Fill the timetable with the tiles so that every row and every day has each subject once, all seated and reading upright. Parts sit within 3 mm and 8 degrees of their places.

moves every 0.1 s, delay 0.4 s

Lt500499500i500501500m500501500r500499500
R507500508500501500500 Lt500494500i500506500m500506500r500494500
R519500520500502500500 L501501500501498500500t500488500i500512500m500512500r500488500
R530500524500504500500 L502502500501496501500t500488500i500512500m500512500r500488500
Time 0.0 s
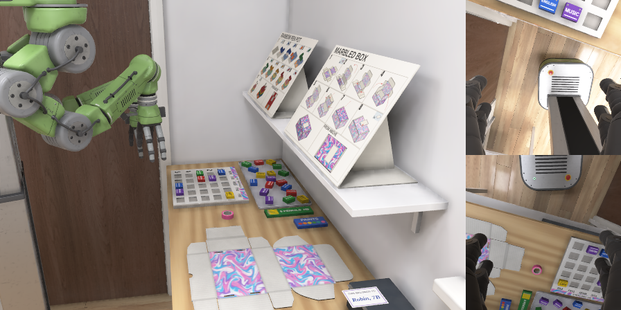C521 R436610557500600500456500590126t518426647i518574647m482574647r482426647e396576497 L414631617500600500545500411126t518574647i518426647m482426647r482574647e346585586

R538499522500506500500 L504503501501495502500t500491500i500511500m500511500r500489500
R544499515501509499500 L505505501502494502500t500494500i500511500m500511500r500489500
R549499507501511499500 L505506500503493502500t500495500i500511500m500511500r500489500
R555499498501513499500 L505505500503492503500t500495500i500511500m500511500r500489500
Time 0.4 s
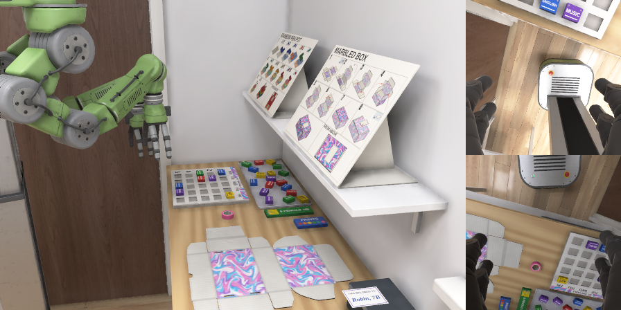C521 R442610562500600500458500591126t518426647i518574647m482574647r482426647e400576502 L414631617500600501547501412115t518565647i518435647m482435647r482565647e346585586

R558499489500515499500 L505505500503491503500t500494500i500511500m500511500r500489500
R561499479500517499500e532495509 L505505499503491502500t500492500i500511500m500511500r500489500
R562499470501518499500e531492503 L505506499503491502500t500492500i500511500m500511500r500489500
R559499459501518499500e530492496 L504506500503491501500t500491500i500512500m500512500r500488500
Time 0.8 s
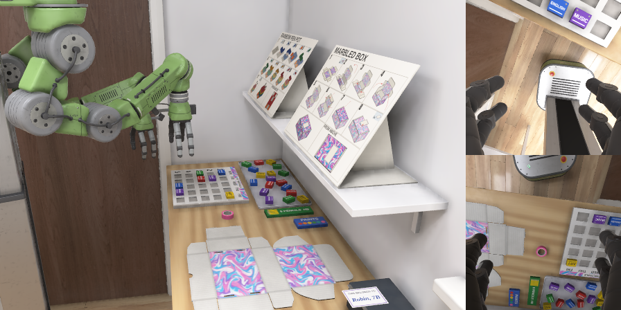C521 R462610568500600500471500596126t518426647i518574647m482574647r482426647e411575514 L416633618496600504555505417093t518556647i518448647m482448647r482552647e348586587

R556499449500519498500e528491491 L504506500503491501500t500491500i500511500m500511500r500489500
R550499440500520498500e525493485 L504505500504491501500t500491500i500505500m500505500r500495500
R543499433500520499500 L504505500504491501500t500490500i500504500m500504500r500496500
R533499427499520499500 L503506501503491501500t500496500
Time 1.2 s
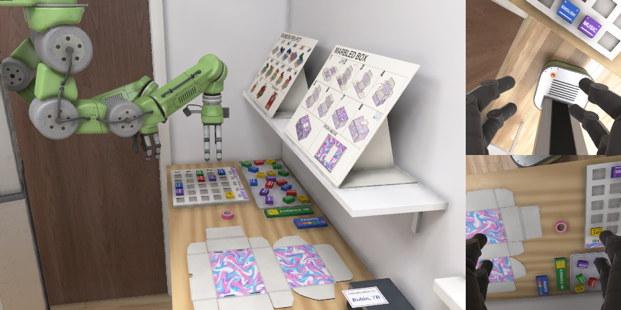C521 R488610558499600501496499600126t518426647i518574647m482574647r482426647e425573519 L419636618491599507566511425071t518548647i518460647m482460647r482540647e352587589

R525498424499520498500 L503506502503490500500t500491498i500517496m500517496r500483496
R514499423499520499500 L503506502503490500500t500497500i500502500m500502500r500498500
R505500424499519499500 L503506502503491500500t500494499i500507499m500507499r500493499
R496500429499518499500 L503506502502491500500t500498500i500493501m500493501r500507501
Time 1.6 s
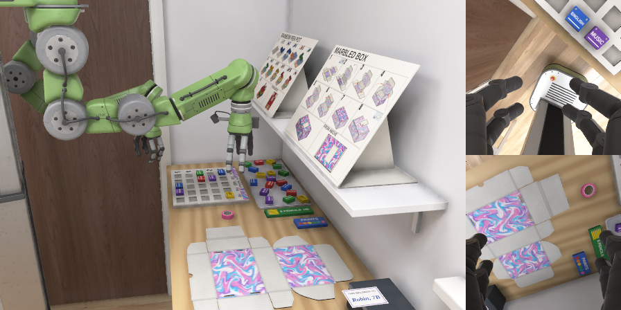C521 R507611536499600501521499598126t518426647i518574647m482574647r482426647e437570513 L421639619489599511574516434054t518538647i518468647m482468647r482532647e354589590

R488499434499517500500 L503506502502490500500
R481499442499515500500 L503505503503490500500t500500501
R477499450499514500500 L503506503503491500500
R475499460499512500500 L502505502503492500500
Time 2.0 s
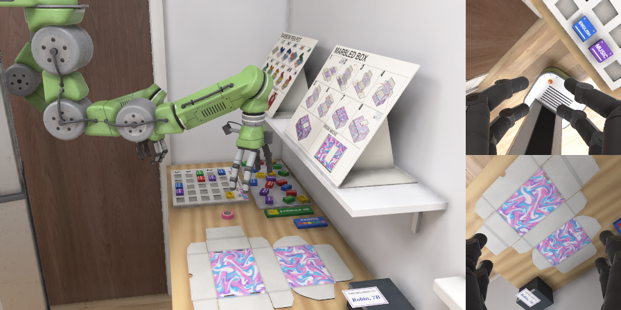C521 R515610499500600501551499586126t518426647i518574647m482574647r482426647e440570502 L423642620486598513583519448039t518531646i518475646m482475646r482525646e357591591

R474499469499509500500 L502504502503493500500
R475499480499507500500 L501504502502494500500
R477499490500505500500 L501502501501496500500
R484500496 L500501501
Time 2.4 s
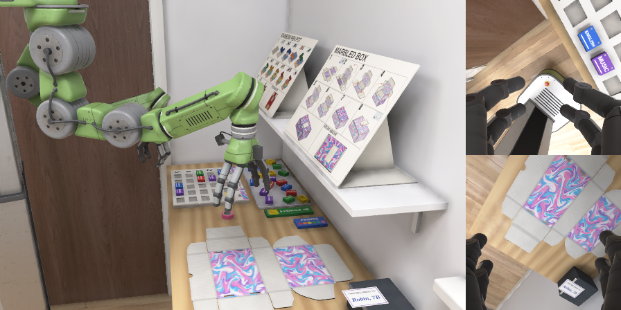C521 R507610475501600500569499572126t518426647i518574647m482574647r482426647e436571493 L424644621484597515590521462044t518530647i518471646m482471646r482529646e360592591

hold
L499500500
hold
hold
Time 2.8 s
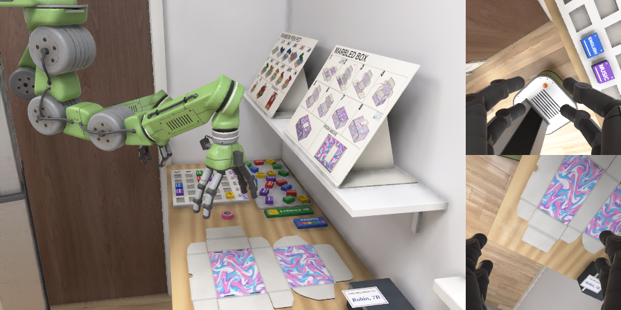C521 R497610467501600500576499565126t518426647i518574647m482574647r482426647e428572492 L425646621482597516592522469044t518530647i518470646m482470646r482530646e362593592

hold
R497499501
R496498501 L497499500
hold
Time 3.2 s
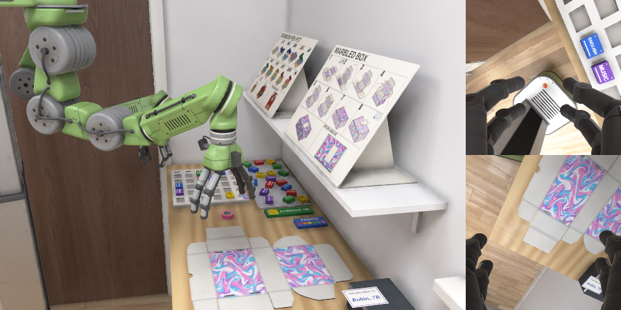C521 R496610467501600500576499566126t518426647i518574647m482574647r482426647e427572492 L425646621482597516592522469044t518530647i518470646m482470646r482530646e362593592

hold
hold
B500500499
B502501494
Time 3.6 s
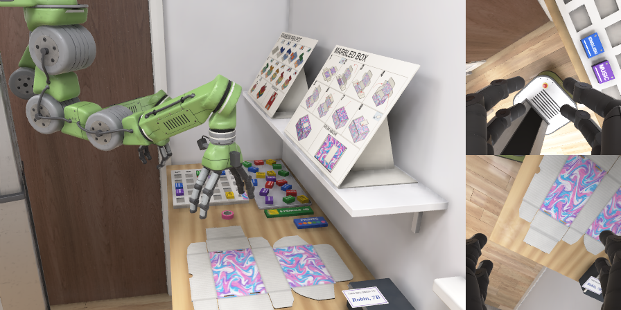C521 R496610468501600500575499566126t518426647i518574647m482574647r482426647e426572492 L425646621482597516592522469044t518530647i518470646m482470646r482530646e362593592

B506503485
B510506474
L500500502 B513508463
B517510454
B520511446
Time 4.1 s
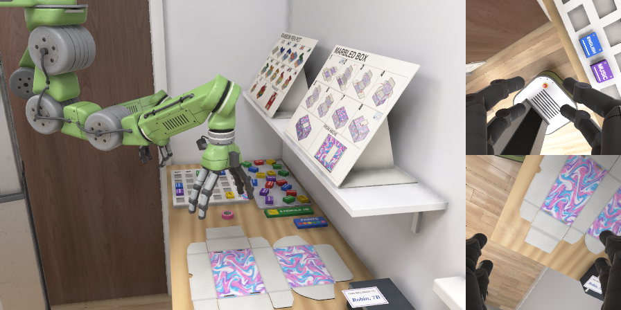C521 R495610466501600500576499565126t518426647i518574647m482574647r482426647e426572492 L426646621482597517592522468044t518530647i518470646m482470646r482530646e362593592

B523513439
B525514432
B527515427
B528515424
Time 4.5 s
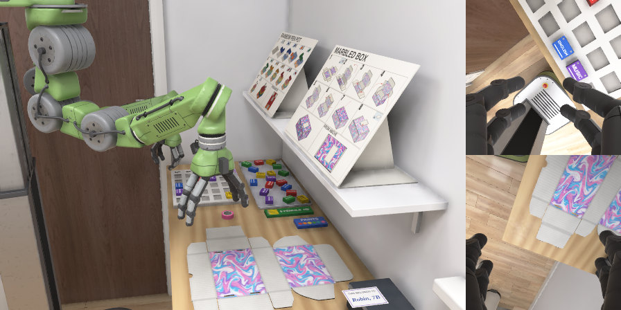C521 R490610457501600500584499555126t518426647i518574647m482574647r482426647e425572490 L440646618484597519588522457044t518530647i518470646m482470646r482530646e372593597

B530515421
B530515420
B529515422
B528515424
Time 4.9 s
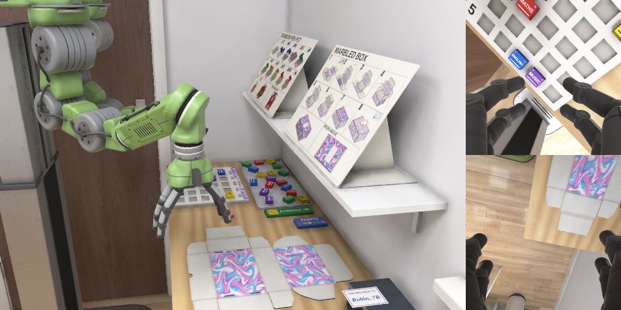C521 R478610441501600500593499536126t518426647i518574647m482574647r482426647e421572488 L463646610489597521577522440044t518530647i518470646m482470646r482530646e391593603

B527515427
B525514432
B523513438
B520511445
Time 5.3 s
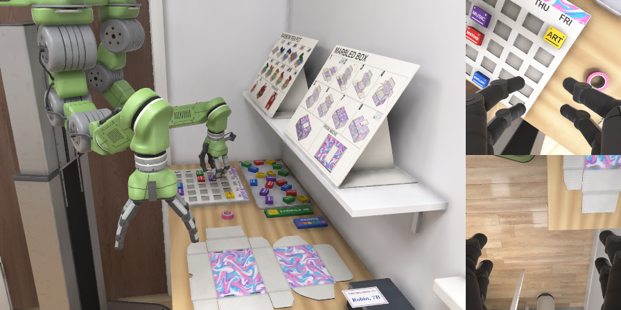C521 R461610427501600500599499513126t518426647i518574647m482574647r482426647e417572486 L487646594494597524560522423044t518530647i518470646m482470646r482530646e415593605

B517509453
B514508463
B510506473
B506504483
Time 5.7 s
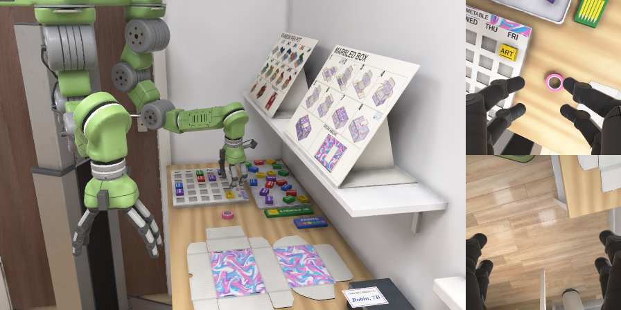C521 R446610419501600500600499495126t518426647i518574647m482574647r482426647e413572485 L502646579498597524545522414044t518530647i518470646m482470646r482530646e436593602

B502501493
hold
hold
hold
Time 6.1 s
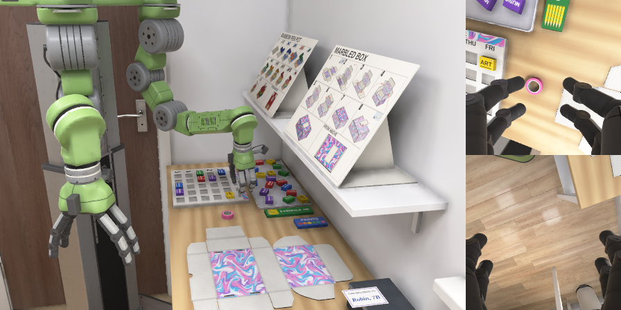C521 R436610416501600500599499483126t518426647i518574647m482574647r482426647e410572485 L510646568501597524535522409044t518530647i518470646m482470646r482530646e447593598

hold
hold
hold
hold
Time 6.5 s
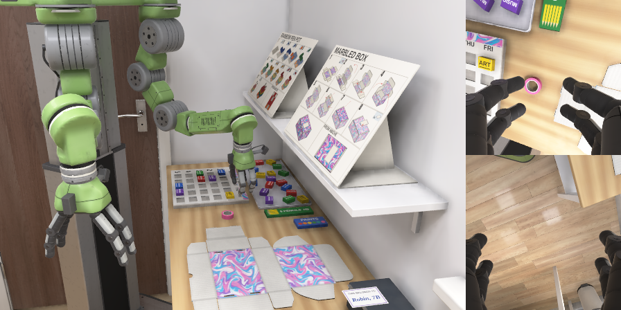C521 R434610415501600499598499482126t518426647i518574647m482574647r482426647e410572485 L510646567502597524534522408044t518530647i518470646m482470646r482530646e448593598

hold
L503501504502496500500
L508503508505492499500
L514505514510486497500
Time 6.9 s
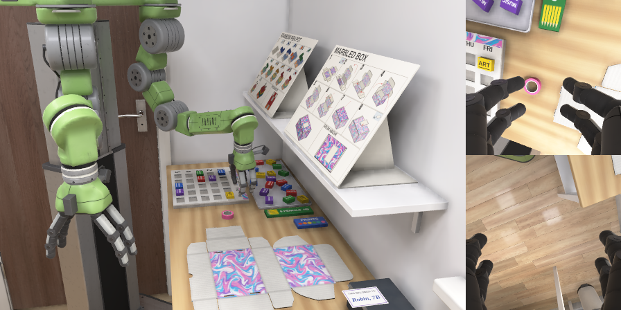C521 R434610415501600499598499482126t518426647i518574647m482574647r482426647e410572485 L510646567501597524533522408044t518530647i518470646m482470646r482530646e448593598

L519508520513479495500
L523511527514475490500
L523514534514473484500
L520518539511473480500
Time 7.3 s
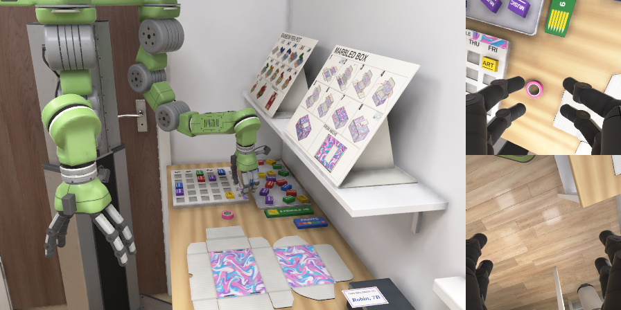C521 R434610415501600499598499482126t518426647i518574647m482574647r482426647e410572485 L513647569500595530541527413044t518530647i518470646m482470646r482530646e450593596

L517522541508474478500
L517525542505476479500
L518525541503477481500
L518522537501479484500
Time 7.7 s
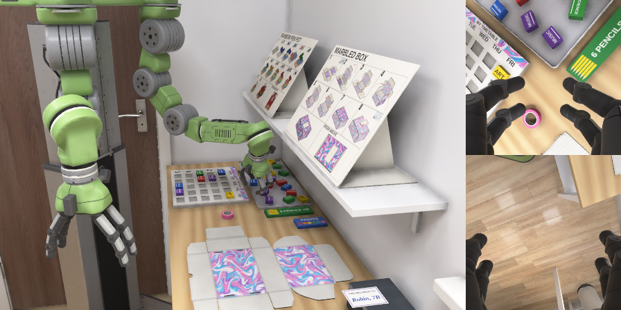C521 R434610415501600500598499482126t518426647i518574647m482574647r482426647e410572485 L523652582501587549575532442044t518530647i518470646m482470646r482530646e456595593

L518517531500482488500
L514511522500488492500
L508506514500492495500
L503503507
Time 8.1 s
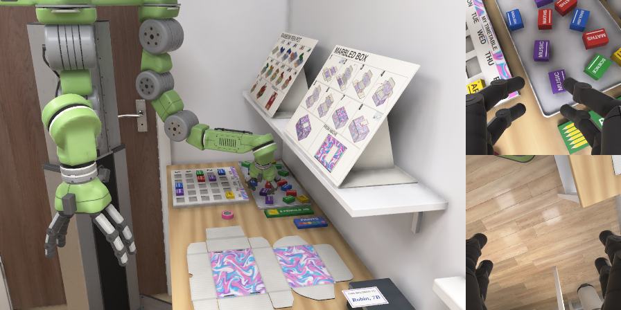C521 R434610415501600499598499482126t518426647i518574647m482574647r482426647e410572485 L531662600505583556597510476044t518530647i518470646m482470646r482530646e457602595

hold
hold
hold
hold
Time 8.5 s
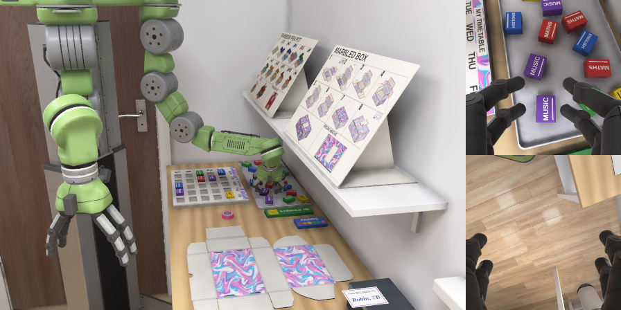C521 R434610415501600499598499482126t518426647i518574647m482574647r482426647e410572485 L536667608504582557600500493044t518530647i518470646m482470646r482530646e461603596

hold
hold
L500500500
hold
hold
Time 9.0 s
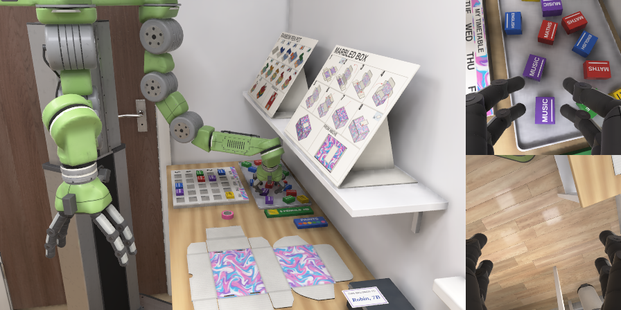C521 R434610415501600499598499482126t518426647i518574647m482574647r482426647e410572485 L536667608504582557600500493044t518530647i518470646m482470646r482530646e461603596

hold
L500504500500499500500t500497499i500502500m500502500r500498500
L501509500t500491498i500511498m500511498r500489498
L501510500t500496499i500503500m500503500r500497500
L501510500500500500500t500501501i500499501m500499501r500501501
L500509501t500504501
L499508501
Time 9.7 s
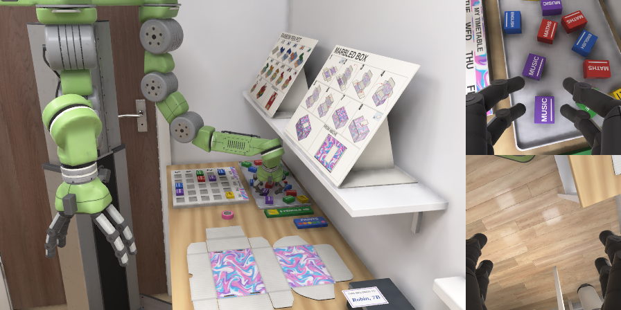C521 R434610415501600499598499482126t518426647i518574647m482574647r482426647e410572485 L537668608504582557600500494043t518529647i518471646m482471646r482529646e462603595

L499507501i500499500m500499500r500501500
L499505501
hold
hold
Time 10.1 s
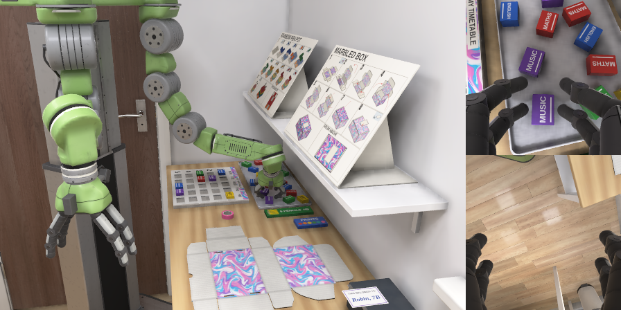C521 R434610415501600499598499482126t518426647i518574647m482574647r482426647e410572485 L537672608503582557600500494038t518527647i518473647m482473647r482527647e463603595

hold
L500501500
L500502500
hold
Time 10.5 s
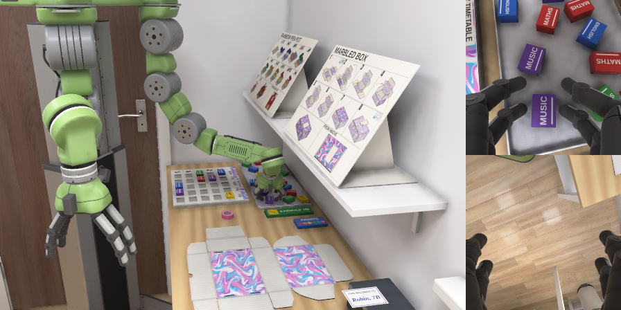C521 R434610415501600499598499482126t518426647i518574647m482574647r482426647e410572485 L537675608503582557600500494040t518528647i518472647m482472647r482528647e464604595

L499501501
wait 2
L499497501t500495500i500505500m500505500r500495500
L499495501
Lt500495500i500505500m500505500r500495500
Lt500499500i500501500m500501500r500499500
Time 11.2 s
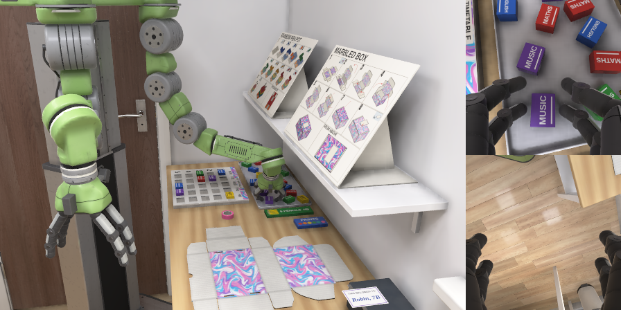C521 R434610415501600499598499482126t518426647i518574647m482574647r482426647e410572485 L537675608504582557600500494040t518528647i518472647m482472646r482528647e464604595

Lt500491497i500513496m500513496r500487496
Lt500498500i500502500m500502500r500498500
L500498500t500493498i500510497m500510497r500490497
L500495500t500488496i500517493m500522492r500478492
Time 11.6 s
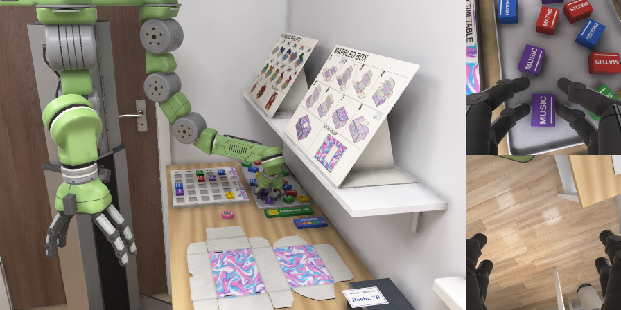C521 R434610415501600499598499482126t518426647i518574647m482574647r482426647e410572485 L537674608504582557600500494030t518523647i518477647m482477646r482523647e463604595

L498491501500499500500t500502501i500497501m500501500r500499500
L496489503500497500500m500500501r500500501
L488489507500491500500t500510503i500487505
L479490512500484501500t500504501
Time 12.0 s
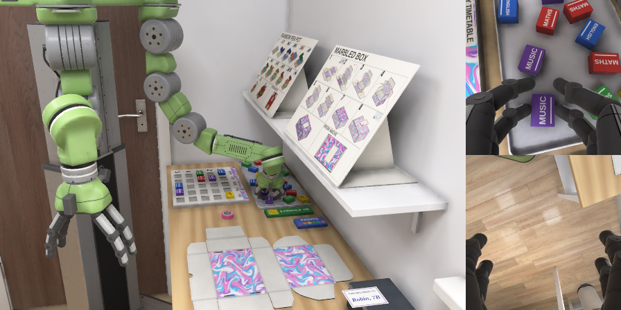C521 R434610415501600499598499482126t518426647i518574647m482574647r482426647e410572485 L537673608503582557600500494017t518517645i518484645m482479646r482521646e463604595

L469492517500476501500m500502500
L461493521501469501500
L454495522502464502500r500498499
L451495521503461502500m500503499r500497499
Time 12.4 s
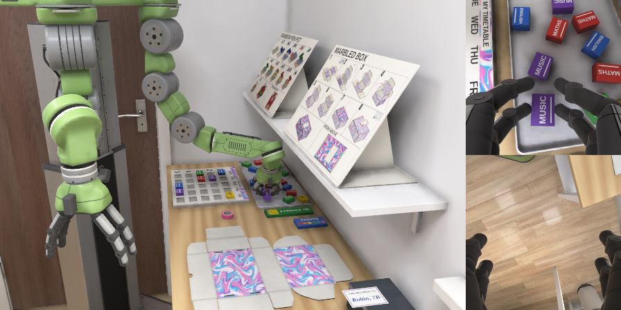C521 R434610415501600499598499482126t518426647i518574647m482574647r482426647e410572485 L533669610498582557600500504023t518520646i518481646m482478647r482522647e462603595

L450496519503459502500
L452498516502458502500
L455499513501457501500
L460500511501456501500m500503499r500497499
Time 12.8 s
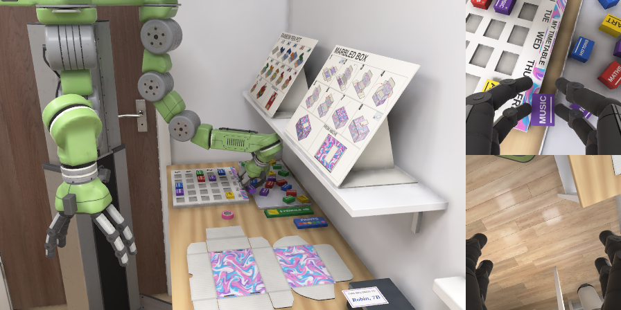C521 R434610415501600499598499482126t518426647i518574647m482574647r482426647e410572485 L515666618471581551587501549025t518521646i518480647m482478647r482522647e459603598

L467500510500456500500
L474500509500456499500
L483500509500456498500r500496499
L492500509500456498500m500504499
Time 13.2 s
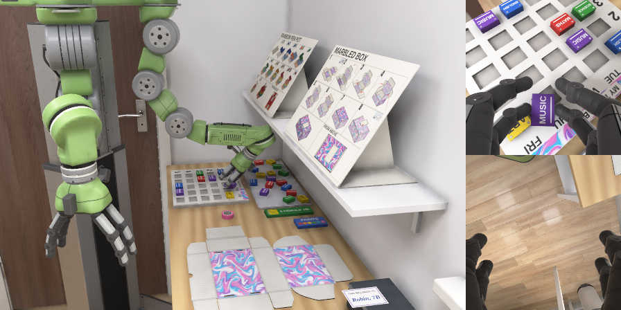C521 R434610415501600499598499482126t518426647i518574647m482574647r482426647e410572485 L495665623446580525541500591025t518521646i518480647m482478647r482522647e454601602

L501500510501456497500
L506500510503456497500
L509499511504456498500
L511500512505455499500
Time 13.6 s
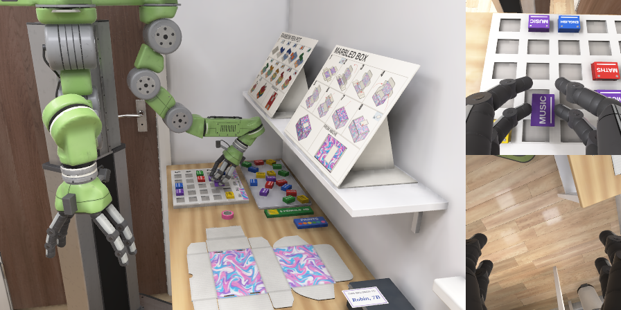C521 R434610415501600499598499482126t518426647i518574647m482574647r482426647e410572485 L485665626444582485476501597025t518521646i518480647m482478647r482522647e451597605

L510501513505456501500r500495499
L508502513504457502500m500504498
L506504512503461503500
L503505511501467504500m500505498
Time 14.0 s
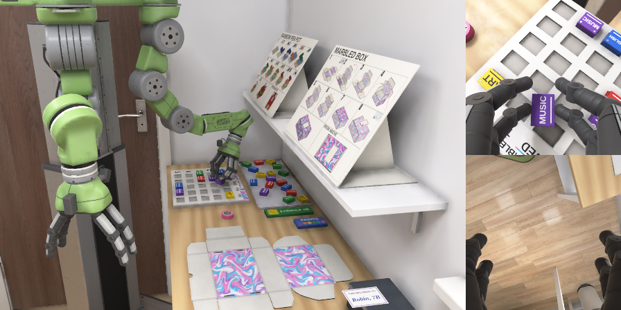C521 R434610416501600499598499482126t518426647i518574647m482574647r482426647e410572485 L489666630468585458420499560025t518521646i518480647m482478647r482522647e451599608

L501506508500476504500
L500505505500485503500m500505499
L500503502500493501500
hold
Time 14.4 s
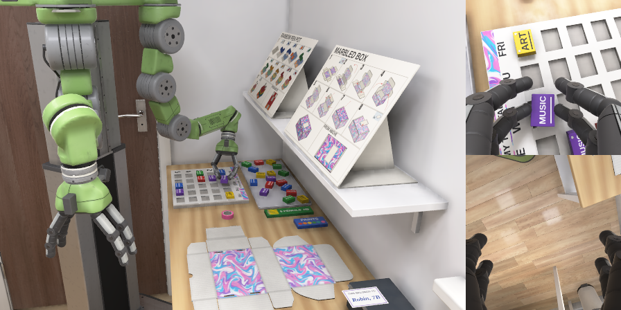C521 R434610416501600499598499482126t518426647i518574647m482574647r482426647e410572485 L494667635493586450400494503025t518521646i518480647m482478646r482521647e448606608

hold
Lr500495498
Lm500506499
hold
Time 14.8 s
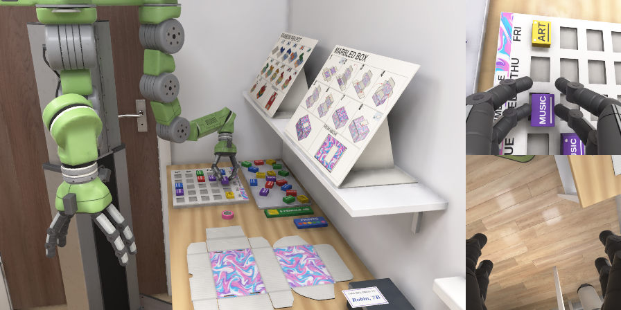C521 R434610416501600499598499482126t518426647i518574647m482574647r482426647e410572485 L494669637501586449402491483025t518521646i518480647m482479646r482521647e447608608

hold
hold
L501503500r500494499
L502505500
L501505501
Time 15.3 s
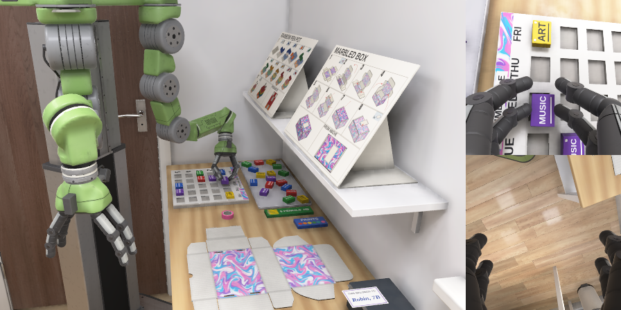C521 R434610416501600499598499482126t518426647i518574647m482574647r482426647e410572485 L494669636500586449402491483025t518521646i518480647m482479647r482521646e447608607

L500504501
L501502499
L502500498
L500500500499500497500
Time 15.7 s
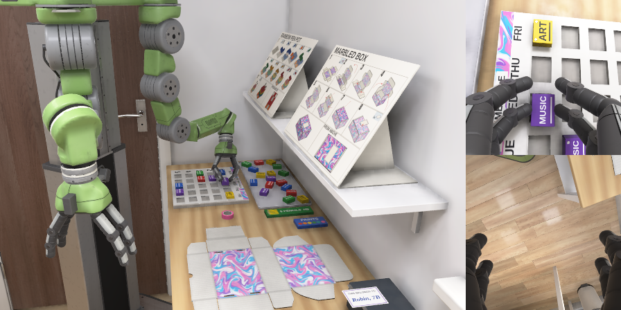C521 R434610416501600499598499482126t518426647i518574647m482574647r482426647e410572485 L495670636500586449402490483025t518521646i518480647m482479647r482521647e447608608

L498501502497500494500
L496502502496500492500r500493498
L496502502496500493500
L497501502497500496500m500506498
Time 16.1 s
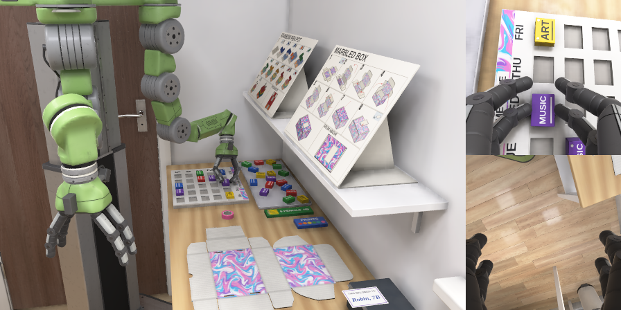C521 R434610416501600499598499482126t518426647i518574647m482574647r482426647e410572485 L496671636500586449402490483025t518521646i518480647m482479647r482521647e448609608

hold
hold
Lt500503500i500497500m500503498r500496498
Lt500505500i500494500m500500499r500499498
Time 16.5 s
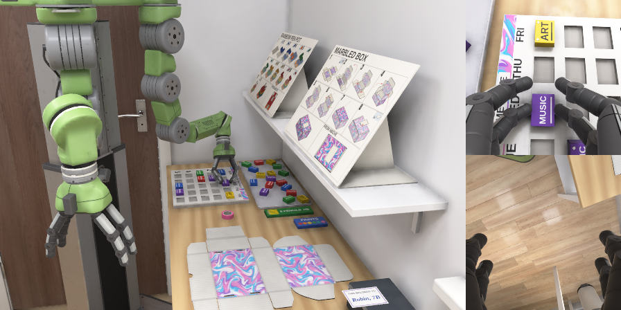C521 R434610416501600499598499482126t518426647i518574647m482574647r482426647e410572485 L495672636509583445401499483025t518521646i518480647m482479647r482521647e447609608

Lt500505500i500495500m500499499r500500498
Lm500499499r500501499
Lm500499500r500502500
Lm500498500r500502500
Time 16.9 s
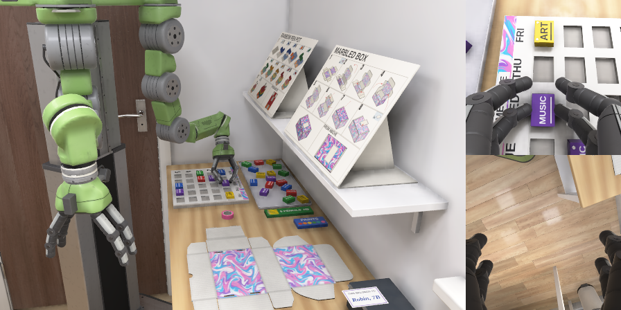C521 R434610416501600499598499482126t518426647i518574647m482574647r482426647e410572485 L495672637509582444401500483028t518522647i518478647m482479646r482521646e447609608

Lm500498501r500503501
Lm500497501
Lr500502501
L499499500t500503500i500497500m500496500r500504501
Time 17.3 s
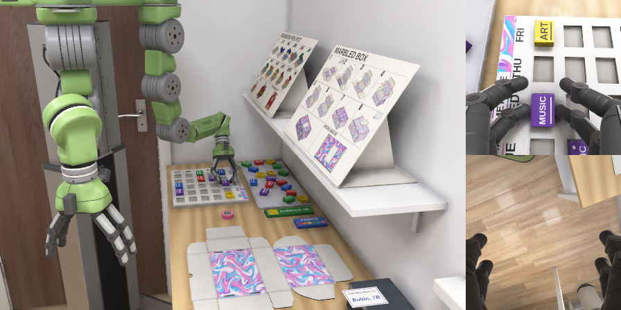C521 R434610416501600499598499482126t518426647i518574647m482574647r482426647e410572485 L495672637509582444401500484036t518526647i518474647m482477646r482523645e447609608

L499494500t500504500i500496500m500495500r500505500
L499490500m500496500r500504500
L500490501500501499500
L500492502501503499500
L502493504504508496500
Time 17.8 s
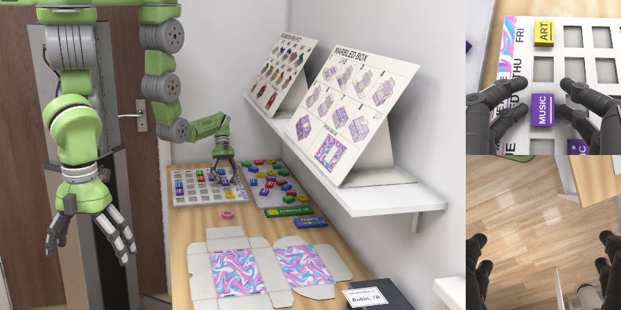C521 R434610416501600499598499482126t518426647i518574647m482574647r482426647e410572485 L494672637509582444401500484038t518527647i518473647m482473647r482527647e447609608

L505494508507514492500
L509495512511521489500
L511496517514527488500
L512497521517532487500
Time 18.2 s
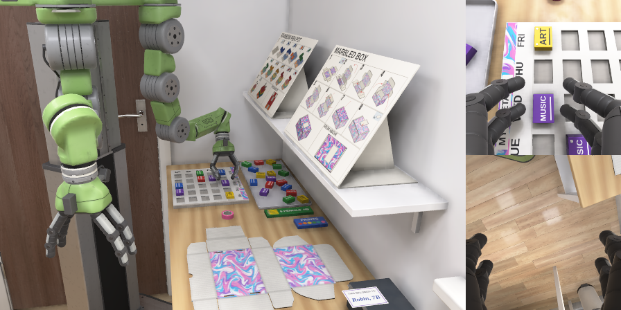C521 R434610416501600499598499482126t518426647i518574647m482574647r482426647e410572485 L495668637509583445401502487044t518530647i518470647m482470647r482530646e447608608

L512498524518535487500
L513500527518537488500
L513502529519537489500
L513503531520537491500
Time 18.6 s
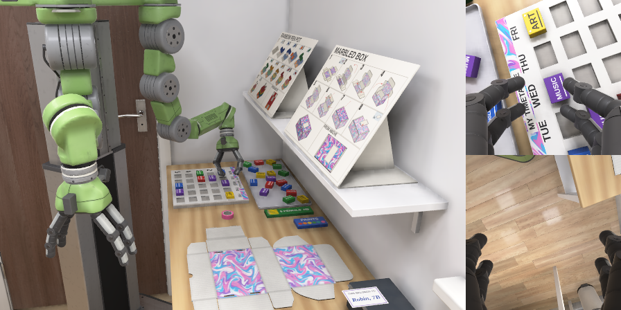C521 R434610416501600499598499482126t518426647i518574647m482574647r482426647e410572485 L499666644506590458404517523044t518530647i518470647m482470647r482530646e448608609

L514503531520537492500
L515504530520537494500
L516504529522537495500
L518503527523537497500
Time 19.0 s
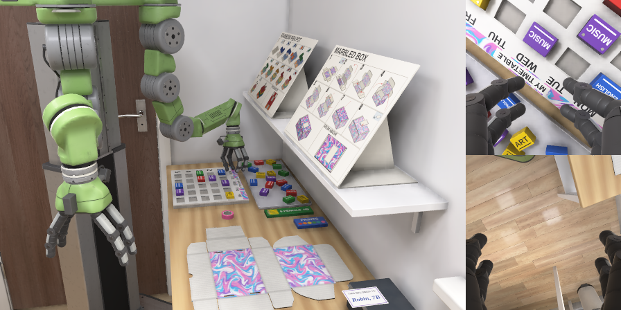C521 R434610416501600499598499482126t518426647i518574647m482574647r482426647e410572485 L505667656506598481437518575044t518530647i518470647m482470647r482530646e450607610

L520502523523536499500
L522500517523536501500
L524499511523537503500
L524497504523536505500
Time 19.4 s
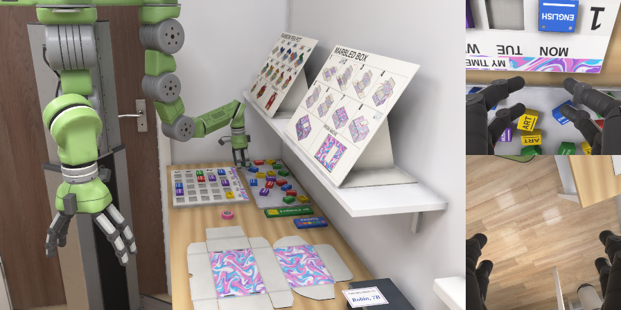C521 R434610416501600499598499482126t518426647i518574647m482574647r482426647e410572485 L512668670511599508489493599044t518530647i518470647m482470647r482530646e451608610

L524497496523535508500
L524497487522535511500
L523497479521534514500
L520498470518533517500
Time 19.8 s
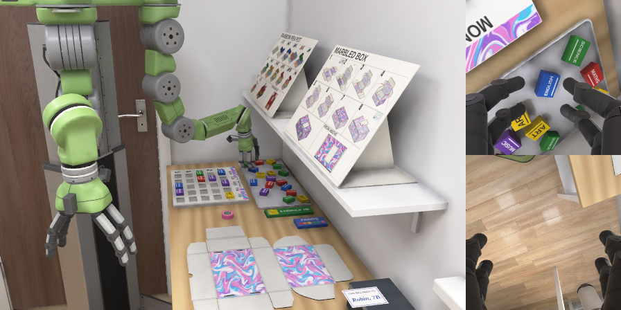C521 R434610416501600499598499482126t518426647i518574647m482574647r482426647e410572485 L523668677519593533542462582044t518530647i518470647m482470647r482530646e451608609

L517500464515531519500
L514502460513529521500
L510505458510527521500
L507506460507523520500
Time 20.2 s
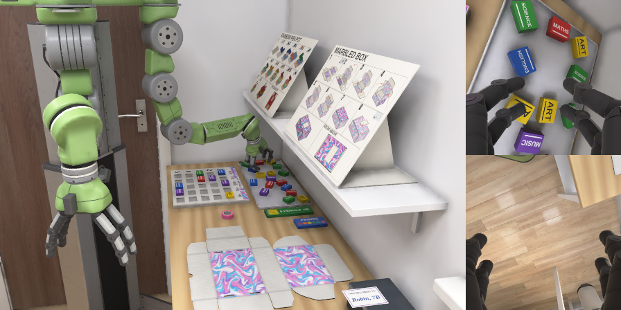C521 R434610416501600499598499482126t518426647i518574647m482574647r482426647e410572485 L534666671524583550583455534044t518530647i518470647m482470647r482530646e450609606

L505506465505519517500
L504504475502514512500
L502502485501509508500
L500501493500504504500
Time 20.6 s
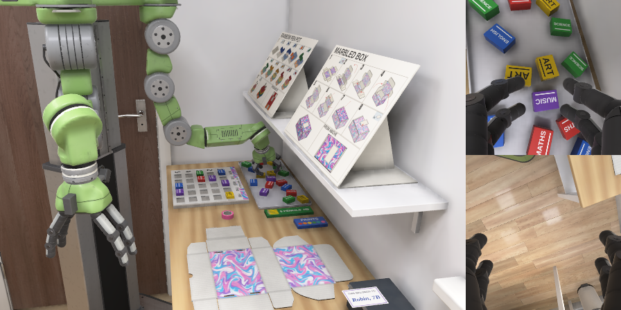C521 R434610415501600499598499482126t518426647i518574647m482574647r482426647e410572485 L540668653521581555598482488044t518530647i518470647m482470647r482530646e451608604

hold
hold
hold
L499505501t500495500i500505500m500505500r500495500
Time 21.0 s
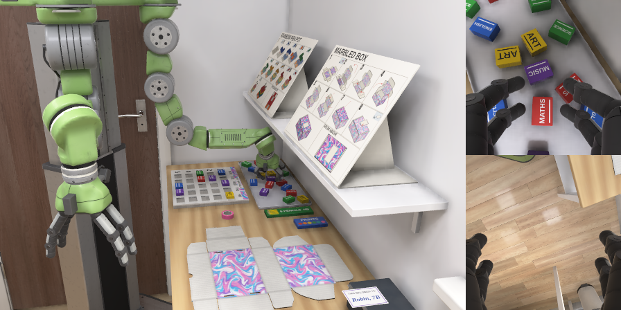C521 R434610415501600499598499482126t518426647i518574647m482574647r482426647e410572485 L541669643518582555595500470044t518530647i518470647m482470647r482530646e454608603

L500510501
L500510501t500495500i500505500m500505500
L500508501t500495500i500505500m500505500r500495500
L499505501t500496500i500505500m500505500r500495500
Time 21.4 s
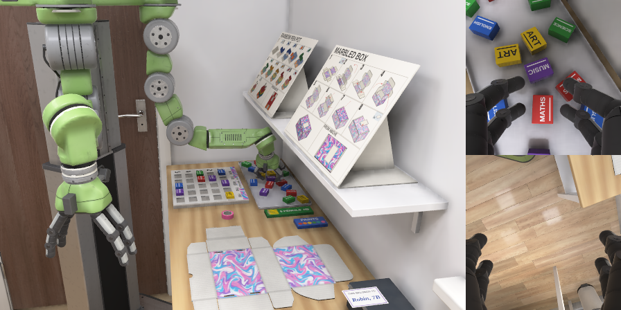C521 R434610416501600499598499482126t518426647i518574647m482574647r482426647e410572485 L541670643518582555595500470044t518530647i518470647m482470647r482530646e454608603

Lt500491497i500513496m500513496r500488496
L499500500t500498500i500502500m500502500r500499500
Lt500493498i500510497m500511497r500489497
Lt500487495i500519492m500523491r500476491
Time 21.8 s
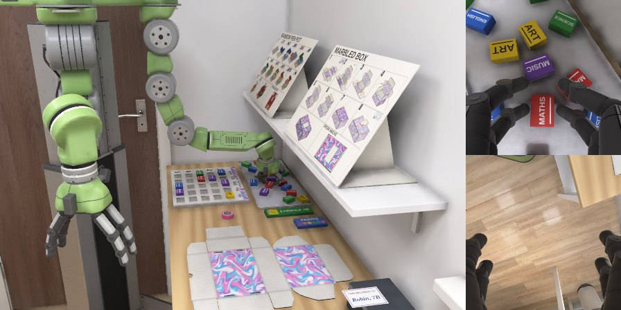C521 R434610415501600499598499482126t518426647i518574647m482574647r482426647e410572485 L542674643517582555595500470031t518523647i518477647m482476647r482524646e455608603

Lt500503501i500496501m500501500r500499500
L499498501m500500501r500500501
L499495501t500510504
L498491501m500501500
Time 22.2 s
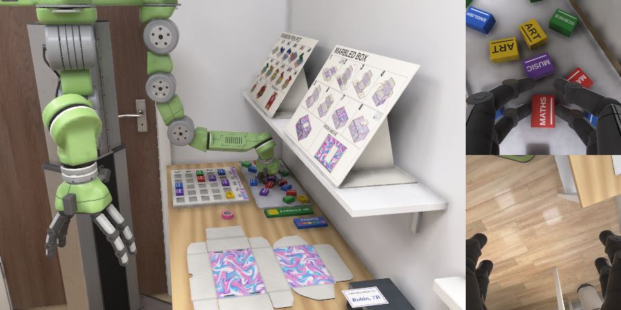C521 R434610416501600499598499482126t518426647i518574647m482574647r482426647e410572485 L541674643517582555595500470016t518517645i518485645m482479646r482521646e455608603

L497488501500497500500
L491489502499490501500m500502499
L483492504498483501500r500498499
L475494506499474501500m500502499r500497499
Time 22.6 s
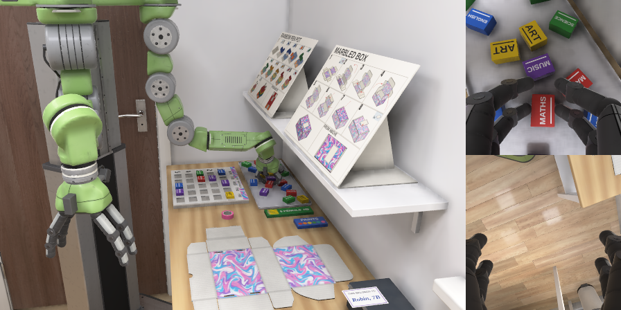C521 R434610416501600499598499482126t518426647i518574647m482574647r482426647e410572485 L541673643517582555595500470024t518520646i518481646m482478647r482522647e455608603

L468495507500467502500
L463495506501462502500
L460496504502458502500m500503499r500497499
L461496501503456501500
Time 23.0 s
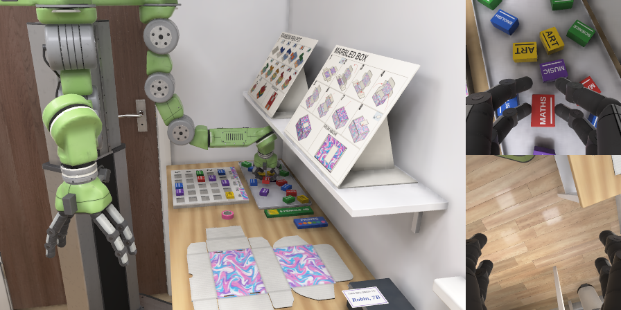C521 R434610415501600499598499482126t518426647i518574647m482574647r482426647e410572485 L537669644509583555599500483025t518521647i518479646m482478647r482522647e455608603

L461497499503456501500
L462498496502457502500r500496499
L464498494501457502500m500503499
L467498492500456502500m500504499
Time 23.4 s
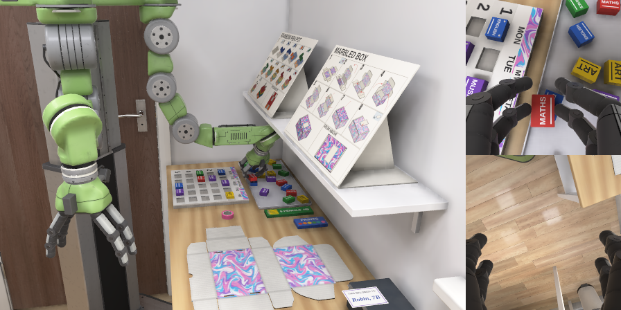C521 R434610416501600499598499482126t518426647i518574647m482574647r482426647e410572485 L521667646478582552593502537025t518520647i518479646m482478647r482522647e459606604

L468498491500456502500
L470499491500456502500
L472499490501457502500
L476498490502457501500r500496499
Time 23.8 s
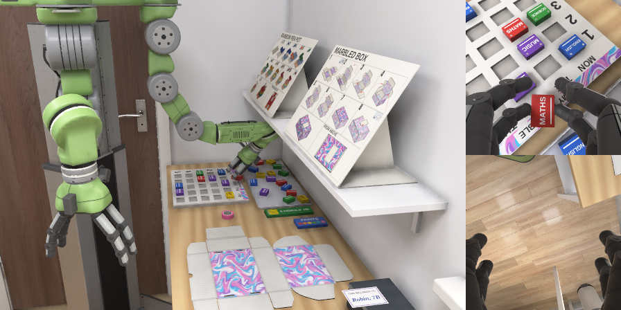C521 R434610416501600499598499482126t518426647i518574647m482574647r482426647e410572485 L502666643447580526544500590025t518520647i518479646m482478647r482521647e462605606

L479499492502457500500
L482500493503458498500m500505499
L485500494505458497500e477502494
L488500497505459496500r500495499e476503489
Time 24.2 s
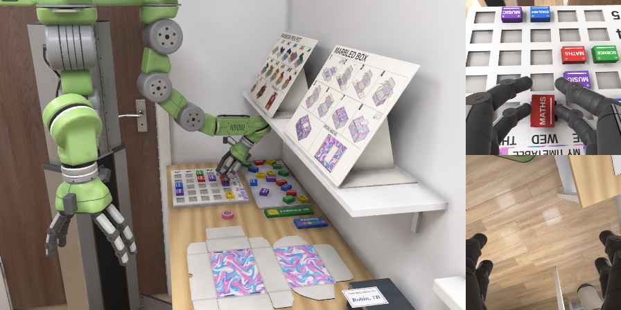C521 R434610416501600499598499482126t518426647i518574647m482574647r482426647e410572485 L490665638440579488480500598025t518520647i518479646m482478647r482521647e461597611

L491502498505459495500e476504485
L494503499505459494500e477506480
L496503501504460493500
L497503502501465493500m500505499
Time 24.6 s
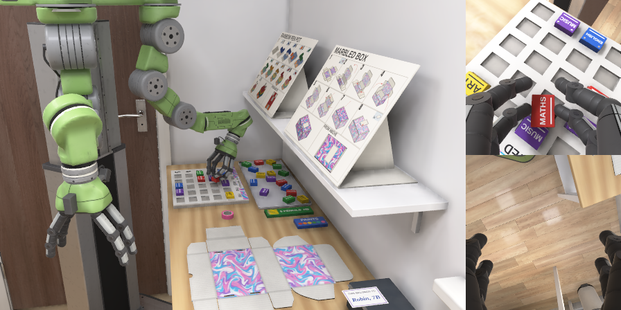C521 R434610416501600499598499482126t518426647i518574647m482574647r482426647e410572485 L483665634461583460425497566025t518520647i518479646m482479647r482521647e453596610

L498504502499471494500
L499506502499479495500
L500506502499487497500m500506499
L500503501499494499500
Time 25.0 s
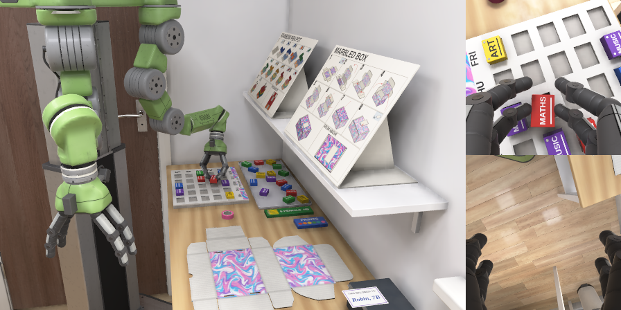C521 R434610416501600499598499482126t518426647i518574647m482574647r482426647e410573485 L482667634497588452401503512025t518520647i518479646m482479647r482521647e443599602

Lr500494498
hold
hold
L499503500
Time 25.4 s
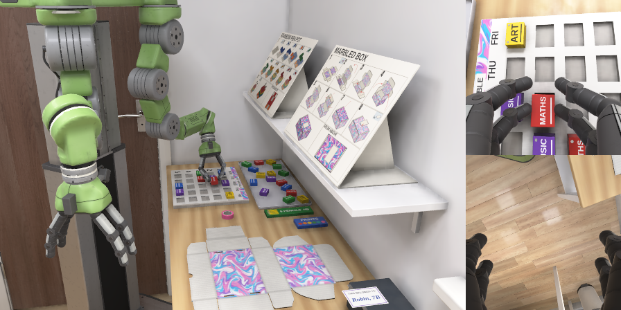C521 R434610416501600499598499482126t518426647i518574647m482574647r482426647e410573485 L482669635516586452402509484025t518520647i518479646m482479647r482521647e440602596

L499506499m500506498
L499505499500499500500
L499504500
L499502499
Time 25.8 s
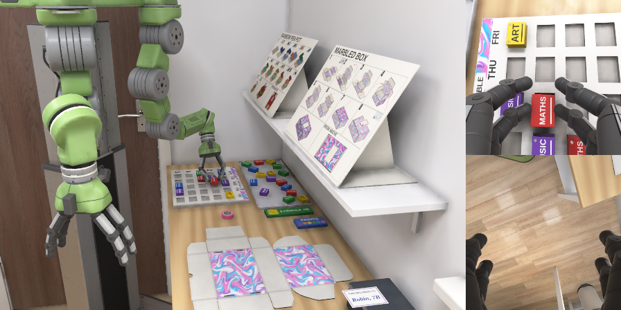C521 R434610416501600499598499482126t518426647i518574647m482574647r482426647e410573485 L482669634516586452402509484025t518520647i518479646m482479647r482521647e440602596

L498500498
L499500500498500502500m500506498
L500502502495500504500
L501503503493500505500
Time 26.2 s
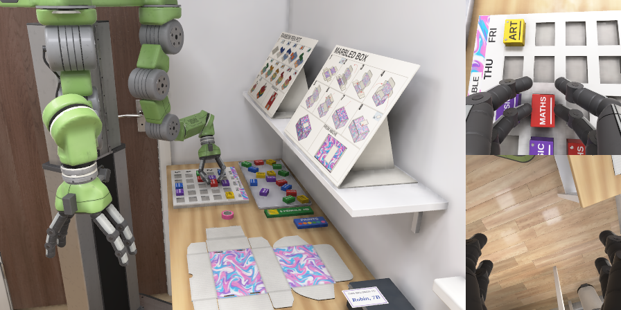C521 R434610416501600499598499482126t518426647i518574647m482574647r482426647e410573485 L482671634517586452402509483025t518520647i518479646m482479647r482521647e440603596

L502502504493500505500m500507498
L501501503
L500500502499500501500m500508497
Lm500507498r500494499
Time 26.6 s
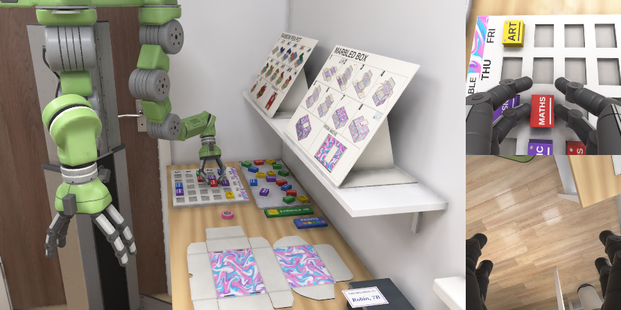C521 R434610415501600499598499482126t518426647i518574647m482574647r482426647e410573485 L482672634513584448402505482025t518520647i518479646m482478647r482520646e441603598

hold
hold
Lt500503500i500497500m500504498r500497499
Lt500505500i500496500m500502498r500499499
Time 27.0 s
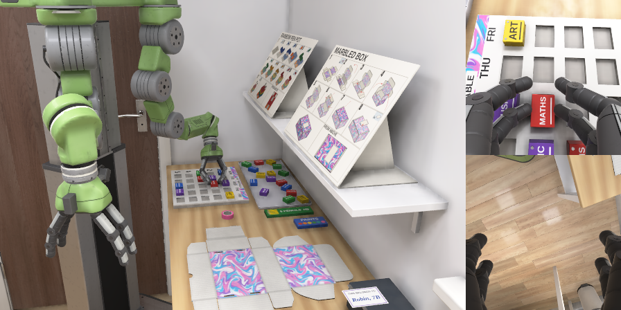C521 R434610416501600499598499482126t518426647i518574647m482574647r482426647e410572485 L483672635510582444402500482025t518520647i518479646m482479647r482521646e443603602

Lt500504500m500501498
Lm500501499r500500499
Lm500500499r500500499
Lm500499500r500501499
L499499500r500501500
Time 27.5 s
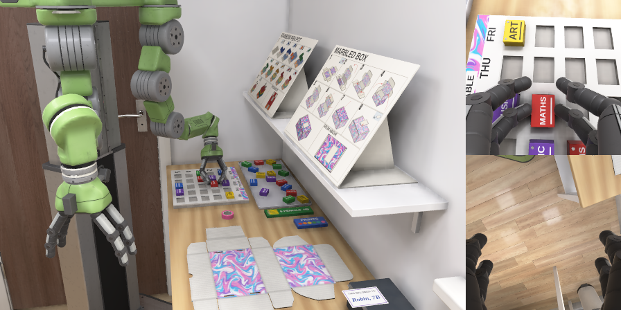C521 R434610416501600499598499482126t518426647i518574647m482574647r482426647e410573485 L483672635510582444402500482030t518523647i518477646m482479646r482522647e443603603

Lm500498501
Lm500498501r500501501
Lm500498501r500501501
Lm500498501r500501501
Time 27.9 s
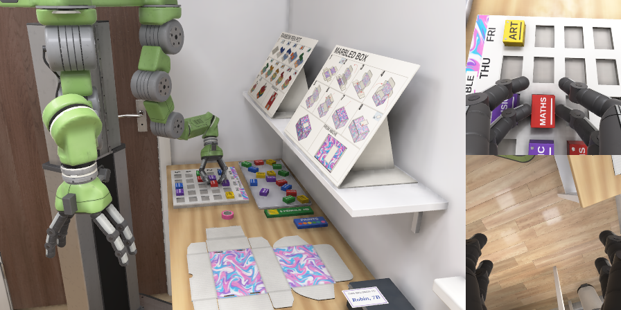C521 R434610416501600499598499482126t518426647i518574647m482574647r482426647e410573485 L483672635510582444402500482034t518525647i518476646m482478645r482523646e443603603

Lr500501500
Lm500498501
hold
L499499501m500497501
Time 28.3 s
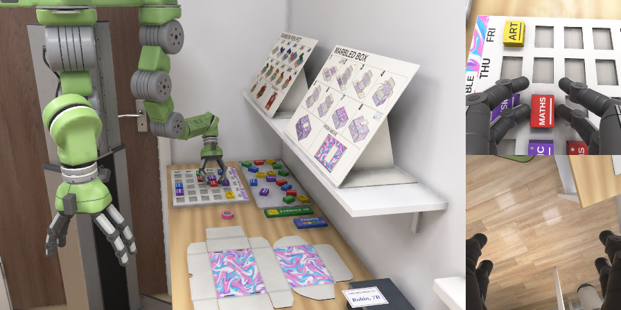C521 R434610416501600499598499482126t518426647i518574647m482574647r482426647e410573485 L483672634510582444402500482034t518525647i518475646m482477646r482524646e443603602

L499497500
L499494500m500498500
L500491501m500500499
L500489501
L499493500m500501500
hold
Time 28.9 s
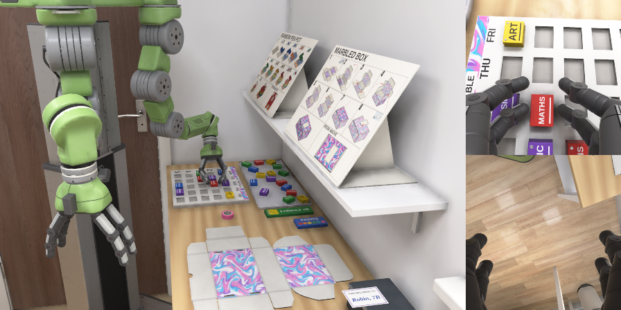C521 R434610416501600499598499482126t518426647i518574647m482574647r482426647e410573485 L482671634510582444402500482034t518525647i518475646m482474647r482525646e443602602

L500500500
hold
L500500501500501500500t500503500i500497500m500498500r500503500
L501499501500505501500t500508500i500491500m500492500r500508500
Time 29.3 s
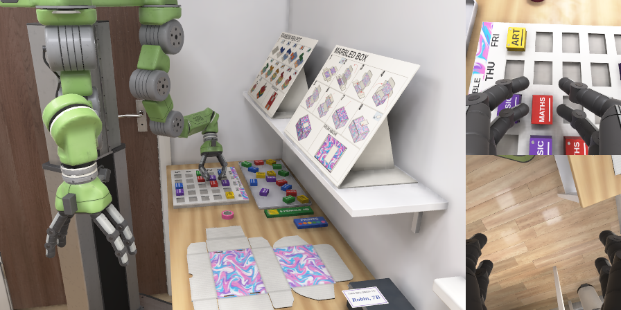C521 R434610416501600499598499482126t518426647i518574647m482574647r482426647e410573485 L482667635510582444402500482034t518525647i518475646m482474646r482525646e443601602

L504499501501510501500t500510500i500490500m500490500r500510500
L507498502502518502500
L511497503503526503500r500504500
L515497505501533504500t500501500
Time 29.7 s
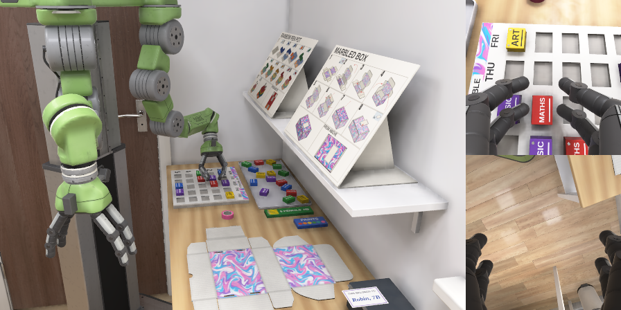C521 R434610416501600499598499482126t518426647i518574647m482574647r482426647e410573485 L482668635510582444401500483034t518525647i518475646m482475647r482525646e443601602

L517497507499538504500
L518498509498540504500
Re500501500 L519500509497541503500e540477521
L521502511497542501500
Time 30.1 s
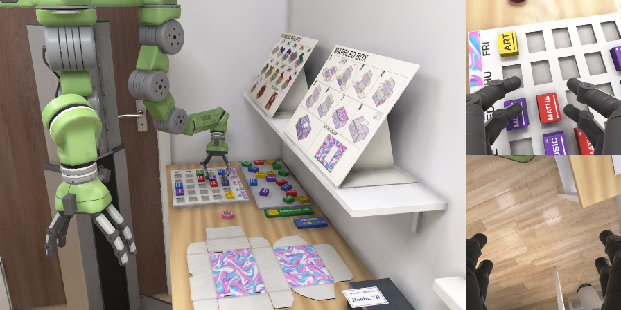C521 R434610416501600499598499482126t518426647i518574647m482574647r482426647e410573485 L485667635493584446400497509053t518535647i518466646m482466647r482535646e446599607

L521503512497542499500
L521505513498543498500
L522504515499544497500
L522502515499543497500
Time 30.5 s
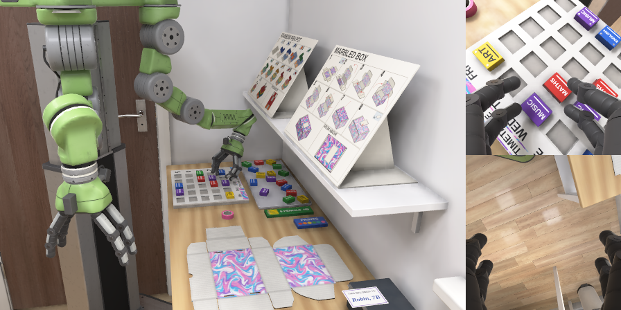C521 R434610416501600499598499482126t518426647i518574647m482574647r482426647e410573485 L492666639458581459423493564054t518535647i518465646m482465647r482535647e462591618

L523501514499543497500
L526501514500545498500
L528500514500545499500
L531500512499544500500
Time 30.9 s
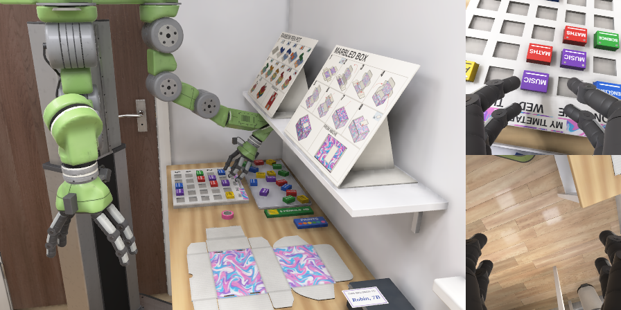C521 R434610416501600499598499482126t518426647i518574647m482574647r482426647e410573485 L502668646442581490479497598054t518535647i518465646m482465647r482535647e475588619

L534500511499543500500
L537500509499543500500
L538500507499541499500
L536501505499537499500
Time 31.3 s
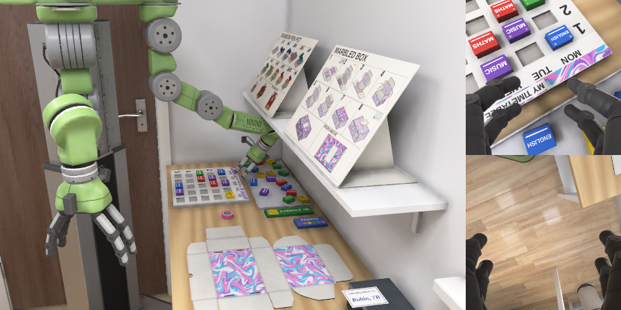C521 R434610416501600499598499482126t518426647i518574647m482574647r482426647e410573485 L512669652447582523537498593054t518535647i518465646m482465647r482535647e478588613

L532502503500531499500
L523501502501522499500
L514501501500513499500
L506501501500506499500
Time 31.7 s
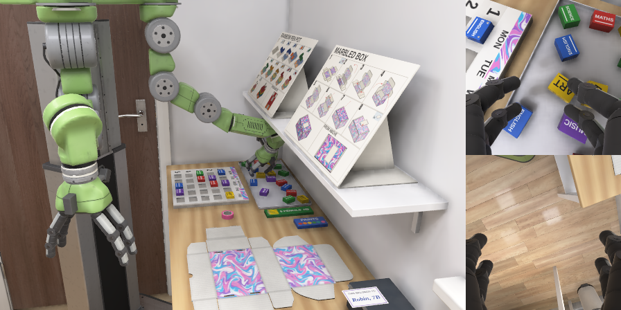C521 R434610416501600499598499482126t518426647i518574647m482574647r482426647e410573485 L531669657474582551589501545054t518535647i518465646m482465647r482535647e477589609

hold
hold
hold
hold
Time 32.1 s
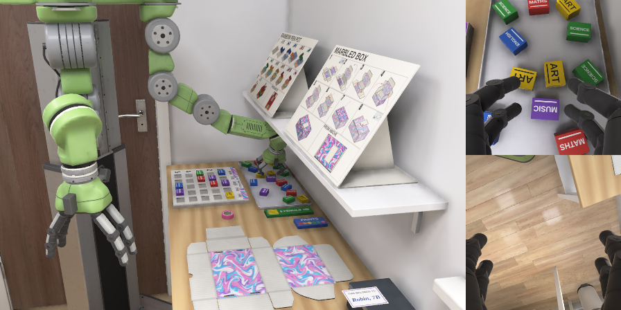C521 R434610416501600499598499482126t518426647i518574647m482574647r482426647e410573485 L543669658493582557599501511054t518535647i518465646m482465647r482535647e476590608

L499504501t500497500i500503500m500503500r500497500
L498509502500501500500t500495500i500505500m500505500r500495500
L498510501t500495500m500505500
L499509500t500495500i500505500m500505500r500495500
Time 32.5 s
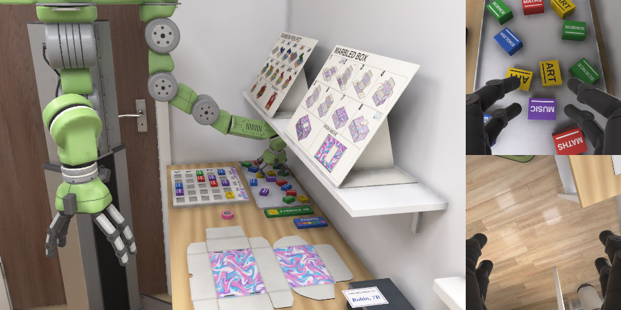C521 R434610416501600499598499482126t518426647i518574647m482574647r482426647e410573485 L543670658494582557600500509054t518535647i518465646m482465647r482535647e476590608

L500505500t500495500i500505500m500505500r500495500
Lt500499500i500501500m500502500r500498500
Lt500490497i500514496m500515496r500486496
Lt500499500i500502500m500502500r500498500
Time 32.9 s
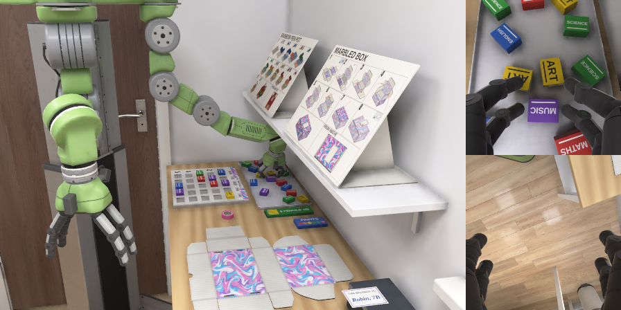C521 R434610416501600499598499482126t518426647i518574647m482574647r482426647e410573485 L543673659495582557600500509045t518530647i518469646m482469647r482531647e476591608

Lt500492498i500510498m500511497r500489497
Lt500503502i500495502m500500501r500500501
L499498501t500503501i500496501m500501500
L499495501
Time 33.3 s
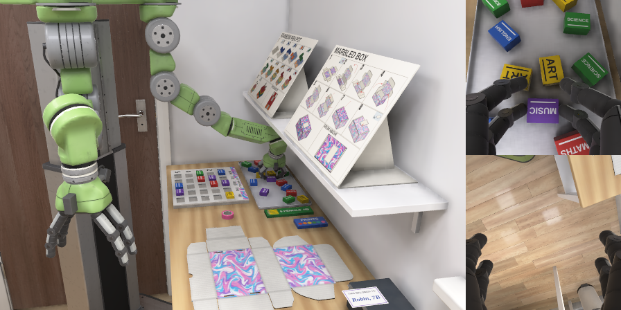C521 R434610416501600499598499482126t518426647i518574647m482574647r482426647e410573485 L543674659495582557600500509031t518524646i518477645m482474646r482526646e477591609

L498491501t500502500r500498500
L495488501500498499500
L485489504500494500500m500502500
L475490507501489500500
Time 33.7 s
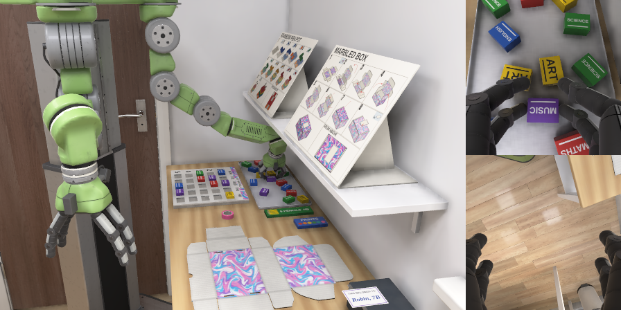C521 R434610416501600499598499482126t518426647i518574647m482574647r482426647e410573485 L543674659495582557600500509033t518525647i518476646m482473647r482527647e477591609

L462493510502483500500r500497499
L453494512503478501500m500503499
L445495513503474501500
L442495513503472501500r500497499
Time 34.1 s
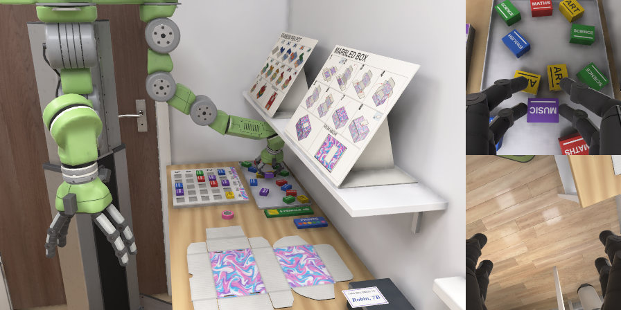C521 R434610416501600499598499482126t518426647i518574647m482574647r482426647e410573485 L539669660492582557599500515036t518526647i518474646m482473647r482527647e474591608

L440496512502471501500
L439497510500470501500m500503499
L439498508498469500500r500496499
L441498507497469499500m500504499
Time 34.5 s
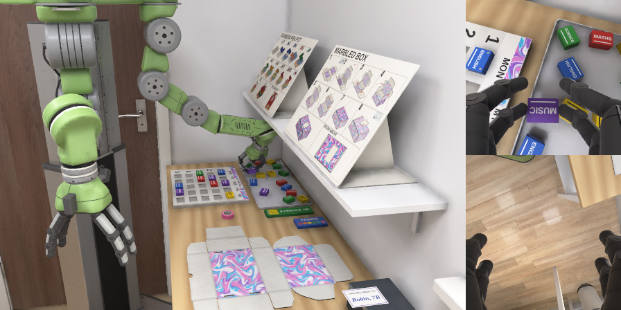C521 R434610416501600499598499482126t518426647i518574647m482574647r482426647e410573485 L517667665473580554588499547036t518526647i518474646m482473647r482527647e466592609

L441499504497469498500
L442500500498469497500
L444501496500469496500
L446503492501469495500
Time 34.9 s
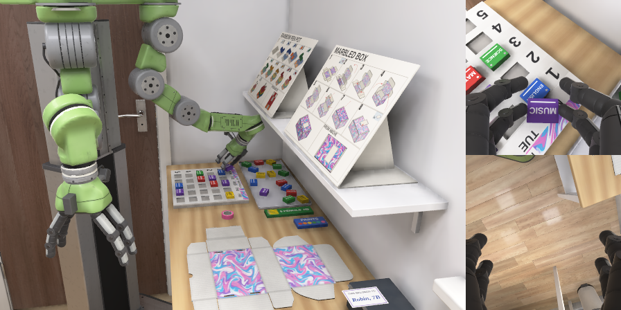C521 R434610416501600499598499482126t518426647i518574647m482574647r482426647e410573485 L491665668453581536559499581036t518526647i518474646m482473647r482526646e457592609

L453505488503472495500
L461506487504476496500m500505499
L472507490504483498500r500496500
L483507494502490499500
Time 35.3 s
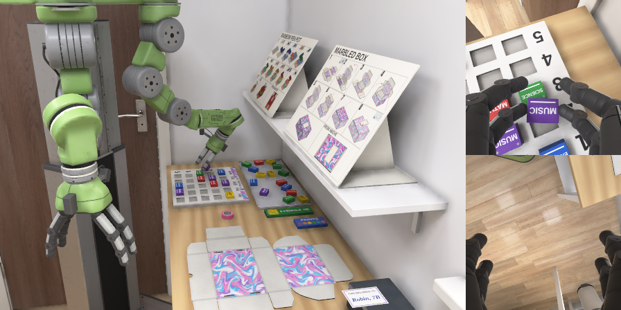C521 R434610416501600499598499482126t518426647i518574647m482574647r482426647e410573485 L466666667448585510517498599036t518526647i518474646m482473647r482526646e449591608

L492504498501495500500
Lr500495499
L500500501500500500500
hold
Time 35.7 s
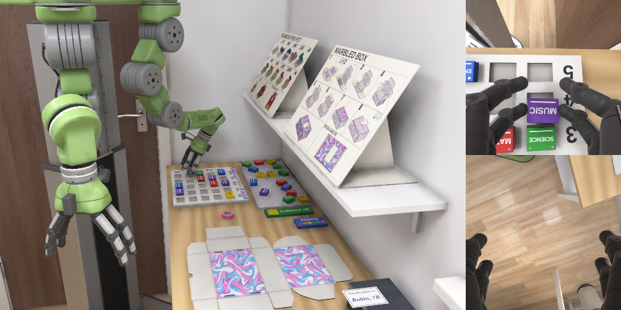C521 R434610415501600499598499482126t518426647i518574647m482574647r482426647e410573485 L451668662452588499485493599036t518526647i518474646m482474647r482527647e442592601

Lm500505500r500495499
hold
L500503500500501500500r500494498
L500506501
L500506501
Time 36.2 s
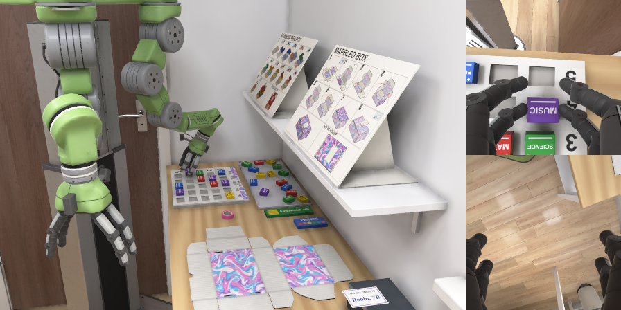C521 R434610416501600499598499482126t518426647i518574647m482574647r482426647e410573485 L450669661452588498482493598036t518526647i518474646m482474647r482526647e441593600

L500504500m500506498
L498502499
L497500498
L499500500497500503500m500506498
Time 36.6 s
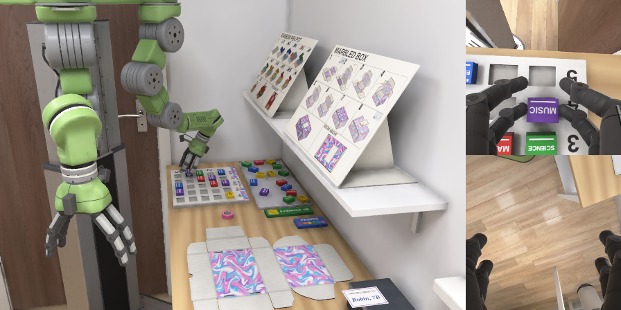C521 R434610415501600499598499482126t518426647i518574647m482574647r482426647e410573485 L450670661452588498483493598036t518526647i518474646m482473647r482526647e442593600

L501501502495500505500
L502503503494500506500m500506498r500494499
L503503503494500506500
L502501503
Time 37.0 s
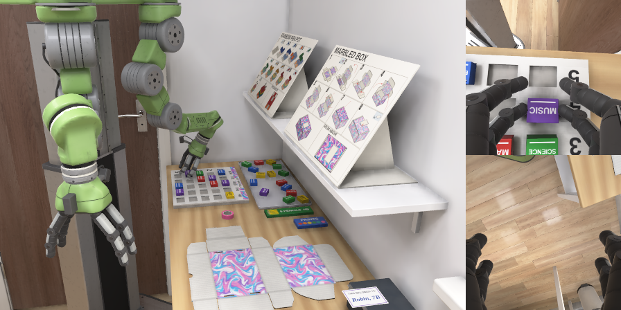C521 R434610416501600499598499482126t518426647i518574647m482574647r482426647e410573485 L450671661452588498483493598036t518526647i518474646m482474647r482526646e441593600

L500500501499500501500
L499500500
hold
hold
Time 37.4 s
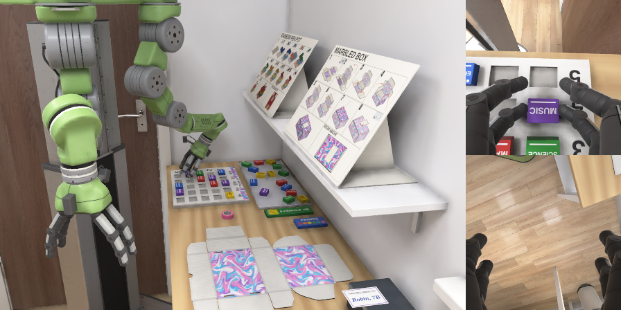C521 R434610416501600499598499482126t518426647i518574647m482574647r482426647e410573485 L451672661444583491484499599036t518526647i518474646m482474646r482526647e446594607

L500500500m500507499
L500500499
L500500498
Lr500493499
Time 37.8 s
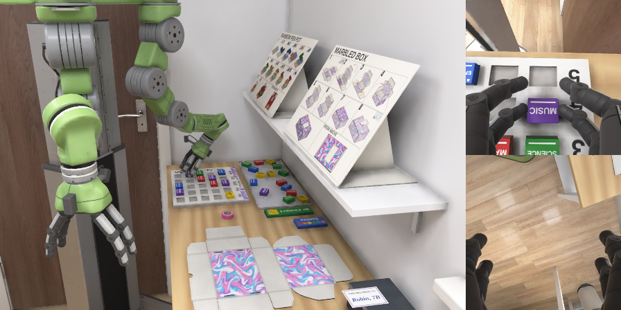C521 R434610416501600499598499482126t518426647i518574647m482574647r482426647e410573485 L451672662444582491484500599036t518526647i518474646m482474646r482526647e446593607

hold
hold
L499501500m500506499
L499501501r500492498
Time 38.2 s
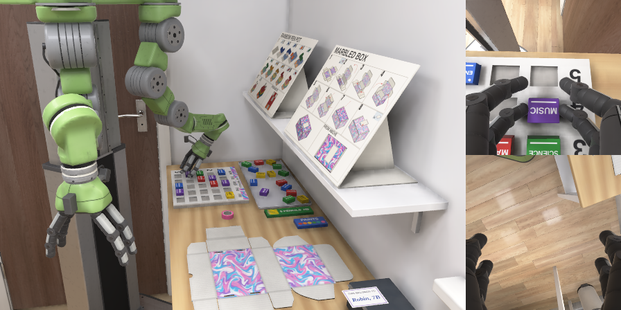C521 R434610416501600499598499482126t518426647i518574647m482574647r482426647e410573485 L451672661444582491484500599036t518526647i518474646m482475647r482527647e446593607

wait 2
Lt500503500i500497501m500503499r500495499
Lt500505500i500495501m500500499r500499499
Li500495500m500499499
Lm500499499r500500499
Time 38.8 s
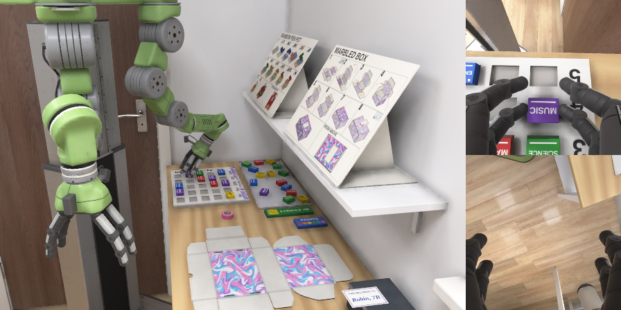C521 R434610415501600499598499482126t518426647i518574647m482574647r482426647e410573485 L451672661444582491484500599036t518526647i518474646m482474647r482526647e446593607

Lm500498499r500501499
Lm500498500r500502500
Lm500498500r500502500
Lm500498501r500503500
Lm500498501
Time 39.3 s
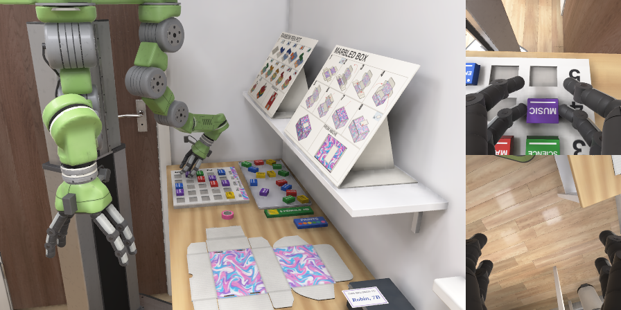C521 R434610416501600499598499482126t518426647i518574647m482574647r482426647e410573485 L451672661444582491484500599045t518531647i518470647m482473646r482527646e446594607

Lm500498501r500503501
hold
L500499500t500503500i500497500m500495501r500504501
L500495500t500504500i500496500m500493500r500505500
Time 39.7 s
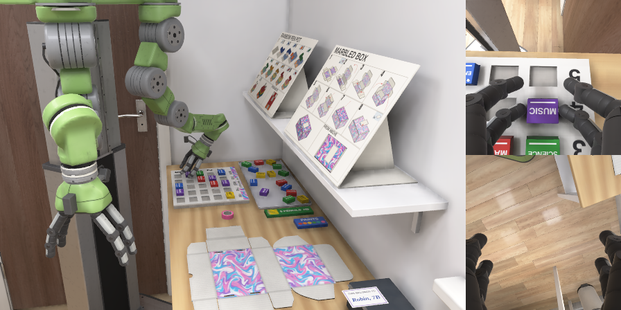C521 R434610416501600499598499482126t518426647i518574647m482574647r482426647e410573485 L451672661444582491484500599046t518531647i518469646m482471646r482528646e446594607

L500490501m500495500r500504500
L500489501m500498500
L502492499499502500500
L511494498499505501500
L522495497499509502500
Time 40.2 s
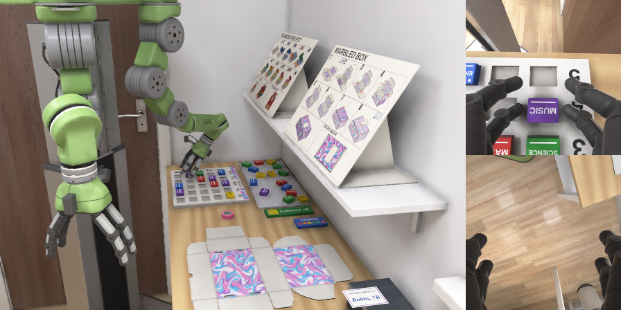C521 R434610416501600499598499482126t518426647i518574647m482574647r482426647e410573485 L451671661444582491484500599050t518533647i518467646m482467647r482533647e446593607

L533496495498515502500
L541498493498519502500
L546500489498522501500
L549501486499524499500
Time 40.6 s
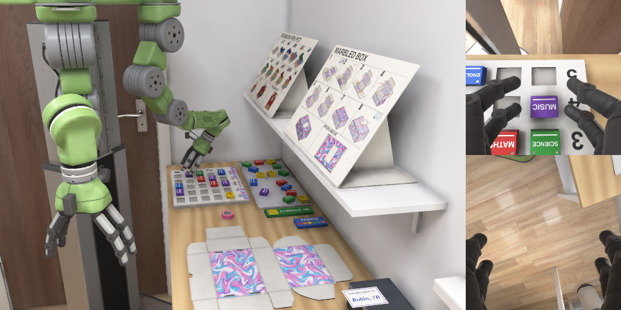C521 R434610416501600499598499482126t518426647i518574647m482574647r482426647e410573485 L453667661443582492487501599053t518535647i518465646m482465647r482535646e446592606

L550501484500526498500
L550501482500527497500
L552501481499527497500
L552501481498527498500
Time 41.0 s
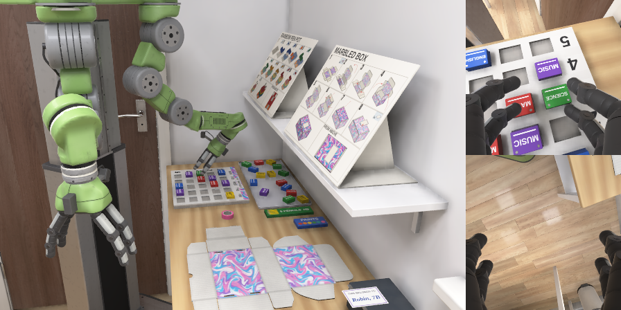C521 R434610416501600499598499482126t518426647i518574647m482574647r482426647e410573485 L470666658440580507514503599053t518535647i518465646m482465647r482535646e451591608

L552503480498527498500
L553504480498528498500
L553504479499528497500
L553503478500528497500
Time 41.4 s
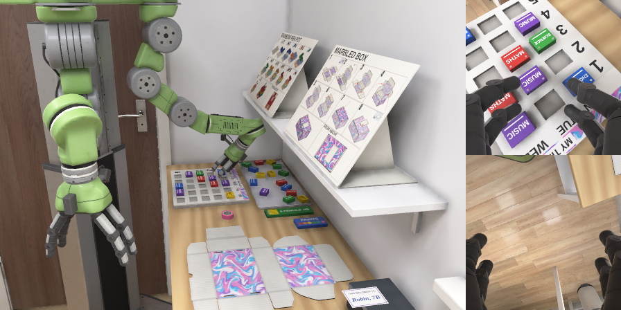C521 R434610415501600499598499482126t518426647i518574647m482574647r482426647e410573485 L493667650449581529552502585053t518535647i518465646m482465647r482535646e456592607

L553502477501527498500
L554500478503527498500
L554499478504526499500
L552499478505524500500
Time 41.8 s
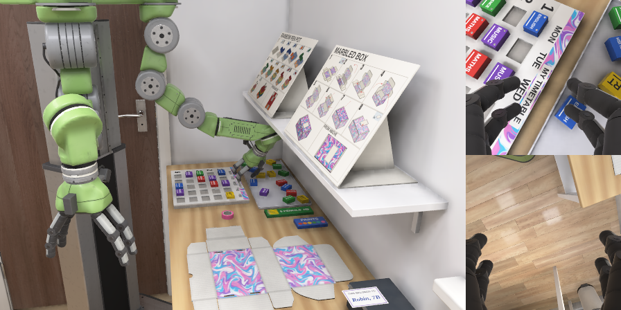C521 R434610416501600499598499482126t518426647i518574647m482574647r482426647e410573485 L517668642466582546582502557054t518535647i518465646m482465647r482535646e465593604

L547501479504521500500
L539502482503518500500
L528502488502513499500
L517501493501508499500
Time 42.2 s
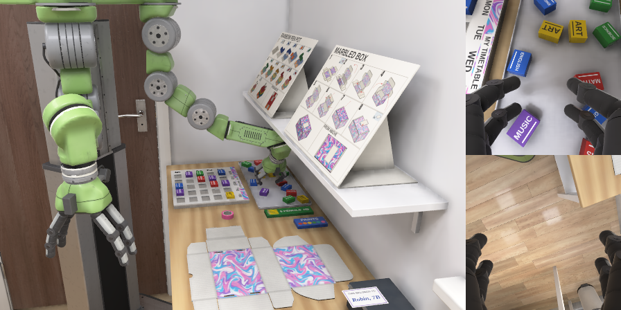C521 R434610415501600499598499482126t518426647i518574647m482574647r482426647e410573485 L541668632488580559598500521054t518535647i518465646m482465647r482535646e476592599

L508500497501504499500
hold
hold
hold
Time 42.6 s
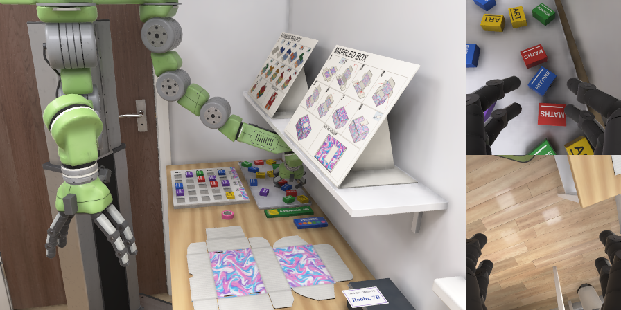C521 R434610415501600499598499482126t518426647i518574647m482574647r482426647e410573485 L559669624503576565600500495054t518535647i518465646m482465647r482535646e487589594

L500506502499499500500t500497500i500503500m500503500r500497500
L499511502499498500500t500495500i500505500m500505500r500495500
L499511501t500495500m500505500
L499508501t500495500i500505500m500505500r500495500
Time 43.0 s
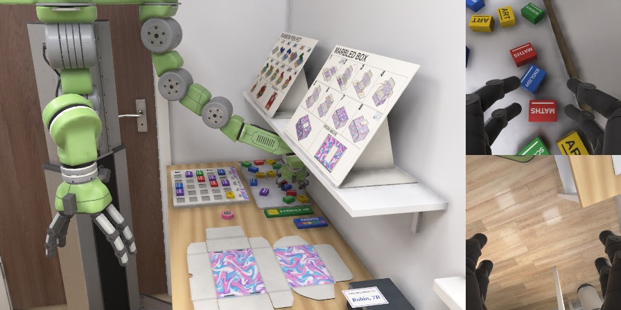C521 R434610416501600499598499482126t518426647i518574647m482574647r482426647e410573485 L561669623506575566600500491054t518535647i518465646m482465647r482535646e488589594

L499504501t500495500i500505500m500505500r500495500
Lt500499500i500501500m500502500r500499500
Lt500491498i500513497m500514497r500487497
Lt500499500i500502500m500502500r500498500
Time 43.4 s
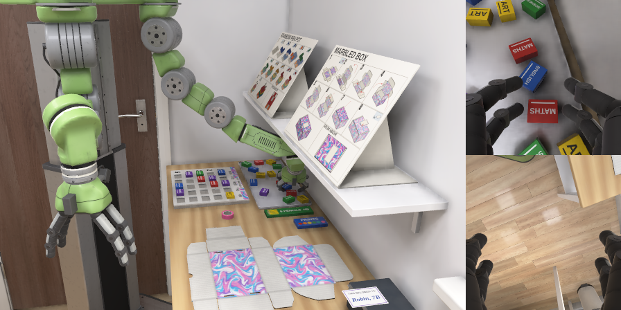C521 R434610415501600499598499482126t518426647i518574647m482574647r482426647e410573485 L561673623505576565600500493046t518531647i518469646m482468647r482531646e490589594

Lt500492498i500510497m500511497r500489497
Lt500503501i500496501m500501500r500499500
L499498500m500501500r500499500
L499495500r500499501
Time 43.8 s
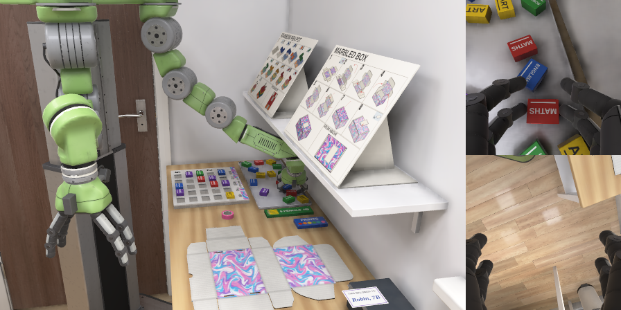C521 R434610416501600499598499482126t518426647i518574647m482574647r482426647e410573485 L561674623505576565600500493039t518527647i518472646m482472647r482528646e491589594

L498491501
L496488503500498500500
L487488507500495500500r500497500
L477490511499491500500
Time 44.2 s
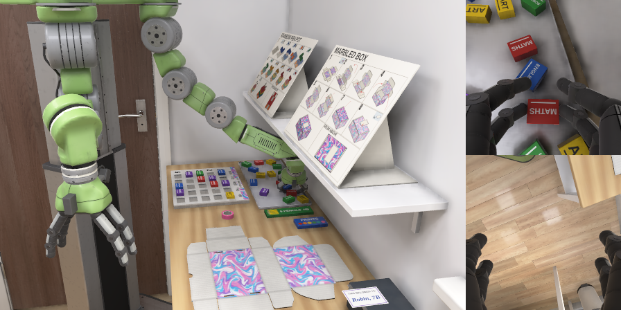C521 R434610415501600499598499482126t518426647i518574647m482574647r482426647e410573485 L561674623505576565600500493031t518524646i518477646m482473647r482527646e491589594

L465494516498487500500r500497499
L456495520497483500500m500502499r500497499
L449497523497480500500m500503499
L447498525497478501500r500497499
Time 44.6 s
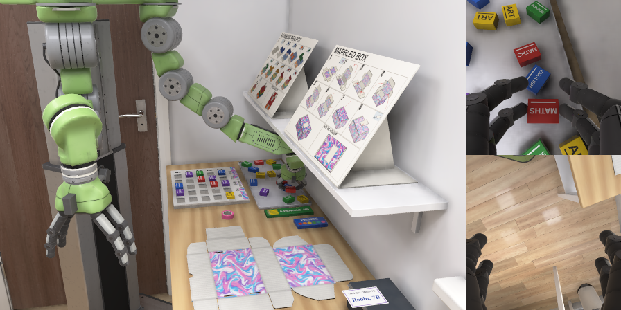C521 R434610415501600499598499482126t518426647i518574647m482574647r482426647e410573485 L559669625503576565600500496035t518525647i518475646m482473647r482527647e487589595

L446499525497477501500
L446499524498476502500
L445497523499475503500m500504499r500497499
L445496522500475503500
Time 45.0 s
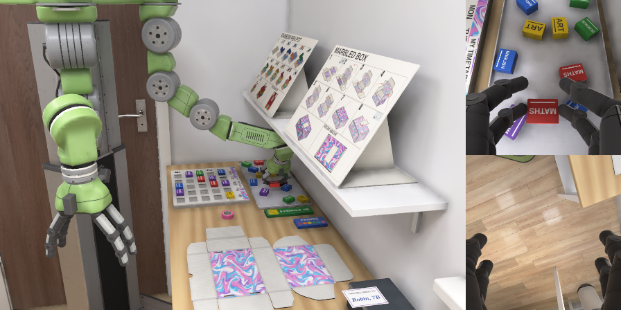C521 R434610416501600499598499482126t518426647i518574647m482574647r482426647e410573485 L540667632488579560598499520035t518526647i518474646m482473647r482526647e475592599

L445496522500475504500
L446497522499475505500r500496499
L447497521499474504500
L447498520498474504500
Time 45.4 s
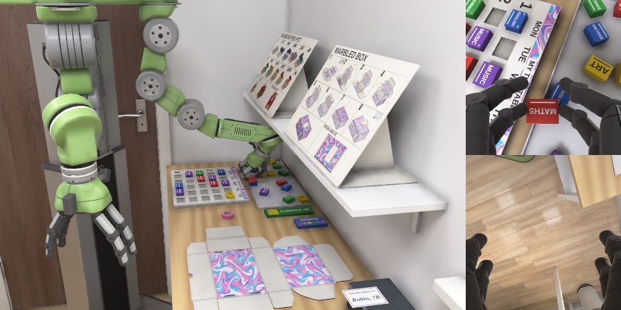C521 R434610416501600499598499482126t518426647i518574647m482574647r482426647e410573485 L516667642467581549585503552035t518526647i518474646m482473647r482526647e463593604

L447500518498474504500m500505500
L448500516498474503500
L446500514498475502500m500505499
L446501512500476501500
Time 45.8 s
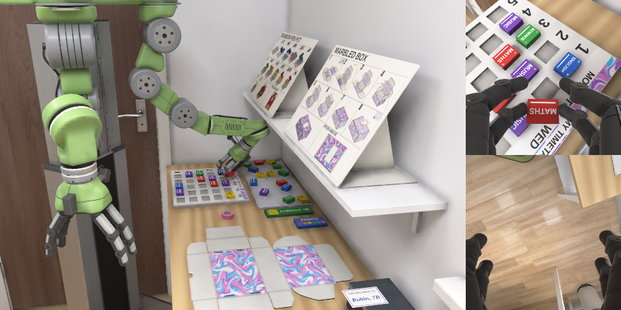C521 R434610416501600499598499482126t518426647i518574647m482574647r482426647e410573485 L493665651448579532560507580035t518526647i518474646m482473647r482526647e455593606

L446502508501477499500
L447503505502479498500r500495499
L452505503503482498500
L460507502503486498500
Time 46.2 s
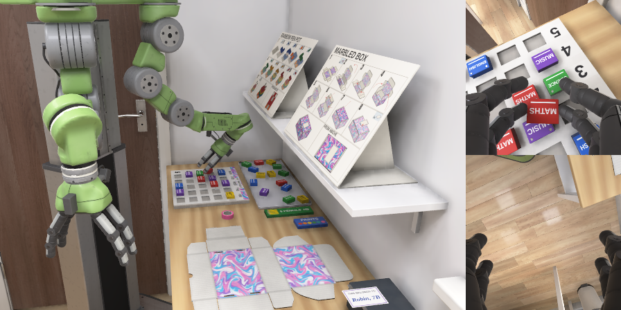C521 R434610416501600499598499482126t518426647i518574647m482574647r482426647e410573485 L470665657438578506525512596035t518526647i518474646m482474647r482526647e450592608

L472507502503490499500m500505499
L482507502502493499500
L491504501
Lr500494499
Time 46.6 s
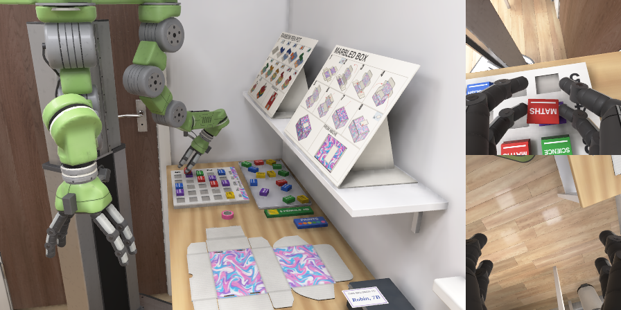C521 R434610416501600499598499482126t518426647i518574647m482574647r482426647e410573485 L448666659442581488494510599035t518526647i518474646m482474647r482527647e444593604

hold
hold
L499504501
L499506501500501500500
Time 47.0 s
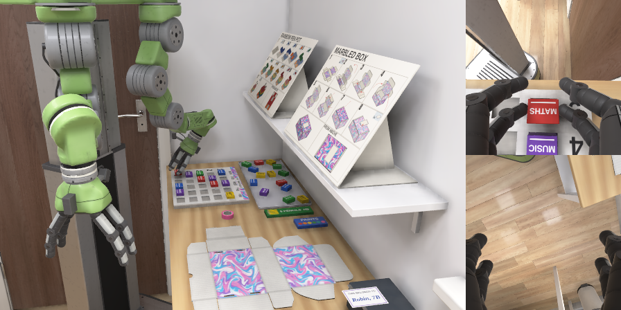C521 R434610416501600499598499482126t518426647i518574647m482574647r482426647e410573485 L439669659446582484483507598035t518526647i518474646m482474647r482527647e443594602

L499506500
L499504500
L498502501
L497500502500500501500m500506498r500494498
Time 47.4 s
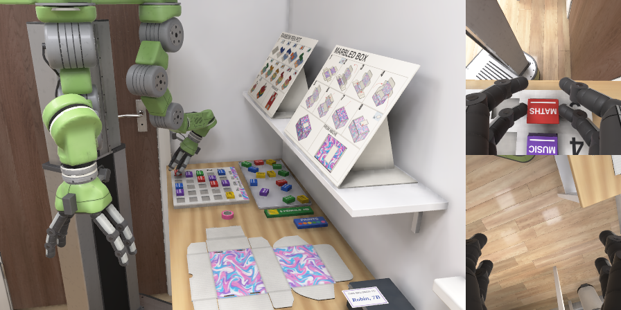C521 R434610415501600499598499482126t518426647i518574647m482574647r482426647e410573485 L439669659445582484483507598035t518526647i518474646m482474647r482526647e443594602

L498500502502500504500
L501501501503500506500
L503502500503500507500
L503503499503500507500r500495499
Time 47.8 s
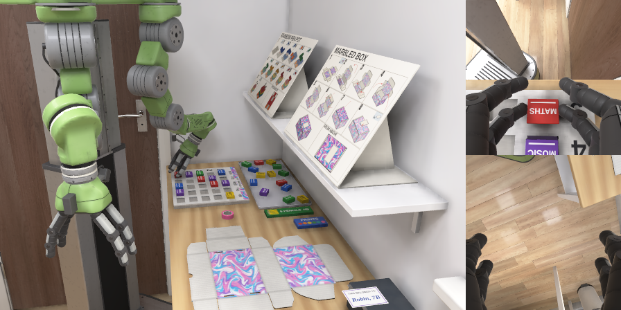C521 R434610416501600499598499482126t518426647i518574647m482574647r482426647e410573485 L438671660445582485484507598035t518526647i518474646m482474647r482526647e443595602

L502502499502500505500
Lm500507499
hold
Lm500508499
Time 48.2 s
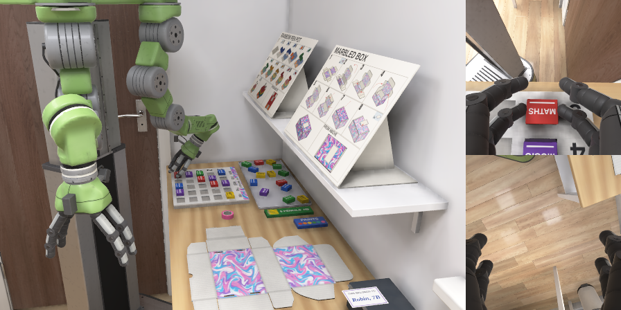C521 R434610415501600499598499482126t518426647i518574647m482574647r482426647e410573485 L439671660439578488483503599035t518526647i518474646m482473646r482525646e444596604

Lt500503500i500497501m500504499r500498500
Lt500505500i500495501m500501499r500501500
Lt500505500m500500499r500502500
Li500497500m500500499
Lm500499500r500502500
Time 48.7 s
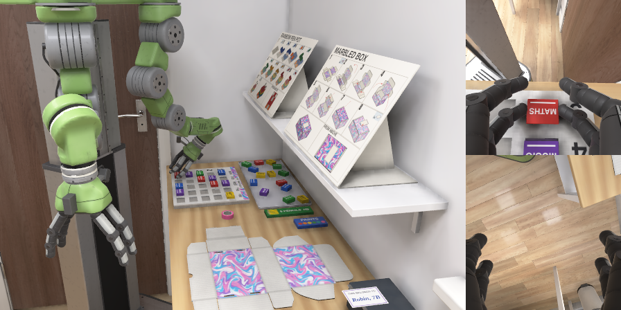C521 R434610416501600499598499482126t518426647i518574647m482574647r482426647e410573485 L439672659435575489483500599035t518526647i518474646m482474647r482526646e444596604

Lr500503500
Lm500498500
Lm500497501r500503500
Lr500503500
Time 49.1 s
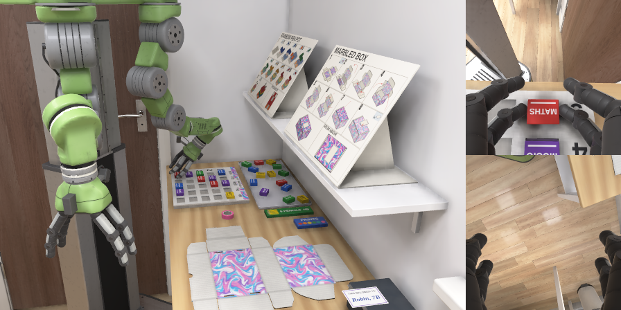C521 R434610416501600499598499482126t518426647i518574647m482574647r482426647e410573485 L439672659435575489483500599045t518531647i518470647m482473646r482528646e444596604

hold
Lm500498500
L499499501t500503500i500497500m500496500r500503500
L499495501t500504500i500496500m500493500r500504500
L500490500i500496500m500495500
L501489500m500498500
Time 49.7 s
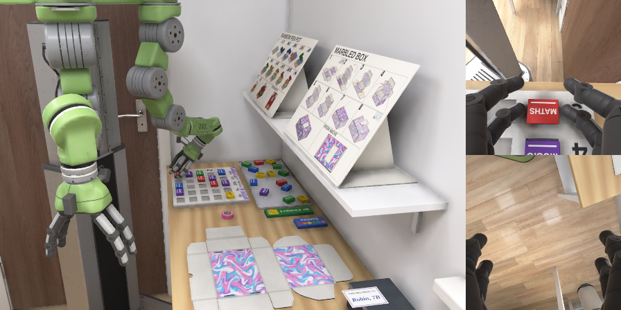C521 R434610416501600499598499482126t518426647i518574647m482574647r482426647e410573485 L439672659435575489483500599046t518531647i518469647m482470647r482531646e444596604

L502490500499502501500
L509489501496504505500
L517487500493507508500
L527485497489511511500
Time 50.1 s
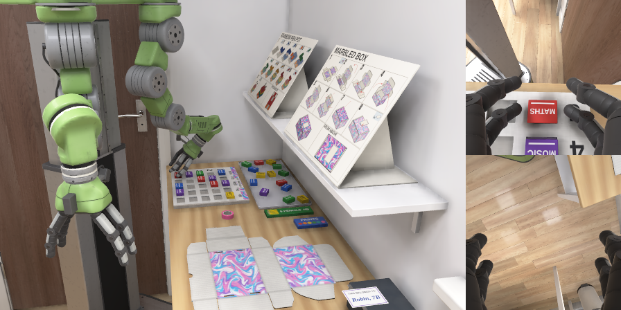C521 R434610416501600499598499482126t518426647i518574647m482574647r482426647e410573485 L439669659435576489483500599053t518534647i518466647m482465647r482535646e444595604

L534486492487515513500
L537489482488518512500
L535495471490519510500
L529500462494519506500
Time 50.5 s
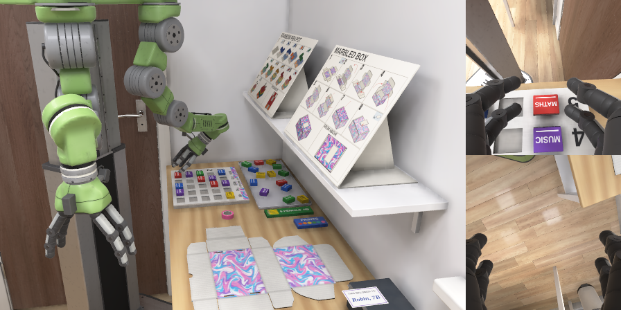C521 R434610415501600499598499482126t518426647i518574647m482574647r482426647e410573485 L443664659430571489489504599053t518535647i518465647m482465647r482535646e446593607

L525504458498519502500
L520506456500518499500
L519507455502517497500
L517507455504516495500
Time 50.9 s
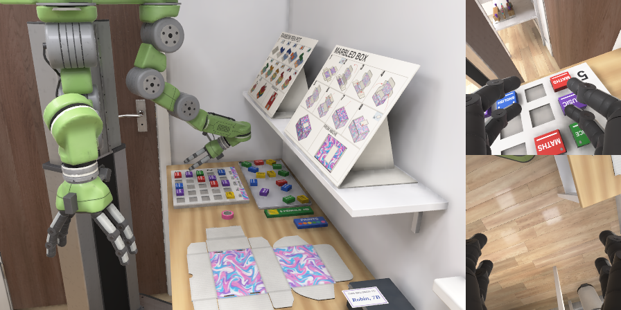C521 R434610416501600499598499482126t518426647i518574647m482574647r482426647e410573485 L460659650416554502517522596054t518535647i518465647m482465647r482535646e456588611

L516506455505516494500
L517503455506517492500
L517501455507517491500
L517498456508517490500
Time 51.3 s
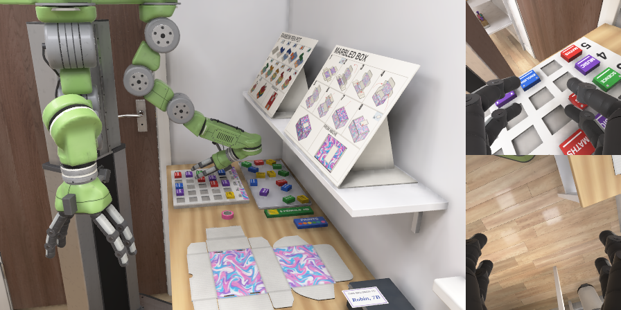C521 R434610415501600499598499482126t518426647i518574647m482574647r482426647e410573485 L470662631421555527543519588054t518535647i518465647m482465647r482535646e454588604

L518495457508517489500
L520490458507518487500
L522484459506519486500
L523476464504520486500
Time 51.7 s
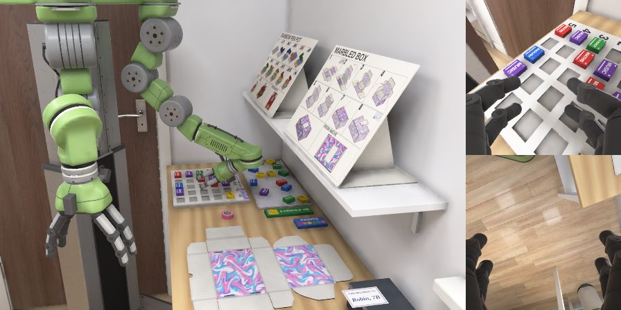C521 R434610415501600499598499482126t518426647i518574647m482574647r482426647e410573485 L478663612438559553567504574054t518535647i518465647m482465647r482535646e452589599

L525469468500521487500
L523463476495523491500
L521458483490524495500
L517458488485525502500
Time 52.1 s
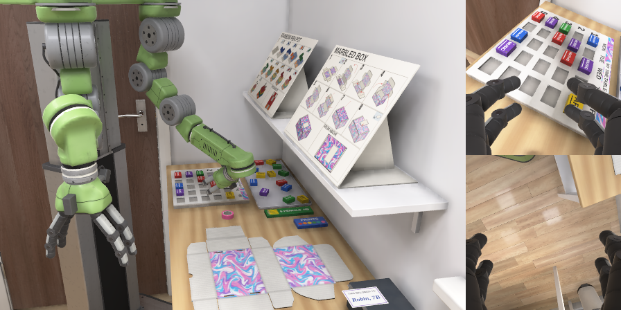C521 R434610415501600499598499482126t518426647i518574647m482574647r482426647e410573485 L488657594468561573584482551054t518535647i518465647m482465647r482535646e454587593

L512461491482527508500
L507465491482530512500
Re500499500 L504468487483532514500e484496517
L502468478486533512500
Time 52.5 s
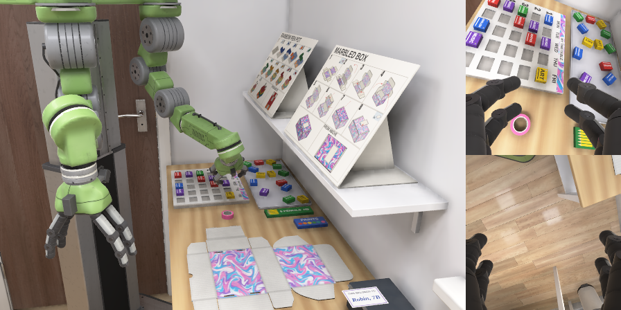C521 R434610415501600500598499482126t518426647i518574647m482574647r482426647e410573485 L498643584499568573593474526054t518535647i518465647m482465647r482535646e449580594

L501466471489534508500
L505463467491531502500
L510460467492529499500
L516461471490530499500
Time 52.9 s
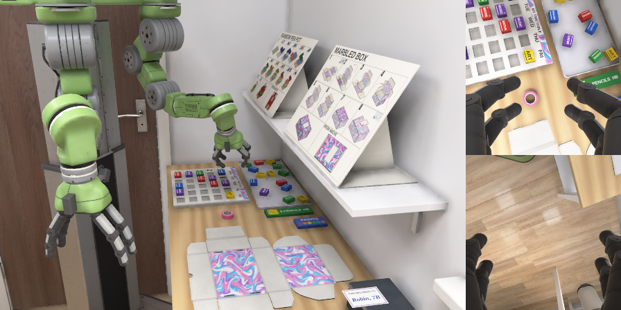C521 R434610416501600500598499482126t518426647i518574647m482574647r482426647e410573485 L502626577515588545598494480054t518535647i518465647m482465647r482535646e441576603

L520466476488531501500
L520474482487529503500
L516481487488525503500
L511488492491519502500
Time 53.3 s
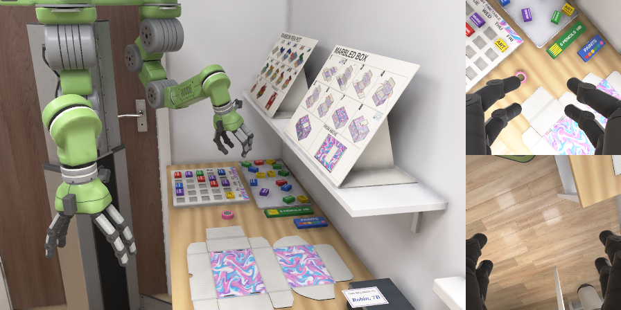C521 R434610415501600500598499482126t518426647i518574647m482574647r482426647e410572485 L506610561528593522578491438054t518535647i518465647m482465647r482535646e441575604

L507493496494512501500
Le511517492
L500499501499501500500
L499500501
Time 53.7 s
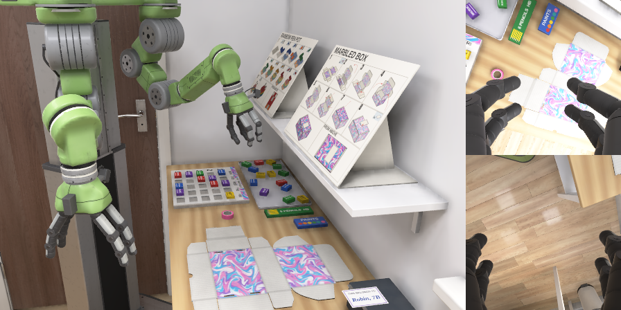C521 R434610415501600499598499482126t518426647i518574647m482574647r482426647e410572485 L514599552528596494548480415054t518535647i518465647m482465647r482535646e444575601

hold
hold
B492502506
B479506517
B465510528
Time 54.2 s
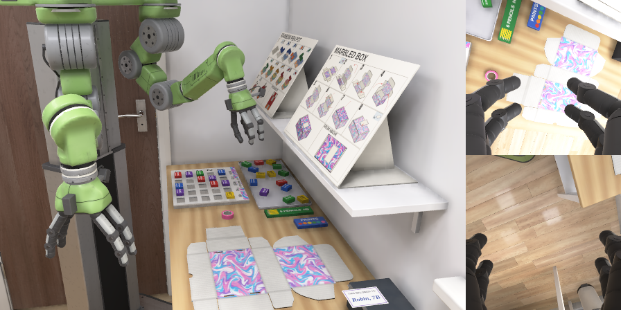C521 R434610415501600499598499482126t518426647i518574647m482574647r482426647e410572485 L515598551526596488542477412054t518535647i518465647m482465647r482535646e445575600

B455513536
B447515542
B443515545
B444515544
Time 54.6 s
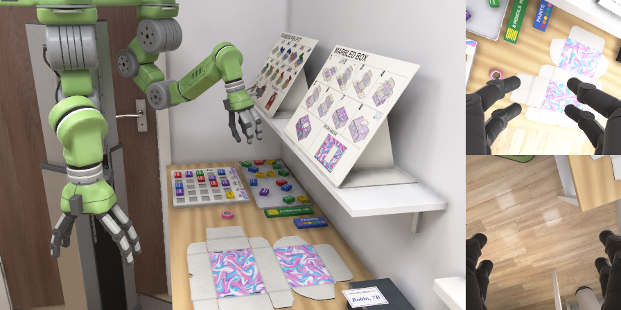C521 R436611419500600500599500485126t518426647i518574647m482574647r482426647e409572488 L513599557526596489545478413054t518535647i518465647m482465647r482535646e441575604

B450513540
B460511534
B472507524
B486504512
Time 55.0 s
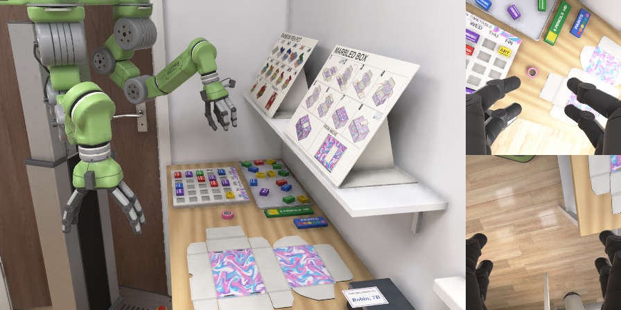C521 R433609442501600499600499498126t518426647i518574647m482574647r482426647e400572504 L491598589528596492556477420054t518535647i518465647m482465647r482535646e417575623

hold
hold
hold
hold
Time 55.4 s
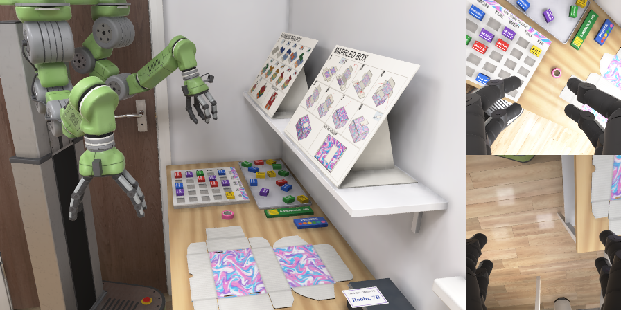C521 R431609455501600499600499507126t518426647i518574647m482574647r482426647e392572515 L476598607529595494562477425054t518535647i518465647m482465647r482535646e398575635

hold
hold
hold
hold
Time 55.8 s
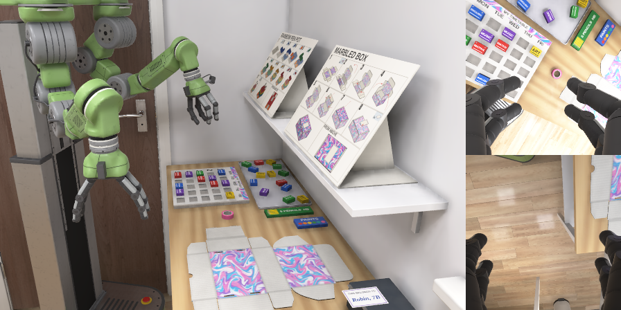C521 R434611454501600500600499507126t518426647i518574647m482574647r482426647e392572516 L478599606528596495563478425054t518535647i518465647m482465647r482535646e397575636

hold
hold
R499501501 L499501501
R498504501e500505500 L498504501e500505500
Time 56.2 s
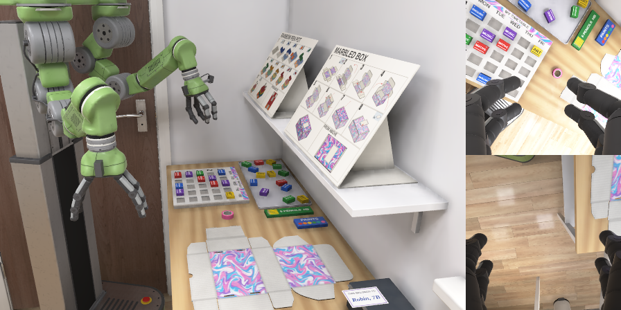C521 R432610455501600500600499507126t518426647i518574647m482574647r482426647e392572516 L476598607529596495563477425054t518535647i518465647m482465647r482535646e396575636

R498508501e500510500 L498509501e500510500
R499513501e500514500 L499514501e501515500
R500517501e500518500 L500518501e500518500
R500522501e500522500 L500522501e500521500
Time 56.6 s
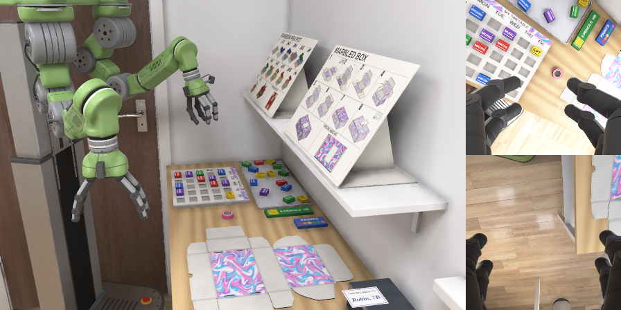C521 R433611455501600500600499507126t518426647i518574647m482574647r482426647e392573516 L477599607529596495563477425054t518535647i518465647m482465647r482535646e396576636

R500525501e500525500 L499526501e499524500
R499524501e500524500 L499524501e499524500
R499522501e500523500 L499522501e500522500
R498521501e500522500 L498521501e500522500
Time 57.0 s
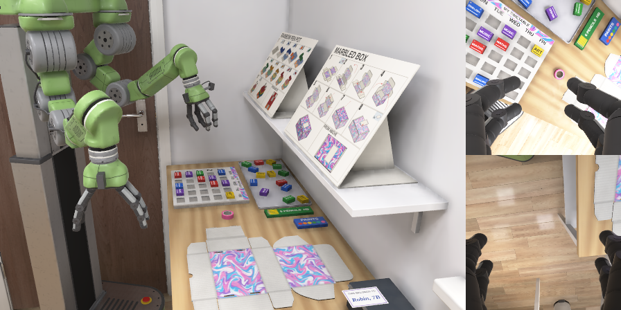C521 R433618455501600500600499507126t518426647i518574647m482574647r482426647e392579516 L477606607529596495563477425054t518535647i518465647m482465647r482535646e396582636

R499520501e500521500 L499520501e500522500
R499520501e500521500 L499520501e501521500
R499521501e500522500 L499521501e500521500
R499521501e500522500 L499522501e500522500
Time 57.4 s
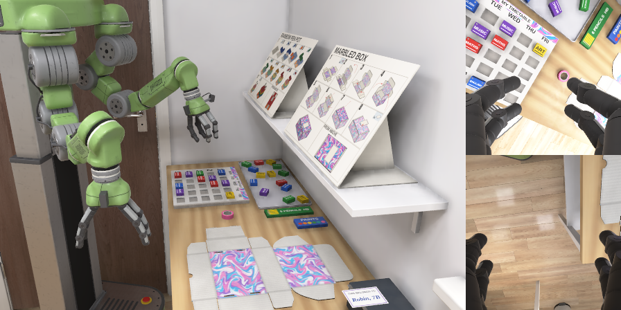C521 R433629455501600500600499507126t518426647i518574647m482574647r482426647e392589516 L477617607529596495563477425054t518535647i518465647m482465647r482535646e396592636

R499521501e500522500 L499522501e500522500
R499521501e500522500 L499522501e500522500
R499521501e500522500 L499521501e500522500
R499521501e500522500 L499521501e500522500
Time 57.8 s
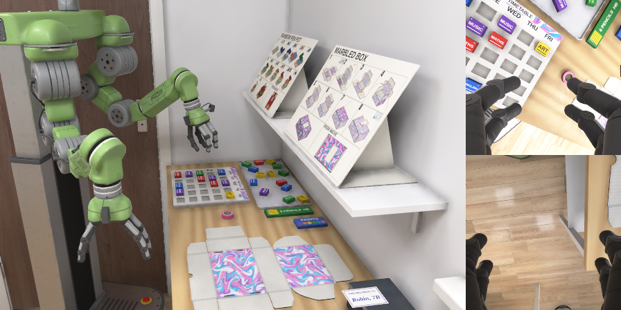C521 R432638455501600500600499507126t518426647i518574647m482574647r482426647e392599516 L477626607529596495563477425054t518535647i518465647m482465647r482535646e396601636

R500520501e500521500 L499521501e501521500
R500519500e500520500 L499520501e500521500
R499519500e500520500 L499519501e500520500
R499519501e500520500 L499519501e500519500
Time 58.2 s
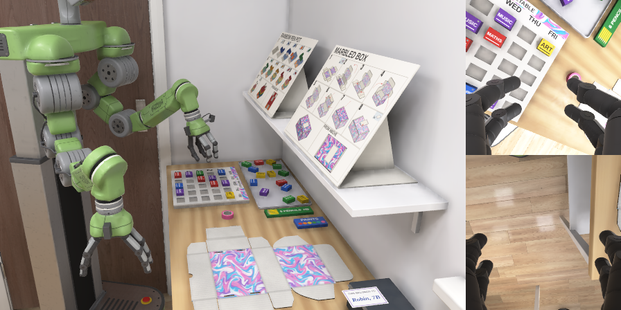C521 R432648455501600500600499507126t518426647i518574647m482574647r482426647e392609516 L477636607529596495563477425054t518535647i518465647m482465647r482535646e396611636

R499519501e500520500 L499519501e500520500
R499518501e500520500 L499519501e501520500
R499519501e500520500 L500520500e501520500
R499519501e500520500 L500519500e500519500
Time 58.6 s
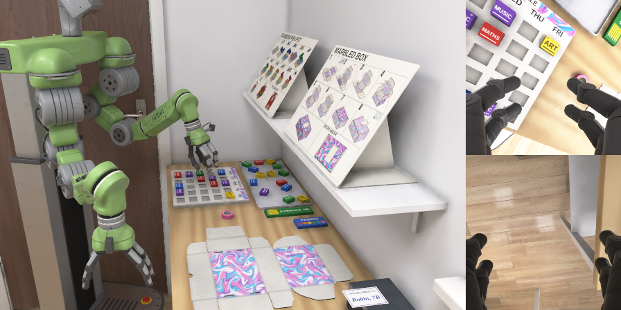C521 R433657455501600500600499507126t518426647i518574647m482574647r482426647e392618516 L477645607529596495563477425054t518535647i518465647m482465647r482535646e396620636

R499517501e500519500 L499517501e500519500
R499513500e500515499 L499514501e501517499
R499509501e501512499 L499510501e502513499
R499504501e501506499 L499505501e501507499
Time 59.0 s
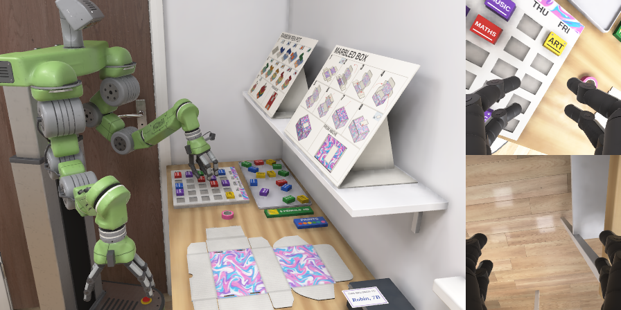C521 R433666455501600500600499507126t518426647i518574647m482574647r482426647e392626516 L477654607529596495563477425054t518535647i518465647m482465647r482535646e396629636

Re500501500 L499501501e500501500
Re500500500 Le500499500
R499501501
hold
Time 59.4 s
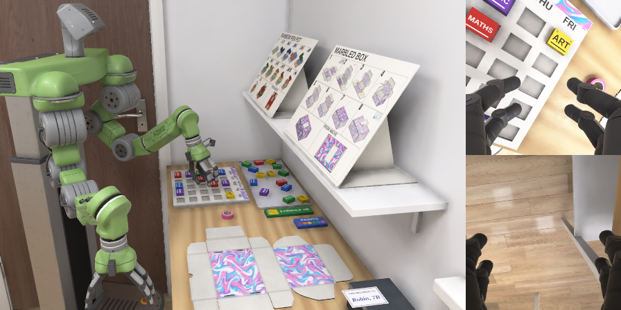C521 R432671455501600500600499507126t518426647i518574647m482574647r482426647e392633516 L477660607529596495563477425054t518535647i518465647m482465647r482535646e397636636

hold
L503500502501501500500
L508500503504503500500e510502496
L517501506508506500500e519503493
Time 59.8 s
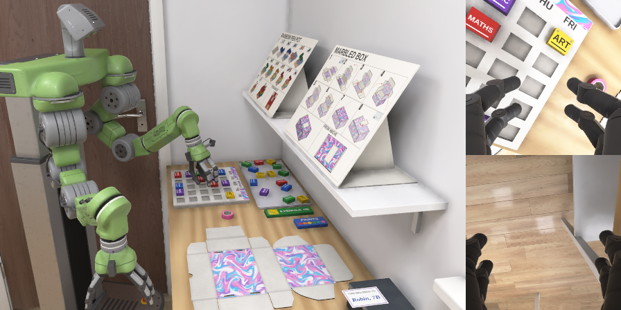C521 R432671455501600500600499507126t518426647i518574647m482574647r482426647e392634516 L477660607529596495563477425054t518535647i518465647m482465647r482535646e397637636

L527501509511509500500e526501490
L535502514513512500500e530500489
Re500499500 L541503519514514500500e534503490
L542505525512515499500
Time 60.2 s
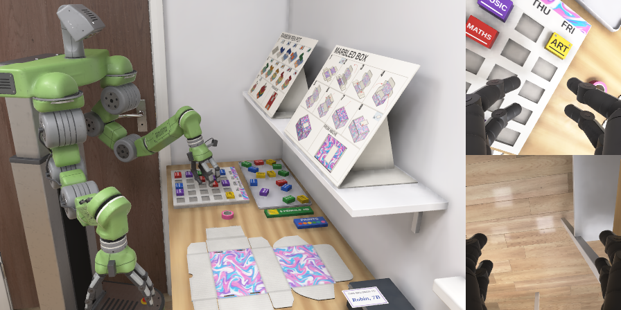C521 R432671455501600500600499507126t518426647i518574647m482574647r482426647e392634516 L480660608528596498560481422054t518535647i518465647m482465647r482535646e399637635

L541506531508515497500
L537508535504515495500
L533510538501515493500
L531511539499515491500
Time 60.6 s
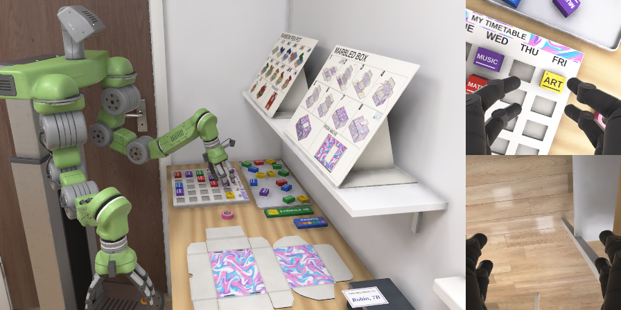C521 R433671455501600500600499507126t518426647i518574647m482574647r482426647e392634516 L496661614528595511544497410054t518535647i518465647m482465647r482535646e412637630

L530511539499514491500
L527510536500513491500
L524509532501512492500
L519506524501509494500
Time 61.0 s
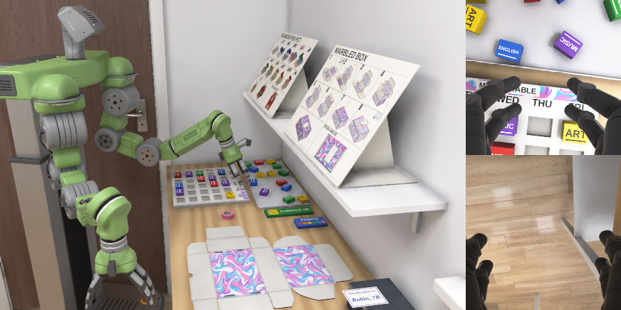C521 R432671455501600500600499507126t518426647i518574647m482574647r482426647e392634516 L512665629537593509523500403054t518535647i518465647m482465647r482535646e420640633

L513503516501505496500
L506502509501503497500
hold
L499500501
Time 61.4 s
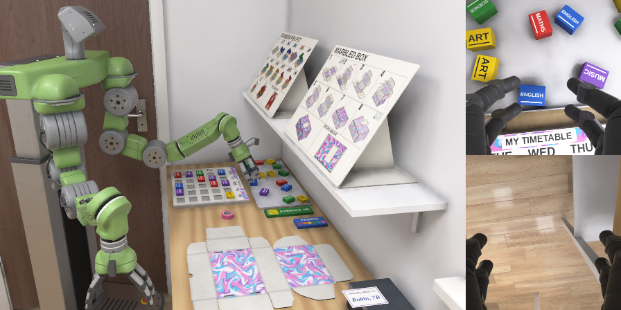C521 R432671455501600500600499507126t518426647i518574647m482574647r482426647e392634516 L524669644547588501504499400054t518535647i518465647m482465647r482535646e423644638

hold
Lt500499500i500501500
L499503500t500495500i500505500m500505500r500495500
L500508500500499500500
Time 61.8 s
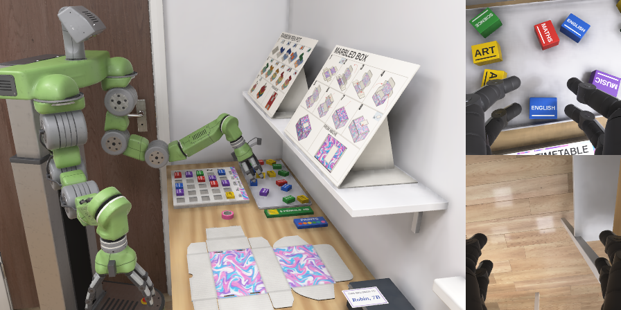C521 R432671455501600500600499507126t518426647i518574647m482574647r482426647e392634516 L527670647550587500500500400054t518535647i518465647m482465647r482535646e425645640

L500510501t500495500i500505500m500505500
L500509501500499500500t500495500i500505500m500505500r500496500
L499506501i500505500m500505500r500496500
L499503500t500497500r500496500
Lt500496499i500506499m500505499r500495499
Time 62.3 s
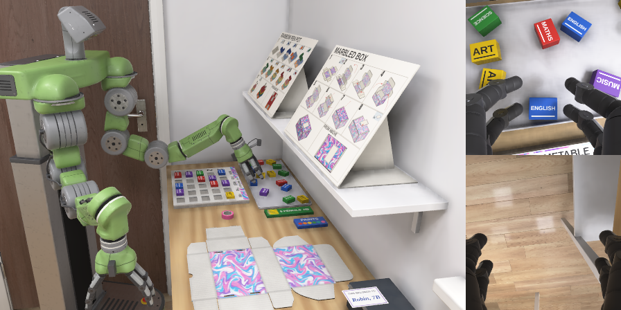C521 R432671455501600500600499507126t518426647i518574647m482574647r482426647e392634516 L527672646550587500501500400047t518531647i518468647m482468647r482532646e424646640

Lt500490497i500515496m500514496r500486497
Lt500501500i500499500m500501500r500498500
Lt500503501i500496501
L499498501r500499501
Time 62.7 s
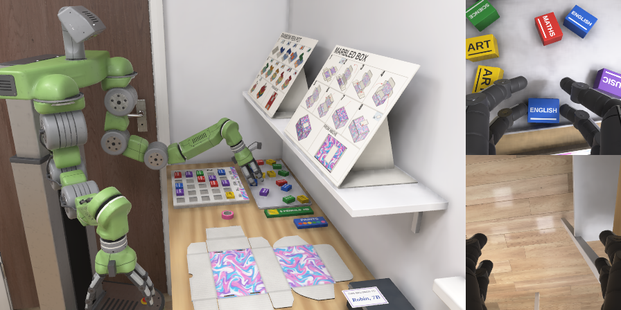C521 R432671455501600500600499507126t518426647i518574647m482574647r482426647e392634516 L527674647550587501502500400038t518527647i518473647m482473647r482529646e424647640

L499496501r500498501
L499493500r500497500
L498489499m500502500
L494487493501499500500
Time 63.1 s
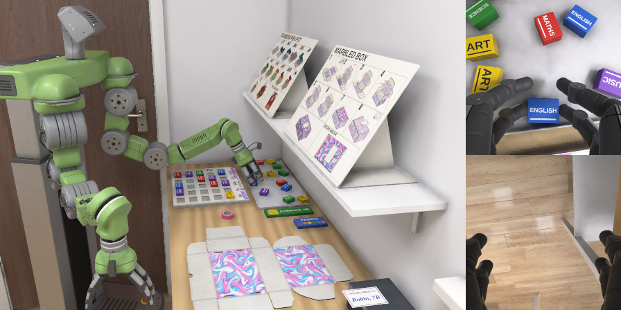C521 R432671455501600500600499507126t518426647i518574647m482574647r482426647e392634516 L527675646550587501502500400030t518524646i518478646m482473647r482527646e424647640

L489488486502498501500r500497499
L482490476503497503500m500503499
L476492467504496505500
L472494461506495507500m500504499
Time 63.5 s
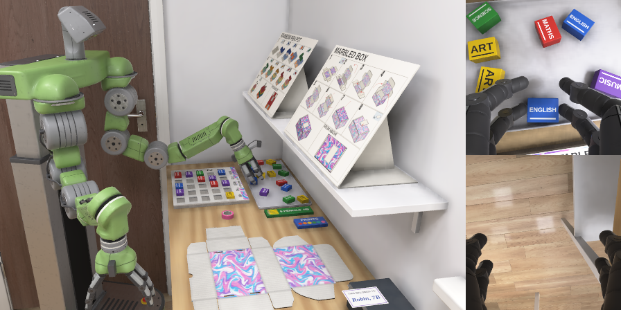C521 R432671455501600500600499507126t518426647i518574647m482574647r482426647e392634516 L527672646550587501502500400035t518526647i518475647m482473647r482527647e424646640

L470495457507494508500r500497499
L466495456505495506500
L462496459503495504500
L460499467500496502500m500504499
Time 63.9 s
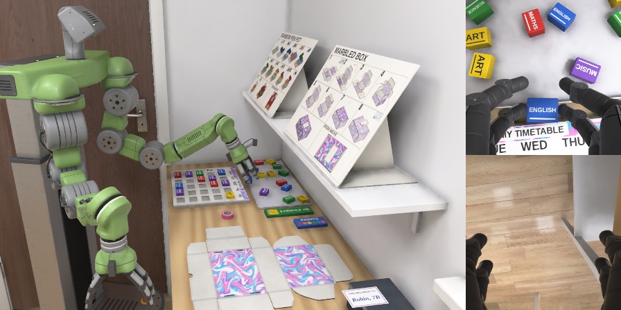C521 R432671455501600500600499507126t518426647i518574647m482574647r482426647e392634516 L520668637546588507506505400035t518526647i518475647m482473647r482526647e421644636

L462505474496497500500
L469509483495498499500r500496499
L478510490496499500500m500505499
L488507495497499500500
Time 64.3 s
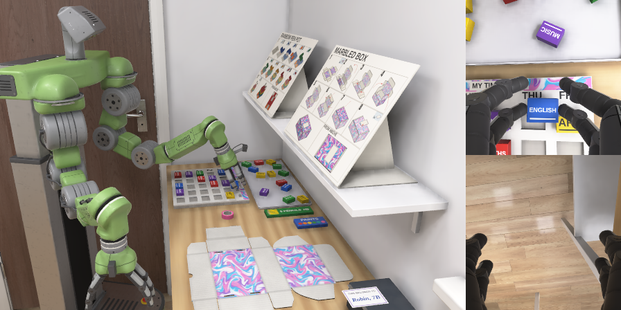C521 R433671455501600500600499507126t518426647i518574647m482574647r482426647e392634516 L505666618538591518513513402035t518526647i518475647m482473647r482526647e415642630

hold
hold
hold
Lm500505499
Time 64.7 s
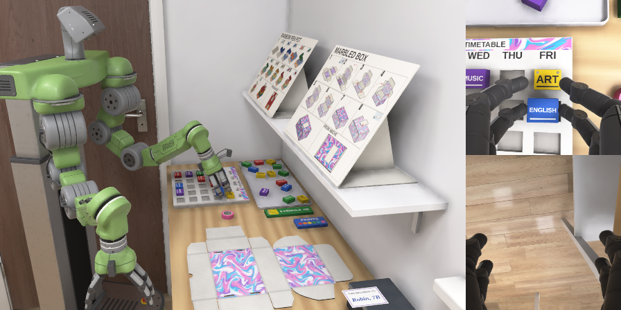C521 R432671455501600500600499507126t518426647i518574647m482574647r482426647e392634516 L492668610539591514516508402035t518526647i518475647m482473647r482526647e405645632

hold
L499501501r500495499
L499503500
L500505499500501500500
L500505500m500506499
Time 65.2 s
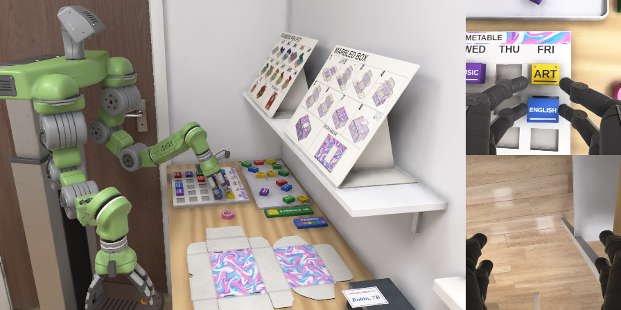C521 R432671455501600500600499507126t518426647i518574647m482574647r482426647e392634516 L491669609539591513517507402035t518526647i518475647m482474647r482526647e404645632

L500504501
L501502500
L502500499
L500500500498500497500
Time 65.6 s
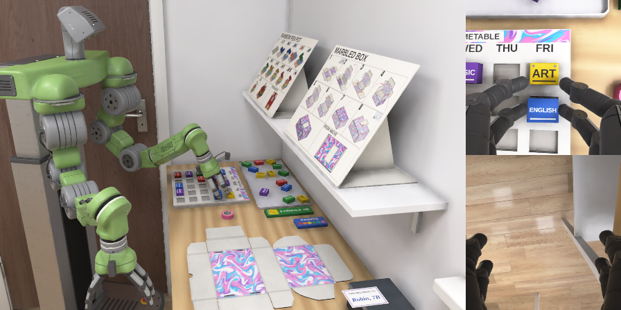C521 R432671455501600500600499507126t518426647i518574647m482574647r482426647e392634516 L491671609539591513516507402035t518526647i518475647m482474647r482526647e404646632

L497500501497500493500
L496501502497500492500r500495499
L496501502497500493500
L497501502498500495500
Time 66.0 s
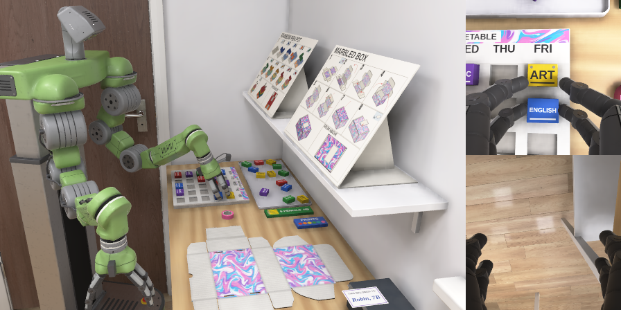C521 R432671455501600500600499507126t518426647i518574647m482574647r482426647e392634516 L492672609539591513516507402035t518526647i518475647m482474647r482526647e404646632

hold
hold
Lm500507498r500494499
hold
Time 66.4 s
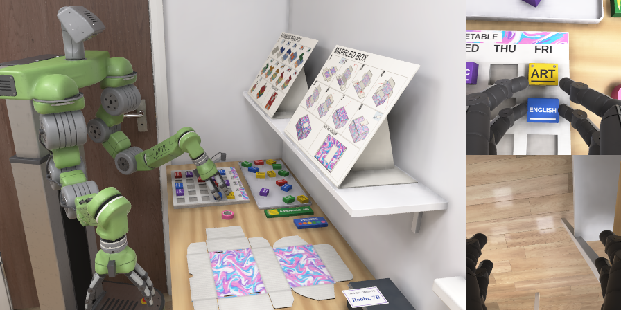C521 R432671455501600500600499507126t518426647i518574647m482574647r482426647e392634516 L491672609549587509517501401035t518526647i518475647m482474647r482526647e399650635

Lt500503500i500496500m500503499r500498499
Lt500505500i500494500m500500499r500500499
Lt500505500i500495500m500499499r500501499
Lm500499499r500502500
Lm500499500r500502500
Lm500498500r500503501
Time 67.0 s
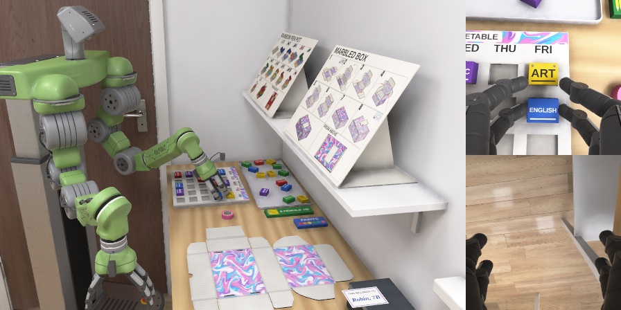C521 R432671455501600500600499507126t518426647i518574647m482574647r482426647e392634516 L491672609549587509517500401036t518526647i518474647m482474647r482526647e397651635

Lm500498501r500503501
Lm500497501r500504501
hold
Lr500504500
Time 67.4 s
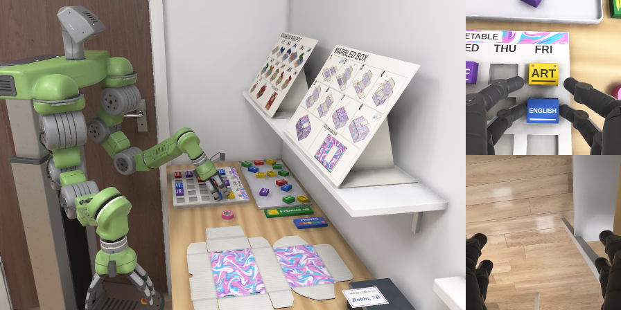C521 R432671455501600500600499507126t518426647i518574647m482574647r482426647e392634516 L491672609549587509517500401046t518531647i518469647m482472646r482527646e397651635

hold
L499498501
L499494501m500498500
L500489501m500499500r500500501
L501489501r500499500
L503491503501499501500
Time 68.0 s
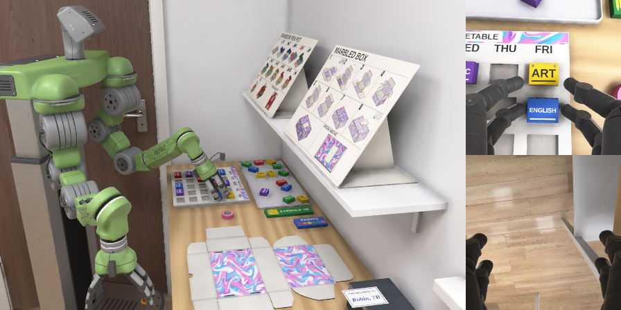C521 R432671455501600500600499507126t518426647i518574647m482574647r482426647e392634516 L491672609549587509517500401046t518531647i518469647m482470647r482531646e397651635

L511492508503498502500
L521493513505498502500r500499500
L531495520507497503500
L538496528508497504500
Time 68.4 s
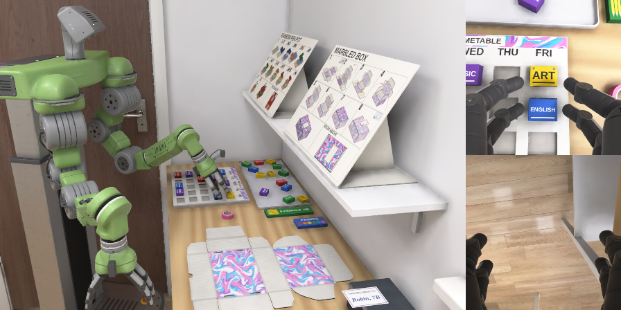C521 R432671455501600500600499507126t518426647i518574647m482574647r482426647e392634516 L491669609549587509517500401046t518531647i518469647m482469647r482532647e398649635

L540497536506497503500
L540498543504497502500
L537500547501498500500
L534501549498499497500
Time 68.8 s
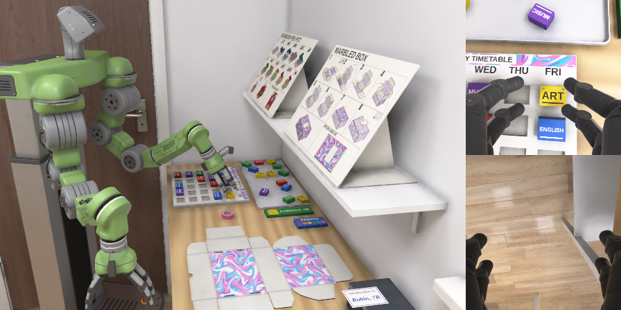C521 R432671455501600500600499507126t518426647i518574647m482574647r482426647e392634516 L500666615545588517520508402046t518531647i518469647m482469647r482531646e408646631

L532503550496499495500
L532503551496499494500
L532502551496499493500
L533501550497499492500
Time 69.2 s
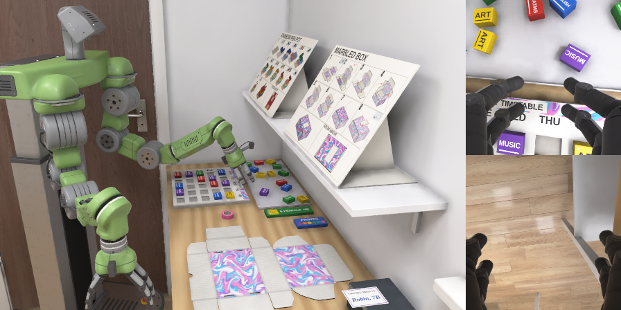C521 R432671455501600500600499507126t518426647i518574647m482574647r482426647e392634516 L517666632541588524523515404046t518531647i518469647m482469647r482531646e422642631

L533502550497499493500
L533502550498499495500
L532502550498499497500
L530502547498499499500
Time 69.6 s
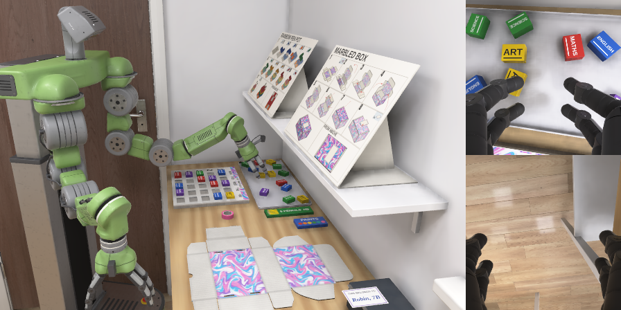C521 R432671455501600500600499507126t518426647i518574647m482574647r482426647e392634516 L532667654546587519526508404046t518531647i518469647m482469647r482531646e431642639

L525503543498500501500
L520503536498500502500
L514501525498500501500
L508500515499500501500
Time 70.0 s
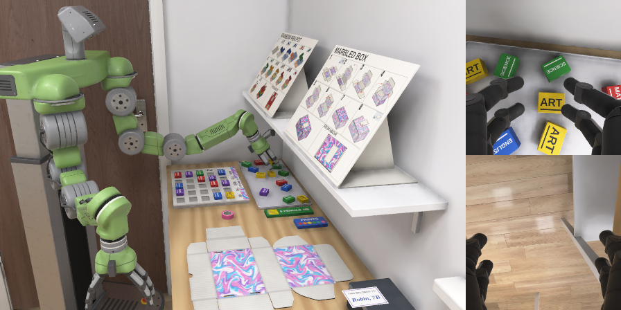C521 R432671455501600500600499507126t518426647i518574647m482574647r482426647e392634516 L547668675551584517527502404046t518531647i518469647m482469647r482531646e443638648

L503500507
hold
hold
hold
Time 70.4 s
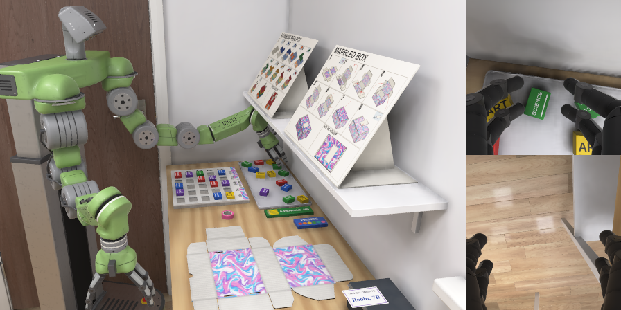C521 R433671455501600500600499507126t518426647i518574647m482574647r482426647e392634516 L556670691548587514527500404046t518531647i518469647m482469647r482531646e454629657

hold
hold
hold
L499498499
hold
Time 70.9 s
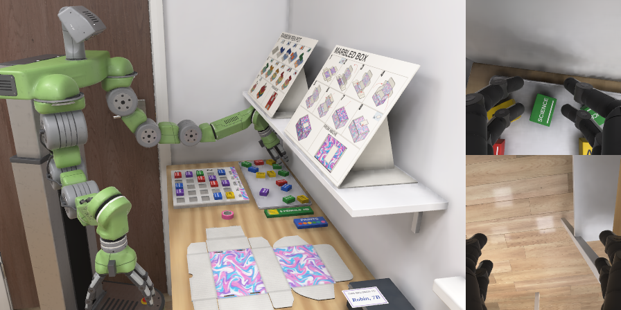C521 R432671455501600500600499507126t518426647i518574647m482574647r482426647e392634516 L557670692548587514527500404046t518531647i518469647m482469647r482531646e455628658

hold
L499500500t500499500i500501500m500501500
L498505500t500495500i500505500m500505500r500495500
L497509500
L498510500t500495500i500506500m500505500r500495500
L499508500t500495500i500506500m500505500r500495500
L499505500t500495500m500505500r500495500
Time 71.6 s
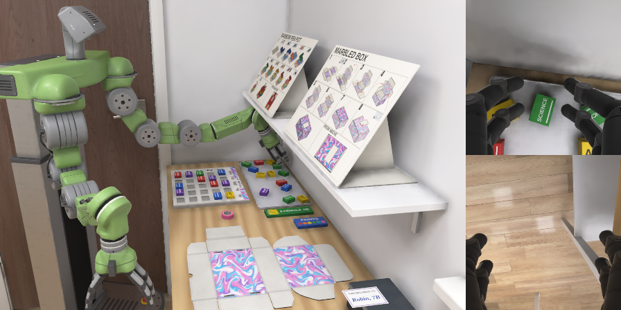C521 R432671455501600500600499507126t518426647i518574647m482574647r482426647e392634516 L557670692548587514527500404046t518531647i518469647m482469647r482531646e455628658

Lt500496499i500507498m500507498r500494499
Lt500486495i500520492m500520493r500480493
Lt500499500i500500501m500501500r500499500
Lt500503501i500495502
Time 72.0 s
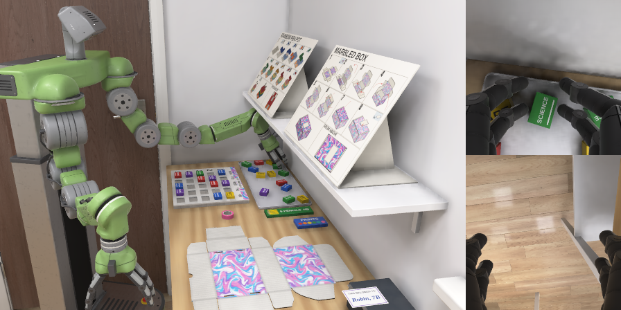C521 R432671455501600500600499507126t518426647i518574647m482574647r482426647e392634516 L557674692548587514527500404034t518525647i518475647m482474647r482525646e454630658

Lr500500501
L499497500t500503501i500495501
L499495500r500498500
L498491500500500499500
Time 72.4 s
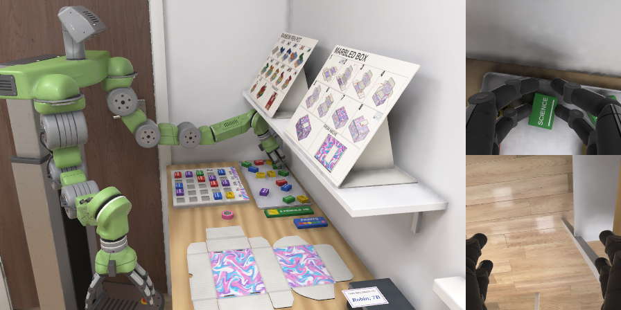C521 R432671455501600500600499507126t518426647i518574647m482574647r482426647e392634516 L557675692548587514527500404010t518514644i518489643m482479646r482521646e454630658

L497488500499498499500m500501500
L494488499496491497500m500502500
L490489499493483494500r500498499
L483492498489475492500r500497499
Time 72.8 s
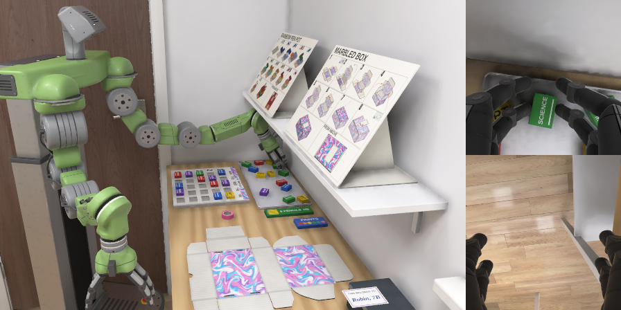C521 R432671455501600500600499507126t518426647i518574647m482574647r482426647e392634516 L557674692548587514527500404027t518521646i518479647m482478647r482523647e454630658

L478493497486468491500
L474495495483464491500
L471496494481461492500m500503500
L468497492480460496500
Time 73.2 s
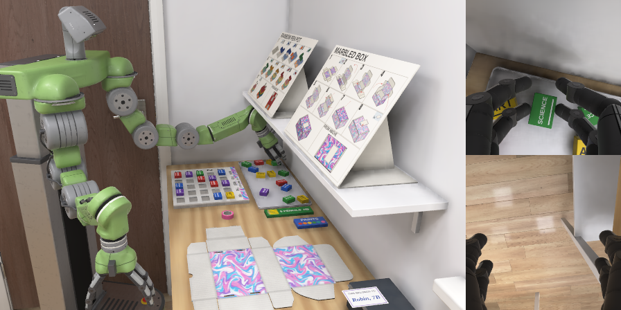C521 R432671455501600500600499507126t518426647i518574647m482574647r482426647e392634516 L554669692550585515540493409027t518521647i518479647m482478647r482522647e451632657

L466498491479460499500
L465500490479459502500m500503499
L464501489479459505500
L465501488481458507500
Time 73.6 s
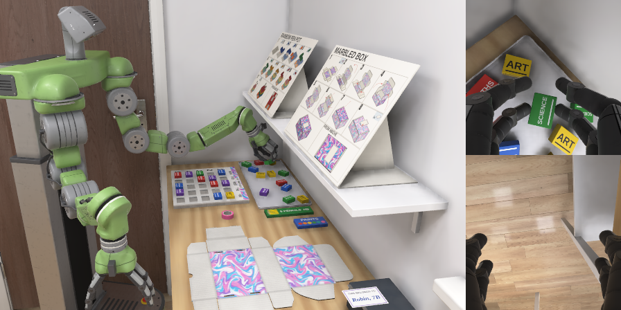C521 R432671455501600500600499507126t518426647i518574647m482574647r482426647e392634516 L545667691552583521573470439027t518521647i518479647m482477647r482522647e442640653

L467500487482458508500m500503499
L468500485483458508500r500497499
L470500484484457508500
L473499483486456507500m500503498e498486499
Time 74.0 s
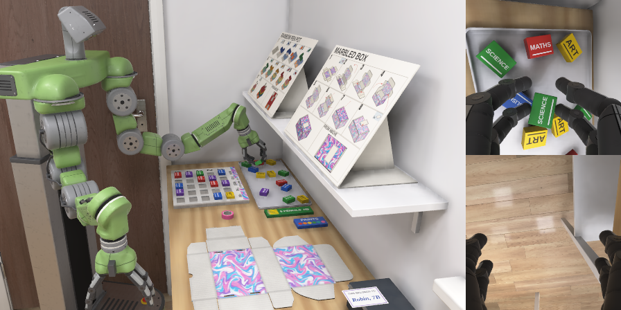C521 R432671455501600500600499507126t518426647i518574647m482574647r482426647e392634516 L528667686537590522591460511027t518521647i518479647m482478647r482522647e437641651

L476498483487456505500r500496499
L479498482487456504500m500504498
L482499482487455503500
L486498482488455502500
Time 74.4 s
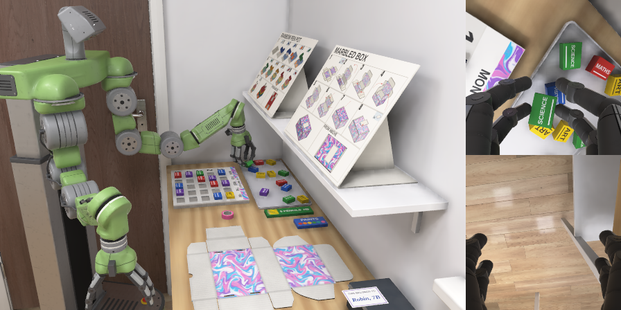C521 R432671455501600500600499507126t518426647i518574647m482574647r482426647e392634516 L514667680515598515566479572027t518521647i518479647m482478647r482522647e437638650

L488498482488455502500m500503500
L489498483488455502500
L491498484488455502500m500504500
L493498484488455503500
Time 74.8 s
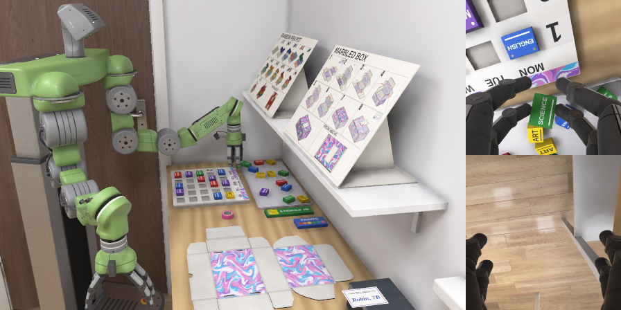C521 R432671455501600500600499507126t518426647i518574647m482574647r482426647e392633516 L504666672504600502507498600027t518521647i518479647m482478646r482522647e434635650

L493499484487455504500
L493500485487456506500
L493501486486457508500
L492502487486457510500
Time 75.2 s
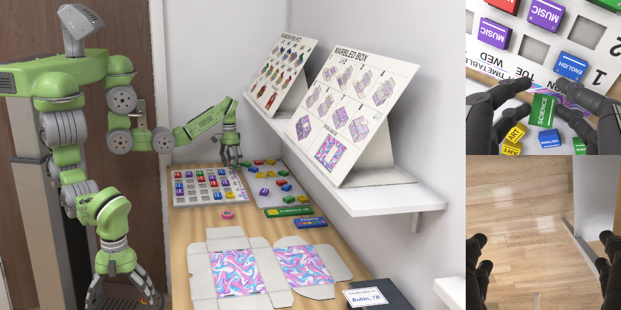C521 R432671455501600500600499507126t518426647i518574647m482574647r482426647e392633516 L500666664506599487443514581027t518521647i518479647m482478647r482522647e429633649

L492503488487459511500
L492505490488464512500
L493506492490470512500r500495499
L495506495493479509500
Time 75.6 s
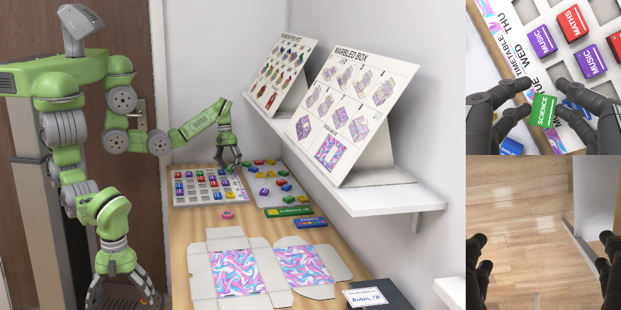C521 R432671455501600500600499507126t518426647i518574647m482574647r482426647e392633516 L497666656511596474405517524027t518521647i518479647m482478647r482522647e424636648

L496505497495487505500
L497503499497494502500
L499501500499498501500m500504498
hold
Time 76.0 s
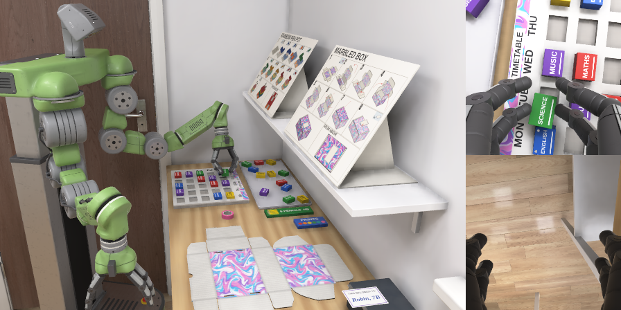C521 R432671455501600500600499507126t518426647i518574647m482574647r482426647e392633516 L494668651511592463405499469027t518521647i518479647m482478647r482522647e421639648

hold
hold
L499499500500505500500m500505499
L499499499500510500500
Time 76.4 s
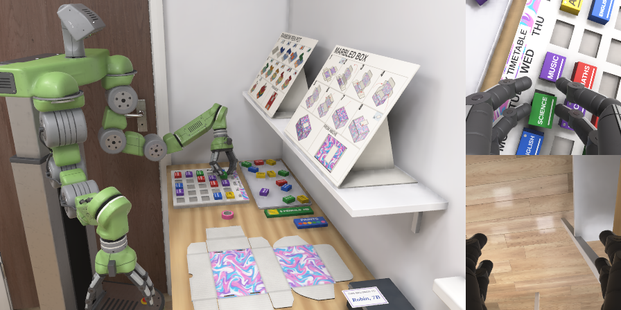C521 R432671455501600500600499507126t518426647i518574647m482574647r482426647e392633516 L493669650511591460410493457027t518521647i518479647m482478647r482522647e420640648

L499501499e502490499
Re500500500 L499504500e498495499
L499505500500501499500e499499499
Re500501500 L500504500e499500499
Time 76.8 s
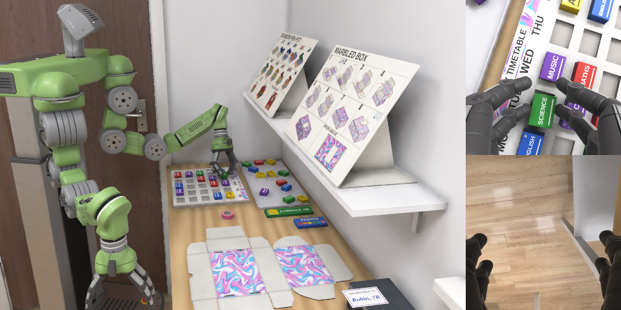C521 R432671455501600500600499507126t518426647i518574647m482574647r482426647e392633516 L493669650510591460409493460027t518521647i518479647m482478646r482522647e420639648

L501501499
L501500499m500505500
L500500500498499497500
L498500501496499494500
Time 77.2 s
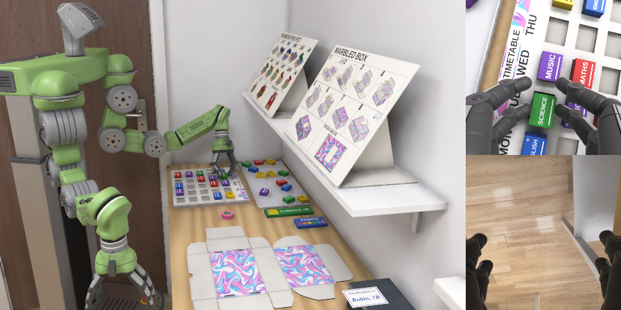C521 R432671455501600500600499507126t518426647i518574647m482574647r482426647e392633516 L493671650507591460406493466027t518521647i518479647m482478646r482522647e420637648

L496502502496500493500
L496502503496500493500
L497501502m500504498
hold
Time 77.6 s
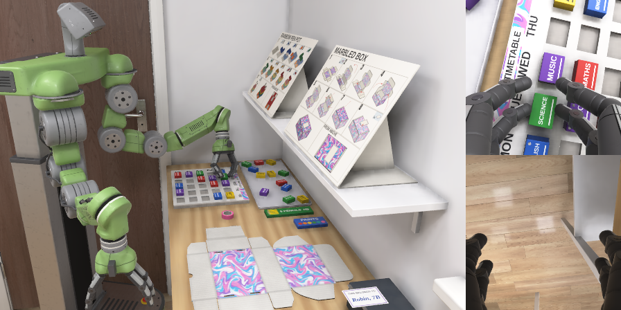C521 R432671455501600500600499507126t518426647i518574647m482574647r482426647e392634516 L494671650509591459406494466027t518521647i518479647m482479647r482522647e420638648

Lm500505498
hold
Lt500503500i500497500m500502499r500498499
Lt500505500i500496500m500500499r500501499
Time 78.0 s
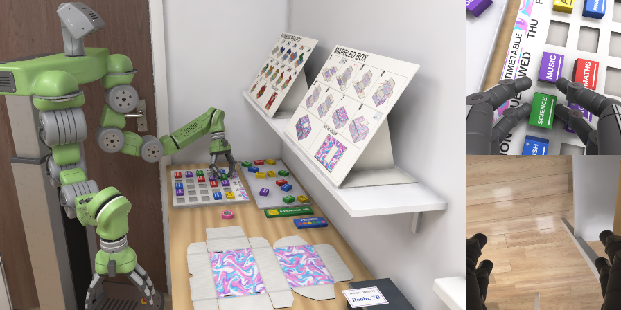C521 R432671455501600500600499507126t518426647i518574647m482574647r482426647e392634516 L493672650517587454406501466027t518521647i518479647m482478647r482521647e416642648

Lt500504500i500496500m500499499r500502499
Lm500499499r500503499
Lm500499499r500503500
L499499500m500498500r500503501
Lm500498501r500504501
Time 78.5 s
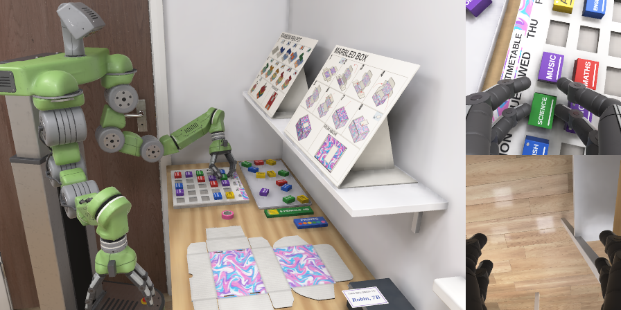C521 R432671455501600500600499507126t518426647i518574647m482574647r482426647e392634516 L493672650517587454406500466031t518524647i518477647m482477647r482521646e416642648

L500499501m500498501r500504501
L500499501r500504501
Lr500504501
hold
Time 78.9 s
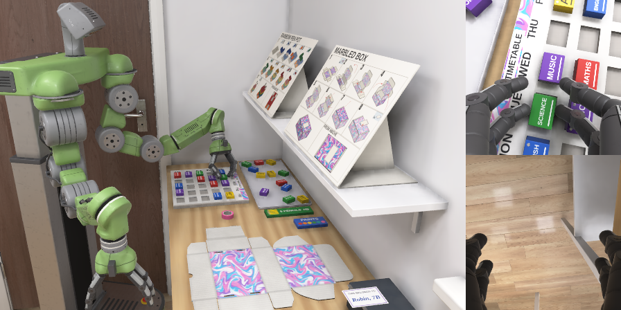C521 R432671455501600500600499507126t518426647i518574647m482574647r482426647e392634516 L493672650517587454406500466036t518526647i518474647m482476646r482523645e416642648

hold
hold
hold
hold
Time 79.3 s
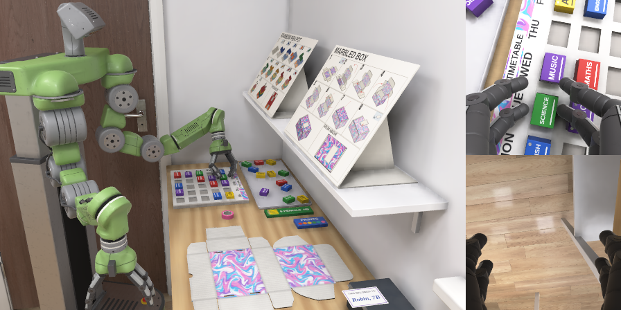C521 R432671455501600500600499507126t518426647i518574647m482574647r482426647e392634516 L493672650517587454406501466036t518526647i518474647m482474646r482525646e417642648

hold
hold
Lr500502501
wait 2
L499494500t500501500i500499500m500499500r500503500
L499489500500501499500t500507500i500493500m500493500r500509500
L501487502502504497500t500509500i500491500m500490500r500509500
L503489505505509494500t500508500i500492500r500506500
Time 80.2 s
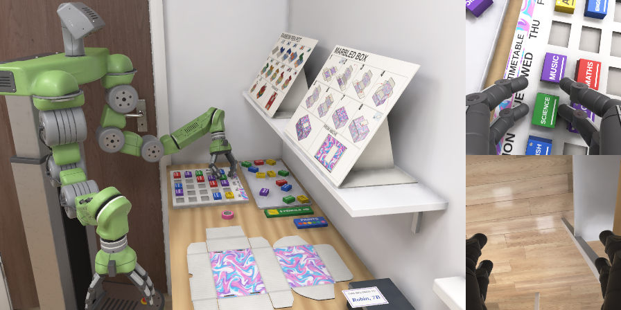C521 R432671455501600500600499507126t518426647i518574647m482574647r482426647e392634516 L493672650517587454406501466036t518526647i518474647m482474646r482527647e417642648

L507491508509516490500m500495500
L510493511512523487500
L512495515516529486500
L513496518519534485500
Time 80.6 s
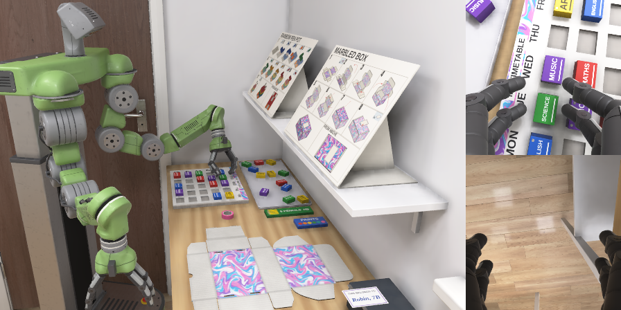C521 R432671455501600500600499507126t518426647i518574647m482574647r482426647e392634516 L493669650517587454405502467042t518529647i518471647m482471647r482531647e417640648

L515496519519537485500
L515498520519539486500
L515499521520540488500
L515501522520540490500
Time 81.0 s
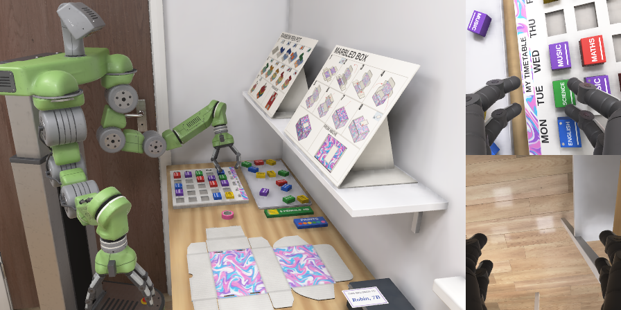C521 R432671455501600500600499507126t518426647i518574647m482574647r482426647e392634516 L498666656520591464403523503054t518535647i518465647m482465647r482535647e420636649

L516502522521540491500
L517503522521540492500
L517503523522539494500
L518503523523539495500
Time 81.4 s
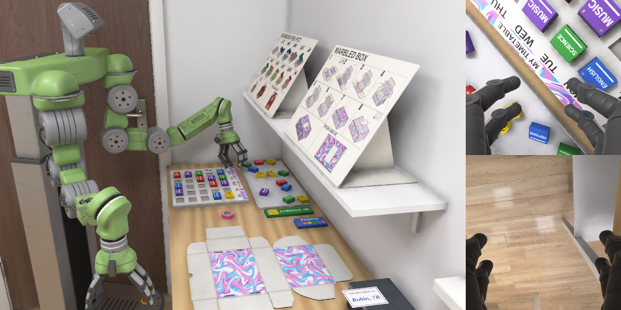C521 R432671455501600500600499507126t518426647i518574647m482574647r482426647e392634516 L505665665523595479428531563054t518535647i518465647m482465647r482535647e424633650

L519502523525539496500
L519501524526538498500
L519500524527537500500
L520498523528536501500
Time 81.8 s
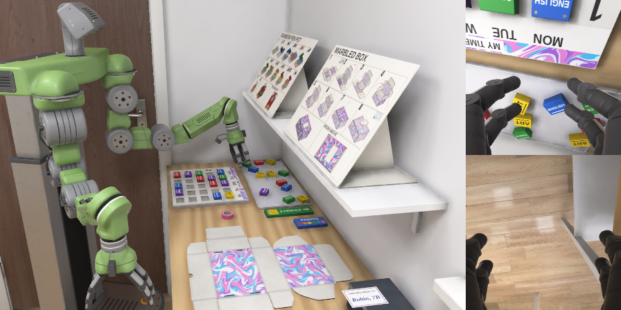C521 R432671455501600500600499507126t518426647i518574647m482574647r482426647e392634516 L513666675525597495481510598054t518535647i518465647m482465647r482535647e429630651

L521498522528535502500
L521498522529535504500
L521498521529535508500
L522499520528534511500
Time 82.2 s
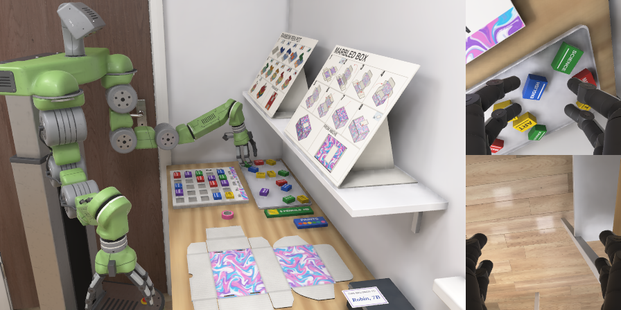C521 R432671455501600500600499507126t518426647i518574647m482574647r482426647e392634516 L520667685530595512532478592054t518535647i518465647m482465647r482535647e433630651

L523499519525535513500
L523501517523535516500
L522503514519535519500
L521505512515534521500
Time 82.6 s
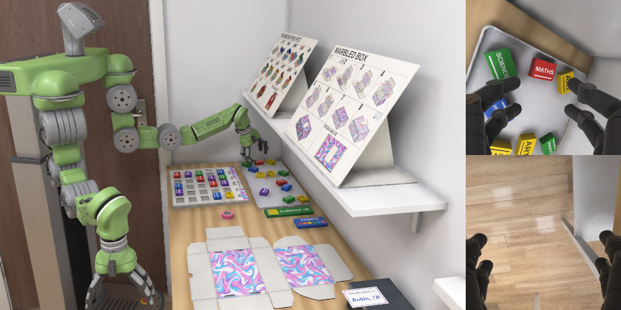C521 R432671455501600500600499507126t518426647i518574647m482574647r482426647e392634516 L531666696537586535578451539054t518535647i518465647m482465647r482535647e436630651

L518505510511531520500
L515506507507527517500e524486511
L510505505504520512500e518492508
R499499500 L506503503502513508500e512496506
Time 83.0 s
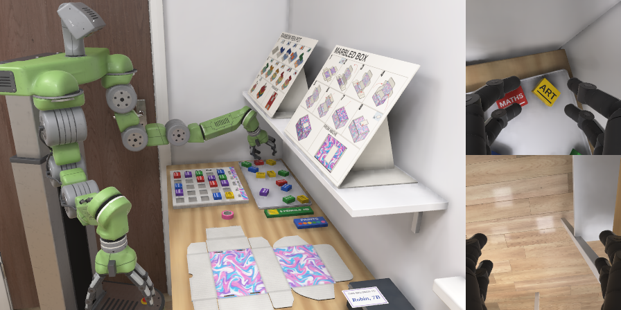C521 R432671455501600500600499507126t518426647i518574647m482574647r482426647e392634516 L542667704538582543592469478054t518535647i518465647m482465647r482535647e445625653

Re501499499 Le506499503
hold
hold
hold
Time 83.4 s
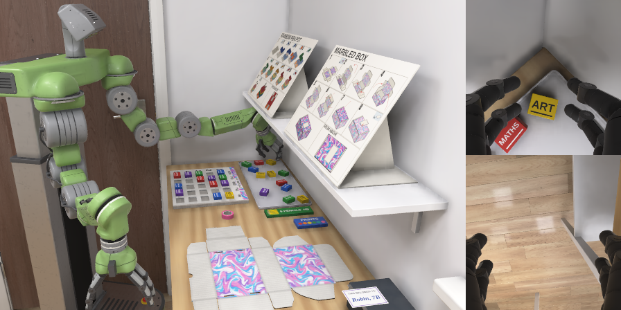C521 R433672455501600500600499507126t518426647i518574647m482574647r482426647e392634516 L549669707533586540582495442054t518535647i518465647m482465647r482535647e455618658

L499505500t500497500i500503500m500503500r500497500
L499510500500501500500t500495500i500505500m500505500r500494500
L498510500t500495500i500505500
L499507500t500495500i500505500m500505500r500494500
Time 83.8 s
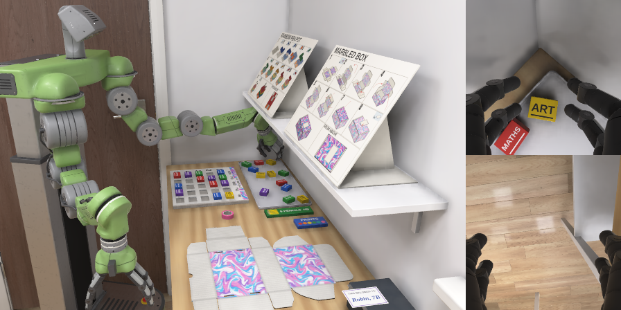C521 R432671455501600500600499507126t518426647i518574647m482574647r482426647e392634516 L550670707532587538577500436054t518535647i518465647m482465647r482535647e456618658

L499505499t500495500i500505500m500505500r500495500
Lt500497499i500505499m500505499r500494498
Lt500486496i500521494m500520494r500479493
Lt500497499i500505499m500505499r500494499
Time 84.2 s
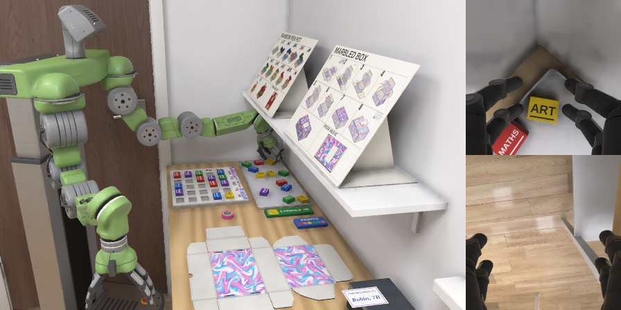C521 R433671455501600500600499507126t518426647i518574647m482574647r482426647e392634516 L550673707532587538576500436047t518531647i518469647m482468647r482531647e456619658

Lt500490497i500515495m500518495r500482495
Lt500506502i500490503m500501501r500501501
L499497500
L498495500
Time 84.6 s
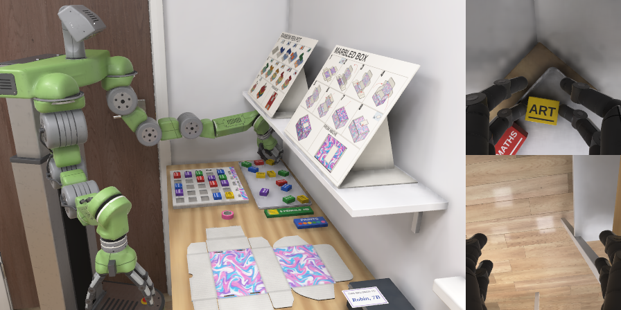C521 R433671455501600500600499507126t518426647i518574647m482574647r482426647e392634516 L550674707532587538576500436032t518525646i518477646m482473646r482525646e456620658

L498491499t500503501i500495501
L497488497501500499500m500502500
L494487489502501498500
L489490479503502498500m500503499
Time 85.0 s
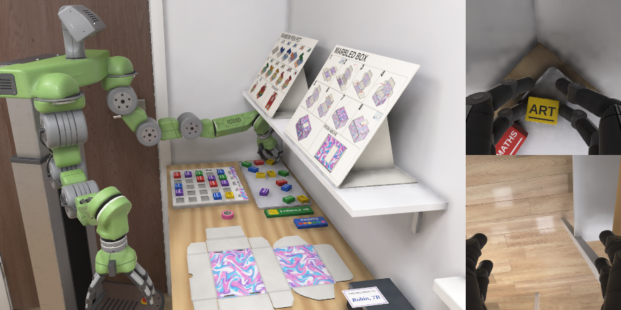C521 R433671455501600500600499507126t518426647i518574647m482574647r482426647e392634516 L550674707532587538576500436028t518523646i518479646m482472647r482527647e456620658

L483491468504504497500
L479492460504505497500r500498499
L475493453503506499500
L472493449502507501500r500497499
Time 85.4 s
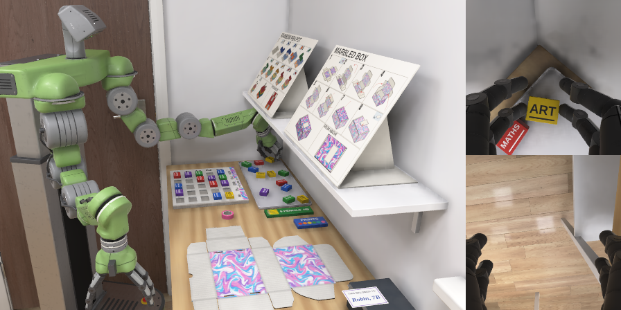C521 R433671455501600500600499507126t518426647i518574647m482574647r482426647e392634516 L548670705534586539576500435036t518526646i518474647m482473647r482527647e454620657

L471494448500507503500
L471495449498507506500r500497499
L471495448497507507500r500496499
L471495447497508507500m500503499
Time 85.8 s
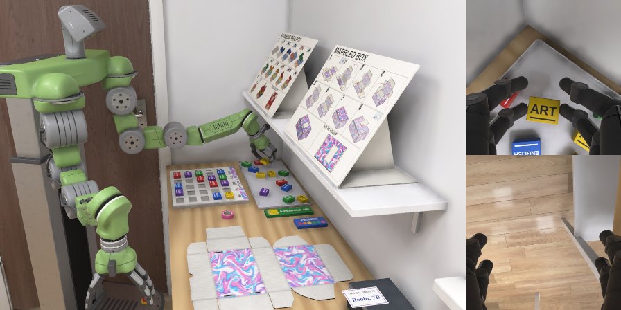C521 R432671455501600500600499507126t518426647i518574647m482574647r482426647e392634516 L540667688540582541571500430036t518526646i518474647m482474647r482528647e440628647

L471495447498508507500
L471495448498508506500
L471496447499508504500
L471496447499507503500r500496500
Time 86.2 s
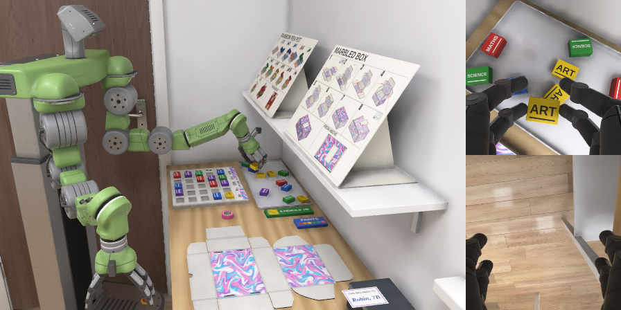C521 R432671455501600500600499507126t518426647i518574647m482574647r482426647e392634516 L527664665539585536563504422036t518526646i518474647m482473647r482527646e428630639

L471496448499507503500m500504500
L471496451498508503500
L474497456498507503500r500495499
L477497463498506503500
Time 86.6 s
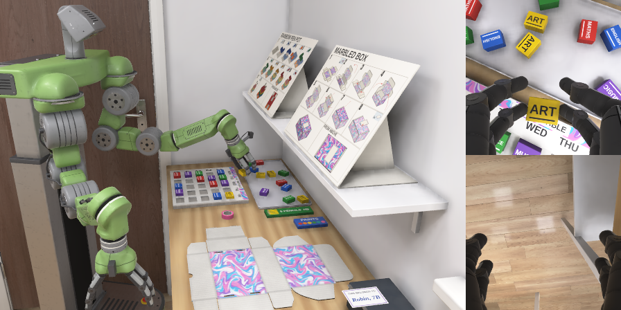C521 R432671455501600500600499507126t518426647i518574647m482574647r482426647e392634516 L515662642537588530552506415036t518526646i518474647m482473646r482527646e419630634

L483498473498504502500
L489499484499503501500
L495500493
L498500498
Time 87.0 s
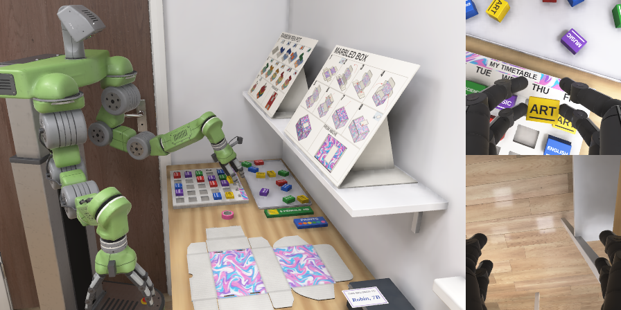C521 R432671455501600500600499507126t518426647i518574647m482574647r482426647e392634516 L503660621537590524543507410036t518526646i518474647m482473647r482527647e412633630

L499500500499500501500m500505499r500495499
hold
hold
Lm500505498
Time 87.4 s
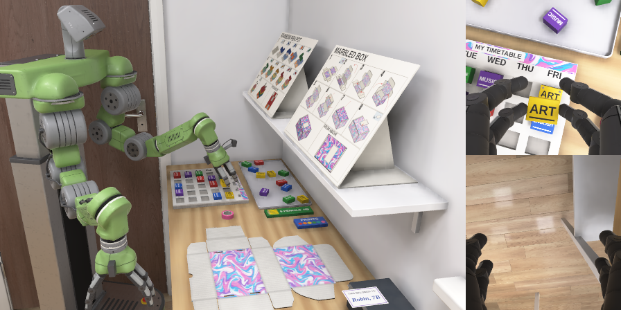C521 R432671455501600500600499507126t518426647i518574647m482574647r482426647e392634516 L498660612537590521538506408036t518526646i518474647m482473647r482527647e410633629

hold
L500499502r500494498
hold
L499500501
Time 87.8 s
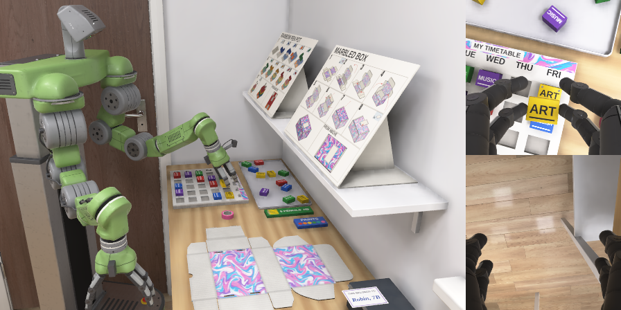C521 R432671455501600500600499507126t518426647i518574647m482574647r482426647e392634516 L498660612536591521538506408036t518526646i518474647m482473647r482527647e411633629

hold
hold
Lm500506499
R499498501 L499498501
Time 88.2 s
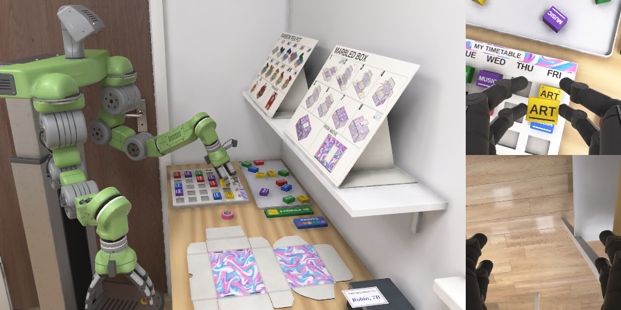C521 R432671455501600500600499507126t518426647i518574647m482574647r482426647e392634516 L498660612536591521538506408036t518526646i518474647m482473646r482526646e411633629

R499493501e500494500 L499493501r500495499e501496499
R500486501e500487500 L500486501e501489499
R500479501e501481499 L500480501e501482499
R499474501e501477499 L499475501e501478499
R499475501e500477499 L499475501e501477500
R499477501e500478500 L499477501m500507499e501478500
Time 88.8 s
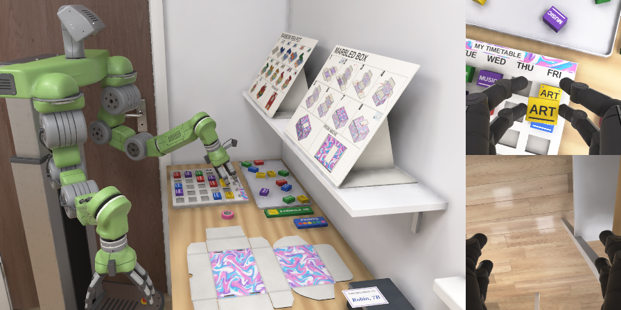C521 R432671455501600500600499507126t518426647i518574647m482574647r482426647e392633516 L498659612536591521538506408036t518526646i518474647m482473646r482526646e411632629

R499479500e500479500 L499479501e500479500
R499478500e500478500 L499478501e500479500
R500478501e500479500 L499479501e500479500
R500477501e500479500 L499478501r500494499e500479500
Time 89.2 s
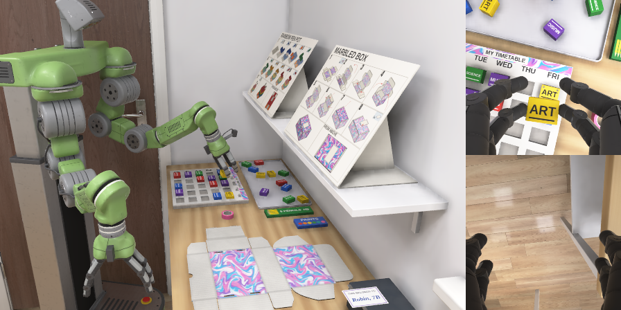C521 R432660455501600500600499507126t518426647i518574647m482574647r482426647e392623516 L498649612536591521538506408036t518526646i518474647m482473646r482526646e411623629

R499479501e500480500 L499479501e500479500
R499479501e500479500 L499479501e500479500
R499478501e500479500 L499479501e500479500
R499478501e500480500 L500479501e500479500
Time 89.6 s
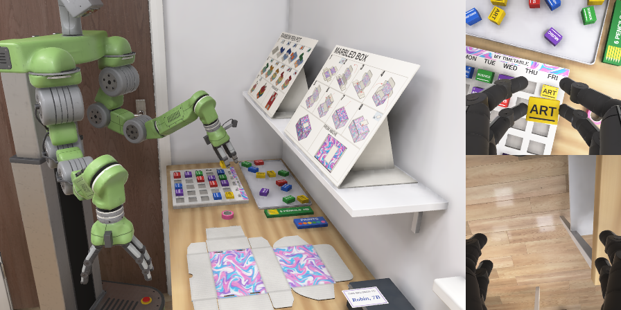C521 R433651455501600500600499507126t518426647i518574647m482574647r482426647e392614516 L498639612536591521538506408036t518526646i518474647m482474647r482526647e411614629

R499483501e500483500 L500483501e500482500
R499490501e500488500 L499490501r500493499e499488500
hold
hold
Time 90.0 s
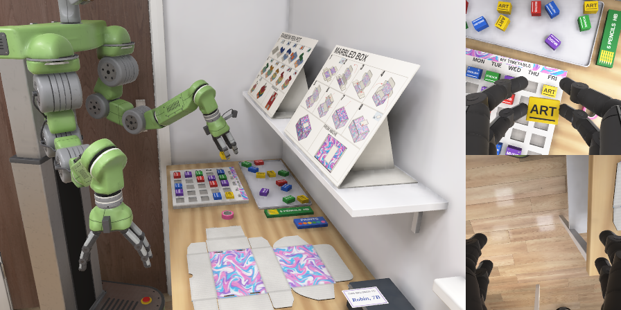C521 R433641455501600500600499507126t518426647i518574647m482574647r482426647e392604516 L498630612536591521538506408036t518526646i518474647m482474647r482527647e411605629

hold
hold
Lr500493498
B500500501
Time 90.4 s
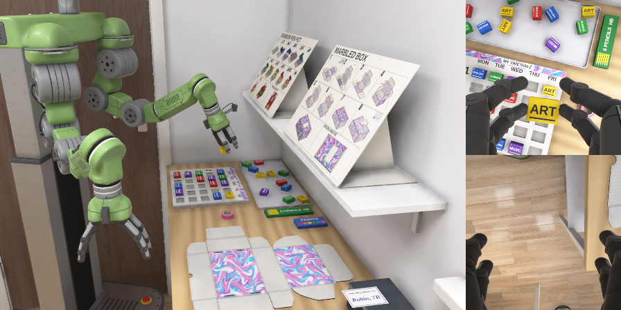C521 R432637455501600500600499507126t518426647i518574647m482574647r482426647e392599516 L498626612536591521538506408036t518526646i518474647m482474647r482527647e411599629

B499500503
Lr500493498 B499500506
B499500509
B498500511
B498500513
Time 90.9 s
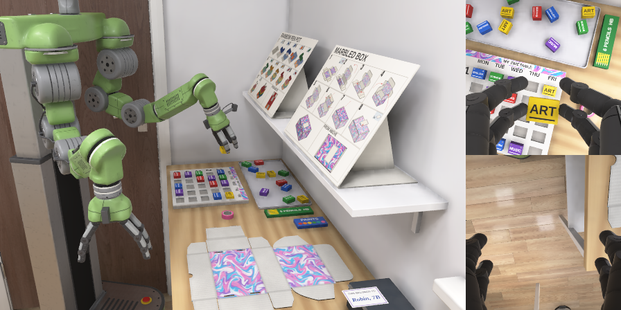C521 R433637455501600500600499507126t518426647i518574647m482574647r482426647e392599516 L498626613536591521538506408036t518526646i518474647m482474647r482526647e411599629

L499499501 B498500515
B498500516
B498500516
B498499516
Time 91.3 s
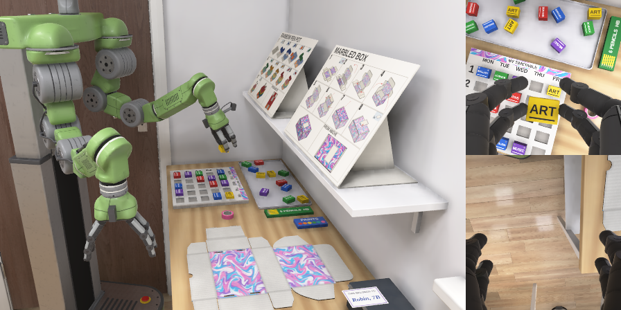C521 R436637457501600500599499510126t518426647i518574647m482574647r482426647e393599517 L496626616535591522541506409036t518526646i518474647m482474647r482526647e409599630

B497499516
B497500516
B498500515
Lm500507498 B498500513
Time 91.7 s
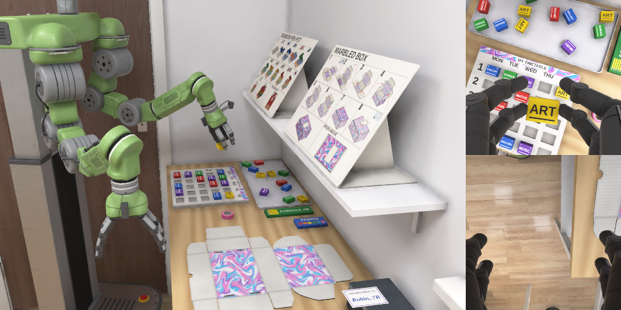C521 R441637461501600500599499515126t518426647i518574647m482574647r482426647e396599518 L494625623534591523545506411036t518526646i518474647m482474647r482526647e407599633

B499500510
B499500508
Lr500492498 B499500506
hold
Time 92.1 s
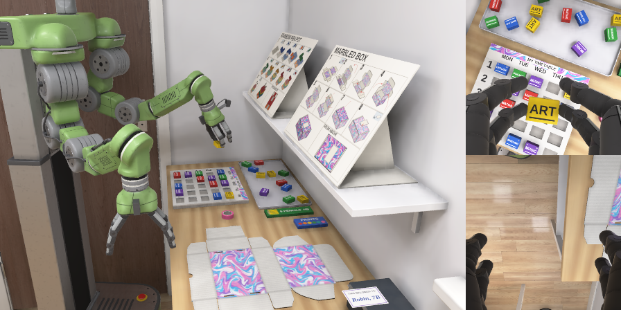C521 R446637464501600500598499519126t518426647i518574647m482574647r482426647e398599520 L491625629533591525549506413036t518526646i518474647m482474647r482526647e403599635

B500500501
B500500502
B499500505
B499500508
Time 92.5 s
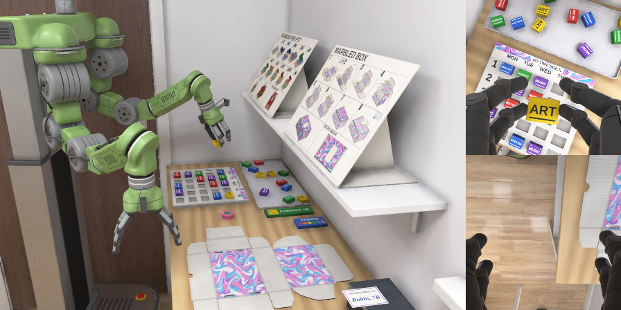C521 R449637466501600500598499522126t518426647i518574647m482574647r482426647e400599521 L490626632533591526551506414036t518526646i518474647m482474647r482526647e402599636

B499500510
B498500512
B498500514
B498499516
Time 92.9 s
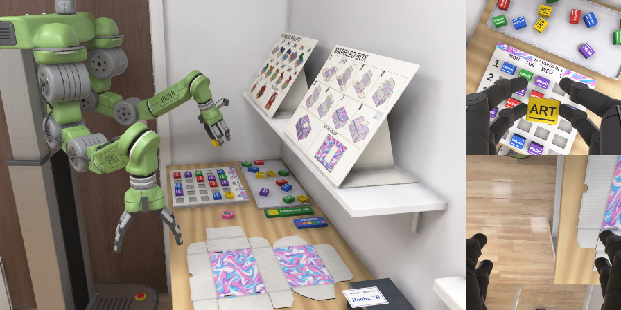C521 R450637467501600500597499523126t518426647i518574647m482574647r482426647e400599521 L490626633532591526552506415036t518526646i518474647m482474647r482526647e401599636

B498499516
B497500516
B497500516
B498500516
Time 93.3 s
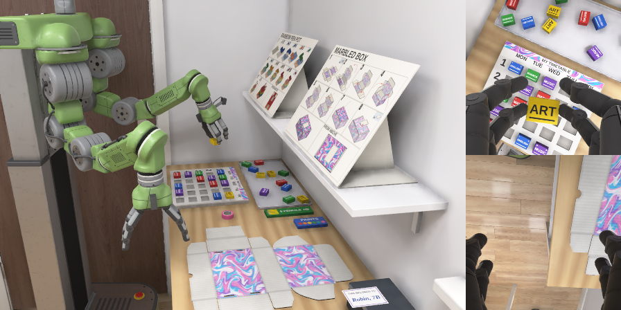C521 R454637471501600500596499526126t518426647i518574647m482574647r482426647e402599522 L487625638531591527555506417036t518526646i518474647m482474647r482526647e399599637

B498500516
B498500514
B498500512
B499500510
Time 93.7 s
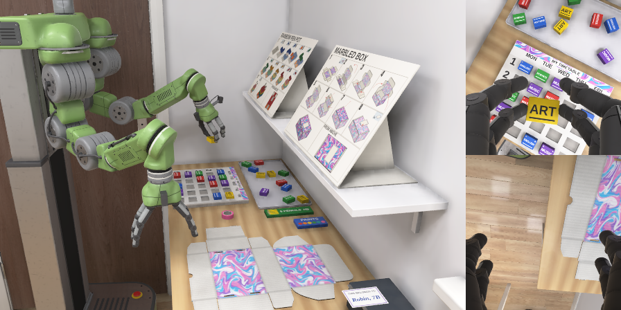C521 R459637475501600500595499531126t518426647i518574647m482574647r482426647e404599524 L484625644530591529560506420036t518526646i518474647m482474647r482526647e396599639

B499500508
B499500506
hold
B500500501
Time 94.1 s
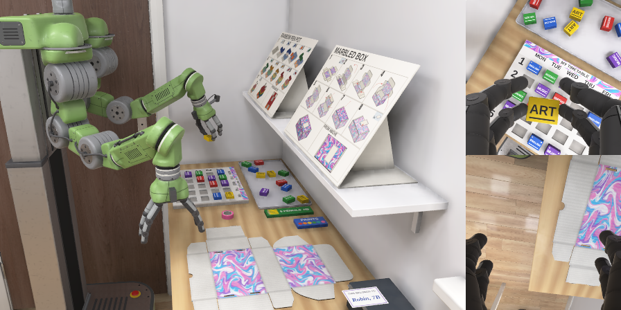C521 R463637479501600500594499535126t518426647i518574647m482574647r482426647e406599526 L481625649529591530563506422036t518526646i518474647m482474647r482526647e393599640

B500500502
B499500505
B498500508
B498499511
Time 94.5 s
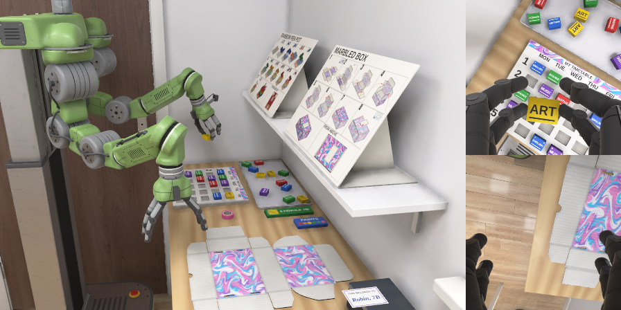C521 R464637481501600500593499536126t518426647i518574647m482574647r482426647e407599527 L479625651528591530564506423036t518526646i518474647m482474647r482526647e391599641

B498499513
B498500514
Lm500507498 B498500515
B498500516
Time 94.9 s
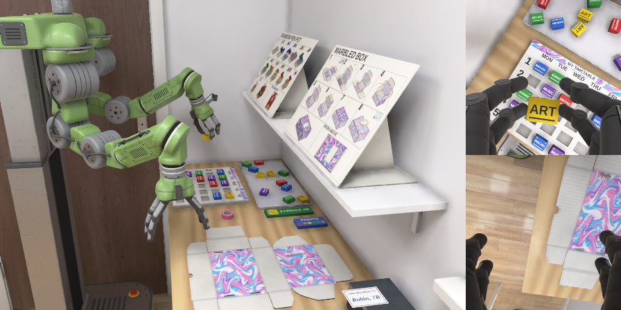C521 R466637483501600500592499538126t518426647i518574647m482574647r482426647e407599528 L478626653528591531565506424036t518526646i518474647m482474647r482526647e390599641

B498500517
B498500517
B498500516
B497500515
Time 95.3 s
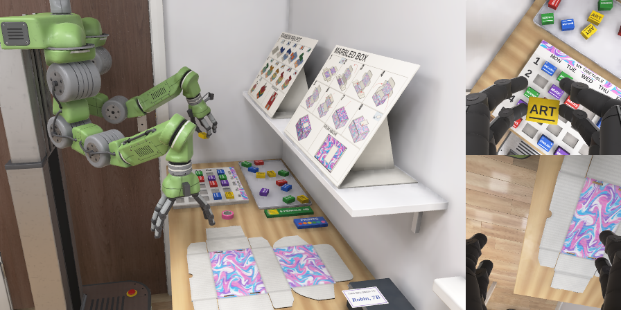C521 R469637487501600500591499542126t518426647i518574647m482574647r482426647e409599529 L474625658526591532569506427036t518526646i518474647m482474646r482526647e387599642

B498500514
B498499512
B499500510
B499500507
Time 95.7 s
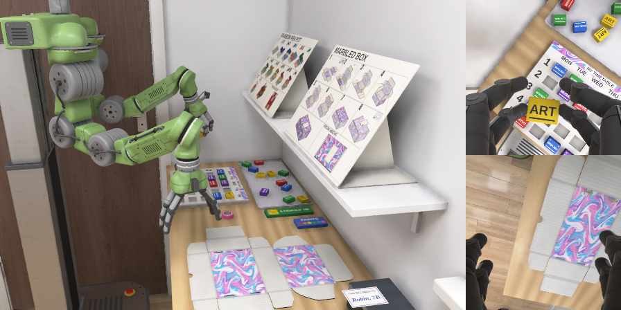C521 R474637493501600500588499547126t518426647i518574647m482574647r482426647e411599532 L470625663525591533572506431036t518526646i518474647m482474646r482526647e384599644

B499500505
Lr500491497
B500500502
B500500503
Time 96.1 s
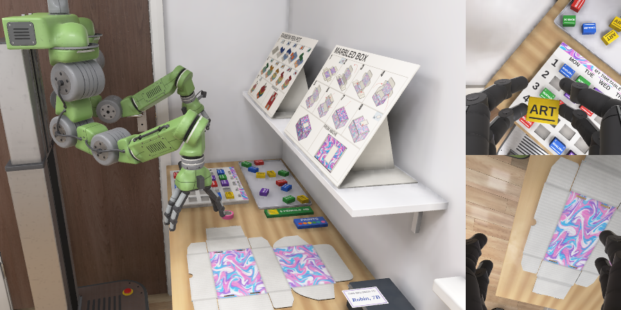C521 R476637497501600500587499550126t518426647i518574647m482574647r482426647e413599534 L467625667524591534574506433036t518526646i518474647m482474646r482526647e381599644

Lr500492498 B499500506
B499500508
B498500511
B498500513
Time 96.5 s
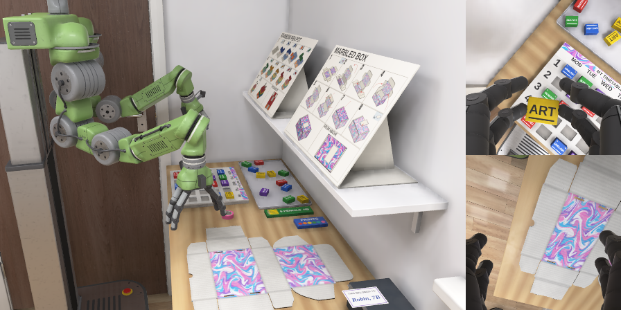C521 R477637497501600500586499550126t518426647i518574647m482574647r482426647e413599534 L466625668523591534575506434036t518526646i518474647m482473646r482525646e380599644

Lm500508499r500493499 B498500514
B498500515
Lm500509499 B497500516
B497499517
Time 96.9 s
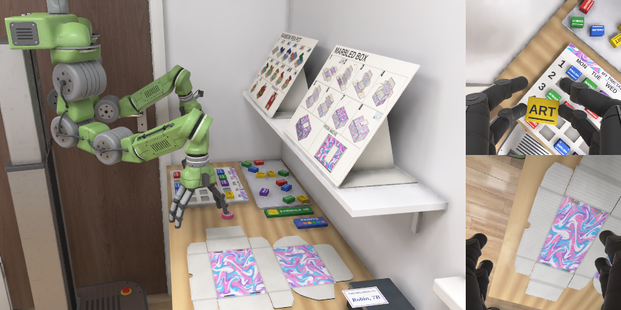C521 R479637500501600500585499552126t518426647i518574647m482574647r482426647e414599536 L464625670522591535576506436036t518526646i518474647m482473646r482525646e379599645

B498499517
Lm500508498 B498500516
B498500515
B498500513
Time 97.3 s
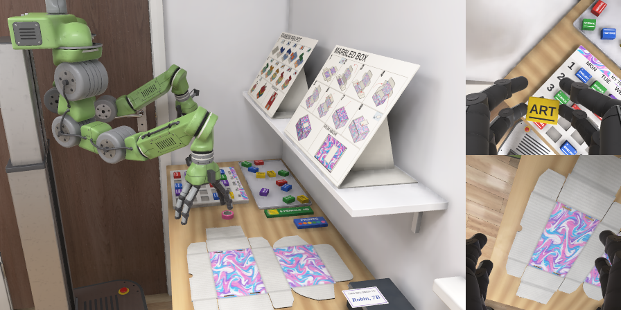C521 R482637506501600500582499557126t518426647i518574647m482574647r482426647e416599538 L458625675520591536580506440036t518526646i518474647m482474647r482526647e375599646

Lm500508497 B498500511
B499500509
B499500507
B499500504
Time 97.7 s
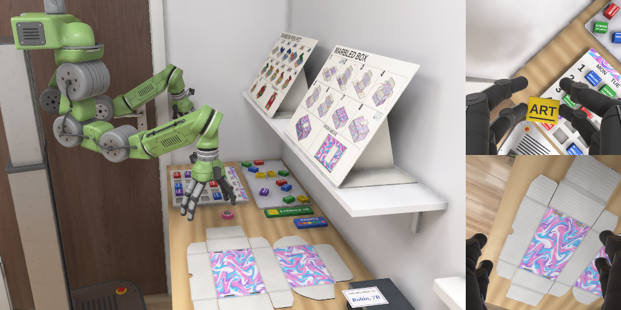C521 R485637512501600500580499561126t518426647i518574647m482574647r482426647e417599541 L453625680519591537583506444036t518526646i518474647m482474647r482526647e372599646

B500500502
B500500504
B499500508
B498500511
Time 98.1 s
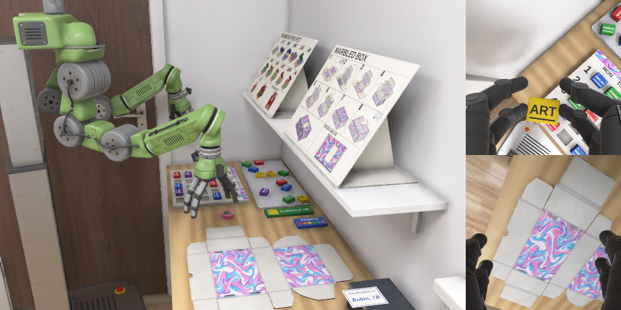C521 R486637515501600500578499563126t518426647i518574647m482574647r482426647e418599542 L450625682518591537584506446036t518526646i518474647m482474646r482526647e369599646

B498500511
B499500507
Lm500507499
Lr500491498
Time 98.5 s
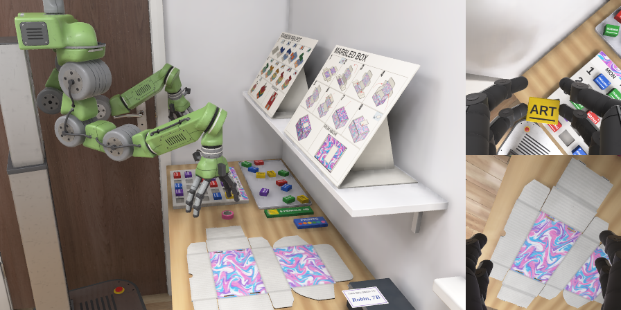C521 R488637517501600500577499564126t518426647i518574647m482574647r482426647e419599543 L449626683517591538585506447036t518526646i518474647m482474646r482526647e368599646

hold
hold
hold
hold
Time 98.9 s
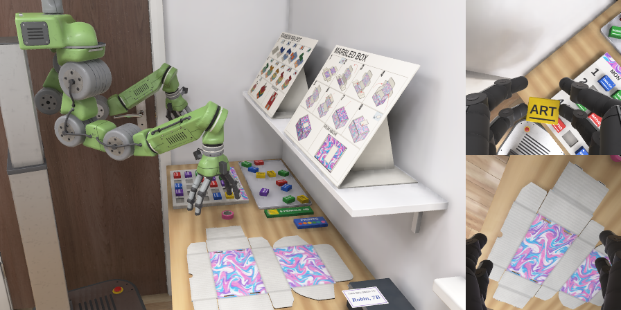C521 R488637519501600500576499565126t518426647i518574647m482574647r482426647e419599544 L446625685517591538586506449036t518526646i518474647m482474646r482526647e367599646

L499504496500502500500m500508498
Re500499500 L499510491500505500500e497510498
L499518484499509501500
L499525478499512501500
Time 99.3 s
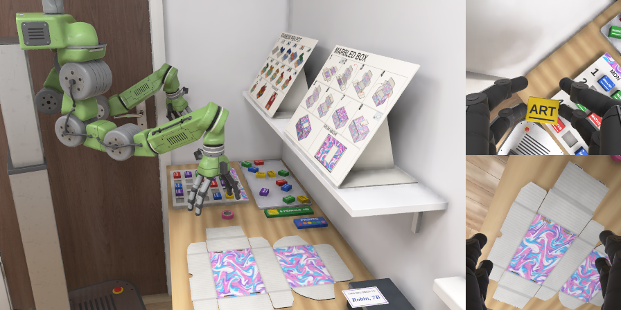C521 R488637519501600500576499565126t518426647i518574647m482574647r482426647e419599544 L447625685517591538586506449036t518526646i518474647m482473647r482526647e367599646

L500532472499516501500r500492497
L500536468499518501500
L499538465500519500500m500509498
L499538465500519499500
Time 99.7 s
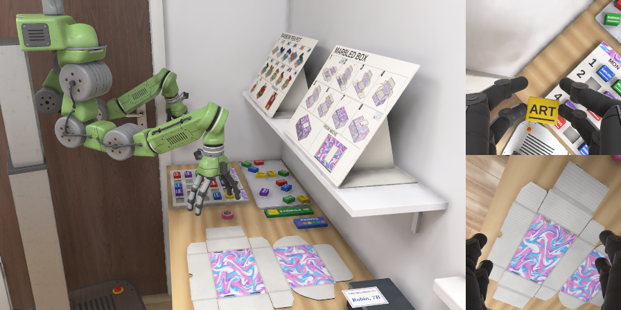C521 R488637519501600500576499565126t518426647i518574647m482574647r482426647e419599544 L447631680519591536580507441036t518526646i518474647m482474647r482526647e365603646

L499538465500519499500r500493498
L500537466500519499500
L499535469501517499500
L499530474501514499500r500492499
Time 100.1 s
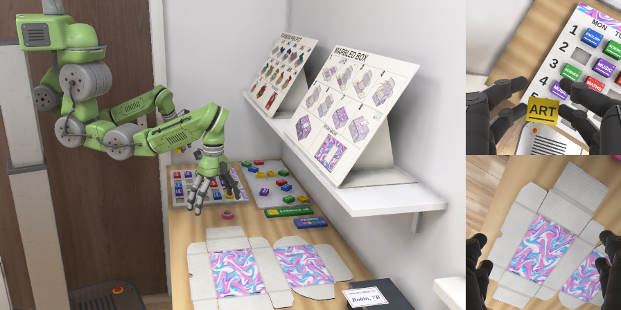C521 R488637519501600500576499565126t518426647i518574647m482574647r482426647e419599544 L447647665527592530561508421036t518526646i518474647m482474647r482526646e357610643

L499523482500510499500
L499516489500507499500
L499508495
hold
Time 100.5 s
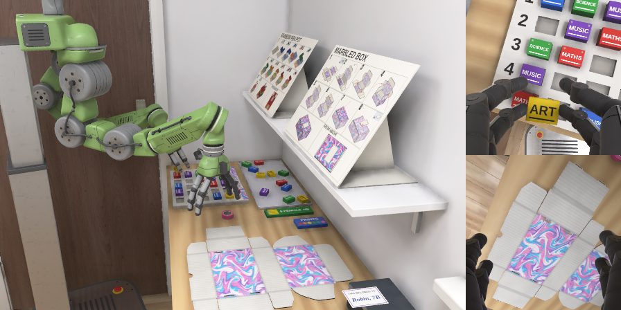C521 R488637519501600500576499565126t518426647i518574647m482574647r482426647e419599544 L448663651534591523539509408036t518526646i518474647m482474647r482526646e350616643

hold
hold
L498503500499502500500
L498506499499503500500
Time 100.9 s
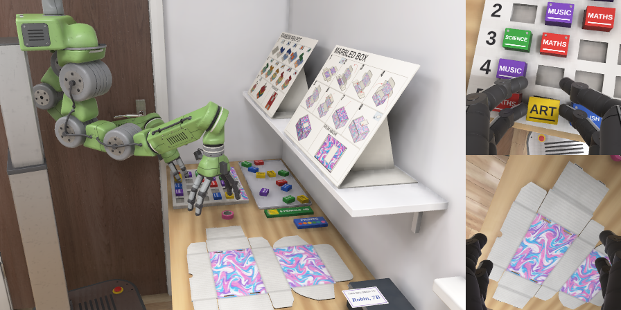C521 R488637519501600500576499565126t518426647i518574647m482574647r482426647e419599544 L448669646537591521531509405036t518526646i518474647m482474647r482526647e348619643

L498505500500502500500
L499503500
L501501499
L502500499
L500500500499500497500
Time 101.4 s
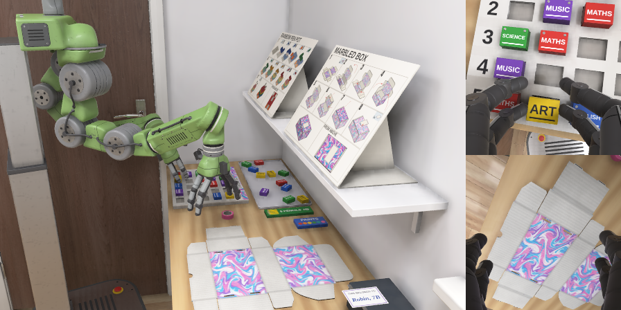C521 R488637519501600500576499565126t518426647i518574647m482574647r482426647e419599544 L448671646537591519529508404036t518526646i518474647m482474647r482526647e348619643

L497501501497500493500
L495502502496500492500r500492498
L495502502497500492500
L497501501498500495500
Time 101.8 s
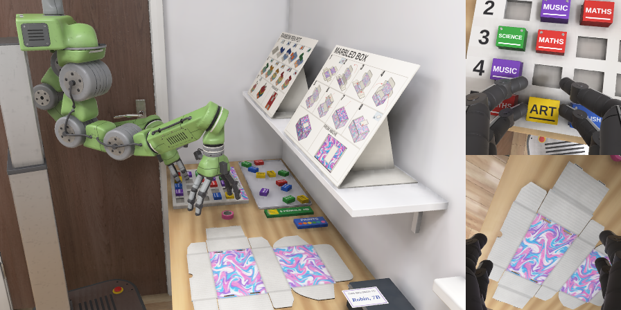C521 R488637519501600500576499565126t518426647i518574647m482574647r482426647e419599544 L448672646537591519528508404036t518526646i518474647m482474647r482526647e348619643

hold
Lm500508497
hold
Lt500503500i500497500m500505498r500495498
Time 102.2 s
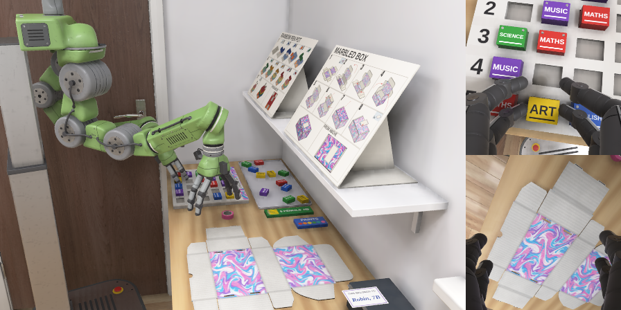C521 R488637519501600500576499565126t518426647i518574647m482574647r482426647e419599544 L447672646546587515528501404036t518526646i518474647m482474647r482526647e341620643

L499499500t500504500i500496500m500504498r500496498
Lm500503499r500497498
Lm500503499r500498499
Lm500502499
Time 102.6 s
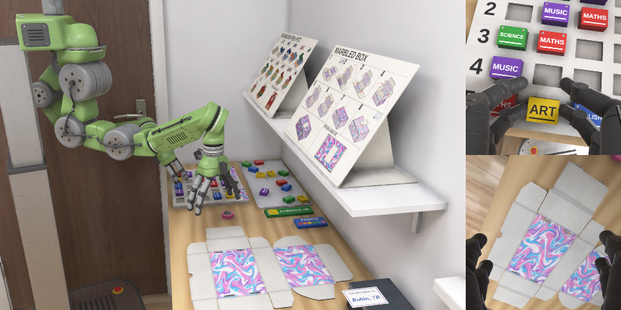C521 R488637519501600500576499565126t518426647i518574647m482574647r482426647e419599544 L447672646548587514528500404036t518526646i518474647m482474646r482526647e340621643

Lm500501500r500498500
Lr500499500
Lm500501500
L498499500m500501500r500500499
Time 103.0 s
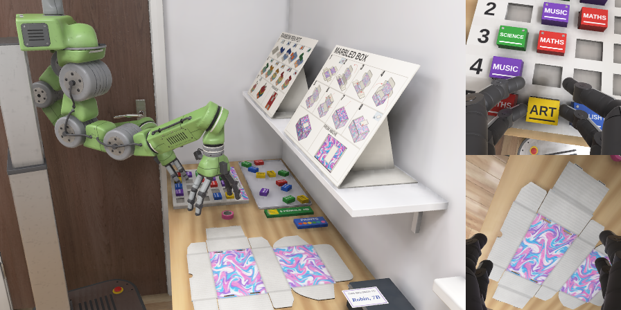C521 R488637519501600500576499565126t518426647i518574647m482574647r482426647e419599544 L447672646548587514528500404044t518530646i518470647m482473645r482527646e340621643

Lm500500501r500501500
L499499500m500499500
Lm500499500
Lm500499500r500501501
Lm500498500
Lr500502501
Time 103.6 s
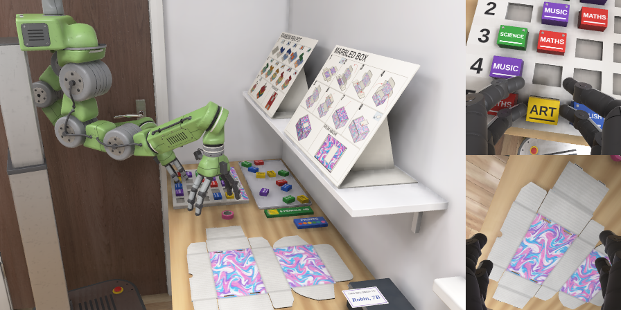C521 R488637519501600500576499565126t518426647i518574647m482574647r482426647e419599544 L447672646548587514528500404044t518530646i518470647m482472646r482528646e340621643

L499498501
L499495501
L499491500m500499501
L499489500
L499491500
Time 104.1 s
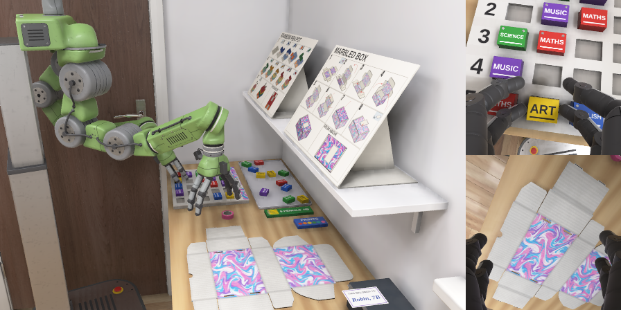C521 R488637519501600500576499565126t518426647i518574647m482574647r482426647e419599544 L447672646548587514528500404044t518530646i518470647m482471646r482528647e340620643

hold
hold
hold
L503497503t500501500i500499500m500499500r500501500
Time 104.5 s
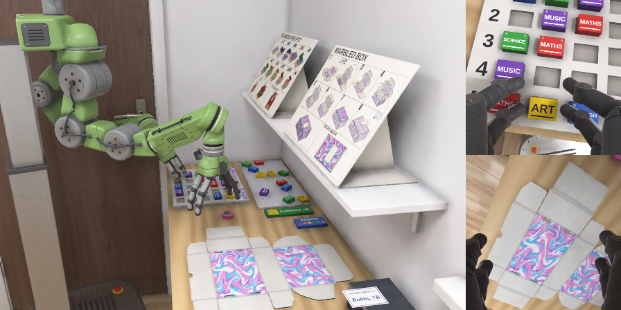C521 R488637519501600500576499565126t518426647i518574647m482574647r482426647e419599544 L447668646548587514528500404044t518530646i518470647m482470647r482530647e340620643

L507494506500499501500
L512490511500498502500
L515487516499497502500
L516485519499496501500
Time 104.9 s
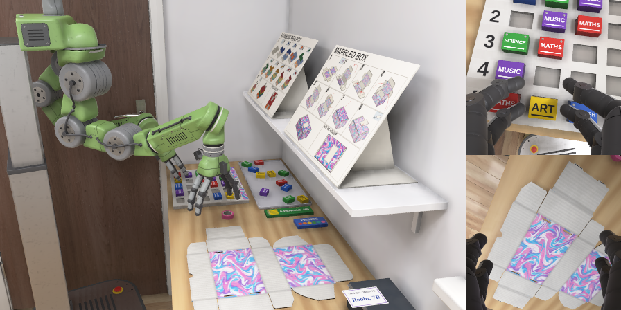C521 R488637519501600500576499565126t518426647i518574647m482574647r482426647e419599544 L447668646548587514528500404044t518530646i518470647m482470647r482530647e340620643

L515485518
L511488514500498500500
L507492510500498500500
L502496505
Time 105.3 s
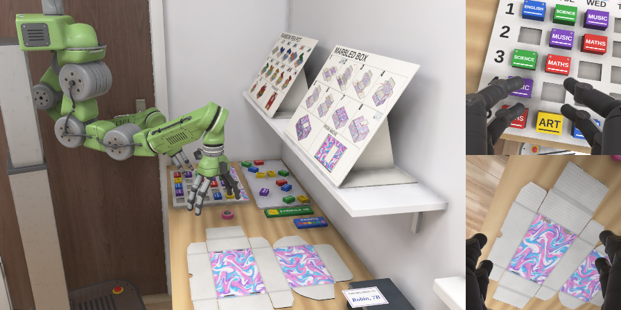C521 R488637519501600500576499565126t518426647i518574647m482574647r482426647e419599544 L453663652545588515532500405045t518531646i518469647m482469647r482530647e347619643

L500498502
hold
hold
B501500499
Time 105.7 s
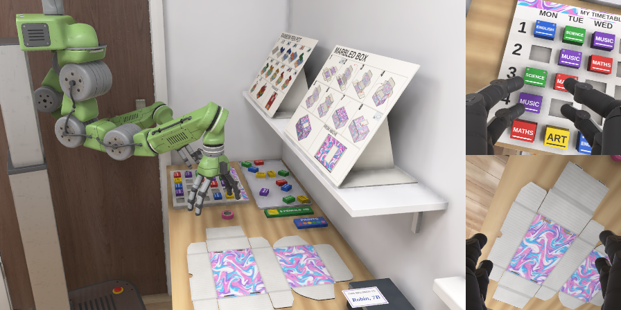C521 R488637519501600500576499565126t518426647i518574647m482574647r482426647e419599544 L458659657544588516535500406045t518531646i518469647m482469647r482530647e354618643

B507499492
B518497480
B531494467
B541491456
B547490448
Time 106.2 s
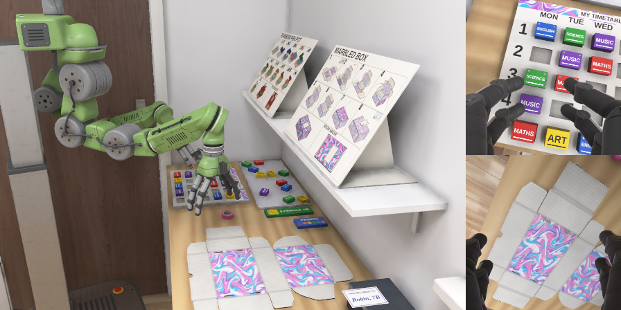C521 R488637519501600500576499565126t518426647i518574647m482574647r482426647e419599544 L458659657544588516534500406045t518531646i518469647m482469647r482530647e355618643

B549490445
B548490447
B542491453
B533493462
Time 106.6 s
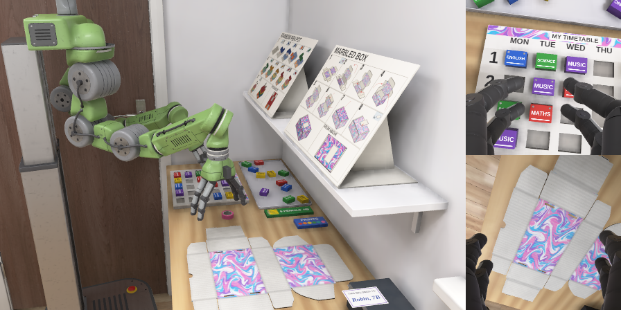C521 R492636510502600500582499558126t518426647i518574647m482574647r482426647e427599541 L475659650546588512526500403045t518531646i518469647m482469647r482530647e371618646

B522495475
B510498489
hold
hold
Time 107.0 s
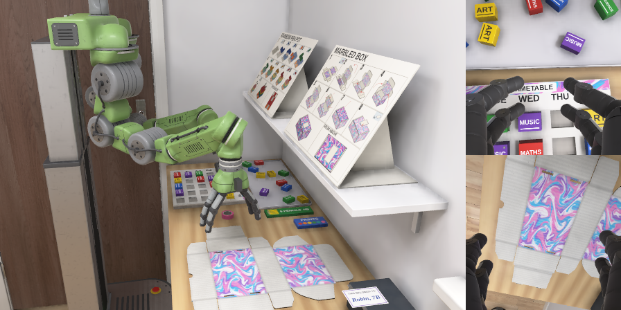C521 R500637492501600500590499543126t518426647i518574647m482574647r482426647e438599535 L507659633547588504509500400045t518531646i518469647m482469647r482530647e400618647

hold
hold
hold
hold
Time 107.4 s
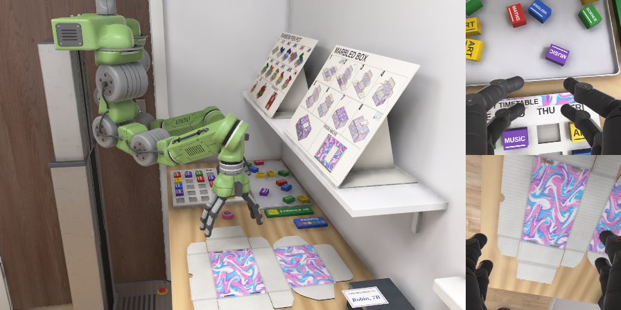C521 R501637488501600500592499540126t518426647i518574647m482574647r482426647e441599532 L512659629547588503506500400045t518531646i518469647m482469647r482530647e408618646

hold
hold
hold
L502501506
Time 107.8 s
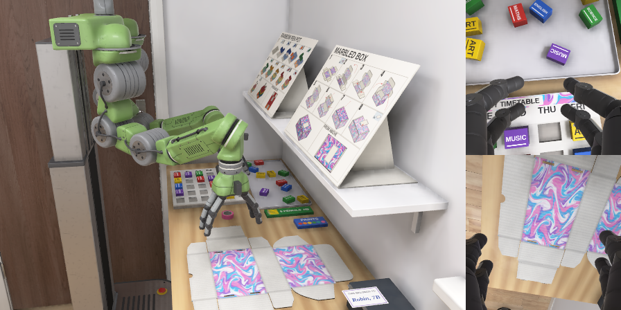C521 R501637488501600500592499540126t518426647i518574647m482574647r482426647e442599532 L512659629547588502506500400045t518531646i518469647m482469647r482530647e409618646

L507503512500499501500
L513506521500498501500
L518507529500497501500
L522509537500496502500
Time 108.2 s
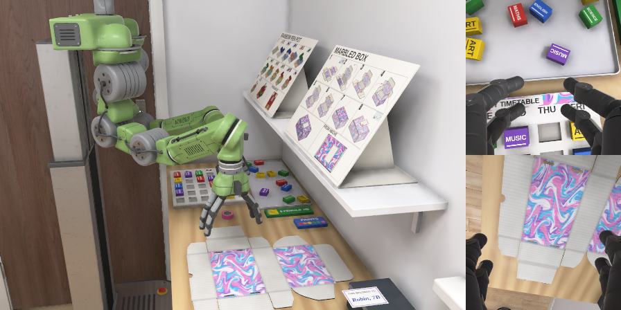C521 R500637488501600500592499540126t518426647i518574647m482574647r482426647e442599532 L512659629547588502506500400045t518531646i518469647m482469647r482530647e409618646

L524511541501496502500
L525511543501496502500
L525511543501496502500
L523510539
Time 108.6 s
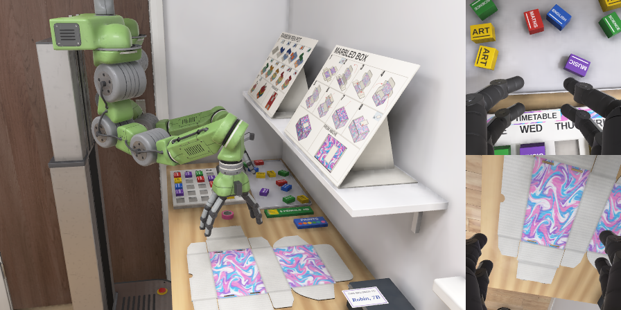C521 R501637488501600500592499540126t518426647i518574647m482574647r482426647e442599532 L519662639545589504509500400045t518531646i518469647m482469647r482530647e413618646

L519508532500498499500
L513505523499498499500
L508503514
L503501507
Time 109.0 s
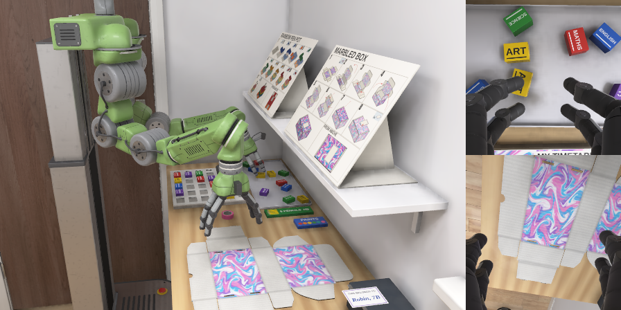C521 R501637488501600500592499540126t518426647i518574647m482574647r482426647e441599532 L530667658541591507515501401045t518531646i518469647m482469647r482530647e426617648

L500500502
hold
hold
L500505500500499500500t500495500i500505500m500506500r500495500
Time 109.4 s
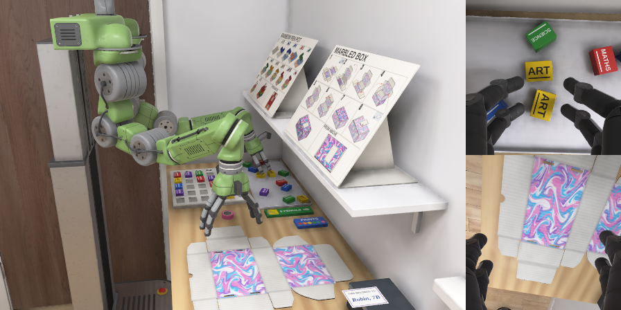C521 R500637488501600500592499540126t518426647i518574647m482574647r482426647e441599532 L536670667541591507516500401045t518531646i518469647m482469647r482530647e433616651

L501510499
L500510499t500495500i500505500r500495500
L499508500t500495500i500505500m500506500r500494500
Lt500497500i500505499m500505499r500495499
L499501501t500486496i500521493m500522493r500479493
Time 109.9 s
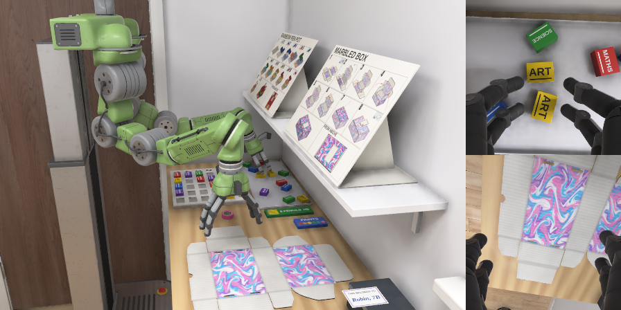C521 R500637488501600500592499540126t518426647i518574647m482574647r482426647e441599532 L536671667542591507517500401044t518530646i518470647m482470647r482530647e433617651

Lt500498500i500504499m500504499r500496499
Lt500489496i500515494m500518493r500481493
Lt500506502i500491503m500499500r500500501
Li500492503
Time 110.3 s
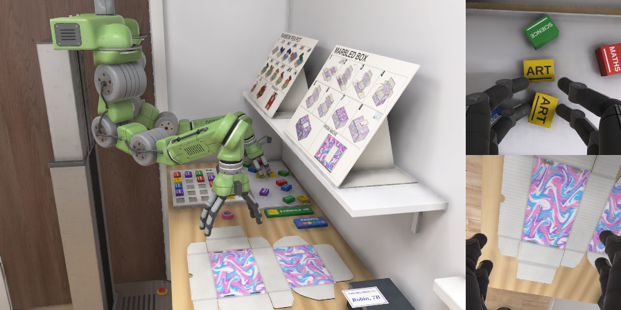C521 R501637488501600500592499540126t518426647i518574647m482574647r482426647e441599532 L536675666541591507517500401031t518523646i518476647m482477647r482523647e434618651

L499497500m500499501
L499495500
L499491500500499500500
L496489500499497500500
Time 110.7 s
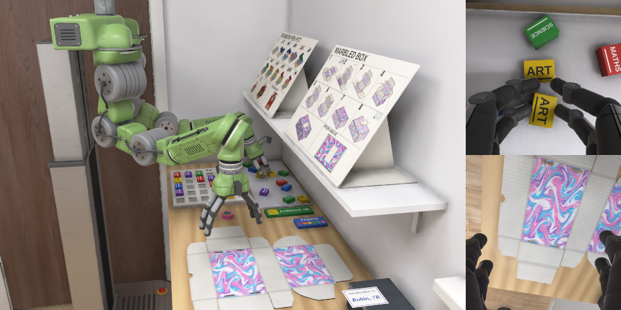C521 R500637488501600500592499540126t518426647i518574647m482574647r482426647e441599532 L536675667542591507517500401011t518515644i518488643m482480646r482521646e434618651

L490488500499491501500r500498499
L483489501499485503500
L475492500499477504500m500502499
L468494500499470504500
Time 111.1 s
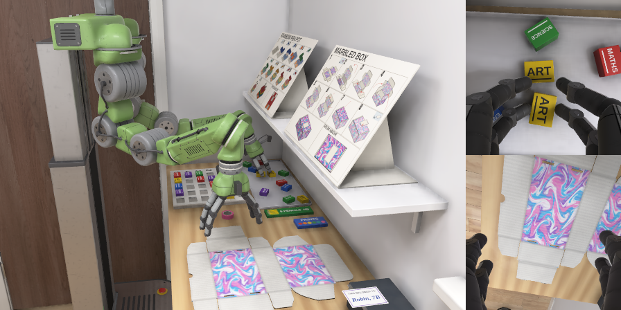C521 R500637488501600500592499540126t518426647i518574647m482574647r482426647e441599532 L536673666542591507517500402027t518522646i518479646m482477647r482523647e434617651

L462496500499464504500
L458497500500462504500
L456498501501461503500r500498499
L455498502502460501500m500502499
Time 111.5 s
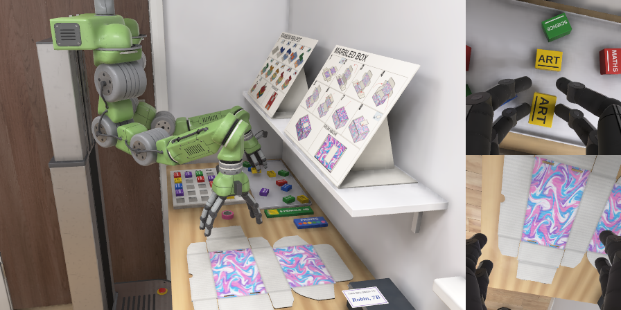C521 R500637488501600500592499540126t518426647i518574647m482574647r482426647e441599532 L529668667536592515539499408028t518522646i518479646m482477647r482522647e430617650

L454498503503460499500
L454498504503460497500
L454499503504461496500m500503500
L455501502505462495500r500497500
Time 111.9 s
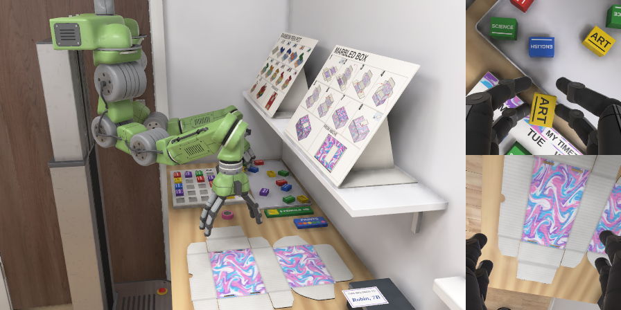C521 R500637488501600500592499540126t518426647i518574647m482574647r482426647e441599532 L512667667519593530581502442028t518522646i518478647m482478647r482522647e422617647

L460503501506466495500
L466506500506472496500
L475507500505480498500
L485507500503487499500
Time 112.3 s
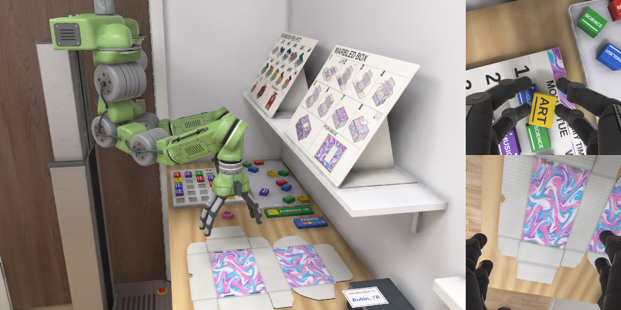C521 R500637488501600500592499540126t518426647i518574647m482574647r482426647e442599532 L492666668503591541600498497028t518522646i518478647m482478646r482522646e413618647

L493504500501494499500m500503499
L497501500r500497499
hold
Lm500503499
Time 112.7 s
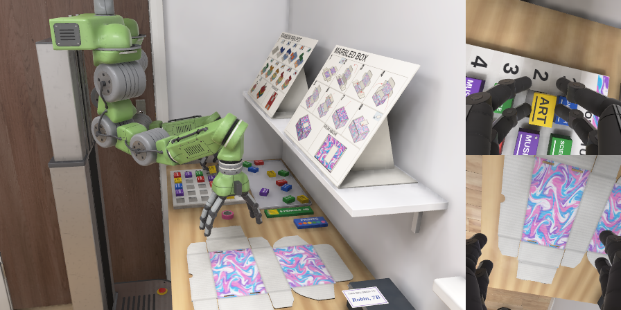C521 R500637488501600500592499540126t518426647i518574647m482574647r482426647e442599532 L477668668491588547592489537028t518522646i518478647m482478647r482522647e406619647

hold
L499500501500506500500
L499500501500511500500
L499502501500508500500
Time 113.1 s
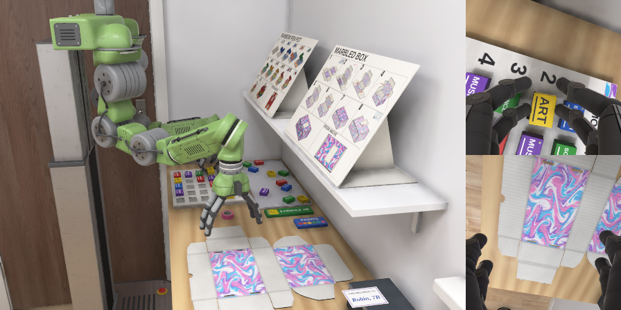C521 R500637488501600500592499540126t518426647i518574647m482574647r482426647e442599532 L475669668489588547590488542028t518522646i518478647m482478647r482522647e405619647

L499505501m500504499
L499505500r500496499
L499504500
L498501499
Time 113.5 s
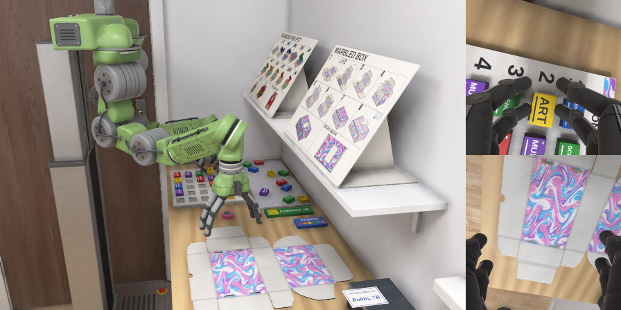C521 R501637488501600500592499540126t518426647i518574647m482574647r482426647e442599532 L475669669494587548594488533028t518522646i518478647m482478647r482522647e403619647

L497500498
L498501499497500502500
L500502502494500504500
L501503503493500505500
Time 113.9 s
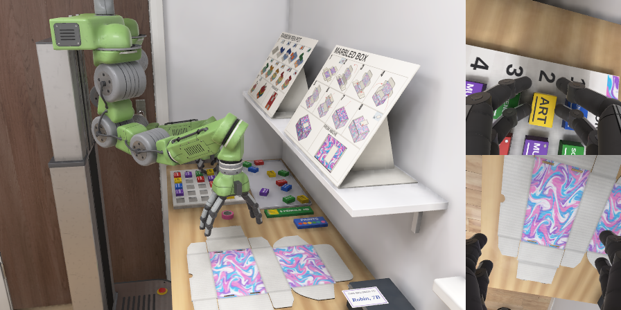C521 R501637488501600500592499540126t518426647i518574647m482574647r482426647e442599532 L475671669494587548594488532028t518522646i518478647m482478647r482522647e402620647

L501503504494500505500r500495498
L500502503496500503500m500502500
hold
L499500501
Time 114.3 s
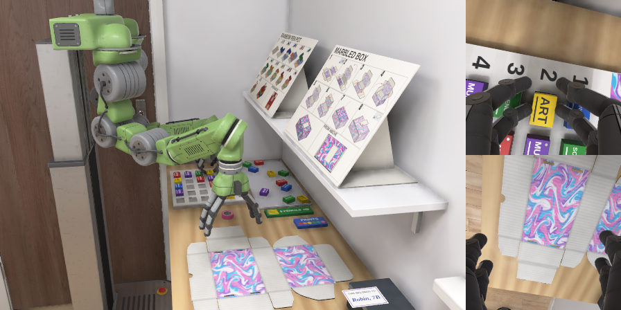C521 R500637488501600500592499540126t518426647i518574647m482574647r482426647e442599532 L475672668491590543594494533028t518522646i518478647m482479646r482522647e404620647

Lr500496499
hold
Lt500503500i500497500m500500499r500500499
Lt500504500i500496500m500498499r500502500
Lm500497499r500503500
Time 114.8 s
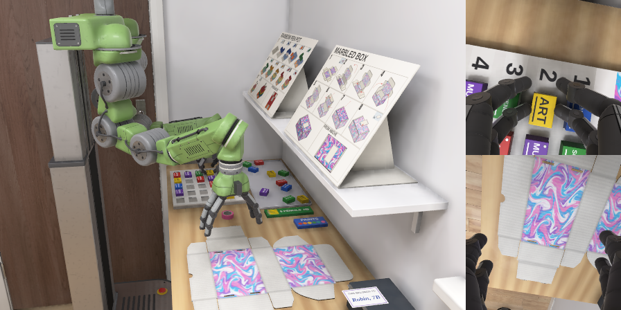C521 R500637488501600500592499540126t518426647i518574647m482574647r482426647e442599532 L476673669487591539594499533028t518522646i518478647m482478647r482521646e406619647

Lm500497500
Lm500497501r500504501
Lm500496501r500505501
L499499500
Lm500495501r500506501
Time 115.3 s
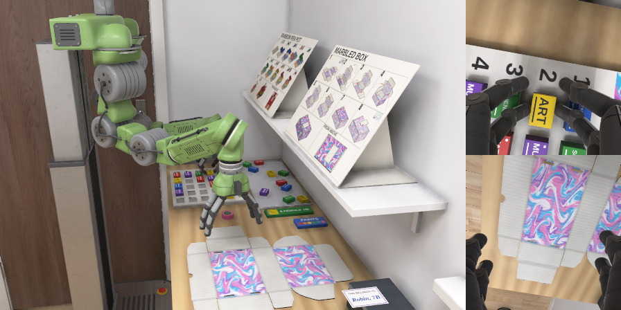C521 R501637488501600500592499540126t518426647i518574647m482574647r482426647e442599532 L476673669487591539594499533035t518526647i518475647m482477646r482522646e406619647

Lm500495501r500506501
L499500501m500495501r500506501
Lm500494501r500506501
Lr500507501
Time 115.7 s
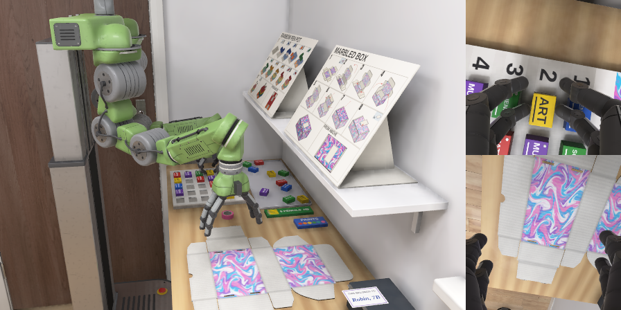C521 R500637488501600500592499540126t518426647i518574647m482574647r482426647e442599532 L476672669487591539594499533035t518526646i518475647m482476646r482523646e406619647

hold
L499500501t500503500i500497500m500491501r500510501
L499495501t500504500i500495500m500488501r500512501
L499491501i500496500m500487501r500513501
L499490501m500489501r500512501
L502491502501499501500r500507501
L509493507504497502500m500502500r500497500
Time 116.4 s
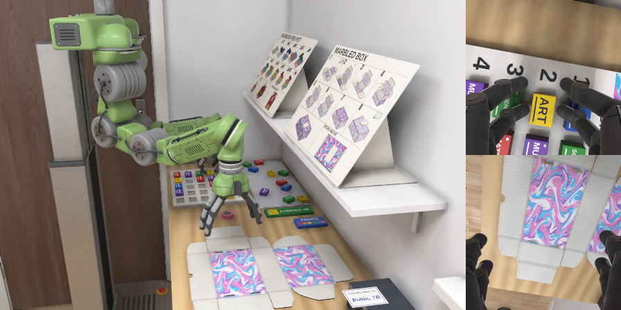C521 R500637488501600500592499540126t518426647i518574647m482574647r482426647e442599532 L476672669487591539594499533038t518527647i518473647m482474646r482526646e407619647

L518494513506494503500m500506500r500493500
L527496520506491503500
L533499527506489503500m500505500
L537502533505487503500
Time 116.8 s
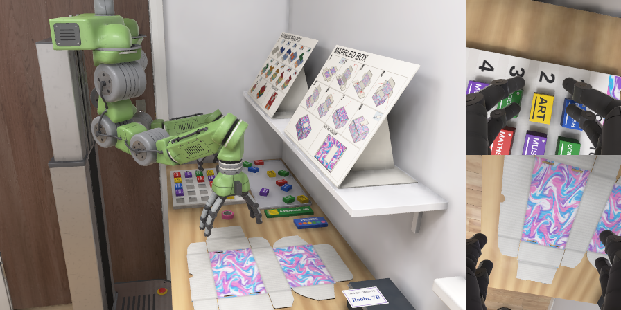C521 R500637488501600500592499540126t518426647i518574647m482574647r482426647e442599532 L477668670486591540594500534044t518530647i518470647m482463647r482538647e407617647

L539504536504486503500
L540503536504486501500
L540502534503487499500
L537502529500488497500
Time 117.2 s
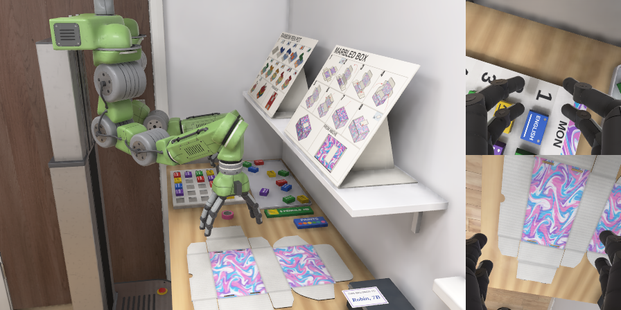C521 R501637488501600500592499540126t518426647i518574647m482574647r482426647e442599532 L489667679475586545588501548044t518530647i518470647m482469647r482531647e424615648

L533503523497489495500
L524503516497493495500
L514502510497496496500
L505501504498498497500
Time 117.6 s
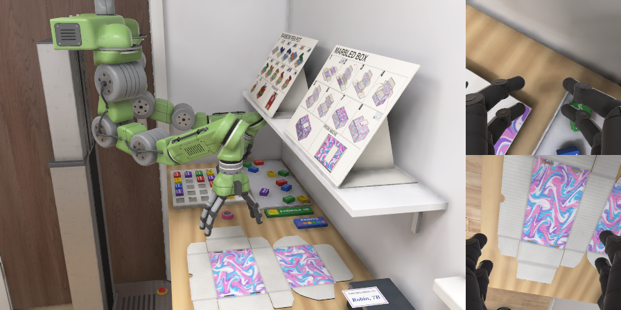C521 R501637488501600500592499540126t518426647i518574647m482574647r482426647e441599532 L506668694463583542576501565044t518530647i518470647m482470647r482531647e451610654

hold
L499500500
hold
L499501500t500497500i500503500m500504499r500496499
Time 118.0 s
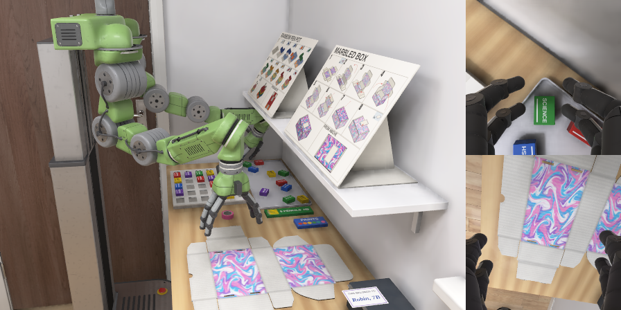C521 R501637488501600500592499540126t518426647i518574647m482574647r482426647e441599532 L515670700462586535569501572044t518530647i518470647m482470647r482531647e464603661

L500505500t500495500i500505500m500506499r500494499
L500509500i500505500r500494500
L499509500t500495500i500505500m500505500r500495500
L499508500t500495500i500505500m500504500r500495500
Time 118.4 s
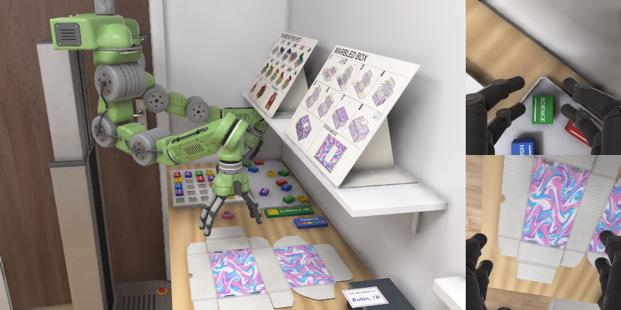C521 R500637488501600500592499540126t518426647i518574647m482574647r482426647e441599532 L516670700463587534569500573044t518530647i518470647m482470647r482531647e464603661

L499504500t500497499i500505499m500504499r500495499
L499501500t500486495i500521493m500520493r500479493
Lt500497499i500505499m500504499r500495499
Lt500489496i500516494m500518493r500482493
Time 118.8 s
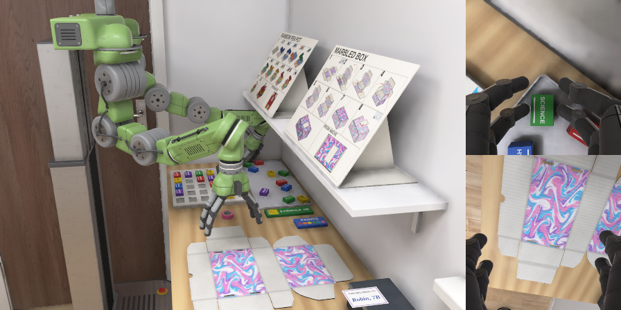C521 R501637488501600500592499540126t518426647i518574647m482574647r482426647e441599532 L516674700463587534569500573032t518524646i518476647m482476646r482524647e465604661

L499499500500499500500t500507503i500490504m500500501r500500501
Li500491503
L498498500
L498496500t500503501
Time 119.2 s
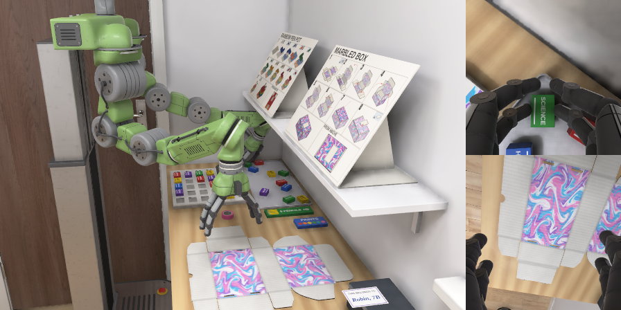C521 R500637488501600500592499540126t518426647i518574647m482574647r482426647e441599532 L516674700463587534569500573011t518515644i518488644m482479646r482521646e465604661

L498491499m500502500
L497487497501501500500
L492487490502504502500m500503500
L486489481504506504500r500498499
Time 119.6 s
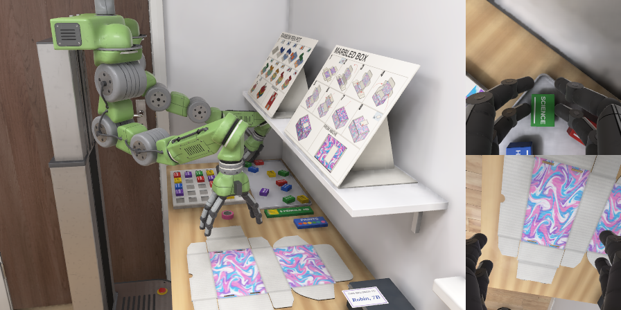C521 R501637488501600500592499540126t518426647i518574647m482574647r482426647e441599532 L516674700463587534568500573024t518520646i518481646m482478647r482522647e465604662

L481491471506509505500
L477492462506511505500r500497499
L476494453503512503500m500503499
L476496448501513500500
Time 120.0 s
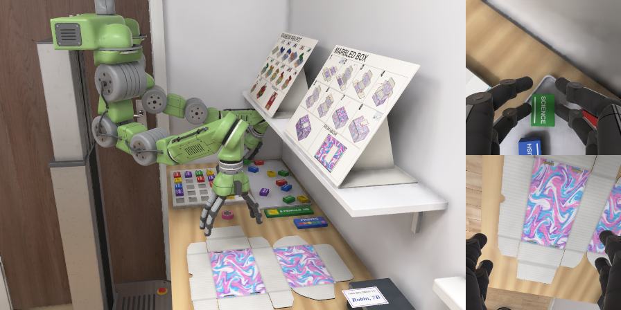C521 R501637489501600500592499540126t518426647i518574647m482574647r482426647e441599532 L514669697463585537571500571025t518521646i518480646m482478647r482522647e462605660

L477498446498513497500r500497499
L477498445496513495500m500503499r500496499
L477497444494513495500
Re501501500 L477498444494512496500e468500490
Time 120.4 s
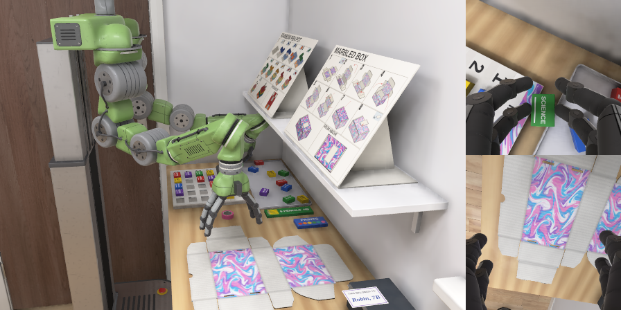C521 R500637488501600500592499540126t518426647i518574647m482574647r482426647e441599532 L505666679467581549582499557025t518521646i518480646m482478647r482522647e450609649

L477500445494512497500
L476502447494512497500m500504498r500496499
L478506453495511497500
L482508460496509497500
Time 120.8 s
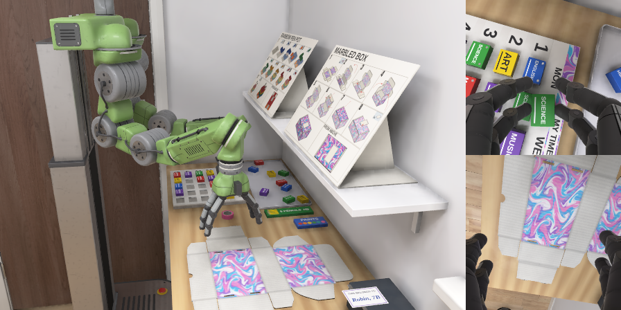C521 R500637488501600500592499540126t518426647i518574647m482574647r482426647e441599532 L496665655484586549592494540025t518521646i518480646m482479647r482522647e432613642

L487509471497507498500r500495499
L491508482498504499500m500504499
L496505492
L498501498499501500500
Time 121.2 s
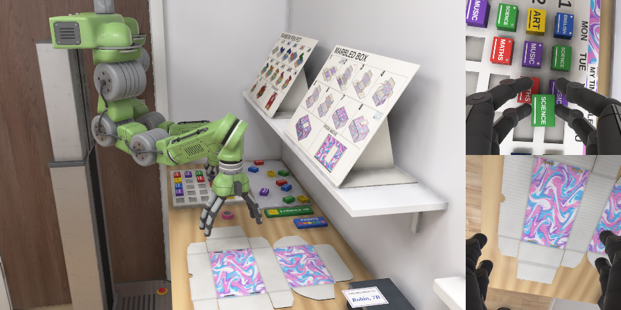C521 R500637488501600500592499540126t518426647i518574647m482574647r482426647e442599532 L487667633497589545597492524025t518521646i518480646m482479646r482522647e420614639

hold
L499500501
hold
Lm500505499r500495498
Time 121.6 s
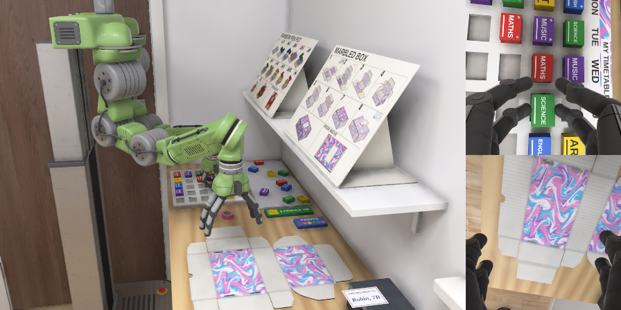C521 R501637488501600500592499540126t518426647i518574647m482574647r482426647e442599532 L484669626501590543598490519025t518521646i518480646m482479646r482521647e417617639

Lr500494498
L499501500
L499504500m500505499
L499505500500501500500m500506499
L499505501
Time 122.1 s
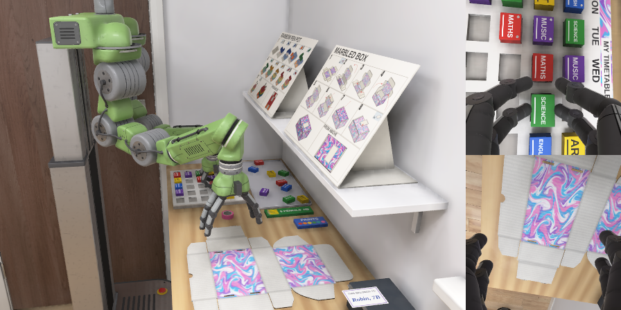C521 R500637488501600500592499540126t518426647i518574647m482574647r482426647e442599532 L484669626501590543598491518025t518521646i518480646m482479646r482521647e417617639

L498503502r500495499
L497500502
L497500502501500502500
L500501501503500505500m500506499
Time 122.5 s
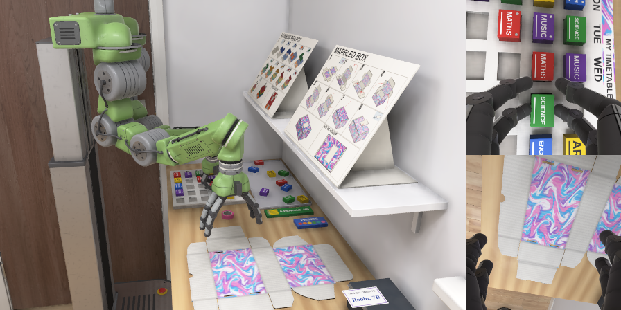C521 R500637488501600500592499540126t518426647i518574647m482574647r482426647e442599532 L484671626501590543598491517025t518521646i518480646m482478647r482521646e417618639

L502501499504500507500
L503502498505500507500
L502501499503500505500r500494498
Lm500506498
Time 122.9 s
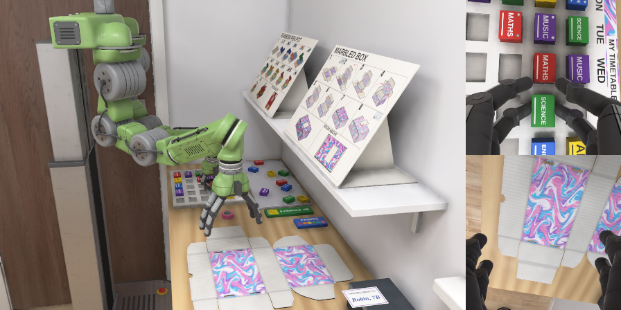C521 R500637488501600500592499540126t518426647i518574647m482574647r482426647e442599532 L483672626499590544598493517025t518521646i518480646m482479647r482521647e417618639

hold
L498500501500500499500
Lm500506498
hold
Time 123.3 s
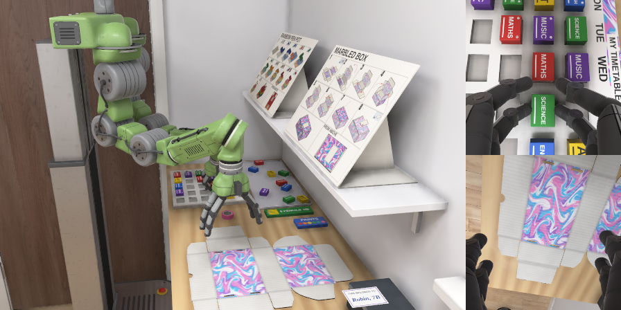C521 R501637488501600500592499540126t518426647i518574647m482574647r482426647e442599532 L484672626491587549599501517025t518521646i518480646m482479647r482521647e423615635

Lt500501500i500498500m500505499
Lt500505500i500494500m500500499r500499499
Lm500499499r500500499
Lm500498499r500501499
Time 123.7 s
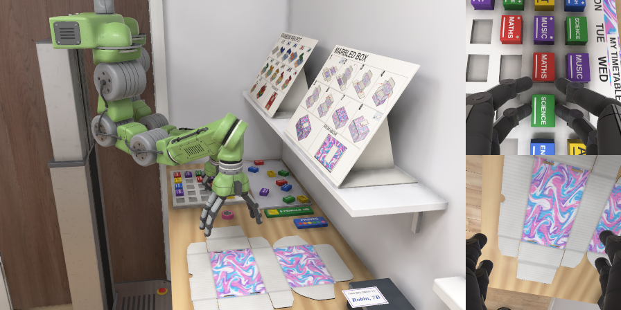C521 R500637488501600500592499540126t518426647i518574647m482574647r482426647e442599532 L484672626492587549599500517025t518521646i518480646m482479647r482521647e423615635

Lm500498499
Lm500498500r500502500
Lm500497501r500503501
hold
hold
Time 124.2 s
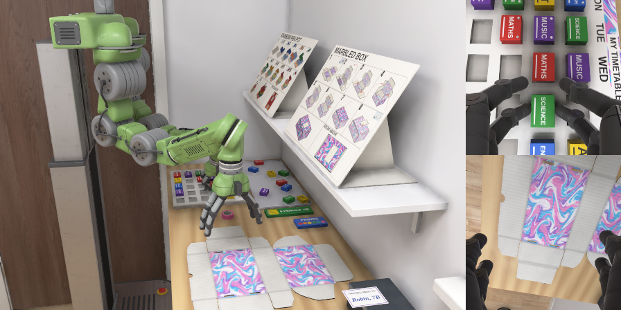C521 R501637488501600500592499540126t518426647i518574647m482574647r482426647e442599532 L484672626492587549599500517035t518526647i518474646m482477646r482522646e423615635

L499494501t500504500i500496500m500495500r500505500
L500489501m500494500r500505500
L501489501m500496500
L503492501500501500500
L512494503501505500500
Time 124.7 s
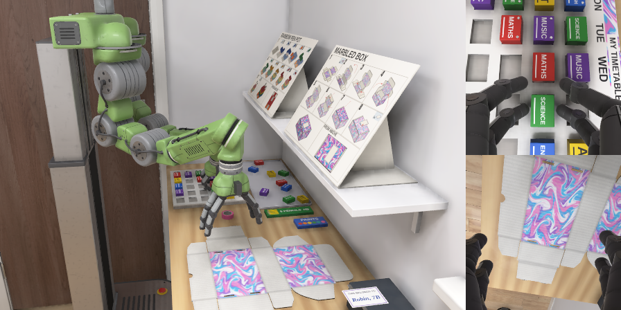C521 R500637488501600500592499540126t518426647i518574647m482574647r482426647e442599532 L484672626492587549599500517036t518526647i518474647m482475646r482525646e423615635

L525494505501509499500
L539496507501513499500
L549498508502516499500
L557500509503518498500
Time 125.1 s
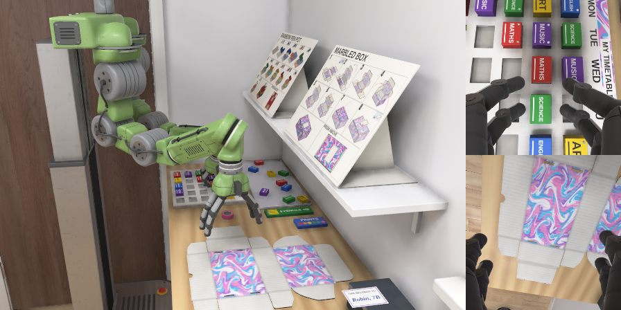C521 R500637488501600500592499540126t518426647i518574647m482574647r482426647e442599532 L485668626492587549599500516043t518529647i518470647m482470646r482529646e423613635

L561502509503520497500
L562502509504520497500
L563501509504520497500
L562500508505520497500
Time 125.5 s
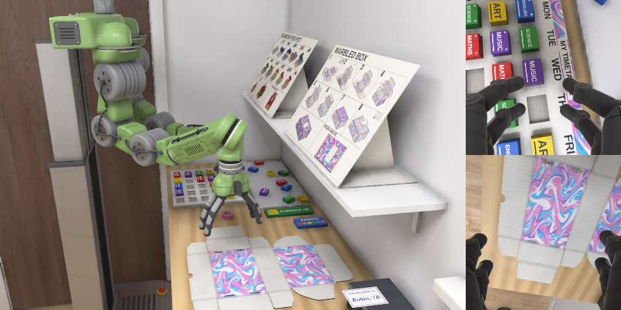C521 R500637488501600500592499540126t518426647i518574647m482574647r482426647e442599532 L501667629501586552600500498044t518530647i518470647m482470646r482530646e432613632

L560501508506520497500
L553502507505518497500
L545503505504515497500
L532503504503510497500
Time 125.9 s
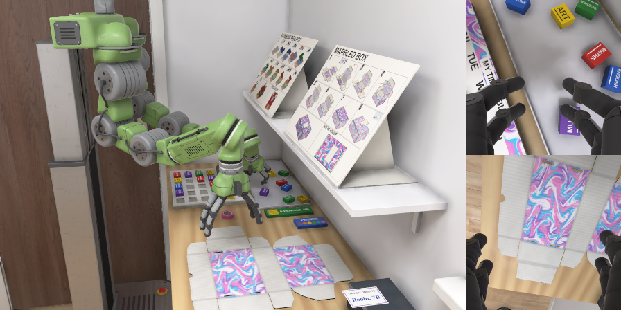C521 R501637488501600500592499540126t518426647i518574647m482574647r482426647e441599532 L529668632518582554595499470044t518530647i518470647m482470646r482530646e447611629

L519502502501507498500
L508501501
hold
L499499501
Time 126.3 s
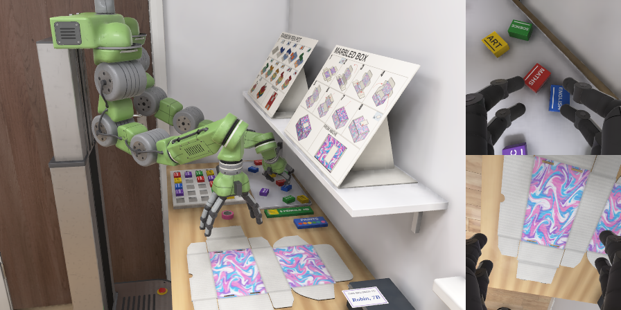C521 R501637488501600500592499540126t518426647i518574647m482574647r482426647e441599532 L551668635532577555586500449044t518530647i518470647m482470646r482530646e460605627

hold
L499500501t500497500i500503500m500503500r500497500
L499505500t500495500i500505500m500505500r500495500
L499509500501499500500
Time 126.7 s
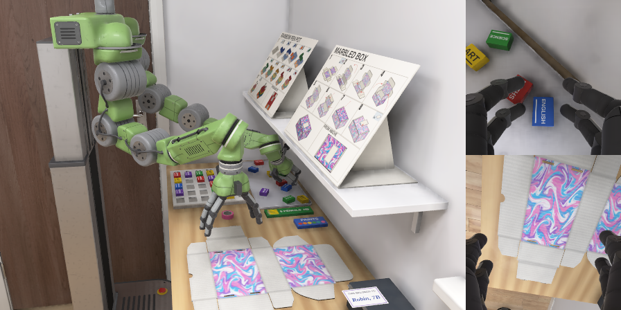C521 R500637488501600500592499540126t518426647i518574647m482574647r482426647e441599532 L559669636538576553582500442044t518530647i518470647m482470646r482530646e464603627

L499509501t500495500i500505500m500505500r500495500
L499507501t500495500i500505500m500505500r500495500
L499504501t500499500i500501500m500501500r500499500
Lt500491497i500514496m500514496r500486496
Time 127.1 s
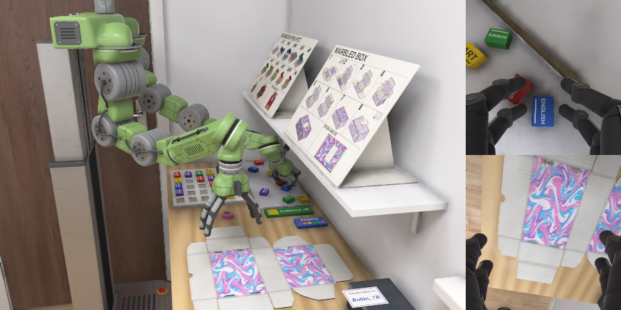C521 R500637488501600500592499540126t518426647i518574647m482574647r482426647e441599532 L559671636538576553582500442037t518526647i518473647m482473646r482527646e464603626

L498500501t500481493i500527489m500527489r500473489
Lt500476490i500533484m500534484r500466484
Lt500506503i500492504m500500501r500500501
Lt500513505i500483507r500501501
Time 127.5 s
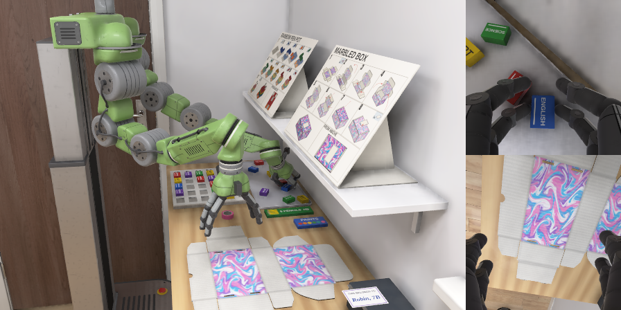C521 R501637488501600500592499540126t518426647i518574647m482574647r482426647e441599532 L559674636537575554582500443029t518522646i518477646m482477646r482523646e466602626

L499497500m500499501r500501501
L498495501m500501500
L497491501
L494488502499499500500
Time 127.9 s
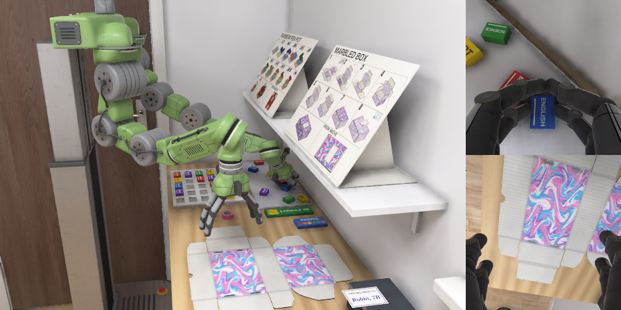C521 R500637488501600500592499540126t518426647i518574647m482574647r482426647e441599532 L559674636537575554582500443003t518511644i518493642m482479646r482521646e466602626

L485487503499497500500
L473490505499494501500m500502499r500498499
L460492507498491501500
L449493509498489501500m500503499
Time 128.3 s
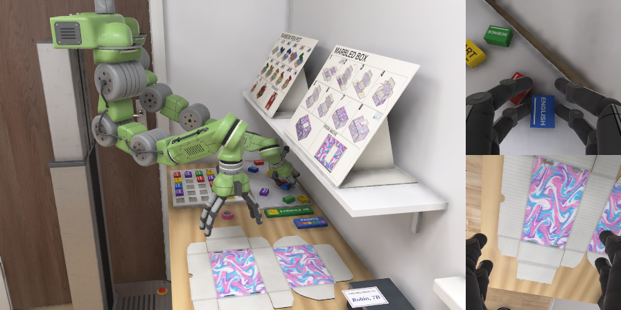C521 R501637488501600500592499540126t518426647i518574647m482574647r482426647e441599532 L559671636537575554582500443025t518520646i518480646m482478647r482522647e465603626

L441495510498487502500
L437496510498486503500r500497500
L436497510499485504500
L435498510499485504500m500503500
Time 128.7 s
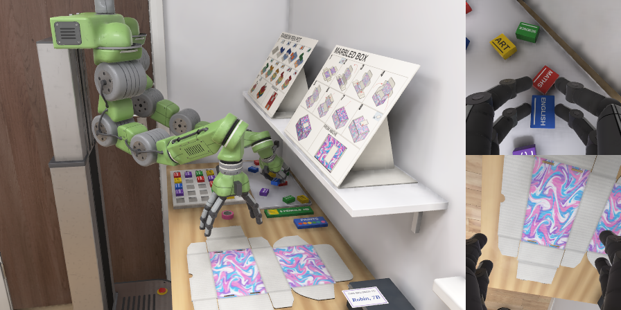C521 R501637488501600500592499540126t518426647i518574647m482574647r482426647e441599532 L545667638531577555587499451025t518520647i518480646m482478647r482522647e455608629

L435498510499485503500
L435497510500484503500m500504500
L435498510501484504500m500504499r500496499
L435499509501484504500
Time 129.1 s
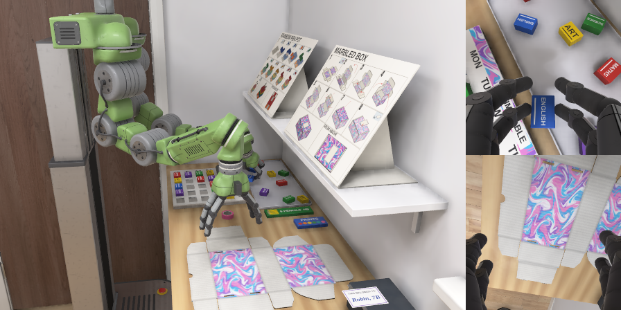C521 R500637488501600500592499540126t518426647i518574647m482574647r482426647e441599532 L518666642517580557595501470025t518520647i518480646m482478647r482522647e437615634

L436501509500484503500r500496498
L438503508500485503500
L444505507501487504500r500496498
L452507507501489503500
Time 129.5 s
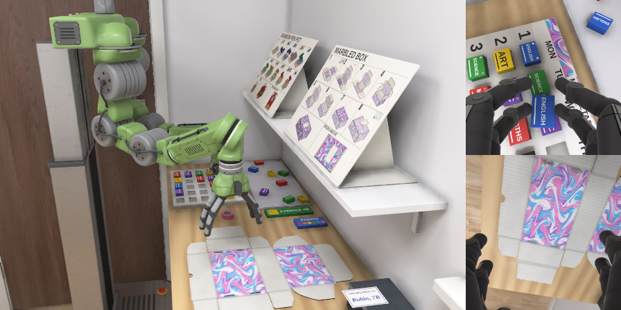C521 R500637488501600500592499540126t518426647i518574647m482574647r482426647e442599532 L489665646502581558599504491025t518520647i518480646m482479647r482522647e419616640

L465508505501491502500m500504498r500496499
L477508503501494502500
L489505502m500505498r500495499
L496502501500499501500
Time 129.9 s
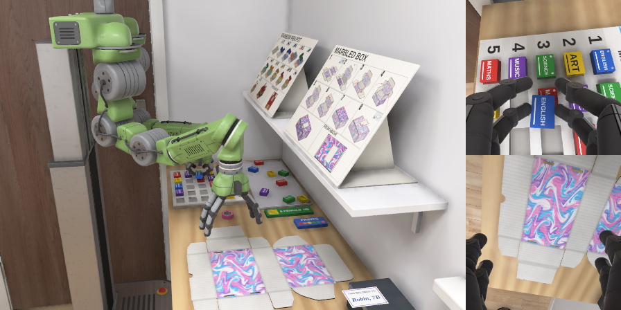C521 R500637488501600500592499540126t518426647i518574647m482574647r482426647e442599532 L464666649488581557599508510025t518520647i518480646m482479647r482521646e404613647

hold
hold
L499502502
L499505502
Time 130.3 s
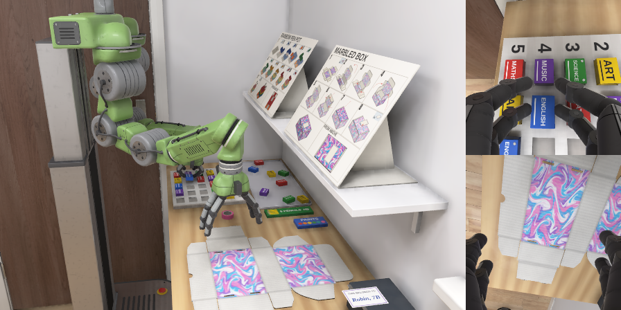C521 R500637488501600500592499540126t518426647i518574647m482574647r482426647e442599532 L456669650483581557598509517025t518520647i518480646m482479646r482521646e398612650

L499506501m500505499
L500504501
L500502503r500494499
L501500503
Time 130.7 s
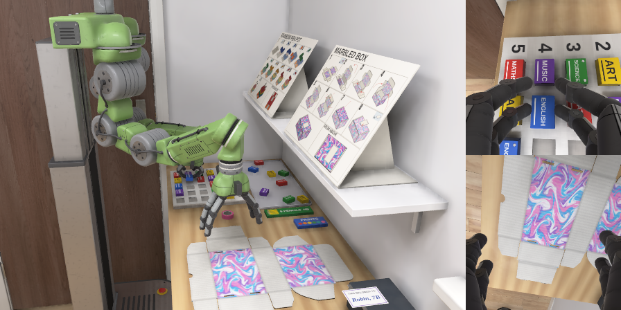C521 R500637488501600500592499540126t518426647i518574647m482574647r482426647e442599532 L456669650482580557598510517025t518520647i518480646m482479646r482521646e398612650

L500500502503500498500m500506499
L498501500506500495500
L497503498507500494500r500496499
L497503497506500495500m500507498
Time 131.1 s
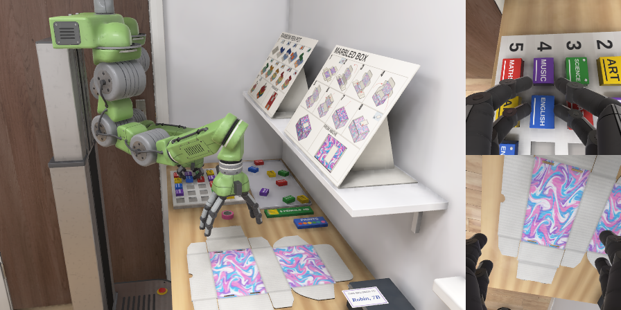C521 R500637488501600500592499540126t518426647i518574647m482574647r482426647e442599532 L456671651482581557598509517025t518520647i518480646m482478647r482520646e398614650

hold
Lm500507498
L499501501500500500500
hold
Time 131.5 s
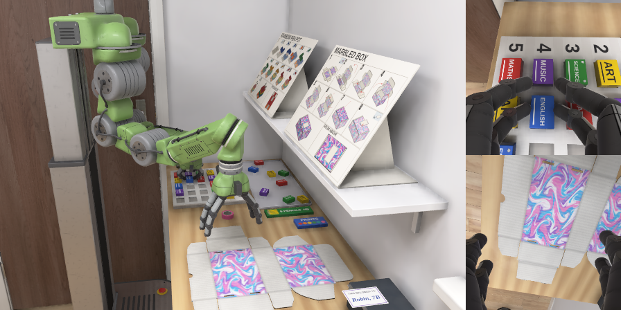C521 R500637488501600500592499540126t518426647i518574647m482574647r482426647e442599532 L456671650488577563598501518025t518520647i518480646m482478647r482520647e398615650

L499500501
Lm500507498
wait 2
Lt500502500i500498500m500505498r500497499
Lt500504500i500496500m500502498r500499499
Lr500500499
L499501500m500501499r500500499
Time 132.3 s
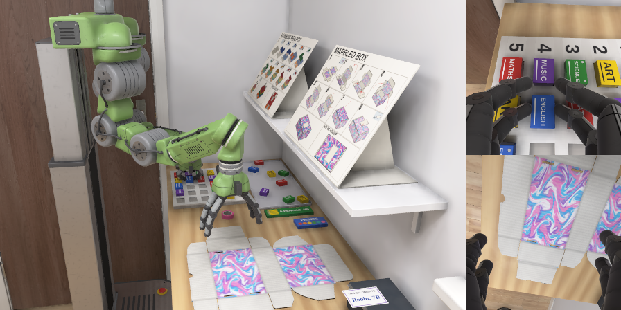C521 R500637488501600500592499540126t518426647i518574647m482574647r482426647e442599532 L456671650489576564598500518025t518520647i518480646m482479647r482521647e398615650

Lm500500499r500500499
Lm500499500r500501500
Re500501500 L499500501r500501500e501495499
Lm500498501r500502500
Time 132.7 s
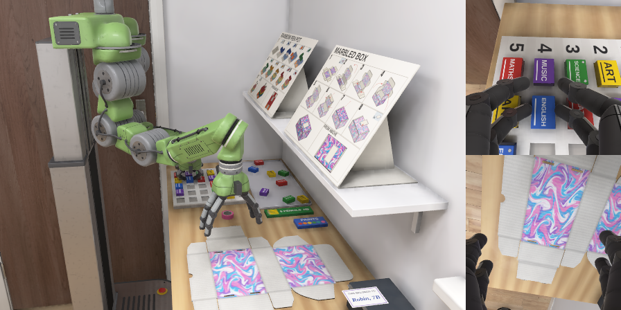C521 R500637488501600500592499540126t518426647i518574647m482574647r482426647e442599532 L456671650489576564598500518032t518524647i518476646m482479645r482522646e398615651

Lm500497501
Lm500497501
Lr500502501
Lm500496502r500503501
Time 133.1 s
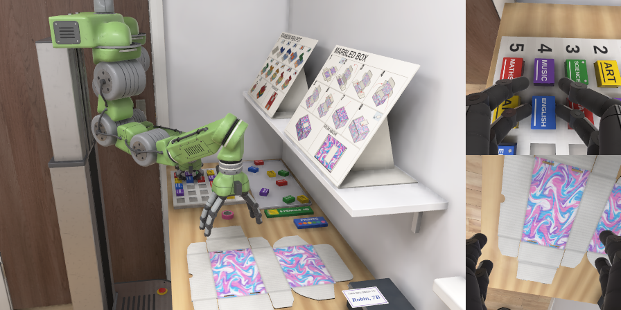C521 R500637488501600500592499540126t518426647i518574647m482574647r482426647e442599532 L456671650488576564598500518033t518524647i518476646m482479645r482522646e398614650

hold
Lm500495502r500504501
L498498501
L498494501m500494501r500504501
L499491500m500495501r500502501
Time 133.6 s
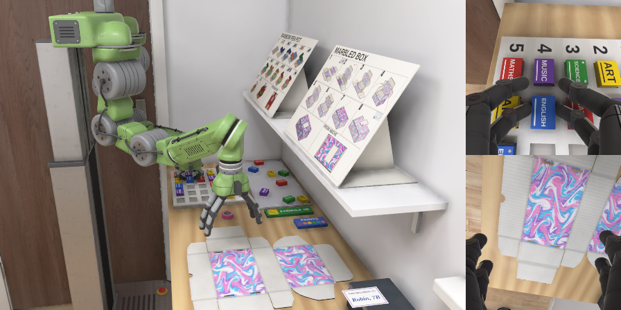C521 R500637488501600500592499540126t518426647i518574647m482574647r482426647e442599532 L456671650488576564598500518033t518524647i518476646m482478646r482523646e398614650

L499490500m500499500r500499500
L499492500m500501499
Lm500502499
hold
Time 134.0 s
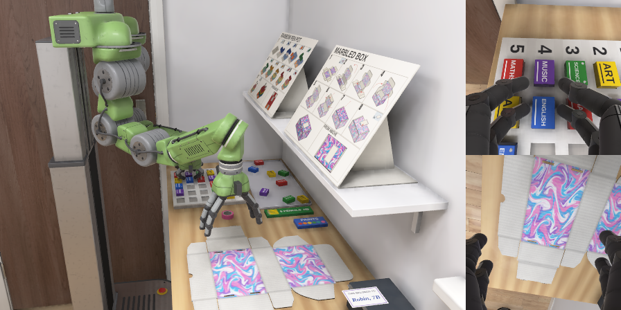C521 R501637488501600500592499540126t518426647i518574647m482574647r482426647e442599532 L455670650488576564598500518033t518524647i518476646m482475647r482526647e398613651

L500500501m500501500
Lt500502500i500498500m500499500r500501500
L505499501500502500500t500506500i500494500m500495500r500505500
L512498501499504501500
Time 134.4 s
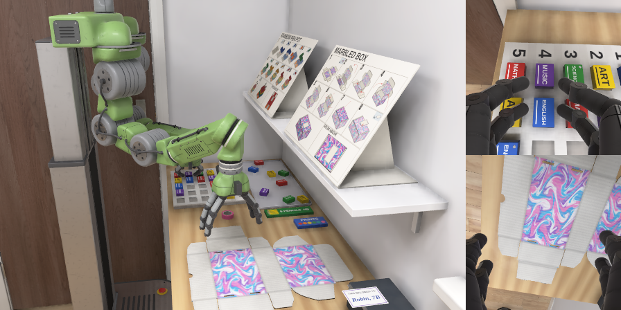C521 R500637488501600500592499540126t518426647i518574647m482574647r482426647e442599532 L455667650489576564598500518033t518524647i518476646m482475647r482525647e398611651

L523497502497508501500i500496500
L534496502495513501500t500501500
L545496502494518502500
L552497502494520502500
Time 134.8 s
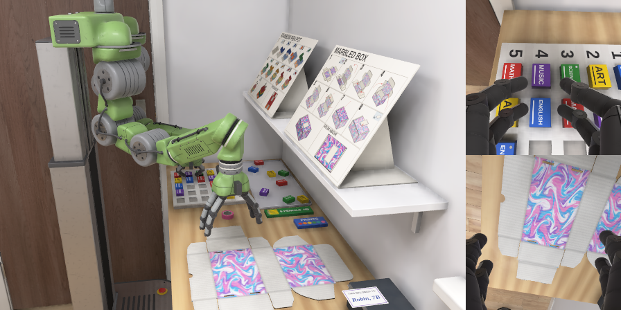C521 R500637488501600500592499540126t518426647i518574647m482574647r482426647e442599532 L457667650490576564599500516039t518528647i518473647m482473647r482527647e398611650

L556500502494522503500
L558502501493523503500
L558502500494524501500
L558503500495524499500
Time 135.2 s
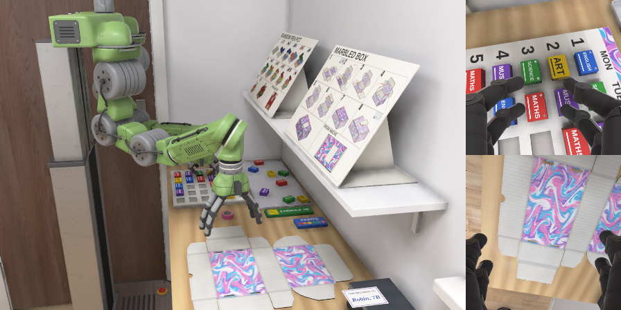C521 R500637488501600500592499540126t518426647i518574647m482574647r482426647e442599532 L471666650498579561600504499044t518530647i518470647m482470647r482530647e403614647

L557503499496524498500
L556502499497524496500
L557501499498524495500
L557500499498524495500
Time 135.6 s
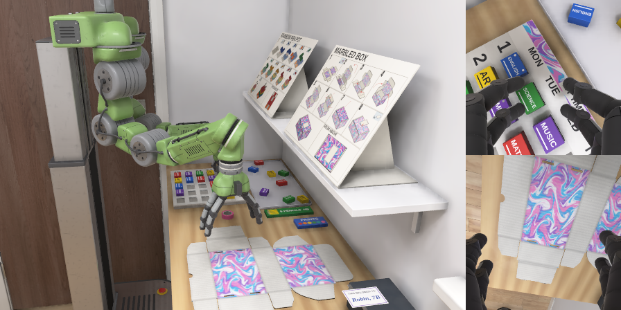C521 R501637488501600500592499540126t518426647i518574647m482574647r482426647e442599532 L497667651512585552594507466044t518530647i518470647m482470647r482530647e416617643

L556500498499524496500
L554501497499523498500
L549502497499521499500
L542502498499518500500
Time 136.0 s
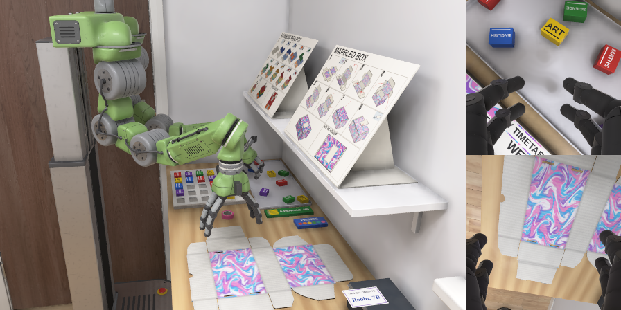C521 R500637488501600500592499540126t518426647i518574647m482574647r482426647e442599532 L526668650533586539574502432044t518530647i518470647m482470647r482530647e428618641

L530502498499514501500
L519501499499510501500
L508500500499505500500
hold
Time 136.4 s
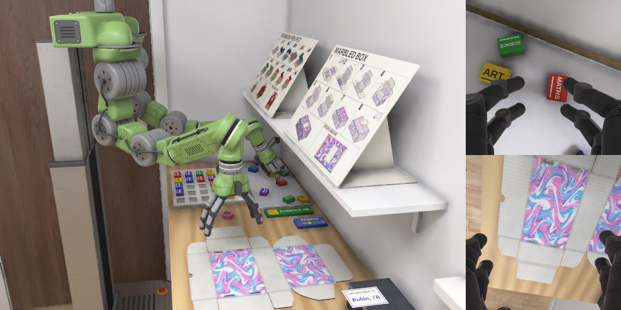C521 R501637488501600500592499540126t518426647i518574647m482574647r482426647e442599532 L547669648544586527551501414044t518530647i518470647m482470647r482530647e443614642

hold
L499500500
hold
Lt500498500i500502500m500502500r500498500
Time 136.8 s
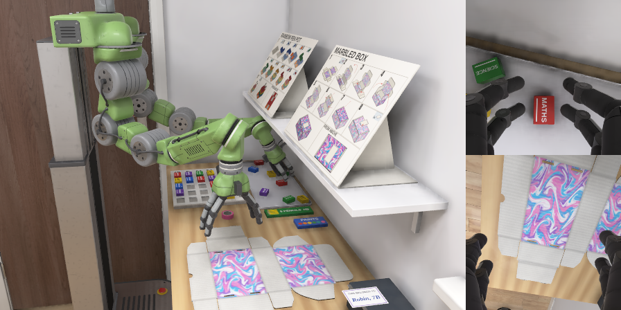C521 R501637488501600500592499540126t518426647i518574647m482574647r482426647e441599532 L557670647546587519538501407044t518530647i518470647m482470647r482530647e451611643

L499504500t500495500i500505500m500505500r500495500
L498509500500499500500
L498510500t500495500i500505500m500505500r500495500
L499508500t500495500i500505500m500505500r500495500
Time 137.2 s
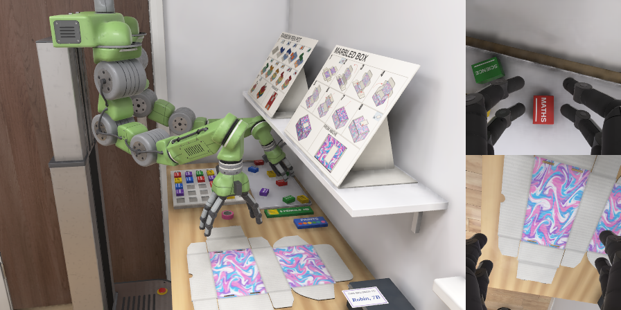C521 R500637488501600500592499540126t518426647i518574647m482574647r482426647e442599532 L557670647546587519538500407044t518530647i518470647m482470647r482530647e451611643

L499505501t500498500i500502500m500502500r500498500
L499502501t500493498i500511497m500511497r500489497
Lt500499500i500501500m500501500r500499500
Lt500495499i500508498m500508498r500492498
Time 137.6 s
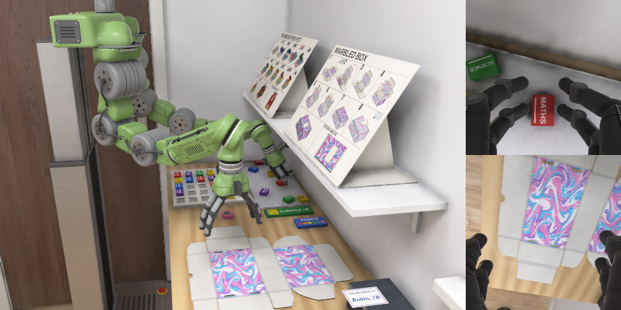C521 R500637488501600500592499540126t518426647i518574647m482574647r482426647e442599532 L557673647546587520539501408033t518524647i518475646m482475647r482525647e451611642

Lt500488496i500517494m500520493r500480493
Lt500501501i500498501m500501500r500499500
L499497501
L499495501
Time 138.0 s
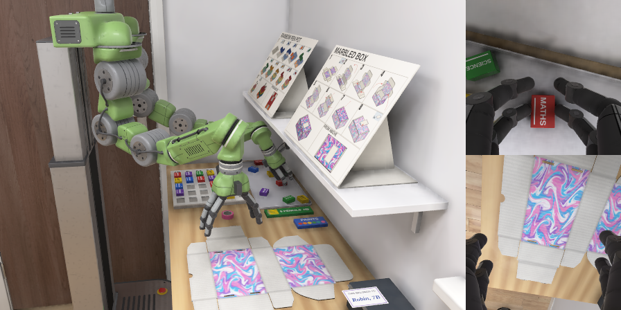C521 R501637488501600500592499540126t518426647i518574647m482574647r482426647e442599532 L557675647546587520539501408021t518519646i518482645m482479646r482521646e451612642

L498492500500499500500m500501500r500499500
L496488499500498499500t500501500m500502500
L488488496499496498500
L479490493500493497500r500498500
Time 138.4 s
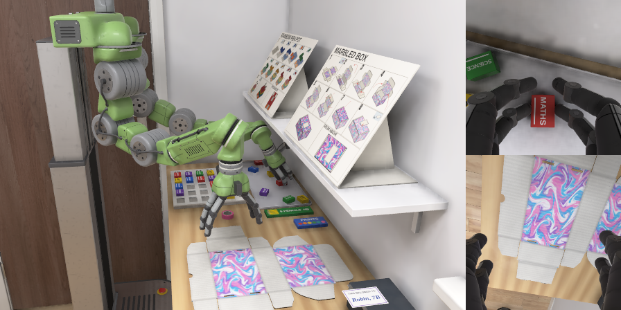C521 R501637488501600500592499540126t518426647i518574647m482574647r482426647e442599532 L557674647546587520539500408020t518519646i518483646m482478647r482522647e451612642

L467492488500488496500
L457492484499483496500m500503500r500497500
L449494480497480497500r500497499
L444496478495477499500
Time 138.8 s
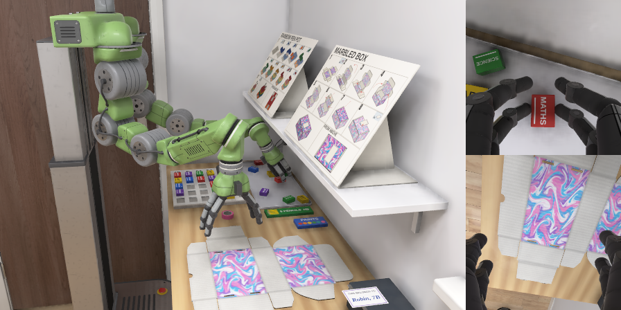C521 R501637488501600500592499540126t518426647i518574647m482574647r482426647e442599532 L554670646547586521543499410025t518520647i518480646m482478647r482522647e448612642

L441497476494475502500m500503499r500497499
L441498475493475504500r500497499
L441499475494474504500
L441498475495474504500m500504499
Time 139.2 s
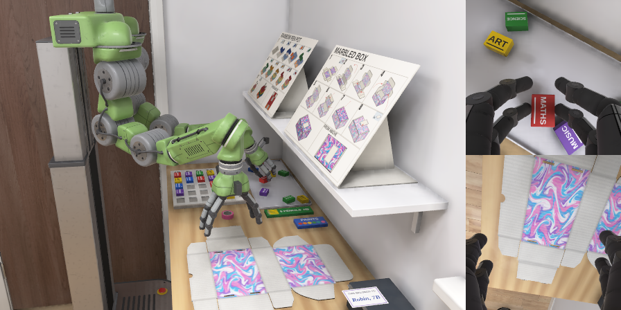C521 R500637488501600500592499540126t518426647i518574647m482574647r482426647e442599532 L534667638545584531564494424025t518521647i518480646m482478647r482522647e434617640

L440498475496474503500r500496499
L440499474498475501500
L441501474499475500500m500504498
L441503474499475501500
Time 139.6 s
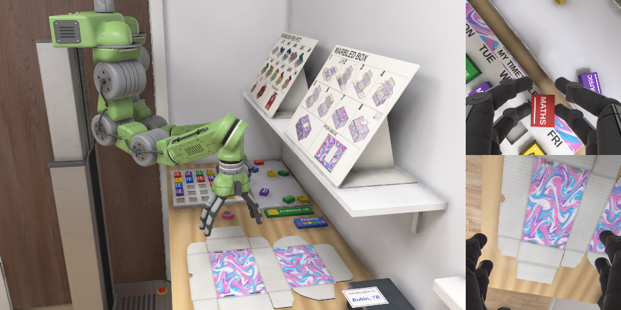C521 R501637488501600500592499540126t518426647i518574647m482574647r482426647e442599532 L508666628529588537588490454025t518521647i518480646m482478647r482522647e422618638

L447505476499477501500
L454508479499480501500
L466508485499485502500m500504499r500495499
L477508491500490502500
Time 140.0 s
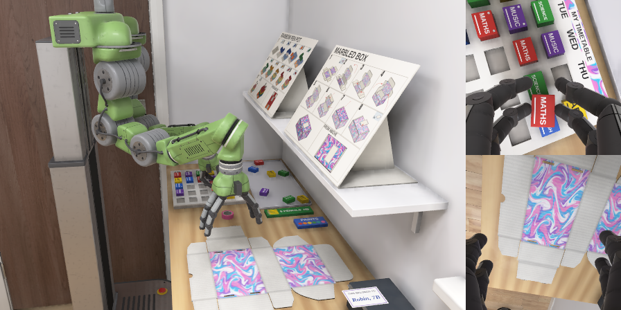C521 R500637488501600500592499540126t518426647i518574647m482574647r482426647e442599532 L482665616515590542599489489025t518521647i518480646m482479647r482522647e414617639

L488505495500494501500r500495498
Lm500505499
hold
hold
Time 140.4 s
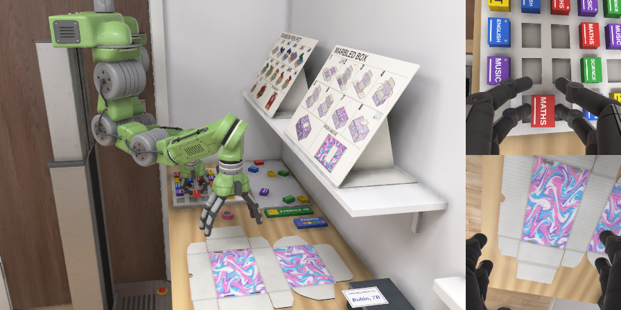C521 R501637488501600500592499540126t518426647i518574647m482574647r482426647e442599532 L465668608503590543598489515025t518521647i518480646m482479646r482521647e411616639

L498503501500501501500
L498505501500502500500r500495499
L499505501
L499504501m500506499e499499501
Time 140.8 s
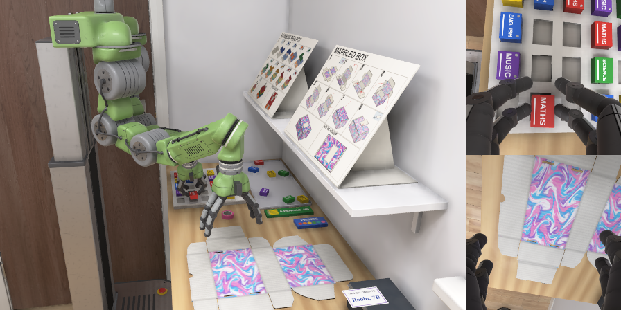C521 R500637488501600500592499540126t518426647i518574647m482574647r482426647e442599532 L463669607501590543598490518025t518521647i518480646m482478647r482521646e411616638

L497502502
L496500503500500501500
L498501502501500503500
L501501500503500506500r500494499
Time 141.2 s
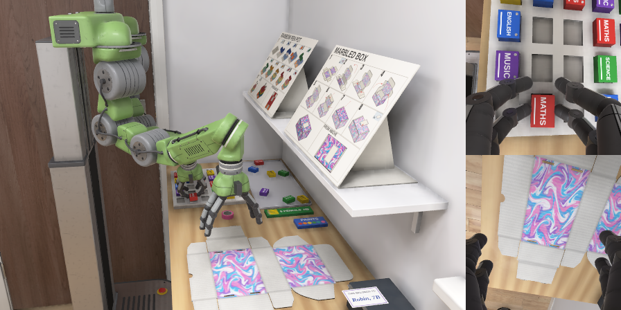C521 R501637488501600500592499540126t518426647i518574647m482574647r482426647e442599532 L463671607502590543598490517025t518521647i518480646m482479647r482521646e411617638

L502501499505500507500
L502501499504500507500
L501501499502500504500
hold
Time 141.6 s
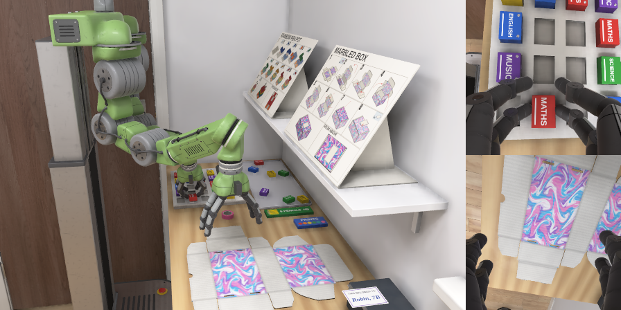C521 R500637488501600500592499540126t518426647i518574647m482574647r482426647e442599532 L462672608499590545598493517025t518521647i518480646m482479647r482522647e411616638

Lr500494498
hold
Lt500503500i500497500m500503498r500496498
L499500501t500505500i500494500m500499498r500500498
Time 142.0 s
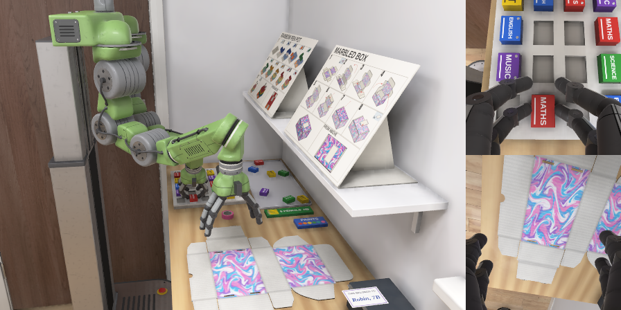C521 R501637488501600500592499540126t518426647i518574647m482574647r482426647e442599532 L463672607492587549599500516025t518521647i518480646m482479647r482521647e416612633

Lt500505500i500495500m500498499
Lm500498499r500501499
Lm500498500r500502500
Lm500498500r500503501
Lm500498501r500503501
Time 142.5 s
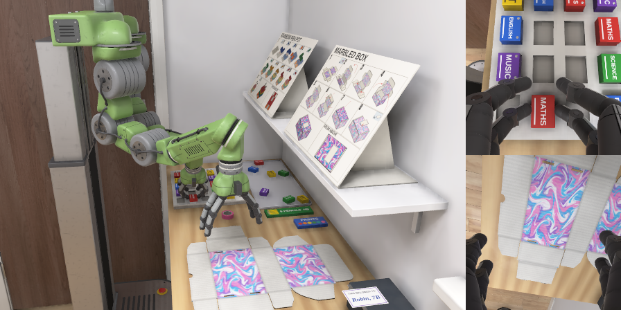C521 R500637488501600500592499540126t518426647i518574647m482574647r482426647e442599532 L463672607492587549599500516028t518522647i518478646m482479646r482521646e416612633

Lm500498501
Lr500502501
hold
hold
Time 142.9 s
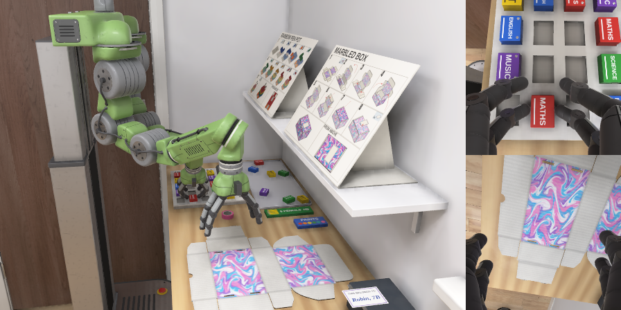C521 R500637488501600500592499540126t518426647i518574647m482574647r482426647e442599532 L463672607492587549599500516036t518526647i518474647m482476646r482524646e416612633

L499495501t500504500i500496500m500496500r500505500
L499490501r500506500
L500489501r500504500
L503491501500501500500
L512493501500505500500
L523495502499509500500
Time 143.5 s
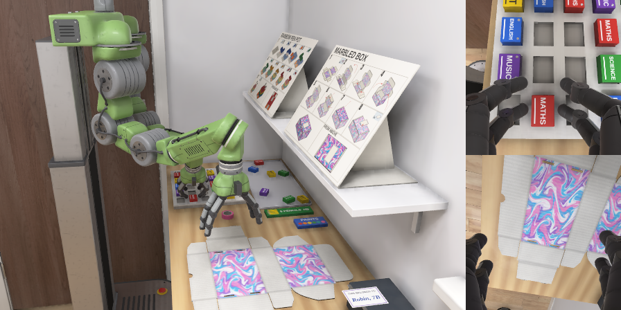C521 R500637488501600500592499540126t518426647i518574647m482574647r482426647e442599532 L463671607492587549599500516039t518528647i518473647m482473646r482528647e416612633

L536496502498513499500
L546497502498516499500
L553498503498519499500
L556499503499521499500
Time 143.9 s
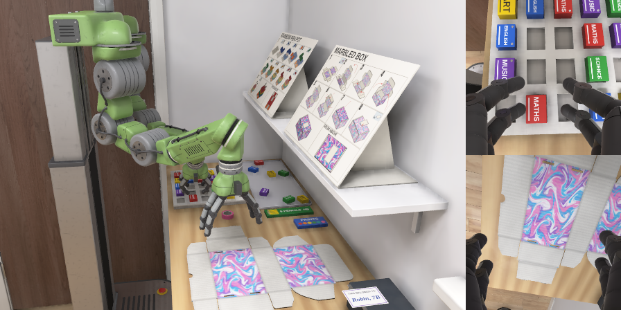C521 R500637488501600500592499540126t518426647i518574647m482574647r482426647e442599532 L466668608493587549599500513044t518530647i518470647m482470646r482530647e417609633

L558500502499521498500
L559500501499521498500
L558500501500522497500
L558501502501522497500
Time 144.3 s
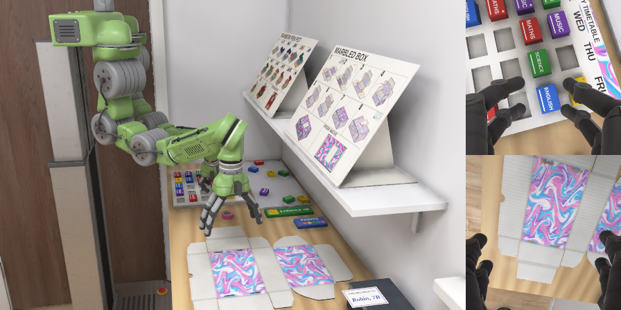C521 R501637488501600500592499540126t518426647i518574647m482574647r482426647e442599532 L489667609506588547599501486044t518530647i518470647m482470646r482530647e424611629

L558501502502522497500
L558501501502521497500
L557502500502521496500
L555502500502520496500
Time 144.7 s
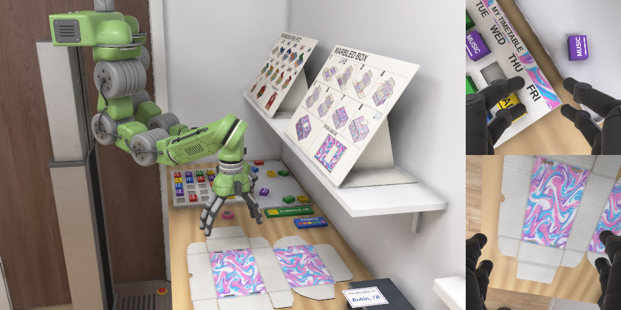C521 R501637488501600500592499540126t518426647i518574647m482574647r482426647e441599532 L515667609521588543590500456044t518530647i518470647m482470646r482530647e435611625

L548503500503518496500
L541503499503515496500
L529503499501511497500
L517501499500507498500
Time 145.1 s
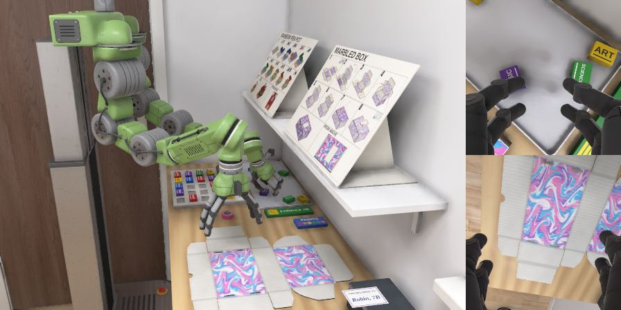C521 R501637488501600500592499540126t518426647i518574647m482574647r482426647e441599532 L541668609536585538573500431044t518530647i518470647m482470646r482530647e449608622

L507500501500504499500
L501499501500502499500
hold
hold
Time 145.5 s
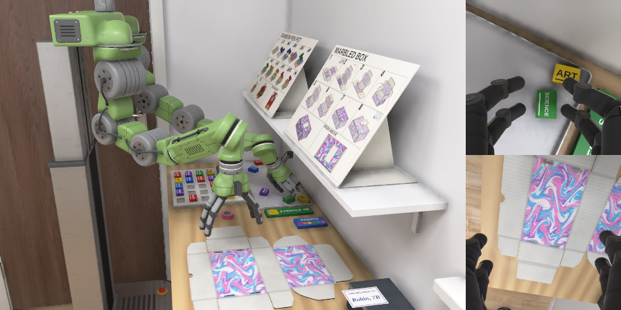C521 R501637488501600500592499540126t518426647i518574647m482574647r482426647e441599532 L557669608546583533558500419044t518530647i518470647m482470646r482530647e459602620

L499505501t500497500i500503500m500503500r500497500
L499510501t500495500i500505500m500505500r500495500
L499510501t500495500
L499507500t500495500i500505500m500505500r500495500
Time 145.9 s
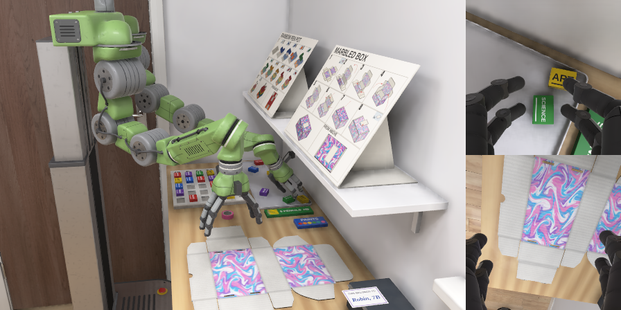C521 R500637488501600500592499540126t518426647i518574647m482574647r482426647e441599532 L559669608547582532556500417044t518530647i518470647m482470646r482530647e460602620

L499504500t500495500i500505500m500505500r500495500
L498501501r500495500
Lt500491497i500512496m500512496r500488496
Lt500483493i500525490m500525490r500475490
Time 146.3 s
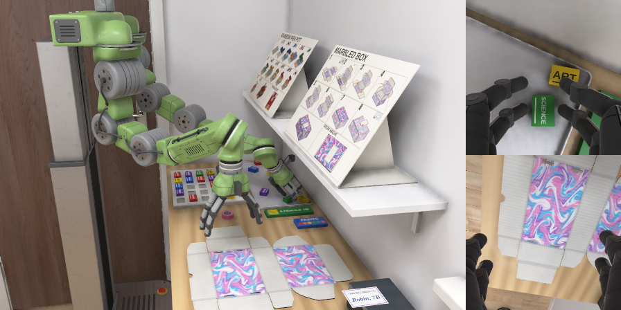C521 R501637488501600500592499540126t518426647i518574647m482574647r482426647e441599532 L559673609547582532556500417035t518525647i518475647m482475646r482526647e461602620

Lt500501500i500499500m500501500r500499500
Li500492503m500500501r500500501
L499497501
L499495501
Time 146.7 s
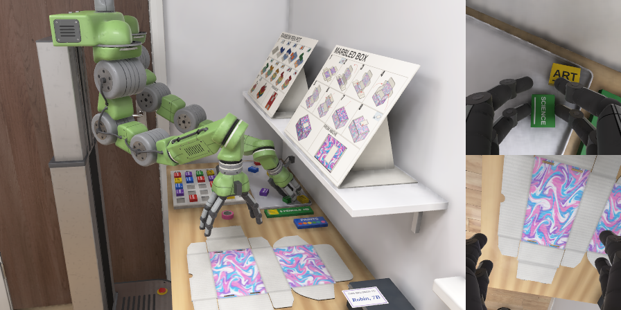C521 R500637488501600500592499540126t518426647i518574647m482574647r482426647e441599532 L559674608547582532556500417019t518517645i518483645m482479646r482521646e461602620

L497491501500499500500r500498500
L494487502500498500500
L486487505499496501500m500502500r500497500
L474490509498492502500
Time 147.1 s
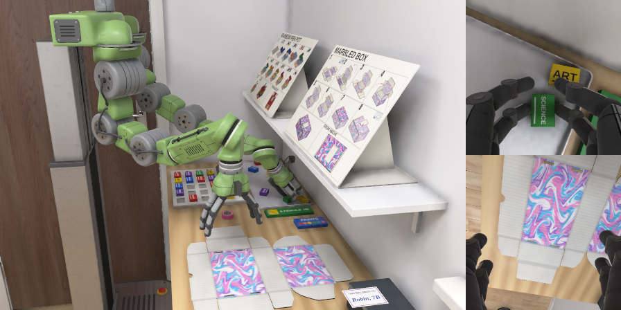C521 R501637488501600500592499540126t518426647i518574647m482574647r482426647e441599532 L559674608547582532556500417024t518520646i518481646m482478647r482522647e461602620

L461492513497487502500
L451493516497484503500m500503499r500497499
L444495517497482504500
L440496518497479504500m500504499
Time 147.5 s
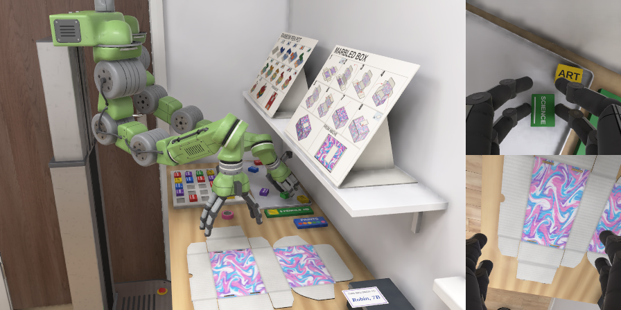C521 R501637488501600500592499540126t518426647i518574647m482574647r482426647e441599532 L555669610545583533560500420025t518521646i518480646m482478647r482522647e458604621

L438497519498478504500
L437497518499478504500
L437498518499478505500m500504499r500497499
L436498518500478505500
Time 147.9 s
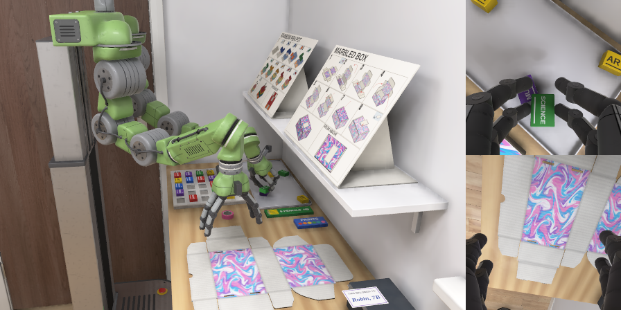C521 R500637488501600500592499540126t518426647i518574647m482574647r482426647e441599532 L533667617533586538577498437025t518521646i518480646m482478647r482521647e445611626

L436498517501478504500r500496498
L436499517502478504500
L438501517503478504500
L439503515503479504500m500505499
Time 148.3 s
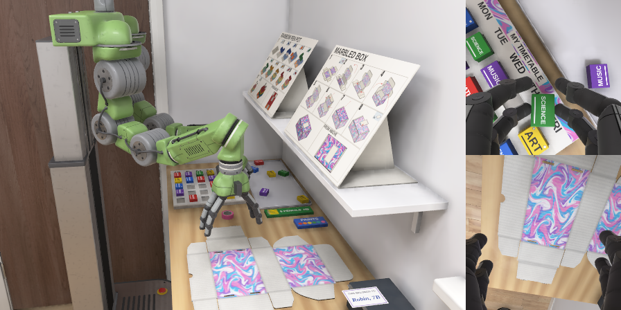C521 R500637488501600500592499540126t518426647i518574647m482574647r482426647e442599532 L509666623518589543592501460025t518521646i518480646m482478647r482522647e429614633

L445505513503481504500m500505498
L454507512503484503500r500496499
L466508509502488503500
L478508506501493502500
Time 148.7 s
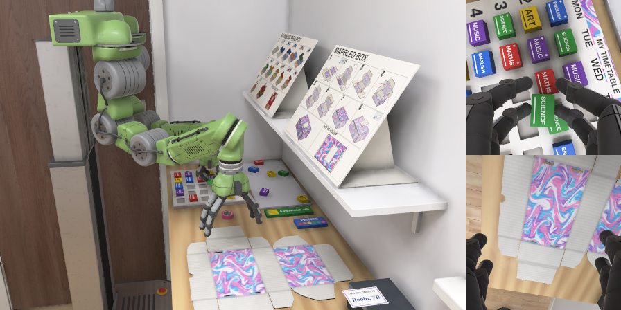C521 R500637488501600500592499540126t518426647i518574647m482574647r482426647e442599532 L478665631498588547600506495025t518521646i518480646m482478647r482521646e415613640

L489505503501497501500r500495499
Le502487499
Lm500505499
Le503486498
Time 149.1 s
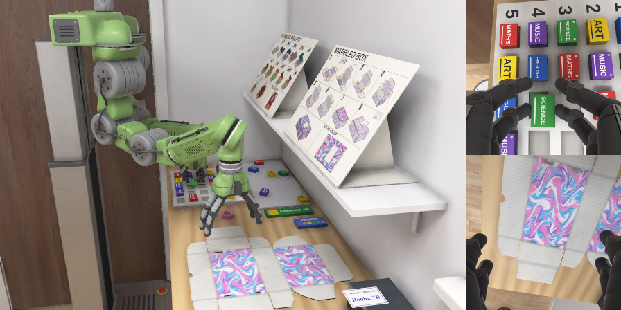C521 R500637488501600500592499540126t518426647i518574647m482574647r482426647e442599532 L460668635485587547598509515025t518521646i518480646m482479646r482522646e404611646

hold
Lr500494499e502488498
hold
L500503501
L500506501
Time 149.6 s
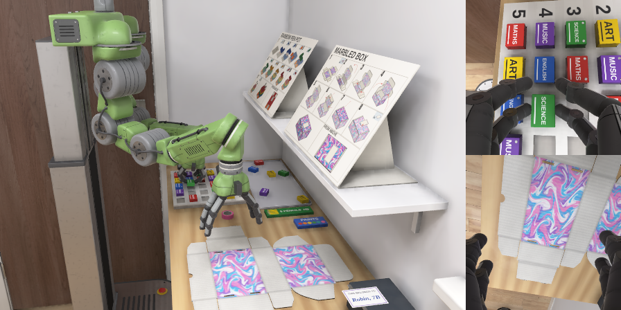C521 R501637488501600500592499540126t518426647i518574647m482574647r482426647e442599532 L458669636484586548598509517025t518521646i518480646m482479647r482522646e403611647

L499505501
L500503501e501499500
L500502502e501497499
Re500501500 L500501503e500496500
L499501501503500498500m500506498
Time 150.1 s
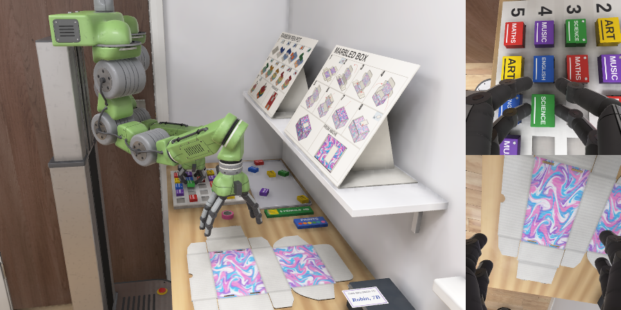C521 R500637488501600500592499540126t518426647i518574647m482574647r482426647e442599532 L459670636484586548598509517025t518521646i518480646m482479647r482521647e403612647

L498501500506500495500
L498501498506500494500
L497501498506500495500
L498501499
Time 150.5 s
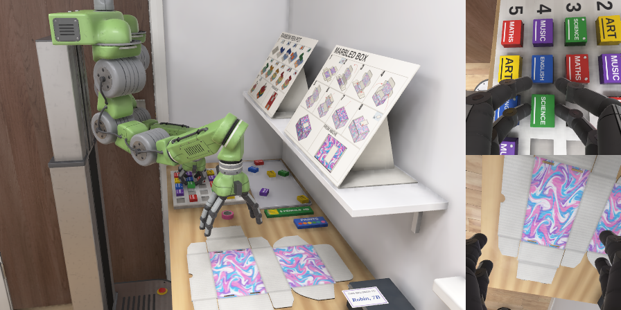C521 R501637488501600500592499540126t518426647i518574647m482574647r482426647e442599532 L459671636483586548598510517025t518521646i518480646m482478647r482521647e404612647

L499500500501500499500m500507498
hold
Lm500507499
Lt500504500i500496500m500504499r500498498
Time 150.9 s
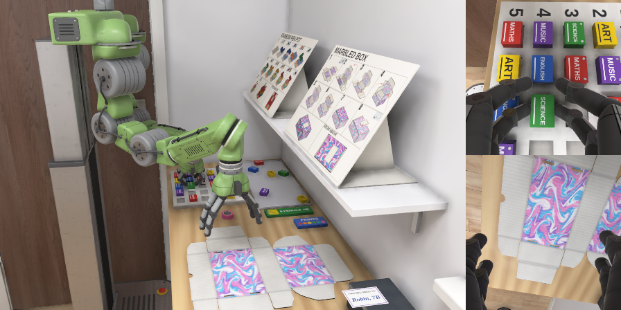C521 R500637488501600500592499540126t518426647i518574647m482574647r482426647e442599532 L458672636490583556598501517025t518521646i518480646m482478646r482521647e403612647

Li500495500m500502499r500500498
Lm500501499
Lm500500499r500500499
Lm500499500
Lm500499500r500501500
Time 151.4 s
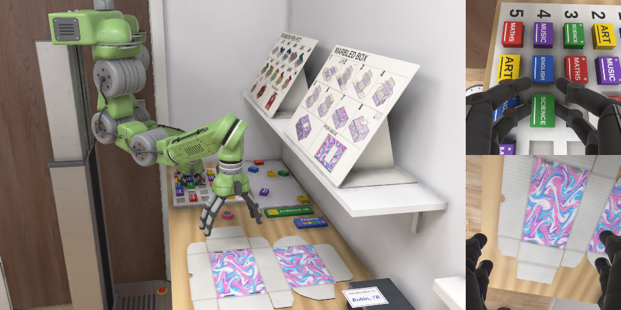C521 R500637488501600500592499540126t518426647i518574647m482574647r482426647e442599532 L458672636490582556598500517029t518522646i518478646m482479647r482521647e403612647

L499499500m500498500
Lr500501500
Lm500498500r500502501
Lm500498501
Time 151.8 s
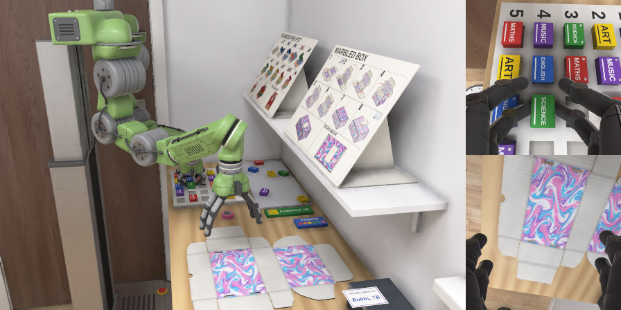C521 R500637488501600500592499540126t518426647i518574647m482574647r482426647e442599532 L459672636490582556598500517034t518525646i518475646m482478646r482523646e403612647

Lm500497501
hold
L499500501m500497501
Lm500497501
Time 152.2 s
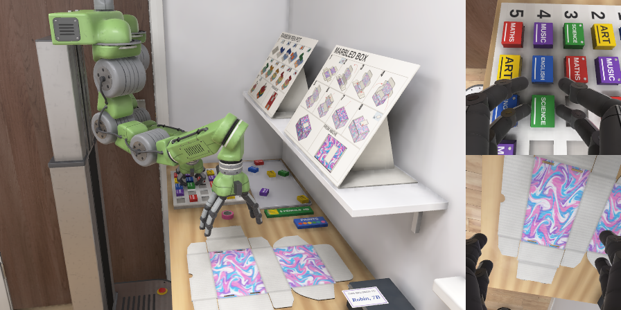C521 R501637488501600500592499540126t518426647i518574647m482574647r482426647e442599532 L459672635490582556598500517034t518525646i518475646m482477646r482524646e404612647

Lm500497501
L499497501t500506500i500494500m500490500r500506500
L499492501t500511500i500490500m500484500r500510500
L502489502500501500500m500487500
L509489505500503500500m500491500r500506500
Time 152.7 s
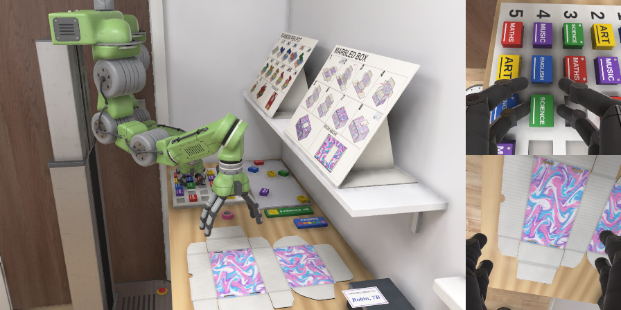C521 R501637488501600500592499540126t518426647i518574647m482574647r482426647e442599532 L459672635490582556598500517034t518525646i518475646m482476646r482525646e404612647

L520491509499507500500m500499500
L532494514499511500500m500502500
L542497518499514499500m500503500
L550499521498516499500
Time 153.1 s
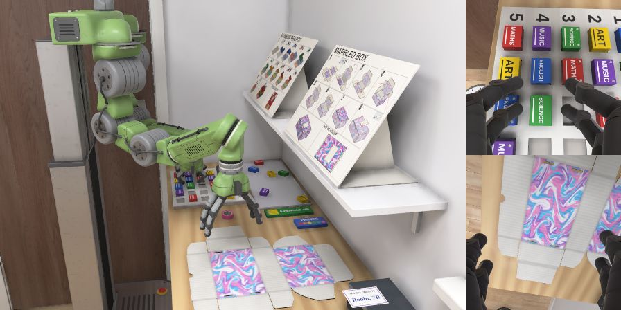C521 R501637488501600500592499540126t518426647i518574647m482574647r482426647e442599532 L459669636490582556599500517051t518533646i518467646m482464647r482532647e404610647

L555499523498518498500
L557500523499520498500
L558500523500520498500
L558500523500520498500
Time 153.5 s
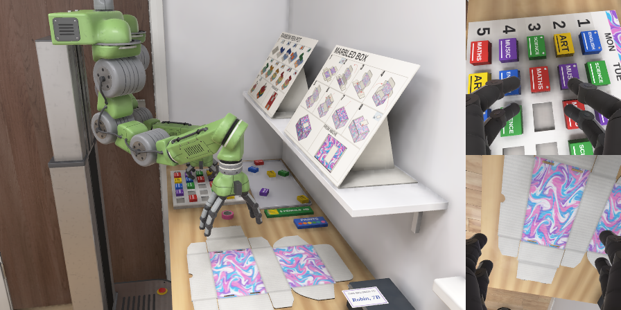C521 R500637488501600500592499540126t518426647i518574647m482574647r482426647e442599532 L473666641498583556600501502054t518535646i518465646m482463647r482535647e407612645

L559500522501520497500
L558501522502520497500
L558500522502520497500
L558500522503520496500
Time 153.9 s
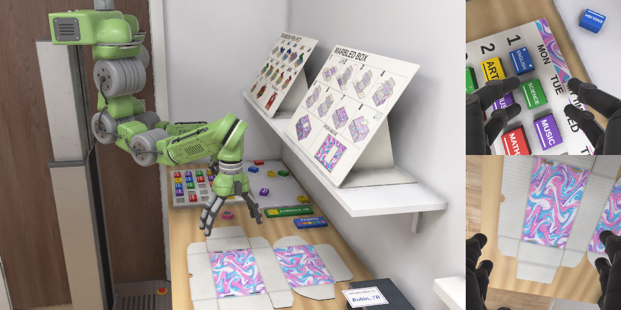C521 R501637488501600500592499540126t518426647i518574647m482574647r482426647e442599532 L498667651513584553597500475055t518535646i518465646m482464647r482535647e416615643

L557501522503519496500
L556502521503518496500
L551502519503517496500
L545503516503515496500
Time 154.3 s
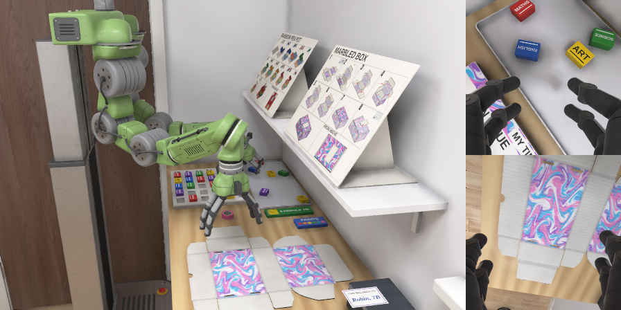C521 R501637488501600500592499540126t518426647i518574647m482574647r482426647e442599532 L524667660530582548586500448055t518535646i518465646m482464647r482535647e429616643

L535503513503512496500
L523501509502508497500
L512500505501505498500
hold
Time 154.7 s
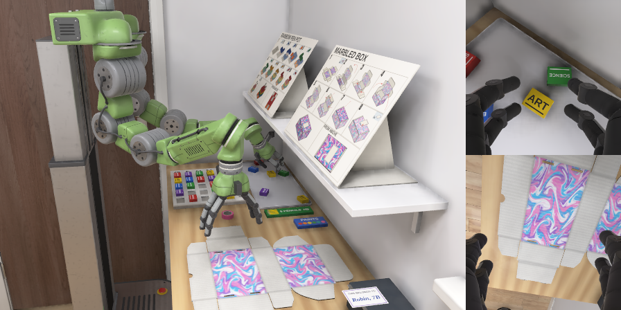C521 R501637488501600500592499540126t518426647i518574647m482574647r482426647e442599532 L549668669545579543569500428055t518535646i518465646m482464647r482535647e444613646

hold
L499500500
hold
L499503500t500496500i500505500m500505500r500495500
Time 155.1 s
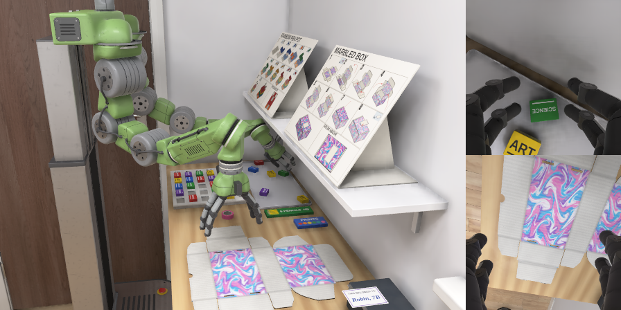C521 R501637488501600500592499540126t518426647i518574647m482574647r482426647e441599532 L561669673552576539560500420055t518535646i518465646m482464647r482535647e451611648

L499507500500499500500
L499510500t500496500m500505500r500495500
L499509500t500496500i500505500m500505500r500495500
L498507500t500496500i500504500m500505500r500495500
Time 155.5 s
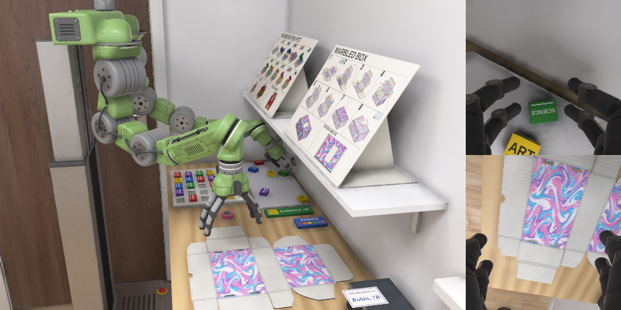C521 R500637488501600500592499540126t518426647i518574647m482574647r482426647e441599532 L561669673553576539559500419055t518535646i518465646m482464647r482535647e451611648

Lt500496500i500504500
Lt500497500i500505500m500506499r500494499
Lt500487497i500519495m500520494r500481494
Lt500479493i500530488m500532487r500468487
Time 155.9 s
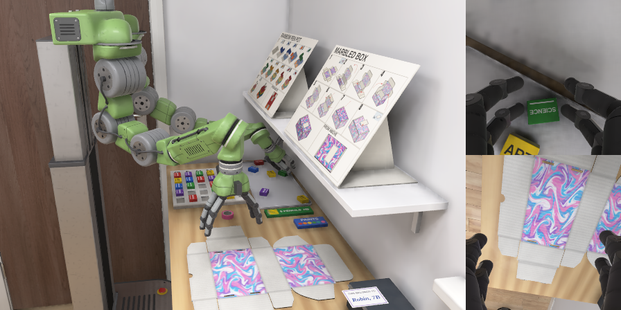C521 R501637488501600500592499540126t518426647i518574647m482574647r482426647e441599532 L561673673552576539560500420045t518531646i518470646m482470647r482530647e452612648

Lt500501501i500497501m500501500r500500501
L499498501i500486504r500501501
L499496501
L498493500m500501500
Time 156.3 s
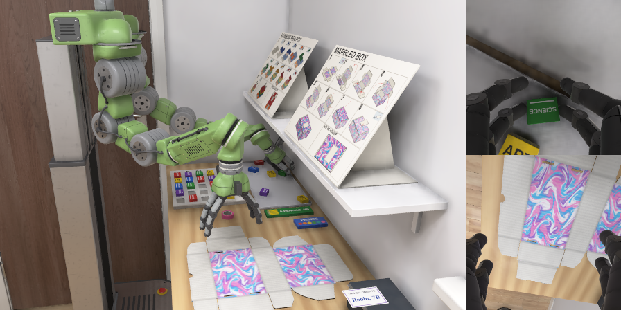C521 R500637488501600500592499540126t518426647i518574647m482574647r482426647e441599532 L561674673553576539560500420032t518525646i518477646m482474647r482526646e452612648

L497489499499499500500
L492488497497496500500
L484489492495491499500r500498499
L475491486491485499500m500502499
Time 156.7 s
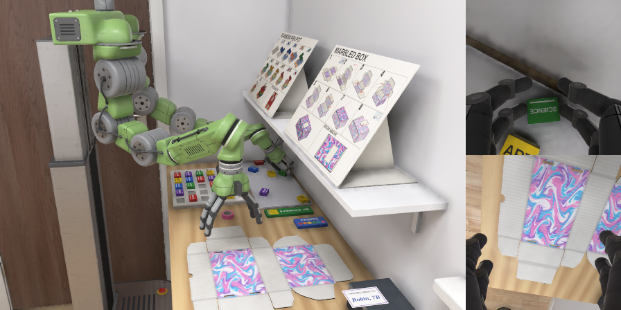C521 R501637488501600500592499540126t518426647i518574647m482574647r482426647e441599532 L561673673552576539560500420032t518524647i518477646m482473647r482527647e452612648

L465492481488480500500
L458493478486475500500r500498499
L453495475485471501500
L450497472485469503500r500497499
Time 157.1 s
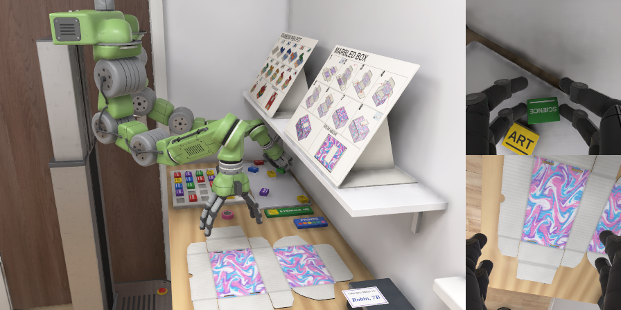C521 R501637488501600500592499540126t518426647i518574647m482574647r482426647e441599532 L557669671550577539565496424036t518526647i518474646m482473647r482527647e448612647

L450499471485468504500m500503500
L451500470486467504500
L451500470488466505500
L451498469490466506500r500497500
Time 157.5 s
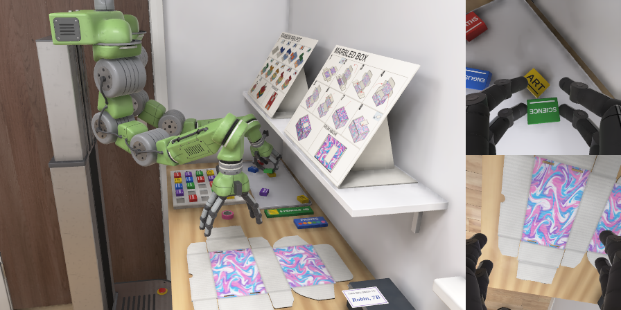C521 R500637488501600500592499540126t518426647i518574647m482574647r482426647e442599532 L542667663539583539584484448036t518526647i518474646m482473647r482527647e439614644

L450497468492466507500
L449497468494465508500m500504499
L450497468496465508500
L451497467497465509500
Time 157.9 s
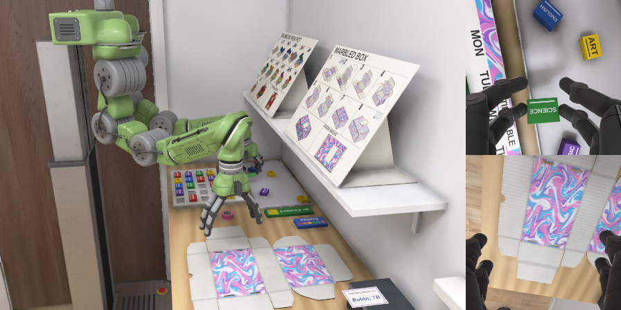C521 R501637488501600500592499540126t518426647i518574647m482574647r482426647e442599532 L518666648515593533598483503036t518526647i518474646m482473647r482527646e432614642

L451498466499465509500r500496500
L452500464501465509500m500504499
L453502464502465510500r500496499
L453504465503466511500
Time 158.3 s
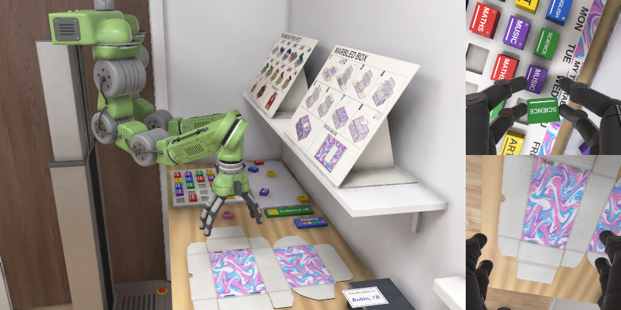C521 R500637488501600500592499540126t518426647i518574647m482574647r482426647e442599532 L496665634491596526585494552036t518526647i518474646m482473647r482527647e427612640

L453505467505467512500r500496499
L455505471507471512500
L460506476507476512500
L468506482506481510500m500505499r500495499
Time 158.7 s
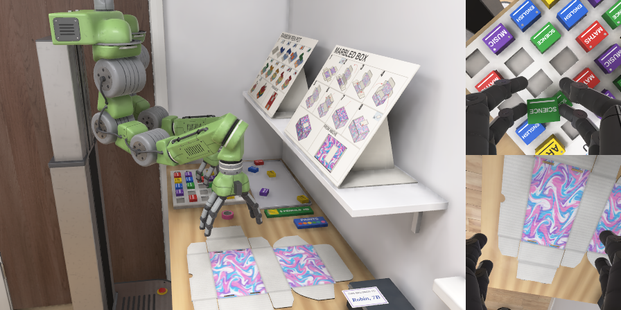C521 R500637488501600500592499540126t518426647i518574647m482574647r482426647e442599532 L475665618469594516548501588036t518526647i518474646m482473647r482527647e423607639

L478507490505487508500
L487505495502493505500
L494502498
hold
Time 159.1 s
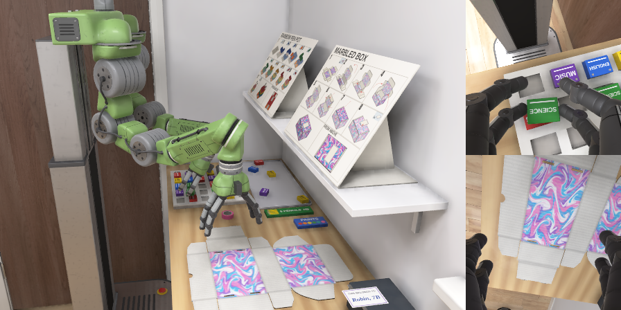C521 R500637488501600500592499540126t518426647i518574647m482574647r482426647e442599532 L456667605449586507508496600036t518526647i518474646m482473647r482527647e420603638

L499500501500500500500m500505498
Lr500495498
L499501501
L497504501500498500500m500505499
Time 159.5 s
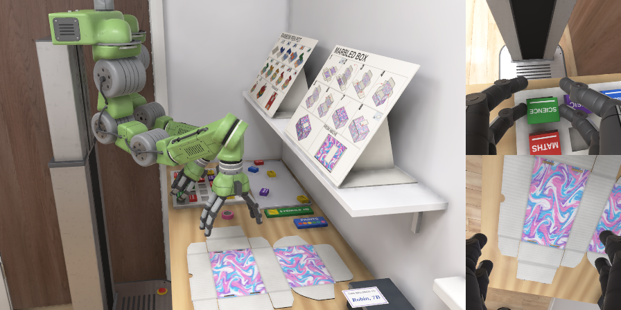C521 R501637488501600500592499540126t518426647i518574647m482574647r482426647e442599532 L449669601442581504496492600036t518526647i518474646m482473647r482527647e420604637

L497505501r500495499
L498505501
L498503499
L498501498
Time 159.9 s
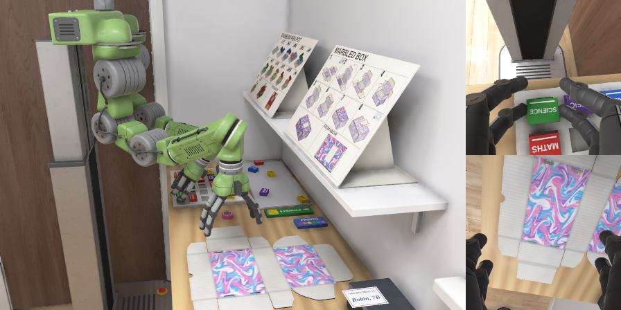C521 R500637488501600500592499540126t518426647i518574647m482574647r482426647e442599532 L449669601442581504495492600036t518526647i518474646m482474646r482526646e420604637

L498500498499500501500m500506499
L500500501496499504500r500494499
L501501503494499506500
L502502504494500506500
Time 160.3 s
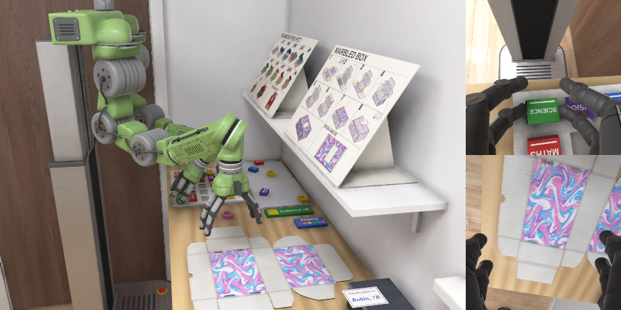C521 R500637488501600500592499540126t518426647i518574647m482574647r482426647e442599532 L448671601442581503494491599036t518526647i518474646m482474646r482526646e419607638

L501501503495500504500
L500500502
Lm500506500
hold
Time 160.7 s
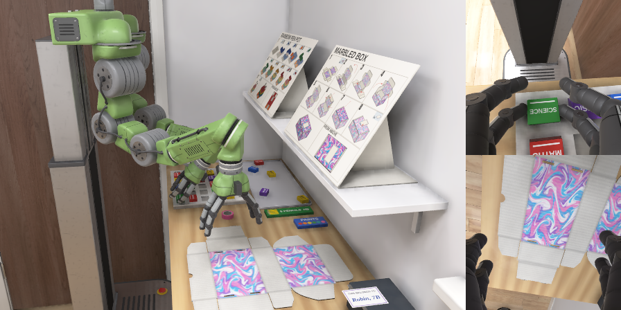C521 R500637488501600500592499540126t518426647i518574647m482574647r482426647e442599532 L449671601439579500493495600036t518526647i518474646m482474646r482527646e421607638

hold
Lr500494500
Lm500506498
L499501501
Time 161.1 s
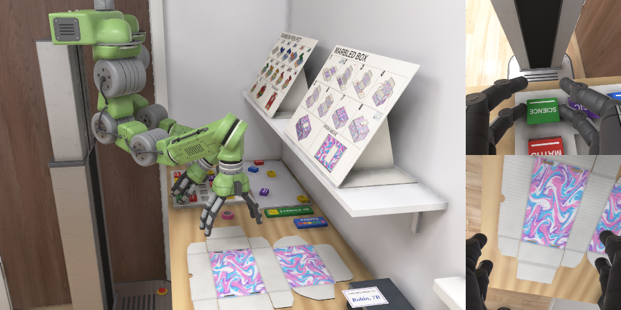C521 R500637488501600500592499540126t518426647i518574647m482574647r482426647e442599532 L449671602435576496493500600036t518526647i518474646m482473647r482526646e422606638

L499501501500501501500m500507498r500494499
hold
L499501501500500500500m500507498
hold
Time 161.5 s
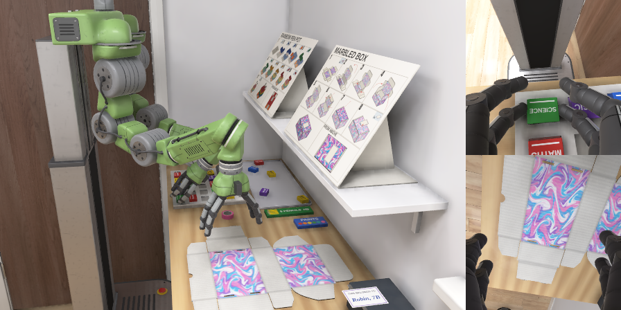C521 R500637488501600500592499540126t518426647i518574647m482574647r482426647e442599532 L449672602435576496493500600036t518526647i518474646m482473647r482526647e422606638

L499500501r500495498
hold
hold
Lm500507498
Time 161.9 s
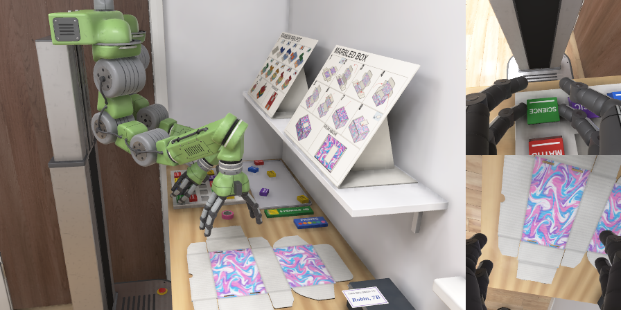C521 R500637488501600500592499540126t518426647i518574647m482574647r482426647e442599532 L449672602434575496494500600036t518526647i518474646m482474647r482526647e423606637

Lt500502500i500499500m500505498r500496498
Lt500505500i500496501m500502499r500499499
Lm500501499r500500499
Li500497500m500500499r500500499
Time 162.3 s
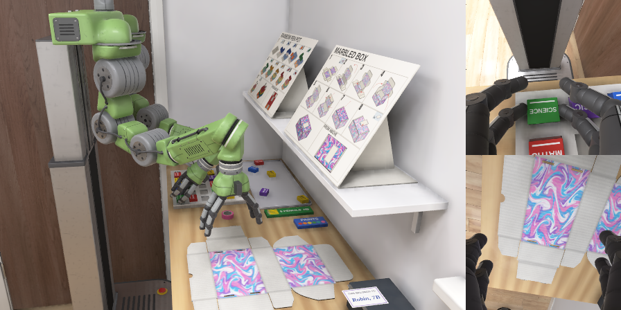C521 R501637488501600500592499540126t518426647i518574647m482574647r482426647e442599532 L449672602434575496494500600036t518526647i518474646m482474647r482526647e423606637

Lm500500499r500501500
Lm500499500r500501500
Li500499500m500499500r500502500
Lm500498501
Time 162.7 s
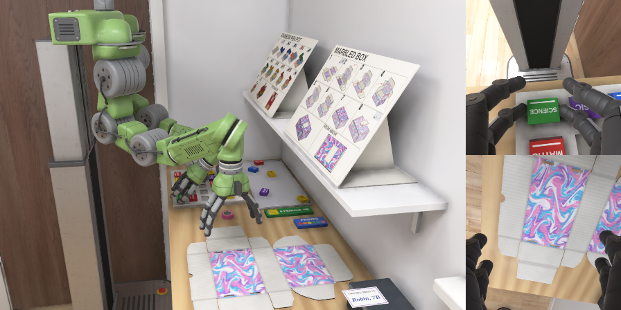C521 R500637488501600500592499540126t518426647i518574647m482574647r482426647e442599532 L449672602434575496494500600043t518530647i518471647m482473646r482527646e423606637

Lm500498501r500503501
L499500500m500498501e501497500
Lr500503501e501496499
Lm500499500
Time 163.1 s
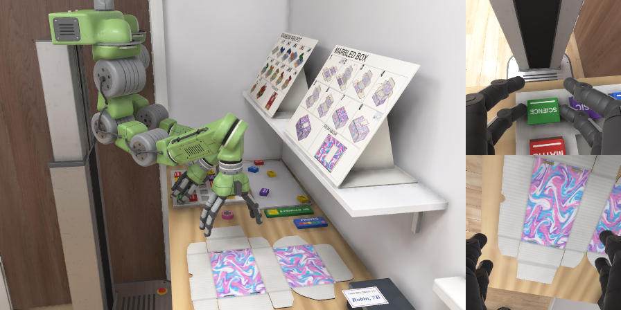C521 R500637488501600500592499540126t518426647i518574647m482574647r482426647e442599532 L449672602434575496494500600045t518531647i518470647m482472646r482528646e423606637

hold
Lr500502501
hold
L499499501m500499500r500503501
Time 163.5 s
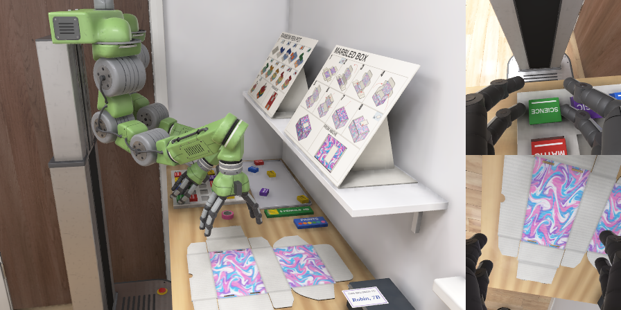C521 R500637488501600500592499540126t518426647i518574647m482574647r482426647e442599532 L449672601434575496494500600045t518531647i518470647m482471647r482530646e423605637

L499495501
L499491501r500502500
L504489503499502499500r500500499
L510489506499504497500r500499499
L520492511499508494500
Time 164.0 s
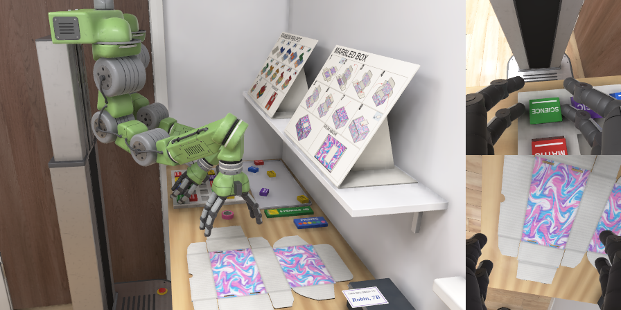C521 R500637488501600500592499540126t518426647i518574647m482574647r482426647e442599532 L449671601434575496494499600045t518531647i518470647m482470647r482531647e423605637

L530497517498512492500r500499500
L539499526497517491500
L542500533497521491500
L543499539498524493500
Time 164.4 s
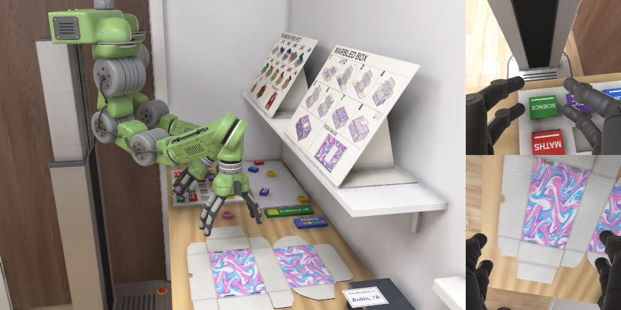C521 R500637488501600500592499540126t518426647i518574647m482574647r482426647e442599532 L452667603436577497497501600045t518531647i518470647m482469647r482532647e424601637

L542500543500526496500e524496499
Re501500500 L543500543501528499500e527502498
L543499542502528502500
L545499541502528503500
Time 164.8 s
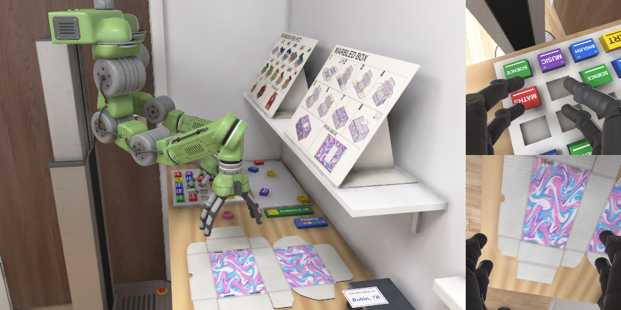C521 R501637488501600500592499540126t518426647i518574647m482574647r482426647e442599532 L468667613446584508521504598045t518531647i518470647m482469647r482531646e431597636

L546501540500527504500
L546503539499526503500
L547503539499526501500
L548503538500525498500
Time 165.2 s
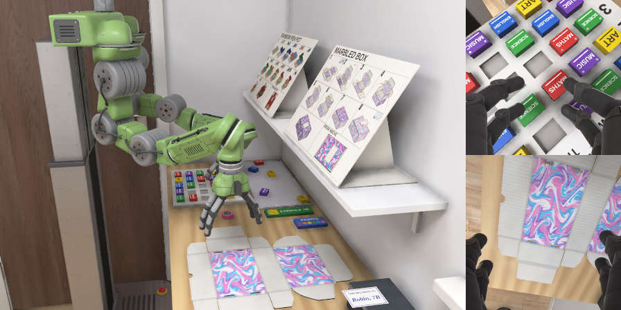C521 R500637488501600500592499540126t518426647i518574647m482574647r482426647e441599532 L487667632454584528557504582045t518531647i518470647m482469647r482531646e444595635

L549502536500524495500
L549501534500523493500
L549501532500522493500
L545502528499521494500
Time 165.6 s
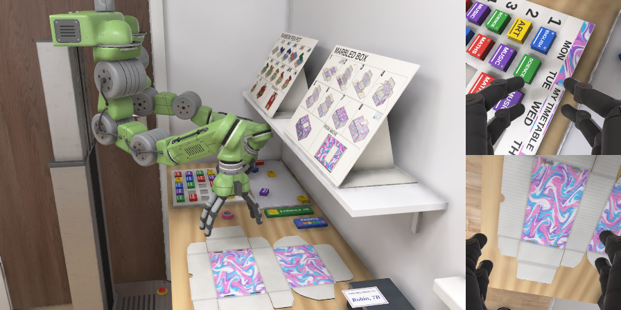C521 R501637488501600500592499540126t518426647i518574647m482574647r482426647e441599532 L508668650463582544584509554045t518531647i518470647m482469647r482531647e458593636

L540503523497519496500
L529502517496514497500
L518501511497510498500
L508501506498506498500
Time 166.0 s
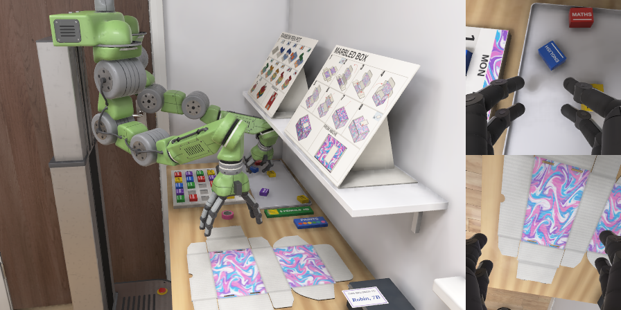C521 R500637488501600500592499540126t518426647i518574647m482574647r482426647e441599532 L530669665485584552597503523045t518531647i518470647m482469647r482531647e466594640

L502500502
hold
hold
hold
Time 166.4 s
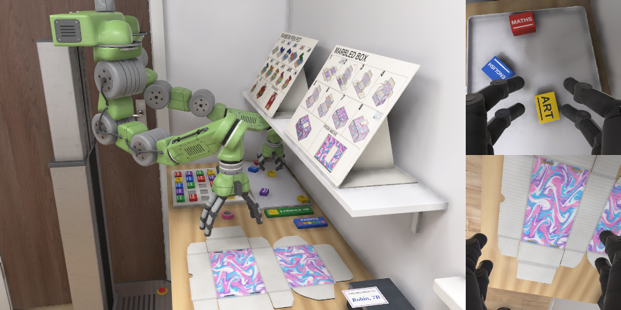C521 R501637488501600500592499540126t518426647i518574647m482574647r482426647e441599532 L544670673498586551600501501045t518531647i518470647m482469647r482531647e471592644

hold
hold
hold
hold
L498503501t500495500i500505500m500504500r500496500
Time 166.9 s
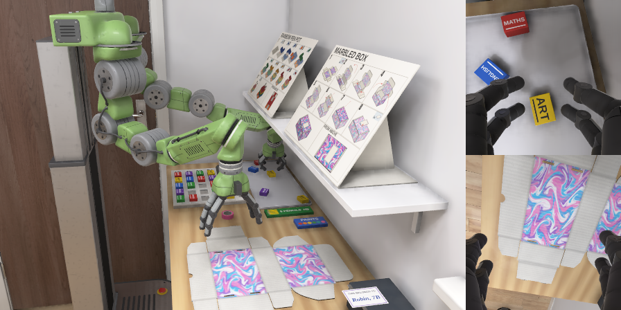C521 R501637488501600500592499540126t518426647i518574647m482574647r482426647e441599532 L545670673500587550600500499045t518531647i518470647m482469647r482531647e471593644

L498508501m500505500r500495500
L499509501t500494500i500505500m500505500r500495500
L499508500t500494500i500505500m500505500r500495500
L499504500t500496500i500504500m500505500r500495500
L498501500t500496499i500506499m500506499r500494499
Lt500487496i500519494m500519494r500482494
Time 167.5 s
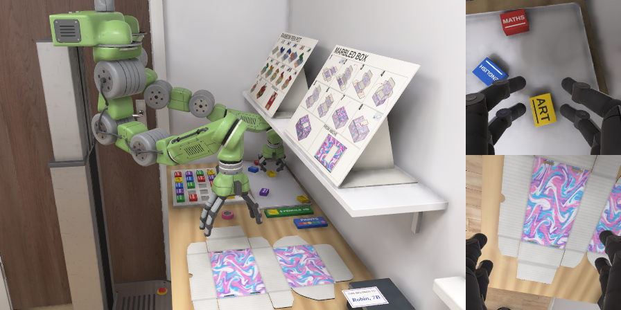C521 R500637488501600500592499540126t518426647i518574647m482574647r482426647e441599532 L545672673501587550600500499039t518527647i518473647m482472647r482528646e471594644

Lt500497499i500503499m500503499r500497499
Lt500503501i500497501m500500501r500500501
hold
L498498501i500494502
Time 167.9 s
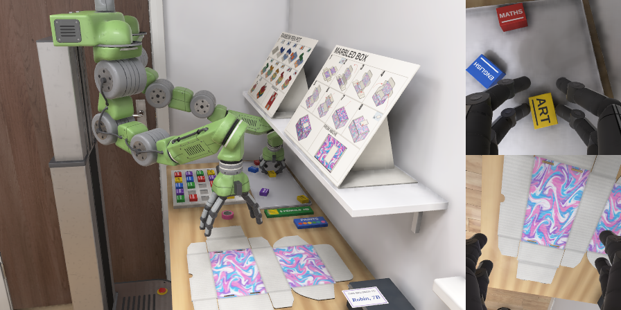C521 R501637488501600500592499540126t518426647i518574647m482574647r482426647e441599532 L545674673500587550600500499029t518522647i518477647m482477647r482523646e472594644

L498495501
L497491500m500502499
L495487499501500500500r500498500
L487487495503501501500
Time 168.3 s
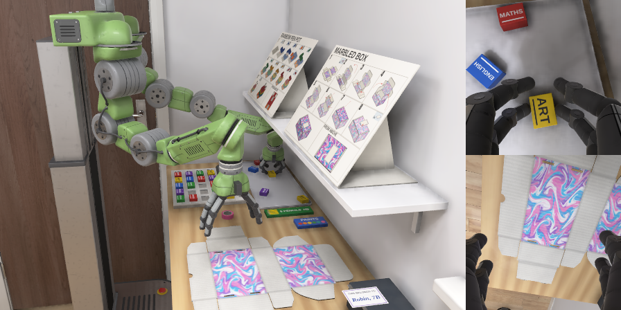C521 R500637488501600500592499540126t518426647i518574647m482574647r482426647e441599532 L545674673501587550600500499023t518520646i518481646m482477647r482523647e472594644

L477489490505501501500r500498499
L465492484506501502500
L456493479506501502500m500502500r500497499
L451494474503501502500
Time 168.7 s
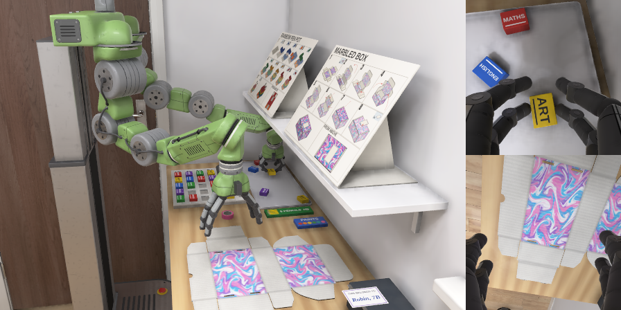C521 R501637488501600500592499540126t518426647i518574647m482574647r482426647e441599532 L544671673501586550600500499027t518521647i518479647m482478647r482523647e470594644

L448496471500501503500m500503499
L447498469497501503500m500503499
L447499468494500502500
L447499467494500502500m500503499
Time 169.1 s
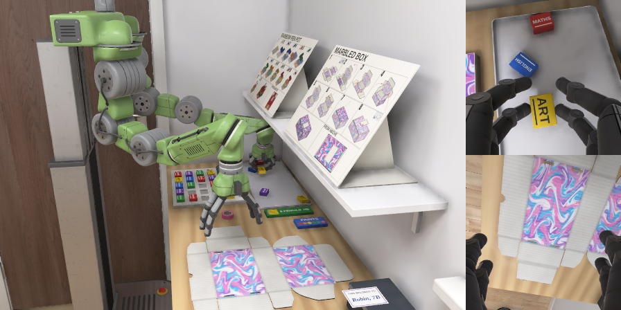C521 R501637488501600500592499540126t518426647i518574647m482574647r482426647e441599532 L531667666500582557600502497027t518522647i518479647m482478647r482522647e455599640

L447499467495501502500
L447499468496501502500r500497499
L446500469497500503500m500503499
L447501469497500503500
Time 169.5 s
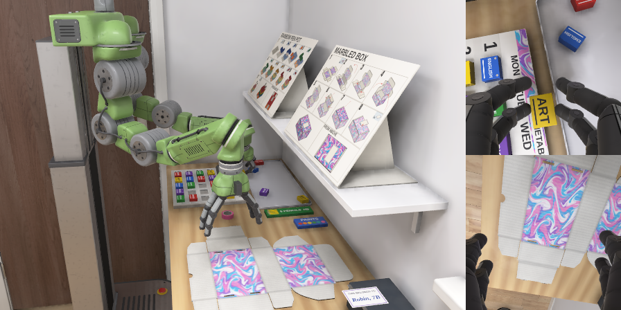C521 R500637488501600500592499540126t518426647i518574647m482574647r482426647e442599532 L511666654500584554600503495027t518522647i518479647m482478647r482522647e434603639

L449503470496501502500
L454506473496501502500
L461508477496500502500m500504499
L472508483496500502500
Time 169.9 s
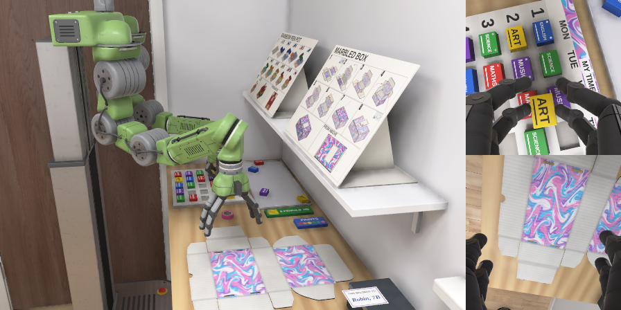C521 R500637488501600500592499540126t518426647i518574647m482574647r482426647e442599532 L489665640500588548600504493027t518522647i518479647m482478647r482522647e417602641

L482507489497500502500
L490505495498500501500
hold
Lr500496499
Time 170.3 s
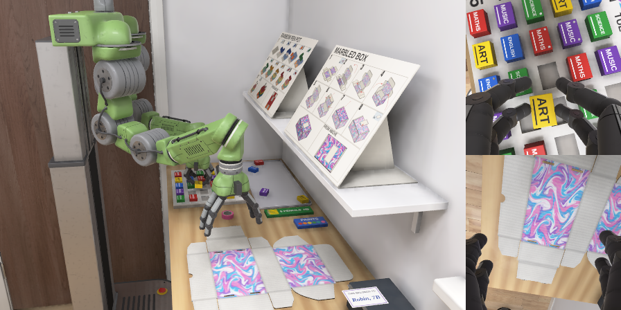C521 R500637488501600500592499540126t518426647i518574647m482574647r482426647e442599532 L466667626499590543599506491027t518522647i518479647m482478647r482522647e406602645

hold
L499499501500499500500
L500499501500496500500
Re500499500 L500500502500493500500e503507498
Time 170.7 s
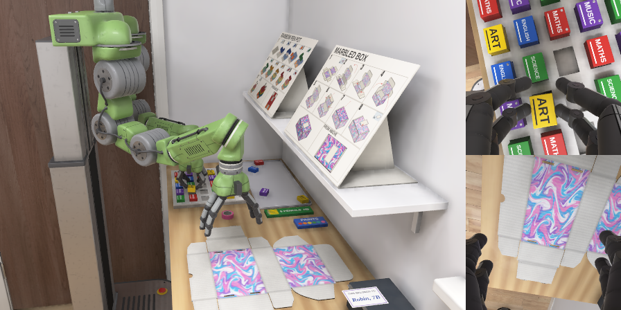C521 R501637488501600500592499540126t518426647i518574647m482574647r482426647e442599532 L462669623498591541599507490027t518522647i518479647m482478647r482522647e404603646

L499503501500494500500
L499506501
L500505501
L499504501
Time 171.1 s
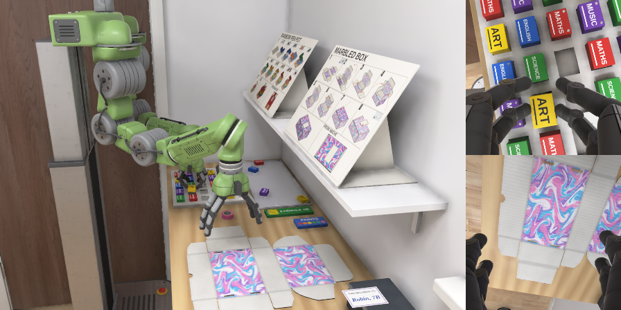C521 R500637488501600500592499540126t518426647i518574647m482574647r482426647e442599532 L462669623496591541600507495027t518522647i518479647m482478647r482522647e405603646

L499502502m500505500
L500500503
L499500502502500497500
L498501500505500495500m500505499r500496499
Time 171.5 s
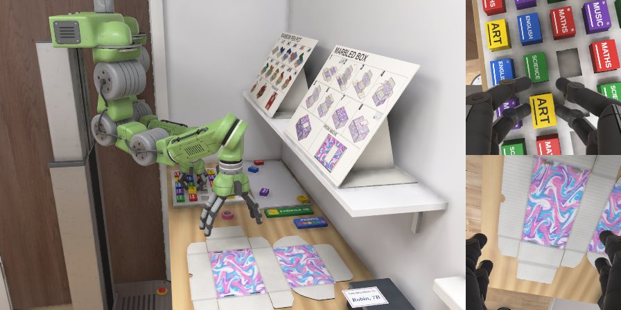C521 R500637488501600500592499540126t518426647i518574647m482574647r482426647e442599532 L462671623494591541600507498027t518522647i518479647m482478647r482522647e405606645

L498502498507500495500
L498502497507500495500m500505498
L498501499
Lm500506498
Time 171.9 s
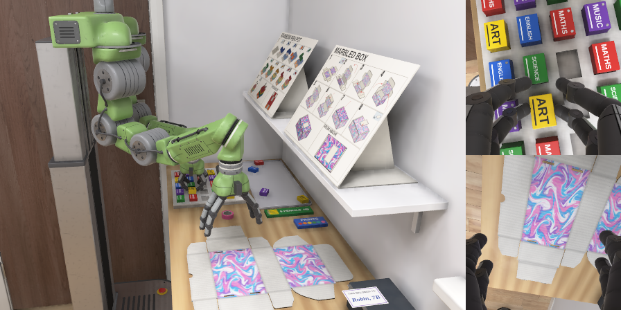C521 R500637488501600500592499540126t518426647i518574647m482574647r482426647e442599532 L462672623495591542600506499027t518522647i518479647m482478647r482521646e405607646

Lm500505498
L499500500500500499500
hold
hold
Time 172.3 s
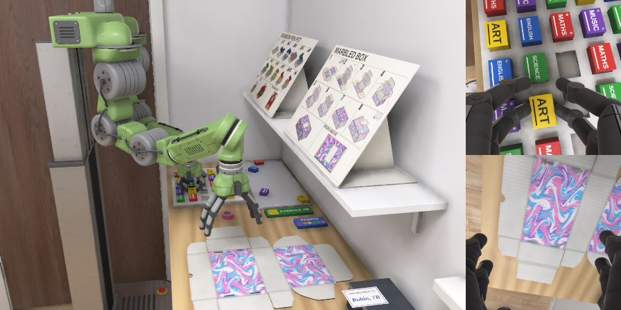C521 R501637488501600500592499540126t518426647i518574647m482574647r482426647e442599532 L461672623501587549600499499027t518522647i518479647m482478647r482521647e406607645

hold
L499500501t500503500i500497500m500502499r500499499
L499500501500500500500t500504500i500496500m500499499r500501499
Li500496500r500502499
Lm500498500r500502499
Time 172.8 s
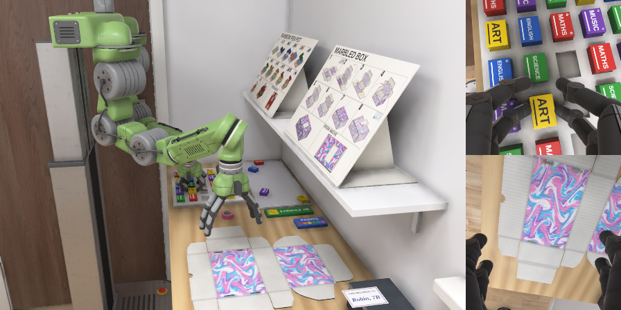C521 R500637488501600500592499540126t518426647i518574647m482574647r482426647e442599532 L461672622502587549600499499027t518522647i518479647m482479646r482522647e405607645

Lm500497501
L499499501m500497501r500502501
Lm500496501
Lm500496501
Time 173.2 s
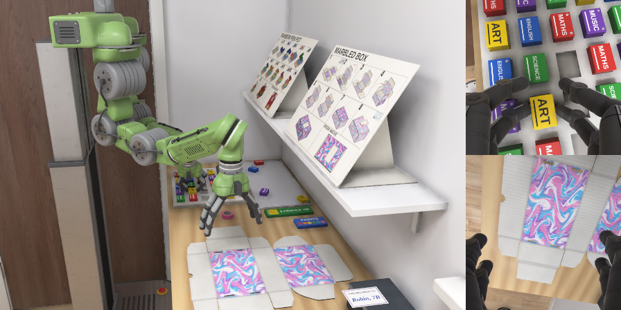C521 R500637488501600500592499540126t518426647i518574647m482574647r482426647e442599532 L461672623501587549600499499034t518525647i518475647m482478645r482524646e405607645

Lm500496501
Lm500496501
Lm500496501
Lm500496501
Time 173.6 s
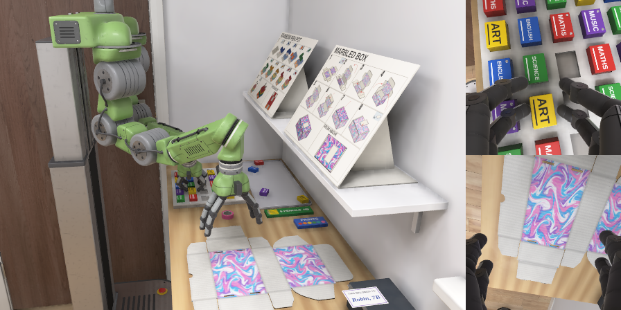C521 R501637488501600500592499540126t518426647i518574647m482574647r482426647e442599532 L462672623501587549600499499035t518525647i518474647m482477646r482526647e405607645

Lm500496501
L499499501t500503500i500498500m500493500r500502500
L500494500t500508500i500492500m500487500r500508500
L500490501t500509500i500491500m500484500r500509500
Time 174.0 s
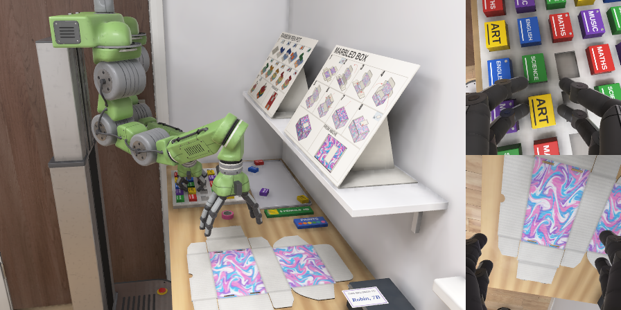C521 R501637488501600500592499540126t518426647i518574647m482574647r482426647e442599532 L462672623501587549600499499035t518525647i518474647m482475646r482526647e405607645

L504488505500502500500m500491500
L510489511500503500500m500499500
L518493520500506500500m500503500
L527496528499508500500m500504500
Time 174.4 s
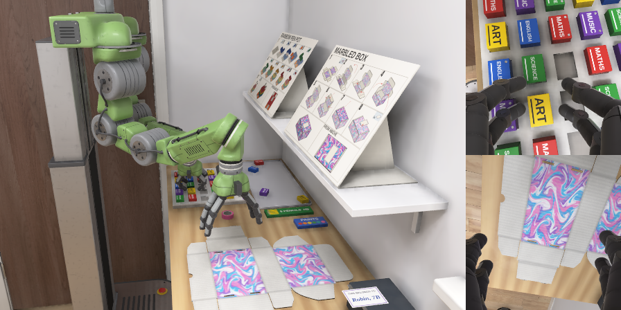C521 R501637488501600500592499540126t518426647i518574647m482574647r482426647e442599532 L462670623502587549600499499044t518530647i518470647m482468647r482530647e405607645

L534498535499510501500
L539498539500512500500
L542499541500513499500
L542500542500513499500
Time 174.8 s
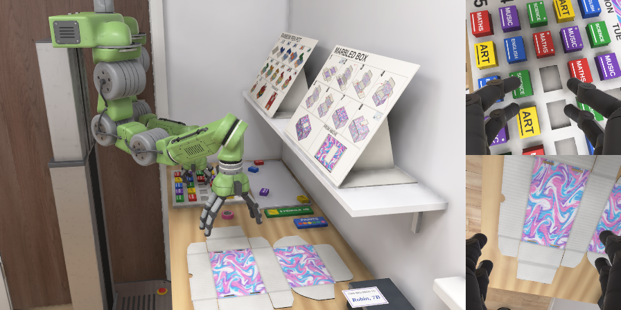C521 R500637488501600500592499540126t518426647i518574647m482574647r482426647e442599532 L468667629504587549600499492054t518535647i518465647m482463647r482535647e405605646

L543500542500514499500
L543501542501514499500
L542502542501513498500
L542502542501513498500
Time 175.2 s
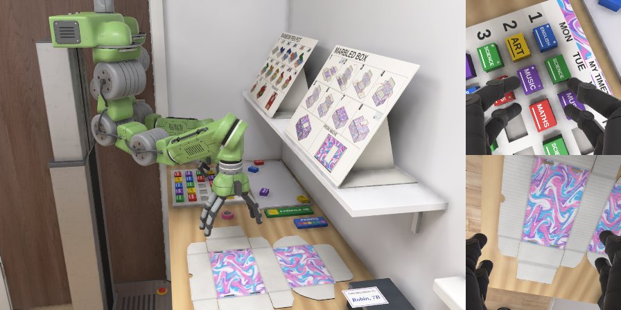C521 R500637488501600500592499540126t518426647i518574647m482574647r482426647e442599532 L486666646511588546597500475054t518535647i518465647m482465647r482535647e406607646

L542503541501513498500
L540503539501513499500
L536503535501512499500
L530503530501510498500
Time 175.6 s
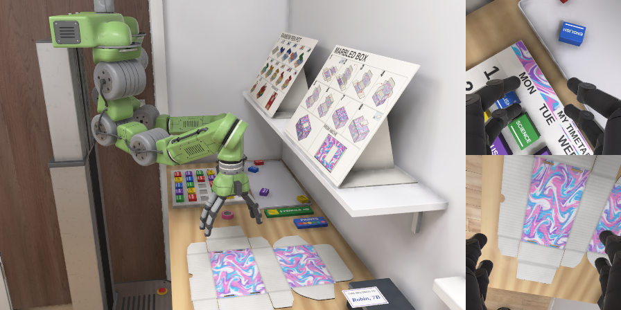C521 R501637488501600500592499540126t518426647i518574647m482574647r482426647e442599532 L505667664520588543590500457054t518535647i518465647m482465647r482535647e414609645

L522503522501507498500
L513502513500504499500
L505501506500502499500
L501499502
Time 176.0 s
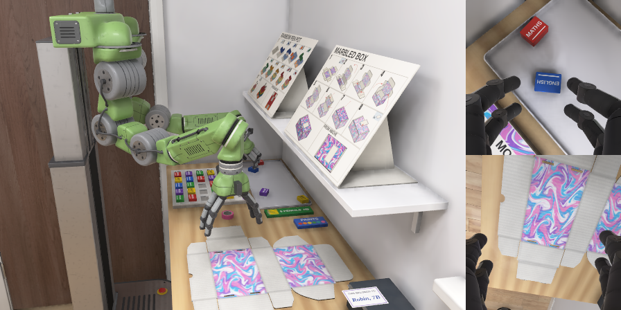C521 R501637488501600500592499540126t518426647i518574647m482574647r482426647e441599532 L522669680528587540581501441054t518535647i518465647m482465647r482535647e426610648

hold
hold
L499505500t500497500i500503500m500503500r500497500
L499511501t500495500i500505500m500505500r500495500
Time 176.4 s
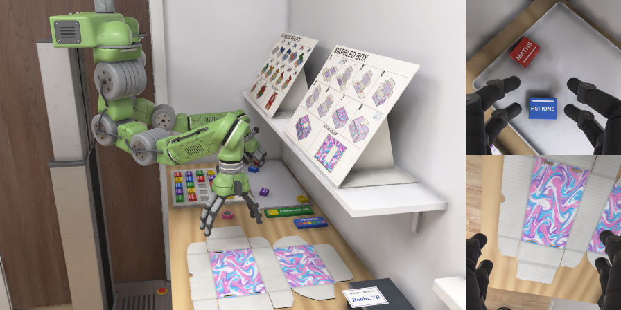C521 R501637488501600500592499540126t518426647i518574647m482574647r482426647e441599532 L527670685531587539578500437054t518535647i518465647m482465647r482535647e431610651

L499511501t500495500i500505500m500505500r500495500
L499508501t500495500i500505500m500505500r500495500
Lt500495500i500505500m500505500r500495500
L499501500t500495499i500507499m500507499r500493499
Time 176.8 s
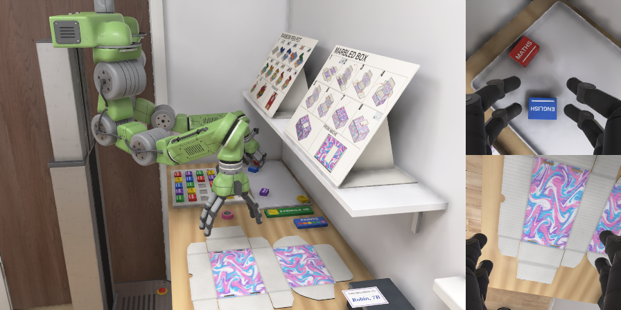C521 R500637488501600500592499540126t518426647i518574647m482574647r482426647e441599532 L527671685531587539578500437052t518534647i518466647m482466647r482534647e431610651

Lt500484495i500523493m500523493r500477493
Lt500496499i500506499m500506499r500494499
Lt500503501i500496501m500501500r500500501
hold
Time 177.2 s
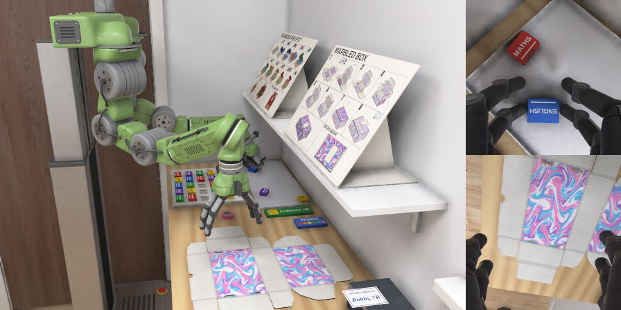C521 R501637488501600500592499540126t518426647i518574647m482574647r482426647e441599532 L527674685531587539578500437039t518527647i518472647m482472647r482528647e431611651

L499498501m500501500
L499495501
L498491500500499500500r500498499
L497488498499497500500
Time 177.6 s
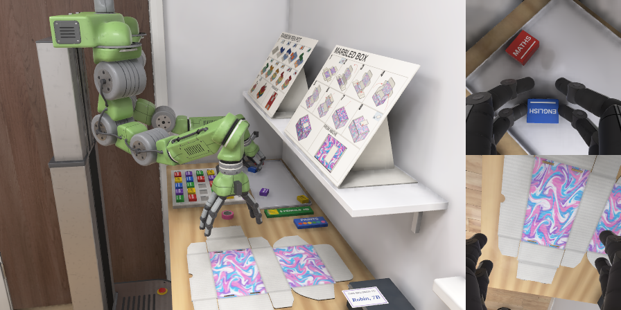C521 R500637488501600500592499540126t518426647i518574647m482574647r482426647e441599532 L527674685532587539578500437028t518523646i518479646m482473647r482527647e431611651

L492488494496492499500m500502500r500497499
L487489489493486499500
L480492482489479499500r500497499
L475492476487472499500m500503499
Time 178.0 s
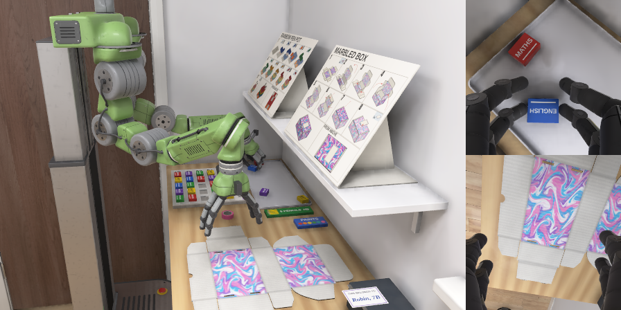C521 R501637488501600500592499540126t518426647i518574647m482574647r482426647e441599532 L527672685531587539579500438035t518526646i518474646m482473647r482527647e431611651

L470494472486467500500
L467495470486464501500r500497499
L467496468488462502500m500504499
L467497467489461503500
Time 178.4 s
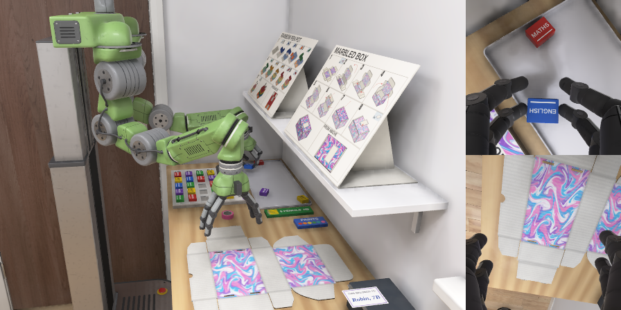C521 R500637488501600500592499540126t518426647i518574647m482574647r482426647e441599532 L520668678523591535591492460036t518526646i518474646m482473647r482526647e429610650

L466499466490461505500
L467498466491461506500
L467498465493461506500m500504499
L467499464495461507500r500496499
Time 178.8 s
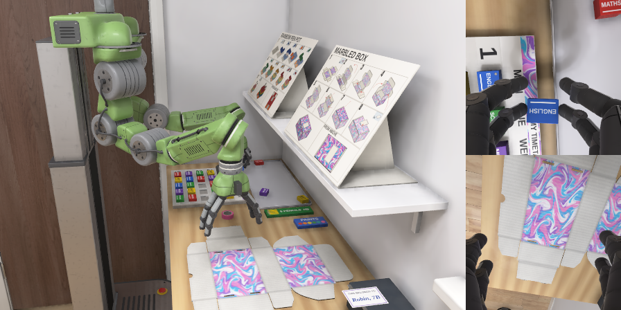C521 R500637488501600500592499540126t518426647i518574647m482574647r482426647e441599532 L508666666509596526599489508036t518526646i518474646m482473647r482526646e425608648

L468500463496461509500
L469501464497461510500m500505499
L470502464499461511500e496497497
Re500500500 L471503464500463511500r500496500e496492498
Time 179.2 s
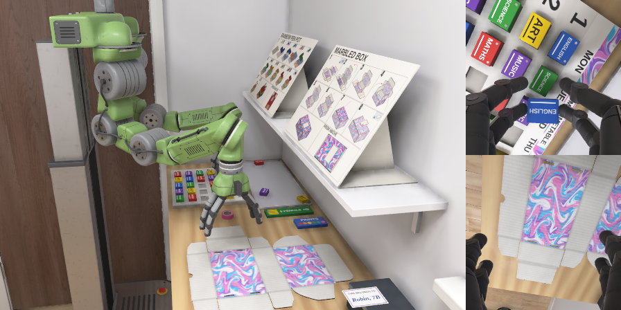C521 R501637488501600500592499540126t518426647i518574647m482574647r482426647e441599532 L491665649488599512574500568036t518526646i518474646m482473647r482527646e422608646

L474506467501467511500e496495498
L478508473501473510500e498502498
L485507481501481507500r500495499e499505499
L490506488500488505500e499504499
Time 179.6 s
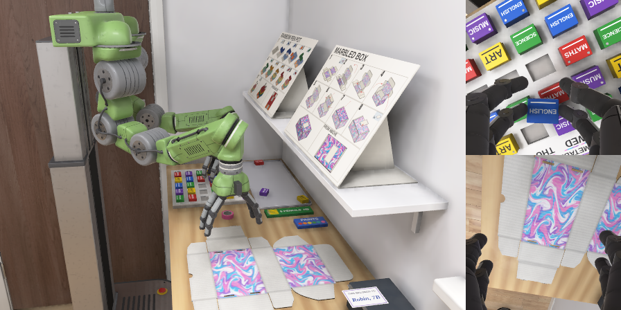C521 R500637488501600500592499540126t518426647i518574647m482574647r482426647e441599532 L480666635474596500531508595036t518526646i518474646m482474647r482526646e420608645

L495504495500494503500m500505499
hold
Lr500494499
hold
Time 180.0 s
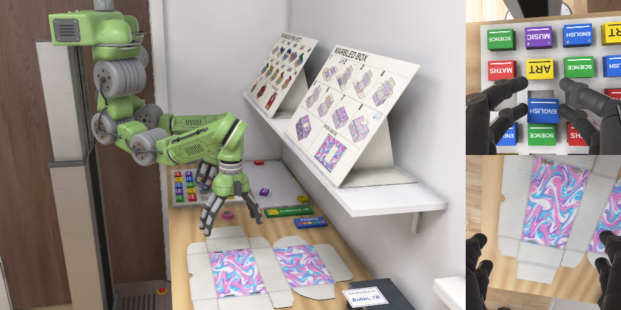C521 R500637488501600500592499540126t518426647i518574647m482574647r482426647e442599532 L470669621463592489488507599036t518526646i518474646m482474647r482527647e418608644

L499500500
L498502501
L497504501r500494498
L497505501
L498504501m500506499
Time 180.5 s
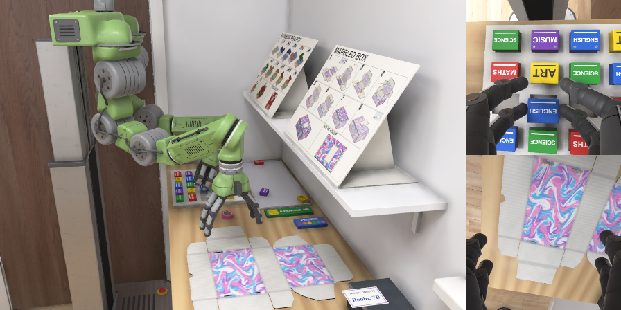C521 R500637488501600500592499540126t518426647i518574647m482574647r482426647e442599532 L469669621461591487484507599036t518526646i518474646m482474647r482526647e418608644

L497502501
L497500502
L498500502501501503500
L500501501503501506500
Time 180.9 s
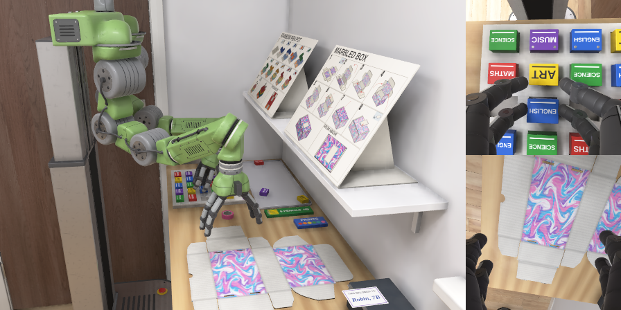C521 R500637488501600500592499540126t518426647i518574647m482574647r482426647e442599532 L469671621461591488484507599036t518526646i518474646m482474647r482526647e417609644

L502502500504500508500
Re500501500 L503502499503499508500m500508498e521489495
hold
L500500500501500501500
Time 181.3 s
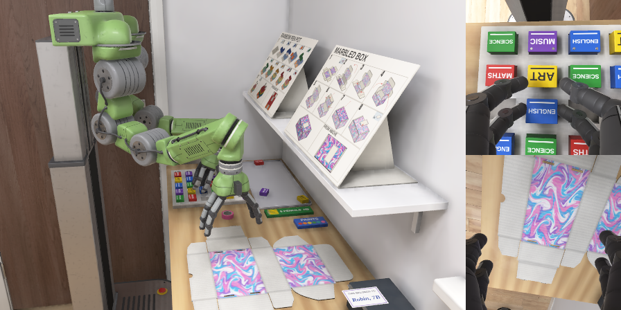C521 R500637488501600500592499540126t518426647i518574647m482574647r482426647e442599532 L468672621458590489485505599036t518526646i518474646m482473647r482525646e418609644

Lr500495499
L498500501m500508498
hold
hold
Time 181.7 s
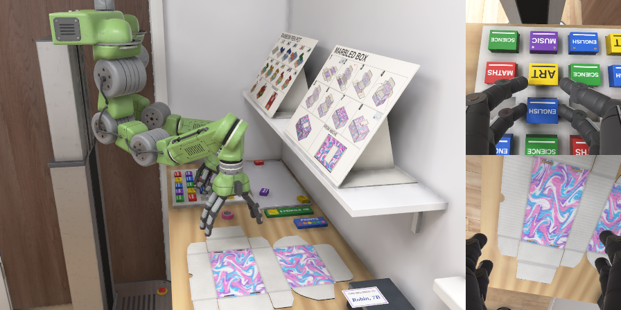C521 R501637488501600500592499540126t518426647i518574647m482574647r482426647e442599532 L469672621451587492484500599036t518526646i518474646m482473647r482526646e425605642

Lt500502500i500498500m500506499r500496500
Lt500505500i500495500m500502499r500501500
Lm500501499r500502500
Lm500500499
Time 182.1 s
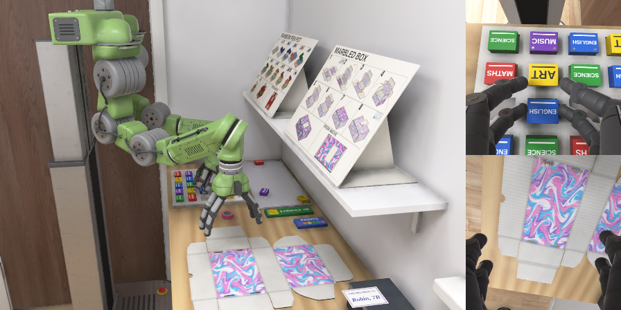C521 R500637488501600500592499540126t518426647i518574647m482574647r482426647e442599532 L469672621451587492484500599036t518526646i518474646m482474646r482526646e426605642

Lm500499500r500502500
Lm500499500r500503500
Lm500498500
Lm500497500r500503500
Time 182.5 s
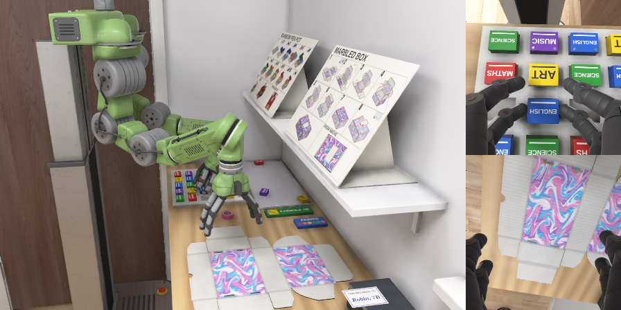C521 R500637488501600500592499540126t518426647i518574647m482574647r482426647e442599532 L469672621451587492484500599044t518530646i518470647m482473646r482528646e426605642

Lm500497501r500503500
hold
hold
L499494500t500504500i500496500m500494500r500504500
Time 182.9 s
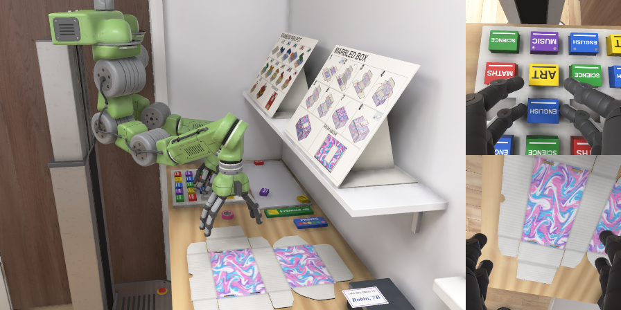C521 R500637488501600500592499540126t518426647i518574647m482574647r482426647e442599532 L469672621451587492484500599045t518531646i518469646m482471646r482530646e426605642

L499489501m500493500
L500489502500501500500i500496500m500495500
L501491504500502500500m500498500
L504494512500506500500t500501500
L510495522500511499500
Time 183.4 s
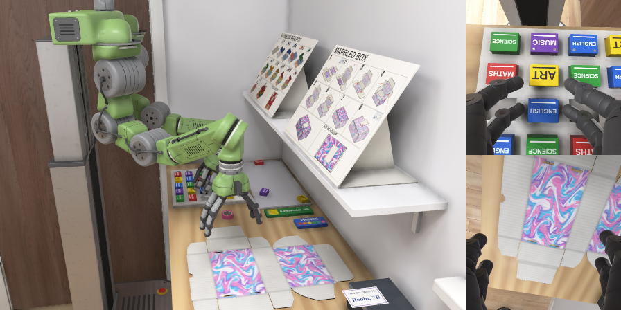C521 R501637488501600500592499540126t518426647i518574647m482574647r482426647e442599532 L469671621451587492484500599049t518532646i518468646m482468647r482533646e425605642

L515497532501517499500
L519498541501522500500
L523499547501525502500e524493503
L525499551501527504500e526498504
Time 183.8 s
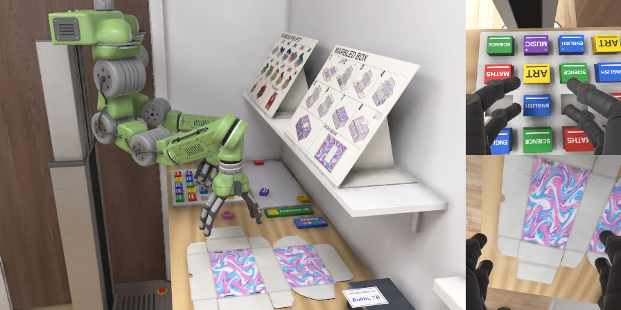C521 R500637488501600500592499540126t518426647i518574647m482574647r482426647e442599532 L471667624450587496491500600053t518535646i518465646m482465647r482535646e426601642

L527500552501527505500e527500505
L528500551501526505500
L530500550501525504500
L533500549501524503500
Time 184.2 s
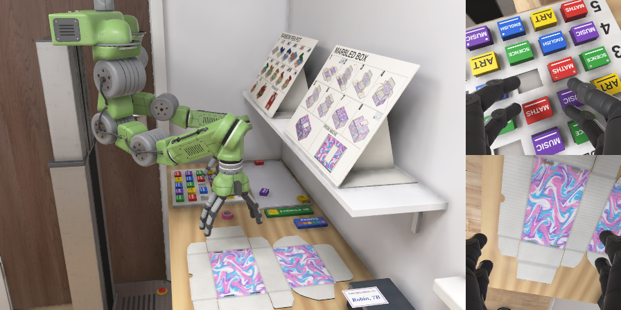C521 R500637488501600500592499540126t518426647i518574647m482574647r482426647e442599532 L480667643450586513524500597054t518535646i518465646m482465647r482535646e435597643

L536501548502522501500
L537501547502521499500
L539501545500521498500
L540501544499521496500
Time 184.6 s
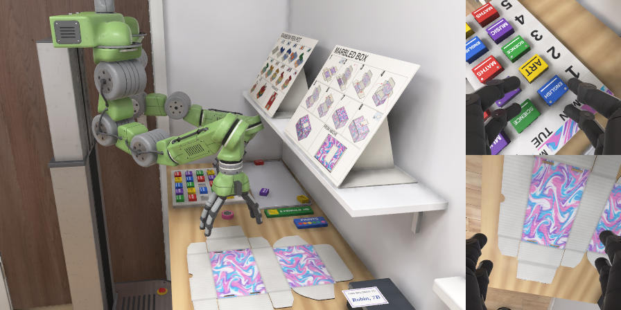C521 R501637488501600500592499540126t518426647i518574647m482574647r482426647e442600532 L493667665452582531558503582054t518535646i518465646m482465647r482535646e447596646

L540502543498521495500
L539503540497520495500
L536503535496518496500
L531503530496515496500
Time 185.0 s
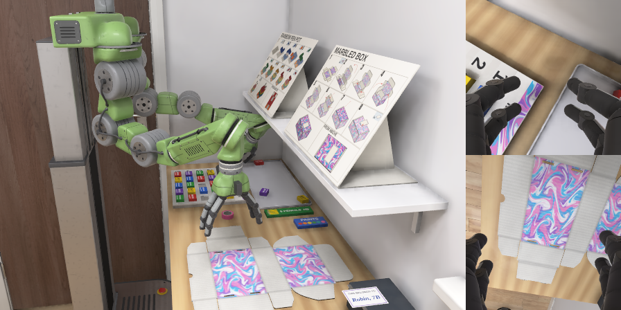C521 R501637488501600500592499540126t518426647i518574647m482574647r482426647e442600532 L510667686463581545580503560054t518535646i518465646m482465647r482535646e457596651

L522502522497511497500
L514502514498508497500
L507501506
hold
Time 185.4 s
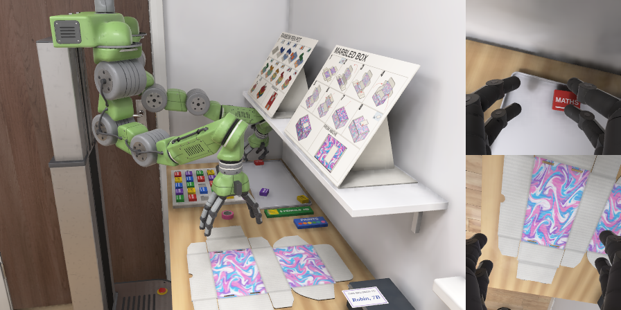C521 R500637488501600500592499540126t518426647i518574647m482574647r482426647e442600532 L526669702479585548593502536054t518535646i518465646m482465647r482535646e465595658

hold
hold
L498504499t500498500i500503500m500503500r500498500
L498510499t500495500i500505500m500505500r500495500
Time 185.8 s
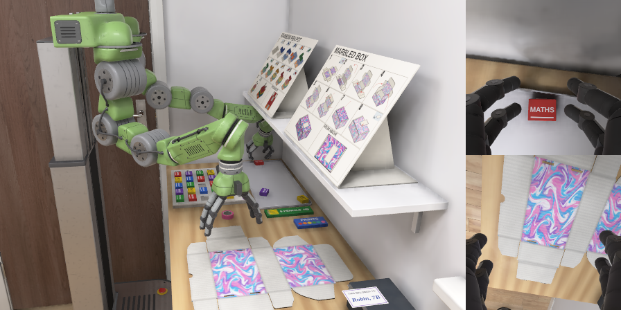C521 R500637488501600500592499540126t518426647i518574647m482574647r482426647e442600532 L532670707486587548596500527054t518535646i518465646m482465647r482535646e468594661

L498511499
L499507500t500495500i500505500m500505500r500495500
L499504500t500495500i500505500m500505500r500495500
Lm500505500
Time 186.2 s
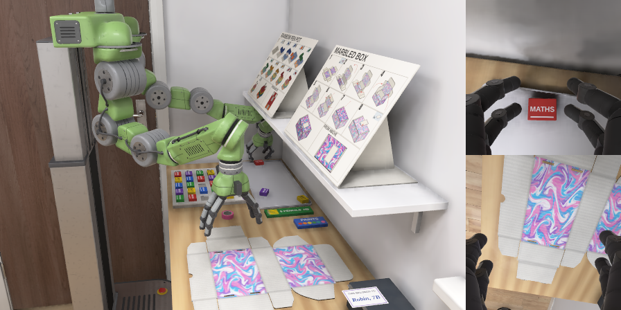C521 R500637488501600500592499540126t518426647i518574647m482574647r482426647e442600532 L532671707486587548596500527052t518534646i518466646m482466647r482534646e468594661

Lt500496499i500507499m500507499r500494499
Lt500486496i500521494m500521494r500479494
Lt500478492i500532487m500532487r500468487
Lt500503501i500496501m500500501r500500501
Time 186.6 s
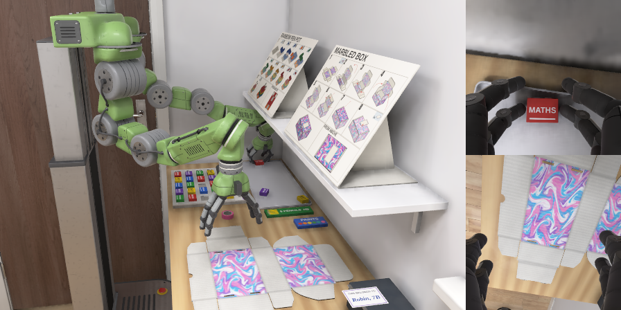C521 R501637488501600500592499540126t518426647i518574647m482574647r482426647e442600532 L532675707486587548596500527040t518528646i518472647m482471647r482528646e469595661

L498497500
L498495500i500479507m500499500
L498491500500501500500
L498488498501502500500m500501499
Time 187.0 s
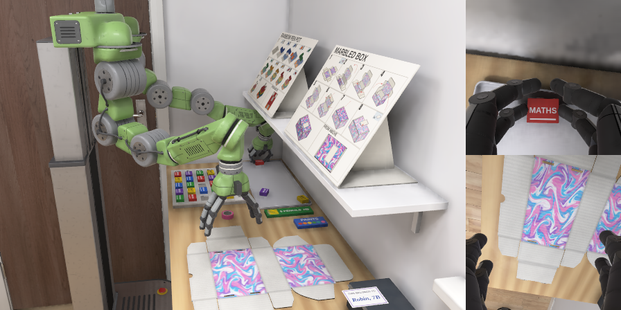C521 R500637488501600500592499540126t518426647i518574647m482574647r482426647e442600532 L532674707487587548596500527000t518511641i518495639m482475646r482525646e469595661

L494488492503506501500r500498499e485513491
L489490484504511501500m500502499
L484492474505517502500
L481493466506522503500
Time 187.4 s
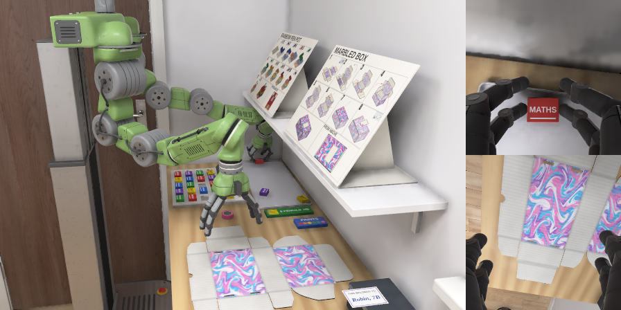C521 R501637488501600500592499540126t518426647i518574647m482574647r482426647e442600532 L532672707487587548597500526035t518526646i518475646m482473647r482527647e468595661

L478496458503525505500m500503500r500497500
L478499453498528507500
L479500451494529507500
L480501449491530507500
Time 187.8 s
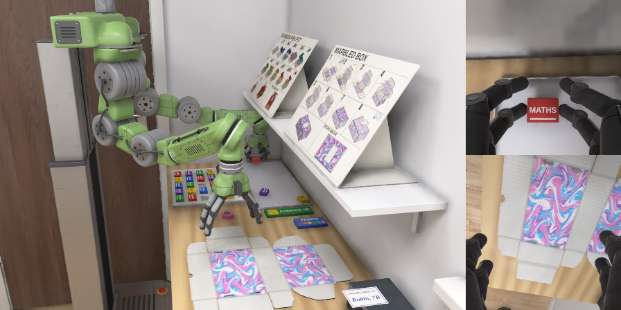C521 R501637488501600500592499540126t518426647i518574647m482574647r482426647e442600532 L528668698496583555600501506035t518526646i518475646m482473646r482527647e456602655

L480500448491531506500m500503500r500497499
L479499448493531505500
L479498447495531504500r500496499
L478498446496532503500m500504499
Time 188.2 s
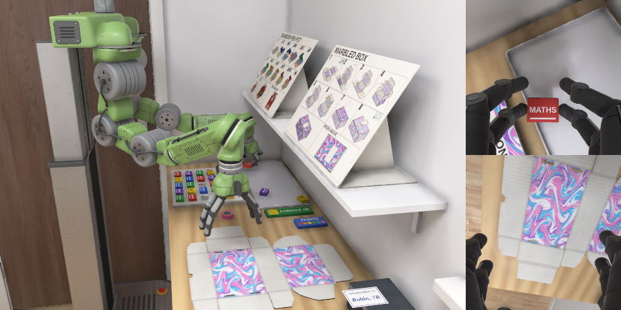C521 R500637488501600500592499540126t518426647i518574647m482574647r482426647e442600532 L519667678512586550593508465036t518526646i518475646m482473647r482527647e437608647

L478499447498532502500
L479500449499530501500
L480503453498527500500m500504499
L483506460498524500500m500505499
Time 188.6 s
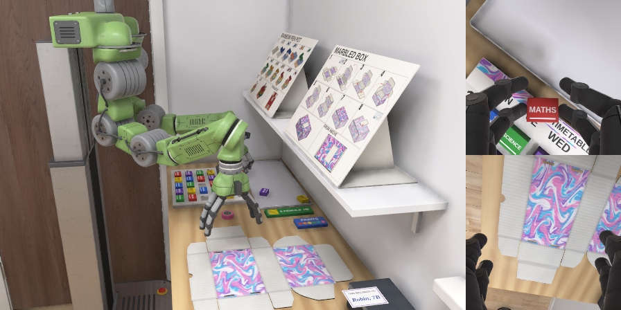C521 R500637488501600500592499540126t518426647i518574647m482574647r482426647e442600532 L511666654525591534567509426036t518526646i518475646m482473647r482526647e420609645

L487508471499518500500r500496499
L491507482499511500500
L495504491498505500500
hold
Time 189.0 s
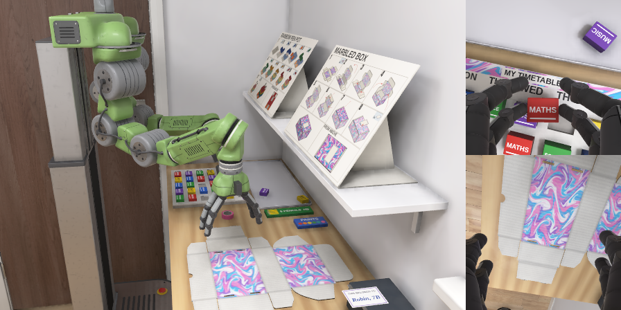C521 R500637488501600500592499540126t518426647i518574647m482574647r482426647e442600532 L503667633536591519530508405036t518526646i518475646m482473647r482526647e408609646

hold
Lr500495499
hold
L499502501m500505498
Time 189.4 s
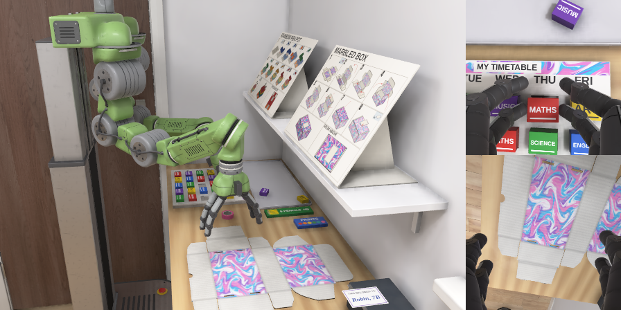C521 R501637488501600500592499540126t518426647i518574647m482574647r482426647e442600532 L500669625538591513516507402036t518526646i518475646m482474647r482526647e404610647

L499505501500501500500
L499505501m500506498
L500504501
L501502499
L501500499500500499500
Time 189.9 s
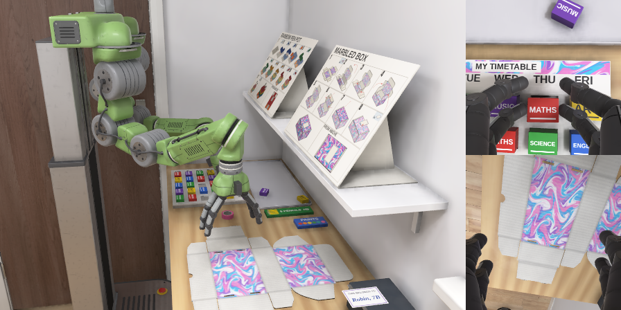C521 R500637488501600500592499540126t518426647i518574647m482574647r482426647e442600532 L500670626538592512516507401036t518526646i518475646m482474647r482526647e404610647

L500499500499500496500
L498500501497500493500m500506499r500494498
L495502502496500492500
L495502502497500492500
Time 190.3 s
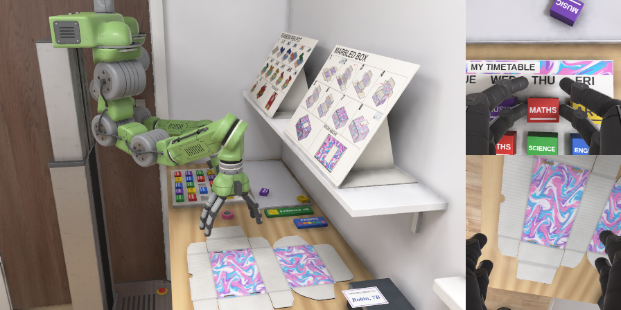C521 R501637488501600500592499540126t518426647i518574647m482574647r482426647e442600532 L500672625538591512515507401036t518526646i518475646m482474646r482526647e405610647

L497500502498500495500m500506499
L498500501
Lr500494499
hold
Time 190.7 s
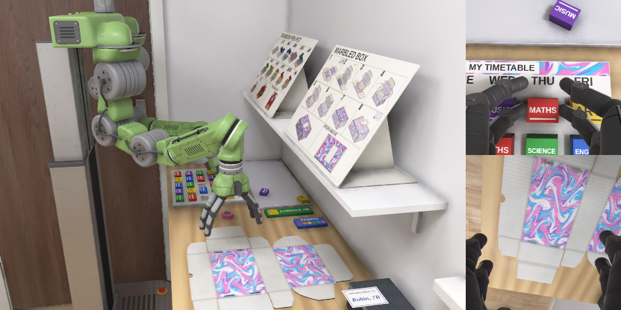C521 R500637488501600500592499540126t518426647i518574647m482574647r482426647e442600532 L500672625547588509515502401036t518526646i518475646m482474646r482526646e400612649

hold
Lt500503500i500496500m500503499r500498499
Lm500502499r500499499
Lt500503500m500501499
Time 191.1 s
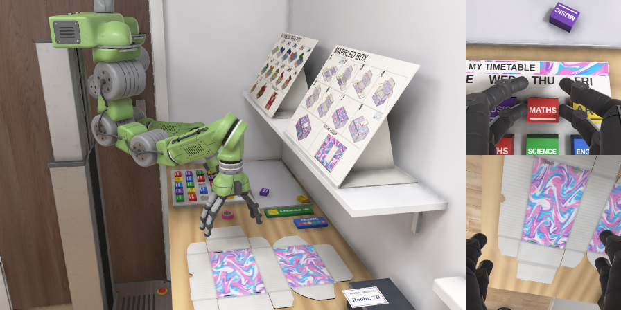C521 R501637488501600500592499540126t518426647i518574647m482574647r482426647e442600532 L500672626549587508515500401036t518526646i518475646m482474646r482526646e397612650

Lr500499500
Lm500500501r500499500
L499499500m500499500r500501500
hold
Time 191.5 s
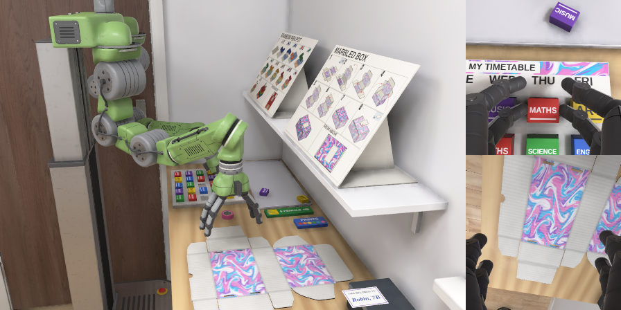C521 R500637488501600500592499540126t518426647i518574647m482574647r482426647e442600532 L499672626549587508515500401041t518528646i518472646m482474646r482527646e397612650

L499499501m500499500r500501500
Lm500499500r500502500
Lm500498500
hold
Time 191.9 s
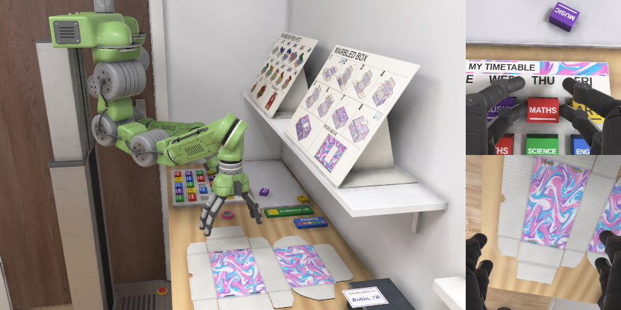C521 R500637488501600500592499540126t518426647i518574647m482574647r482426647e442600532 L499672626549587508515500401043t518529646i518471646m482473646r482527646e397612650

Lm500497501r500502501
hold
L499499500
L499496500m500497501r500503501
L499493501
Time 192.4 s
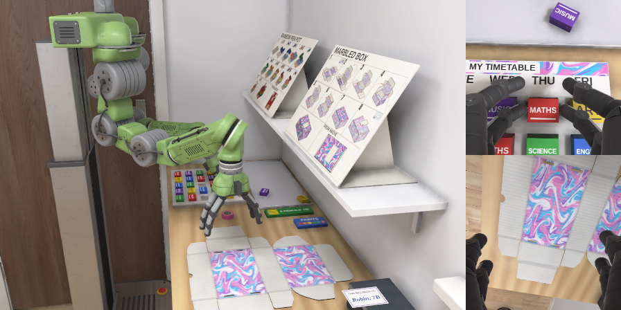C521 R500637488501600500592499540126t518426647i518574647m482574647r482426647e442600532 L499672626549587508515500401043t518529646i518471646m482472646r482528646e397612650

L500490501m500499500r500501500
L500489501m500501499
L499493500
hold
hold
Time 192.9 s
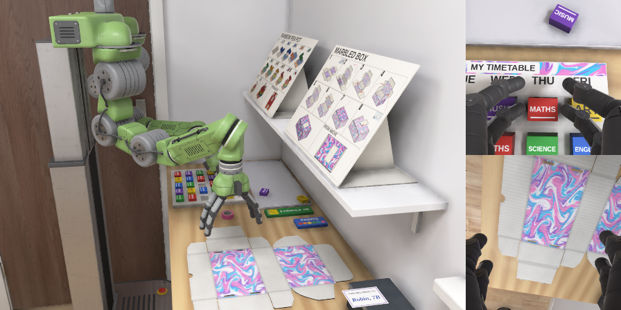C521 R501637488501600500592499540126t518426647i518574647m482574647r482426647e442600532 L499671626549587508515500401043t518529646i518471646m482470647r482530647e397612650

hold
L506498500500501500500t500506500i500494500m500494500r500505499
L515496500500503500500t500507500i500493500m500493500r500506499
L527496499500505499500r500505500
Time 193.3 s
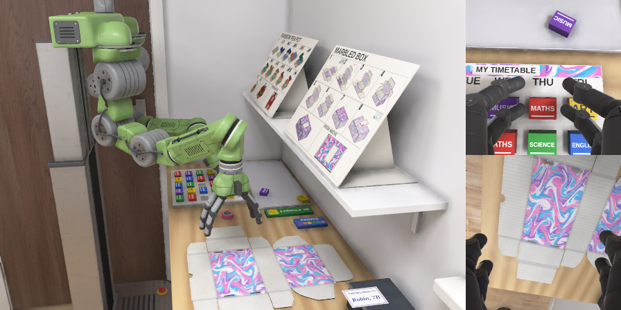C521 R500637488501600500592499540126t518426647i518574647m482574647r482426647e442600532 L499668626549587508515500401043t518529646i518471646m482471646r482530647e397611650

L538499498500506499500
L546501497500508500500
L550503497500509500500
L548503497500509500500
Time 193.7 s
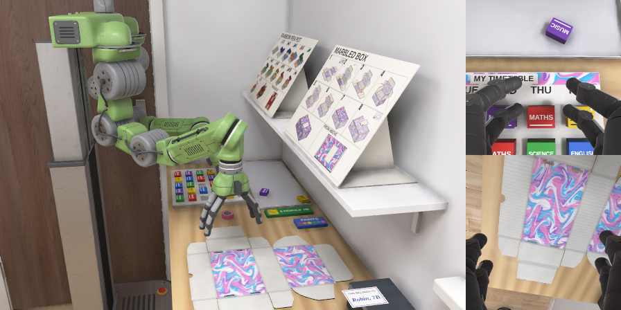C521 R500637488501600500592499540126t518426647i518574647m482574647r482426647e442600532 L503667625549587507513500401051t518534646i518467646m482467646r482533646e399611649

L541503498500508500500
L529503499499506499500
L518503499499504499500
L508502500
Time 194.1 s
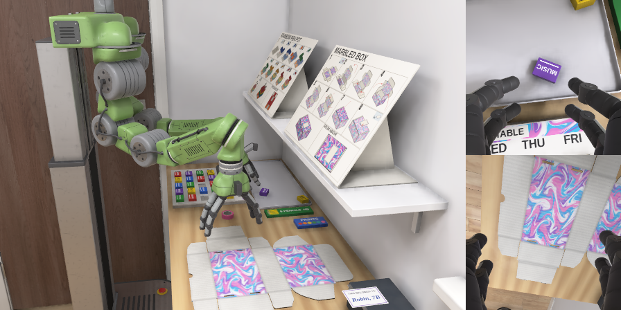C521 R501637488501600500592499540126t518426647i518574647m482574647r482426647e442600532 L522668624550587502502501400056t518536646i518464646m482464646r482536647e416612644

hold
hold
hold
L498505500t500497500i500503500m500503500r500497500
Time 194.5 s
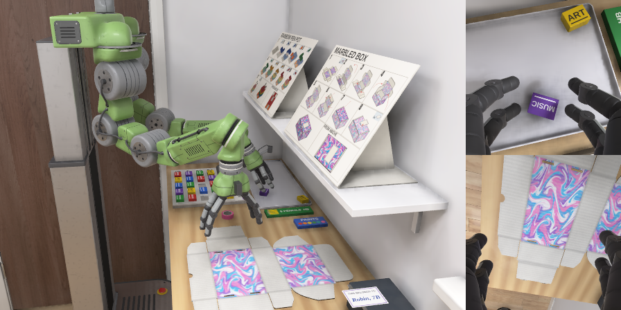C521 R501637488501600500592499540126t518426647i518574647m482574647r482426647e442600532 L537670623550587496493500400056t518536646i518464646m482464646r482536647e429611641

L498510500t500495500i500505500m500505500r500495500
L499510501r500495500
L499507501t500495500i500505500m500505500r500495500
L499504501t500495500i500505500m500505500r500495500
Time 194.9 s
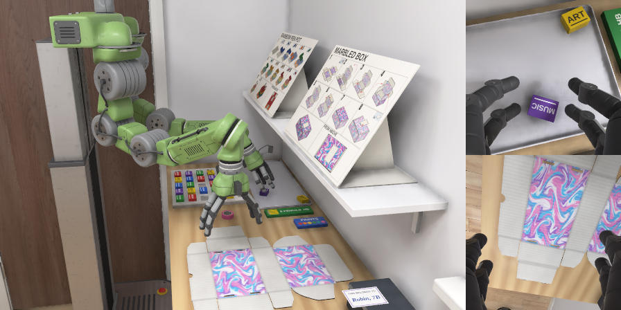C521 R500637488501600500592499540126t518426647i518574647m482574647r482426647e442600532 L537670623550587496492500400056t518536646i518464646m482464646r482536647e430611641

Li500505500
Lt500492498i500513497m500513497r500487497
Lt500499500i500501500m500501500r500498500
Lt500493498i500510497m500511497r500488496
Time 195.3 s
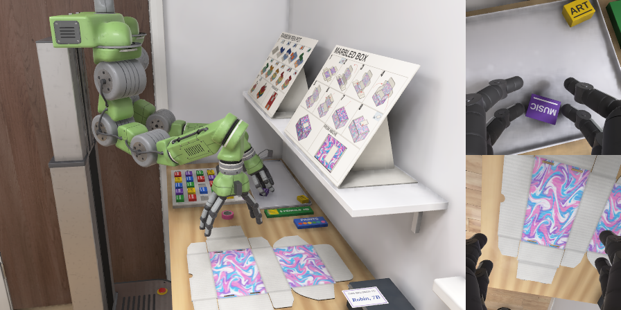C521 R501637488501600500592499540126t518426647i518574647m482574647r482426647e442600532 L537674623550587496492500400045t518530646i518469646m482469646r482530647e430612641

Lt500503501i500495501m500500501r500500501
L499498500t500502501i500496501r500500501
L499495500r500501501
L498491501499499500500
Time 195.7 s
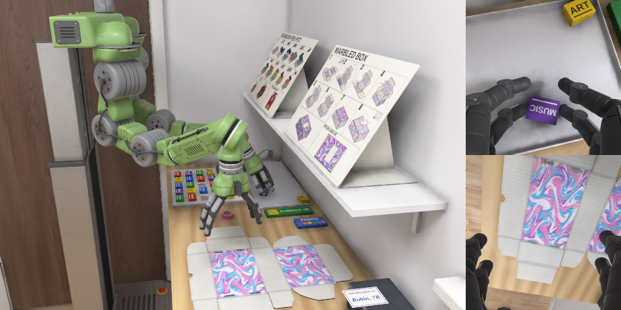C521 R500637488501600500592499540126t518426647i518574647m482574647r482426647e442600532 L537674623550587496492500400031t518524645i518478645m482473646r482527646e430613641

L497488501498497501500r500499499
L494488501496491503500m500502500
L491490500493485504500r500498499
L485492500489477507500
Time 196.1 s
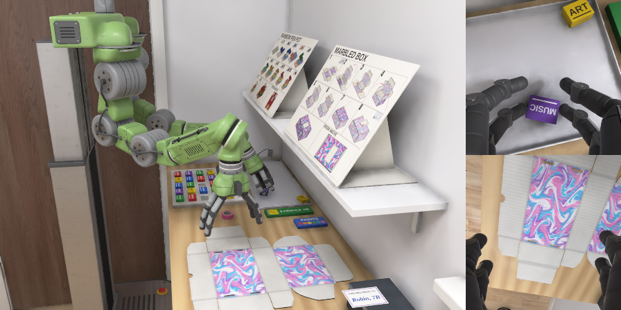C521 R501637488501600500592499540126t518426647i518574647m482574647r482426647e442600532 L537673623550587496493500400037t518526646i518474646m482472647r482528647e430612641

L481493500486470509500m500502499e498493500
L478494500485465510500
L475495499486462511500r500498499
L473496499487460512500m500502499
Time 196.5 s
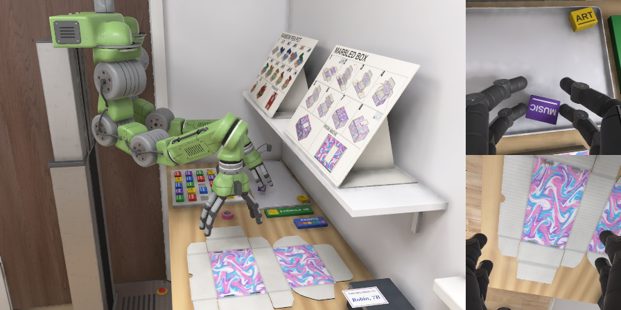C521 R500637488501600500592499540126t518426647i518574647m482574647r482426647e442600532 L534669623546589497510492401037t518526647i518473646m482472647r482528647e429611641

L473496498488459512500r500497499
L472498497490459512500
L471499497491458512500r500497500
L471499496492458512500m500503500
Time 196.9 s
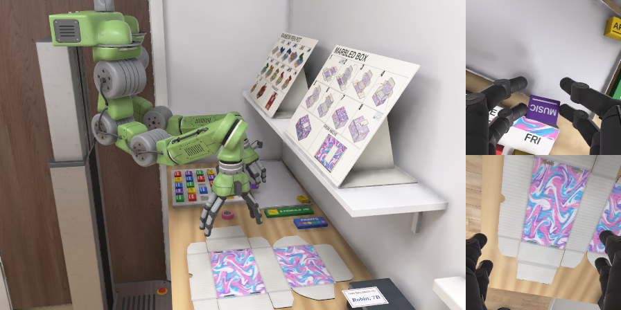C521 R500637488501600500592499540126t518426647i518574647m482574647r482426647e442600532 L523666622533594499561477424037t518526647i518473646m482473647r482528646e428609641

L471499495494459512500
L471499494496458512500
L471499493496458513500
L472499492497458513500e500498499
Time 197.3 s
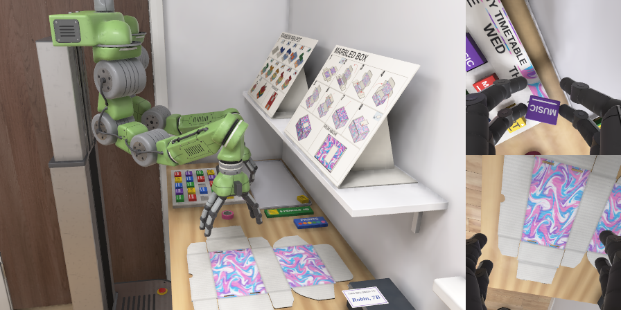C521 R501637488501600500592499540126t518426647i518574647m482574647r482426647e442600532 L511666621517599500596484479037t518526647i518473646m482473646r482527646e426609641

L472499491499458512500e499498499
L472500491501458512500e498500499
L473501490502458513500e499502499
L474501489503458513500r500496499e500502499
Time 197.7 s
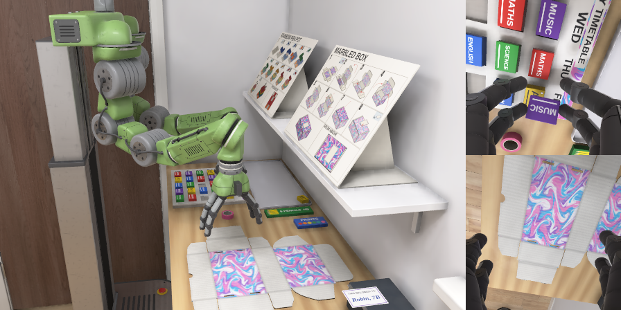C521 R500637488501600500592499540126t518426647i518574647m482574647r482426647e442600532 L498666618499600498591502542037t518526647i518473646m482473647r482527647e425609641

L475501489505458513500
L476502490506460513500m500503499
L477503489507461513500
L480504490508465512500r500496500
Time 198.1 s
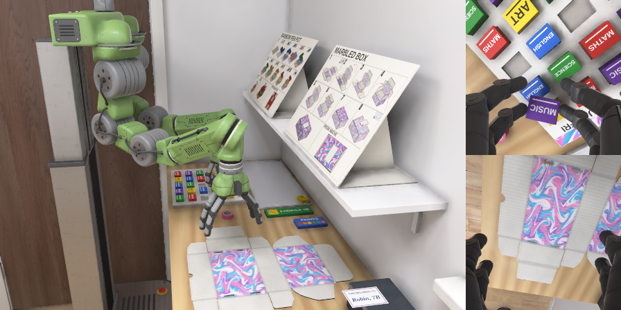C521 R500637488501600500592499540126t518426647i518574647m482574647r482426647e442599532 L486666613483598494546513588037t518526647i518473646m482473647r482527647e423609641

L484505492507471510500m500504499e501501499
L489506495505479508500e501500500
L493506498503487505500e501502500
L496503499502494502500r500496499
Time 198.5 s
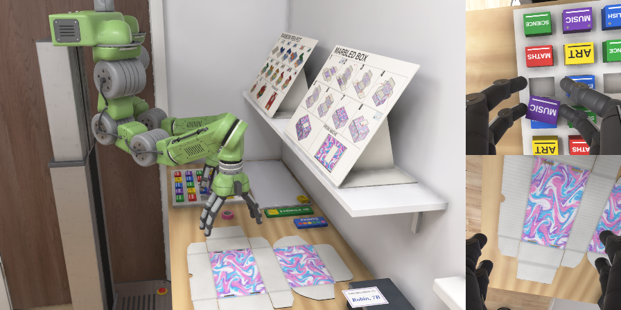C521 R500637488501600500592499540126t518426647i518574647m482574647r482426647e442599532 L476667608470595490486506599037t518526647i518473646m482473647r482527646e422611640

hold
hold
L499500501m500504500
L499500501499501500500
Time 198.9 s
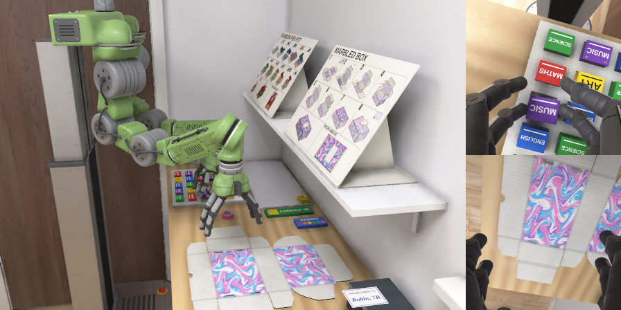C521 R501637488501600500592499540126t518426647i518574647m482574647r482426647e442599532 L472669606463592488459496591037t518526647i518473646m482473646r482527647e422612640

L499500502499505500500
L499500502500509500500
L499502501500507500500r500496498
L499504501m500504499
L499504501
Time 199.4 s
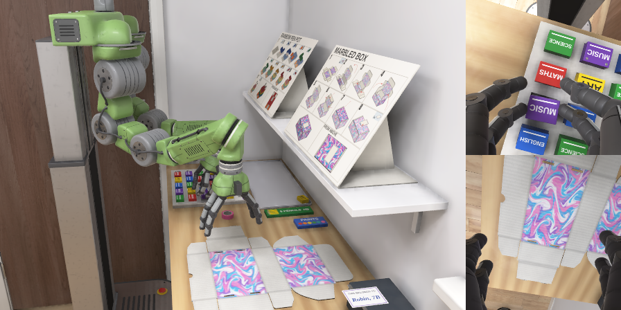C521 R500637488501600500592499540126t518426647i518574647m482574647r482426647e442599532 L471669605463592488459496591037t518526647i518473646m482473647r482527647e422612640

L499503500
L498502499
L497500498
L498500500498500502500m500505498
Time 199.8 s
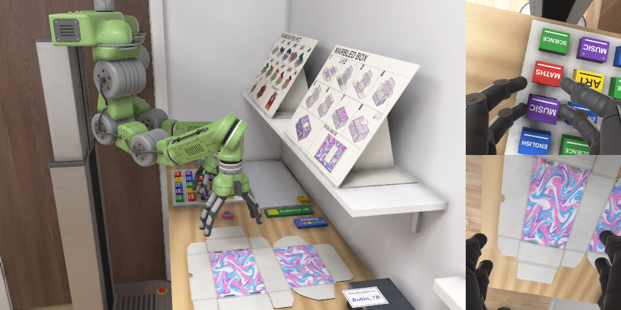C521 R501637488501600500592499540126t518426647i518574647m482574647r482426647e442599532 L471671606462592491467496594037t518526647i518473646m482473647r482527646e423611640

L500501502495500505500r500496500
L502502503494500507500
L503502504495500506500m500504499r500496500
L501501503497500503500
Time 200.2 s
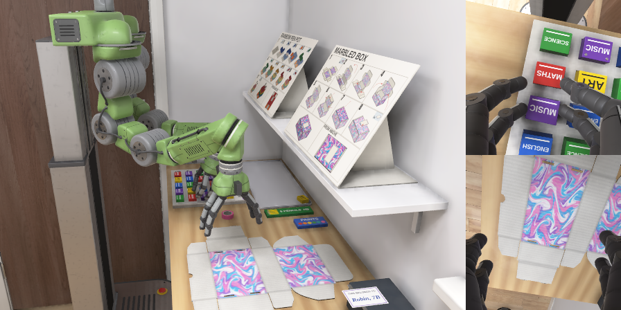C521 R500637488501600500592499540126t518426647i518574647m482574647r482426647e442599532 L471672605462592491468496595037t518526647i518473646m482473647r482527646e423612639

hold
L498500501499500500500
hold
hold
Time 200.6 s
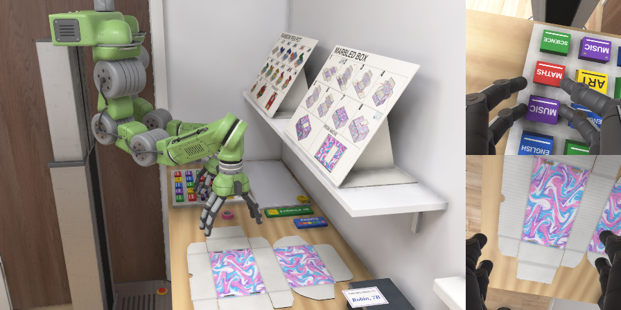C521 R501637488501600500592499540126t518426647i518574647m482574647r482426647e442599532 L472672606454587484468501595037t518526647i518473646m482473646r482526647e427611639

Lt500503500i500497500m500501499r500500499
Lt500505500i500496500m500499500r500503500
Lt500504500m500499500
Lm500499500r500504500
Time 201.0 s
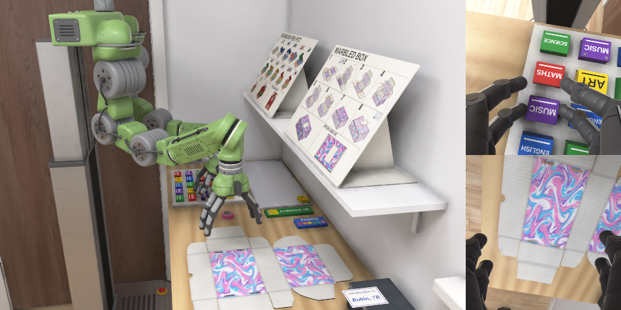C521 R500637488501600500592499540126t518426647i518574647m482574647r482426647e442599532 L472672606453587483468501595037t518526647i518473646m482473646r482526647e427611640

Lm500499500r500505500
Lm500499500r500506500
Lm500499500r500507501
L500499501m500499500r500507501
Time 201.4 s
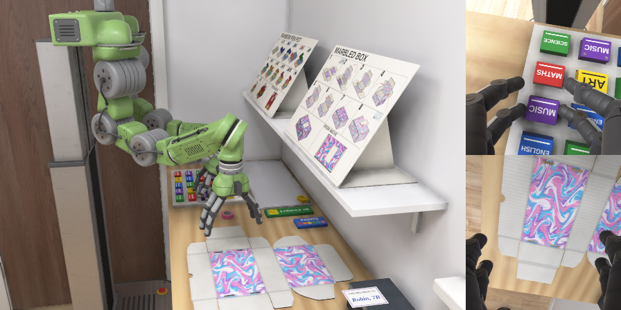C521 R500637488501600500592499540126t518426647i518574647m482574647r482426647e442599532 L472672606453587483468501595045t518531647i518470646m482471646r482526646e427611640

Lm500499500r500508501
L499500501r500508501
hold
Lr500508501
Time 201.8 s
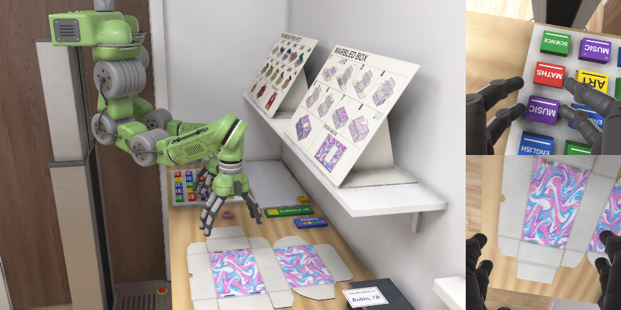C521 R500637488501600500592499540126t518426647i518574647m482574647r482426647e442599532 L472672606453587483468501595046t518531647i518469646m482470646r482527646e427611640

Lr500508502
hold
L499497502r500509502
L499494502
L498491501
L498489501
L499493501
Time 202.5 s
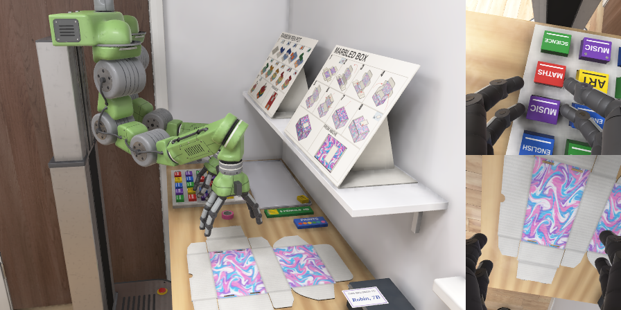C521 R500637488501600500592499540126t518426647i518574647m482574647r482426647e442599532 L472672606453587483468501595046t518531647i518469646m482470646r482530647e427611640

Lr500502500
L499499500
Lr500499499
Lr500497499
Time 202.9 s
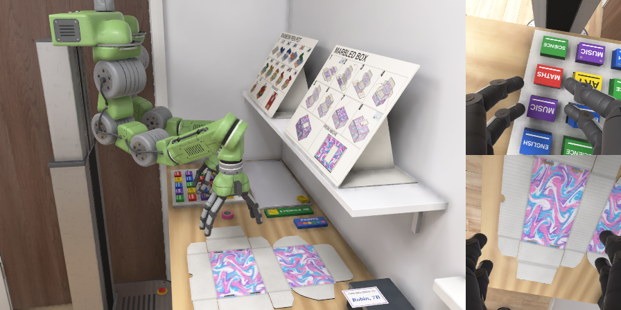C521 R500637488501600500592499540126t518426647i518574647m482574647r482426647e442599532 L472668606454587483468501595046t518531647i518469646m482470646r482536648e427609640

L500499501500501499500t500504500i500496500m500496500r500499499
Re500501500 L503498501499504497500i500495500m500495500e502495499
L508498501498508495500t500504500
L516497503496515491500
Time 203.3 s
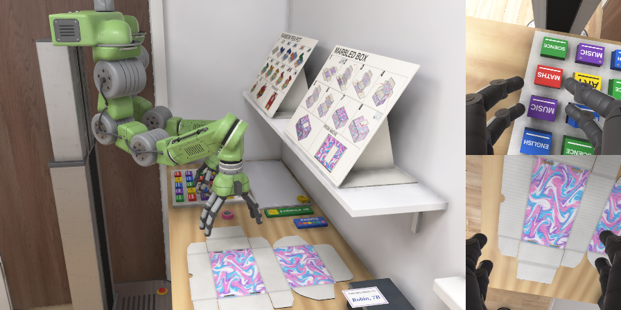C521 R501637488501600500592499540126t518426647i518574647m482574647r482426647e442599532 L472668606453587483468501595046t518531647i518469646m482470646r482536648e427609640

L523496504494523487500
L529495504493529485500
L534496505494534483500
L537499505495536483500
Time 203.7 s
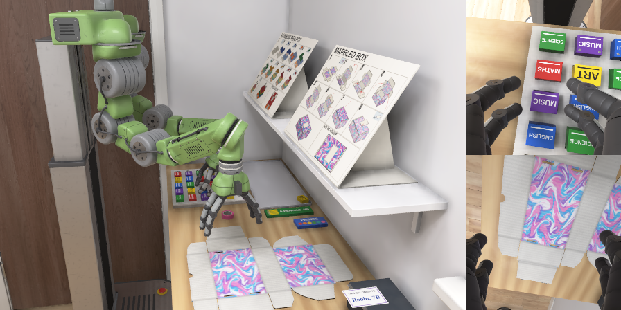C521 R500637488501600500592499540126t518426647i518574647m482574647r482426647e442600532 L474667606456588484474504596053t518534647i518466646m482466646r482535647e428607639

L539501505497537483500
L540503505498538483500
L540504504500539484500
L541504504502539484500
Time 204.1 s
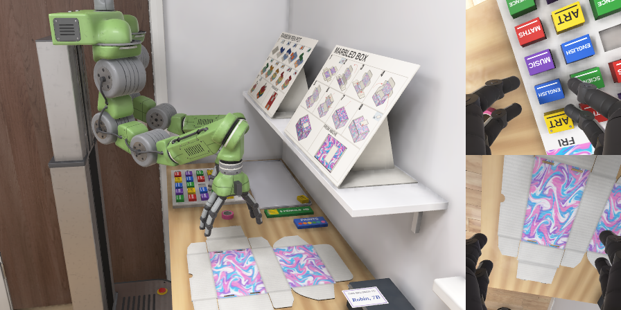C521 R501637488501600500592499540126t518426647i518574647m482574647r482426647e442600532 L489666608473596492525515596055t518535647i518465646m482465646r482535647e432605638

L541504503504538484500
L541502503506538485500
L540500502508538485500
L540498501511538485500
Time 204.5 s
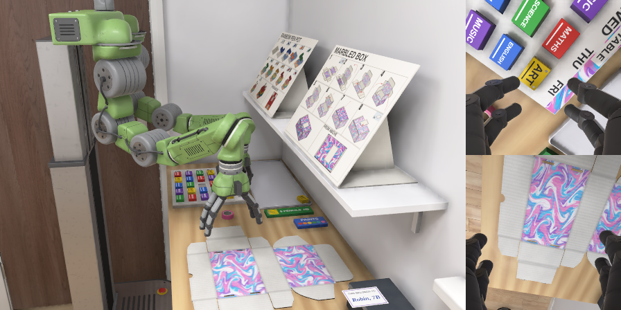C521 R501637488501600500592499540126t518426647i518574647m482574647r482426647e442600532 L507668610493600500576505565055t518535647i518465646m482465646r482535647e438605635

L540497501513538486500
L540496500515537487500
L540495499517536487500
L540496498519535489500
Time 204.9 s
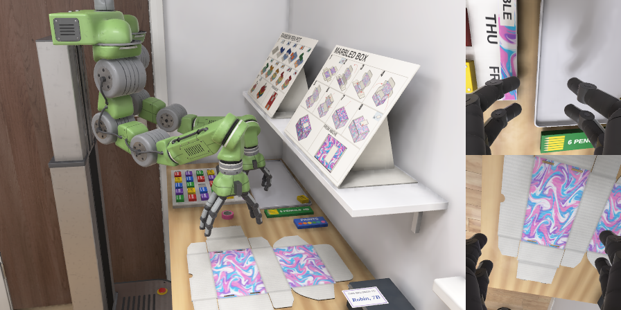C521 R501637488501600500592499540126t518426647i518574647m482574647r482426647e442600532 L526669611517598507598482513055t518535647i518465646m482465646r482535647e442605633

L540498498521535490500
L540500497521534491500
L539503496521532493500e523489491
L535504497520528495500
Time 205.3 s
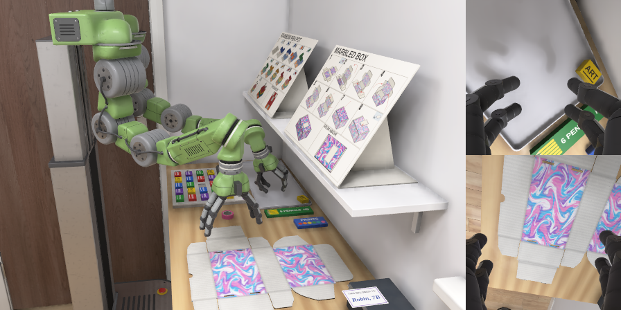C521 R500637488501600500592499540126t518426647i518574647m482574647r482426647e442600532 L545667611540591514584470454055t518535647i518465646m482465646r482535647e447604630

L530505497518524496500
L521504498513517497500e516498495
L512503499508510498500
L504501501503505499500
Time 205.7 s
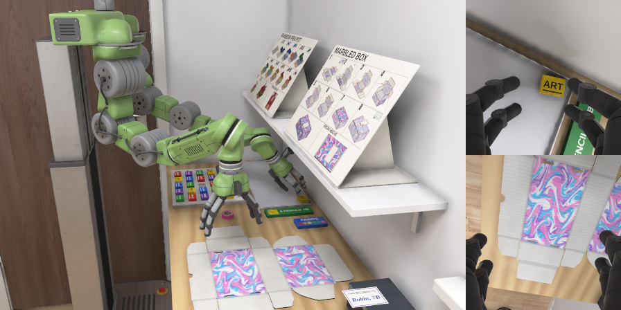C521 R501637488501600500592499540126t518426647i518574647m482574647r482426647e442600532 L564667609557581517547485413055t518535647i518465646m482465646r482535647e456601626

hold
hold
hold
L499505501t500497500i500502500m500502500r500497500
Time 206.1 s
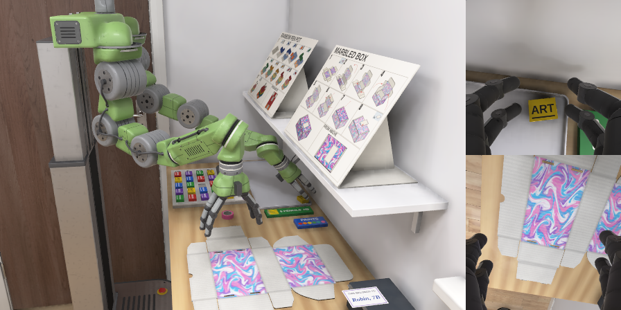C521 R501637488501600500592499540126t518426647i518574647m482574647r482426647e442600532 L572669608563576517527500404055t518535647i518465646m482465646r482535647e464598624

L499510501500499500500t500495500i500505500m500505500r500495500
L498511502t500495500
L499507501t500495500i500505500m500505500r500495500
L498504501t500495500i500505500m500505500r500495500
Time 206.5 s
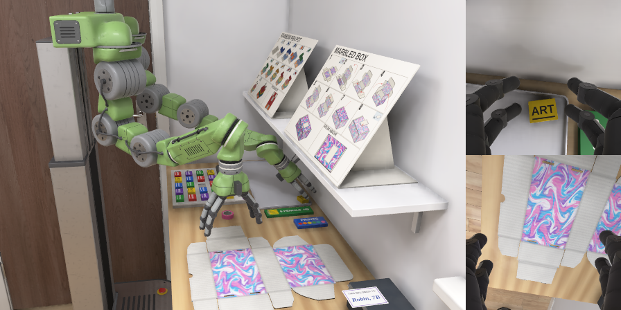C521 R500637488501600500592499540126t518426647i518574647m482574647r482426647e442600532 L572669608563576517526500403055t518535647i518465646m482465646r482535647e464598624

hold
Lt500496499i500505499m500505499r500494499
Lt500487496i500519495m500519495r500481494
Lt500479492i500529489m500530489r500470488
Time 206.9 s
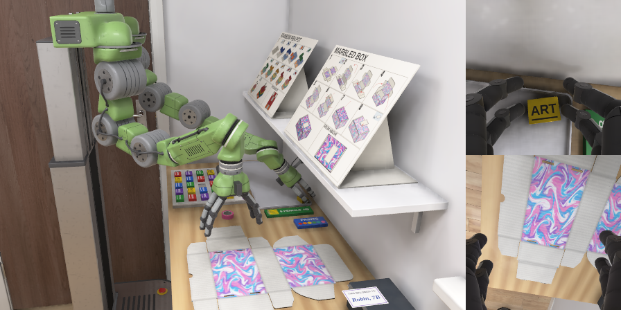C521 R501637488501600500592499540126t518426647i518574647m482574647r482426647e442600532 L573674608563576517527500404044t518529647i518470646m482470646r482530647e465598623

Lt500503501i500497501m500501500r500500501
L499497501i500487504m500500501r500501501
L499495501r500501501
L497491501
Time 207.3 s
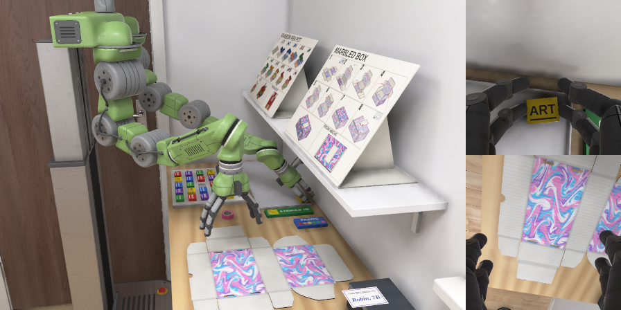C521 R500637488501600500592499540126t518426647i518574647m482574647r482426647e442600532 L572674608563576517527500404023t518520644i518481644m482474646r482525646e465598623

L494487500500501500500
L485486500501504501500
L474486500501507502500
L462487499501511503500r500498499
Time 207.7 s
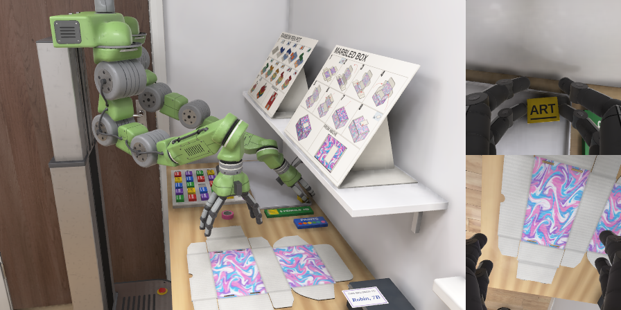C521 R501637488501600500592499540126t518426647i518574647m482574647r482426647e442600532 L572673608563576517527500404034t518525646i518475646m482473647r482527647e465598623

L452487498502515504500m500502499
L445488497502517505500
L444488497502517504500m500503499e451509518
L448489497502516504500r500497500e456508516
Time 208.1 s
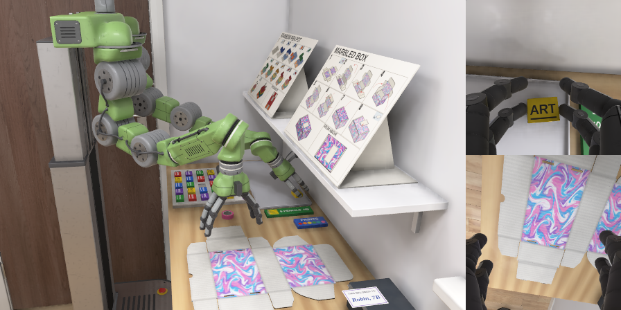C521 R501637488501600500592499540126t518426647i518574647m482574647r482426647e442600532 L565667607563577513519501402036t518526646i518474646m482473647r482527647e457601626

L455490497501514503500e463504514
L467493498501510502500
L479496499501506502500
L490498500500503501500
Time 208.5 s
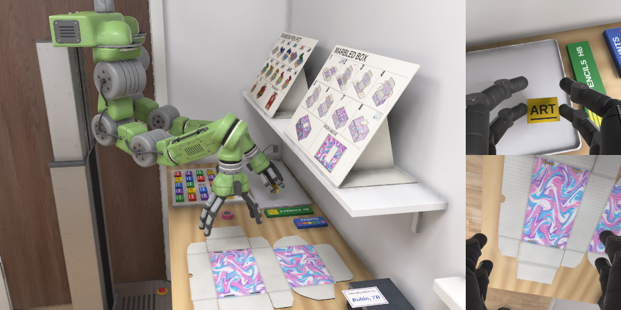C521 R500637488501600500592499540126t518426647i518574647m482574647r482426647e442600532 L541662605560580500494504400036t518526646i518474646m482473647r482527646e435606634

Lm500504499
L499500501r500497499
Lr500496499
Lm500504500 B499500501
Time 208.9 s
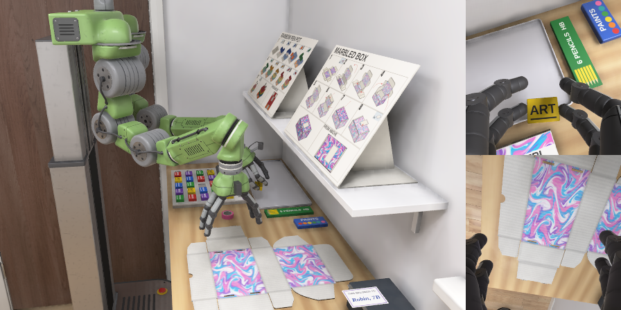C521 R500637488501600500592499540126t518426647i518574647m482574647r482426647e442600532 L529659604557582493481505402036t518526646i518474646m482473647r482527647e422607639

B496501509
B489502525
B480503542
Lr500496499 B474504554
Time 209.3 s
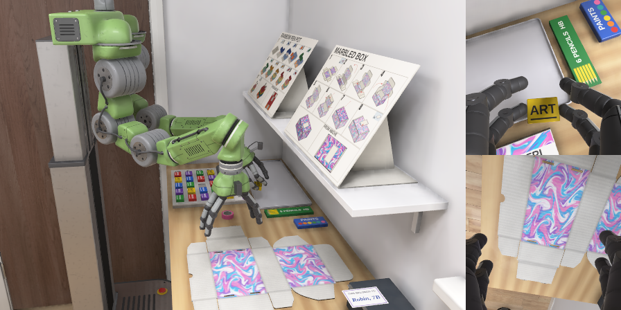C521 R501637488501600500592499540126t518426647i518574647m482574647r482426647e442600532 L529659604557582493480505402036t518526646i518474646m482473646r482527647e422607639

Lm500504499 B470505562
B469505565
B471504562
B476503553
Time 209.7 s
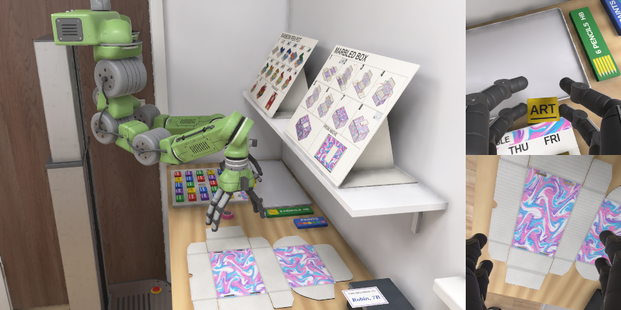C521 R504637499501600500588499548126t518426647i518574647m482574647r482426647e441600536 L522660617557582498489505401036t518526646i518474646m482473647r482527647e414607641

Lr500495499 B481503540
Lm500505498 B489502524
hold
hold
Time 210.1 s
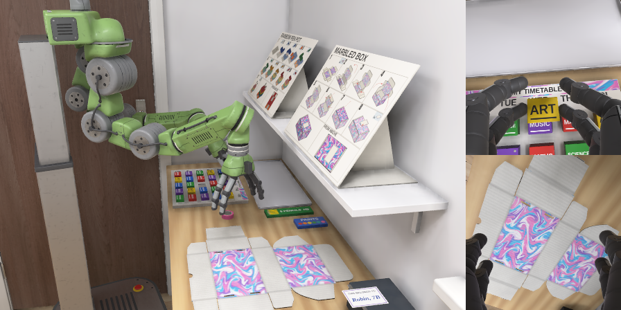C521 R506636521501600500577499564126t518426647i518574647m482574647r482426647e438600546 L501659641557582509508505400036t518526646i518474646m482473647r482527647e391607644

hold
hold
hold
Lm500505499
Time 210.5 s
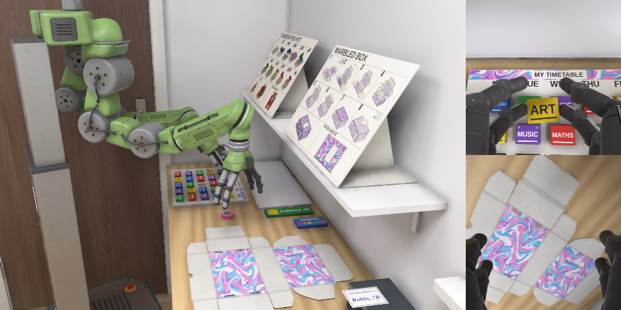C521 R506637528501600500573499569126t518426647i518574647m482574647r482426647e437600550 L494659647556582512515505401036t518526646i518474646m482474646r482527647e382607644

hold
hold
hold
hold
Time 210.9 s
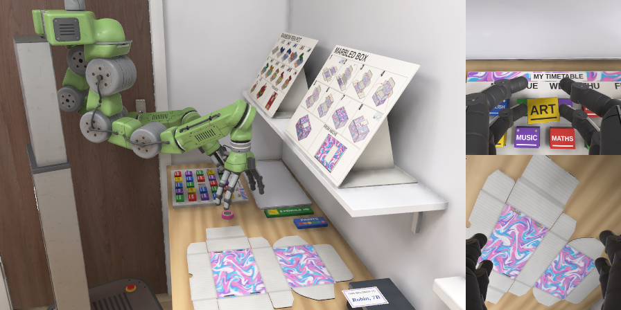C521 R507637528501600500573499569126t518426647i518574647m482574647r482426647e437600550 L495659647556582512514505401036t518526646i518474646m482474646r482527647e382607644

Lr500494498
L496500499
L490501496500501500500
L482504492500503500500r500494499
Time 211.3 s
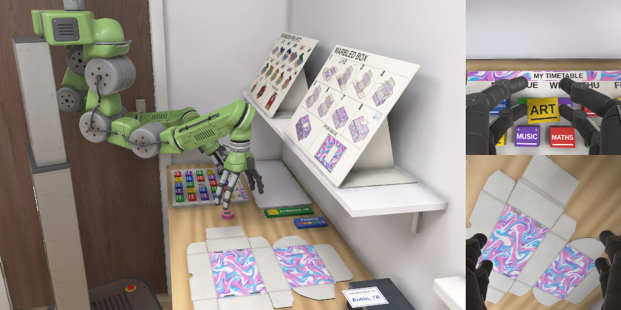C521 R507637528501600500573499569126t518426647i518574647m482574647r482426647e437600550 L495659647556582512514505401036t518526646i518474646m482474646r482527647e382607644

L473508487500505500500
L467511483500506500500
L465513482500506500500
L468514484500505501500
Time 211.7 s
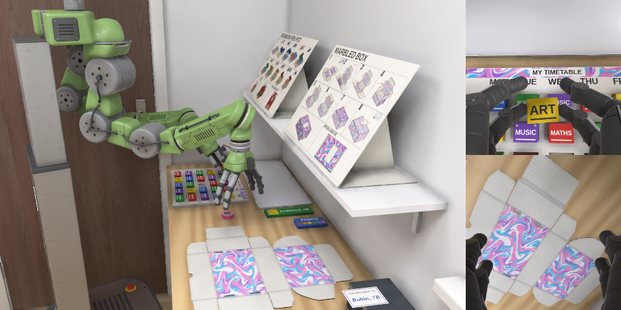C521 R507637528501600500573499569126t518426647i518574647m482574647r482426647e437600550 L492660646556582512513505401036t518526646i518474646m482474646r482526646e381607644

L476513489500504501500
L485510493m500506499
L493505497500501500500
hold
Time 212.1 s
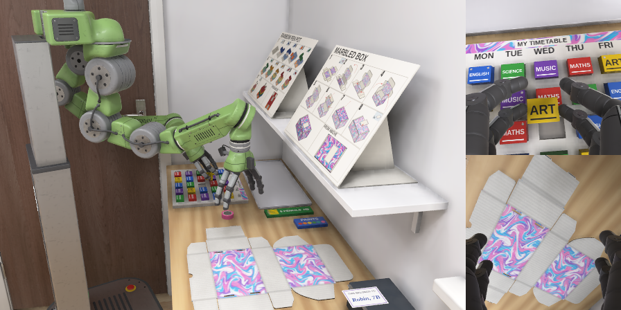C521 R507637528501600500573499569126t518426647i518574647m482574647r482426647e437600550 L480664639557582508506505400036t518526646i518474646m482474646r482526646e368609644

hold
L499504501500498500500r500494499
L499506501500496500500m500507499
L499505500500496500500
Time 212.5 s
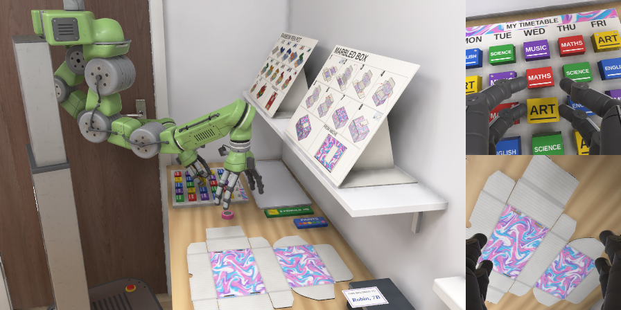C521 R507637528501600500573499569126t518426647i518574647m482574647r482426647e437600550 L473669636556582506502506400036t518526646i518474646m482473647r482526646e362610645

L499503500
L500502499r500494499
L501501499
L500500500498501497500
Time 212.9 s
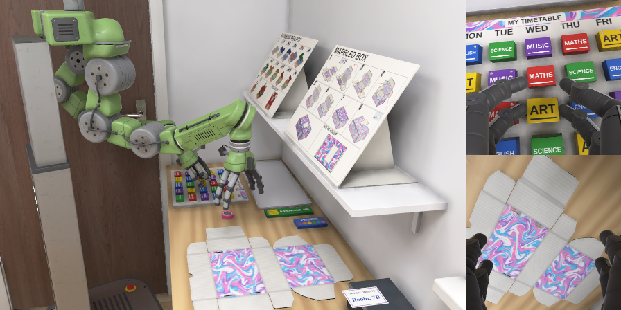C521 R507637528501600500573499569126t518426647i518574647m482574647r482426647e437600550 L473671636556583508506506400036t518526646i518474646m482474647r482526647e363611645

L497501501497500494500
L496502502496500492500
L495501502497500492500
L496501501498500495500
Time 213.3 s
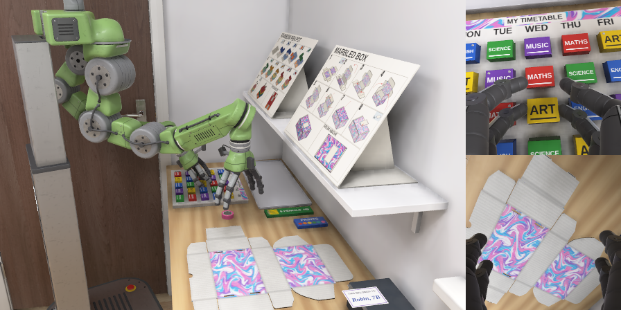C521 R507637528501600500573499569126t518426647i518574647m482574647r482426647e437600550 L474671635556582508506505400036t518526646i518474646m482474647r482526647e363611645

hold
hold
Lt500503500i500497500m500503499r500497499
Lt500504500i500496500m500501499r500498499
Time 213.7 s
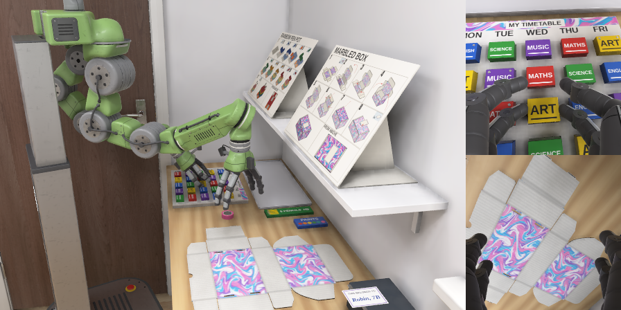C521 R507637528501600500573499569126t518426647i518574647m482574647r482426647e437600550 L473672636564576504506500400036t518526646i518474646m482474647r482527647e358612646

Lr500499499
Lm500500499
L498500501m500499499r500500499
hold
Lm500498500r500501499
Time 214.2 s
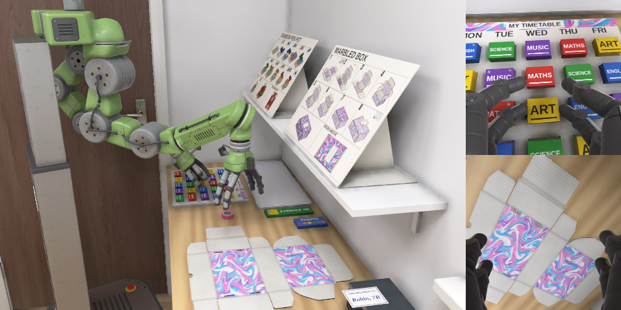C521 R507637528501600500573499569126t518426647i518574647m482574647r482426647e437600550 L473672636565576504506499400042t518529646i518471646m482474646r482527647e357613646

Lm500497501r500501500
hold
Lm500496501r500502500
Lm500496501r500502501
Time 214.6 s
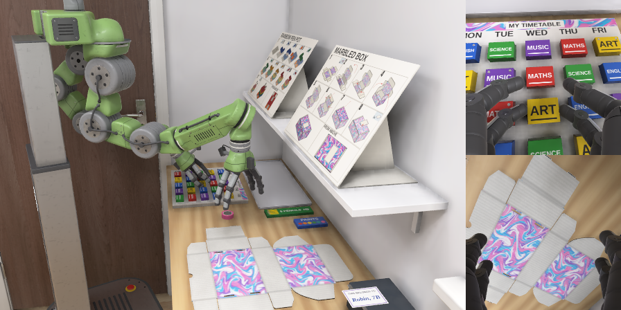C521 R507637528501600500573499569126t518426647i518574647m482574647r482426647e437600550 L473672636565576504506499400044t518530646i518470646m482474645r482527646e357612646

Lm500495501r500503501
hold
L499499500m500494501
L500497500r500504501
L500494501m500494501r500504501
L500490501r500504501
L499488500m500500501r500501500
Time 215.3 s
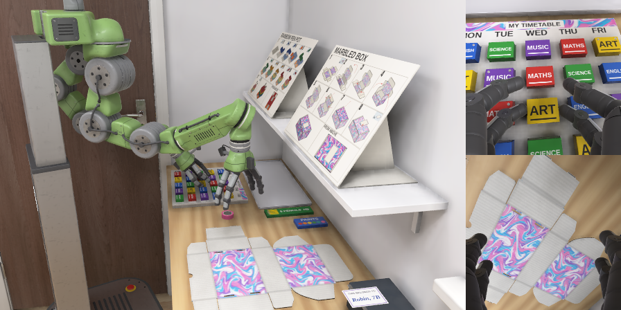C521 R507637528501600500573499569126t518426647i518574647m482574647r482426647e437600550 L473671636565576504506499400044t518530646i518470646m482473646r482528646e357612646

L499492500m500502500r500499500
hold
L499499500m500502499
hold
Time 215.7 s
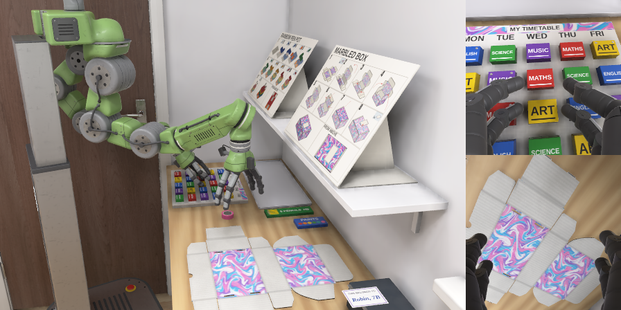C521 R507637528501600500573499569126t518426647i518574647m482574647r482426647e437600550 L473669636565576504506499400044t518530646i518470646m482467647r482531647e356612646

hold
L502497498501500501500
L507495495501499502500
L514496491500499505500
L519499487500500508500
L521499485500501509500
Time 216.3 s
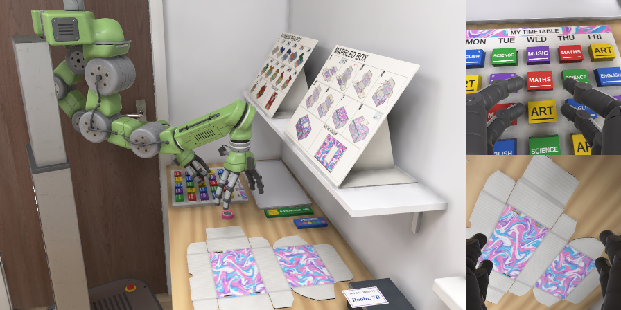C521 R507637528501600500573499569126t518426647i518574647m482574647r482426647e437600550 L473667636565576504506499400044t518530646i518470646m482470647r482530647e356611646

L520497486499500509500
L515497488499500507500
L509498492499500504500
L503498497499500502500
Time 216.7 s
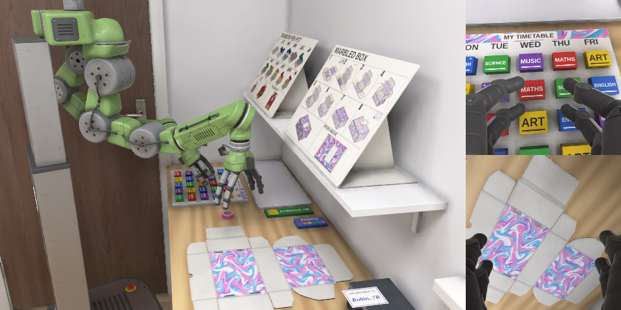C521 R507637528501600500573499569126t518426647i518574647m482574647r482426647e437600550 L478667632559581505507501400044t518530646i518470646m482470646r482530647e366611644

hold
hold
hold
L496494500t500503500i500497500m500497500r500503499
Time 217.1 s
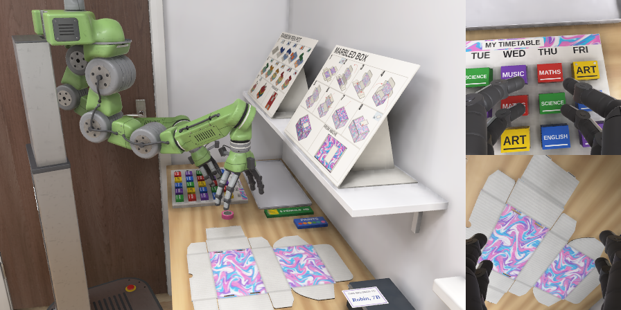C521 R507637528501600500573499569126t518426647i518574647m482574647r482426647e437600550 L486666627550586504507501400044t518530646i518470646m482470646r482530647e378609642

L493488499t500509500i500491500m500492500r500508499
L488479498t500513500i500487500m500488500r500513500
L485471498t500510500
L483468498m500493500e488495502
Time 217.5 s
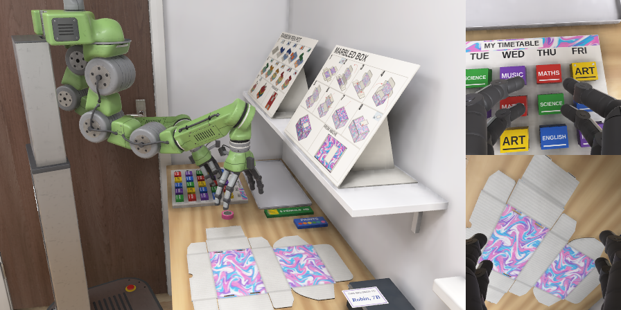C521 R507637528501600500573499569126t518426647i518574647m482574647r482426647e437600550 L486666627550587503507500400044t518530646i518470646m482470646r482530647e379609641

L484469498m500497500r500502500e490500502
Re501500500 L487476498e494502501
L491484499
L495492500
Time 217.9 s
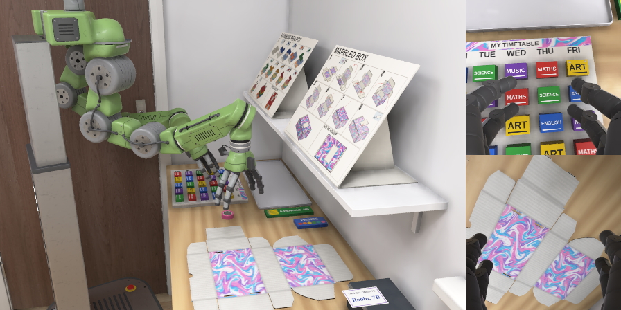C521 R507637528501600500573499569126t518426647i518574647m482574647r482426647e437600550 L481657626550587503507500400066t518541647i518459646m482460647r482541647e375606642

L498497500
L499499500
hold
hold
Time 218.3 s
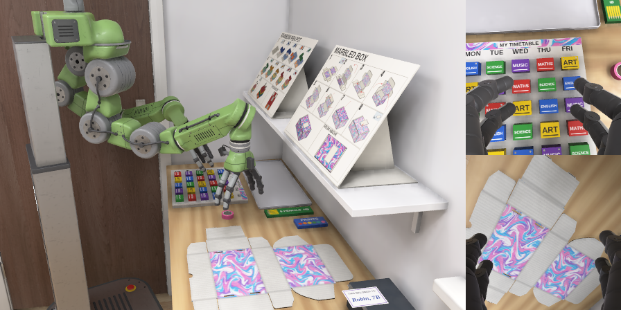C521 R507637528501600500573499569126t518426647i518574647m482574647r482426647e437600550 L476647625550586503507500400070t518543646i518457646m482457647r482543647e371606643

hold
hold
hold
hold
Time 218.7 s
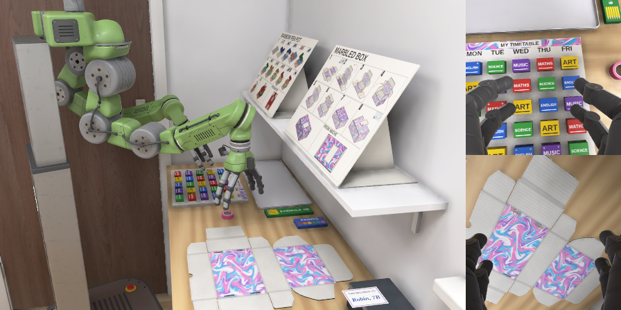C521 R507637528501600500573499569126t518426647i518574647m482574647r482426647e437600550 L476647625550587503507500400070t518543646i518457646m482457647r482543647e371606643

hold
hold
hold
hold
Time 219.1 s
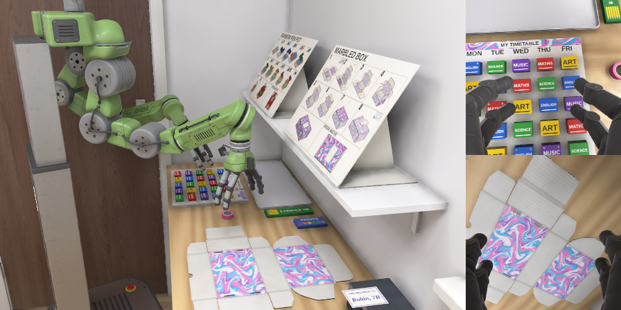C521 R507637528501600500573499569126t518426647i518574647m482574647r482426647e437600550 L476647625550587503507500400070t518543646i518457646m482457647r482543647e371606643

hold
hold
hold
hold
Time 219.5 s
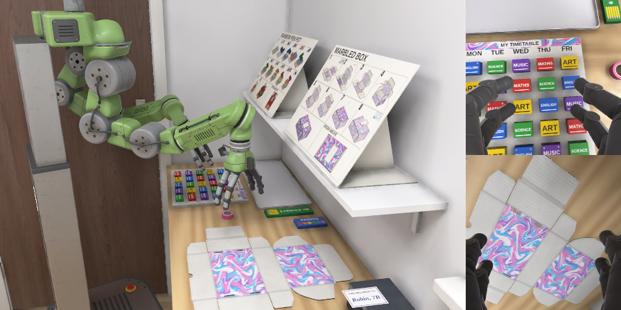C521 R507637528501600500573499569126t518426647i518574647m482574647r482426647e437600550 L476647625550587503507500400070t518543646i518457646m482457647r482543647e371606643

done
